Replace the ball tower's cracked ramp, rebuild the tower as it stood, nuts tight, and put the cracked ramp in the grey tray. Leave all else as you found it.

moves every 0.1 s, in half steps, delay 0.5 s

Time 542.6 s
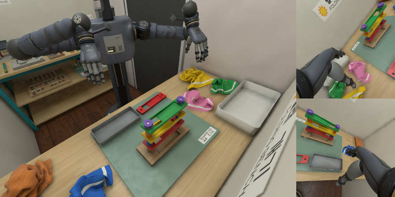C541 R444586387500600500533500406096t515488623i521606624m504606625r487607622l472604602e358559402 L558587428500600500466500594096t515512623i521394624m504394625r487393622l472396602e573586511

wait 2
Li501500500r500511501l500502501
Li502500500m501500500r500542494l502524507
Li502500500m502500500r502564467l506554496
Lr503551448l507561468
Ll504538454
Lr501504479l502512463
Ll500500483
Lr500500495l501500494
hold
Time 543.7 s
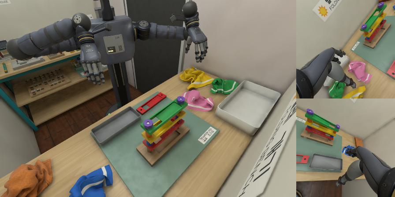C541 R444586387500600500533500406096t515488623i521606624m504606625r487607622l472604602e358559402 L558587428500600500466500594096t515512623i523395624m505394625r488437614l474422609e573586511

Ri501500500r500489501l500498501
Ri502500500m501500500r500458494l502476507
Rm502500500r502437467l506446496
Rm502500500r503449447l507439468
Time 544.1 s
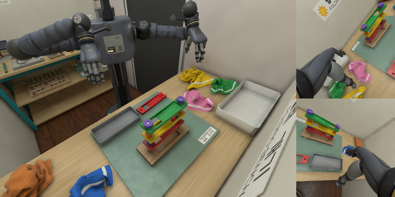C541 R444586387500600500533500406096t515488623i521606624m504606625r487607622l472604602e358559402 L558587428500600500466500594096t515512623i523394624m506394625r490461571l479461562e573586511

Ri501500500r502476456l505461455
Rr501496479l501489465
Rl500501483
Rr500500498
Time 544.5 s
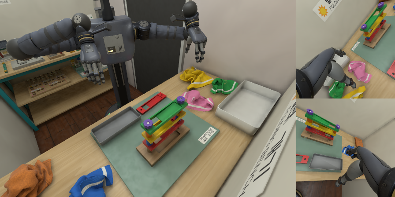C541 R444586387500600500533500406096t515488623i522605624m504606625r487591622l472598605e358559402 L558587428500600500466500594096t515512623i523394624m506394625r490460567l479461559e573586511

R500496500r500501496l501500497 L500496500
R500486500e500488500 L500486500e500488500
R500474500r500500498e500474500 L500474500e499472502
R499464502r500500499e500462500 L499462502e499462502
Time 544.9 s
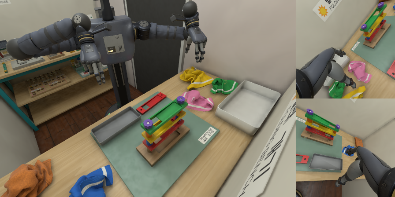C541 R444586387500600500533500406096t515488623i524605624m506606625r490539571l478538566e358559402 L558587428500600500466500594096t515512623i523394624m506394625r490460567l479461559e573586511

R499454502e500456500 L499454502e501458498
R500448500e502454501 L500448500e500456494
R500452500e502458501 L500454500e499458496
R500462500e500462500 L500462500e500462500
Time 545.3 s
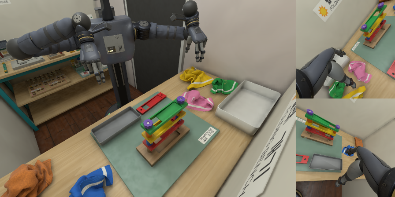C541 R444585387500600500533500406096t515488623i524605624m506606625r490540567l479539560e358558402 L558586427500600500466500594096t515512623i523394624m506394625r490460567l479461559e573585511

R500464500e500462500 L500464500e500462500
R500460500e500460500 L500460500e501462498
R498462499e500462500 L500460500e500462500
R498462499e500462500 L500460500e500460500
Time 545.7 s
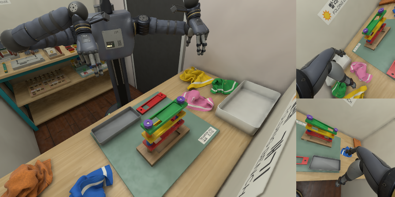C541 R444575387500600500533500406096t515488623i524605624m506606625r490540566l479539560e358549402 L558576428500600500466500594096t515512623i523394624m506394625r490460567l479461559e573576510

R500460500e500460500 L498462499e500460500
R499460502e500460500 L500462500e500460500
R499460502e500460500 L500460500e500460500
R500460500e500460500 L499460502e500460500
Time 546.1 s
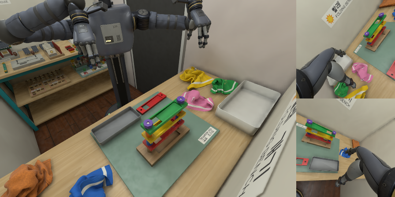C541 R444566387500600500533500406096t515488623i524605624m506606625r490540566l479539560e358540402 L558567428500600500466500594096t515512623i523394624m506394625r490460567l479461559e573567510

R500462500e500460500 L499460502e500460500
R500462500e500462500 L500460500e499460502
R500466500e498464499 L500466500e501462504
R500476500e498470499 L500478500e499466508
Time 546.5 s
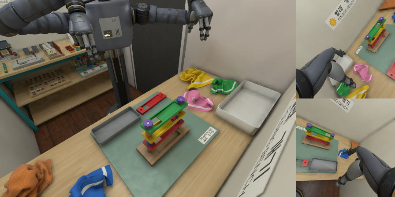C541 R444557387500600500533500406096t515488623i524605624m506606625r490540566l479539560e358532402 L558558427500600500466500594096t515512623i523394624m506394625r490460567l479461559e573559510

L500490500
hold
hold
hold
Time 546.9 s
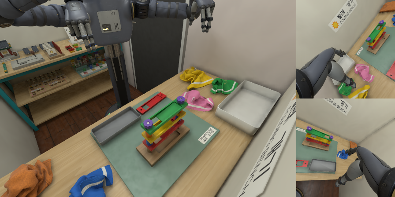C541 R444549387500600500533500406096t515488623i524605624m506606625r490540566l479539560e358523402 L558549428500600500466500594096t515512623i523394624m506394625r490460567l479461559e573550510

hold
hold
B507500503
B520500509
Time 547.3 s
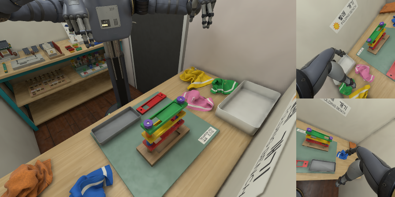C541 R444546387500600500534500406096t515488623i524605624m506606625r490540566l479539560e358519402 L558547428500600500466500594096t515512623i523394624m506394625r490460567l479461559e573546512

B534501517
B546501523
B555501525
B559501526
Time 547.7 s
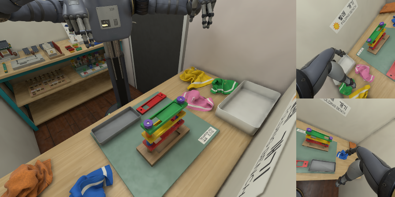C541 R444546387500600500534500406096t515488623i524605624m506606625r490540566l479539560e358519402 L558547428500600500466500594096t515512623i523394624m506394625r490460567l479461559e573546511

B557501528
L498498506 B552501525
B544501521
B532501515
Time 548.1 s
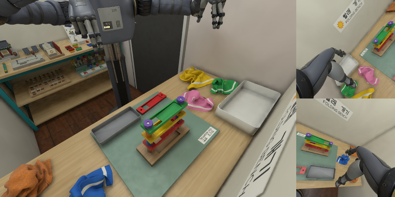C541 R457546373500600500539500408096t515488623i524605624m506606625r490540566l479539560e368519386 L568546420500600500461500592096t515512623i523394624m506394625r490460567l479461559e577546505

L497496503 B517500508
hold
hold
hold
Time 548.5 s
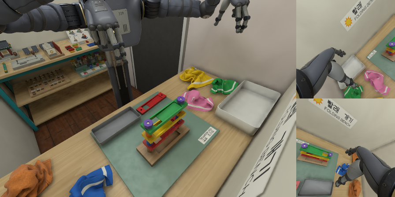C541 R477546352500600500546500411096t515488623i524605624m506606625r490540566l479539560e387519359 L585547407500600500454500589096t515512623i523394624m506394625r490460567l479461559e587546494

hold
hold
L504504495
hold
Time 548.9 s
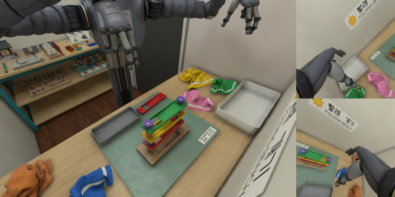C541 R483546347500600500548501412096t515488623i524605624m506606625r490540566l479539560e395519349 L589547404500600500452499588096t515512623i523394624m506394625r490460567l479461559e591546490

hold
R503520497500502500500t500504501i500493501m500496500 L483510493500512500500t500496501i501507501m500504500
R514544483500506500500t500512501i500485501m500488500 L469526478500522500500t500488501i501515501m500512500
R526570472500508500500t500511501i500486501m500488500 L454542460500526500500t500489501i500514501m500512500
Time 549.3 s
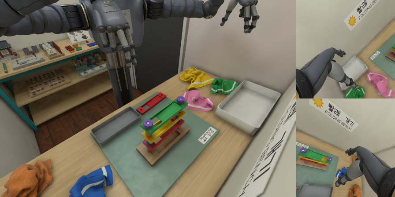C541 R483546347500600500548500412096t515488623i524605624m506606625r490540566l479539560e395519349 L589547405500600500452500588096t515512623i523394624m506394625r490460567l479461559e590546490

R529588467500506500500t500513500i500489500m500488500 L442552450500528500500t500487500i500511500m500512500
R530594465500506500500t500512500i500490500m500488500 L435556448500528500500t500488500i500510500m500512500
R529594467500508500500t500511500i500496500m500489500e523540493 L432554449500528500500t500489500i500504500m500511500
R529594469498508499500t500506500i500496500m500495500e521540494 L432554449497526501500t500494500i500504500m500505500
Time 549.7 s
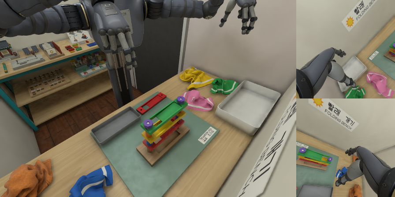C541 R483549347500600500546500411096t515490624i524601625m506604625r490540566l479539560e395520349 L586548404500600500458500591096t515510624i524399625m506396625r490460567l479461559e590546490

R529594467498506499500t500503500e525546495 L434556450497526501500t500497500
R529596469499506497500t501515499i500491499m500494499r500500498l500500498 L434556450500526500500t500485499i499509499m500506499r500499498l500499499
R526594472501506498500t500505500i500498500m500497500r500500499l500500499 L434556450500528500500t500495500i500502500m500503500r500499499l500499500
R517578480500508500500t500498500i500501500m500499500e521532500 L432556449500528500500t500502500i500499500m500501500
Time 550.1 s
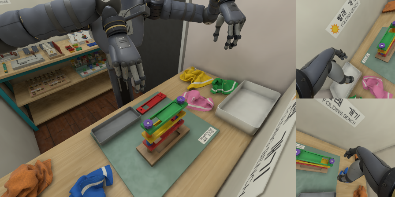C541 R490568340500600501542501409065t515506624i524585626m506587625r490540566l479539560e399529347 L574560393500600500477500597065t515494624i524415626m506413625r490460567l479461559e590552483

R510556488498506499500r500500501l500500501 L434556450500526500500r500500501l500500501
R504528495498504499500 L434556450498526499500
L434558451497526501500
L437560453499526502500
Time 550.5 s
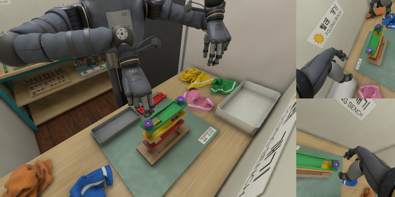C541 R496589333500600500537500407048t516517624i524579625m506581625r490540565l479539559e405539346 L559572382500600500497500600048t515483624i523421625m506419625r490460566l479461559e588559473

L443562456500526500500
L460556468498526499500
L476544482498526499500
R501500503 L489524494
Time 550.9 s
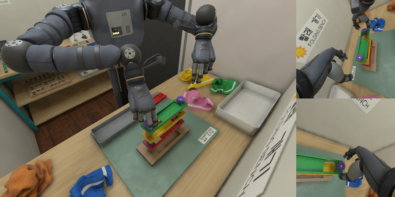C541 R498599330500600500533500406055t515512624i524582625m506582625r490540566l479539560e409545346 L545585371500600500518500598055t515488624i524418625m506418625r490460566l479461560e583567461

L498506499499504502500
hold
L502498501500500500500
Rt500505500i500496500m500496500 L500500500t500495500i500504500m500504500
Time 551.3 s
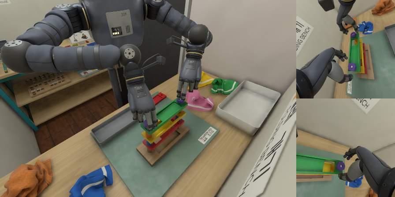C541 R498599330500600500533500406056t515511624i524582625m506582625r490540566l479539560e409545346 L534597362500600500537500593056t515489624i524418625m506418625r490460566l479461560e577574453

R498508499t500513500i500488500m500488500 L499508502t500487500i500512500m500512500
R498516499t500513500i500488500m500488500 L499518504t500487500i500512500
R498522499t500511500i500488500m500488500 L501522503t500489500i500512500m500512500
R500524500t500509500i500494500m500495500 L500522500t500491500i500505500m500505500
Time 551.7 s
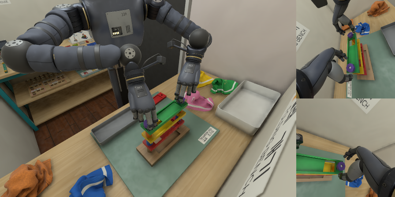C541 R498599330500600500533500406056t515511624i524582625m506582625r490540566l479539560e409545346 L533599362500600500542500591056t515489624i524418625m506418625r490460566l479461560e576575452

R499520502t500503500i500494500m500495500 L500520500t500497500i500505500m500505500
R499518502t501507498i499495499m500497499 L499520502t501494498i500504499m500503499r500500499
R500514500t502522493i498487496m500489496r500500498l500500498 Lr500500498l500500499
Rt504536485i497479493m500483492r500500497l501500497 Lt501492498i499505499r500500497l500500498
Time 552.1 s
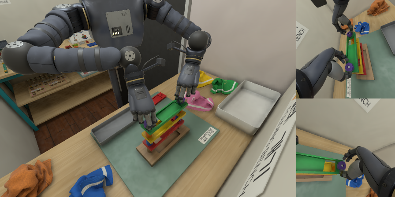C541 R498601330500600500533500406033t515523624i524571626m506571625r490540566l479539560e408546346 L533602362500600500542500591033t515477624i524429625m506429625r490460566l479461560e575576453

Rt505540482i497478492m500482492 Lt501491498i499505499
Rt505540482i497477492m499481492r500500497l501501497 Lt501489498m500504499r500500498l500500498
R502506501r500500497 Li499506498m500505498
Rl500500498 Lt502488497i499507498m500506498r500499498l500500498
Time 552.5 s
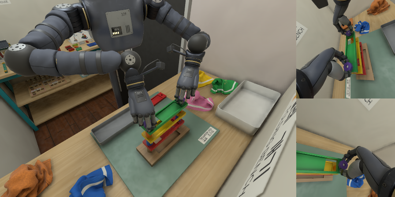C541 R497604330500600499533499406028t515525625i524568626m506567625r490540566l479539560e409548347 L533604362500600499542501591029t515475624i524432626m506432625r490460566l479461560e575577454

R500506500502496501500t505538483m500482492r500500497l500500498 L500508500502496501500t502487497i499508498
R502506501500492500500t504536485i497479493m501484494l500500498 L500506500500492500500t502486496m501507498
R502506501500490500500t504534486i497480493m501485494r500501497l500501498 L500506500500492500500t502485496i498509498l501499499
R502506501502484501500t504532488i497481494m500486495l500501498 L500506500502486501500t503483496m500508498r500500499
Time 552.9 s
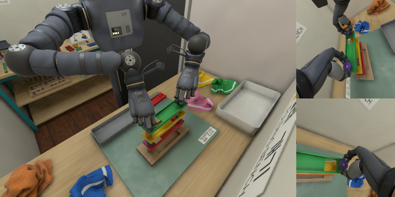C541 R497605330500600499533499406026t515526624i524568626m506566625r490540562l479540556e408548347 L533605362500600499542501591028t515475624i524432626m506432625r490460563l478461557e575577454

R502508501502456501500t504530489i497482494r500501498 L500506500502458501500
R502508501502428501500t504529489m500487494r500501498l500501498e449490503 L500508500502428501500t504481495i498510497m500509497
R499508502502414501500t505528490i497483495m500487495e451482503 L500508500502414501500
R499508502502412501500r499501499e463480503 L501506498503412499500t505479494i498512497m500510497r499500499l500500499
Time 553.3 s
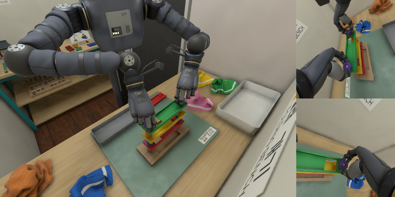C541 R497605330500600499536499407025t514526624i525568626m506566625r490540559l479540553e408548347 L533605362500600499538501592028t514475624i524432625m506432625r490459561l478461556e575578454

R501508503502418501500t505529490r499502500e479480502 L500506500501418498500
R499508502502426501500t505530489i497481494e489488501 L500506500500426500500t505477493i498512497m499511496
R499508502501430498500 L500506500502430501500t505476492i498513496r500499499
R499508502500432500500 L500506500502430501500t505475492m500511496
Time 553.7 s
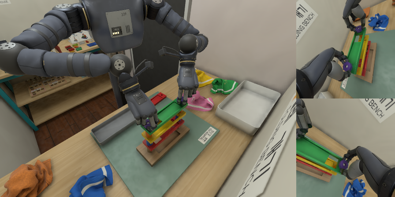C541 R497605330500600500568500427026t514526624i525568626m506566625r490541557l478541551e401546347 L533605362500600499502501600027t514474624i524432625m506432625r490459561l479460555e573580454

R499508502502432501500t505532488i497480493m500485494r500500499e521518498 L500506500503432499500t504474492i498514496m500512496l500500499e456508454
R499508502502440501500e526516498 L499506497503442499500t504473491i498515496r500500499e474490456
R499508502502450501500e526516498 L497506497500452500500t504472490e519434454
R499506504502456501500 L498506499500458500500t505470489i498515495m500513495r500500499e544392453
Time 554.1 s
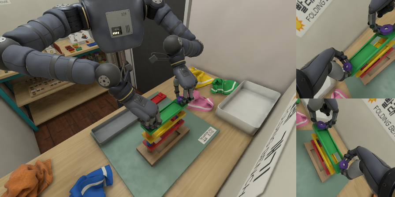C541 R498605330500600500597500477026t515526624i524568626m505566625r490543556l478542551e396542347 L533605362500600499446501584027t515475624i524432625m506433625r490459560l479460554e565585446

R499508502502458501500 L500506500502458501500t507470489i497516495m500515494e532388453
R499508502499450502500 L500506500504450501500e511394451
R497508501499432502500 L500508500501432503500t507468488i497517494r500499499l500499499e489392442
R497508501501416503500 L501506498502416501500e471396440
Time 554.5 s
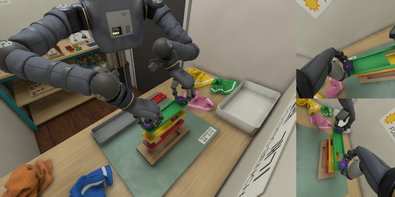C541 R498604330501600500597499523026t515526624i524568626m505566625r490543556l478542550e400545347 L533605362500600499414500552026t513474624i524433625m505433625r490458559l478460553e557586437

R497508501501410503500 L501506498502410501500t507467487i498519494m501516494e457416444
R498508499502410501500 L501506498502410501500t507465486r500500499e455440456
R498508499499410502500 L501506498502410501500e458462468
R497506501499426502500t506533487 L501506498502426501500t507463484i496520493m499517493l501500499e466476476
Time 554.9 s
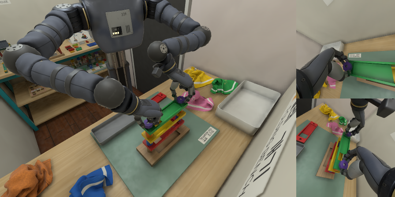C541 R498604330501600499583500556026t515526624i524568625m505566625r490543556l478542550e407548347 L533605362500600499402501518026t514474624i524432625m505433625r490458558l478460553e564563426

R496506499501462503500 L501506498500462500500
R496506499 Lt508461483i496521493m499518492r500499499
hold
hold
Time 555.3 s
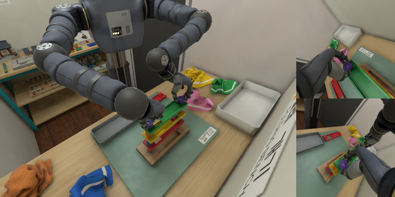C541 R498604330501600500532499595025t514526624i524568625m505566625r490543556l478542550e427548349 L533604362501600500411500454026t514474624i525433625m507433625r490457557l478459552e556544415

R499500497500500500500 L501500498
hold
hold
hold
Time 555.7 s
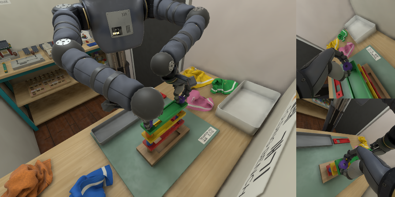C541 R498604331500600500508500600026t515526624i524567625m505565625r490543556l478542550e439547352 L533604362501600500425500434026t515474624i523433625m506433625r490457557l479459551e552541412

R500500500 L500500500
hold
hold
hold
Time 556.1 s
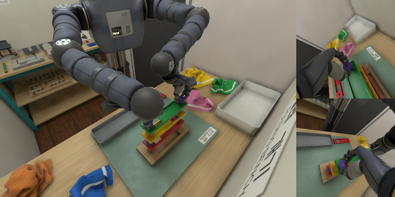C541 R498604330500600500508500600026t515526624i524568625m505566625r490543556l478542550e439547352 L533604362501600500425501434026t515474624i523432625m506433625r490457556l479459551e552541412

R498504499500504500500t505526491i497485495m500489495 L501504498500504500500t505470489i498517495m500514495
R496506499500506500500t501509498i499495499m500496499 L501506498500506500500t502489498i499506499m500505499e500494500
R496508501499508502500t500499500i500501500m500501500 L501506498500508500500t500501500i500499500m500499500e500488500
R498506499499516502500t501498500i501502500m500502500 L501506498502516501500t500502500i500498500m500498500
R499508497500546500500t501498500i500504500m500504500 L501506498500546500500t500503500i500497500m500497500
R498504499500578500500t501497500i500505500m500504500 L500504500500580500500t500503500i500496500m500496500
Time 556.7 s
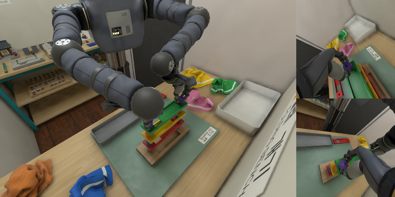C541 R498604330500600500508500600026t515526624i524567625m506566625r490543556l478542550e439547352 L533604362501600500425500434026t515474624i523432625m506433625r490457556l479459551e552541412

R497498501501592498500t501493500i500507500m500508500r500500503l500499503e385506478 L497498501500596500500t500508500i500494500m500493500r500502503l500500503e540466527
R497496503501596498500t500495500i500504500m501506500r500499504 L497496503500598500500t499506500i500496500m500495500r500501503l500501503
R499496504501598498500t500497500r500498507l501498506 L499498504500596500500t499503500r500502506l500501504
R501498503501596498500r500499504l500499503e410482499 L501500503500594500500r500500504l500502504e550470547
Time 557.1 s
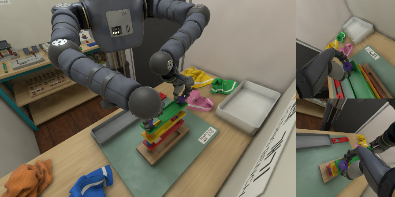C541 R498605331500600500515500599030t514523624i524569625m505567625r490543556l478542550e436547351 L533605362501600500420501440031t516476624i523430626m506431625r490457556l479459551e552539412

R504500501501586498500r500501504 L502500501500588500500t500499500m501500500r500500504l500500503
R502498501501578498500r500500502l500500502e458456499 L500500500500580500500r500500502l500500503
R499498502501572498500r500500502 L500500500500572500500r500500502
R499498502501568498500 L502500501499568502500e535490547
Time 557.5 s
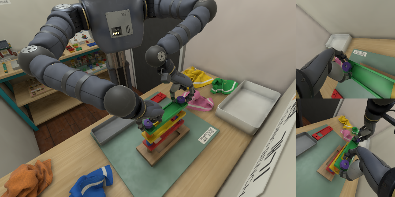C541 R497605330499600500571501570042t515518624i524575625m506574625r490542558l478541553e414549347 L533605362500600500400500502043t515483624i524425626m506425625r490458559l478459553e560533418

R501500503500564500500r500499501l501500502 L502500501499566502500r500501502
R500500500500566500500r500499501 L500500500500566500500l501501501
R500500500500570500500e504522499 L500500500500570500500e526490544
R501500498500574500500r500500501 L500498500499572502500
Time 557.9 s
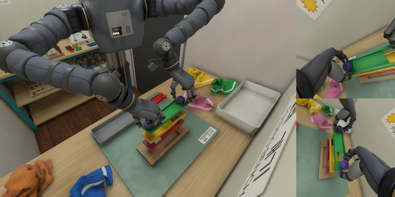C541 R498605330500600500599500512043t515517624i524576625m506575625r490542564l478540556e400543347 L533605362501600500423500564043t515483624i524425626m506424625r490459563l478460557e571528428

R501500496500570500500 L500500500499568502500e515480532
R503498499500562500500 L502500501500562500500
R502500501500558500500 L500500500500558500500
R500500500500554500500 L501500498500554500500
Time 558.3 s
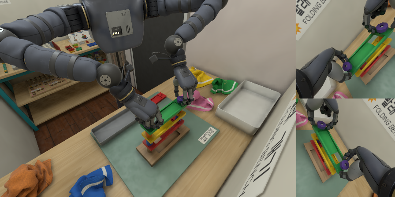C541 R498605331500600500593500463043t515517624i524576625m506575625r490541565l479539559e398535347 L533605362501600500464500593043t515483624i524425626m507425625r490460566l478460559e578527438

R500500500500550500500e539502498 L501498498498550499500e501502503
R500500500500546500500 L501498498498548499500e515542513
R500500500499544502500 L500502500500548500500e519570514
R502500501499548502500 L501500503499552502500e514584509
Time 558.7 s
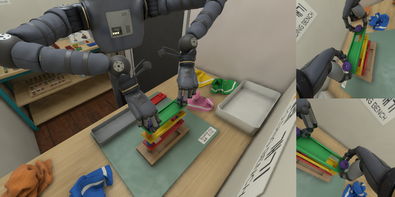C541 R498605331500600500563500422043t515517624i524576625m506575625r490541566l479540559e402540346 L533605363500600500515500599043t515483624i524425626m507425625r490460566l479461559e581522445

R502502501500560500500e529500501 L499500502500564500500e504596501
R500500500500572500500 L502502501500574500500
R500502500501582503500 L500502500500584500500
R500500500499590502500e581510517 L499498497500592500500
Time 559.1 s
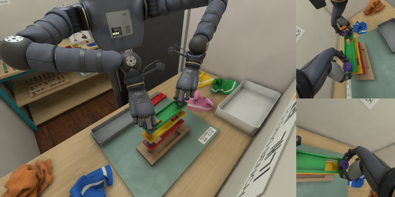C541 R498605331501600500529500404043t515517624i524576625m506575625r490541566l479540559e411542346 L533605362501600500551500586043t515483624i524425626m507425625r490460566l479461559e582524446

R499502502500594500500e580478519 L498500499500598500500
R500498500500594500500e575472522 L498500499498598499500
R501496498499594502500e571478527 L499500502498598499500
R500500500499594502500e566484530 L499500502501598498500e428490422
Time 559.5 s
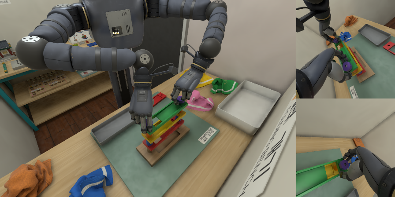C541 R498605331501600500485500401043t515517624i524576625m506575625r490541566l479540559e422543347 L533605362500600500584500555043t515483624i524425626m507425625r490460566l479461559e582542445

R500498500500566500500e544488520 L500498500501570496500
R498500499500528500500 L501500498501530496500
L502500501
hold
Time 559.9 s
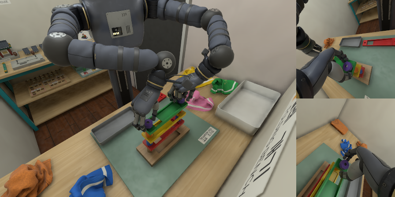C541 R498605331500600500425500434043t515517624i524576625m506575625r490541566l479540559e438542351 L533605362499600500599501487043t515483624i524425626m507425625r490460566l479461559e573547431

hold
hold
R500500500500496500500t500505500i500495500m500496500 L500500500500496500500t500495500i500505500m500504500
R500498500500492500500 L500500500500492500500
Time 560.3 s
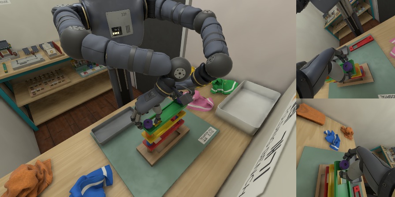C541 R498605330499600500403499477043t515517624i524576625m506575625r490541566l479540559e448539355 L533605362499600501581501441043t515482624i524425626m507425625r490460566l479461559e562545420

R500498500500490500500t500505500i500495500m500496500 L500500500498490499500i500506500m500504500
R499498502500490500500t500504500i500495500m500496500 L500500500498490499500t500496500i500506500m500504500
R500498500500490500500t500504500i500496500m500496500 L499500502500492500500t500496500i500504500m500504500
R500500500501490498500t500504500i500499500m500496500 L500500500500490500500t500499500i500501500m500504500
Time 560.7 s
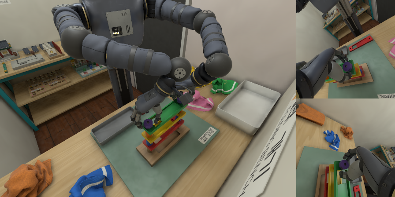C541 R498605331499600500403499476043t515517624i524576625m506575625r490541566l479540559e448539355 L533605362500600501581501441043t515482624i524425626m507425625r490460566l479461559e562545420

R500500500501492498500t501507498i499496499m500498499 L500500500500490500500t502486497i499507498m499505498r500500499l500500499
R500500500500486500500t502523493i498488496m500491496r500500497l500500498 L500500500500486500500t503471490i498515495m499512495r500500497l500500497
R500500500500456500500t503533488i498483494m499486494 L500500500500456500500t505462484i497520493m499516493
R498498499500424500500t502526492i498486496m499489496r500500497l501500497e457468482 L500498500500422500500t505464485r500500497e556500562
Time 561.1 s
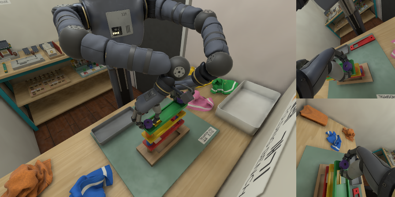C541 R498605331499600500405499470033t515522624i524570626m506571625r490541566l479540559e447539355 L533605362500600500584500446033t515478624i524431626m507429625r490460566l479461559e564545421

R498498499498408499500t503529490i498484496m500487496r500500497 L499498502500406500500t505464486i498521493m499516494r500500497l501499498e564492577
R500498500500406500500t503527491i498485496m500489496l501501498 L497498501499404502500t504467487i498520493m500515494l501499498
R500498500500406500500r500500497l500500498 L498498499499404502500t504470489i498517495m500513495r500500497l501499498e550480575
R501498498500408500500t502521494i498487497m500491497r500500497l500500498 L501498498500406500500t504476493i497513497m500510497r500500497l500500498
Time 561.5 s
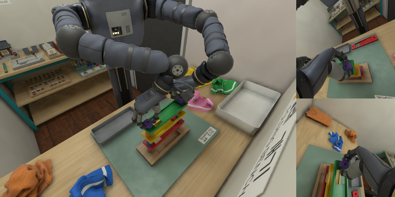C541 R498605331500600500407500462028t515525624i524568625m506568624r490541565l479540559e446538354 L533605362500600500589500453028t515475624i524433625m506432624r490460565l479461558e566546423

R500498500500422500500t501519495i498489497m500493498l500500498e437480488 L499498497500418500500t504483495i498510497m500507498l500500498e528454543
R500500500501434498500t501516496i498490497m500494498r500501497l500501498 L498500499497430501500t503487497i499508498m500505499r499499497l500500498
R500500500501440498500t501513497i499491498m500495498l500501498 L501500498497436501500t502492498i499506498m500502499l500499498e506448514
R500498500500442500500t501512497i499492498m500496498 L501500498500438500500t502491498e502458507
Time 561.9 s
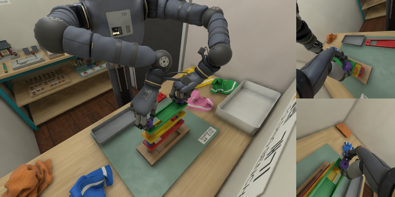C541 R498605331500600500448500414027t515526624i524568625m506567625r490540562l479540556e435532350 L533605362500600500599500516026t514475624i525434625m506433624r491460561l479460555e578545437

R500500500500442500500t501513497r500501499l500501499 L500500500502440501500t502485497i498508498m500505498r500498499l500499499e501486504
R502500501500444500500t500514496m500495498l500501499e456494501 L500500500502442501500t503478494i498512497m500509497e506518506
R502498501500440500500t500516496i499491497m500495498 L500500500500436500500t505469489i498516495m499513495
R502500501502430501500t501517495i499489497m500493498r499501499 L503500499500428500500
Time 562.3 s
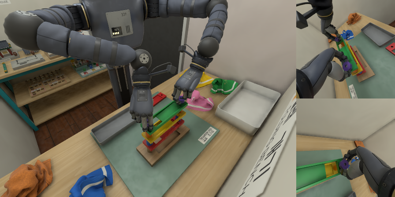C541 R498605331500600500506500400027t515525624i523568626m506567625r490541559l479540553e421528347 L533605362500600500571500571028t515476624i524433625m506433625r490460558l479460553e584536447

R500500500503428499500t502519495i499489497m500492498e465484504 L501498498500424500500t505470490
R499500502501436498500t502520494i499488497e484472505 L501498498498432499500t504476493i497514496m500511497
R499500502500444500500t502522494i498487497m500491497 L503500499498442499500t503482495i498511497m500508498r500499499l500499499
R501500503500448500500t502520494i498488497 L503500499500446500500i498510497m500507498
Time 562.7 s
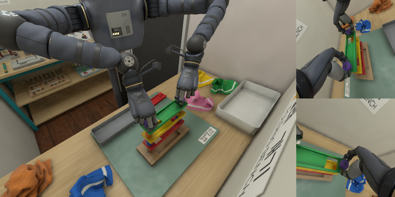C541 R498605331500600499548500412028t515525624i524568626m506568624r490542557l478542551e410526347 L533605362500600500533500594028t514476624i524433625m506432625r490458556l478459551e584533449

R502498501500450500500t502522493i498487496e488518498 L503500499500448500500t503483496i498509498m500506498
R502498501500448500500t502519495i499489497m500492498 L501500498500448500500t503484496
R502498501500448500500t502517496m500494498e481570494 L501500498502446501500m500505498
R501498503501446498500t502516496i499490498e485584495 L500500500502446501500
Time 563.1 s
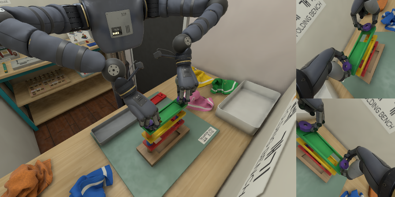C541 R498605330500600500585500447027t515526624i524568625m506567625r490543556l478542551e404523347 L533605362500600500482500598027t514475624i524434625m506433625r490457556l478459551e582537445

R499500502500436500500i499491498e503588499 L500500500500436500500e465506453
R500500500500422500500t501516496m500495498 L500500500500420500500
R500500500500412500500t501514497i499492498m501496499 L500500500502412501500t503482496m500507498e447516443
R499500502500408500500t501513497 L500500500502408501500t503481495i499510497e441488441
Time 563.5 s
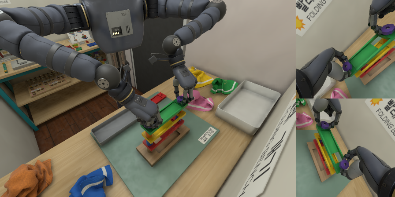C541 R498605330500600500598500483027t514525624i524567625m506567625r490543556l478542551e402526347 L533605362500600499445501583028t515476624i523434626m506433625r490457555l478458550e578539437

R499500502498406499500 L500502500502404501500e437456440
R499500502498404499500t501512497i499493498 L500500500502402501500e437458448
R499500502499404502500t501514496i499492497m500495498 L500500500502402501500e442472458
R500500500499406502500t501516496i499491498 L500500500502404501500e446472466
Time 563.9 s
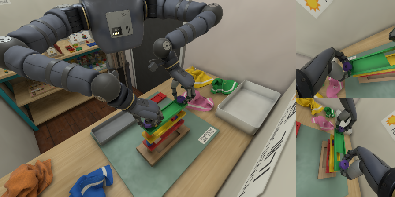C541 R498605330500600500595500530027t515525624i524567626m506567625r490543556l478542551e403543346 L533605362500600499412501547028t515476624i523434626m506433625r490457555l478458550e570542427

R500498500499430502500t501519495i498490498m500493498 L498500499500428500500t504482496e459478476
R497498501499468502500t502526492i498487496m499490496 L498500499499466502500
Rt502527491i498486495
Ri498485495m500490496 Lt505484496
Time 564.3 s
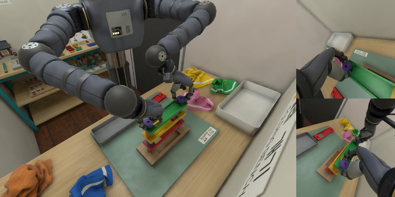C541 R498605330501600500553499585028t515525624i524567626m506567625r490543556l478542551e421547347 L533605362501600500402500478027t514476624i524434626m506433625r490457555l478458550e558536416

R500500500500500500500t502525492i498487496m500491497 Lt505485497i498509498m500507498
hold
hold
Lt503485496i499510497
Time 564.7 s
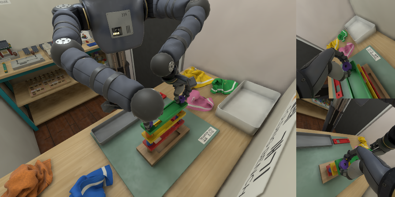C541 R498605330501600501507499600027t515525624i524567626m506566625r490543556l478542551e439546352 L534604362501600500425501433027t514475624i524434626m506432625r490457555l478458550e550532410

Lt502486496
R497500501497502501500t501514496i499493498m500495498 L500500500500502500500t501492498i499506498m500504498
R497498501497506501500t500501500i500499500m500499500 L498500499500506500500t500499500i499500500m500501500
R498498499497526501500t500499500i500502500m500501500 L497500501500526500500t500501500i499498500m500498500
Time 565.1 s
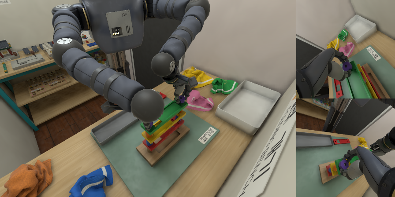C541 R498605330501600502507498600026t515525624i524567625m506566625r490543556l478542551e440547352 L533604362500600500426500433027t516475624i524433626m506432625r490457555l478458550e550532410

R498500499497560501500t500498500i500503500m500503500 L499500502500562500500t500502500i500497500m500497500
R496500499497586501500t501498500i500504500m500504500e391502474 L499500502500588500500t500503500i500497500m500496500
R496500501500596500500t501495500i500507500m500508500r500499502l500499501 L497500503500598500500t499506500i500492500m500493500r500501502l500501501
R497498501501598498500i500507500m500508500r500499504l501498503e387492487 L499498502500598500500t499505500m500495500r500502504l500501503e543462537
R500500500501598498500t500497500i500504500l501498506 L501498503500598500500t499503500r500504505l501502506
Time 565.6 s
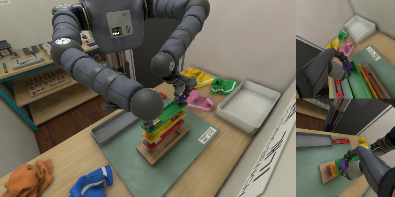C541 R498604331501600501508499600028t514523624i524567625m506566625r490543556l478542551e439546352 L533604362500600501424501435028t516476624i524433626m506432625r490457555l478458550e550532410

R500498500500594500500m500502500r500499506l500500504 L501500503500592500500i500499500r500502506l501501504e548470547
R500498500500586500500m500499500l500499503e439460501 L499500502499584502500l501503504
R500498500499578497500r500499505l500500502e458444499 L500498500499576502500l501502503
R499500502499568497500t500501500r500500502 L500500500500568500500r500500502
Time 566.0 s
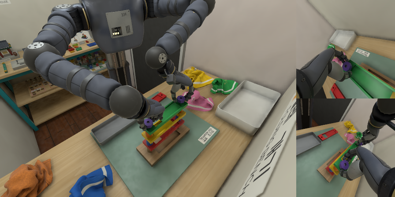C541 R498605330499600500560500580036t515520624i524572625m506571625r490542556l478542551e419547347 L533605362501600500401501487037t516479625i523428626m506427625r490457556l478458550e556527415

R499500502501560498500r500500502l501500502 L502500501500562500500r500500502
R502500501500558500500e506450502 L503500499498558499500r500500502l500499501e531492541
R500500500502558501500 L502500501498558499500
R500498500502560501500 L500500500500560500500l500499501
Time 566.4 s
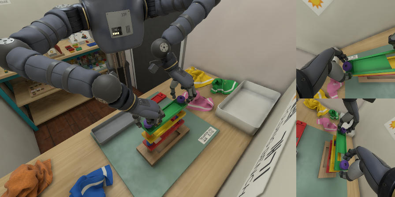C541 R498604330499600500597501523044t515517624i524576625m506577625r490541563l478540556e402541346 L533604362500600500416500554044t515482625i523424626m506424625r490460562l479460556e566520424

R500500500500562500500 L500500500499562502500r500500501l500500501e520488536
R503498499498562499500 L500498500499560502500
R501500498500558500500e524504497 L500498500500556500500
R500500500500554500500 L500500500500554500500
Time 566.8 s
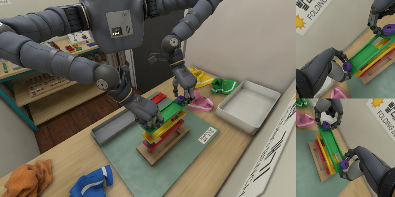C541 R498605331500600500597500476043t515518624i524576625m506576625r490540566l479539559e399530347 L533604362501600500452500588044t515482625i523424626m506424625r490460565l479462558e573519434

R502500501500550500500 L499502502502552501500
R500500500500546500500 L500500500500548500500e478464489
R498500499500540500500 L501498496498540499500e500500500
R500500500500536500500 L499498496498536499500
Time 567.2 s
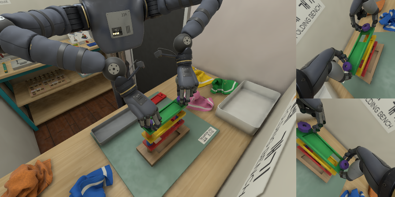C541 R498604331500600500577500436043t515518624i524576625m506576625r490540566l479539559e402529347 L533604362500600500496500600044t515482625i523424626m506424625r490460566l479461560e577516441

R502500501499534502500e533496502 L499500502500536500500e540576525
R503500503499534502500 L501500503500536500500
R502500501500536500500 L503500503500538500500e526578519
R498500499500552500500 L500500500500554500500e518598510
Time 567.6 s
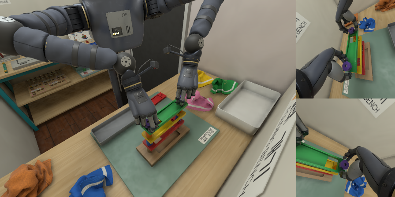C541 R498604331500600500547500412043t515518624i524576625m506576625r490540566l479539559e409530346 L533605363500600500534500594044t515482625i523424626m506424625r490460566l479461560e574509441

R498500499500570500500e530504503 L500500500500572500500e504602493
R502500501500580500500 L502502501500584500500
R502502501501590503500e575520516 L500500500500592500500
R502500501501594503500 L498498499500598500500
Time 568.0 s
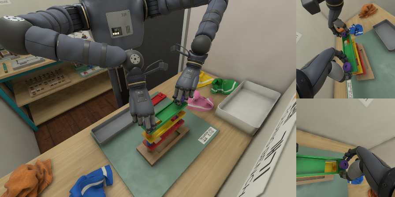C541 R498604331500600500522500402043t515518624i524576625m506576625r490540566l479539559e416530346 L533604362500600500557500582044t515482625i523424626m506424625r490460566l479461560e581522445

R500500500500596500500 L498500499500600500500
R498502499500596500500e565528525 L498502499500600500500e435506420
R498500499500596500500e563506526 L498500499501600498500
R499500502500574500500e548494522 L498498499499576497500
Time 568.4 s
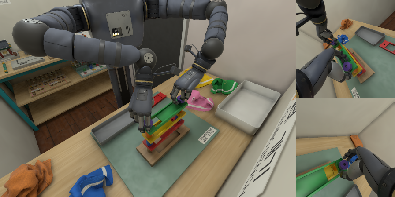C541 R497604331501600500474500404043t515518624i524576625m506576625r490540566l479539559e427533348 L533605362500600500590500544044t515482625i523424626m506424625r490460566l479461560e582541443

R500498500499534502500 L499500502501536498500
L501500503501510498500
L502498501
hold
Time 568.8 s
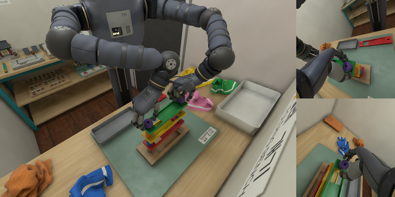C541 R498605331500600500416500446043t515518624i524576625m506576625r490540566l479539559e442539352 L533605362499600500596501472044t515482625i523424626m506424625r490460566l479461560e570545427

R498500499501498498500t500505500i500495500m500496500 L501500498501498498500t500495500i500506500m500505500
R500500500501494498500 L500500500501494498500
R500500500500492500500i500495500m500496500 L500500500498492499500t500495500i500507500m500505500
R500500500500490500500t500504500i500495500m501496500 L502500501498490499500t500495500i500506500m500505500e510492509
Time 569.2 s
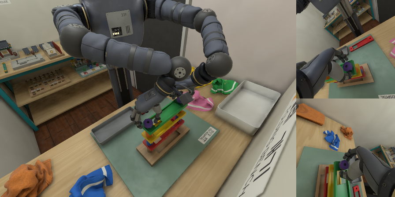C541 R498604331499600500403499476043t515518624i524576625m506576625r490540566l479539559e448538355 L533604362499600500581501441044t515482625i523424626m506424625r490460566l479461560e563544420

R500498500500490500500t500504500i500495500m501496500 L501500503500490500500t500496500m500505500
R500498500498490499500t500504500i500499500m500496500 L500500500500490500500t500499500i500503499m500501500
R500500500500490500500t500507498i499496499m500498499 L500500500500490500500t501485496i499509497m500506497r500500498l500500499
R500500500500492500500t502522494i498488497m499491497r500500498l500500498 L500500500500492500500t503472490i498515495m499512495r500500497l501500497
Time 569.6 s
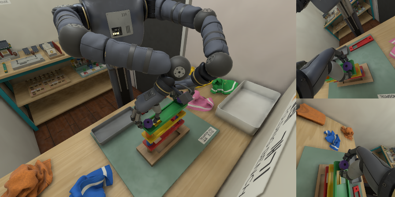C541 R498604331500600500403500474036t515521624i524572625m506573625r490540566l479539559e448538355 L533604362500600501582501442036t515479625i523428626m506428625r490460566l479461560e563544420

R502500501500472500500t503535486i498482494m499485494r500500497 L500500500500472500500t504469489i498517495m499514495
R500498500500436500500t503536485i498481493m499484493l501500497 L500498500500436500500t504473491r500500497l501499497e546498546
R497498501500412500500t503535486i497481494m500483493r500500497 L499498502500412500500t503481494i498514496m500508497r500500497l501500497
R497498501500406500500t503533487i497483495m500484494r500500497l501501498e440466479 L499498502500406500500i498513497e561488578
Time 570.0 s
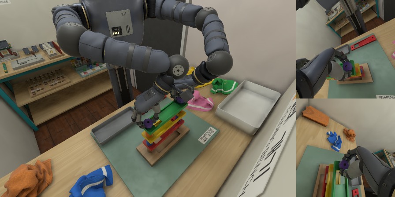C541 R498604331500600500405500467031t515523625i524569626m507569625r490540566l479539559e447537355 L533604362500600500586500449030t515477625i524432626m506431626r490460566l479461560e564543421

R498498499500406500500t502530488i497484495m500485494l500500498 L500498500500404500500t504481495i498512497r500500497l500500498
R498498499500406500500t501525491i498486496m500488496r500500497l500500498e430468484 L500498500500404500500l500500498e541468570
R498498499500412500500t500520494i498489497m500491497l500500498 L500498500497410501500t504481495m500507498r499500497l500500498
R498498499501424498500t500516496i499491498m500493498r500501497l500501498 L500498500497424501500t504483495m500506498r499499498l500499498e518446537
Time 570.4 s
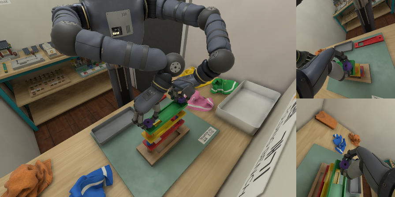C541 R498605331500600500417500444026t516527624i524567625m505568625r490540563l479539557e443535353 L533605362500600500596500472026t514474624i524432625m505433625r491460563l479461557e570543427

R500498500501434498500t499514496i499492498m500494498l500501498e442492492 L500498500498432499500t504486497i498510498m501504499
R498498499500440500500t499512497i499493498r500501498 L500498500500438500500t503490498i499508498m501503499r500499499
R500500500500446500500m501494498r500501498l500501499 L500500500500446500500t503489498r500499499l500499499e487440494
R500498500501450498500t499517495i498490497m501492497e458494499 L499500502502450501500r500499499e492474498
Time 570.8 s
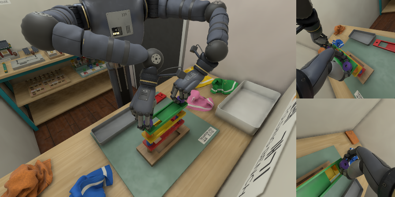C541 R498604331499600500474500403026t516526624i524567625m506568625r490540561l479540554e429528349 L533604362500600501591499542027t514474624i524432626m506433624r491460559l479461554e581539442

R500498500501452498500t500522493i498488497m500490496r500501499 L497500501502450501500r500499499e503510503
R500500500500444500500t501525492i498487497m500489496r500502499 L497500501500440500500e511550506
R500500500500428500500m500488496 L500500500500426500500t504487497i498508498m500504499r500498499l500499500e510564501
R498500499500424500500e469478505 L500500500500422500500t505485496i498509497m500505498
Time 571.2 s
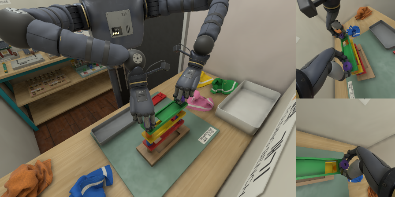C541 R498604331500600500526500403027t516526624i524568625m505568625r490541558l478541552e416526347 L533604362500600500557500582027t515475624i524433626m506433625r490459557l479460552e582525446

R497500501501434498500t502523493i498489497m500489497 L498500499500432500500
R498500499500444500500t501521494i498489497m500490497 L498498499500442500500t505484496i498510497m500506498
R500500500500448500500t501519495i498490497m500491497 L500498500500446500500t506481495i498511497m500507498
R500500500500448500500t501517495i498491497m500492497e483544495 L498498499501446498500t506477493i498513496m499508497
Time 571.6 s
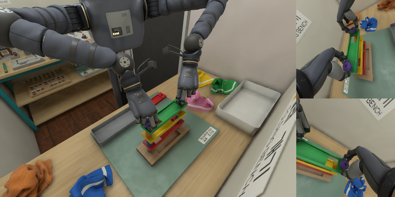C541 R498604331500600500562500421027t515526624i524567625m506568625r490542556l478542551e408525347 L533604362500600500521500598028t513475624i524433626m506433625r490459556l478459551e583526447

R500498500500446500500t501516496i499492498e475580492 L498498499501444498500
R500498500501444498500t501516496i499493498m500494498e483588495 L499500497500444500500
R500498500501440498500t501517496m500493498e501584498 L499498497502440501500
R500500500500428500500e521578500 L498498499502426501500e455502444
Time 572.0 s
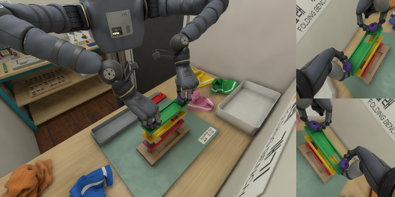C541 R498604331500600500592500461027t515526624i524567626m506568625r490543556l478542551e403521348 L533604362500600500470500596027t514475624i524433625m506433625r490457556l478458551e581533442

R500500500500414500500 L499500497502414501500
R500500500498406499500 L499498497502406501500e442516439
R500500500498404499500 L498500499502402501500t506479494i498513497e437496442
R500500500500404500500 L498500499502402501500e439480449
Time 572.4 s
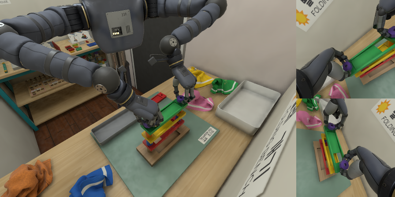C541 R498604331500600500600500500027t515525624i524567625m506567625r490543556l478542551e400535347 L534604362500600499435501576026t514475624i524433625m505434624r490457556l478458551e576535434

R500500500499404502500t500515496 L498498499502402501500e444494457
R500500500497402501500 L498500499502402501500t506480494m501507498e443486461
R502500501497410501500 L498500499502410501500t506481495i498512496m501506498e449478469
R500498500499444502500 L498498499502442501500t506482495
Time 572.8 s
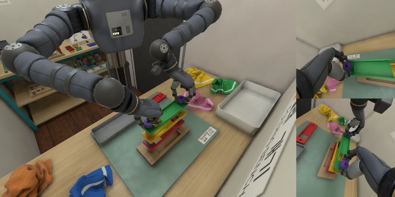C541 R498604330500600500582500557027t515525624i524567625m506568625r490543556l478542551e409547346 L534604362500600499403500525026t514474624i524433625m505433624r490457556l478458551e566537422

Rt501518495 Lt506483496i498511497
Rt501519495 Lm500506498
R500498500497498501500 Lt506481495i498513497m500507498
hold
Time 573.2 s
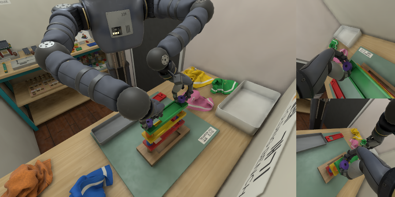C541 R498604330501600501524499597027t515525624i524567625m506568625r490543556l478542551e432547350 L534604362501600499411500454027t514474624i524433626m506433624r490457556l478458551e554533413

Lt505482495
L500500500500500500500t505484496i499513497m500506498
hold
hold
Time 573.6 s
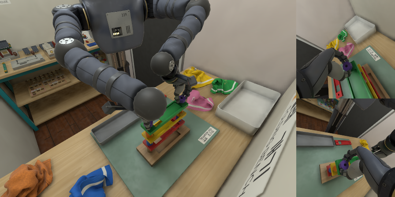C541 R498604330501600501500499600027t515525624i524566625m507567625r490543556l478542551e441547353 L534604362501600500425501434027t515474624i523432626m506433625r490457556l478458551e550532411

hold
R500500500497504501500t500516496 L500500500501502503500t504486496i498511497m500505498
R500500500497514501500t500507499i500497500m500497499 L500500500503512503500t502494499i499504499m500502499
R500500500497546501500t500499500i500501500m500501500 L500500500503546503500t500501500i500499500m500499500
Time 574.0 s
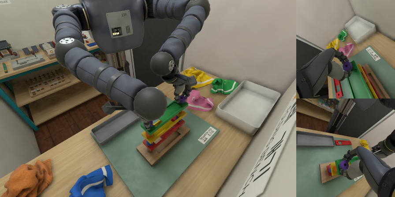C541 R498604330501600501499499600027t515525624i524566625m507567625r490543556l478542551e442547353 L534604362502600499425501434027t515474624i523432626m506433625r490457556l478458551e550532411

R500500500499580502500t501498500i500502500m500502500 L500500500501580503500t500502500i500498500m500498500
R498500499499596502500t501498500i500504500m500503500e383504473 L498500499501596503500t500503500i500497500m500497500e537464529
R499500497498600499500t501497500i500504500m500504500 L498500499502598501500t500504500i500496500m500496500
R501500498498600499500t500495500i500507500m500506500r500498504l501498502 L499500502500598500500t500506500i500493500m500493500r500502504l501502502e544466539
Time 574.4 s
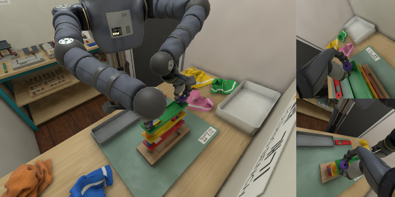C541 R498604331501600501502499600027t515524624i524566625m507567625r490543556l478542551e441547353 L534604362502600499424501435027t516475624i524432626m506433625r490457556l478458551e550532411

R500498500500598500500t500496500r500499503l501498503 L501500503500596500500t499504500i500495499m500495500l500501503
R499498502500590500500t500498500i499504500r500498507l500498505e418472501 L501498503500590500500r500502507l501502505
R501500503499584497500r500500504l500499504e441454500 L501500503500582500500i500500499l500501504e547484551
R502500501499576497500r500500504 L500500500500574500500
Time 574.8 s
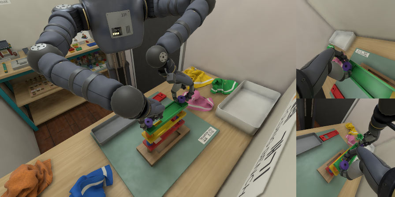C541 R498604330500600500556500583033t515522625i524569625m507570625r490543556l478542551e424548348 L534604361500600500401500489033t516478624i524429626m506430625r490457556l478458551e555527414

R500498500500568500500r500500502l500500502 L500498500500566500500r500500502l500500502e536488545
R498500499500562500500 L502500501499562502500r500500502
R499500502500562500500r500500502l500500502e496486501 L500500500499562502500l500500502
R499500502500568500500r500500502 L502500501500566500500r500500502e526492542
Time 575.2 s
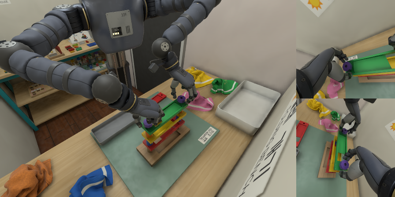C541 R498604331499600500596501526043t515518624i524575625m507575625r490541561l478539555e403545346 L534604362501600500417500556043t515482624i524424625m506425625r490459562l479460555e565521424

R501498498500572500500 L502500501500570500500
R501498496501568498500r500499501l501500501 L500498500499566502500e514482530
R503500499500558500500 L500500500499558502500l501501501
R501500498500552500500 L498500499500552500500
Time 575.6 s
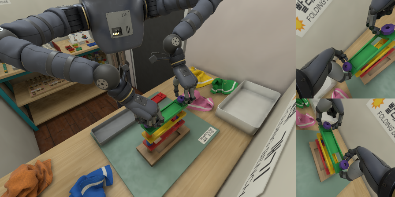C541 R498604331500600500597500476043t515517624i523576625m507575625r490541564l478539558e398535347 L534604362500600500455500589043t515482624i524424625m506425625r490460565l478460558e573519434

R500500500500550500500 L498500499500550500500e476454488
R500500500500546500500 L500498500500544500500
R500500500500538500500 L501496496498538499500e505508504
R500500500500536500500 L499500497498536499500
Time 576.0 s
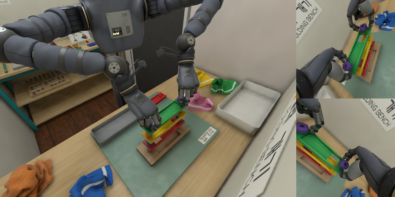C541 R498604331500600500574500432043t515517625i523576625m507575625r490541566l479539559e400536346 L534604362500600500504500600043t515482624i524424625m506425625r490460566l478460559e578517442

R504500501499534502500 L501502503500536500500e540576527
R503500503499534502500 L503500503500536500500e534584524
R499500502500538500500 L501500503500540500500e524582516
R498500499500554500500 L498500499500556500500e512592502
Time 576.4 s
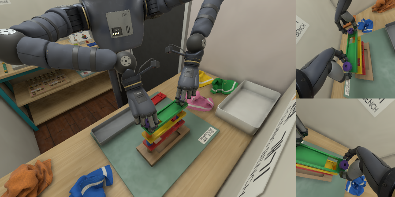C541 R498604330501600500545500411043t515517624i523576625m507575625r490540566l479539560e406537346 L534604362500600500538500593043t515482624i524424625m506425625r490460566l479461560e574508441

R498502499500572500500 L498500499500572500500
R501500498500584500500 L502502501500584500500
R502502501501592503500e579518517 L503500499500594500500
R502502501501596503500e586494521 L500500500500598500500
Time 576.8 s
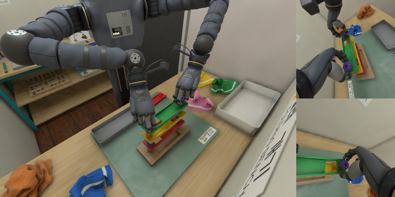C541 R498604331500600500520500402043t515517625i523576625m507575625r490540566l479539560e413538346 L534604362500600500561500579043t515482624i524424625m506425625r490460566l479461560e581523445

R500500500500596500500e581482524 L496498499500600500500e441516420
R498496499500596500500e574482526 L497500501500600500500
R497498501500598500500e566482531 L498498499498600499500e427490420
R499498502499572502500e552488523 L499502502499574497500
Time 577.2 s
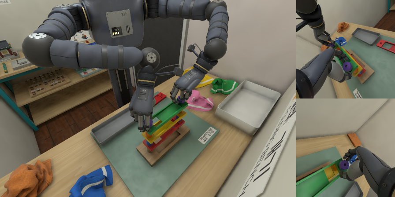C541 R498604330501600500465500406043t515517625i523576625m507575625r490540566l479539560e425541347 L534604362500600500594500535043t515482624i524424625m506425625r490460566l479461560e581539442

R500498500500532500500 L501496498499532496500
R500500500 L502500501501508496500
hold
Rt500501500i500499500m500499500 Lt500499500
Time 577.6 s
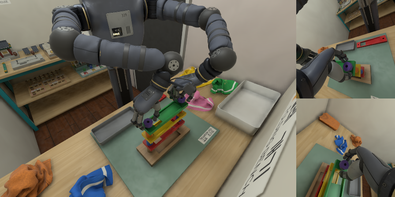C541 R498604331500600500411500454043t515517625i523576625m507575625r490540566l479539560e442539352 L534604362498600500592502462043t515482624i524424625m506425625r490460566l479461560e570544426

R500500500500496500500t500506500i500495500m500495500 L500500500500496500500t500495500i500508500m500504500
R500500500500494500500 L500500500500494500500i500510500
R500500500500492500500t500505500i500495500m500495500 L502502501500492500500t500495500i500504500m500504500
R500500500500490500500t500505500i500495500m500495500 L502502501500490500500t500496500i500503500m500504500
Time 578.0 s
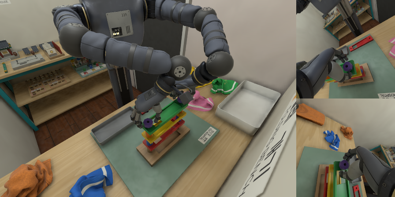C541 R498604331500600500403500477043t515517625i523576625m507575625r490540566l479539560e448538355 L534604362499600500580501441043t515482624i524424625m506425625r490460566l479461560e562543419

R500500500500490500500t500502500i500498500m500499500 L500500500500490500500t500496500i500499500m500504500
R500500500500490500500t501512497i500494499m499494498r500500499l500500499 L500500500500490500500t500496500m500504500
R500500500500490500500t502527491i499487496m499488495r500500497l500500497 L500502500500492500500t501492498i499503499m500502499r500500499l500500499
R500500500498490499500t504536485i498482494m499483493 L500500500500490500500t502479494i498511498m500508497r500500497l500500498
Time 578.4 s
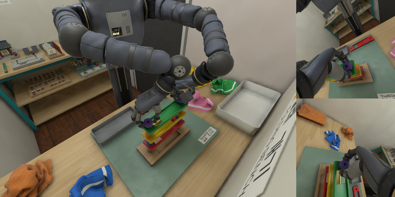C541 R498604331500600500404500474034t515522625i523571625m507571625r490540566l479539560e448537355 L534604362500600500582501443034t515478624i524431625m506428625r490460566l479461560e563543420

R501500498498470499500t503532487m500485494r500500497l501500497 L500500500500468500500t502478493i498511497m500509496l501500497e524492522
R499498497500436500500i498482495m500484494r500500497l501501497e469470486 L500500500500434500500t503476492i499512497m500511496r500500497
R498498499500412500500t503529489i498483495m500485495 L500500500500410500500t503475491i499513496r500500497l501499497
R500498500500406500500t503526491i498485496m500487496r499500497l500500498 L500500500500404500500
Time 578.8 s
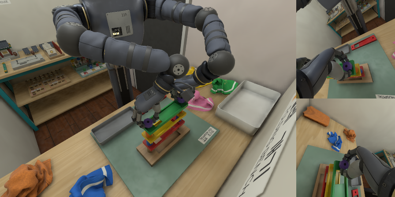C541 R498604331500600500406500466028t515526624i524569626m506568625r490540566l479539559e447537355 L534604362499600500586501449030t515476625i524430625m506431625r490460566l479461560e564543421

R501498498500406500500t502522494i498488497m500490497r499500497l500500498e435470481 L500500500500404500500t503472490i498514496m499513495r500500497l500500498e552480575
R501500498500406500500t502516496i498491498m500492498l500500498 L500498500498404499500t504470489i497515496m499514495r500500497l500500498
R500500500500414500500t502512497i499493498m500494498r500501497l500501498e431478486 L498498499498412499500t504469488l500500498
R500500500501428498500t502509498i499495499m500496499 L498500499499426502500t504470489r499499497l500499498
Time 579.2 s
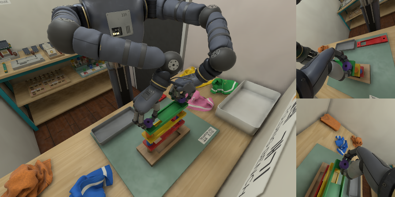C541 R498604331500600500422500437026t515527624i524568625m506567625r491540561l479540555e443534353 L534604362500600500598500482027t515474624i524432625m506432624r490460563l479461557e570542427

R502500501501438498500t501507499i499496499m500497499l500501499 L499500497499434502500t504473490i498513496m500512496l500499498e501436511
R502500501500444500500t501512497i499493498m500495498r500502499l500501499 L501500498500440500500t503476492i499511496m500510496
R502500501500448500500t501515496i499491498m500493497 L501500498500446500500t503479493i499510497m500508497r500499499l500499499
R502500501502452501500t502516496e460494500 L500500500500450500500t502481494i499509497e488458492
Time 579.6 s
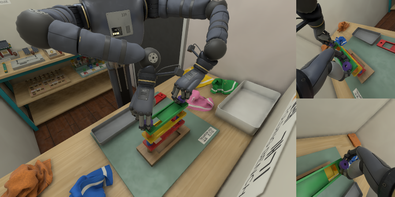C541 R498604330500600499482499402027t515526624i524568625m506567625r490540558l479540553e429527349 L534604362500600500586500551026t514473624i524433625m506432624r491460559l479461554e581538442

R502500501501454498500t502519495i499490497m500491497 L500500500500452500500i498509498r500499499l500499499e498496499
R502500501501446498500t502520494i499489497 L500500500502444501500t503478493m500509497r500499499e511540506
R502500501500432500500 L500500500502428501500t504475492i498511497m500511496e511564499
R502500501500426500500e469480505 L503500499500422500500t504473490i498513496m500512495r500499499
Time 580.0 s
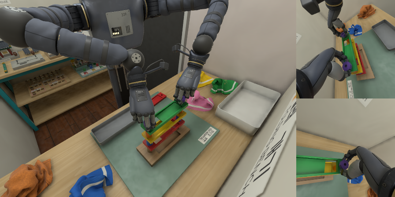C541 R498604330500600499528499404027t515526624i523568625m506567625r490542556l478541551e417525347 L534604362500600500553500585027t515474624i524433625m506432624r490459557l479459552e582525446

R501500503500434500500 L503498499498430499500t504471490i498516496m500514495
R501500503500444500500 L501498498498440499500
R502500501502448501500 L503500499500446500500
R502500501501448498500 L502500501502448501500t504472491i498513496m499512496
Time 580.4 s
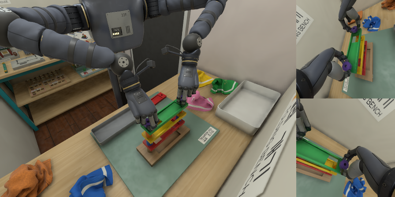C541 R498604330500600500564500423027t514526624i524568625m506567625r490543556l478541551e408524347 L533604362500600501515499599027t514474624i524432625m506431624r490458556l478458551e582524446

R502498501501448498500e477558493 L502500501502446501500t504476493i498511497m499510497e473502460
R502498501500446500500e477584493 L500500500500446500500t503479494i498510497m500509497
R501500503500444500500e487588494 L500500500500446500500t502484496i499508498m500506498
R501498503500432500500e509590499 L500500500502432501500t502486496i499506498
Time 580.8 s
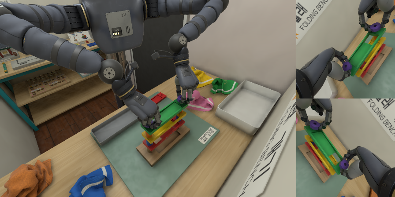C541 R498604330500600500592500461027t514526624i524568625m506567625r490543556l478541551e404521348 L533604362500600499466501594026t514474624i524434625m506432624r490457556l478458551e580531442

R500500500500418500500t503519495m500493498 L500500500502416501500t502486497e446504439
R500500500500410500500 L500500500500408500500t503484496i499507498
R499500502500406500500 L499500502500406500500t503478494i499510497m500509497e444512446
R499500502500404500500 L499500502502404501500t503475492i498512496m500511496e444500453
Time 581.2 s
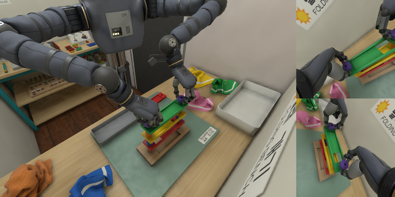C541 R498604330500600500600500499027t515525624i524567625m506567625r490543556l478541551e400531347 L534604362500600499432501573027t515474624i524433625m506432625r490457556l478458551e575532434

R499500502498404499500 L499500502502404501500t503475492e446504458
R499500502498406499500 L499500502502404501500i498512497e450496465
R500500500499408502500t501518495i498490497 L499500502500408500500e451478470
R498498499499438502500 L499500502500438500500i498513497e464476480
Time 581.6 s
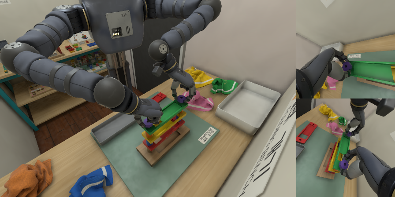C541 R498604330500600500582500557027t516526624i524568625m506567625r490543556l478541551e407546346 L534604362500600499402500519027t515475624i524433625m506432625r490457556l478458551e566534422

R498498499499476502500t501517495 L499500502500476500500
R498498499497494501500 L497500501500496500500t502477493i498512497
Rt500518495 Lt502478494i499511497m500510497
Rt500516496i499491498m500494498 Lt502482495i499509497m500508497
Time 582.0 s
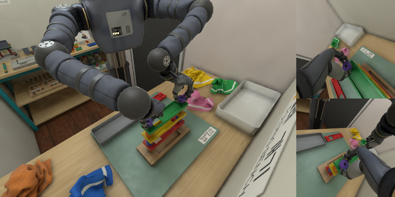C541 R498604330501600501525499597027t516526624i524568625m506567625r490543556l478541551e429547349 L534604362500600500414500449026t515474624i524433625m506432625r490457556l478458551e554534413

R498500499500504500500t500507499i499496499m500497499 L497500501500504500500t501492498i499504499m500503499
R498500499500510500500t500499500i500501500m500501500 L499500502500510500500t500501500i499500500m500499500
R497500501500538500500t500498500i500502500m500502500 L499500502500538500500t499502500i499498500m500498500
R497500501499574502500t501497500i500503500m500503500e408504473 L500500500500574500500t499503500i500497500m500497500
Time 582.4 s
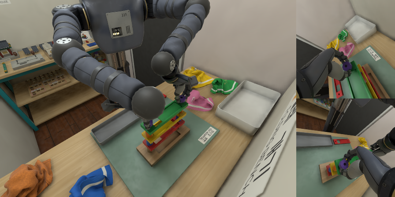C541 R498603330500600501506499600027t516526624i524568625m506567625r490543556l478541551e440546352 L534604362501600500425501433027t515474624i524433625m506432625r490457556l478458551e549531410

R497500501500592500500t501496500i500504500m500504500 L500498500500594500500t499503500i500496500m500496500
R497498503501596498500t501494500i500506500m500507500r500499502l500500502e384496482 L499496502500598500500t499506500i500494500m500495500r500501504l500501503e540462534
R499498504501598498500t499496500i500504500r500498506l500499503 L499498502500598500500t499505500i500495500r500501503
R501498503500598500500l501498506 L501500503500596500500t499503500m500497500r500502507l501502506e547468544
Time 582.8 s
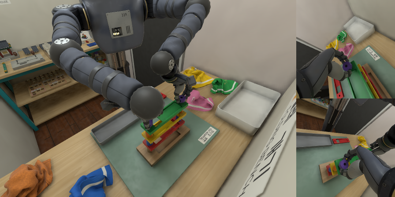C541 R498603330500600500513500599029t515524624i524569625m506568626r490543556l478541551e439546352 L534604362501600500421501439029t516476624i524432625m506431625r490457556l478458551e550530411

R502500501501590498500r500499503 L502500501499590502500r500501504l500501503
R502500501499580497500r500500502l500500503e447456502 L502498501499582502500e544482548
R499500502501574498500r500500502l500500502 L500498500498574499500r500500502l500500502
R499498502501568498500l500500502e485446501 L502500501498566499500
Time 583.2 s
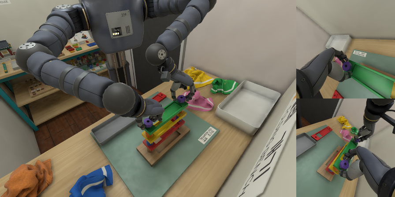C541 R498603330500600500572500569040t516519624i524575625m506574626r490542557l478541552e417547347 L534603362501600500400500504040t515481624i524426625m506426625r490458558l478459552e556524416

R499500502500562500500r500500502 L502500501500562500500r500500502
R501500503500560500500r500500502e497480501 L500500500500562500500r500500502l501500502
R502502501502564501500 L500500500499564502500e526494542
R501500498500570500500 L500500500499568502500
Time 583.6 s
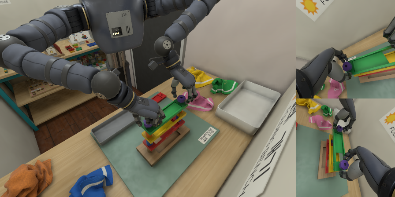C541 R498604330500600500599500512043t515518624i524576625m506576626r490541562l478540557e401541346 L534603362500600500424500565043t515483624i524424625m506424625r490459562l478460556e566519426

R501498498498568499500r500500501 L500498500500566500500
R501498498501558498500 L501500503500556500500e505482518
R501500498500550500500 L500498500500550500500
R500500500500546500500 L498500499500548500500e483462495
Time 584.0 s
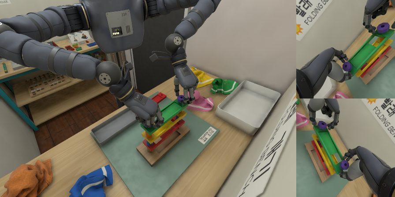C541 R498604331500600500594500465043t515518624i524576625m506576626r490541565l478539559e398532347 L534604362500600500463500593043t515483624i524424625m506424625r490459565l479461559e574518435

R500500500500544500500 L498500499500544500500
R500500500500540500500 L501498498500538500500
R500500500500534500500 L501498498500534500500e512520508
R500500500500530500500 L500500500500532500500
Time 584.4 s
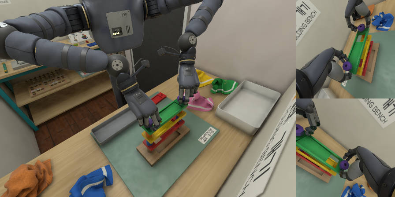C541 R498603330500600500568500427043t515518624i524576625m506576626r490540566l479540559e402533346 L534604362500600500508500600043t515483624i524424625m506424625r490459565l479460559e577514442

R501500503499530502500 L503502503499532502500e543580529
R501500503499530502500 L502500501499534502500
R502500501500530500500 L499500502500534500500e524572516
R499500497500546500500 L497500501498548499500e518586510
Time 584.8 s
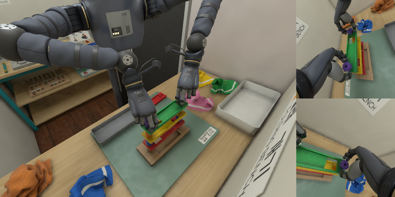C541 R498603330501600500542499409043t515518624i524576625m506576626r490540566l479540559e408534346 L534603362501600500539500592043t515483624i524424625m506424625r490459565l479460559e573507440

R498500499502566501500e559506506 L500500500498566499500e506594494
R502500501502580501500 L503502499500582500500
R502500501499588502500 L503502499500592500500
R500502500499594502500e579506517 L500500500500598500500e455526429
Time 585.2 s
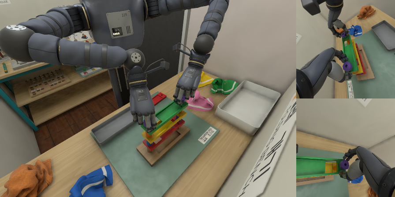C541 R498603331500600499520499402043t515518624i524576625m506576626r490540566l479540559e414535346 L534603362499600500560500580043t515483624i524424625m506424625r490459565l479460559e581521445

R498502499500596500500e579490523 L498498499500598500500
R498498499500596500500e574494526 L496498501499598497500
R499500502500594500500e563500526 L497500501499600497500
R500498500500580500500e555492526 L500498500501584498500e435490435
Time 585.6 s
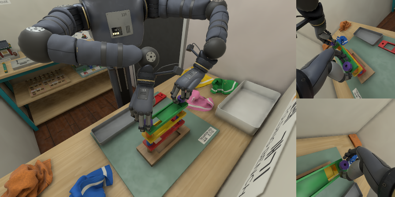C541 R498603330500600500468500405043t515518624i524576625m506576626r490540566l479540559e425537347 L534604362500600500592500539043t515483624i524424625m506424625r490459565l479460559e582539443

R501498498499544502500 L500498500501546498500
R500498500
hold
hold
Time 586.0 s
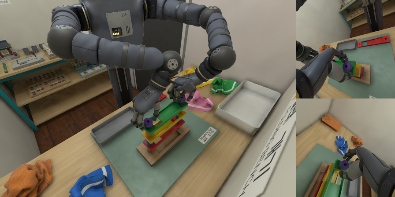C541 R498604331500600500413500450043t515518624i524576625m506576626r490540566l479540559e441538352 L534604362499600500594501467043t515483624i524424625m506424625r490459565l479460559e571543428

hold
hold
R499500497
L500500500
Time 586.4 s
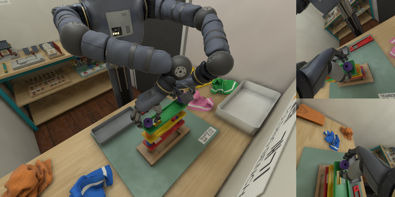C541 R498604330499600500403499476043t515518624i524576625m506576626r490540566l479540559e449537356 L534603362499600500581501441043t515483624i524424625m506424625r490459565l479460559e562542420

hold
hold
R500500500501496498500t500505500i500495500m500495500 L500500500500496500500t500495500i500505500m500506500
R500500500501492498500 L500500500500492500500m500509500
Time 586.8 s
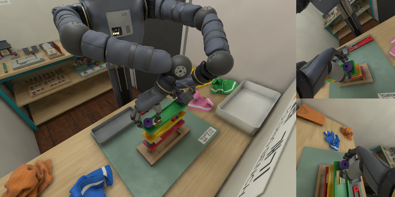C541 R498604330499600500403499476043t515518624i524576625m506576626r490540566l479540559e449537356 L534603362500600500581500441043t515483624i524424625m506424625r490459565l479460559e562542419

R500500500500492500500t500505500i500495500m500495500 L500500500500492500500t500495500i500505500m500504500
R500500500500492500500t500504500i500495500m500494500 L500500500500492500500t500495500i500505500m500504500
R500500500500490500500t500504500i500495500 L500500500500490500500t500496500i500505500m500499500
R498500499500490500500t499500500i500499500m500499500 L500500500500490500500t500498500i500501500
R499498502500490500500t501515496i499494498m500493497r500500499l500500499 L502500501500492500500t501486496i499507498m500506498r500500499l500500499
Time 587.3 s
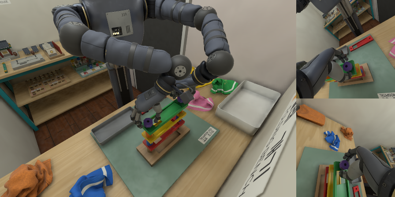C541 R498604330500600500403500475041t515519624i524575625m506575626r490540566l479540559e448537355 L534603362500600500581500442042t515482624i524425625m506425625r490459565l479460559e563542420

R499498502500486500500t502529490i498488496m499487494r500500497l500500497 L502498501500486500500t503471490i498514496m500514495r500500497l500500497
R500498500500456500500t501524493i499489497m500489496l501500497 L500498500500456500500t505464485i497519494m500517493e533492534
R500496500500426500500t501524492r500500497e457466484 L499496502500426500500t505467487r500500497
R497496501498412499500t501521493r500500497l501501498 L499496502500412500500i497519494m499516494r500500497l501499498
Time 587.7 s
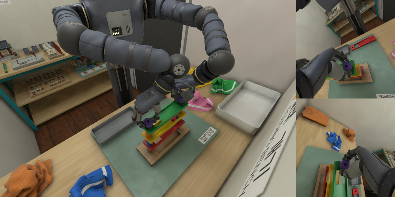C541 R498604330500600500405500468030t515524625i524568626m506569626r490540566l479540559e447536355 L534603362500600500585500448030t515476625i524431626m506431625r490459565l479460559e564542421

R498496499498408499500t501523493m499489496l500501498 L499496502500408500500t505470489i498518494l501499498e555486570
R498496499500408500500t501524492i498489497r500500497l500500498 L498496499498408499500t505475492i498515496m500513496r500500497l501499498
R498496499500410500500t501525491m499488495r500500497l500500498e431472484 L497496501498410499500t505480494i499512497m500510497l500500498e539466563
R498496499500418500500t501523493i498490497m500489496l500501498 L499496502498416499500t504484496i498510498m500507498r500499497l500500498
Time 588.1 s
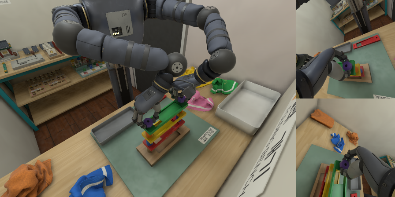C541 R498604330500600500412500452026t516526624i523567625m506568625r490540564l479540557e444534354 L534604362500600500593500464026t514473624i524432625m506432624r490459563l479460557e568542424

R498496499500424500500t500522493m500490496r500501497l500501498 L498498499500424500500t503488497i499508498m500506498l500500498e510438526
R498496499501432498500t500520494i499491497l500501498 L500498500499432502500t502491498i499506499m500504499r499499498l500499498e497424510
R499496497501444498500t500519494m500491496 L500498500498444499500t502491498r499499498
R499496497501452498500t499518495i499492498m500491497r499501499 L498498499500450500500t502489497i498508498m500505498
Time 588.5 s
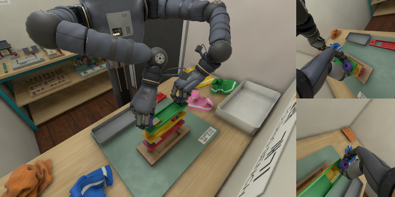C541 R498603330500600500463500407026t516526624i524567625m506568625r490540561l479540554e432528349 L534603362500600501595500530026t514473624i524432625m506433625r490459560l479459555e579539439

R499496497501454498500e460492500 L499498502500452500500t502486497i498509498m500506498r500499499e484456491
R499496497500452500500t499520494i499491498r499501499 L497498501502452501500t502485496e498494499
R499496497500448500500 L497498501502446501500t502482495i499510497m500507497e511530506
R501496498501444498500 L500498500500442500500t503482495e517552507
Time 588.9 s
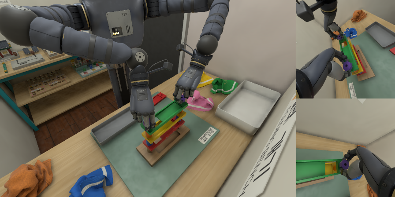C541 R498603331500600500520500402026t516526624i524567625m506568625r491541557l479541552e418524347 L534603362500600500564500577027t515474624i524432626m506433625r490458557l479459552e582526446

R499498497501444498500 L501498498498442499500
R499498497500444500500e486484504 L501496498498444499500m500507498
R499498497500444500500 L500496500498444499500t503480494i498511497m500508497
R501498498500446500500 L500498500500444500500t503479494
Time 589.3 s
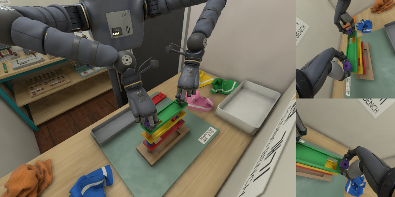C541 R498603331500600500555500416027t516526624i524567625m506568625r490542556l478542551e410523347 L534603362500600500532500595027t515475624i524432626m506433625r490458556l478458551e580518445

R501496496500448500500e482530496 L498498499500446500500t503480494
R499498497500448500500t500519494r500501500e477562493 L498498499500448500500
R498498499501448498500e481572494 L498498499500448500500
R500496500500440500500t500515496i499493498m500492497e494582494 L498498499500440500500
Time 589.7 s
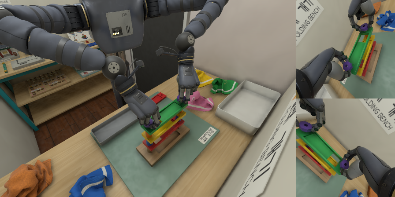C541 R498603331500600500585500447027t515526624i524567625m506568625r490542556l478542551e404522348 L534603362500600500490500600027t515474624i524432625m506433625r490458556l478458551e581526444

R500496500500428500500t500517495i498492498m500491496e513590498 L497498501500430500500
R500498500500418500500 L499498502502422501500
R500496500500412500500t500520494i498491497m500490496 L500498500502416501500e449508444
R499496502500410500500t500519495 L500498500500410500500
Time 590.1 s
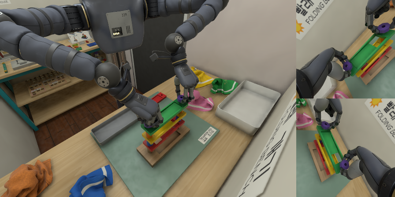C541 R498603330500600500599500484027t515526624i524567625m506568625r490542556l478542551e401527347 L534603362500600499451500587026t514474624i524432625m506433625r490458556l478459551e577528437

R499496502500408500500t501524492i499488496m500488495 L499498502500408500500e448518452
R501496503498406499500t501525491m500487495 L499498502502410501500
R502496501498406499500t502528491i499487497m500485495 L499496502502410501500e453508464
R502498501499422502500 L499498502502424501500e455488469
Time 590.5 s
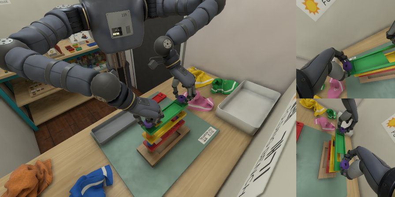C541 R498603330500600500594500535027t515526624i523567625m506568625r490543556l478542551e403544346 L534603362500600500415500552026t514474624i524432625m506433625r490458556l478458551e570530427

R501498503499458502500e556486514 L500498500500458500500
Rt503525492i498490497m499488495
R499498502497498501500t502520495i498493498m499491497 L499498502
Rt502515497i498495499m499493498
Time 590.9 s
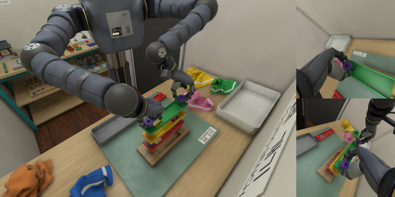C541 R498603330501600500551499586026t514526624i524566624m506568625r490543556l478542551e423547347 L534602362500600500401500487026t515474624i524432625m506433625r490458556l478459551e559534417

Rt502512497i499497499m500494498
Rt502511497m500495498
Rt501509498i500498499m500496498
Rt501511497i499497499m500495498 L501498503
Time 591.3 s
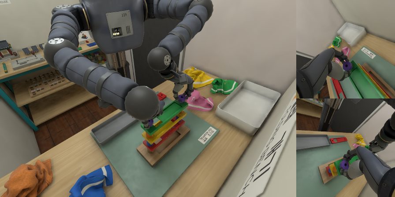C541 R498602330501600501517499599026t514525624i524565625m507567625r490543556l478542551e436546350 L534602362500600500412500453026t515474624i524432625m506433624r490458556l478459551e553532413

Rt501514497i499495499m500494498
Rt502518495i499493498m500492497
Rt502520495i499492498m500491497
hold
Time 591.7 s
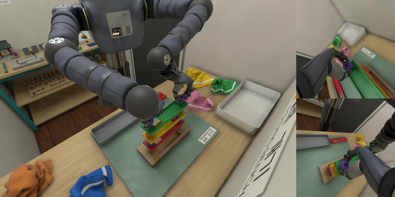C541 R498602330500600501517499599027t515525624i524566625m506568625r490543556l478542551e436545350 L534602362500600500412500453026t515474624i524432625m506433625r490458556l478459551e553532413

R500490500 L500492500
R500480500t501518495 L500480500e497476501
R499478502500512500500 L501480503500512500500e499460504
R499486502500528500500t501516496i499493498 L499486502500528500500
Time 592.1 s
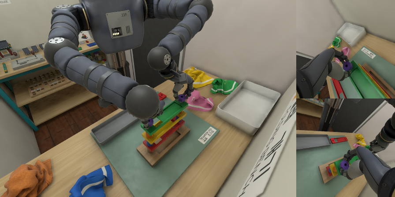C541 R498602330500600501517499599027t515525624i524566625m506568625r490543556l478542551e436545350 L534602362500600500412500453026t515474624i524432625m506433624r490458556l478459551e554532413

R498490499500536500500m500492497 L499490502500534500500
R499490497500536500500t501515496 L502490501500536500500
R497490495500536500500 L506492502500536500500
R498490493500538500500 L508492502500536500500
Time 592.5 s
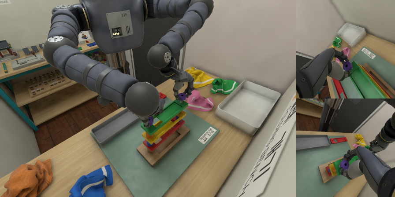C541 R498600330500600500518500598027t515526624i524566625m506568625r490543556l478542551e436544350 L534600362500600500411500454026t515474624i524432625m506433624r490458556l478459551e553530413

R495492490500538500500 L511494504500536500500
R492496485501536498500e459492495 L515498505500536500500e524482524
R491500476501536498500 L521504507500534500500
R488504471500536500500 L527508507498534499500
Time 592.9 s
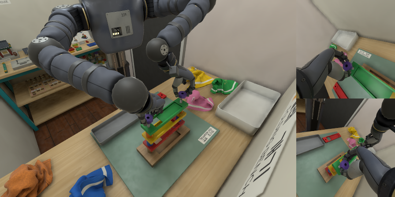C541 R498597330500600500543500590027t515525624i524566625m506568625r490543556l478542551e427544348 L534598362500600500402500478026t515474624i524432625m506433624r490458556l478458551e556525415

R486512466500536500500 L535518509498536499500t504480494i498512496e541510536
R483520461500536500500 L539524510500536500500
R484528459498536499500 L540530513500534500500
R483536461498536499500 L540536513500534500500t502477493i498514496m500509497
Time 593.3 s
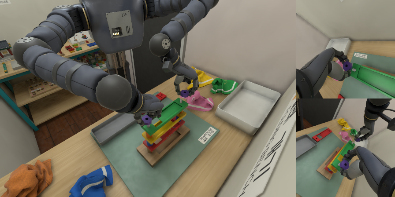C541 R496596327500600501566499575027t515525624i524566625m506568625r490543556l478542551e418543346 L537597363500600500400500506026t515474624i524432625m506433624r490458556l478459551e561521420

R482544463500536500500t502516496 L539542510500536500500t502476492
R485550468500536500500 L537548510500536500500t502475492i497515496m500510497
R490560474500536500500 L532556510500536500500t502476492
R493566477498536499500e486520504 L529564509498536499500t502477493m500509497e523526533
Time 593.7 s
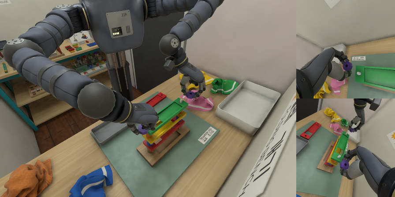C541 R493599319500600501584500554027t515525624i524566625m506568625r490543556l478542551e411544346 L545601365500600500405500532026t516474624i524432625m506434624r490458556l478459551e569522428

R492572480498536499500e488520505 L525570508498534499500t502478493i498513496e516532528
R492576485500536500500t502518495m500491497e490524505 L523572507500534500500t502480494m500508497e521546526
R494582487500536500500t502520495i498491498m499490497e499516504 L519578506499536502500t501482495i499512497m500507498e519564533
R495584488498536499500t503522493i498490497m499489496e502532507 L518582504497536501500t501483495i499511497m500506498e514564530
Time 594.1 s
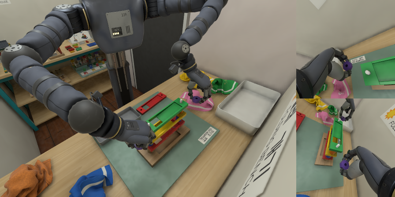C541 R490610311500600501596500529027t515525624i524566625m506568625r490543556l478542551e406548347 L553611367500600500417500556026t516474624i524432625m506434625r490458556l478459551e577526437

R495588488498536499500e505542510 L516586503498534499500
R495592490500536500500t502520494m500489496 L513588504500534500500t501484496i498510497
R495584490500536500500 L510582503500536500500e500556515
R496574492498536499500 L508572502498534499500t502482495i498511497e498552514
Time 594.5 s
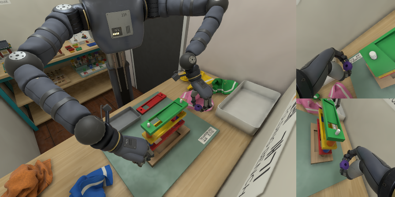C541 R488626307500600501600500501027t515525624i524566625m507568625r490543556l478542551e404553348 L558627369501600500436500577026t516474624i524432625m506434625r490458556l478459551e581534443

R499556496498524499500 L508554502498522499500e494538504
R500538500500510500500 L502538501t502481495m500507497
R498520499t500515496i499493498m500492497 L500520500i498511497
R498508499t500513497i499494499m500493498 L498506499t502480494
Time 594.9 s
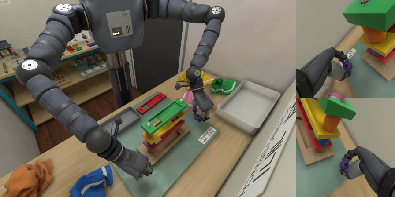C541 R487646305500600501597500474026t516526624i523567625m506568625r490543556l478542551e406561349 L561646370500600500459500591027t515474624i524432625m506433625r490458556l478459551e583546447

Lt502479494i498512497m500507498
Rt500515496 Lt502478494m500508498
Rt500513497 Lt502481495i498511497m500507498
R500500500t500506499i500497499m500497499 Lt501492498i499505499m500503499
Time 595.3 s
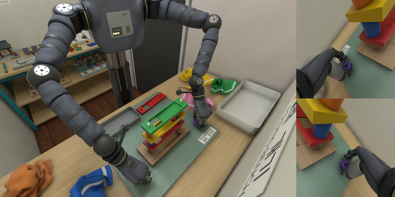C541 R487657304500600500592500460026t516526624i523567625m506568625r490543556l478542551e410566351 L562657370500600500472500596026t515475624i524433625m506434625r490458556l478459551e582555448

Rt500499500i500501500m500501500 L501500498t500501500i500499500m500499500
Rt500498500i500502500m500502500 Lt500502500i500498500m500498500
R500498500t501497500i500504500m500503500 L500500500t500503500i500497500m500497500
Rt501496500i500504500m500504500 L500498500t500504500i500496500m500496500
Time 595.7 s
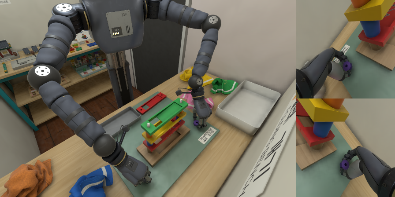C541 R487657304501600500592499460027t515526624i523567625m506568625r490543556l478542551e410567351 L562657370500600500471501596026t515474624i524432625m506434625r490458556l478459551e582556448

R500494500t500491500i500510500m500509500r500499502l500500502 L500494500t500510500i500490500m500489500r500500503l500501502
R500478500r500498506l500499503 L500478500t500517500i500483500m500482500r500501504l500502505
R500462500r500499505l501498506 L500458500t500520500i500480500m500479500r500502507
R499468502l501498505 L496432499500496500500m500485500
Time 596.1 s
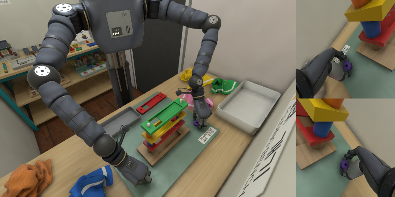C541 R487657304500600500592500460031t515523624i524568625m506570625r490543556l478542551e410566351 L562657370500600500471501596031t515477624i524430625m506432625r490458556l478459551e582556448

R499486502r500500502l500500503 L489412496500490500500r500500503l500500502e511440504
Rr500500502l500500502 L482400492500486500500r500500502
Rr500500502l500500502 L478398489502486501500i500499500r500500502l501500502
Rr500500502e499500502 L475396486502486501500r500500502e499440496
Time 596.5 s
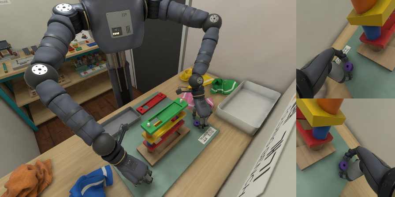C541 R487654303501600500592500460048t515515624i524578625m506578626r490541560l478541553e409565351 L562654370500600500471501596058t515489624i524417626m506417625r490458559l478460554e582555449

L473396487500486500500r500500502l500500502e495438490
Rr500499501 L468400483500486500500l500500501
Rr500499501 L459406478502486501500
L445418470502486501500
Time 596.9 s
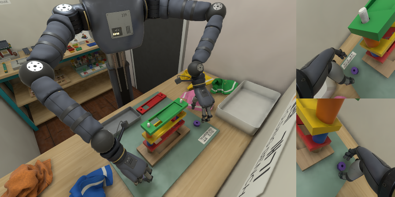C541 R487651304500600500592500460050t515514624i524579625m506579625r490541563l478540558e408561349 L559634368500600499464501593079t515501624i524406626m506406625r490459564l478460557e585543450

Rr500500501 L428434462500486500500e461462439
L415456456500486500500e448470425
L408476454500486500500e440488418
L406494451500486500500e433504415
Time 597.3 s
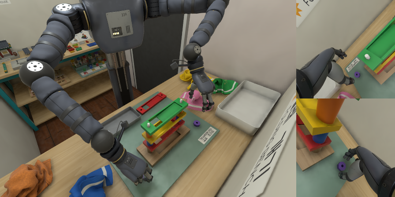C541 R487651304500600500592500460050t515514624i524579625m506579625r490541565l478539559e408562350 L553612365500600499454501589080t515501624i524406626m506406625r490459566l478461559e584531448

L408506452500486500500e426512417
L428518462500486500500e435516435
L451526476500486500500
L476520488500490500500
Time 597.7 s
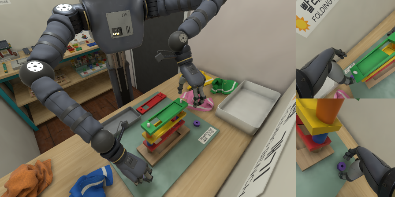C541 R487651304500600500592500460050t515514624i524579625m506579625r490540566l478539559e408562349 L537599357500600500444501583080t515501624i524406626m506406625r490459566l478461559e576523436

L492508498
hold
hold
hold
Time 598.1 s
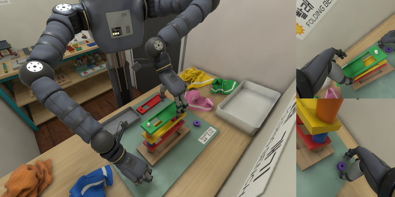C541 R487651304501600500592500460050t515514624i524579625m506579625r490540566l478539559e408562350 L519602347500600500436500577080t515501624i524406626m506406625r490459566l478461559e561525419

hold
hold
L499498497
hold
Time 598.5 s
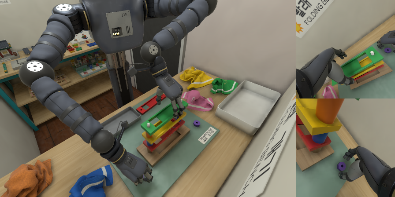C541 R487651304500600500592500460050t515514624i524579625m506579625r490540566l478539559e408562349 L517603347500600500433500575080t515501624i524406626m506406625r490459566l478461559e557527416

hold
hold
L501510503t500492500i500506500m500507500
L501520503t500487500i500511500m500512500
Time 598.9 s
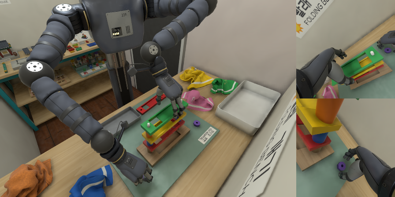C541 R487651304501600500592500460050t515514624i524579625m506579625r490540566l478539559e408562350 L517603346500600500433500575080t515501624i524406626m506406625r490459566l478461559e557527416

L501524503499500502500t500488500i500511500m500512500
L499524502t500489500i500511500m500512500
L499522502t500497500i500501500m500502500
L500514500t501484498i499507499m500507498r500500498l501500499
L499510502t503468493i498513498m499514496r500500497l501500497
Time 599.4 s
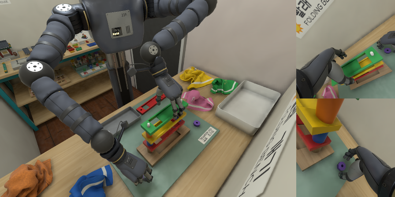C541 R487651304501600500592500460050t515514624i524579625m506579625r490540566l478539559e408562350 L517604346500600500433500575077t515499624i524407626m506407625r490459566l478461559e557528416

Lt504459487i498520496m499520494
Lt504460488r500500497
Lt504458487i499523496m500523494r500500497l500500498
Ll500500498
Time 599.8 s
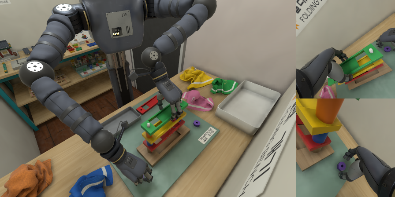C541 R487651304500600500592500460050t515514624i524579625m506579625r490540566l478539559e408562350 L517609346500600500434500575054t515488624i524419626m506420625r490459566l478461559e557531416

Lt504460487i498522496r500500497l500499498
Lt503463489i498519497m499520495l500499498
L500504500t503467492i498516498m499517496r500499497l500499498
Lt502471493i499514498m499515497l500499498
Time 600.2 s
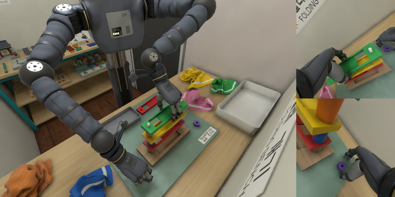C541 R487651304501600500592500460050t515514624i524579625m506579625r490540566l478539559e408562350 L517610347500600499434500575050t515484624i523420625m506420625r490460563l479461556e557531415

Lt502473494i499513498r500499498l500499498
L500502500t502476495i499512498m500514497r499499498
L500492500
L500476500t502474495i499513498r499499499e499478502
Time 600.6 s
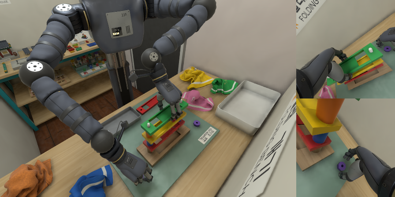C541 R487651304501600500592500460050t515514624i524579625m506579625r490540566l478539559e408562350 L517609347500600499433500575050t515485624i524420625m507420625r490460559l479460553e557531415

L500456500t502471493i499514498m499516496r500499499
L499442504t503467492i499516498m499517496
L491446520t503466491m499517495
L485460539t503465491i499517497m499518495
L476496562
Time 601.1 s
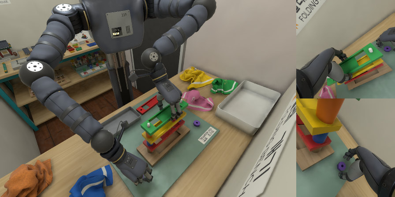C541 R487651304500600500592500460050t515514624i524579625m506579625r490540566l478539559e408562350 L517609347500600500434500575050t515486624i524420625m507420625r490458556l478458551e557531415

L471532579e505506504
L472566575e501526496
L477584560t502467492i499515498m500517496e492544487
L480598548e488562484
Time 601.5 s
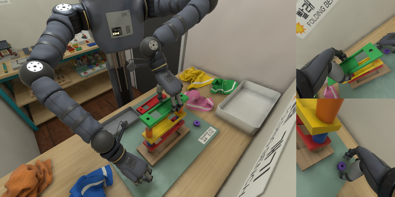C541 R487651304501600500592500460050t515514624i524579625m506579625r490540566l478539559e408562350 L516599348500600500433500575050t515485624i524420625m506420625r490457556l478458551e558524417

Re502502501 L483602541t502469493i499514498m500516496e496592492
L486604537e501614504
Re503494497 L488606536501500498500e498614512
L489604534t502470493m499515496e493614521
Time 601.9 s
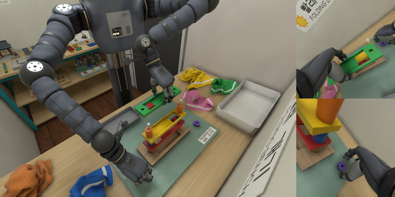C541 R487651304501600500592500460050t515514624i524579625m506579625r490540566l478539559e407562349 L511604363500600499433500575050t515486624i524421625m506421625r490457556l478458551e560526418

L488602532t502471493e489598522
L490592524e488588525
L493576517t502470493e488570524
L497556510e490546518
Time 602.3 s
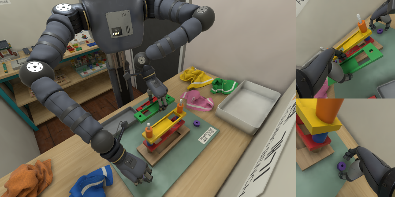C541 R487651304500600500592500460050t515514624i524579625m506579625r490540566l478539559e408562350 L507626373500600500434500575050t515486624i524421625m506421625r490457556l478458551e559544417

L499536502e493532515
L500518500e499520510
hold
Lt503469493m500516496
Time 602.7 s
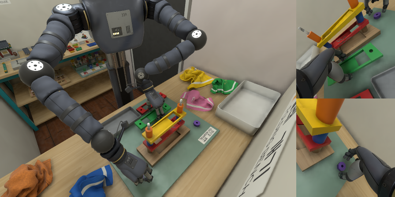C541 R487651304501600500592500460050t515514624i524579625m506579625r490540566l478539559e408561349 L504648379501600500434500575050t515486624i524421625m506421625r490457556l478458551e557567422

hold
R502496501 Lt502476495i499511498m500512497
R504476508500506500500 Lt500492499i500504499m500504499
R508454515500512500500 Lt500501500i500499500m499499500
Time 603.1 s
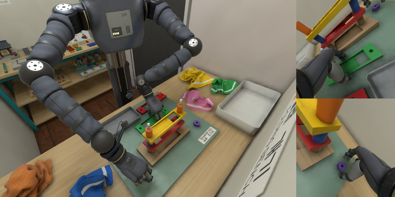C541 R487651304501600500592500460050t515514624i524579625m506579625r490540566l478539559e408561349 L504657380500600500434501575050t515486624i524421625m506421625r490457556l478458551e555574425

R511430525500514500500e492418485 L501502503t500502500i500498500m499498500
R514412534500516500500e485422489 L501500503t500503500i500497500m500497500
R517402539500516500500e472436495 L500498500t500503500i500496500m500496500
R518402542502516501500e475448498 L500492500t500509500i500492500m500492500r500500503l500500503
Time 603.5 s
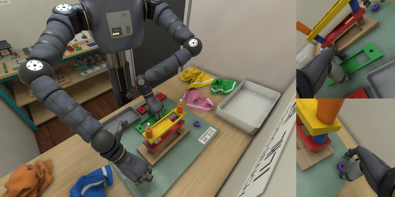C541 R487650304500600500591500460050t515514624i524579625m506579625r490540566l478539559e408561349 L504657380500600500434500575050t515486624i524421625m507420625r490457556l478458551e555575425

R519404546502516501500e483450501 L500474500t500506500i500495500m500495500r500501504l500501503
R522408549500516500500e491452501 L501452498500502500500r500502507l501502506
R523422558500516500500 L504430495500510500500r500501504
R527438561502514501500 L512412489500518500500t500499500r500499503l500500503
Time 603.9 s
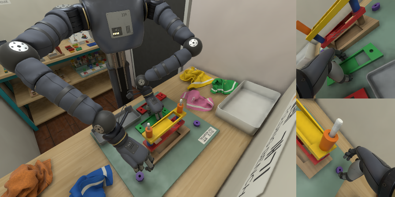C541 R490633310501600499587499450050t515514624i524579625m506579625r490540566l478539559e406545346 L504657380500600500434500575057t515489624i524418625m506418625r490457556l478458551e555574425

R522470549502514501500 L518404483500522500500r500500502l500500502e541426503
R516500530500514500500 L520402477500522500500r500500502e541420505
R506510514 L521402475500522500500e540424513
R501504504502502501500 L523402474500524500500r500501501l500500501e538426520
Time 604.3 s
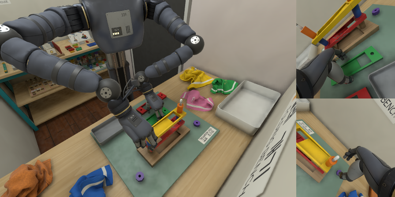C541 R494613320501600499580499440050t515514624i524579625m506579625r490540566l478539559e401534346 L504650380500600500435500576069t515495624i524412625m506412625r490459562l478460556e557572424

R500500500 L526402472502524501500r500501501e534420524
L532406472502522501500e533426529
L546420468500522500500r500500501e537440541
L562438465500522500500e540452553
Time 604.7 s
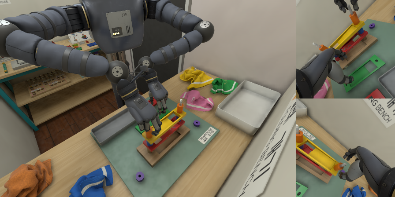C541 R498608329501600499573499432050t515514624i524579625m506579625r490540566l478539559e403531346 L508629376500600499448501585068t515495624i524412625m506412625r490459564l478460558e565557425

L574472465499522502500l501501500e537476556
L579506469499522502500e532500552
L564526476500522500500e523512539
L540534486498522499500e514512523
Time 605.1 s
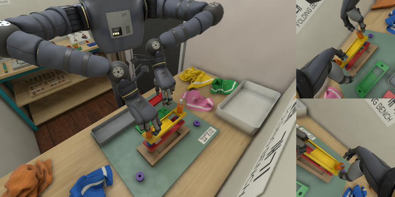C541 R498608330500600500573500432050t515514624i524579625m506579625r490540566l478539559e404532346 L514608370500600500464500593068t515495624i524412625m506412625r490460565l478460559e573540430

L516526495498514499500
hold
hold
hold
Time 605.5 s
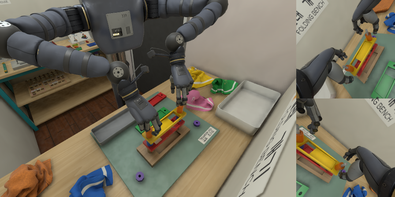C541 R498608330500600500573500432050t515514624i524579625m506579625r490540566l478539559e404532346 L530604362500600500480500598068t515495624i524412625m506412625r490460566l479461559e581535441

hold
hold
hold
R499500502
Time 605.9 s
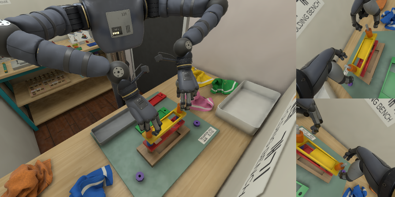C541 R498608330500600500573500432050t515514624i524579625m506579625r490540566l478539559e404531346 L534608361500600499488501599068t515495624i524412625m506412625r490460566l479461559e582536444

hold
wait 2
R499508502t500509500i500492500m500491500 L499508502502500501500t500491500i500509500m500508500
R499516502499502502500t500512500i500488500m500488500 L499518504t500487500i500513500m500512500
R500522500t500512500i500488500m500488500 L499524502t500488500i500513500m500512500
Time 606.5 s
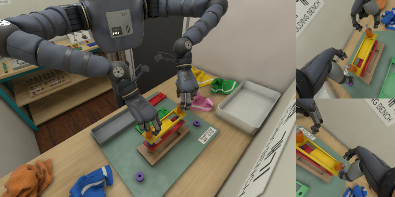C541 R498608330500600500573500432050t515514624i524579625m506579625r490540566l478539559e404531346 L534608361500600499488501599068t515495624i524412625m506412625r490460566l479461559e582536444

R500524500t500511500i500489500m500489500 L500524500t500489500i500512500m500512500
R500520500t500508500i500495500m500494500 L500522500t500491500i500512500m500512500
R500512500t499500500i500496500m500496500 L500514500t500491500i500512500m500512500
Rt501513496i499493498m500494497r500500499 L499506502t500490500i499505500m500505500
R499504502t503528489i498486495m500487494r500500497l501500498 Lt500495500i499504500m500505500
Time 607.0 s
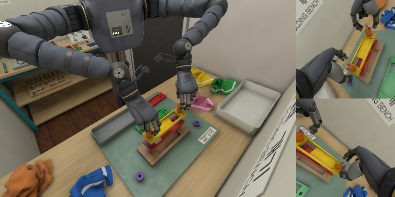C541 R498610330500600500573500431037t515520624i524572625m506572626r490540566l478539559e404532346 L533610362500600500488500599054t515488624i524420625m506418625r490460566l479461559e582537444

Rt505535484i497483493m500485492 Lt500501500i499501500m500501500
Rt505533486r500500497l501500497 Lt502487496i499509498m500509497r500500499l500499499
R500502500t505533485i497481493m499483492r500500497 Lt503471489i498516494m499515493r500500497l500500498
Rt505532486l500500498 Lt505462482i497520491m499519490l501500497
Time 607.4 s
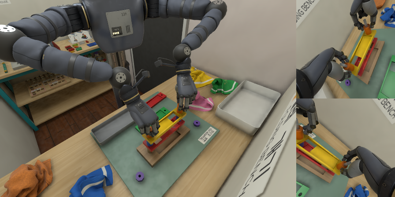C541 R498614330500600500573500431022t515527625i524564626m506563626r490540566l478539559e405535346 L533614362500600500488500599027t515476624i524435625m506434625r490460566l479461559e582540444

Rt505530487i497482494m499484493r500500497l500500498 Lt504465484i497518492r500500497l501500497
Rt504528489i497484494m499486494l500501498 Lt504464484i497519493m500520491r500500497
Rt504525491i497485495m499487495r500501497l500501498 Lt504466485r500500497l500500498
Rt504523492i497486495m499488495r500501497l500501498 Lt503467486i497518494m499518492r500500497l500500498
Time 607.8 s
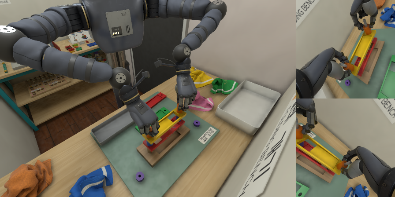C541 R498614330500600500573500431018t515530624i524564625m507562625r490540563l479540557e405535346 L533614362500600500488500599021t515472624i523437626m506436626r490460566l479461559e582540444

Rt504522493i497487496m499489496l500501498 L500500500t503472489i497514495m498516493r500500497l500500498
Rt504520493i498488496m499490496r500501498l500501498 Lt503477492i497511496m498513495l500499498
Rm500491496 Lt503482495i498509497m499511496r500499497l500499498
Rt503520494m500492497r500501499 Lt502486496i498507498m499509497
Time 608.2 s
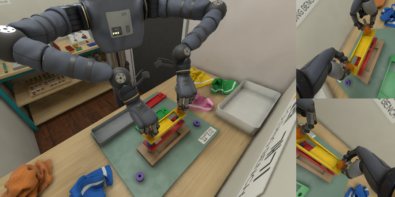C541 R498614330500600500573500431018t515530624i525563625m507562625r490540560l479540554e405535346 L533615362500600500488500599017t515470624i524439625m506437625r490460562l479461556e582540444

Rt503523492i497486496m500490496r499502499 Lt502487497i498506498m499508497l500499499
Rt503526490i497485495m499489495 Lt501488497r499499499l500499499
Lt502485496i499507498m500509497
Lt502482495i499509497m500510496r499498499l500499499
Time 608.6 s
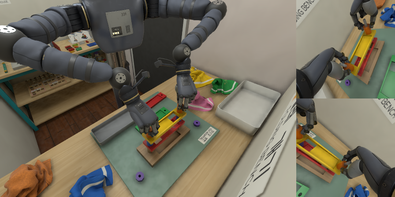C541 R498614330500600500573500431018t515529624i524563625m506562625r490541557l478541552e405535346 L533615362500600500488500599018t514471624i525439625m507436625r490460559l479460553e582540444

R500492500 L502492501t502480493i498510496m500511495
R500478500 L500478500
R500456500 L500456500
R499434502e491460503 L499434502t502478492i498511496m499512495e502458507
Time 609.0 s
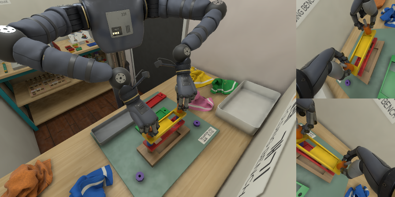C541 R498614330500600500573500431018t516529624i524563626m506561625r490543556l478542551e405535346 L533615362500600500488500599019t515472624i524439626m506437626r490459557l478459551e582540444

R499422502t503524492m501490496e490452505 L499422502t502474491i498513496m499513494e500450506
R499422502e487456506 L499422502t502473490i498514495m499514494
R494432498e487464506 L504432506t502472490
R485448493500504500500t503523492i498486495m499490496e481472507 L510448516503496499500t503473490i498513495
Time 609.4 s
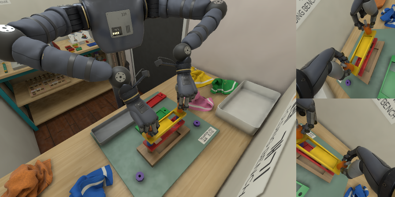C541 R498612330500600500573500431018t515530624i524563626m505561625r489543556l478542551e405534346 L533613362500600500488500599018t515472624i524439625m506437625r490457556l478458551e582539444

R471482486500506500500t503522493i498487496m499491497e471490505 L516482528502494501500t503474491i498512496
R455530482502506501500t503520494m499492497e461518502 L523530541500494500500t502475491m500513494
R448568477502506501500i497488496e462536500 L529568547500492500500t502476492i498511496m500512495
R449588475500506500500t503519494e468540500 L530586545500492500500t502477492
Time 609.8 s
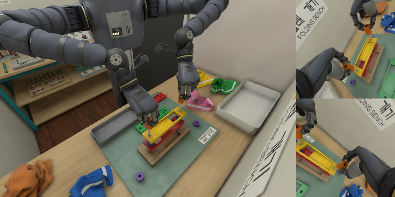C541 R498597330500600500573500431018t515529624i524563626m506562625r489543556l478542551e402525347 L533597362500600500488500599018t515471624i524439625m505437625r490457556l478458551e583530446

R453596477500506500500m500493497 L528596543502494501500t502478493i498510496
R454598479500508500500t502519494i498488496 L526598542502494501500t502479493m500511495
R454596481500508500500t502521494i498487496m500492497 L524598543500494500500
R455596482500506500500t502522493 L524598543500494500500e504552528
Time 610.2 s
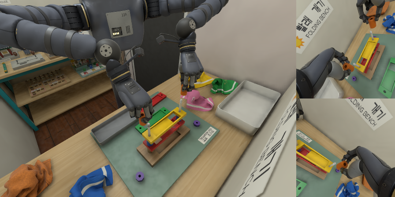C541 R492593327500600500570500429018t516529624i525563626m506562625r489543556l478542551e396523348 L537594368500600500485500599018t515471624i524440625m505437625r490457556l478458551e585528452

R455598482500506500500 L523598541500494500500t502477492i498511496m500512495e501546523
R457600482500506500500 L524598537500494500500t502476491e499548523
R465594485500506500500t502520494 L521594532500492500500i498512496m500513494e496552520
R476580488500506500500 L515582524500492500500e493544508
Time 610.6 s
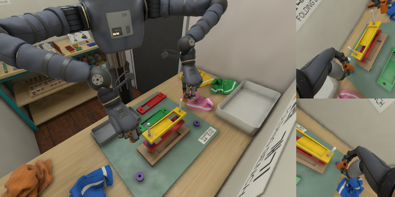C541 R481614322500600501566501425019t516529624i524563626m506561625r489543556l478542551e390534348 L543614377499600501479499598018t515471624i524440625m505437625r490457556l478458551e588539460

R485562493499506497500t501519494i498488496m500493497 L508564513t502475491e492534499
R492546498 L503544505e493526496
R497528501t501518494 L499526502e495516496
Lt502476492i498511496e499504497
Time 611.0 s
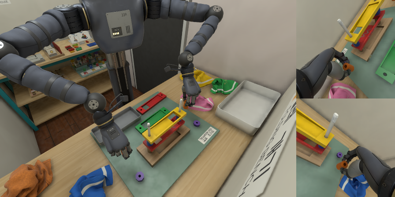C541 R471635318499600501563501422018t516529624i524564626m506562625r489543556l478542551e388545349 L548635386499600501475498597018t515471624i524439625m506437625r490457556l478458551e589550465

Rt502520493
Rt502523492i498487495m500492496 L501502498500498500500
Rt503524491i498486495m500491496
Rt503526491m500490496 L500502500500500500500
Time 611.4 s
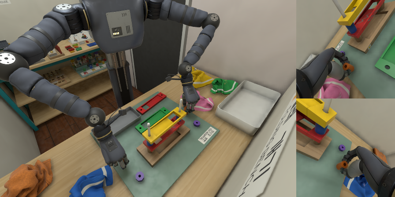C541 R468650316500600501560501420019t516529624i523563626m506562625r489543556l478542551e389555350 L550650390499600501472498596018t515471624i524440625m506437625r490457556l478458551e587558466

Rt503528490i498484495m500489496
Rt501514496i499492498m500494498 Lt501488497i499505499m500506498
R500502500t500500499i499500500m499500500 L500500500t500501500i500501500m500501500
Rt500498500i499502500m500501500 Lt500501500i500499500m500499500
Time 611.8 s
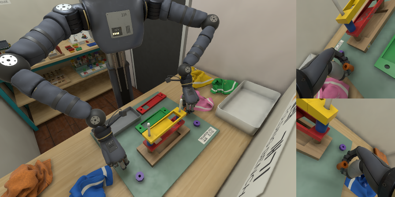C541 R468651316501600500560500420018t515529624i523563625m506561625r489543556l478542551e389555351 L550651390499600501471499596018t515472624i524440625m506438625r490457556l478458551e587559466

R500500500t500498500i500503500m500503500 L501500498t500502500i500497500m500497500
Rt500497500i500504500m500504500 Lt500503500i500496500m500496500
R500496500t500493500i500507500m500510500r500499502l500499501 L500496500t500507500i500489500m500492500r500501502l500501501
R500484500t500488500i500513500m500515500r501496504l501497503 L500484500t500514500i500483500m500485500r501503503l501503503
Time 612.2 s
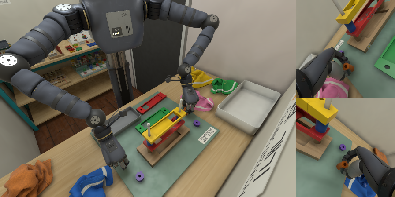C541 R468651316501600500560500420019t515529624i524563626m506561625r489543556l478542551e389555351 L550651390499600501471499596019t515472624i524439625m506437625r490457556l478458551e587559466

R500464500r500499505l500499504 L500464500t501520500i500477500m500478500r500502506l500501504
R500462500t500494500r500499503l501499503 L501440496500498500500t501520500i500478500m500478500r500501504l501501503
R499480502r500501505l500501504 L503420490500490500500l501501506e511456506
R499496502l501499504 L504406482500486500500r500500502e509452499
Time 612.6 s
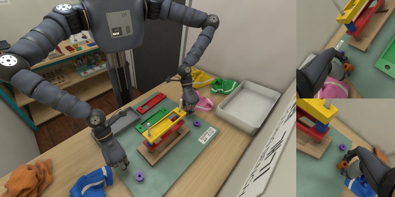C541 R468651316500600501560500420026t515525624i523567626m506565625r489543556l478542551e389555351 L550651390499600501471499596026t514476624i524436625m506434625r490457556l478458551e587559466

Rl501499504 L507402473500486500500t500502500r500500502e506452494
Rr500500502 L503406463500486500500r500500502e502456482
L494410454500486500500r500500502e495460463
Rr500499501 L474424443500486500500r500500502
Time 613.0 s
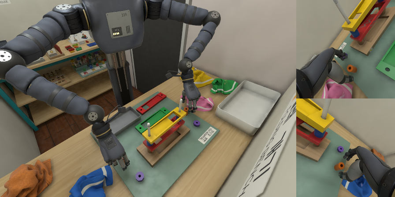C541 R468645316501600500560500420050t515515624i523579626m506579625r490541561l478540555e387552350 L551641389499600501470499595072t515497625i524410626m506409626r490460561l478460555e588555467

Rr500499501 L452446432501486498500r500500502
L435472427501486498500
L427492426500486500500e452502394
Re508490496 L424504429500486500500
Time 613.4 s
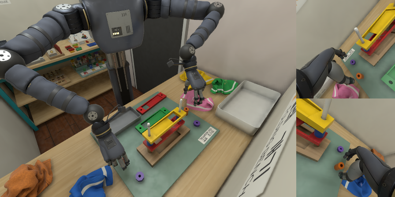C541 R468645317500600501560500420050t515514624i523579626m506579625r490541565l479539559e387552350 L551620382499600500459499591080t515501624i524406626m506406625r490460564l479461559e589545466

L423508431498486499500
L423512433498486499500
L425518434500486500500
L435524441500486500500e427520433
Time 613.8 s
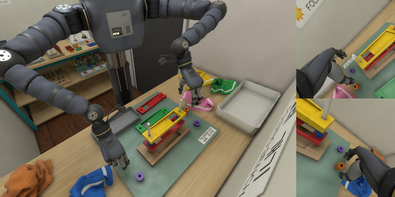C541 R468645316500600501560500420050t515514624i523579626m506579625r490540566l479539559e387552350 L540611368499600500450499586080t515501624i524406626m506406625r490460566l479461559e584541449

R500500500 L454532460498486499500
L475524479498490499500
L493512496
L502502501498498499500
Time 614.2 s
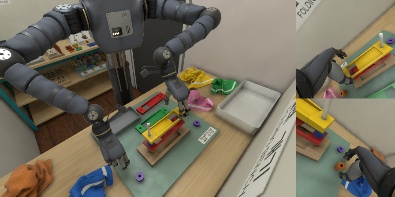C541 R468645317500600500560500420050t515514624i523579626m506579625r490540566l479539559e388550350 L524613352500600500441500580080t515501624i524406626m506406625r490460566l479461559e570544427

hold
hold
L498508499t500492500i499508500m500508500
L500518500t500488500i499511500m500512500
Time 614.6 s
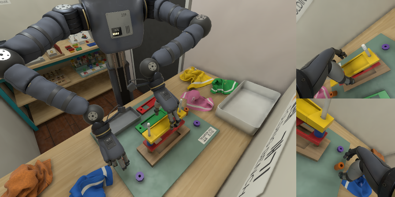C541 R468645316501600501560500420050t515514624i523579626m506579625r490540566l479539559e388550350 L515618345500600500434500575080t515501624i524406626m506406625r490460566l479461559e557549416

L500524500t500489500i500511500m500512500
L502524501t500489500i500511500m500512500
L499520502t500491500i500505500m500505500
L500512500t500502500i500505500m500501500
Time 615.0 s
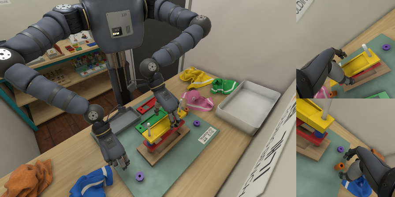C541 R468645316500600501560500420050t515514624i523579626m506579625r490540566l479539559e388550350 L515618345500600499433501574080t515501624i524406626m506406625r490460566l479461559e557549416

L499510502t501487498i499506499m500507498r500500499l500499499
Lt502470494i499514498m500515496r500500497l500500498
L499502502502500501500t504457487i498520496m500520494l501500497
L500502500t504458488r500500497l501500497
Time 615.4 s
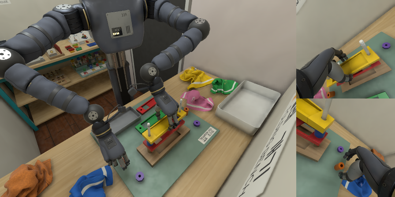C541 R468645317500600501560500420050t515514624i523579626m506579625r490540566l479539559e388550350 L515623345500600499433500575053t515488625i524420626m506420625r490460566l479461559e556552416

Lt504457486i498523495m499523493r500500497
Ll501500498
Lt503460488i498522495m499521494r500500497l500500498
Lt503465490i499519496m500519495l500500498
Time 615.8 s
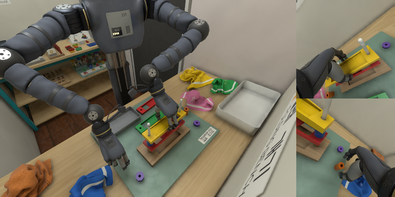C541 R468645317500600501560500420050t515514624i523579626m506579625r490540566l479539559e388550350 L515624345500600499433501575050t515487624i524421625m506421625r490460564l479461558e556553416

Lt502470493i499516497m500516496r500499497l500500498
Lt502474495i499514498m500514497l500499498
L502498501t501479497i499511499m500511498r500499498
L499482502t501481497i499510499r500499498
L500460500m500510498l500499499
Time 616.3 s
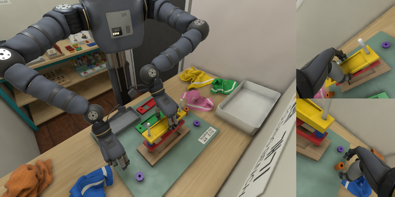C541 R468645317500600501560500420050t515514624i523579626m506579625r490540566l479539559e388550350 L515624345500600500433500575050t515486624i523422625m506422625r490460560l479461554e556553416

L500432500t502476496i499512498m499513497r499499499e509458499
L499414502t502467492i499517497m499517495r499498499l500499499e511446499
L499406502t503461489i498520496m499520494
L499412504t503460489l500499500
L495432515t503461489
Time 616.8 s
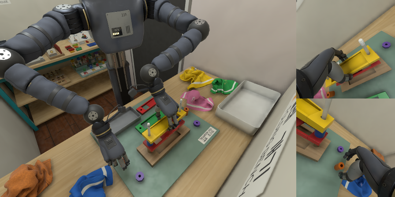C541 R468645316500600501560500420050t515514624i523579626m506579625r490540566l479539559e388550350 L515623345500600500433500574051t515487624i524422626m506421625r490459557l479460552e556552416

L487458534t503463490i499519496m500519494
L477494558t503466492i499517497m500517495e510492507
L472530575t502470493i499515497m500516496e512512510
L472560573t502473495i499514498m499514497e504534506
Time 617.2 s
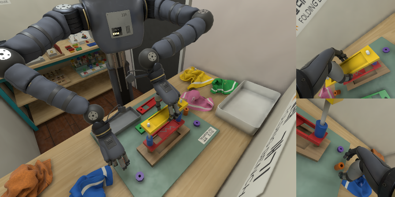C541 R468645317500600501560500420050t515514624i523579626m506579625r490540566l479539559e388550350 L515606345500600500433500575050t515487624i524422625m506422625r490457556l478459551e558543416

L476578562500502500500t502475496i499512498m500513497e501546504
L482592551t502477496m500512497e495552503
L484596543t502478496i499511498m500511497e491552501
L483598539502500501500t502476496m499512497e487560502
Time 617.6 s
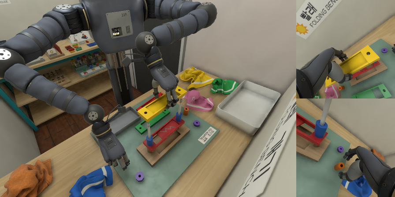C541 R468645316501600501560500420050t515514624i523579626m506579625r490540566l479539559e388550350 L512597352500600500433500575050t515487624i524422625m506422625r490457556l478458551e561538418

L484598537t502469493i498515497m499515496e486560504
L487598536t503463491i498518497m499518495e484558505
L490596532t503462490i498519497m500519495e483556507
L492586525m500519494
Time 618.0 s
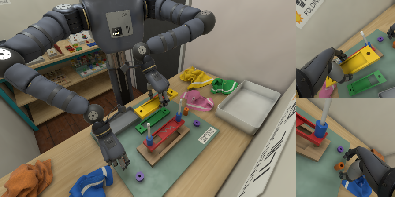C541 R468645316500600501560500420050t515514624i523579626m506579625r490540566l479539559e388550350 L507613366500600500434500575051t515487624i524422625m507422625r490457556l478458551e561547419

L493572517500502500500t503463490i499518496m500518494
L497552510t502466492i499517497m499517495
L499534502t502469493i499515497m499515496
L500518500t502472495i498513498m499513497e496518507
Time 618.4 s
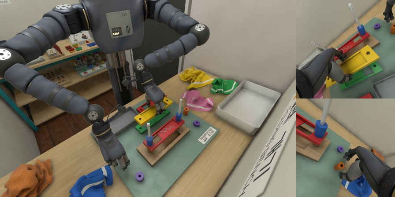C541 R468645316500600501560500420050t515514624i523579626m506579625r490540566l479539559e388550350 L504635374500600500434500575050t516487624i524422625m506422625r490457556l478458551e558560420

Lt502475495i499511498m500512497
Lt502477496m500511497
Li499510498
R502498501502500501500 Lt501482498i499508499m500508498
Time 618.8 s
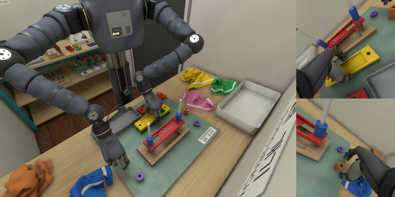C541 R468645316500600501560500420050t515514624i523579626m506579625r490540566l479539559e388550350 L502651378500600501435500576050t516487624i524423626m506422625r490457556l478458551e555570422

R513486504507506492500 Lt500494500i500503500m500503500
R528472511512512481500 Lt500501500i500499500m500499500
R545458518516514478500 L499500502t500502500i500498500m500498500
R557446525514514477500 Lt500502500i500496500m500497500
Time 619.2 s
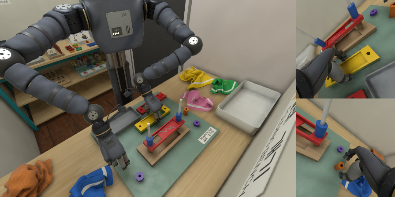C541 R468645317500600501560500420050t515514624i523579626m506579625r490540566l479539559e388550350 L502653378500600500435500576050t516488624i524422625m506422625r490457556l478458551e555572423

R567438528514514477500 L502498501t500503500i500496500m500496500
R567438532514514475500 L502494501t500507500i500492500m500491500r500502504l501502503
R566442531512512475500 L500474500t500505500m500493500r500501503l500501503
R560454528512514476500 L504454501t500502500r500502507l500501504
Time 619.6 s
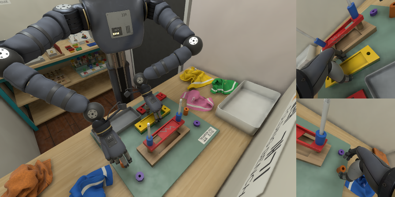C541 R472641319509599507555500417050t515514624i523579626m506579625r490540566l479539559e387550350 L502653378500600500435500576054t515490624i524421625m506421625r490457556l478458551e555572423

R548476522512514476500e510520501 L525442508494502504500r500501504l500501502
R533496515510512476500e503528505 L551442516490504512500r500500504l501502504
R516504509505508485500e496522505 L578448525487506515500r500500502e594448574
L595458532486506517500r500500502l501501503e601446599
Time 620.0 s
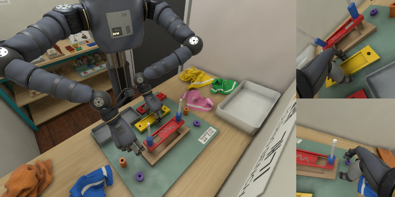C541 R487627325528595515546500411050t515514624i523579626m506579625r490540566l479539559e388550350 L502652378500600501435500576065t515494624i524414625m506414625r490458558l478459552e555572423

L602464535488506517500r500500502e593448618
R499500502 L601468532489506515500r500500502e580452631
R500500500 L596464516487506515500r500501501l500499501e559454624
L585460496489506515500e541454603
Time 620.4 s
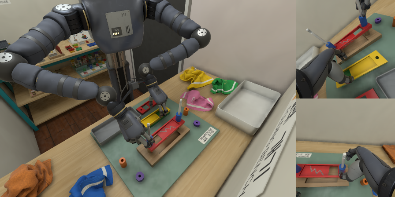C541 R497623329545587519538500407050t515514624i523579626m506579625r490540566l479539559e390554350 L509640380495600495436500577068t515495624i524412625m506412625r490459563l478461557e564565427

L550460461488506517500e518462548
L514460429488506517500
L487468410489506515500
L473478407489506515500
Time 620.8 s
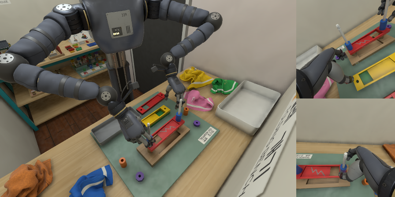C541 R497623330546587518537500407050t515514624i523579626m506579625r490540566l479539559e390555350 L531632387482597486440500580068t515495624i524412625m506412625r490459566l479462559e584554452

L474496429489506515500
L485512455491504516500
L493512481493502510500
hold
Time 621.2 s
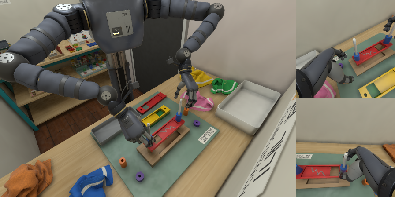C541 R497623330546587518537500407050t515514624i523579626m506579625r490540566l479539559e390555350 L539623376469593479444500583068t515495624i524412625m506412625r490460566l478461559e589546463

L500500500
hold
Rt500504500i500496500m500496500 L500502500t500496500i500505500m500504500
R500510500501500498500t500512500i500488500m500488500 L500510500t500488500i500512500m500512500
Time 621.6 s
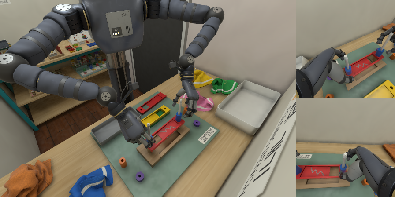C541 R497623329546587518537500407050t515514624i523579626m506579625r490540566l479539559e390555350 L534623362458587474447500585068t515495624i524412625m506412625r490460566l478461559e586549455

R499520502t500512500i500488500m500488500 L500520500t500488500i500512500m500512500
R499526502t500511500i500487500m500488500 L500528500t500489500i500512500m500512500e496514494
R500528500t500509500i500493500m500495500 L500528500t500490500i500512500m500512500e496512494
R498524499t500502500i500495500m500495500 L499524502t500491500i500512500m500512500
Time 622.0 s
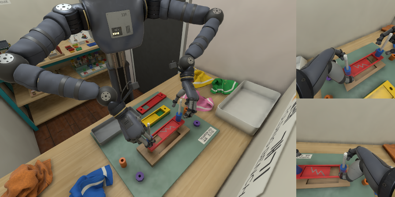C541 R497623329546587518537500407050t515514624i523579626m506579625r490540566l479539559e390555350 L534623362458587473447501585068t515495624i524412625m506412625r490460566l478461559e586550455

R498516499t500505498i500495498m500497498 L499516502t500490500i500508500m500511500
R498510499t502521492i498487495m500489495r500500498l500501498 Lt500490500i500505500m500505500
Rt503535485i497481493m499484492r500500497l501500497 L500502500t500497499m500502499
Rt504538483i497480492m499482492l501500497 Lt501486495i499508497m500507496r500500498l501500498
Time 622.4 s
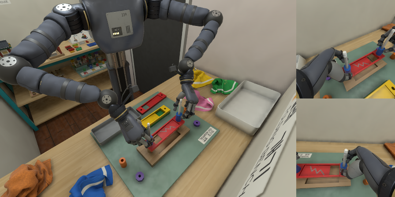C541 R497627330547586518537500407023t515527624i523565626m506565625r490540566l479539559e390557351 L534627362458587473447500585041t515482624i524427625m506426625r490460566l478461559e585552455

Rt504537483i497479492m499481492r500500497l501500497 Lt502474489i497515494m499514493r500500497
Rr500500497 Lt503468487i497517494m499516493l501500497
Rm500483492l500500498 Lt504467487i497518494m499517493r500500497
Rt503534485i495482493m501484493r500500497l500500498 Lt503474490i498515495m500514494r500500497l501500498
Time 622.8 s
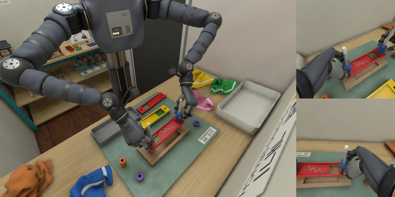C541 R497630330547586518537500407020t516528624i524563625m506563624r490540565l479539558e391560351 L534630362458587473447501585022t516473625i524436626m506436626r490460566l478461559e585554454

Rt502531487i495483494m501485494l500500498 Ll500500498
Rt502528489i495484494m501487494r500501497l500501498 Lt503475491i498514495m499513494r500500497l500500498
Rt501526490i495485494m500488495 Lt502477492i498513495m499512495l500500498
Rt501524492i496486495m500489496l500501499 Lt502478493i498512496m499511495r500499497l500499498
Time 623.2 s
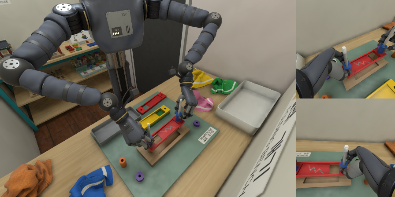C541 R497630330547586518537500407017t516530624i526561625m504562624r490540561l479539555e390560351 L534630362458587473447501585019t515471624i523437625m506437625r490460563l479461557e585554454

Rt501522492i497486495m500490496r499501499l500501499 Lt502479493l500499498
Ri497487495r499501499 Lm499511496r500499498l500499498
Rl500501499 Lt502480494i498511497m499510496r500499499
Rt501525491i497485495m500489496r500501499l500501499 Li498511496r500499499l500499499
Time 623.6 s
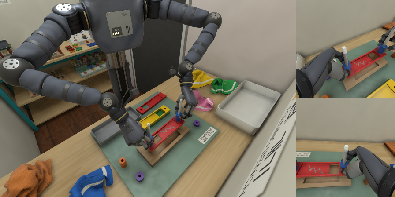C541 R497630330547586518537500407018t516529624i525562626m506562624r490541558l479540553e390560351 L534630362458587473447501585019t515472624i524438625m506437625r490460560l479461554e585554454

Rt501527490i497484494m500488495
Rt502528489m500487495r500501499
R500492500 L500490500r500499499
R500474500 L500472500t503478493i499512496m500510496
R500446500t501528490 L500446500t503477492m500511495r499498499
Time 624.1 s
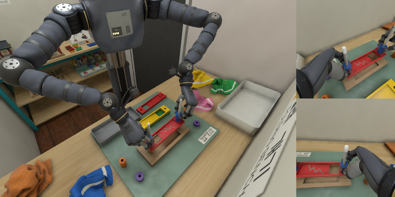C541 R497630330547586518537499407019t516529624i524563625m505563625r490542557l478541551e390560351 L534630362458587473447501585019t515472624i524437625m506438625r490459557l478459552e585554454

R497420501t500521493i498487495m501491496e488450492 L500420500e513444506
R497404501t500519494i498488496m501492497e486440491 L499406502e510434507
R500402500t501522492i498487495m501490496e487442494 L499404502502500501500e507434511
R500406500t502525491i497486495m500488495e489446496 L500406500e506438508
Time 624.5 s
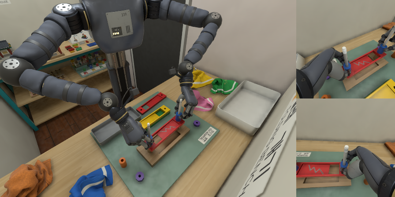C541 R497629330547586518537500407019t516529624i524563626m505563625r490543556l478542551e390559351 L534630362458587473447501585020t515472624i523438625m505438625r490458556l478459551e585554455

R500408500t503528489i497484494m500487494e490448499 L498408499e501440509
R493426502 L499426508e501454515
R480458504 L498458525e505476525
R459502504t503528489 L496500545e511502537
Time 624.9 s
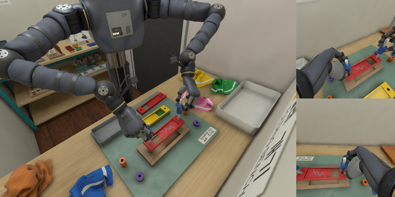C541 R497614330547586518537499407019t515529624i524562625m506563625r490543556l478542551e388550350 L534614362458587473447501585019t515472624i524438625m506438625r489457556l478458551e587543456

R441540506 L494538563e511528544
R431568507 L494564572e512544548
R431580507 L496578572502500501500
R435586507 L498584566
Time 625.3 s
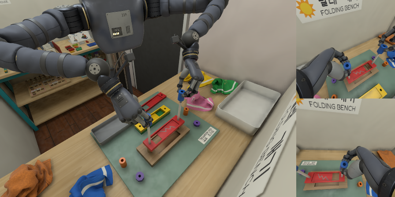C541 R496595330547586518537499407019t515529624i524562625m507563625r490543556l478542551e385540350 L534595363458587474447500585019t515472624i524438625m506438625r489457556l478458551e588531459

R439590506501500503500 L501590563
R444590505 L503592558e500546538
R448592506 L506594552502502501500
R450594505 L508598547
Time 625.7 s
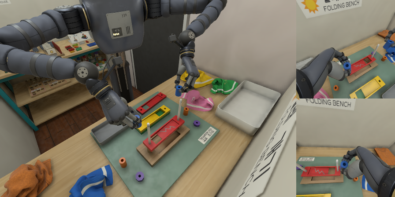C541 R485601331547586518537500407019t515529624i525562625m507563625r490543556l478542551e375542354 L533601375458587474447500585019t515472624i524438625m506438625r489457556l478458551e590536468

R450596505 L505598544
R457590503499500502500t504527489e493538517 L505592537e489548513
R470578503e501536511 L504582527e490540505
R485562501e506534508 L503564516e490534499
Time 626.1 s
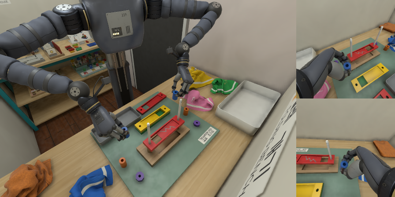C541 R471621332546587519537500407019t515529624i525562625m507563625r490543556l478542551e366550359 L533620389457587474447499585019t515472624i524438625m506438625r489457556l478458551e591547477

R494546500e506528506 L502546507t503478493m500510496
R500526500e505520504 L500526500
R499510502e501508503 L500510500
R497504501e500500500 Lt502477492i497513495m499511495
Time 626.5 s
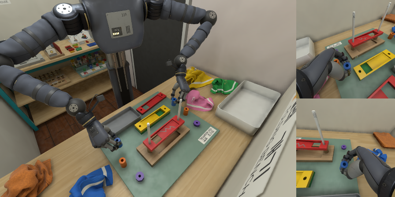C541 R461641333545587519537501407019t515529624i525562625m507563625r490543556l478542551e363558364 L534641399457587475448498585019t515472624i524438625m506438625r489457556l478458551e589558482

Rt503529489i496483494m499487495 Lt502474491i497514495m499512495
Lt503471489i497516494m499514494
Rt501515496i498491497m499493498 Lt501485496i499508498m500507498
Rt499500500i501500500m501500500 L500502500t501500500i501500500m501500500
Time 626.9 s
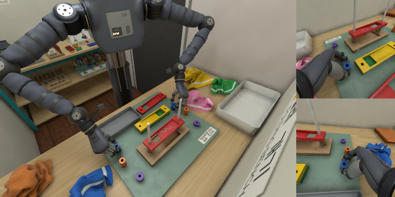C541 R459651333546587519537500407019t516529623i525562625m507563624r490543556l478542551e364565365 L535652401457587475448498585019t516472624i524438625m506438625r489457556l478458551e587564482

R498502499t500498500i501501500m501501500 Lt500502500i500498500m500498500
R498502499t500498500i500503500m501503500 Lt500502500i500497500m500497500
Rt500497500i500503500m500504500 L500498500t500503500i500496500m500496500
R500498500t499493500i500509499m500508500r500499502l500499501 Lt499507500i500492500m500491500r500501502l500500501
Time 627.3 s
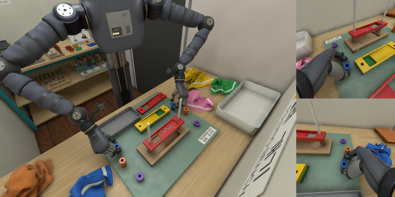C541 R459651333546587519537500407019t517529623i524562626m506563624r490543556l478542551e364565365 L535652401457587475448499585019t516472624i524438625m506438625r489457556l478458551e587564482

R500484500t499485500i499517499m500516500r500497503l501497503 L500484500t499514500i500484500m500484500r501504504l500500503
R499464502t499479501i499523500m500522501r500498506l500499504 L500464500t499521500i500478500m500477500r500501505l500501503
R510450509497498503500t499480500i499521500m499521500r500499504l500499503 L486454504504496493500t500519500i500478500m500478500r500501503l501502505
R526448523495492509500l501500506 L462456513512490483500r500499505
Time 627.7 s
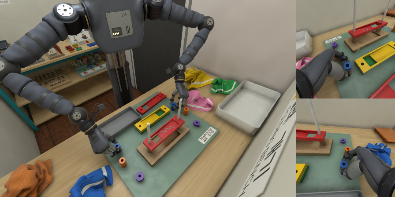C541 R459651333545587519537500407024t517526624i525565626m507565625r490543556l478542551e364564365 L535652401457587475448498585024t516475624i524436625m506436625r489457556l478458551e587564482

R544456539496490513500r500500502 L433470525517486474500i499494500l500500503e492518434
R562468556493488515500t500498500m500502500r500500502 L411494537520486471500t500502500l500500502e472552403
R573478567493488517500r500500502e560506464 L399512541520486471500r500500502e446584386
R576486571493488517500r500500502e575514463 L394524544521486473500e419604386
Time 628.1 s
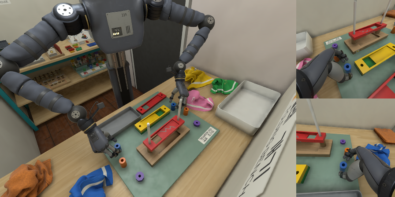C541 R459648333545587519537501407054t516512624i524581625m507581625r490540559l478540553e363562365 L535648401457587475448498585053t515488624i524420626m507420625r490460559l478459554e588562483

R579486569491488514500r500500502e584520466 L406532537521486473500r500501501l501500501e404600400
R579488569491488514500r500500502e593522471 L433538525521486473500r500501501
R584486558491488514500e605516473 L460530513517490478500
R591484544491488514500e615506476 L484514505l500501501
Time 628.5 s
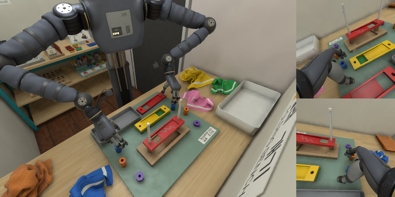C541 R467638342536591517543500410079t515500624i524594625m506594625r490540563l479539559e367558361 L523642406475595482440499580080t515500624i524406626m507406625r490459564l478460558e585566470

R596480514491490514500
R593480479491490514500
R582480453489488513500
R573484437489488513500e575468495
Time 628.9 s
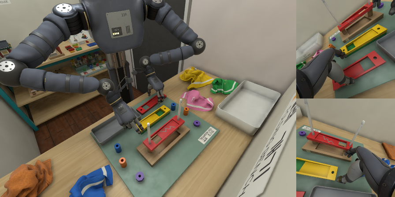C541 R484636357524596514551500414080t515499624i524594625m506594625r490540565l479540559e385562354 L504649414496600496432500573080t515501624i523406626m507406625r490459566l479460559e567586449

R557496439490488512500e563474499
R539512458488488511500
R521518479491492510500
R509510492
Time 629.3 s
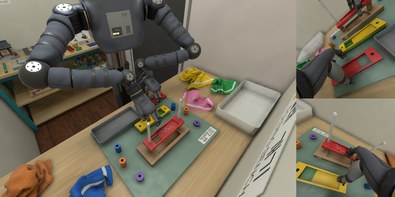C541 R503632360512599509558500419080t515499624i524594625m506594625r490540566l479540559e409561349 L503651415500600499430501572080t515501624i523406626m507406625r490460566l478461560e563589447

hold
hold
hold
R498508499t500509500i500490500m500491500 L500510500502498501500t500491500i500507500m500509500
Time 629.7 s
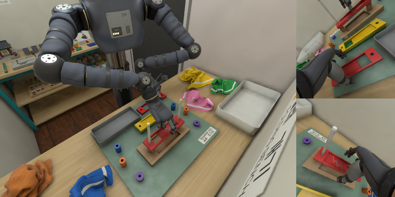C541 R516631348502600502565500424080t515499624i524594625m506594625r490540566l479540559e423557349 L503651415500600499430501572080t515501624i523406626m507406625r490460566l478461560e563589447

R498518499500498500500t500513500i500487500m500488500 L500518500t500488500i500511500m500512500
R498524499t500512500i500487500m500488500 L499524502t500488500i500511500m500512500
R497526501t500511500m500488500 L499524502500498500500t500489500i500511500m500512500
R500522500t500504500i500495500m500495500 L500520500t500497500i500501500m500502500
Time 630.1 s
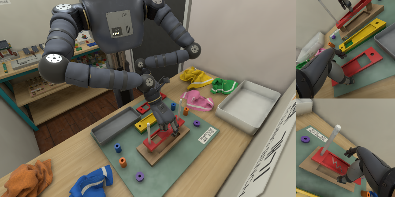C541 R517633347500600500566500425080t515499624i524594625m506594625r490540566l479540559e425557350 L503651415500600499430501572080t515501624i523406626m507406625r490460566l478461560e563589447

R500514500t500498500i499500500m500499500 L500514500t501484498i500506499m500507498r500500498l501499498
R499512502500500500500t501515499i499493500m500494499r500500499l500500499 Lt502468493i499513498m499514496r500500497
Rt502532494i499485498m500486497r500500497l500500497 Lt503459488i498520497m499520495l501500497
Rt504543487i498479496m499480494 L500502500i498519497m499520495r500500497l500500497
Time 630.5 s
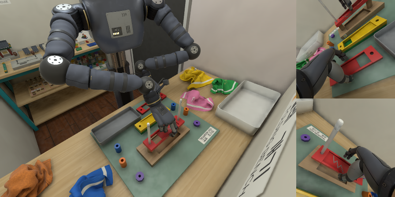C541 R517636347500600500567500426057t515510624i524582625m506583625r490540566l479540559e425559350 L503654415500600500430500571059t515490624i523416626m506416625r490460566l478461560e562590448

Rr500500497 Lt504458487i499523496m500523494r500500497
Rt504543486i498477495m499478493r500500497l501500498 Li499523495r500500497l501500498
Ri499476495l501501498 Lt503459487r500500497l501499498
Rt504540488i499478495m500479494r500500497l501501498 Lt503462489i498519497m499520495l500499498
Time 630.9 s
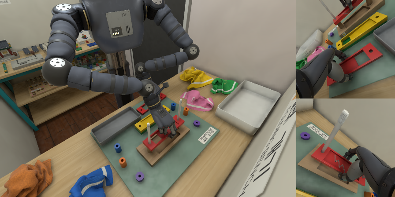C541 R517639347500600500567500426053t515512624i523580625m506580625r490540566l479540559e425561351 L503657415500600500429500571051t515486624i524420625m506420625r490460564l479460558e561591448

Rt503535490i499481496m500482495l500500498 Lt502467491i498516497m499517496r500499497l500500498
Rt502529493i499484497m500485496r500501497l500500498 Lt502470493i499515498m499515497l500500498
Rt501524495i499486498m499487497l500500498 Lt502473494i499514498l500499498
R500498500t501520497i499489499m499489498r500501498l500501498 Lt502475495i499513498m499514497r499499499
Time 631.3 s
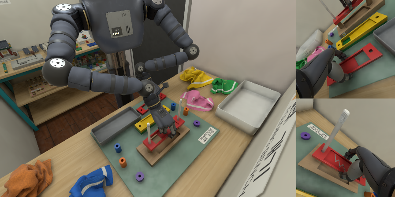C541 R517639347500600500567500426050t515515624i523579625m506579625r490540562l479540556e425561351 L502657415500600500429500570050t515485624i524421625m507421625r490460561l479461555e561591448

R498480499t501519497m499490498r500501498 Li499512498
R500452500t501521497m500489498e495468490 Lr500499499l500499499
R500422500t502528495i499486498m500487497r499501499l500501499e494448486 Lt502471494i499514498m500515497r500499499
R500402500t503536491i498482497m499483496r499502499e488444486 L499500502t502467492i499516498m500517496
R500392500t503539489i498480496m499482495e487440488 L501488503t503464490i499518497m499519495r500499499
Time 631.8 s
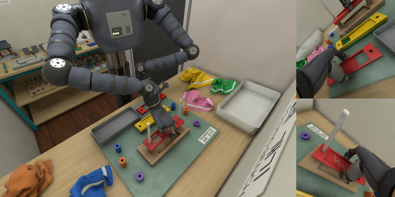C541 R517639347500600500567500426050t515514624i524579625m507579625r490541558l479540552e426561351 L502657415500600500429500571050t515486624i524421625m507420625r490459557l479459552e561591448

R500392500e488440490 L500470500m499519495
R500396500t503537490i499481496e492442493 L502436492e510478482
R497406501t503536490e491446495 L502408486499502497500t503465491i498517497e512470475
R482432509t503533492i499483497m500484496e480460496 L503396478t503466491m499518495e512464470
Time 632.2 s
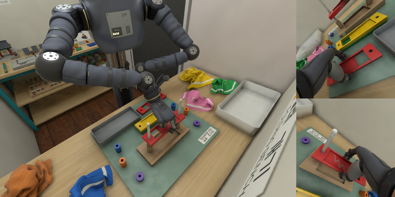C541 R516627346500600500567500426050t515513625i524579626m507579625r490542556l478542551e424555349 L502657415500600500429500571050t515486624i524421625m507421625r490458556l478458551e561591448

R461464517t502529493i499485497m499486496e464478495 L504394474500502500500t502468492i498516497m499517496e511444451
R435500525t502526495i499487498m499487497e445498495 L503394472500502500500t502470493i499515498m500516496e510404421
R416524532t502523496i499488498m499489497e432512497 L503396472t502471494i499514498m500515497e506382416
R409538534t502522496i499489498e426520502 L505396470501502498500t501472494e504380434
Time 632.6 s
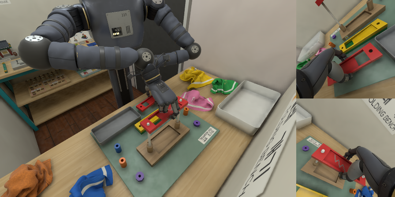C541 R516604347501600500567499426050t515514625i524578626m506579625r490543556l478542551e422542347 L503647414500600500429500571050t515486624i524421625m506421625r490457556l478458551e563589447

R409546536e427524504 L505394470i499513498m500514496e504382453
R412552539t502526495i499487498m500488497e428528508 L507396464498502499500t501473494e502374467
R416556538t502534492i498483497m500484496e431534514 L510402457499502497500e503362476
R419560537t503538490i498481497m499482495e432538516 L512416437t502471493i499514498m499515496e501358492
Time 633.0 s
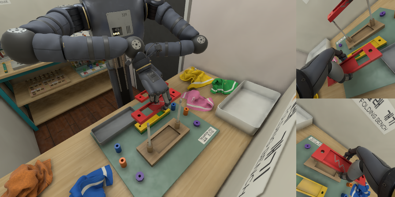C541 R506599351500600500567499426050t515513624i524578625m506579625r490543556l478542551e414537346 L504624409500600499430501572050t516486624i523421625m506421625r490457556l478458551e565575435

R418566535t503539489i498481496e432538522 L515434419t502469493i499515498m499516496e496368507
R421568531t503538490m499482495e435538525 L518458403500502500500t502468492i499516497e493408508
R425570533t503536490m500483495e438534529 L521480395498502499500e491460501
R427574531t502534492i499483497m500484496e442534530 L523498394e488492490
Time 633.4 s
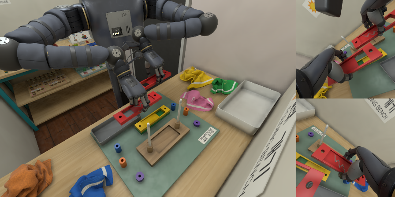C541 R486609359501600500567499426050t515513624i524578625m506578625r490543556l478542551e398542347 L506601401502600498431502573050t516486624i523421625m507421625r490457556l478458551e567549424

R431576531t502531493i499484497m500485496e446532531 L526506393498502499500e488510486
R445572522500498500500t502529494i499486498m499486497e462530528 L524514392e487530481
R462566515t502527495i499487498m499488497e479528521 L521518393496502499500
R480550508t502525495i499488498e493522510 L520530412
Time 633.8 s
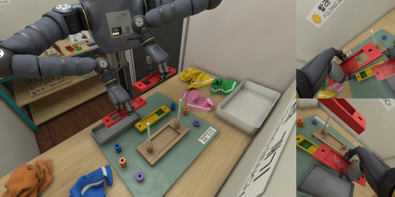C541 R469624366501600500567499426050t515513624i524578625m506578625r490543556l478542551e383551352 L509589382502600499432502573050t516486624i523421625m506421625r490457556l478458551e566522424

R492534504t501524496m500489497e503514503 L516538436497502497500
R499516502 L508540467t501469493i499515498
Rt502529494i499486498m500486497 L503532490
Rt503533492i499484497m499485496 L499520502
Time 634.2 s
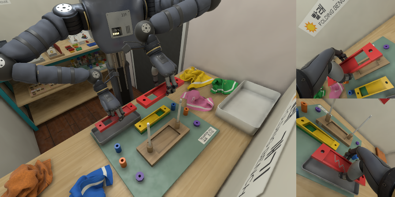C541 R455640372501600500568499426050t515513624i524578625m506578625r490543556l478542551e372558358 L514591359502600499433503574050t516486624i524421625m506421625r490457556l478458551e563523421

Rt503535491i498483497m499484495
Rt503536491m499483495 L499502502
Lt502471493i499514498
Rt503534492
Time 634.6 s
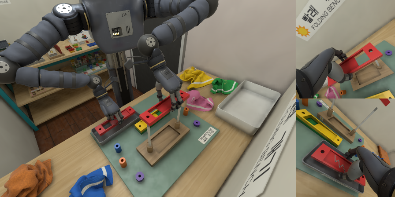C541 R454646373501600500568499426050t515513624i524578625m507578625r490543556l478542551e371561359 L517598347504600497434504575050t515486624i524421625m506421625r490457556l478458551e559529417

Rt503533492i499484497m500485496
Rt503531493
Rt503530494i499485498m500486497
R500500500t502529494i499486498
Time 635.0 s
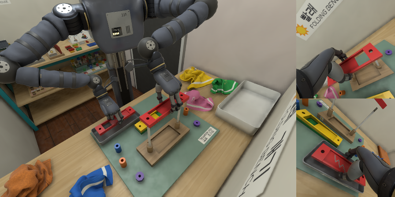C541 R454646373501600500568499426050t515513624i524578625m506578625r490543556l478542551e371561359 L517599347504600497434505575050t515486624i524421625m506421625r490457556l478458551e559530417

Rt502528494m499487497
Rt502527495
Ri499487498
R500502500t502528495i499486498 L499500502
R502506501 L499504502
R502508501t502529494 L500506500503500499500
R500510500 L500506500503500497500
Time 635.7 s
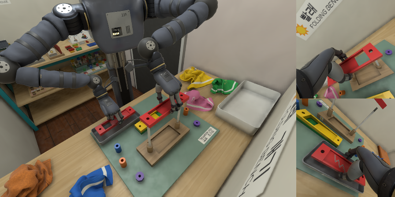C541 R454646373501600500568499426050t515513624i524578625m506579625r490543556l478542551e371561359 L517599347504600497434505575050t515486624i524421625m506421625r490457556l478458551e559530417

R500512500500502500500t503531493i498485497m499485496 L498506499
R500510500t503532492i498484497 L498506499
R502510501t503533492m500484496 L500508500
R502510501i499483497 L501508503
R500508500m500484495 L499508502
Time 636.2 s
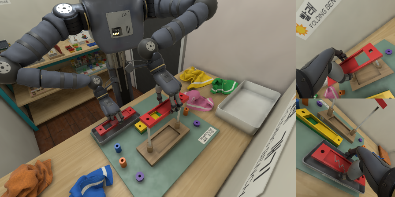C541 R454647373500600500568500426050t515513625i524578626m506579625r490543556l478542551e372562359 L517600347504600498434505575050t515486624i524421625m506421625r490457556l478458551e559531416

R500508500 L500510500
R500508500t502530493i499484497m499485496 L500512500
R500508500 L499510502
R500508500t502529494i499485498m499486497 L499510502
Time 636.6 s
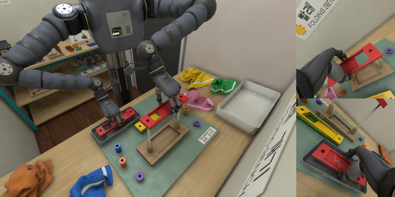C541 R454650372500600500567500426050t515514624i523579625m506579625r490543556l478542551e373564360 L516602347505600498434505575050t515486624i524421625m506421625r490457556l478458551e558532416

R500508500
R499508502 L497502501
R499510502499502502500t502528494i498486497 L498500499
Rm500487496 L499502502
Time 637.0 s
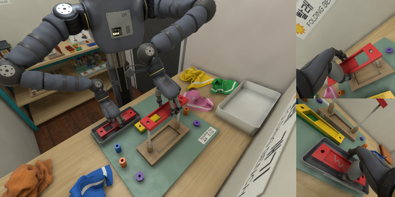C541 R454652373500600500567500426050t515513625i524578625m506578625r490543556l478542551e373565360 L516604347505600498434505575050t515486624i524421625m506421625r490457556l478458551e558533416

R500502500t502527495i499486498 L501502503
Rt502529494m500486496 L503504503
Rt502531493i499485497 L501504503
L500504500
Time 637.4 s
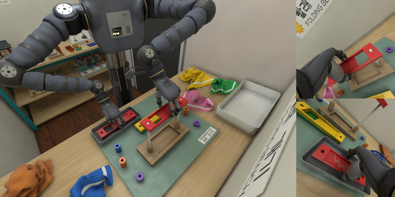C541 R454654372500600500567500426050t515513625i524578626m506578626r490543556l478542551e374566360 L516606347505600498434505575050t515486624i524421625m506421625r490457556l478458551e557534415

hold
hold
hold
Rt501518497i499491499m499491498 L500506500503500503500
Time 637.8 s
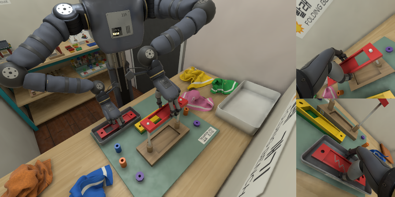C541 R454655372500600500566500425050t515513625i524578626m506578625r490543556l478542551e374567360 L516607347505600498434505575050t515486624i524421625m506421625r490457556l478458551e558535416

R500498500t500503500i500498500m500498500 L501516498504500506500
Rt500499500i500501500m500501500 L501536498
R500498500t500498500i500503500m500503500 L500556500502500501500e493530496
R500496500t500497500i500504500m500504500 L500568500e486534491
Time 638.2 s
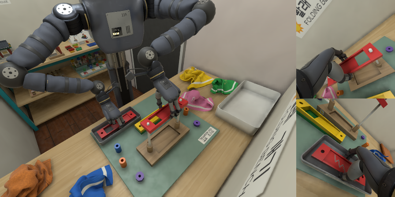C541 R454655372500600500566500425050t515513624i524578625m507578625r490543556l478542551e374567360 L516607347505600498434505575050t515486624i524421625m506421625r490457556l478458551e558535415

R500490500t500495500i500505500m500506500r500499501l500499501 L500572500e487538494
R500470500t500496500i500503500m500506500r500499502 L499574502e487546496
R500446500m500506500r500498506l501498505 L500572500e488542498
R499436502t500500499m500502500r500499504l501499503 L500564500e486538498
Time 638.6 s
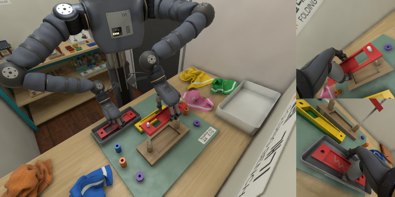C541 R454655372500600500566500425053t515511625i524579625m506579626r490543556l478542551e374567360 L516613347503600501434501575050t515486624i524421625m506421625r490457556l478458551e558538415

R499442502t500502500m500499500r500497505l501499506 L501552503e488532498
R500464500r500498504 L500532500
Rl500499504 L500516500
L500504500
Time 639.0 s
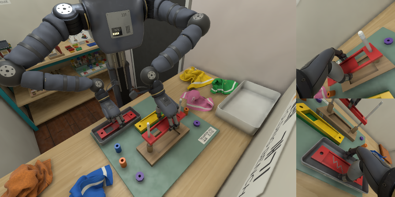C541 R454650372500600500566500425062t515507625i524584625m506585626r490542557l478541552e373565360 L516629347503600501434501575050t515486624i524421625m506421625r490457556l478458551e555547414

Rr500501501
Rr500501501
Rr500501501
R501500498501500498500t500503500i500496500m500496500r500501501 Lt501477496i499511499m500512497
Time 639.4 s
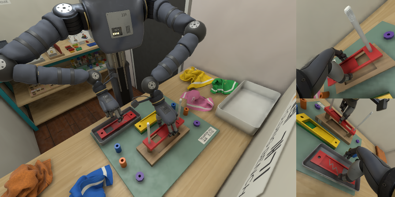C541 R454640372500600500566500425061t515509624i524584625m506585626r490539564l479540558e370559359 L516639347503600501434501575050t515486624i524421625m506421625r490457556l478458551e552554414

R502500482507508490500t500504500i500495500m500495500 Lt500492499i500504499m500504499
R503498459514516481500t500504500m500495500 L500500500t500501500i500499500m500499500
R505498432517518478500t500503500e469472511 Lt500502500i500498500m500498500
R507498414516518478500t501515498i499493499m500493498r500500498l501500498e477472507 L500498500t500503500i500497500m500497500
R509498406516518478500t500503500i500498500m500498499r500499500l501500500e483480507 Lt500504500i500496500m500496500
R510500404514518477500t500498500i500501500m500501500r500500501e490490505 L500492500t500509500i500492500m500492500r500500503l500502504
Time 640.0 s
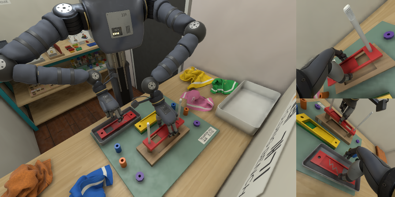C541 R454640372500600500566500425060t515509625i524583625m506584626r490540565l478539559e370559359 L516639347503600501434501575050t515486624i524421625m506421625r490457556l478458551e552554414

R509506406514518475500l500500501e497498501 L500476500t500506500i500495500m500495500r500501503l500501503
R508512415512518475500e504510499 L497458501499500502500t500503500m500497500r500502507l501502506
R506520435510518474500 L489450515496502507500r500501503l500500503
R502526461510516476500 L476458534490504512500r500500502l500500503
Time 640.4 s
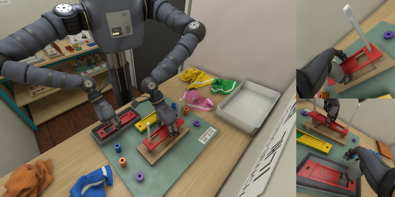C541 R456640359516598510556500417047t515516624i524578625m506578625r490540565l479539559e364554362 L516639347503600501434501575056t515489624i524418625m507418625r490457556l478458551e552554414

R499516485507512485500 L458474554488506513500r500500502l500500502e529492520
R499504497 L446492571489506513500e522506517
L452506583489506513500e524516522
L471514590489506513500r500500502l501500501e532520531
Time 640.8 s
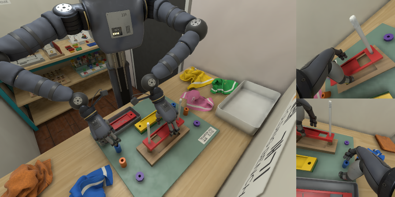C541 R459641339535592517545500410049t515514624i524579625m506579625r490540566l479539559e364554362 L516634347502600501434501575069t515496624i524412625m507412625r490459559l478460554e553551414

L506518588491506516500e551518552
L538522586491506516500r500500502e568518576
L560522580491506516500l500501501e575512595
L572522571491506516500r500501501e576504610
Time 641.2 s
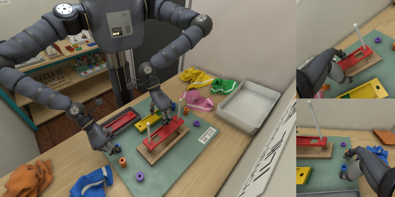C541 R459644334547586519537500407050t515514624i524579625m506579625r490540566l479539559e363558364 L507628358493599493437501577068t515495624i524412625m507412625r490459563l478460558e559549418

L575522566489506515500e569504625
L576524564489506515500e559510643
L577528562491504514500e545510647
L572532557491504514500e529504631
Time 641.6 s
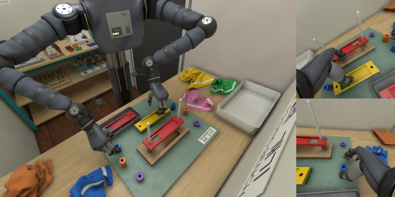C541 R459644334547586519537500407050t515514624i524579625m506579625r490540566l479539559e363558364 L507632376482597485440501580068t515495624i524412625m507412625r490459565l479460559e570553429

L554534542491506516500e513504597
L533534527491506514500e503510564
L517522512495504509500e500506532
hold
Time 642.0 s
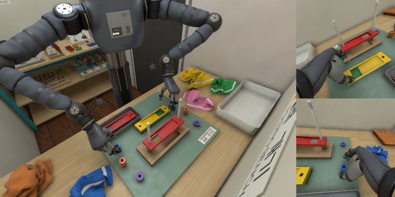C541 R459644334547586518537500407050t515514624i524579625m506579625r490540566l479539559e363558364 L522636391470593479444501583068t515495624i524412625m507412625r490460566l479461560e585555456

hold
hold
hold
hold
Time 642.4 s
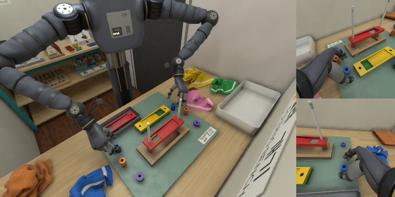C541 R459644334547586518537500407050t515514624i524579625m506579625r490540566l479539559e363558364 L534643401459587474447500585068t515495624i524412625m507412625r490460566l479461560e589556479

hold
hold
hold
R498510499t500510500i500492500m500492500 L498510499t500491500i500508500m500508500
R498520499499498502500t500513500i500488500m500488500 L498520499t500488500i500512500m500512500
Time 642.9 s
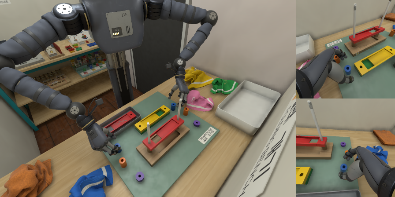C541 R459644334547586518537500407050t515514624i524579625m506579625r490540566l479539559e363559364 L534644401457587474448500585068t515495624i524412625m507412625r490460566l479461560e589556480

R500528500t500513500i500488500m500488500 L498526499500498500500t500488500i500512500m500512500
R500528500t500511500i500489500m500489500 L500526500t500489500i500512500m500512500
R499522502t501509498i499496499m500496499r500500499l500500499 L500522500t500490500i500512500m500512500
R498514499t502522492i498490497m499490496r500500497l500500498 L500514500t500491500i500512500m500512500
R497510501t504536483i497484494m499484492l501500497 L500508500t500490500i500506500m500505500
R498508499t503537482i498482493m499482491r500500497 Lt500492500i500505500m500505500
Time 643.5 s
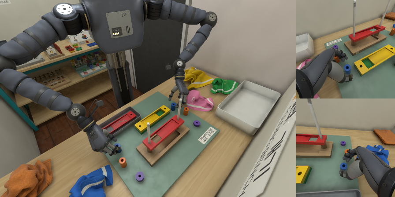C541 R459647334546587519538500407031t515524625i524570625m506570625r490540566l479539559e363560364 L534647401458587474447500585051t515487624i524421625m507421625r490460566l479461560e589558479

Ri498480493m499480491r500500497l501501497 Lt500491497i499506498m499506497r500500499l500500499
Rr500500497 Lt502477491i498515495m499514494r500500497l501500497
Rr500500497l500500498 Lt504464483i497520491m499519490
Ri496482493r500500497l500500498 Li497519492r500500497l501499497
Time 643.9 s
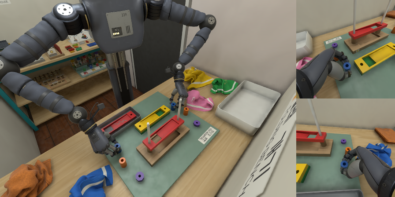C541 R459651334546587519538500407019t516530624i523565625m506565625r490540564l479539558e365563364 L534651401458587473447500585025t515475625i524435626m507435626r490460566l479461560e588561478

Lt505462483i496521492m499520491r500500497l501500497
Rt501533484i496483493m501482492r500501497l500501498 Ll500500498
Lt505465484r500500497l500500498
Rt501532486i498483494m501483493 Lt504468487i497519493m498518492r500500497l500500498
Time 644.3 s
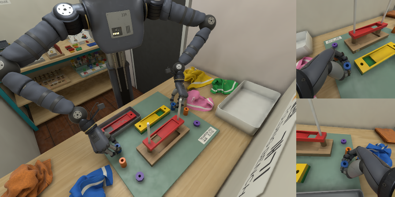C541 R459651334546587518538499407017t517532623i525563625m505564624r490540561l479540555e365563364 L534652401458587473447500585019t515472624i524437625m506437625r490460564l479461558e588562478

Rt501532485r500501499l500501499 Lt504473489i498515494m498514493l500499498
Rt501533485m499483493 Lt503477492i498513495m499513494r499499498l500499498
Rt500532486i496484494r499501499l500501499 Lt503480494i497512496m499511495
Lt503482494i497511496m500510495l500499499
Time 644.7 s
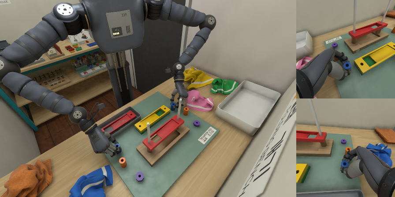C541 R459651334546587518538499407018t517531623i523563625m506565624r490541558l479540552e365563364 L534652401458587473447500585019t515471624i524438625m507437625r491460561l479461555e588562478

Rt500530487i497485495m499484494r499501499 Lm499510496r500499499l500499499
Lt503480494
R496504499 L498498499t503475491i498514495m499512494r500498499l500499499
R496492499 L498486499t503471489i498516494m500514493
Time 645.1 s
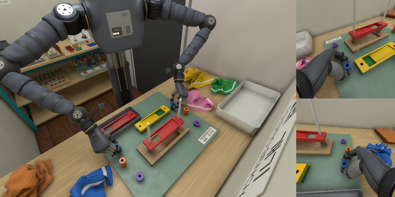C541 R459651334546587518538500407018t517531623i525563625m507565624r490542557l478541551e365563364 L534652401458587473447500585019t515472624i525438625m506438625r490460558l479460552e588562478

R500474500t500529488i496486495r500501500 L501468496
R511442499t501527489 L502440488498500499500t503470488i498517494e510462503
R521418498499500497500t502526490i497487495m499484493 L500418479e511450497
R534406498 L498408468t503471489i497516494e511448493
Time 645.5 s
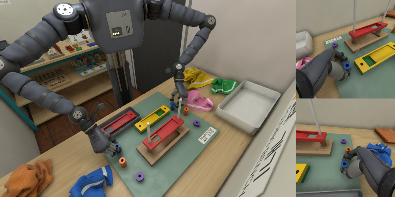C541 R459651334546587518538500407018t516531623i525563625m507565625r489542556l478542551e365563364 L534652401458587473447500585019t516472624i523438625m506438625r490459557l478459551e588562478

R540406498t503526490 L498408460499500497500t503473490i497515495m499513494e507448483
R547408496498500499500t503527489 L498408453t503474491i497514495e506442475
R552410496t504529488e521458479 L499410449t503475491m499512494e503444472
R554410496499500497500t504530487i498486495m499483492e528456478 L498410447t502476492m499512495e502442469
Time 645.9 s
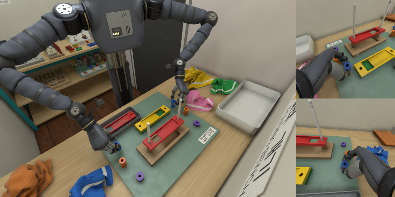C541 R460642334546587518537500407018t514531623i523563625m507566625r490543556l478542551e363559363 L534642399458587473447501585019t516472624i524438625m507438625r490458556l478458551e589557479

R556412495t504531487m499482492 L499412445499502497500i498514495
R558416495t504532486i497485494 L498414441t502477492m499511495
R563416495499500497500m498482492 L499418437499500497500i498513495e490436459
R564422495 L498424434t502477493e485438455
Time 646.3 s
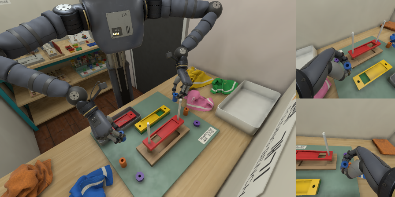C541 R470622333547587517537498407018t514531623i524563625m507565625r490543556l478542551e365549360 L534622390459587472447502585019t515472624i524438625m507438625r490458556l478458551e591545476

R565432493498500499500t505531487i497486495 L498434434498500499500e482448457
R554460496498500499500 L499460445498500499500
R540488498499500497500t505532486i498485495 L500490460t503476492
R521512498 L500512479
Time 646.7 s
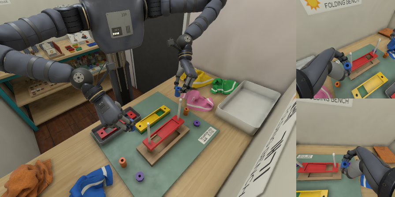C541 R482603332548586517537497407018t514531623i524562625m507565625r490543556l478542551e372540355 L534603377460587472447503585019t515472624i524438625m506438625r490458556l478458551e590533469

R506522500 L500520494498500499500t503475491i498514495
R499516502t503531487i497485494 L499516502
hold
Rt502530487m500484492 L499500502
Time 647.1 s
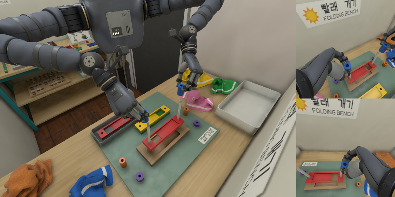C541 R495591331549586516537496407018t515531624i523563625m505565625r490543556l478542551e382534351 L534591364461587471447505585019t515472624i524438625m506438625r490458556l478458551e587522459

hold
R498500499499500502500
R500502500496504507500t502532486m500483492 L500504500501496498500
R504502501494506511500i498484494 L500508500501494496500
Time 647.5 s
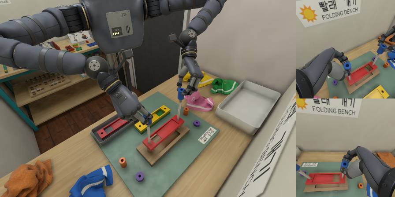C541 R497594331550585515537495407018t515531624i523563625m505565625r490543556l478542551e385536350 L534595363461587470448505585019t515472624i524438625m506438625r490458556l478458551e586524457

R504504501495504509500 L500510500501496498500
R502508501 L500510500
R500512500 L500510500
R499512502e504502499 L500510500
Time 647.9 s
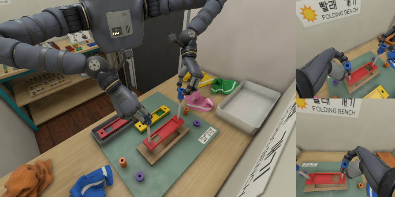C541 R497594331549586515537495407018t515531624i523563625m505564624r490543556l478542551e385536350 L534595363461587470447505585019t515472624i524438625m506438625r490458556l478458551e586524457

R499512502e503500499 L500512500
R499510502 L499512502
R500510500 L499510502
R498510499 L499510502
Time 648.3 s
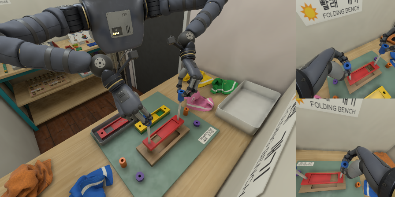C541 R497596331545589511535494406018t515531624i523563625m505564625r490543556l478542551e388536349 L534597363463588470445506583019t515472624i524438625m506438625r490458556l478458551e586526455

R498508499 L500508500
R498506499 L500504500
R499502502 L498502499
R501502503 L496504499
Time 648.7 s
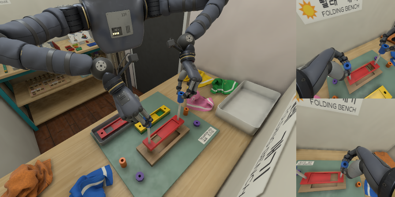C541 R497598331545589511535494406018t515531624i523563625m505564625r490543556l478542551e388537349 L534599363463588470445506583019t515472624i524438625m506438625r490458556l478458551e586528455

R501506503 L498506499e496498492
R500506500 L499506502
Rt501531486i498485494
R497500501
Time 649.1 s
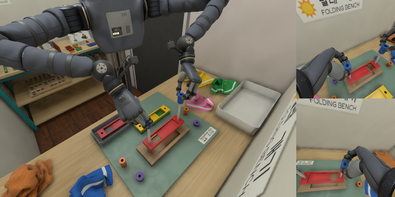C541 R497600331545589511535494406018t515531624i523563625m505564625r490543556l478542551e388538349 L534601363463588470445506583019t515472624i524438625m506438625r490458556l478458551e586529455

hold
Rt502532486i498485494
R500502500502500501500t503533485i498484494m500482492 L500502500502500501500
R503510497506500506500 L503508499505500504500
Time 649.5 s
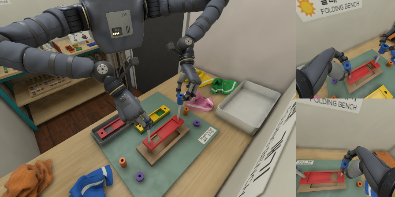C541 R497601331545589511535494406018t515531624i523563625m505564625r490543556l478542551e389539349 L534602363463588470445506583019t515472624i524438625m506438625r490458556l478458551e586529454

R504522495510500509500 L503522497506500506500
R503546497 L503548497
R502568501t503532486i498485494m499483492e513530498 L503570499
R500582500 L500582500499500502500
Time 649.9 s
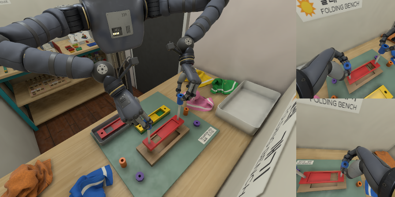C541 R497601331545589511535494406018t514531624i523562625m505565625r490543556l478542551e389539349 L534602363463588470445506583019t515472624i524438625m506438625r490458556l478458551e586529454

R500582500500502500500 L500584500e494560487
R500576500 L499576502
R500560500500500500500 L499560502
R497536501 L500536500
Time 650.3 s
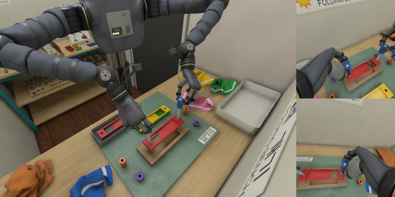C541 R497609331541590516535500406018t514531624i523562625m506565625r490543556l478542551e392540348 L534610362461588473445501584019t515472624i524438625m506438625r490458556l478458551e586532452

R499516502 L500516500
R500504500 L500504500
hold
hold
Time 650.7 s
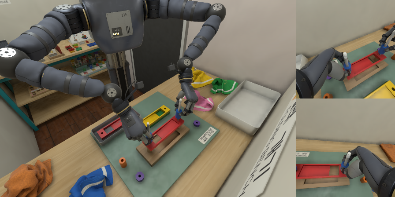C541 R498626331541590516534501406018t514531624i523562624m505565625r490543556l478542551e395550348 L534627362460587473445501584019t515472624i524438625m506438625r490458556l478458551e585544450

Rt502529488i498486495m501484493 L500500500t503478493i498513496
R500500500t501514496i499494498m501493497 Lt501490497i499506498m500505498
Rt500499500i500501500m499500500 L500498500t500501500i500499500m500499500
Rt500498500i500502500m499501500 Lt500502500i500498500m500498500
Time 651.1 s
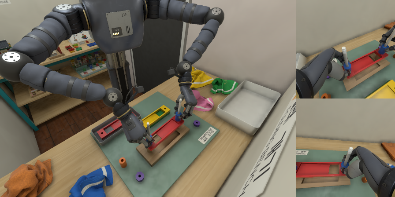C541 R497629331541590515535500406018t514531624i523562624m505565625r490543556l478542551e396553349 L534630362460587472445501584019t515472624i524438625m506438625r490458556l478458551e584549450

R500498500t500497500i500503500m499502500 L500498500t500502500i500497500m500497500
R500494500t500497500i500503500m500504500 L500494500t500503500i500496500m500496500
R500474500t500490500i500510500m500510500r500499502l500499501e497478497 L500474500t500508500i500490500m500490500r500502502l500501501
R498458499t501487500i500512500m501512500r500500504l501498505e493466496 L501458504501500498500t500516500i500483500m500482500r500501504l501502505
R487460494495494509500r500499504l500499504 L503458522504498493500t500522500i500477500m500477500l500501504
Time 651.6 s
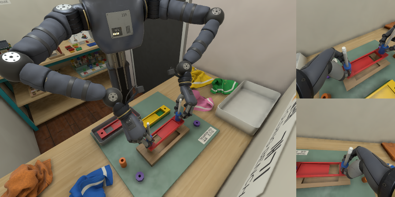C541 R497629331541590515534501406021t514529624i523564625m505566625r490543556l478542551e396553349 L534630362460587473445501583022t515474624i524437625m506437625r490458556l478458551e584549450

R471480486492488518500i500506500m501504500r501497504l501498504 L509472545508496488500t500519500i500480500m500479500r500501506l501502504e506462513
R451506476491484522500m501501500r500498504l501498503 L517496571511494485500l501502503
R436532469491484522500i500501501r500499504l501499503 L522522589511494485500r500501505l501501503e517508552
R429548467489484520500r500501503 L510540593513496485500m500499500r500500502e513534550
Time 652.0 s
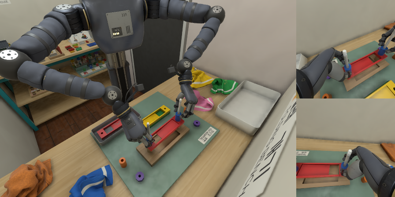C541 R498625330541590515534500406035t514522624i523571625m504573625r490543557l478541551e395551348 L534626362460587472445501583035t515479624i524429626m506430625r490459557l478459551e584547450

R429556467489484520500r500500502 L491546581513496485500r500500502l500500502e503538522
R433562468487486521500r500500502l500500501 L456546547511496485500e484540464
R438564470487486521500l500500501 L423544511511496485500l500500501e462544408
R455558477488484519500 L404538480513496485500e440548378
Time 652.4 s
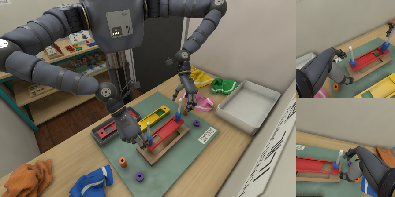C541 R489624327527595513543500410050t515514624i523579625m506579625r490540563l479538557e393543348 L537623374470592477442501582079t515500624i524406626m506406625r490460563l479461557e587540454

R475546488488486517500 L396532463513494485500e418548369
R490524497492492512500 L396532458513494485500e403546377
R497506501 L403534463513496485500e397546396
L425538472513496485500e409542425
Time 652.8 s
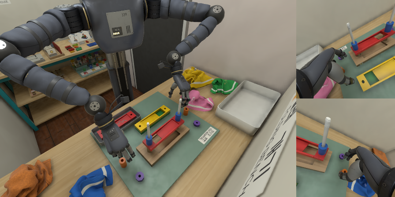C541 R474636320511599506553500415050t515514624i523579626m506579625r490540565l479539559e389544349 L532633389481597484440501580080t515501624i524406626m506406625r490460566l479461559e587547458

L449536482511496487500e431544459
L476522490507498492500e463530484
L494508498
hold
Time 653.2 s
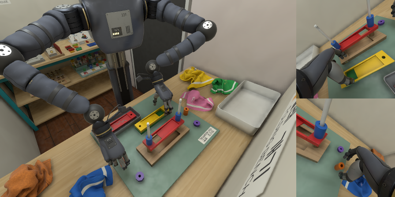C541 R468645317500600500560500420050t515514624i523579626m506579625r490541566l478539559e391547349 L511641381492599493436500577080t515501624i524406626m506406625r490460566l479461559e571558431

hold
hold
hold
L498508499t500490500i500507500m500508500
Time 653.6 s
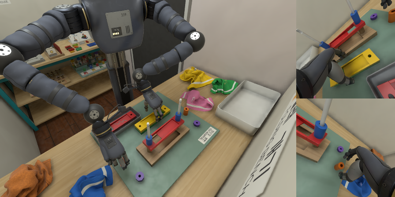C541 R468644317500600500560500420050t515514624i523579626m506579625r490541566l478539559e391547349 L502647378501600500435500576080t515501624i524406626m506406625r490460566l479461559e556566420

L500518500499498502500t500487500i500511500m500512500
L500524500t500487500i500511500m500512500
L500524500t500488500i500511500m500512500e496526511
L498520499t500497500i499501500m500502500e498528514
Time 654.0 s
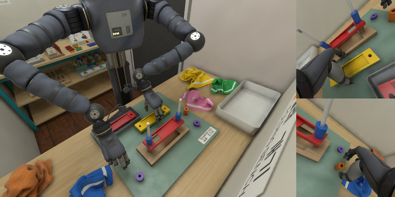C541 R468644317500600500560500420050t515514624i523579626m506579625r490541566l478539559e391547349 L502647378500600500435500576080t515501624i524406626m506406625r490460566l479461559e556566421

L500514500t501492499i499503499m500504499r500500498l500499499e500522513
L502510501t501489499l500499498
L502504501t501488499i500506500m500507499r500500497
Lt501486499i500506500m500508499l501500498
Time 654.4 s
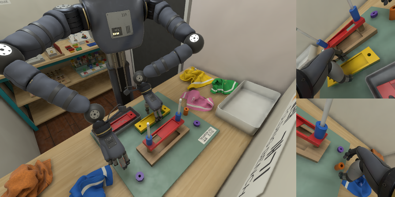C541 R468644317500600500560500420050t515514624i523579626m506579625r490541566l478539559e391547349 L502651378500600500434500575056t515488624i524417626m506418626r490460566l479461559e555569421

Lt501485499i500507500r500499498l501500498
Lt501484498i499507499m500509498r500499498
Lt501483497i499508499
Lt501482497m500510498l500500499
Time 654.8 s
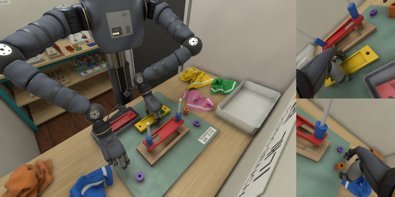C541 R468644317500600500560500420050t515514624i523579626m506579625r490541566l478539559e391547349 L502653378499600500434500575052t515486624i523419625m506419625r490460564l478460558e555573423

Lt501480497i500509499r500499499
hold
Lt501478497i499510499m499511498
L500500500t501477496m499512498r500500499l500499499
L500488500t501476495i499511498m499513497
L503470499t502475495
L505440491t502474495i499512499m500514497r499500499
L505416483498500499500t502473494l500500499e516454488
L508406475t502472493i499513498m500515496e515444486
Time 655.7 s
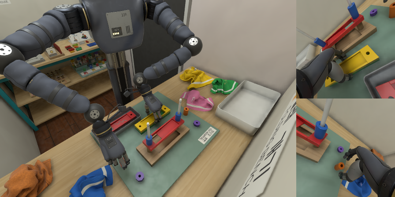C541 R468644317500600500560500420050t515514624i523579626m506579625r490541566l478539559e391547349 L502653378499600500434500575051t515486624i524420625m506420625r490458561l479460555e555573423

L512404470499500497500t502470493i499514498r500499499e514444488
L513406464e514444490
L514406463t502469493i499515498m500517496e511444491
L515408459t502467492i499516498r500500499l501500499e509444492
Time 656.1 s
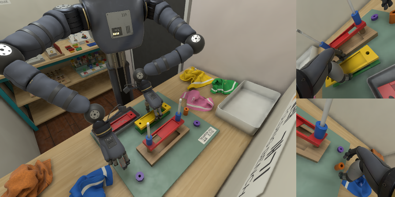C541 R468644317500600500560500420050t515514624i523579626m506579625r490541566l478539559e391547349 L502644377499600500434500575051t515486624i523420625m506420625r490459560l478459554e557570423

L516410457498500499500e506446494
L520414450t502465491i499517497m499518495r500500499l500499499e504450495
L522420444t503464490m499519495r500499499l500499499e498456493
L525432436498500499500r500499498e494462492
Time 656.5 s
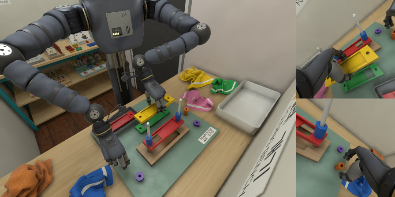C541 R468644317500600500560500420050t515514624i523579626m506579625r490541566l478539559e391547349 L505623370501600499434502575050t515485624i523420625m506420625r490458559l478459553e560558421

L524448432t503465491m499518495l500500499e487470488
L520478445499500497500t503466491i498516497e488486490
L513506464t503467492i498515498m499517496e490504493
L507520483498498499500t503469493i499514498m499516496e495508496
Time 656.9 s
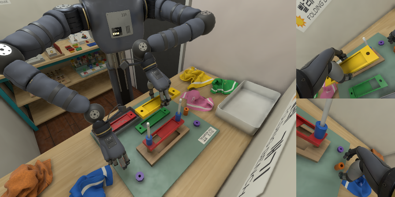C541 R468644317500600500560500420050t515514624i523579626m506579625r490541566l478539559e391547349 L509604360501600498434502575050t515485624i524420625m507420625r490458558l478459552e562546419

L503524497t503470493i499513498m500515496e498512499
L502514501t503471493
L500504500
hold
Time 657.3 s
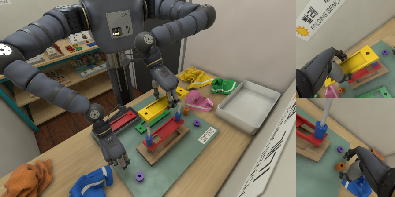C541 R468644317500600500560500420050t515514624i523579626m506579625r490541566l478539559e391547349 L514595347502600498434503575050t515485624i524421625m506420625r490457556l478459551e560540417

Lt502470493i499514498
R500500500 L499500502
L499504502498502499500
L497508501499502497500
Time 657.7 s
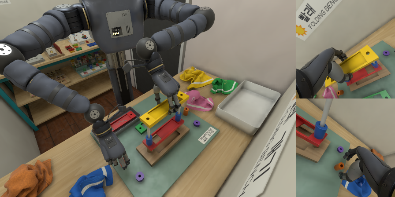C541 R468644317500600500560500420050t515514624i523579626m506579625r490541566l478539559e391546349 L514599345502600497433504575050t515485624i524420625m506420625r490457556l478459551e559542417

L497510501
L500510500
L500512500
L500512500
L499510502
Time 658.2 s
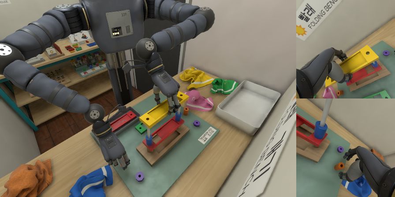C541 R468644317500600500560500420050t515514624i523579626m506579625r490541566l478539559e391547349 L514600345502600496434504575050t515485624i524420625m506420625r490457556l478459551e559542417

L499510502
L499510502
L500510500
L498506499
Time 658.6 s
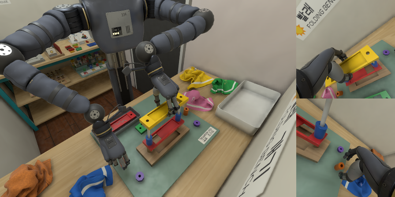C541 R468644317500600500560500420050t515514624i523579626m506579625r490541566l478539559e391547349 L514602345503600496434505575050t515485624i524420625m506420625r490457556l478459551e559544417

L498504499
L499502502
L501502503
L501504503
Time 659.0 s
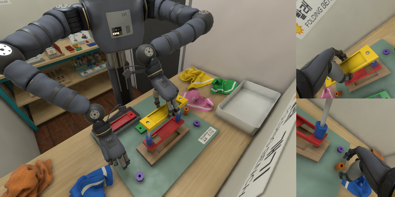C541 R468644317500600500560500420050t515514624i523579626m506579625r490541566l478539559e391547349 L514605346503600496434505575050t516485624i524420625m506420625r490457556l478459551e558545417

L499506502
hold
hold
L503506499505500504500
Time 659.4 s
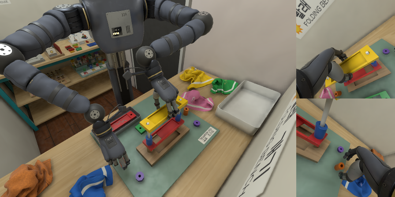C541 R468644317500600500560500420050t515514624i523579626m506579625r490541566l478539559e391547349 L514606345503600496434505575050t516485624i524420625m506420625r490457556l478459551e558546416

L503516497509500505500
L503538499
L500558500e494526500
L500564500t501469493e492528499
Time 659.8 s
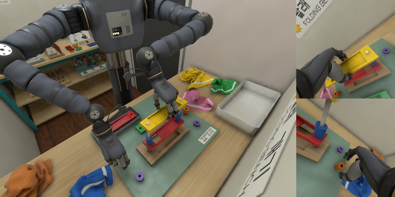C541 R468644317500600500560500420050t515514624i523579626m506579625r490541566l478539559e391547349 L514607346503600496434505575050t516485624i524420625m506420625r490457556l478459551e558547417

L500558500e490530499
L500538500e494520500
L500518500
hold
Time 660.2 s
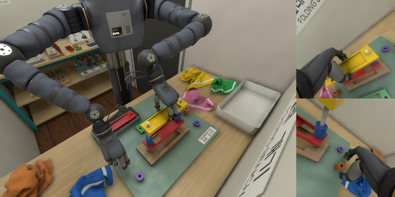C541 R468644317500600500560500420050t515514624i523579626m506579625r490541566l478539559e391547349 L514612345501600500434500575050t515485624i524420625m506420625r490457556l478459551e558549417

L499502502
hold
hold
L502500501t501477495i499510498m499512497
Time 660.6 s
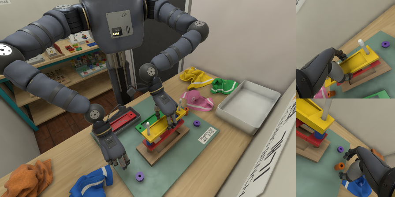C541 R468644317500600500560500420050t515514624i523579626m506579625r490541566l478539559e391547349 L514624345501600500434500575050t515485624i524420625m506420625r490457556l478459551e556555416

Lt500492499i500504500m500504499
L500498500t500501500i500499500m500499500
Lt500502500i500498500m500498500
Lt500503500i500497500m500497500
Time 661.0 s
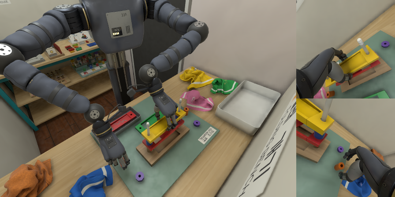C541 R468644317500600500560500420050t515514624i523579626m506579625r490541566l478539559e391547349 L514624345501600500434501575050t515485624i524420625m506420625r490457556l478459551e556555416

L500492500t500503500i500496500m500496500
L500474500t500509500i500492500m500492500r500501502l500501501
L503456503500502500500t500507500i500495500m500495500r500502506l501502505
L518450516500506500500t500504500r500501504l501501504
L534456532499512502500r500501503
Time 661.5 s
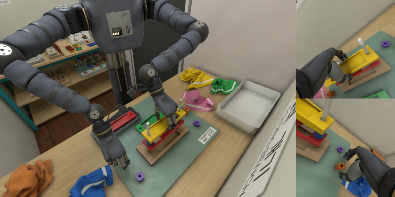C541 R468644317500600500560500420050t515514624i523579626m506579625r490541566l478539559e391547349 L514624345501600500434500575054t515488624i524419625m506419625r490457556l478459551e556555416

L558470550499514502500t500499500r500500502l500500502e566472555
L572484563500514500500e576474572
L579492569500514500500r500500502e574480584
L579498569502514501500r500500502l500500502e569488593
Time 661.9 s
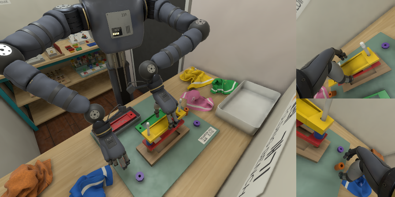C541 R468644317500600500560500420050t515514624i523579626m506579625r490541566l478539559e391547349 L514619346501600500434501576068t515495624i524412625m506412625r490458558l478460553e557552417

L579502569502514501500r500500502e559488597
L576510572500514500500r500500502e554492606
L567524572500514500500l501500501e543498602
L557544571500512500500r500501501
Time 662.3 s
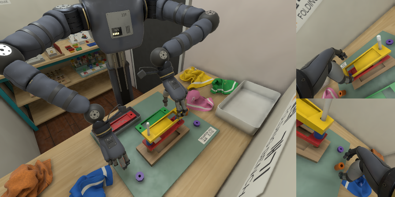C541 R468644317500600500560500420050t515514624i523579626m506579625r490541566l478539559e391547349 L526612355501600499442501581069t515495624i524411625m506411625r490459562l478460556e571547428

L537566562500512500500r500501501
L517584552500514500500l500501501
L502592539500514500500
L496594532500514500500e496536513
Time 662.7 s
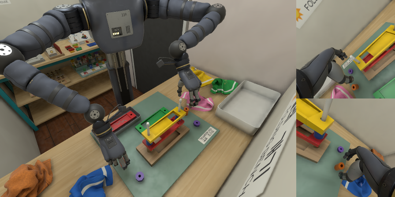C541 R468644317500600500560500420050t515514624i523579626m506579625r490541566l478539559e391547349 L543613371501600500451501587069t515495624i524411625m506411625r490459565l478460558e585544450

L495578522500514500500
L498556512500512500500
L500530506500508500500
L499510502
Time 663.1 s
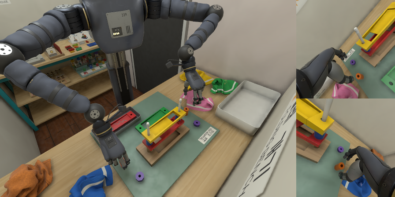C541 R468644317500600500560500420050t515514624i523579626m506579625r490541566l478539559e391547349 L551626385500600499460501592069t515495624i524411625m506411625r490460566l479461559e589549467

hold
hold
R500508500t500504501i500496500m500496501 L500506500t500496500i500504500m500504500
R499518502498498499500t500512501i500488500m500489501 L500516500t500488500i500512500m500512500
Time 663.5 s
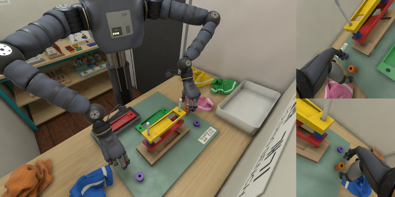C541 R468644317500600500560500420050t515514624i523579626m506579625r490541566l478539559e391547349 L551643390500600500470500595069t515495624i524411625m506411625r490460566l478461560e588556469

R499524502t500512500i500487499m500488500 L500524500t500488500m500512500
R498526499500500500500t500512500i500487500m500487500 L499524497502498501500t500489500i500512500m500512500
R500520500t500509500i500494500m500494500 L498520499t500490500i500512500m500512500
R500514500t500503500i500496500m500495500 L500512500500500500500t500491500i500513500m500512500
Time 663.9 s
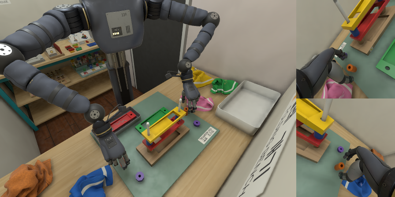C541 R468644317500600500560500420050t515514624i523579626m506579625r490541566l478539559e391547349 L550644390500600500471501596069t515495624i524411625m506411625r490460566l478461560e588556469

Rt501506498i499495498m500496498 L502506501t500491500i500511500m500511500
Rt503521492i498488496m500490495r500500497l501501498 Lt500490500m500506500
Rt504534485i497482493m499485492 Lt500496499i499503499m500503499
Rt505536483i497481492m499485492r500500497l501501497 Lt502482494i498509496m499509495r500499498l501499498
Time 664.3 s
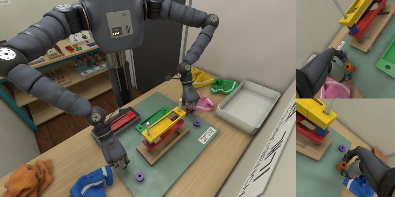C541 R468649317500600500560500420025t515526624i524566625m506567626r490541566l478539559e391550349 L550649390500600500471500596044t515483624i524424626m506424626r490460566l478461560e587559468

Rt505536483i497480492m499484492r500500497 Lt503469487i497516494m499517492r500500497
Ri498479491l500500498 Lt504464484i498518493m499518491l501500497
Rt505534484i498479492r500500497l500500498 Lt504464484i498518493m499519491r500500497l501500497
Rt504532485i497480492m500485493r500500497l500500498 Lt504463482i497520492m499521490r500500497
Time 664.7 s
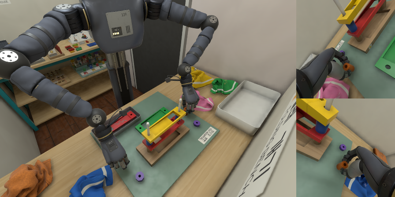C541 R468651317500600500560500420020t515528624i523563625m506562625r490541565l479539559e392551349 L551651390500600500471500596022t515473625i524437626m506436626r490460566l478461560e587560468

Rt504529487i496482493m500487494l500501498 Lt503465484i496518493m500520491r500500497l500500498
Rt504526490i497484494m500489495r500501497l500501498 Lt503468486i496517494m502518492r500500497l500500498
Rt503525491m500490496l500501498 Lt501475490i498514495m503515493l500500498
Rt503524491l500501498 Lt500483495i499510497m501511496r500499497l500499498
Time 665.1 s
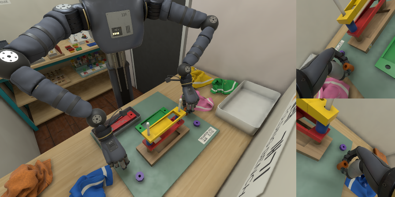C541 R468651317500600500560500420017t515530623i523564625m505562624r490541562l479540556e392551349 L550651390500600500471500596018t516471624i523439625m506437625r490460564l479461558e587560468

Ri497485495r500501499 Lt499487496i499508498m501509497l500499498
Rt503524491m500491496 Lt499488497i498506498m501508497l500499498
Rt504525491m500490496r499501499 Lt500490497i498504498m500507497r499499498
Rt504526490i497483494m500489495r499501499 Li498504499l500499499
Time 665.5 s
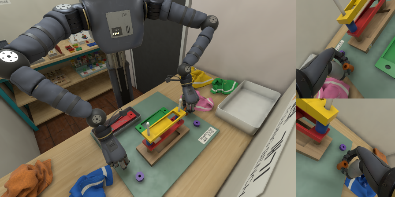C541 R468651317500600500560500420017t515530623i524564625m505562624r490541558l479541553e392551349 L550651390500600500471500596017t516470624i524439625m505438625r490460560l479461555e587560468

R500498500t504527489 L500498500t501488497i499504499r499499499
R500486500 L498484499t502484495i499506498m500510496r500498500
R502468501 L498466499t502481494i499508497m500511495
R509440505500498500500t504528489i498482493 L494440492498502499500e510464501
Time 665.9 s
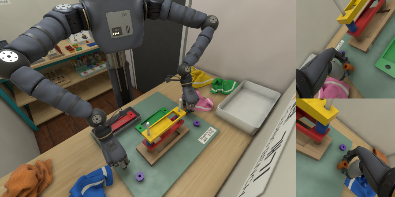C541 R468651317500600500560500420018t515530623i524564625m505562624r490542557l478542551e392551349 L550651390500600500471500596018t514472624i524440625m506437626r491459557l479460552e587560468

R516416509499496497500 L487416483498506499500t502481494i498508497
R527404515499494497500e485454500 L481404473500508500500t502480494m500512495r500500499
R534402517499492497500 L477402467501508498500
R538402518499492497500 L474402462499506497500e500452473
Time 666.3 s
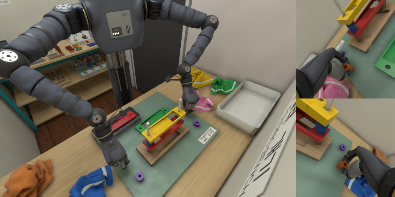C541 R468650317500600500560500420018t515530623i523564625m506562624r490543556l478542551e391551349 L550649390500600500471500596019t514472624i524440625m506437626r490458556l478459551e587560468

R540404519500494500500 L475404460498506499500t502481494m500511495e497450470
R542404520500494500500 L475404460500506500500e496446467
R541404522499494497500 L472406462500508500500
R543404522499494497500t504527490 L471404459498508499500
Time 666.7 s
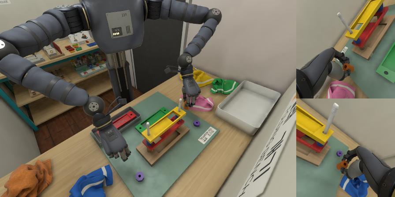C541 R472633319502600499562498422018t515530623i525563625m506562624r490543556l478542551e388542349 L548633386500600499474501597018t514472624i524440625m506437625r490457556l478459551e589551467

R545410523501492498500 L470408457499506497500
R549420524501492498500e528454503 L469420452499506497500
R549438524499494497500e533462502 L469438452498506499500e479462453
R540476519499494497500i496483494m500490496e526486498 L474476462498508499500
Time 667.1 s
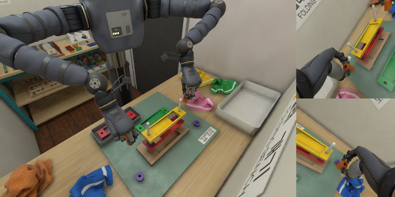C541 R480612323503600498566497425018t515530623i525563625m506562624r490543556l478542551e390530349 L543612378501600498479502598018t514472624i524440625m507437625r490457556l478459551e589540461

R527512513499494497500e523506495 L483512474498506499500
R513528506501496498500 L494528487t503482495i498507498
R504528501 L499526497
R498516499t504526490m500490496 L500516500
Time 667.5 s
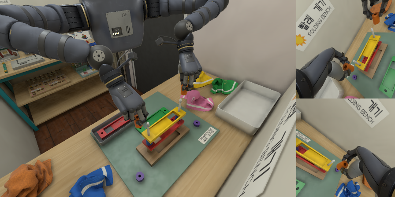C541 R490592328505600498570495429018t515530624i525563625m506561624r490543556l478542551e394520349 L536592368502600497484503599018t514472624i524440625m507437625r490457556l478459551e586531453

hold
L499500502500502500500m499510496
Rt503525490m499491496 Lt501483495
R500500500
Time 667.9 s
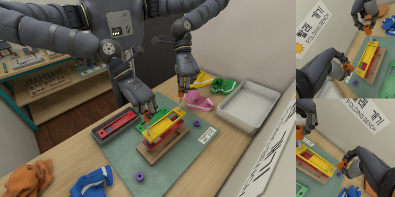C541 R497592331506600497573494432018t515530624i523564625m506562625r490543556l478542551e399520348 L532592362503600497488504599018t515472624i524440625m507438625r490457556l478459551e583529447

Rt503525491i498483494
R501504498498500499500t503526490i498482493m500490496 L503502499499500502500
R501506498 L504506499499500504500
R501508498 L502510501499500504500
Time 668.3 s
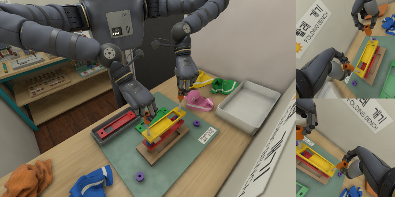C541 R497594331506600498573494432018t516530624i523564625m506562625r490543556l478542551e399521348 L532594362503600496488504599018t516472624i523440625m507438625r490457556l478459551e583531446

R500510500 L500512500
R500512500 L500512500
R500512500 L500510500
R500510500t504525490m500491496 L499510502
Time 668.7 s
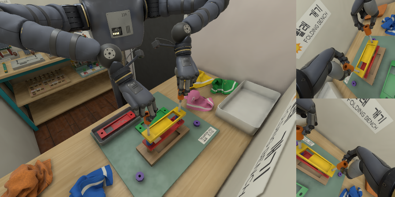C541 R497594331507600497573493432018t515530624i524564625m506562625r490543556l478542551e399521348 L532594362502600496489504599018t516472624i523440625m506438625r490457556l478459551e583531447

R499510502 L499512502
R499510502 L499512502
R499510502 L499510502
R498508499 L499506502
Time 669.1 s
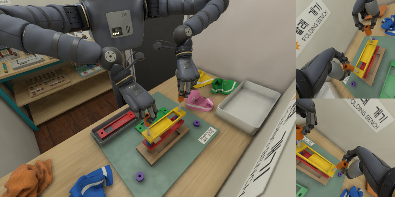C541 R497596331507600497573493432018t515530624i525563625m506562625r490543556l478542551e399523348 L533596362500600496489504599018t516472624i523440625m506438625r490457556l478459551e584533447

R498506499 L500504500
R499506502t505527490i496482493m499490496 L498504499
R501502503 L497504497t500483495
R501504503 L498504499
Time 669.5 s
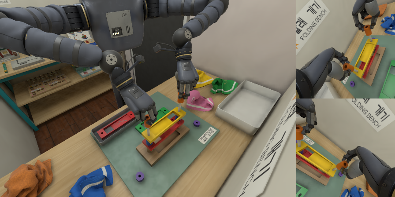C541 R497599331507600497573493432018t515530623i525563625m506562625r490543556l478542551e400524348 L533599362500600496489504599018t516472624i523440625m506438625r490457556l478459551e584534447

R500506500 L500504500
L501504503
hold
hold
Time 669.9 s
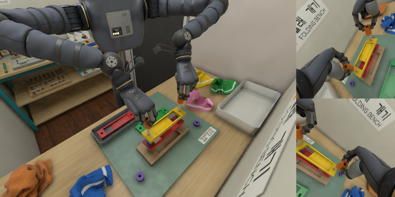C541 R497600331507600497573493432018t515530623i525563625m506562625r490543556l478542551e400525347 L532600362500600496489504599018t516472624i523440625m506438625r490457556l478459551e584535447

hold
R503508499503500505500 L501506498505500504500
R503516497506500508500 L501516496506500506500
R503532497e520504498 L501532496505500504500
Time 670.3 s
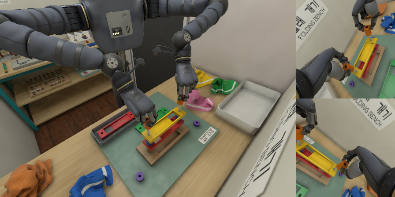C541 R497601331507600497573493432018t516530624i524563625m506561624r490543556l478542551e400526347 L532601362500600496489504599018t515472624i523440625m506437625r490457556l478459551e583536447

R501544498e507504498 L503546499e496518492
R500546500502500501500e509528497 L501546498e496520494
R499540502t503527490m500492497e506532496 L498540499e496522492
R497530501 L500528500
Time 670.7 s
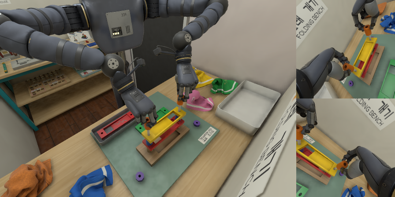C541 R497602331504600498573496432018t516530624i524563625m506561624r490543556l478542551e401526347 L532602362499600498489502599018t515472624i523440625m506437625r490457556l478459551e583536447

R500516500 L500516500
hold
R500502500
L500502500t501482495
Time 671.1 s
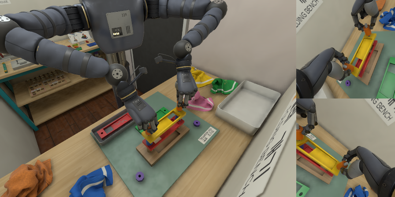C541 R497612330503600500573498432018t516530624i524563625m506561624r490543556l478542551e404529347 L533612362498600500489500599018t515472624i523440625m506438625r490457556l478459551e583540445

hold
Rt503520493i497486495m500494497 Lt500486496i499505498m500508496
R500500500t501507498i499495498m500498499 L500500500t500495499i500502499m500503499
Rt500499500i500501500m500501500 Lt500501500i500499500m500499500
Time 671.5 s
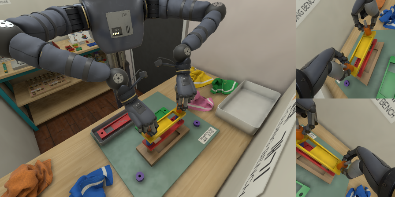C541 R497614331503600500573498432018t515530624i524563625m506561625r490543556l478542551e405532346 L533614362498600499489500599018t515472624i523440625m506438625r490457556l478459551e582542445

Rt500498500i501502500m500502500 Lt500502500i500498500m500498500
Rt500497500i500503500m500503500 L500498500t500503500i500497500m500497500
R500498500t500497500i500504500m500504500 Lt500504500i500496500m500496500
R500492500t500489500i500512500m500513500r500500503l500498504 L500492500t501511500i500486500m500488500r500502504l500500503
R500474500t500488500i500512500m500514500r500499504l500499503 L500474500t501518500i500478500m500481500r500501504l500501503
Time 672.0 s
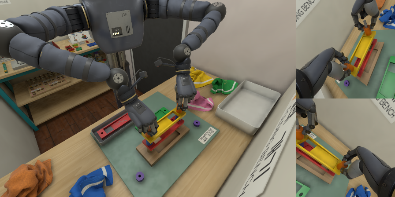C541 R497614331503600500573498432019t515529624i524564625m506562625r490543556l478542551e405532346 L532614362498600499489500599019t514473624i524440625m506437625r490457556l478459551e582542445

R499458497r500498507l501498506 L497458501500498500500t501524500i500473500m500476500r500502507l501502506
R495458490500494500500l501499504 L486456510500490500500t500516500i500481500m500482500l500501504
R492474480500488500500r500500503l500500503 L468466521500482500500r500500504l500500503
R486516464499486502500t500500501m500501501r500500502l500500502e496496501 L445490533501478498500t500502500r500500502l500500502e486498470
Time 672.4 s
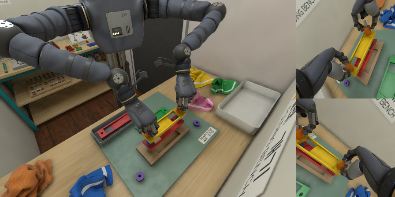C541 R497614330503600500573498432027t515525624i524568625m506566625r490543556l478542551e405532346 L532614362498600500489500599028t514477624i524436625m506433625r490457556l478459551e582542445

R480556450499486502500r500500502e501518498 L428516542501476498500r500500502e476512457
R478582445500484500500e506536496 L425542545501476498500e466534447
R478590445500484500500l501500501e508554496 L432558541503478499500r500500502l501500501e463552450
R479592447499486502500r500499501e511562497 L445574535502478501500r500500501e460562456
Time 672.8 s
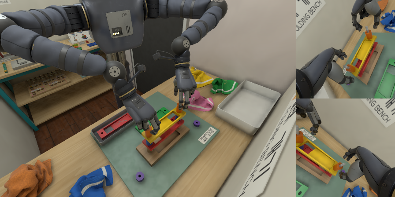C541 R497607329503600500575498434050t515514624i524579625m506579625r490541563l479539557e403528347 L531606363498600499483500599077t515499624i524407625m506408626r490460563l478460557e583539445

R480592450499486502500e515568500 L457586528500478500500e458566461
R482592452498484499500e516578503 L468594521501478498500e457572470
R483590455498484499500e512592510 L476596515501478498500l500501501e458574480
R488578467497484501500e507594517 L479596512500478500500e459574489
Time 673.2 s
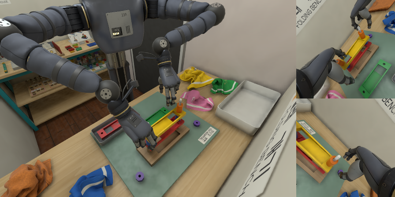C541 R492619318502600500582499443050t515514625i524579625m506580626r490541565l478539559e403531346 L516611372499600499466501594080t515501624i524406625m506406626r490460565l478460558e578542437

R492560480497486501500 L484592510500478500500e458568493
R496530492 L489576509501478498500e462556494
R499508497498496499500 L494554506501478498500e468542496
L497528503500486500500
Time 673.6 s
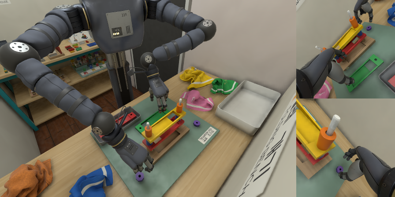C541 R488640307501600501588500453050t515514625i524579625m506580626r490540566l479539559e406546346 L507630378500600499451500587080t515501624i524406625m506406626r490459566l479460559e569557428

L500508500
R502498501
hold
L500500500
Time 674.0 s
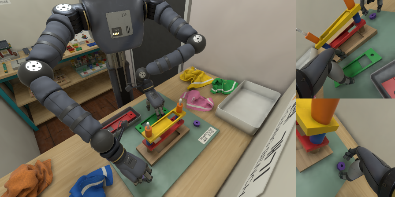C541 R487650303500600500591500459050t515514625i524579625m506580626r490540566l479539559e407561349 L504648380500600500437500578080t515501624i524406625m506406626r490460566l479461560e560571426

hold
L500504500t500492500i500508500m500508500
L500512500t500488500i500512500m500512500
L501520503t500489500i500512500m500512500
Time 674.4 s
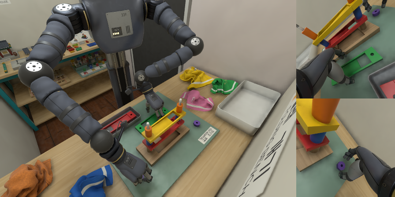C541 R487650303500600500592499460050t515514625i524579625m506580626r490540566l479539559e407561350 L504651380500600500434500575080t515501624i524406625m506406626r490460566l479461560e557574426

L499524502t500489500i500512500m500512500
L500524500t500491500i500505500m500505500
L500518500t500497500i500505500m500505500
L499514502502500501500t501493500m500504499l500500499
Lt501492499r500500498l500499498
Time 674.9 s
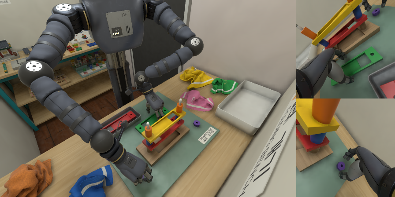C541 R487650303500600500592499460050t515514625i524579625m506580626r490540566l479539559e407561350 L504652380500600500434500575066t515494625i524413625m506413626r490460566l479461560e557575427

R500500500 Lt501490499i499505499m500505498r500500497
Lt501489499i499505499m500505499l500499498
Lt501488499i499506499m500506499r500500498l500500498
Lt501487499r500500498
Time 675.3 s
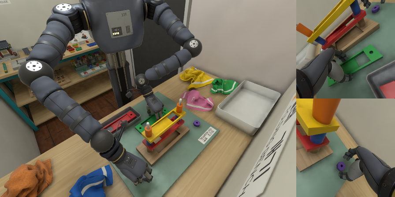C541 R487650304501600500592499460050t515514625i524579625m506580626r490540566l479539559e407561350 L504656380500600499434501575053t515488625i524421626m506420626r490460566l479461560e556577427

Lt501486499i500507500m500507499
Lt502485498i500508499m500508498r500499499l501500499
Lt502484498i499509499r500499499
Lt502482498m500509499
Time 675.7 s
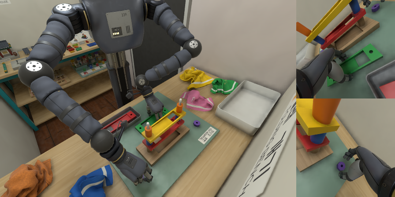C541 R487650304500600500592499460050t515514625i524579625m506580626r490540566l479539559e407561349 L504657380500600500434500575052t515488624i524421625m506421625r490460563l478460557e556577427

hold
L499496502t502480497i499510499m500510498r499500499l500499499
L501482503
L503454497t502478496i499511498m500511497e511474491
L504424489t501477496i499512498r500500499l500500499e518454485
L507404479499500497500t501476496i499513498m500512497e518448485
L511398472t501474495r500499499e517446487
L512398468e517442487
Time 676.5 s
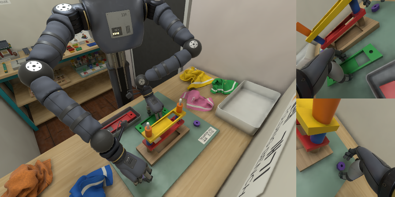C541 R487650304500600500592499460050t515514625i524579625m506580626r490540566l479539559e407561349 L504656380500600500434500575051t515487624i523421625m506421625r490459561l479460555e556577427

L513400464498500499500t502472495i499514498m499513497r500499499l501500499e514444488
L514400463t502471494i499515498m499514496e512442489
L514400463
L516404457499500497500t502469493i498516497m500515496r500500499
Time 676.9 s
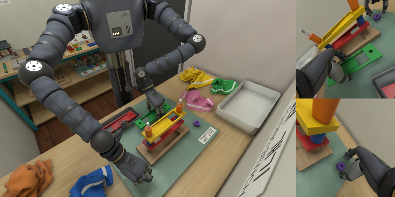C541 R487650303500600500592499460050t515514625i524579625m506580626r490540566l479539559e407561349 L505642378501600500434501575051t516487624i524422625m506422625r490459560l478460554e559569425

L518410449t503468492l500499499
L521418440t503467492i498517497m500516496e497448489
L527432429498500499500t503466491r500499499e492452487
L525458435t502465491i499518496m500517495l500500499
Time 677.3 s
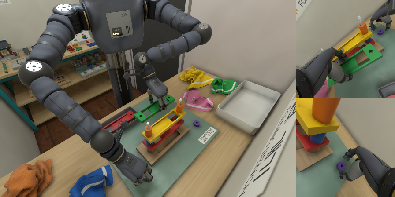C541 R487650304500600500592499460050t515514625i524579625m506580626r490540566l479539559e407561349 L508620370501600499434502575050t515487624i524422625m506422625r490458559l479460553e563557423

L520492452498500499500r500499499
L511516472t502467492i499517496m499516495r500500498
L506524489t502470493i499515497m499515496l500499499
L501520498t502473495i499514498m499514497
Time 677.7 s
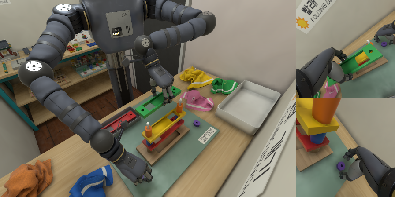C541 R487650304500600500592499460050t515514625i524579625m506580626r490540566l479539559e407561349 L512600359502600498434503575050t516487624i523422625m506422625r490458558l478459553e563545420

Lt502474495i499513498m500513497
L499502502t502475495m500512497
hold
hold
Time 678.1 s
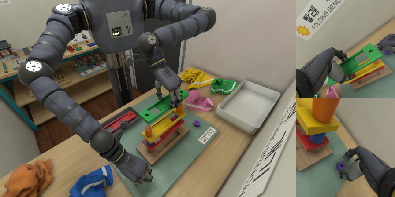C541 R487650303500600500592499460050t515514625i524579625m506580626r490540566l479539559e407561349 L516596348503600497434504575050t515487624i524422625m506422625r490457557l478459552e561543419

Lt502472494i498514497m499514496
L500500500501500498500t502470493i498516497m499515496
L498504499499500496500t502469493
L499506497500500494500m500515496
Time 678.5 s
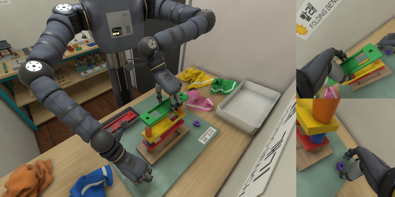C541 R487650304500600500592499460050t515514625i524579625m506580626r490540566l479539559e407561349 L516599347503600497434504575050t515487624i524422625m506421625r490457556l478458551e561544419

L498510499
L500510500501500498500
L500512500
L500510500
L499510502
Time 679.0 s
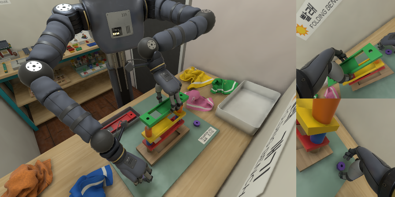C541 R487650304500600500592499460050t515514625i524579625m506580626r490540566l479539559e407561349 L516600347504600497434505575050t515487624i523422625m506422625r490457556l478458551e561545418

L499510502
L499512502
L500510500
L498506499
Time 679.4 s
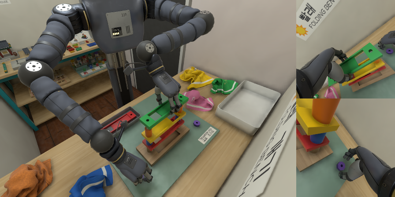C541 R487650304500600500592499460050t515514625i524579625m506580626r490540566l479539559e407561349 L516602347506600497434506575050t515487624i524422625m506422625r490457556l478458551e560546418

L498504499
L501502503
L503502503
L501504503
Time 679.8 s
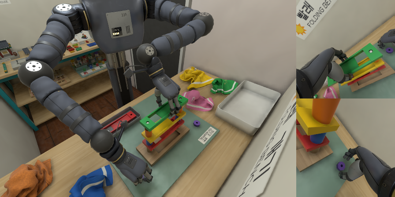C541 R487650304500600500592499460050t515514625i524579625m506580626r490540566l479539559e407561349 L516605347506600497434506575050t515487624i524422625m506422625r490457556l478458551e559547418

L500506500
Lt502470494i499515498
hold
hold
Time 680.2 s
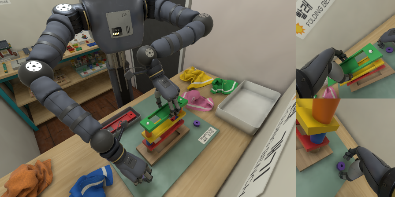C541 R487650303500600500592499460050t515514625i524579625m506580626r490540566l479539559e407561349 L516606347506600497434506575050t515487624i524422625m506422625r490457556l478458551e559548418

L500506500503500503500
L501512498508500507500t502471494m500514497e500500500
L501512498e500500500
L501506498e500500500
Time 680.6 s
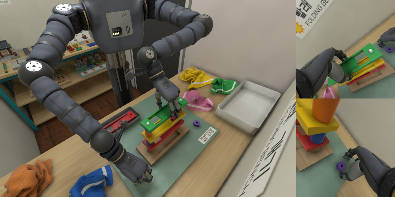C541 R487650304500600500592499460050t515514625i524579625m506580626r490540566l479539559e407561349 L516607347506600497434506575050t515487624i524422625m506422625r490457556l478458551e559549418

hold
Lt502472494i499514497
hold
hold
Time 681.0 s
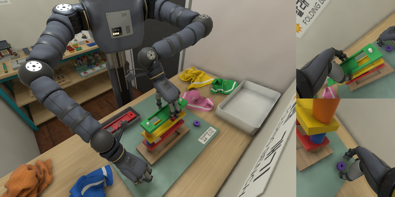C541 R487650304500600500592499460050t515514625i524579625m506580626r490540566l479539559e407561349 L516608347504600500434502575050t515487624i524422625m506422625r490457556l478458551e559549418

hold
Rt500497500i500503500m500503500 Lt501479497i499510499m499510498
Lt500493500i500503500m500504500
Lt500501500i500499500m500499500
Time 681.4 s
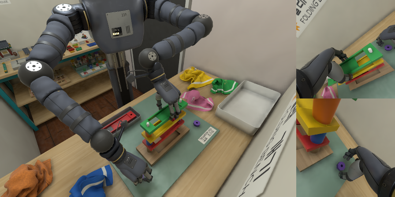C541 R487650304500600500592499460050t515514625i524579625m506580626r490540566l479539559e407561349 L516609347503600501434501575050t515487624i524422625m507422626r490457556l478458551e559549418

L500498500t500502500i500498500m500498500
Lt500503500i500497500m500497500
L499494502t500504500i500496500m500496500
L499474502t500507500i500492500m500492500r500500503l501502502
L504454501500502500500t500505500r500501504l500501503
L524440512500506500500t500502500i499496500r500502507l501502506
L547438523499510502500m500499499r500501504l500501503
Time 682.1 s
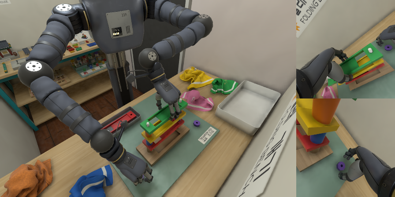C541 R487650304500600500592499460055t515512625i524582625m506582626r490540566l479539559e407561349 L516609347503600501434501575055t515490625i524420625m507419626r490457556l478458551e559549418

L573452536499514502500r500500504l501502503e568466564
L590474546499514502500r500500502l501501503e573478580
L590512546499514502500e566500584
L583546541500514500500r500500502l500500502
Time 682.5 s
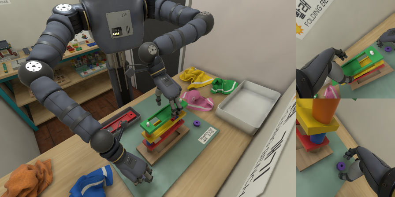C541 R487650303501600500592499460055t515512625i524582625m506583626r490540566l479539559e407561349 L517602347503600501435501576069t515496625i524412625m507412626r490458559l478459553e560546418

L569574535502514501500r500500502
L554590528501514503500
L545598523499514502500r500501501e518538548
L544600520498514499500e512538542
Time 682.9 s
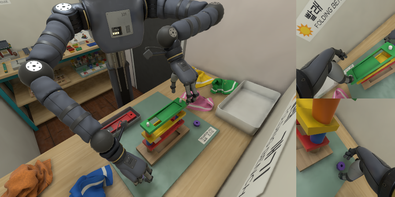C541 R487650304500600500592499460055t515512625i524582625m506583626r490540566l479539559e407561350 L533594355502600500443502582068t515495625i524412625m507412625r490459564l479461558e573540431

L544602520500514500500e509538538
L541602522499514502500e504538533
L539602521499514502500e502538528
L536600518499514502500e498536520
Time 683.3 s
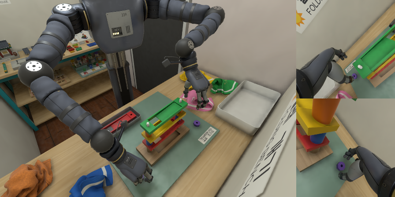C541 R487650304500600500592499460055t515512625i524582625m506583626r490540566l479539559e407561349 L547611363501600500452500588068t515495625i524412625m507412625r490459566l479461559e583547447

L525582512498514499500e494530511
L515560507498512499500
L505532504500508500500
L501510503
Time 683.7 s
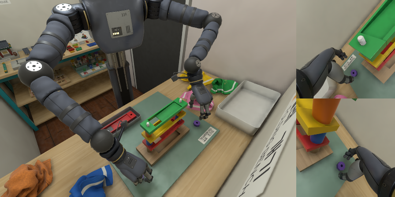C541 R487650304500600500592499460055t515512625i524582625m506583626r490540566l479539559e407561349 L557633367501600500462500592068t515495625i524412625m507412625r490460566l479461559e585555455

hold
hold
R500508500t500509500i500491500m500491500 L500508500t500492500i500509500m500508500
R500518500502500501500t500512500i500488500m500488500 L498516499499498502500t500489500i500512500m500512500
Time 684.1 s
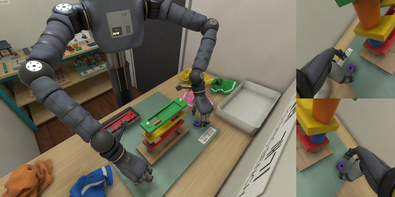C541 R487650304500600500592499460055t515512625i524582625m506583626r490540566l479539559e407561350 L562650370500600500471500596068t515495625i524412625m507412625r490460566l479461559e584561457

R500524500t500512500i500488500m500487500 L498522499t500489500i500512500m500512500
R498524499t501501499i500499500m500499499 L500524500t500490500i500512500m500512500
R500520500t501511498i499495499m500494498r500500499l500500499 L497520501t500490500i500511500m500511500
R500514500t500502500i500497500m500496500r500501500l500500501 L497514501t500490500i500505500m500505500
Rt500503500m500496500r500500501l500500501 L500506500t500497500i500504500m500504500
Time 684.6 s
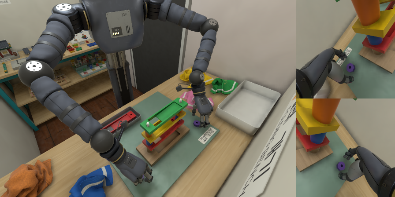C541 R487651304500600500592499460052t515513625i524580625m506581626r490540566l479539559e407562350 L562651370500600500472500596065t515494625i524414625m507413625r490460566l479461559e583562457

Rt500507498m500498499r501500500l501500500 Lt500496499i500503499m500503499
R498504499t502524492i498491497m500491496r500500497l500500497 Lt501483495i499510497m499510497r500500498l500499498
Rt504537485i497484495m500484493l501500497 L500502500t503470489i498515495m499514494r500500497l501500497
Rt504537484i497482494m500482493r500500497 Lt504466487i498516495m499516494l501499497
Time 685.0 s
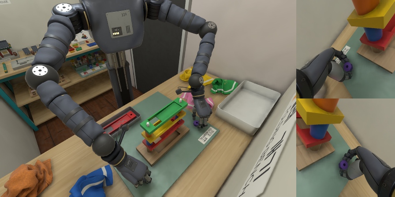C541 R487656304500600501592500460033t515523624i524571625m506571625r490540566l479539559e409566351 L561655370500600500471500596036t515480625i524430625m507429625r490460566l479461559e582565457

Rt504537484i498481494m499480492r500500497l501501497 Lt504466487i498518494m500517493r500500497l501499497
Rm499481492 Lr500500497
Rt503533486i498483494m499482493r500500497 Lt503469489i497518495m500515494l500500498
Rt502529489i498486496m500485495r500500497l500500498 Lt503473491i497515496m499513495r500500497l500500498
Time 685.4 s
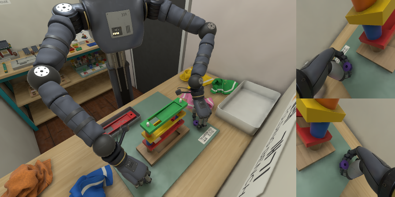C541 R487656303500600501592500460027t516526624i524568625m506569625r490540565l479539559e410567351 L561656370500600500471500596029t515476624i524433625m506433625r490460566l479461559e582566457

Rt501524492i498489497m500488496l500500498 Lt502478493i498512497m499511496l500500498
Rt501521494i498490498m500489497r500501497l500500498 Lt502484496i498509498m499508498r500500497l500499498
Rt501517495i498492498m500491497l500501498 Lt501488497i499507498m500506498r499499497l500499498
R500502500t501515496i499493498m500492498 Lt501491498i499506499m500505499
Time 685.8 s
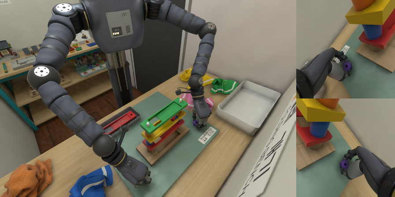C541 R487656303500600500592500460025t516528624i524567625m506568624r490540561l479540555e410567351 L561656370500600500471500596026t515475624i525434625m507433625r491460562l479460555e582566457

Rt500514496r499501499 Lt501491498l500499499
Rt501517495i499492498m500491497l500501499 Lt501487497i499508498m500506498r500498499
Rt501523493i498489497m500488496r499501499 Lt502483496i498510497m500508497
R500494500t502527491i498487497m500486495r500502499 L500494500t502482496
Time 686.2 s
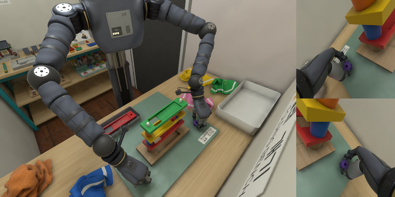C541 R487656303500600500592500460026t516527624i524568625m506569625r490540558l479540553e410567351 L561656370500600500471500596027t515475624i524433625m506433625r491460559l479460553e582566457

R500480500t502528490i498486496 L500480500t502480495i498511497m499510497
R502456501500492500500m500485494 L497456501500492500500t502479495
R503430505500476500500t502526491m500485495 L493432508500478500500e513474511
R501414509500466500500t502525492i498488496m500486495 L487420515500466500500t502481495m500509497e512472508
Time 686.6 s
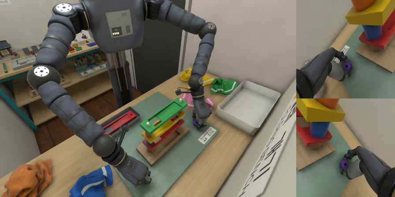C541 R487656303500600500592500460027t516527624i524568625m506569625r490542557l478541551e410567351 L561656370500600499471500596028t515476624i524433626m506433625r490459557l478458551e582566457

R503410509500464500500t502523493i498489497m499487496 L481418519500462500500t501483495i499510497m500508497e510476507
R505412510500464500500t501521493i499490497m499489496 L479422521500464500500t501485497i499509498m501507498e506482502
R505418512500462500500t501519495i499491498m500490497 L480426523502464501500t501486497e504482495
R505420512502462501500t501517495i499492498m500491497 L477428518502462501500i499508498m500506498e499482483
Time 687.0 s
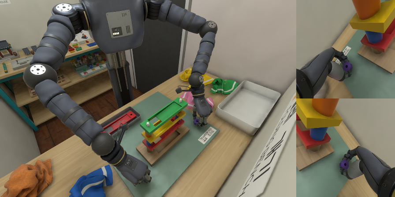C541 R487652303500600501593500462026t515527624i524567625m506569625r490543556l478542551e408564350 L561652370500600500469500595027t515476624i523434625m506434625r490458556l478458551e583564458

R506424514502462501500 L473432512500462500500t501487497i499507498e494488473
R506428514500464500500t501516496i499493498 L470434503500464500500t501488497i499506498m500505498e489488461
R507432517500464500500t501517495 L468438496502464501500t501489498e483490448
R508436520502464501500t501519495i499492498m500490497 L468442488502462501500t501490498e477492440
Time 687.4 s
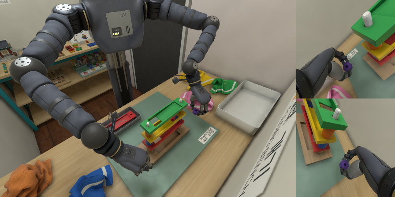C541 R487633305500600500599500488026t515527624i524567625m506568625r490543556l478542551e403557349 L558634374500600499445501584027t515476624i524434625m506434625r490458556l478458551e585559460

R509442524502464501500 L468450483502462501500t501486497i499507498m500506498e472494436
R510448528500462500500t502520494i498491498m500489496 L469454480500464500500t501483496i499508498m500507497e468496437
R512454533500462500500 L467458477501464498500t501482496i499509498e466490437
R514460536502464501500 L469462478503464499500e462472433
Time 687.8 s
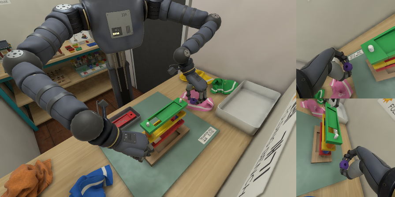C541 R489616308500600500599500516026t515526624i524567625m506569625r490543556l478542551e403551347 L552619377500600499424501565028t515477625i524434625m506434625r490458556l478458551e585556455

R515470538502464501500t501518495i499491498m500490497 L472464476500464500500e465454438
R515478538500464500500 L474468477500464500500t502484496i498508498m499507498e465452445
R515482538500464500500 L475472479500462500500t502486497m499506498e460456447
R514486536500462500500t501517496i499492498m500491497 L476478482500462500500t502487497i498507498e460456454
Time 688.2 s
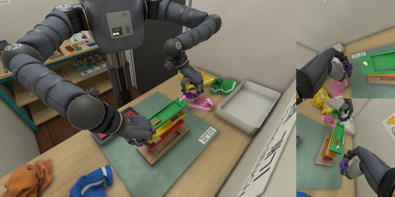C541 R491603314500600500590500544026t515527624i524567625m506569625r490543556l478542551e407546346 L545607373500600499409500541028t515477624i524434625m507434625r490458556l478458551e579554442

R512492529500462500500t501516496i499493498 L480482483500464500500i499507498e461452458
R509500524499464502500t501515496 L485486487500464500500t501488497
R507502517499464502500t501514496i499494498m500492497 L487490488500464500500
R506502513500464500500t501513496 L490496491502464501500t501486497i499508498
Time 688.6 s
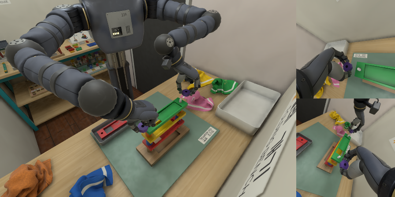C541 R494596322500600500575500567026t515527624i524567626m506569625r490543556l478542551e413544346 L539600368500600499401500514027t515476624i524434625m507434625r490458556l478458551e571546428

R503506509502464501500 L494502494500464500500t501484496i499509498m500507498
R500508506502464501500t501517495i499493498m500491497e545496510 L495502496500464500500t501482495i499510497m500508497e464426480
R501508504500462500500t502523493i498490497m500489496 L494504498500464500500e461420479
R499504502498462499500t502526492i498489497m500487495 L499500497498462499500t501483496m500507497e468456483
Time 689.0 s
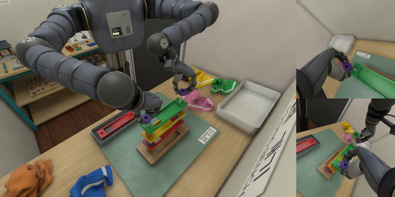C541 R496594328500600499553501585027t515526624i524567625m506569625r490543556l478542551e420543347 L535596365501600499401501486028t515477624i524434625m506434625r490458556l478458551e563538420

R499504502500464500500 L497506501499464502500i498509497e476480488
R502510501499472502500 L500510500499472502500e480488489
R502520501499486502500t502524492 L502518501502486501500e486500491
R500520500t502522493i499490497m499488495 L500518500t502481495i499510497m500508497
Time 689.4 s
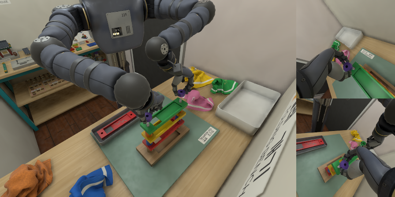C541 R497596330500600500527500596027t515526624i524567625m506568625r490543556l478542551e430543348 L533596363501600500409501459027t515476624i524434626m506434625r490458556l478458551e556532414

Rt501520494i499491498m499489496 Lt502479495
Rt501519494
Rt501519495i498492498m500490497 L499500502
Rt501518495 Lt502481495i498510497
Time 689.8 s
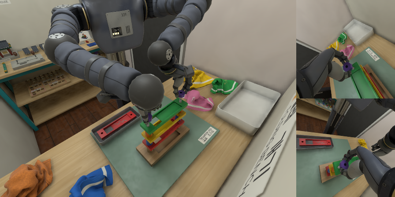C541 R497597331500600500502500600026t515527624i524567625m506568625r490543556l478542551e438543351 L533597363501600499422500437027t515477624i524434625m506434625r490458556l478458551e550525412

Rt501517495m500491497
R500500500t501516496i499493498 Lt502484496i498509498m500507498
L503502499499500502500
R501502498 L506504500m500506498
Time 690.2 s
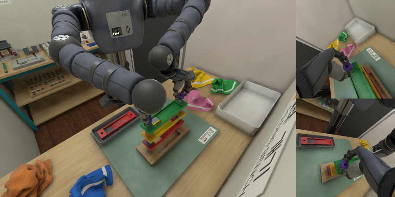C541 R497600331500600500500500600026t515527624i524567625m506568625r490543556l478542551e439544352 L533599362501600500423501436027t515476624i524434625m506434625r490458556l478458551e549526411

R501504498t501517495 L506506500t502485497i499509498
R502506501 L502508501t501487497i499508498
R500508500 L500508500m500506498
R497508501t501519495i499492498m500490496 L500508500t501488498i498507498m500505498
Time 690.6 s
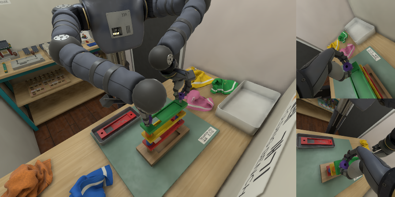C541 R497600331500600500500500600026t515526624i523567625m506568625r490543556l478542551e439544352 L533599363501600500423501436027t515476624i524434625m506434625r490458556l478458551e549526411

R497510501t501520494i499491498m500489496 L500508500t501489498
R500510500 L500508500
R502504501501500498500 Lm500504499
Lt502487497
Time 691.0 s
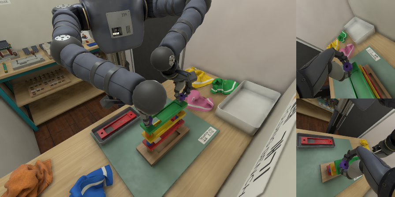C541 R497600330500600500500500600026t515526624i524567625m506568625r490543556l478542551e440544352 L534601362500600500423500436028t515477624i524434626m507434625r490458556l478458551e550526411

Lt502486497m500505498
R502502501t501519495i499492498m500490497
R502502501500506500500 L500502500500506500500t502485497i499508498m500506498
R502502501499538502500 L500504500500538500500t502484496
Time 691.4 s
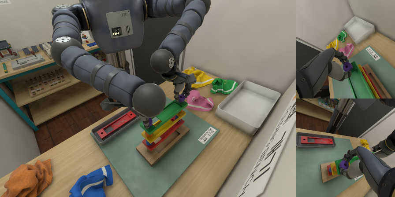C541 R497602330500600500500500600026t515526624i524567625m506568625r490543556l478542551e440546352 L534603362500600500423500436028t515477625i523434625m507434625r490458556l478458551e550528411

R500502500499574502500t501517495i498493498m500491496 L501504498500574500500i499509498
R500504500500590500500e391506474 L501502498502590501500t501484496e528466524
R500504500501592498500t501516496i499494498m500492497 L501504498502592501500m500506498
R500504500501594498500t501518495i499493498m500491497e392496489 L503504499500592500500e547486538
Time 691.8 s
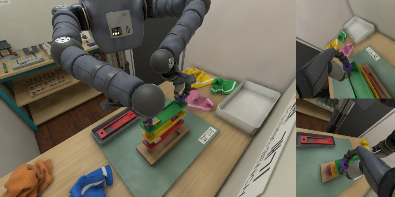C541 R497602330501600500500500600026t515526624i524567625m506568625r490543556l478542551e440546352 L534603362501600500423500436028t515477625i523434625m507434625r490458556l478458551e549528411

R500504500501594498500t502522493i499491497m500489496 L503504499500592500500t500486497
R500504500501590498500t502523493i498490498m500488496 L501504496500592500500
R501504498500588500500t503524492i498490497e432468503 L501504496500588500500
R501504498500580500500m500487495e458450501 L501504498500578500500
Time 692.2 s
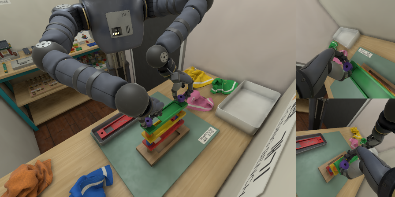C541 R497603331499600499544501590026t515526624i524567625m506568625r490543556l478542551e425547348 L534603362500600500403500476027t516476624i523434626m507434625r490458556l478458551e553523414

R501504498501570498500 L501504498499570502500t501486497i499507498m500505499
R501504498501564498500t503523493m500488496 L501504498499566502500
R500504500502564501500 L501504498500564500500t500487497e533496542
R500504500502564501500e500496500 L501504498500562500500m500504498
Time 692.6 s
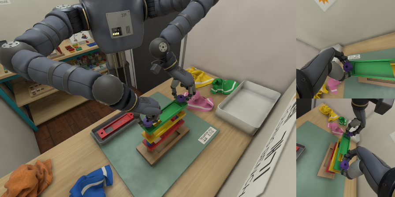C541 R497603331500600499591500542026t515527624i524566625m506568625r490543556l478542551e404545346 L534603362501600500410501543028t515477625i523434626m507434625r490458556l478458551e563520423

R502504501499566502500t503521494i498491498e499536497 L501504498500566500500
R500504500499574502500 L500504500502576501500i499506498e518486535
R501504498500580500500t504520494e528528496 L500504500502580501500t501482496i499508498m500506498
R501504498498568499500t503519495m499488496 L500504500499566502500t501480495i499510497m500507498
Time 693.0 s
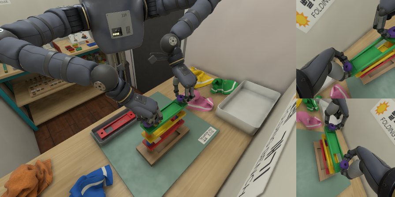C541 R497603331500600500599500488026t515527624i524567625m506569625r490543556l478542551e397535347 L534603362500600500445500584028t515477625i523434626m507434625r490458556l478458551e572519433

R501504498500550500500t503518495i499492498m499489496 L500504500499548502500t501478494i499511497m500509497
R501504498499542502500 L501504498500540500500
R501504498499540502500t503517495 L501502498500538500500t501480495m499508497
R501504498501540503500m500490497e536500499 L501502498500540500500t501481495i498510497e528556517
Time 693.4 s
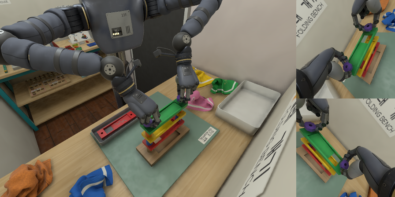C541 R497603331500600500581500442026t515527624i524567625m507569625r490543556l478542551e398537347 L533603362501600500494500600028t515477624i523435625m506434625r490458556l478458551e577516441

R501504498501548503500t502518495 L501504498500546500500e540594525
R503504499499554502500t502520494i499491497m500489496 L501502498499552502500t501482496i499509498m500506498e533604521
R501504498499558502500 L501502498499558502500t501483496e518600508
R501504498501570503500e565502506 L503502499502570501500
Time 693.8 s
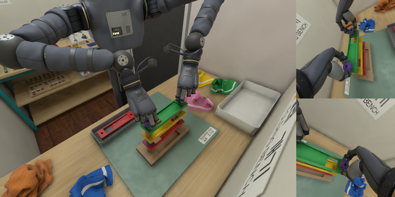C541 R498603331501600500550499414026t515527624i524567625m506569625r490543556l478542551e405541346 L533603362500600500535500594027t515476624i524435625m507434625r490458556l478458551e576511442

R501504498501584503500t503521494i498491498m500488496 L501504498502584501500t500484496m500505498
R501504498501592503500t503522493i498490498e585510517 L501504498500590500500t500485497i498509498
R501504498501592503500t503523493m500487496e580488519 L500502500499592502500t500487497i498508498m500504499
R501504498501592503500t503522493e579470523 L500504500502592501500
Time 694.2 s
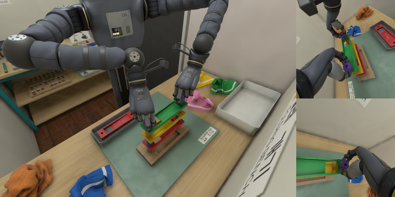C541 R498603331501600499518499402026t515527624i524567625m506569625r490543556l478542551e413541346 L533603362500600500564500577027t515477624i523435625m506435625r490458556l478458551e582526445

R501504498501594503500e578478527 L501504498502592501500t499488498
R501504498502594501500t503520494i499491497m500488495e571484527 L501504498501594498500t499489498i499508498
R501504498500588500500t503519495i499492498m500489496e561490526 L502504501501588498500
R503504499500556500500t503518495 L501504498503558499500i499507498
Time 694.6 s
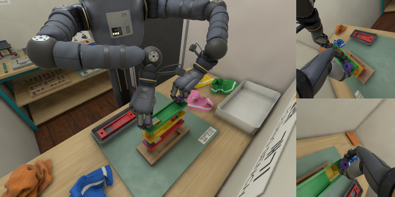C541 R498603331501600500460500408026t515527624i524567625m506569625r490543556l478542551e429543348 L533603362500600500596500528027t516476624i524434626m506434625r490458556l478458551e579540439

R502502501502522501500 Lt499490498m500504499
hold
R502504501
L501500498500500500500t499489498
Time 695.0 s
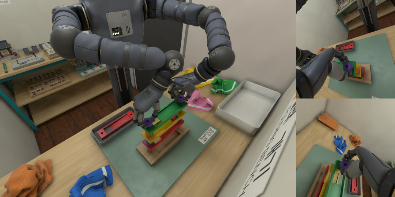C541 R498603330500600500410500455026t515527624i524567625m506569625r490543556l478542551e444538353 L533603362499600499592500460028t516477625i523434626m506434625r490458556l478458551e567543424

hold
hold
L501502498
L501500498
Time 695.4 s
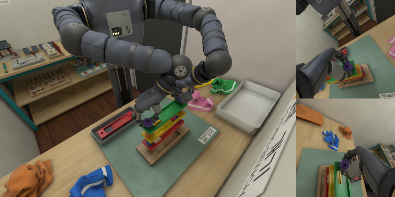C541 R498603330500600499402500480026t515527624i524567625m506569625r490543556l478542551e449538356 L533603362499600500579501438028t516477625i523434626m506434625r490458556l478458551e562543419

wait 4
R502504501500496500500t501509498i499496499m500495498 L501502498500496500500t499494499i500504499m500502499
R499504502500486500500t500501500i500499500m500499500 L501504498500486500500t500499500i500501500m500501500
R499504502502452501500t500498500i500501500m500501500 L503504499500454500500t500502500i500498500m500498500
R497502501502420501500t499497500i500502500m500503500 L502502501501420498500t500503500i499497500m500497500e560498557
R497502501500404500500t499497500i500504500m500504500e440462477 L502500501500404500500t501504500i499496500m500496500
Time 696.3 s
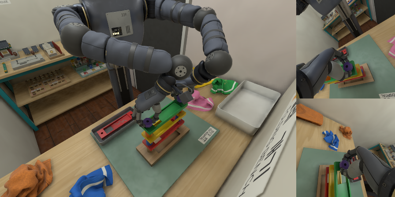C541 R498603330500600500402500480026t515527624i524567625m506569625r490543556l478542551e449538356 L533603362499600500579501438028t516477625i523434626m506434625r490458556l478458551e562543419

R497498503500400500500t499494500i500507500m500507500r500499502l500499501 L501498503499400502500t500506500i500492500m500492500r500501502l500501501
R497498503500402500500t499494500m500505500r500496504l501497503 L501498503499400502500t500503499i500493499m500492499r500503503l501503503e557482579
R497500501500404500500t499496500m500502500r500499505l500499504 L499498502500402500500t500501500i500495500m500495500r500502506l500502505
R498500499500414500500i499501500r500499503l500499503 L498498499500412500500i500499500m500499500r500501504l500501503
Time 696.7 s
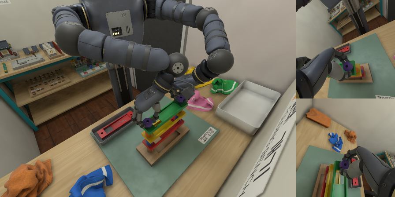C541 R498603330500600500410500456030t517524624i524568626m506570625r490543556l478542551e446536354 L533604362500600500591500459031t515478625i524432626m506432626r490458556l478458551e565543422

R498500499500424500500r500501505l500499506e436482490 L498500499497422501500i500501500r500500503l500500502e518450537
R500500500500430500500 L500500500497430501500r500500502l501500502
R499498502500440500500l501500504 L499498502500440500500r500500502e496434505
R498498499501448498500r500500502 L497500501500446500500r500500502
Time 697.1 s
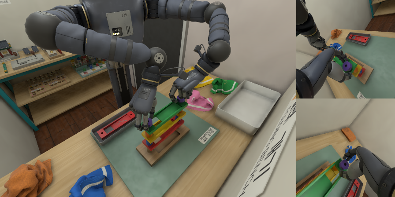C541 R498603331500600499464499407043t515518624i524575626m506577625r490541559l478540553e433529350 L534604362500600500595500531044t515483624i523424625m506424625r490460559l479460553e579541438

R499500497501450498500 L498500499500448500500r500500502l500500502e489456494
R498502499502448501500r500499501 L497502501502446501500r500500502e501502503
R500500500500442500500r500499501 L500500500502440501500l500500502e512544508
R502500501500438500500 L503498499499436502500e513562506
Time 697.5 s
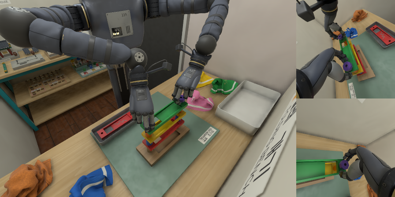C541 R497604331500600499520499402043t515518624i523576625m506576625r490541564l478539559e419525347 L533604362500600500563500578044t515482625i523424625m506424625r490460563l479461556e583530447

R502500501500438500500e475482505 L504498499498436499500
R500500500500442500500 L503500499498440499500
R498500499501446498500e488482505 L499500497498444499500
R496500499501446498500 L499500497500446500500
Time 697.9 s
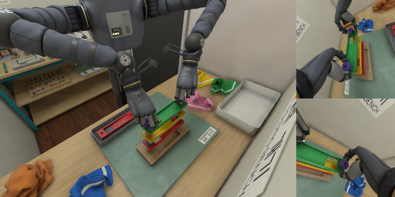C541 R497603331500600500557500418043t515518624i523576625m506576625r490541566l479539560e409525347 L533604363500600501528499596044t515482625i523424625m506424625r490460565l479461559e582523446

R501498498500446500500e486520498 L498500499500448500500
R503498499500448500500e477562493 L500500500502448501500
R500500500500448500500e482580492 L500500500502448501500
R497502501500446500500e489582494 L498500499500448500500
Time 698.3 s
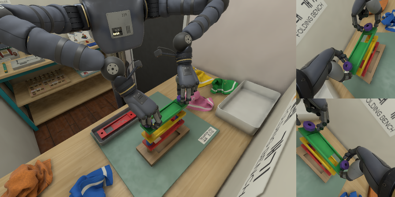C541 R498604331500600500587500451043t515518624i523576625m506576625r490540566l479539560e403522348 L534603362500600499481501598044t515482625i523424625m506424625r490460566l479461559e582532445

R499502502500434500500e509586499 L498502499501436498500
R500502500500422500500 L500502500503422499500e455506444
R501500498500412500500e557548499 L500500500502414501500e450506440
R502498501498404499500 L500500500500408500500e444500444
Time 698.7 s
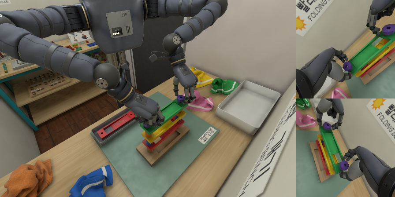C541 R498603331500600500599500488043t515518624i523576625m506576625r490540566l479539560e400527347 L534603362500600500445500583044t515482625i523424625m506424625r490460566l479461559e578534438

R501500503500400500500 L500502500500402500500e436480444
R500498500500400500500 L500498500500400500500e440484451
R500500500498402499500e618490519 L500498500500402500500e443492461
R502498501497402501500 L499500502502404501500e446484464
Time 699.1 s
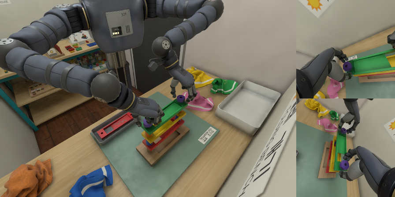C541 R497603331500600500592500539043t515518624i523576625m506576625r490540566l479539560e402543346 L533603362500600500410500545044t515482625i523424625m506424625r490460566l479461559e571536427

R502498501497426501500 L500500500500428500500e463486478
R500498500497466501500 L500498500500468500500
hold
hold
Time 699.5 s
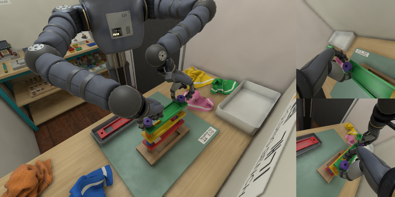C541 R497604331501600501542499591043t515518624i523576625m506576625r490540566l479539560e422548347 L533603362500600500404500473044t515482625i523424625m506424625r490460566l479461559e558534416

R498500499499500502500
hold
hold
L504502501
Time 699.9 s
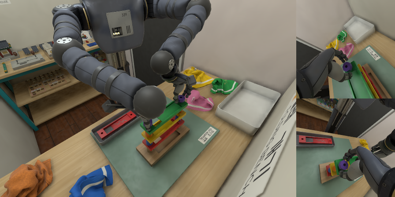C541 R498603331501600501500499600043t515518624i523576625m506576625r490540566l479539560e440546352 L534603362500600500423500436044t515482625i523424625m506424625r490460566l479461559e550532411

hold
hold
hold
Rt500501500i500499500 Lt500498500i500501500m500501500
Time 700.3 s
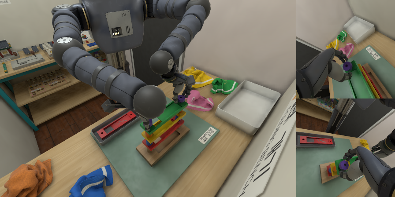C541 R497603331500600501500499600043t515518624i523576625m506576625r490540566l479539560e440546352 L533603362500600500423500436044t515482625i523424625m506424625r490460566l479461559e550532411

R500500500500504500500t500505500i500495500m500495500 L500500500500504500500t500494500i500505500m500505500
R500500500500508500500 L500498500500508500500m500505500
R498500499500510500500t500505500i500495500 L500498500500508500500t500494500i500505500m500505500
R500498500500508500500t500504500i500495500m500495500 L498500499500508500500t500495500i500505500m500505500
R500498500500508500500t500504500 L500500500500510500500t500499499i501500500m500501500
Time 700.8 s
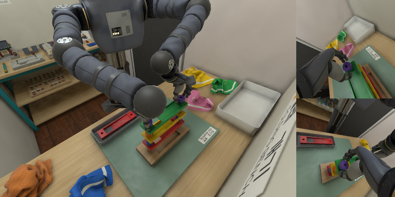C541 R497603331500600501500499600043t515518624i523576625m506576625r490540566l479539560e441546352 L534604362500600500423500436044t515482625i523424625m506424625r490460566l479461559e551532411

R500500500500510500500t500501500i500499500m500501500 L502500501500510500500t500489497i500504499m500504498r500500499l500500499
R500500500500510500500t501515496i499493498m500495498r500500499l500500499 L500500500500508500500t501476492i499510497m500510496r500500497l500500497
R499500502500514500500t503529490i498485496m500487495r500500497l500500497 L500500500500514500500t503465487i498516495m499515494l501500497
R499500502500546500500t505536485i498481493m499483493e442498484 L501498503500546500500t504463484i498517494m499517493r500500497e513476512
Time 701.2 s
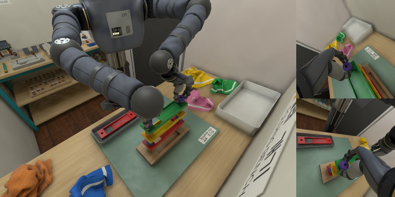C541 R497603331500600501506500600033t515523624i523570626m506571625r490540566l479539560e439546352 L533603362500600500420500440032t516477625i523430625m506429625r490460566l479461559e551531411

R501500503498578499500t505534487i498482494m499485494r500500497l501500497 L501498503498578499500t503463484m499518493r500500497l501499498
R499500502498594499500t505533487i497481494m499484494r500500497l501501498 L501498503498592499500i498518495m500518493l501499498
R499500502500596500500t505531488i497482494m500486495l501501498e390496488 L504498501500594500500t502466485i498516495m500517493r500500497l500500498e541466536
R502500501501596498500t505526491i498485496m500488496r500500497l500500498 L504498501500594500500t501470489i498514496m501514495r500500497l500500498
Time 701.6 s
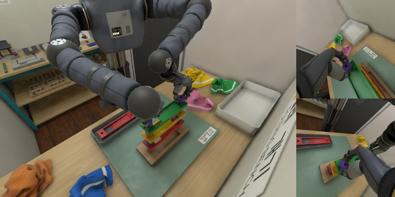C541 R497603331500600500513500599028t514525624i524568625m506569625r490540566l479539559e437547351 L533604362500600500416500446027t516474624i524432625m506431625r490460564l478461558e551531412

R502500501501596498500t505522493i499488497m501491497l500500498 L504498501498594499500t500476492i498510497m501511496l500500498
R502500501501586498500t505518495i498490497m500493498r500501497l500500498e434462502 L504498501498586499500t499482494i498507498m501508497r500499498l500499498e549480551
R502500501500576500500t504514497i498491498m500494499l500501498 L504500501500576500500t498486496i499505499m500506498l500499498
R502500501500570500500t503511497i498493498m500496499r500501498l500501498e477444501 L504498499500570500500t497491498i499503500m500504499r499499498e536486545
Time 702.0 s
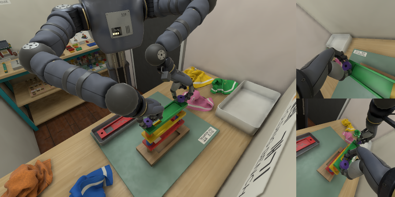C541 R497604331499600500565501576026t513527624i524567625m505567624r490540562l479540556e419547347 L533604362500600500400500501025t517473624i524433625m505432625r490460561l479460555e557526416

R502500501500564500500t502511498r499501498 L504498499498564499500t497489497i499504499m500505498r499499499l500499499
R502500501500560500500t503513497i499492498l500501499 L504500499498558499500t498482495i499507498m500508497r499499499
R502500501500558500500t503519495i499489497m500493497r499501499e512460502 L504500499500556500500t499479494i499508498m500509497r500498499
R500500500500560500500t504522494i498488497m500492497r500502499 L504498499500560500500t499474492i498510497m500511496e523490539
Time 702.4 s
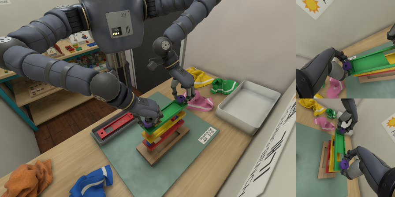C541 R497604331500600500598500519027t515526624i524568625m506568625r490541559l479540553e401542346 L533604362500600500422500562026t517473624i524433625m506432625r491460558l479460552e566520425

R500500500500564500500t504522493i498487496m500491497 L504498499499564502500t500473491i498511497m500512496
R502500501500566500500 L504498499499562502500t499474491
R503500499500556500500t504521494 L505498497498552499500t499476492e503480516
R503500499500544500500i498487497 L503500497498542499500
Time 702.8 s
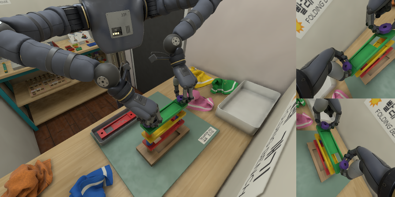C541 R497604331500600500596500472027t515525624i524568625m506568625r490542556l478542551e399531347 L533604362500600500458500591027t516474624i524433625m506432625r490459556l478458551e574519434

R502500501500538500500 L503500499500536500500t498478493i499509497m500511496
R500500500500536500500e526498498 L503500499500536500500t498479494i499508498m500510497e476458488
R503500499500536500500t504519495i498488497m500492498 L503500497500536500500t498481494m500509497e477462486
R503500499500536500500t504518495i498489497m500493498 L504498495500534500500i498507498e502502501
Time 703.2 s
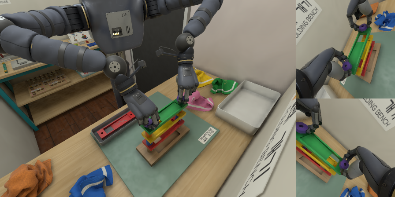C541 R497604331500600500573500432026t514526624i524568625m506567625r490543556l478542551e402529347 L533604362500600500503500600026t517473624i524433625m506432625r490457556l478458551e578517442

R502500501502536501500t504516496i498490497m500494498 L503500497499534502500t498482495
R502500501501538503500t503515496i498491497m500495498 L501500498499536502500t499483495m500508497e541578528
R502500501499538502500t503514497i498491498 L501498498500536500500
R500500500500536500500t503513497m500496499 L501498498499538502500e526580519
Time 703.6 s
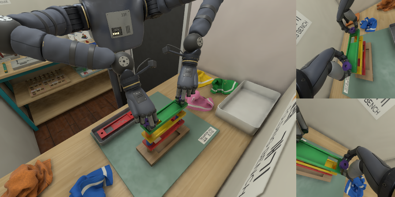C541 R497604331501600499552499414027t515526624i524567626m506567625r490543556l478542551e407529346 L533604362501600500531500595026t516473624i524433625m506432625r490457556l478458551e575510441

R501500498500546500500t504516496i499490497m500494498 L499498497499548502500t500479494i499508498m500510497e519592512
R501500498500566500500e528502503 L501498498500566500500t500477493i499509498e506604496
R501500498500582500500t503515496m500495498 L501500498500580500500t500476492m500511496
R503500499501592503500e583522516 L501500498500590500500t500477493
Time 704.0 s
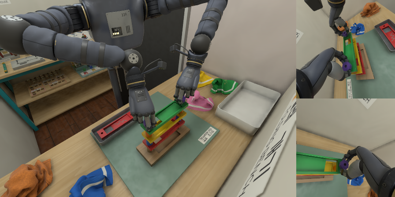C541 R498604331500600500526500403027t515525624i524568625m506567625r490543556l478542551e413530346 L533604362500600500554500584026t515474624i523433625m506432625r490457556l478458551e579517444

R501500498501596503500t503517496 L499500497500596500500t500479493m500510496
R501502498500596500500t504519495i498489497m500493498e571528521 L496500499500596500500t500480494i499508498
R498502499500596500500t504521494i498488497 L496500501500596500500t499481494i499507498m500509497
R498500499500596500500e565510527 L496500499500596500500e431500419
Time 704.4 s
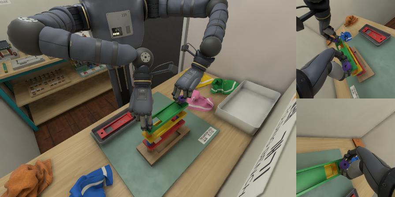C541 R498604331501600500484500401027t515525624i524567625m506567625r490543556l478542551e422531347 L534604362500600500584500555026t515473624i524433625m506432625r490457556l478458551e583537445

R501500498500586500500 L497500497501584498500t499482495i499506498
R501500498500550500500t505519495i498489497e535490515 L496498499501548498500
L496498499501516498500t499481494i499507498
Rt505517496m500493498 Lt499480494i499508498
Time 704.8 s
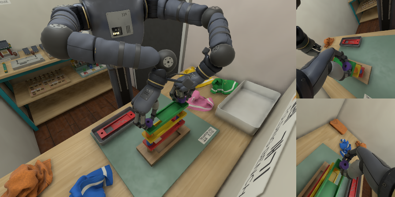C541 R498604331500600500423500436027t514525624i524567625m506567625r490543556l478542551e438537351 L534604362500600500599500487026t515474624i524433625m506432625r490457556l478458551e575544433

Ri498489497m500494498
Rt504515496i498490497
R501500498500498500500t502508498i499495499m500497499 L498498499500498500500t499490497i499504499m500505498
R500500500500494500500t500500499i501500500m500501500 L498498499500494500500t500501500i500499500m500499500
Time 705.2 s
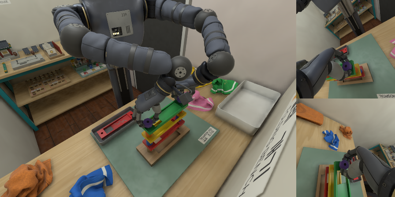C541 R498604330500600500402500480027t515526624i524568625m506567625r490543556l478542551e449538356 L534604362499600500582501443026t516474624i524433625m506432625r490457556l478458551e563544421

R500500500500468500500t500499500i500502500m500502500 L498500499501468498500t500502500i500498500m500498500e522494517
R498500499500430500500t500497500i500503500m500503500 L498500499501432498500t500503500i500497500m500497500
R497500501500408500500t500496500i500503500m500504500e448464477 L502500501500410500500t500503500i500497500m500496500e566494569
R499500504500404500500t500493500i500506500m500506500r500498502l500499502 L502500501499402502500t500506500i499494500m500495500r500501502l500501502
R499498502500402500500t500495500r500499504l501498503 L501498503500402500500r500501504l501503503
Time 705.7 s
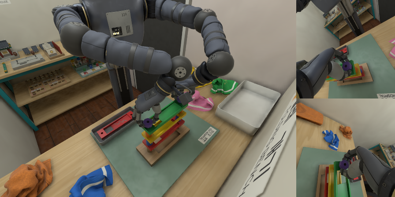C541 R498604331500600500402500479027t515525624i524568625m506567625r490543556l478542551e449537356 L534604362499600500582501443027t516474624i524433625m506432625r490457556l478458551e563544420

R498498499501402498500t500497500r500498507l501498506e428468481 L501498503498402499500i500497500r500503505l501502505e548474574
R497500501501410498500l500499504 L500500500498410499500r500501506l500501503
R497500501500422500500r500500504 L498500499499422502500r500500504l500500502e521454540
R498500499500430500500r500500502l500500502 L500500500499428502500t499500500r500500504l500500502
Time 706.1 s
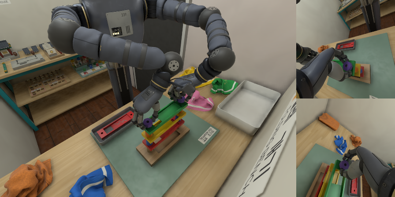C541 R498604330500600500421500439034t515522624i524571626m506571625r490543556l478542551e442532353 L534604362500600500598500482034t516477624i524429625m506428625r490457556l478458551e572543429

R500500500500436500500r500500502 L502500501500434500500r500500502e499430510
R500502500500444500500e451494497 L499500502500442500500r500500502
R498500499500448500500r500499501l501500501 L497498501500448500500l500500502e494468498
R498498499501446498500r500499501 L497500501500446500500r500500501e508516509
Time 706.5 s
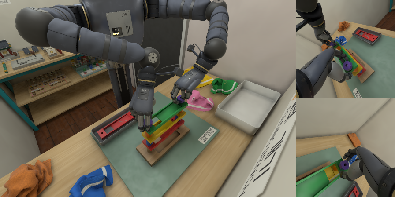C541 R498604331500600500481500402044t515518624i524576626m506576625r490541562l479540556e427526349 L534604362500600500586500552043t516482624i524424625m506424625r490460561l479461556e582539444

R500500500500438500500 L500502500500438500500e509550505
R500500500500432500500r500500501l500500501 L503500499500430500500l501500501e506562500
R500500500502432501500e467484504 L503498497500430500500
R498500499502440501500e486476506 L501498496498440499500
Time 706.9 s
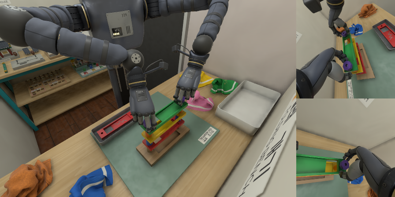C541 R498604331500600500530500405044t515517624i524576626m506576625r490541565l478540558e416524347 L534604362500600500551500586043t515482624i524425625m506424625r490460565l478461557e582525447

R500498500501448498500 L499498497498448499500
R500498500501450498500 L500500500500450500500
R501500498500450500500 L500500500500450500500
R501500498498450499500e477550493 L498502499500450500500
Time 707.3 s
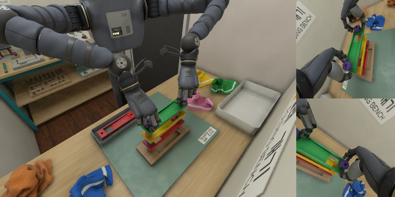C541 R498604331500600499570500428044t515517624i524576626m506576625r490540566l479539559e406523347 L534604363500600500508500600043t515482624i524425625m506424625r490460566l478461559e584533447

R500500500500448500500e471582491 L498500499500450500500
R498500499500448500500e481588494 L498500499502450501500
R500500500500440500500e501588498 L500500500502442501500
R500502500500426500500e523578499 L500500500500428500500e459498445
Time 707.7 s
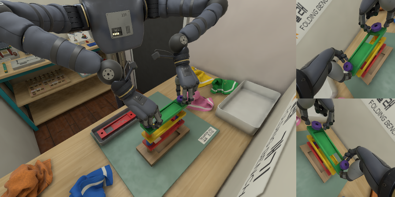C541 R497604331500600501593500463044t515517624i524576626m506576625r490540566l479539560e404520348 L534604362500600499466501594043t515482624i524425625m506424625r490460566l479461560e581536442

R500502500500414500500 L500500500500418500500
R500500500498406499500 L500500500503410499500e442500439
R500500500498402499500 L499504502502404501500
R502500501500400500500 L500498500500402500500
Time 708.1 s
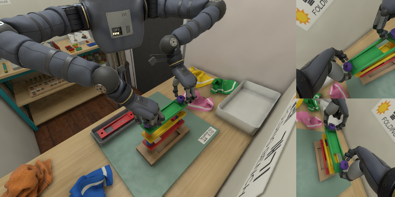C541 R498604331500600500600500500044t515517624i524576626m506576625r490540566l479539560e400534347 L534604362500600500434500575043t515482624i524425625m506424625r490460566l479461560e576538434

R501500503500400500500 L502500501500404500500
R501500503499400502500e622486526 L502500501501404498500e439430453
R500498500497416501500 L499500502503418499500e445408463
R498494499497454501500 L503490499498452499500
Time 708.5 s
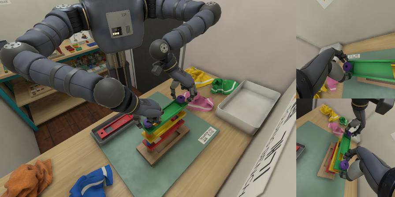C541 R497604331500600500581500558044t515517624i524576626m506576625r490540566l479539560e409546346 L534604362500600500403500524043t515482624i524425625m506424625r490460566l479461560e566539422

hold
L500500500500500500500
hold
hold
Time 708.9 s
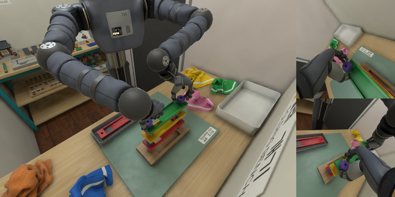C541 R498605331501600501520498598044t515517624i524576626m506576625r490540566l479539560e433547350 L533605362500600501411500454043t515482624i524425625m506424625r490460566l479461560e554538413

hold
hold
hold
L500498500
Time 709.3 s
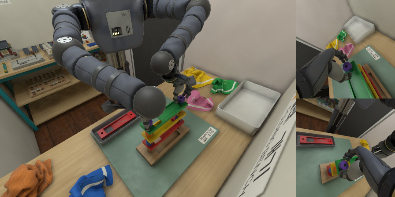C541 R497604331500600501500499600044t515517624i524576626m506576625r490540566l479539560e440546352 L534604362500600500423500436043t515482624i524425625m506424625r490460566l479461560e551533411

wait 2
R500500500500504500500t500502500i500497500m500497500 L497500501500504500500t500498500i499502500m500502500
R500500500500508500500t500510500i500494500m500495500 L497500501500508500500t500495500i499504500m500505500
R500500500500510500500t500505500 L500500500500508500500i500504500
R500500500500510500500t500504500i500494500m500495500 L500498500500508500500t500496500i500504500m500505500
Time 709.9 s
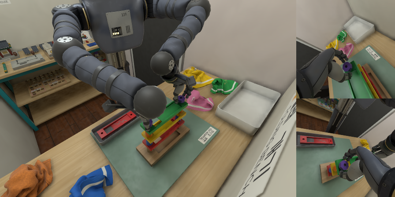C541 R497604331500600500500500600044t515517624i524576626m506576625r490540566l479539560e441546352 L534604362500600500423500436043t515482624i524425625m506424625r490460566l479461560e551533411

R502502501500508500500t500498500i500495500m500495500 L500498500500510500500t500496500i500504500m500505500
R502500501500508500500t500503499i499498499m500499499 L500500500500510500500t500496500i500504500
R500500500500510500500t501516497i499493498m500494498r500500498l500500498 L499500502500510500500t500499500i500504500m501500500
R500500500500516500500t502524493i498489496m500491496r500500497 L500500500500514500500t501488497i499505499m500506498r500500499l500500499
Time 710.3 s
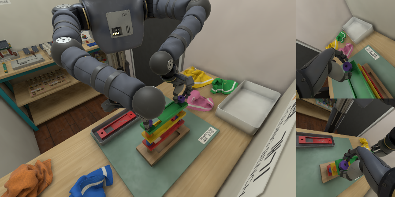C541 R497604331500600500504500600035t515522624i524572626m506573625r490540566l479539560e440546352 L533604362500600500421500439037t515479624i523427625m506427625r490460566l479461560e551532411

R500500500500544500500t502520495i499490497m500492497l501500497 L500500500500544500500t502475492i498510497m500512495r500500497l500500497e513480511
R500500500498578499500t503522493i498488496m500491496r500500497e401498475 L500500500498578499500t502473491i498512496m499513495
R499500502500594500500t503526491i498486496m500489496r500500497l501501498 L500500500498592499500i499513496m500513495r500500497l501500497
R499500502501596498500t503528490m500488496r500500497l501500498 L500500500500594500500t502474491i499514496m500514495r500500497l501499498e541466536
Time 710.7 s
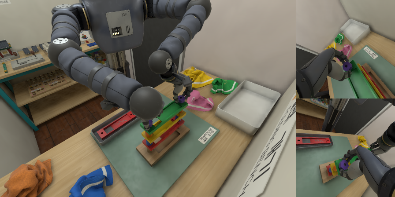C541 R498604331500600500511500599031t515523624i524568625m506569625r490540566l479539560e438546351 L533604362500600501417500445030t515476625i524431625m506432626r490460566l479461560e551532411

R502500501501596498500t504531488i498484495m499486495r500500497l500500498 L503498499500594500500l501499498
R502500501501596498500t505534487i497483495m499485494r500500497l500500498e416476499 L501498498500592500500t503476493i499512497m500512496r500500497l500500498
R502500501500586500500t505533487l500500498e441458500 L500500500500584500500t502478493i499511497l500500498
R502500501500576500500t504530488i498485495m500487494r500501497l500501498 L500500500500574500500t502480494i499510497m500511496r500500497l500500498
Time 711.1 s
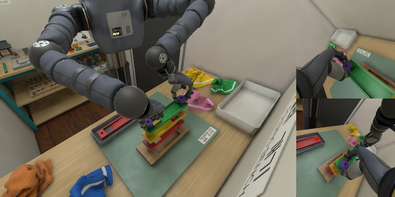C541 R498604330499600500550501586027t515526624i524567625m506568624r490540563l479540557e426546348 L533604362501600500401500483026t515474624i523432625m506433625r490460563l479461557e554528414

R503500499501570498500t503523492i499488496m500491496l500501498e476446503 L500500500499568502500t502482495i499509498m499510497l500499498e538488546
R503500499501564498500t502516496i499492498m500494498l500501498 L498500499499562502500t502483496r500499498
R500500500500558500500t503518495r499501499 L498500499500556500500t502483496i499508498m500509497l500499499
R500500500500556500500t503515496i498494498m500495498l500501499e516452503 L498500499500554500500r499499499l500499499
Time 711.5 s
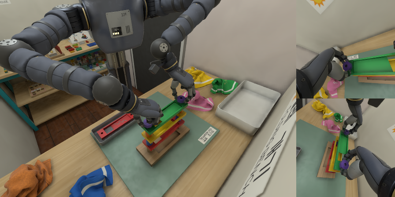C541 R497604331500600500595500532026t514526624i524567625m505567624r490540559l479540554e405544346 L533604362501600500414501551027t515474624i524432625m506433625r490460560l479460554e564521423

R500500500500558500500t503518495i499492498m500493498r499501499 L498500499499556502500e522492536
R500500500500562500500t504524493i498489497m500491497r500502499 L498500499499560502500t502484496m500508497r499499499
R501500498500564500500t505532488i498484495m500486494 L498500499500562500500
R503500499500558500500t506533487i498483495m500485494 L498500499500554500500r500499499e505482516
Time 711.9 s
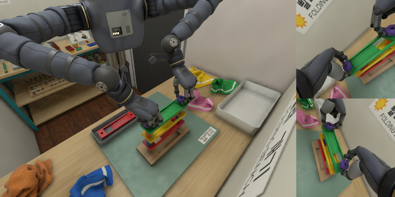C541 R498604331500600500599500483027t514525624i524567625m506567624r490541557l478541551e399532347 L533604362500600500449500586027t515474624i524432625m506433625r491459558l479459552e572519432

R503498499500546500500t505534486i498481494m500483493 L498500499499542502500r500498499
R501498498500540500500t505534487i497483495m500484494 L496500501499538502500e490472499
R501500498499538502500t505531488i497484495m500485494 L497500501500538500500e476458488
R501500498499538502500t505528491i497486496m500487496 L497500501500536500500e477464486
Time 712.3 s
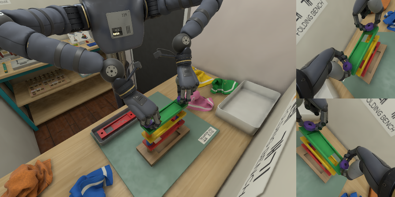C541 R498604331500600500582500443027t514526624i524567625m505568624r490543556l478542551e402526347 L534604362500600500490500600027t515475624i524432625m506433625r490458557l478458551e577518440

R501500498500538500500t505523493i498490497m500490497 L498500499500534500500t502483495e499498497
R501500498499538502500t505518496i499492498m499492498 L498500499500534500500e527544515
R503500499499538502500t504514497i499493498m499494498 L498500499500536500500
R503500499500536500500t503512498i499495499m500495499 L498500499499536502500t502480494i498508498m499509497e534580524
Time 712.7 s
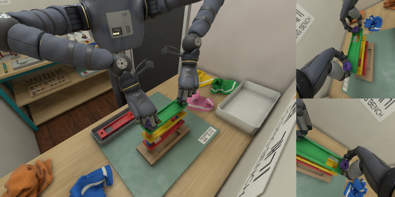C541 R498604331501600500558500418026t514526624i524566625m506567624r490543556l478542551e406528347 L534604362500600500523500597027t515475624i524432625m506433625r490457556l478458551e577513442

R500500500502536501500 L497498501499536502500t502478494i498509498e529582522
R500500500502544501500t504516496i499493498m500494497 L497498501500542500500t502477493i499510497m500510496e519584512
R503502499499562502500t504517496i499492498m500493497 L498500499500562500500e509598499
R503502499499580502500 L500500500500580500500
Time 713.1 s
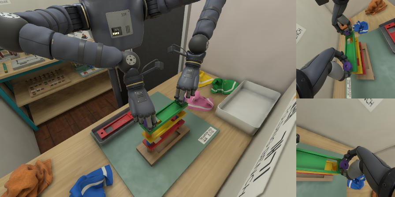C541 R498604331500600499533499406027t515525624i524566625m506567625r490543556l478542551e412528346 L534604362500600500547500588027t515475624i524433625m506433625r490457556l478458551e577513442

R503500499502592501500t504519495i498491498m500492498e579522515 L500500500500590500500
R501500498502596501500t505520494m500491497 L500500500500594500500t501479494i498510498m499509497
R500502500500598500500e575528522 L498500499500596500500
R499502502499598502500t505519495m500492497 L497500501500596500500
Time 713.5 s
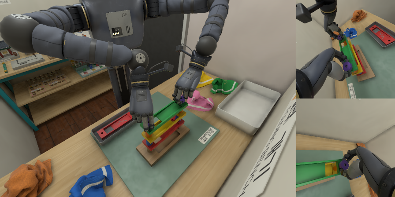C541 R498604330501600500503500400027t515524624i524566625m506567625r490543556l478542551e419529347 L533604362500600500572500569027t516475624i524433625m506434625r490457556l478458551e583530446

R500502500502598501500e561528526 L499500502501596498500
R500502500504590501500t504517495e557514526 L498500499501588498500t501481495i499509498e435492433
R502500501502558501500 L500500500501556498500t501482495m501508497
L500500500t500483496i499508498m501507498
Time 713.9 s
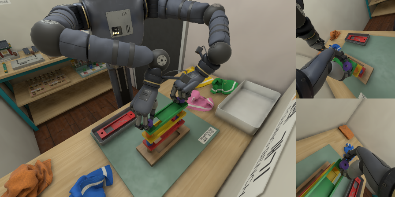C541 R498604330501600500439500421027t514525624i524566625m506567625r490543556l478542551e434534350 L534604362500600500600500509027t516474624i524432625m506433625r490457556l478458551e578543437

Lt499484496i499507498m500506498
L502500501501500498500
Rt504519495 Lt499485496i499506498m500505498
Rt503514497i499493498m500493498 Lt500489498i500504499m500504499
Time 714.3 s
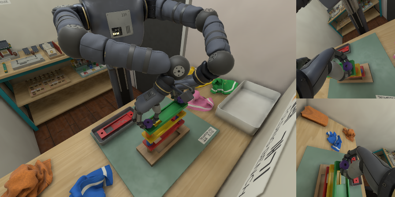C541 R498604330500600499403500475027t515525624i523567626m506568625r490543556l478542551e447538355 L533604362499600500584501446027t516475624i524433625m505434625r490457556l478458551e565544422

R499500502502496501500t501505499i500498499m500498499 L500500500500496500500t500496500i500502500m500501500
R499500502502486501500t500499500i500501500m500501500 L499500502500486500500t500501500i500499500m500499500
R500500500503454499500t500498500i500502500m500502500 L501500503500454500500t500502500i500498500m500498500
R500500500503420499500t500497500i500503500m500503500e458468480 L502500501500422500500t501503500i500497500m500497500e558496561
R499500504500406500500t500496500i500504500m500504500 L501500503500406500500t501504500i500496500m500496500
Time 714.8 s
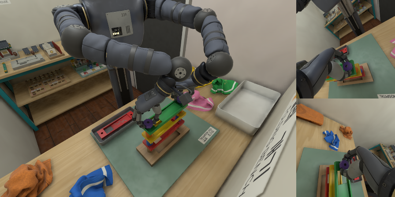C541 R498604330500600499402499479027t515525624i523567626m506567625r490543556l478542551e449539356 L533604362499600500582501443027t515475624i523432625m506434625r490457556l478458551e563544420

R498498506500402500500t499494500i500507500m500507500r500498504l500498504 L501500503500402500500t500505500i499493500m500492500r500502503l500501501e562486581
R499498502500402500500t499496500m500505500l500499503e433464481 L499500502500400500500i500495500m500494500r500501503l501502505
R498498499500404500500r500498507l501498506 L498498499500404500500i500498500m500497500r500502506l500501504
R498500499500416500500r500500504 L498498499497416501500r500501503l500501503
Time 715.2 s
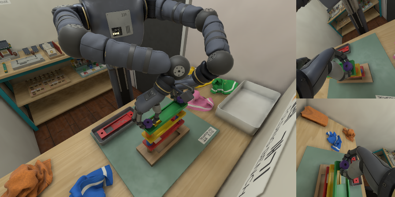C541 R498605330500600500407500464030t515523624i524568626m506569625r490543556l478542551e446537354 L533604362500600500590500457031t515477625i524431625m506432626r490457556l478458551e566544423

R497500501500428500500r500500502l500500503 L498498499497426501500r500500502l500500502e516446535
R500500500500434500500m500499500r500500502l500500502e446486493 L500500500499432502500r500500502
R500500500500440500500r500500502l500500502 L502500501500440500500l501500502
R498500499500446500500 L499500502500446500500r500500502e492450498
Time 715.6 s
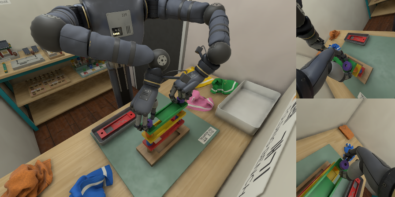C541 R498604330500600500455500411043t515518624i524575626m506576625r490541559l478540553e433530350 L534605362501600501596499527043t515482625i523424626m506424626r490458558l478460553e579541439

R497500501500448500500r500500502 L497500501502446501500r500500502l500500502e497482501
R500500500501444498500 L498500499502442501500r500500502l500500502e505524504
R500500500503434499500r500499501 L500500500500434500500e513560511
R500500500502428501500 L503498499498428499500r500501501
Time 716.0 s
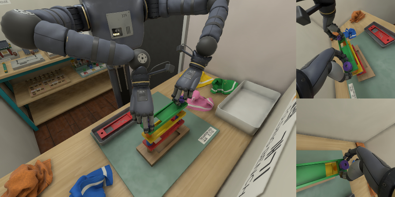C541 R498605331500600500512500401044t515517624i524576626m506576625r490541563l478540557e420526347 L534605362500600500565500576043t515483625i524424626m506424626r490459562l478460556e583530447

R500500500500434500500e477476505 L503498497498432499500r500501501
R498500499500442500500 L499498497498442499500
R499498497500446500500 L501500498500446500500
R501500498501448498500 L500502500500448500500
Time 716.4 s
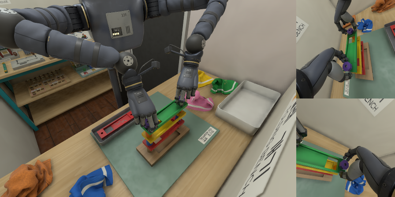C541 R498605331500600499552500415043t515517624i524576626m506575625r490541565l478540559e410525347 L533605363500600501529499596043t515483625i524424626m506424626r490459564l478460559e583526447

R503500499501450498500e485534495 L500500500500450500500
R502500501500448500500e477566493 L498500499500450500500
R497500501500446500500e481580494 L498500499500450500500
R498500499500442500500 L498500499502446501500
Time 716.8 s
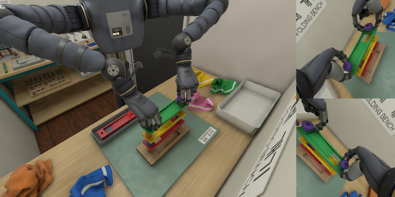C541 R498605331499600500586501450043t515517624i524576626m506575625r490540566l478540559e404522348 L533604362500600500480500598043t515483625i524424626m506424626r490460566l478460559e582534444

R500500500498430499500e513588500 L500500500502432501500e460506449
R502500501498418499500 L502502501500420500500
R498504499500410500500 L500500500501412498500e447512443
R500498500500404500500 L498502499503406499500e440484439
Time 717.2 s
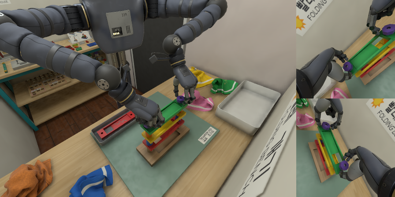C541 R498604331500600500599500486043t515517624i524576626m506575625r490540566l478540559e401528347 L534604362500600499445501583043t515483625i524424626m506424626r490460566l478460559e578536437

R501500503500402500500 L500500500502404501500
R502500501500400500500 L502498501500404500500
R502500501497400501500e623492522 L501502503500404500500e442468458
R502498501497406501500 L502502501500408500500e445442463
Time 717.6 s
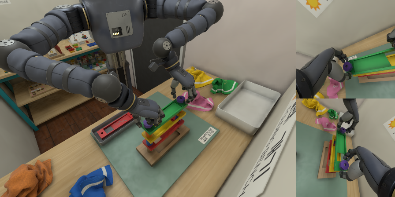C541 R498605331500600500593500537043t515517624i524576626m506575625r490540566l478540559e404545346 L534604362500600499411500546043t515483625i524424626m506424626r490460566l478460559e570539427

R498496499497438501500 L501492498498440499500
L497496501500478500500
R498498499 Le495494496
R498500499499500502500
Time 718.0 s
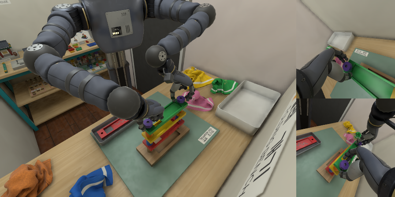C541 R498605330501600501545499589043t515517624i524576626m506575625r490540566l478540559e425548348 L533604362500600500403500476043t515483625i524424626m506424626r490460566l478460559e558540416

hold
hold
hold
L500500500
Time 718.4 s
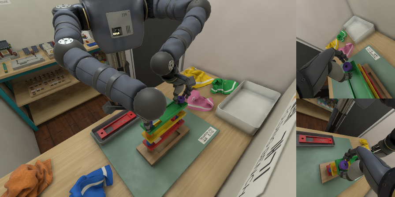C541 R498604331501600501501499600043t515517624i524576626m506575625r490540566l478540559e441547352 L533604362500600500423500436043t515483625i524424626m506424626r490460566l478460559e551533411

R500498500t500505500i500494500m500495500 L498500499500502500500t500494500i500505500m501506500
R500500500500504500500 L498500499500506500500
R500500500500508500500i500494500 L500500500500508500500i500506500m500506500
R500500500500510500500t500504500i500494500m500495500 L500500500500508500500t500495500i500506500m500505500
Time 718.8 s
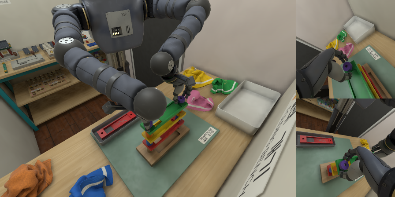C541 R498605331500600501501499600043t515517624i524576626m506575625r490540566l478540559e441547353 L533604362500600500423500436043t515483625i524424626m506424626r490460566l478460559e550532411

R497500501500510500500t500504500i500496500 L500500500500510500500t500497499i500502499m500503499
R497500501500510500500t500504500i500499500 L500500500500510500500t501483496i499508498m500509497r500500499l501500499
R498500499500510500500t501505499i499496499m500498499 L500500500500508500500t503469489i498514495m499515493r500500497l501500497
R500502500500508500500t503521494i498488496m500491496r500500498l501500499 L500498500500508500500t503464486i498517495m499517492
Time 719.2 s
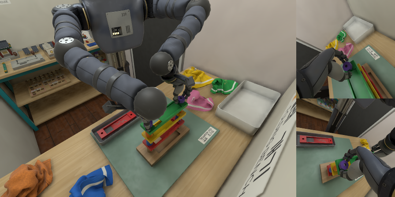C541 R498604331500600501502499600036t515521624i524572626m506572625r490540566l478540559e441547353 L533604362500600500422500438035t515479625i524428626m507429626r490460566l478460559e550532411

R500502500500524500500t505533488i498482494m500485494r500500497l501500497 L499498502500526500500i498517495m499518493r500500497
R500500500498560499500t505533488i498482494m500485494e423500478 L500498500500560500500t502468488i498516496m500517494r500500497l500500498
R497500501498586499500i498481494m499485494r500500497 L500498500500586500500t501471489i498514496m500515494l500500498
R497500501500594500500t505530489i497482495m499486495r500500497l500500498e386498482 L499498502498596499500t501475492i498511497m500512495r500500497l500499498e538466531
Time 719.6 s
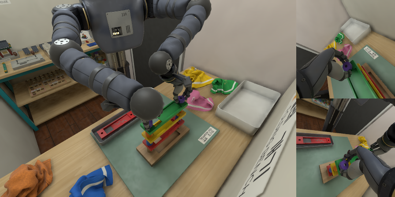C541 R498604331500600500509500600030t514523625i524568626m506568625r490540566l478540559e438547351 L533605362500600500418500443029t516476624i524432625m506432626r490460566l479460559e551532411

R498500499501596498500t506527491i497485496m499488496l500500498 L500500500498596499500t500482495i499508498m500509497r500499497l501499498
R500500500501596498500t506522493i497488496m500490497r500500497l500501498e403482496 L500498500500594500500t499487497i499505499m500507498l500499498e545468544
R500500500501592498500t505516496i498490497m500493498l500501498 L500498500500590500500t499491498i500503499m500505498r500499497l500499498
R500500500500584500500t504511498i499492498m500496499r500501497l500501498e445458501 L500500500500582500500t498493498i500502499m500504498l500500498
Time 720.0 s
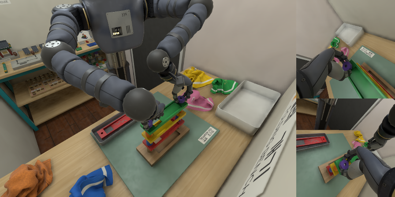C541 R498605330500600500533500595026t514526624i524567625m506567624r490540563l479540557e430547349 L533605362500600500407500464026t516474624i524433625m506433625r490460562l479460556e553529413

R499500502500576500500t504508498i499494499m500497499l500501498 L502500501500576500500t499493498r500499499l500499499
R499500502498568499500t504508498l500501498e480446502 L502498501500568500500t499490497i499504499m500505498r499498500e537488548
R499500502498560499500t504509498r500501499 L502498501500560500500t500483496i499507499m500508498
R499500502500556500500t504514497i499491498m500495498e508446502 L500498500500556500500t501474492i498511497m499512495
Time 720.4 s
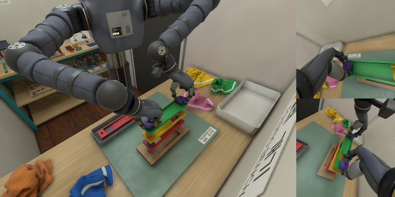C541 R498605330500600500587500550026t513526624i524567626m506566625r490540560l479540554e407545346 L533605362500600500406500535027t516475624i524433625m506433626r490459559l479459553e563523421

R499502502500558500500t504520495i498488497m500492497r499502499 L502498501499556502500t502469489i498514496m499515494e524492537
R499502502499560502500i498487496m500491497 L502498501497560501500t501471490i498512496r500500499
R499500502499562502500 L503498499498562499500t501473491m500513495l500500499
R500500500497558501500t505518495i498488496m500492497 L503498499500558500500t500475492i499511497e505478518
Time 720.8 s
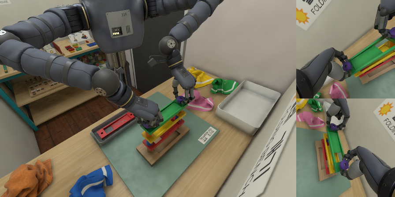C541 R498605330500600500600500494028t514524624i524567626m506567625r490541557l478541552e399536347 L533605362500600500442500581028t516476624i524433625m506432625r490458557l478458552e572520431

R500500500497548501500t505517496i498489497 L503498499500546500500t500478493i499510497m500511496
R500500500500538500500m500493498 L501498498500536500500t499480494i499508498m500510497
R502500501500534500500 L501498498500534500500t499482495i499507498m500509497
R502500501499534502500 L501498498500534500500t499484496i499506499
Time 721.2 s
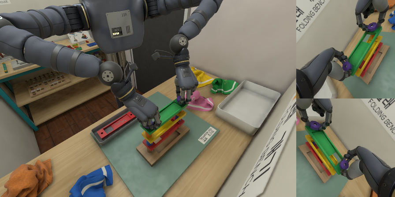C541 R498605330501600501588500453026t514526624i524567626m506567625r490542556l478542551e401528347 L533605362500600500482500598026t516474624i524434625m505433625r490457557l478458552e577518440

R502500501499534502500t504516496 L503498499500534500500t499486497i499505499m501508498e488482492
R502500501499536502500e532498500 L501498496500534500500e514524509
R502500501499538502500 L501500498500536500500t498487497m500507498
R502500501499538502500t503515496i499489497m500494498 L502500501501540503500t498488497i499503499m500505498e538584527
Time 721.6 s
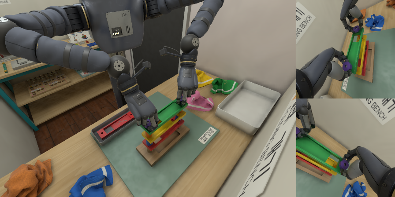C541 R497605330501600500565500424027t515525624i524567626m506566625r490543556l478542551e404530346 L533605362500600500519500598026t516475624i524434625m506433625r490457556l478458551e577514442

R502500501500538500500i499490497 L502500501500540500500t498489497i499502499m500504498e531588522
R502500501500542500500 L500498500500542500500t498490498e520586515
R502500501499558502500t504514496m500495498 L500498500500560500500t499488497i499504499m500506498e509596499
R502500501499578502500t504515496m500494498e570508510 L500500500500580500500t499483496i499507499m500509497
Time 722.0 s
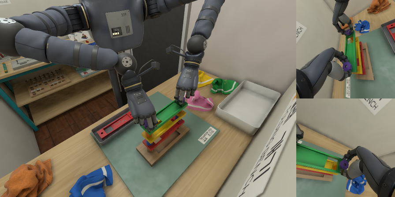C541 R497605330501600500543500410027t515525624i524567626m506566625r490543556l478542551e410530346 L533605362501600500544500590027t515476625i524434625m507433626r490457556l478458551e576512442

R502500501500590500500t504516496i498490497 L502500501500592500500t500479494i499508498m499510496
R502500501500596500500t504519495i498488497m500492498 L500500500502596501500i499509498
R502500501501596503500t504521494i498487496m500492497e577528521 L498500499502598501500t499482495i499508498
R502500501501596503500 L498500499500598500500t499483495m500510497
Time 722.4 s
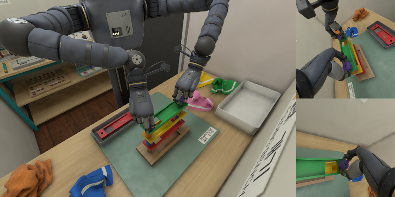C541 R497605330501600500514500401027t514525624i524567625m506566625r490543556l478542551e417531346 L533605362500600500568500573028t515476624i524433625m507433626r490457556l478458551e583530446

R500502500500596500500t505520495i498488497e564522525 L496500499501598498500i499507498m500509497
R500502500500592500500e560504528 L496500501503596499500t499484496e424490421
R501500498500562500500 L496498501503566499500i499506498m500508497
R501500498500526500500t504518495m500493498 Lt499484496
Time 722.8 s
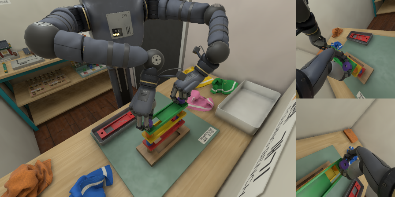C541 R498605330501600500452500412027t515525624i524567625m506566625r490543556l478542551e432535349 L534605362500600500599500517027t516474624i524433625m506433626r490457556l478458551e578544437

Rt504517496i498489497m500494498 L498500499501506498500i499506499
Rt504516496 Lt498483496m500509497
Rt504515496 Li499507499
Rt503512497i498491497m500495498 Lt499486496i499506498m500508497
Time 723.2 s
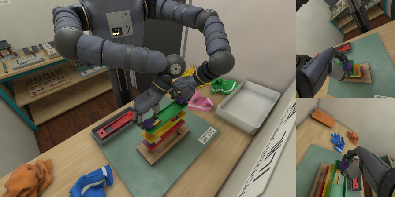C541 R498605331500600500406500465026t515525624i524567626m506566625r490543556l478542551e446539354 L534605362499600499585500448027t515475624i524434625m506433626r490457556l478458551e564544421

R501500498500498500500t501505499i499496499m500498499 L498500499501498498500t499494499i500503499m500503499
R501500498500492500500t500499500i500501500m500501500 L498500499501492498500t500501500i500499500m500499500
R501500498500462500500t500498500i500502500m500502500e482482490 L498500499501462498500t500502500i500498500m500498500
R500500500500428500500t500497500i500503500m500503500 L498500499501428498500t500503500i500497500m500497500
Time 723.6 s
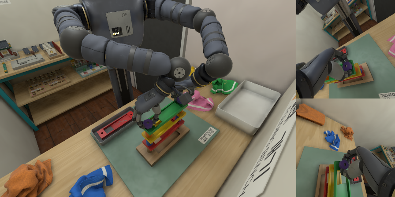C541 R498605331500600500403500476027t515525624i524567626m506566625r490543556l478542551e448540355 L534605362499600500579501438027t516475624i524433625m506432626r490457556l478458551e562544419

R500500500500412500500t500496500i500504500m500504500e452464480 L499500502502410501500t500503500i500496500m500496500e564496569
R499498502500410500500t500494500i500507500m500506500r500499502l501498502 L501500503499406502500t500505500i499494500m500493500r500501502l501502502
R499498502500408500500t500496500i500505500r500498506l501497503 L501500503500406500500m500495500r500502506l500501503
R499500502500408500500m501504500r500500505l500498506e434472483 L499500502500406500500i500497500l501502506e546476572
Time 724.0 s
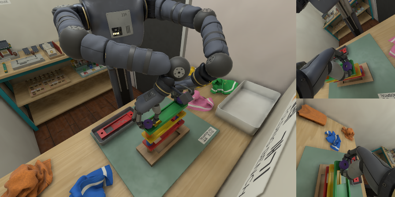C541 R498605330500600500405500470029t515524624i524569626m505568625r490543556l478542551e447539355 L533605362500600500582500443030t516476625i524432625m506431626r490457556l478458551e562544419

R498500499500414500500r500499503 L497500501500410500500l500500504
R498498499500418500500r500500502l501500503 L499500502500416500500t499501500r500500502l500500502
R498500499500428500500r500500502l501500502e435486492 L500500500499426502500m500500499r500500502l500500502e514442528
R500498500501440498500r500500502 L498498499499438502500
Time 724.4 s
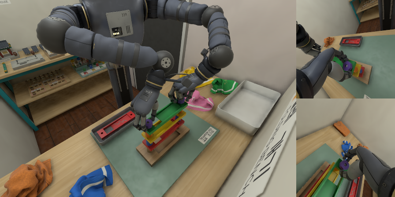C541 R498605330500600500443499418040t515519624i524575626m506573625r490542557l479541552e438532351 L534605362500600500600500506040t516480625i524426626m506425626r490458557l478459552e574543432

R500500500503448499500r500500502l500500502 L500498500500446500500r500500502
R500500500500450500500r500500502 L499500502500448500500r500500502l501500501e496464501
R498500499500450500500r500500502 L497500501500448500500e503500505
R500500500500448500500r500499501 L498502499500444500500e510534509
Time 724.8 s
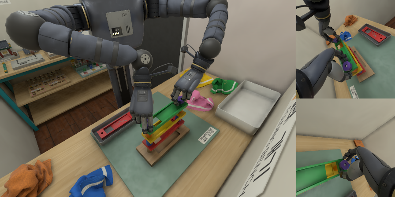C541 R498605330500600499504499400043t515518624i524576626m506576625r490541562l479539557e423528347 L533605362500600500575500566043t515482625i524424626m506424626r490459563l478460556e583537445

R500500500500446500500r500499501 L503500499500442500500r500500501l500501501
R500500500500442500500e470488503 L503498497500440500500
R498500499502438501500 L501498498498436499500
R498500499502436501500e490474505 L498500499500432500500
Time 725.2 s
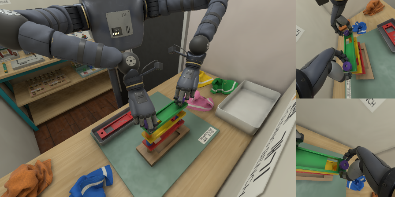C541 R498605331500600500544500410044t515518624i524576626m506576625r490541565l478539559e413526347 L533605362500600500543500590044t515483625i524424626m506424625r490460565l478460558e582525446

R498500499501440498500 L498500499500436500500
R501498498499444497500 L501500498500444500500
R501500498500448500500e485538495 L500500500500448500500
R502500501500446500500e479570493 L500500500500446500500
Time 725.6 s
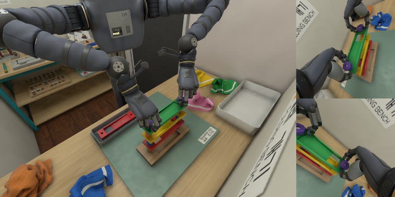C541 R498605331499600500577500436044t515518624i524576626m506576625r490540566l478539560e405525347 L533605362500600500500500600044t515483625i524424626m506424625r490460566l478461559e583531446

R499500502500440500500e485594493 L498502499500440500500
R498500499500434500500e496590499 L498500499502434501500
R498500499500426500500 L500500500502428501500
R500502500500416500500 L500502500501418498500
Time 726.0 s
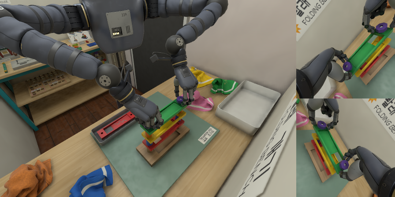C541 R498605330500600500597500475044t515518624i524576626m506576625r490540566l478539560e403522348 L533605362500600499456500590044t515483625i524424626m506424625r490460566l478461559e580534440

R502500501501410498500 L500502500501410498500e446516445
R502500501501408498500 L500500500502406501500e442486444
R502500501498406499500 L500498500502406501500e444480453
R499500502497406501500 L500498500501406498500e444478459
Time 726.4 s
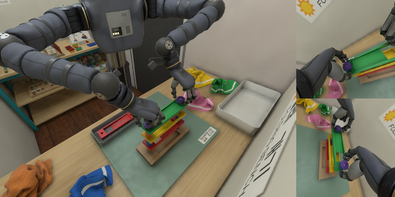C541 R497605330500600500598500521044t515518624i524576626m506576625r490540566l478539560e400539346 L533605362500600500420500559044t515483625i524424626m506424625r490460566l478461559e573536431

R499498502499424502500 L501500503500424500500e457484470
R500498500499462502500 L502496501500462500500
R500498500497490501500
L497500501500500500500
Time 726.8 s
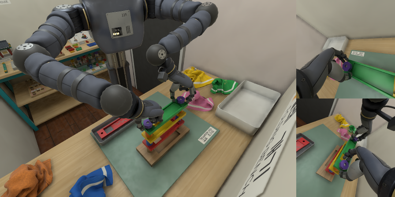C541 R498605330501600501563499577044t515518624i524576626m506576625r490540566l478539560e415547347 L533605362500600500400500495044t515483625i524424626m506424625r490460566l478461559e562538419

hold
hold
hold
hold
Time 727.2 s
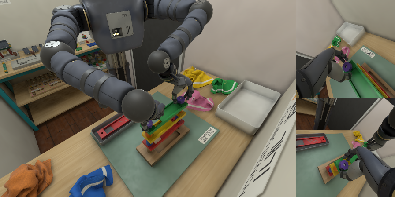C541 R498605331500600501525499597044t515518624i524576626m507576625r490540566l478539560e432547350 L534605362500600500412500453044t515483625i524424626m506424625r490460566l478461559e553535413

R500500500 L502500501
R500502500
hold
hold
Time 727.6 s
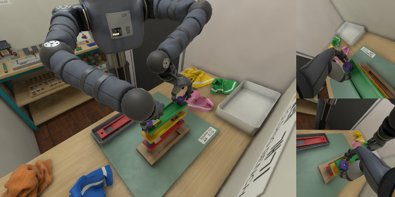C541 R498605330500600500525500597044t515518624i524576626m506576625r490540566l478539560e432547350 L533605362500600500411500453044t515483625i524424626m506424625r490460566l478461559e553535413

hold
R500500500500504500500t500507500i500491500m500493500 L500500500500504500500t500492500i500508500m500507500
R500500500500506500500t500512500i500487500m500488500 L498500499500508500500t500487500i500512500m500511500
R498500499500508500500t500511500i499491500m500489500 L498500499500510500500i500511500m500511500
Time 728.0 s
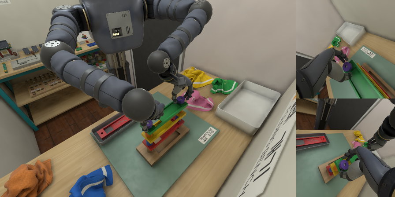C541 R498605330500600500525500597044t515518624i524576626m506576625r490540566l478539560e432547350 L533605362500600500411500454044t515483625i524424626m506424625r490460566l478461559e554535413

R500500500500510500500t500499500i499499499m500495500 L500500500500510500500t501491498i499503499m500502499r500500499l501500499
R498500499500510500500t501513496i498490497m499494497r500500499l500500499 L500500500500508500500t502477492i498510496m500508496r500500497l501499498
R498500499500510500500t503529490i498483495m499488494r500500497l501500497 L500500500500508500500t504463483i497517493m499514492l501500497
R498500499500510500500t504532489i498482495m499487494 L500500500500510500500t504462483i498519493m499516493r500500497l501500497
R500500500500508500500t505534487i497481494m500485494r500500497l501501497 L502498501498510499500t504461482i497522493m499518493r500500497l500500498
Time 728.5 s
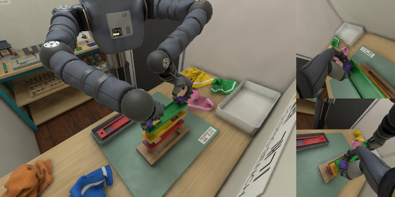C541 R498605330500600500528500596030t515524625i525569626m507569625r490540566l478539560e432547349 L533605362500600500410500457030t515476625i524432626m506431625r490460566l478461559e554535413

R500500500500508500500t506537485i497478493m500484493r500500497l501501497 L502498501498508499500m500518493r500500497l500500498
R500500500500514500500t506535485i497479493 L502498501500514500500r500500497l500500498
R500500500500542500500t505528490i498483495m499488495r500500497l500500498e451494491 L502498501500542500500t504461482r500500497l501499498
R500502500500570500500r500501497l500500498 L502500501500568500500
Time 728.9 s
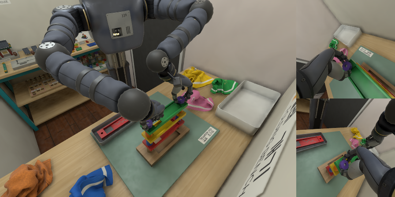C541 R498605330500600500535500594027t514525624i524568626m506567625r490540564l479539558e429548349 L533606362500600501407500463026t515473624i524432625m506432624r490460564l479461557e554535413

R499502502498584499500t507532488i496481494m499486495l500500498 L502500501500582500500r500499497l500499498
R499502502498588499500t508534486i496480493m500486494r500501497l500501498e409486494 L502500501500586500500e544472539
R500502500500588500500t508535485i496479493m500485494 L503500499500586500500
R502502501500586500500t508534486m500486494r500501498l500501499e439462501 L503500499500584500500t503461482m500517493r500499499l500499499
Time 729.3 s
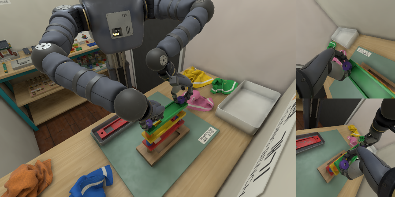C541 R498605330500600500545500589025t513526624i525567626m506566624r490540561l479540555e426548348 L533606362500600500403500474026t515473624i523432625m505433624r490460560l479461554e556534414

R502502501500576500500i496480493l500501499e464446501 L503498499498574499500e542484547
R502502501500566500500t508533487m500487495r500502499 L503498499498566499500
R502502501500562500500t508531488i496481494m500488495 L503500499500562500500r499499499e534486544
R501502503500560500500e499464502 L503500499500560500500
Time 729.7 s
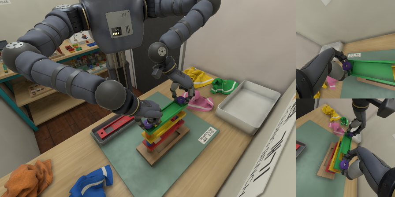C541 R498605330500600500589500545025t513526624i525567626m506566624r490541557l479540552e408546346 L533606362500600500406500534026t515473624i523432625m505433624r490459557l479459552e563529421

R503502503500558500500t508530489i497482494m500489496e500498500 L503500499500558500500
R504502501500552500500r499500500e496526499 L504498499499550502500t504462483r500499499
R504502501500530500500t508529489 L503498499499528502500
hold
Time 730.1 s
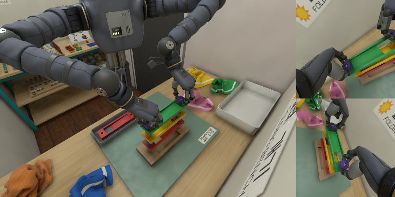C541 R498605330500600500600500492025t513526624i525567626m506566624r490542556l478542551e400536346 L533606362501600500437501578026t514473624i523432625m505433624r490458557l478458551e572525430

R504502501
hold
R504500501500506500500t509530489i496482494 L503500499500506500500
R504500501500522500500 L503500499500518500500
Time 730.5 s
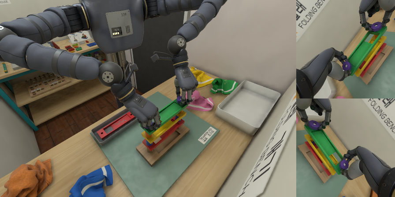C541 R497606330501600500589500454025t513526624i525567626m506566624r490543556l478542551e399534347 L533606362500600500471500596026t515473624i523432625m505433624r490457556l478458551e577523438

R504500501499536502500 L502500501500530500500t502462484m501516494
R504500501499544502500 L502500501500534500500
R504500499500546500500t509531488 L503500499500536500500
R504500499500544500500 L500500500500536500500e503482511
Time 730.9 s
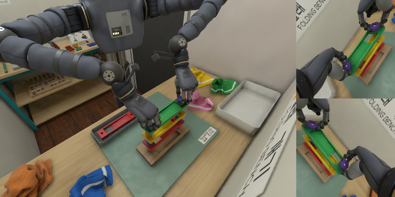C541 R498605330500600500588500452025t513526624i525567626m506566624r490543556l478542551e399535347 L533606362500600500472500596026t515473624i523432625m505433624r490457556l478458551e578523439

R504498499499544502500 L500500500500536500500t501463484i498521493
R504500499499546502500e537500497 L500500500500536500500e502496507
R505500497498540499500 L500500500499532502500t499464485m499515494e507508511
R503498497498524499500t514531488 L497500501499518502500
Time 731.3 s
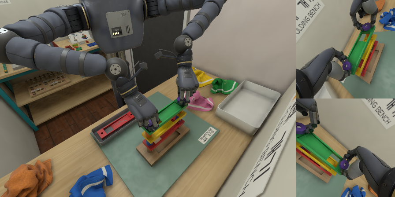C541 R498605330500600500572500431025t513526624i524567626m506566624r490543556l478542551e401536346 L534606362500600500493500600026t515473624i523432625m506433625r490457556l478458551e580523442

Lt496465485i498520493
Rt517530489i497484495
Lt495466486
R500500500500500500500
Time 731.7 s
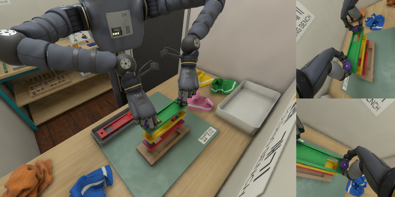C541 R498606330501600500546500411025t509526623i524565625m506566625r490543556l478542551e406538346 L534606362500600500519500598026t519474624i523432625m506433625r490457556l478458551e580521444

hold
Rt517530489 Lt494466485i497518494
hold
Rt514523493i498488496m500492497 Lt497474491i498514496m502512496
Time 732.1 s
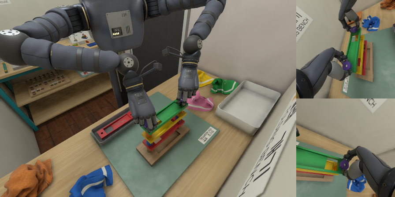C541 R498606330501600500541499409024t509526623i524565625m506566625r490543556l478542551e408538346 L534606362500600500523500597025t519473624i525433625m504433625r490457556l478458551e581521445

R503500499499498502500t505508499i499496499m500497499 L500500500500498500500t498491498i499505499m501504499
R505500497499492502500t500499500i500501500m500501500 L500500500500492500500t500501500i500499500m500499500
R505500497501488503500t500498500i500502500m500502500 L500500500500488500500t500502500i500498500m499498500
R503498499499488502500t500498499i500504500m500504500 L501502498500488500500t500502500i500496500m499497500
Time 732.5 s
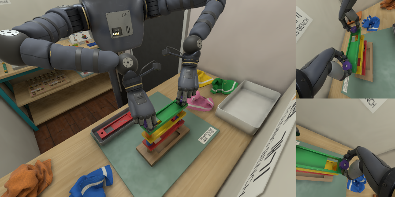C541 R498606330501600500542499409025t510526623i524566626m506566625r490543556l478542551e408538346 L534606362500600500523500597025t518473624i525433625m504433625r490457556l478458551e581521445

R503498499500492500500t501498499i500505500m500505500 L503502499500490500500t500503500i500496500m500496500
R501500498500494500500t504490500i500512500m500512500r500498504l500499504 L500500500500494500500t498512499i499489500m501488500r500502504l500501502
R501500498500494500500t506484501i500515500m500515501r500499504l500499503 L500500500500494500500t497518499i499487500m502486500r500501504l501502505
R500496500t505487501r500498507l501498506 L500496500t497512500m502490500r500502507l500501504
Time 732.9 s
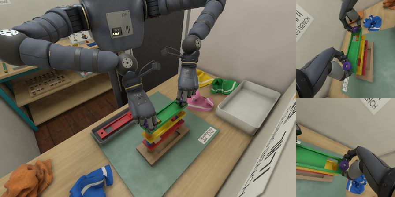C541 R498606330501600500546499411028t509523624i524566626m506566625r490543556l478542551e407538346 L533606362500600500519500598029t518475625i525432625m504432625r490457556l478458551e581522445

R499478502500498500500t503495500l501499503 L499478502500498500500t498505500
R499458502500498500500t501501500r500500504l500500503 L499456502500498500500t499499500m501499500r500500504l501502503
R494438504500492500500r500500502l500500502e484464503 L496430511500496500500r500500502l501502503e500454521
R485426508500486500500r500500502e471456505 L491410522500492500500r500500502l501501503e499444529
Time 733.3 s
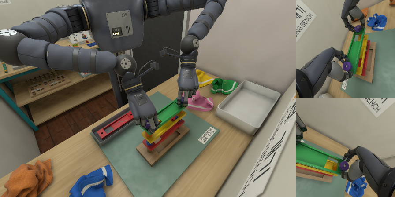C541 R498605330500600500551500414044t511516623i524575626m506575625r490542558l478541553e406538346 L534606362500600500512500599045t518483624i525423625m504423625r490458558l478459552e581523445

R471422518500482500500 L480410544500492500500r500500502e502446540
R458428526500482500500r500500501l501500501 L469418566500492500500
R445438533500482500500r500500501 L463434583501490498500r500500501
R437448539500480500500 L461448588502490501500
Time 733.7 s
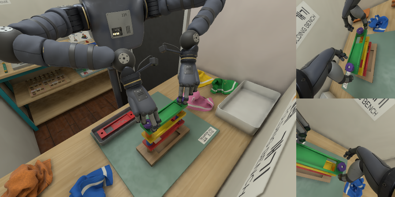C541 R498599330500600500554500416061t515508624i524584626m506584626r490541564l478540557e405536346 L533599362500600500510500599060t515491624i524416625m506416625r490459564l479461557e581521446

R434458542502480501500 L467464576502492501500e500474540
R435466540502482501500 L476476555502492501500e496476526
R446476531501482503500 L486490529
R464484522499484502500 L495498509
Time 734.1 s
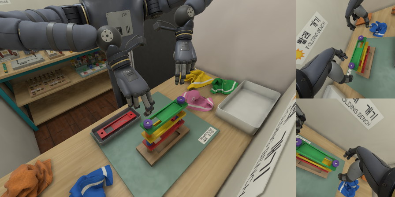C541 R491583334501600499564499423060t515509624i524584626m506584626r490540565l478539559e396527348 L529580373500600499504501600060t515491624i524416625m506416625r490459566l479461559e581510454

R482492511500490500500
hold
hold
hold
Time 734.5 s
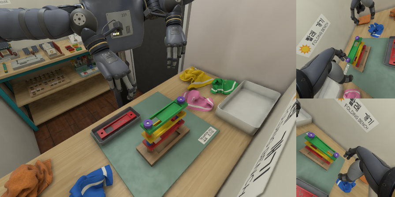C541 R477574343501600500574499433060t515509624i524584626m506584626r490540566l479540559e379525353 L522573388500600499497501600060t515491624i524416625m506416625r490459566l479461559e582504463

hold
hold
L498498499
R498500499
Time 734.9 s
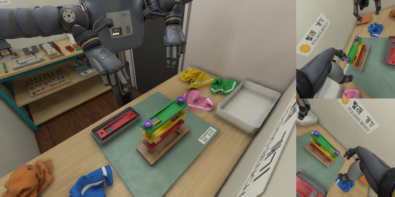C541 R473573345501600499579499438060t515509624i524584626m506584626r490540566l479540559e372525356 L522573388500600500497500600060t515491624i524416625m506416625r490459566l479461559e582504464

hold
hold
hold
hold
hold
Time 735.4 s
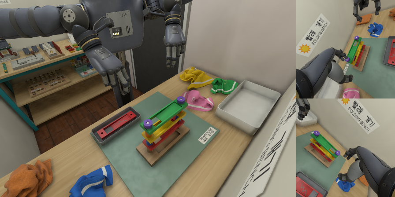C541 R473573345500600500579499438060t515509624i524584626m506584626r490540566l479540559e373525356 L522573388500600500497500600060t515491624i524416625m506416625r490459566l479461559e582503463

hold
hold
hold
hold
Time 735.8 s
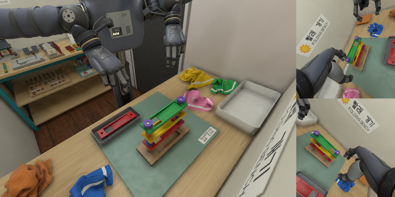C541 R473573345500600500578499438060t515509624i524584626m506584626r490540566l479540559e372525356 L522573388500600500497500600060t515491624i524416625m506416625r490459566l479461559e582503463

hold
hold
hold
hold
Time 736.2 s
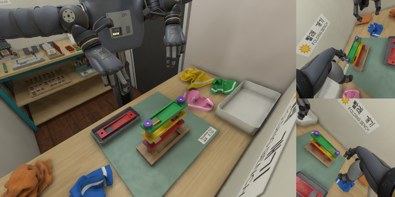C541 R473573345500600500578499438060t515509624i524584626m506584626r490540566l479540559e372525356 L522573388500600500497500600060t515491624i524416625m506416625r490459566l479461559e582503463

done
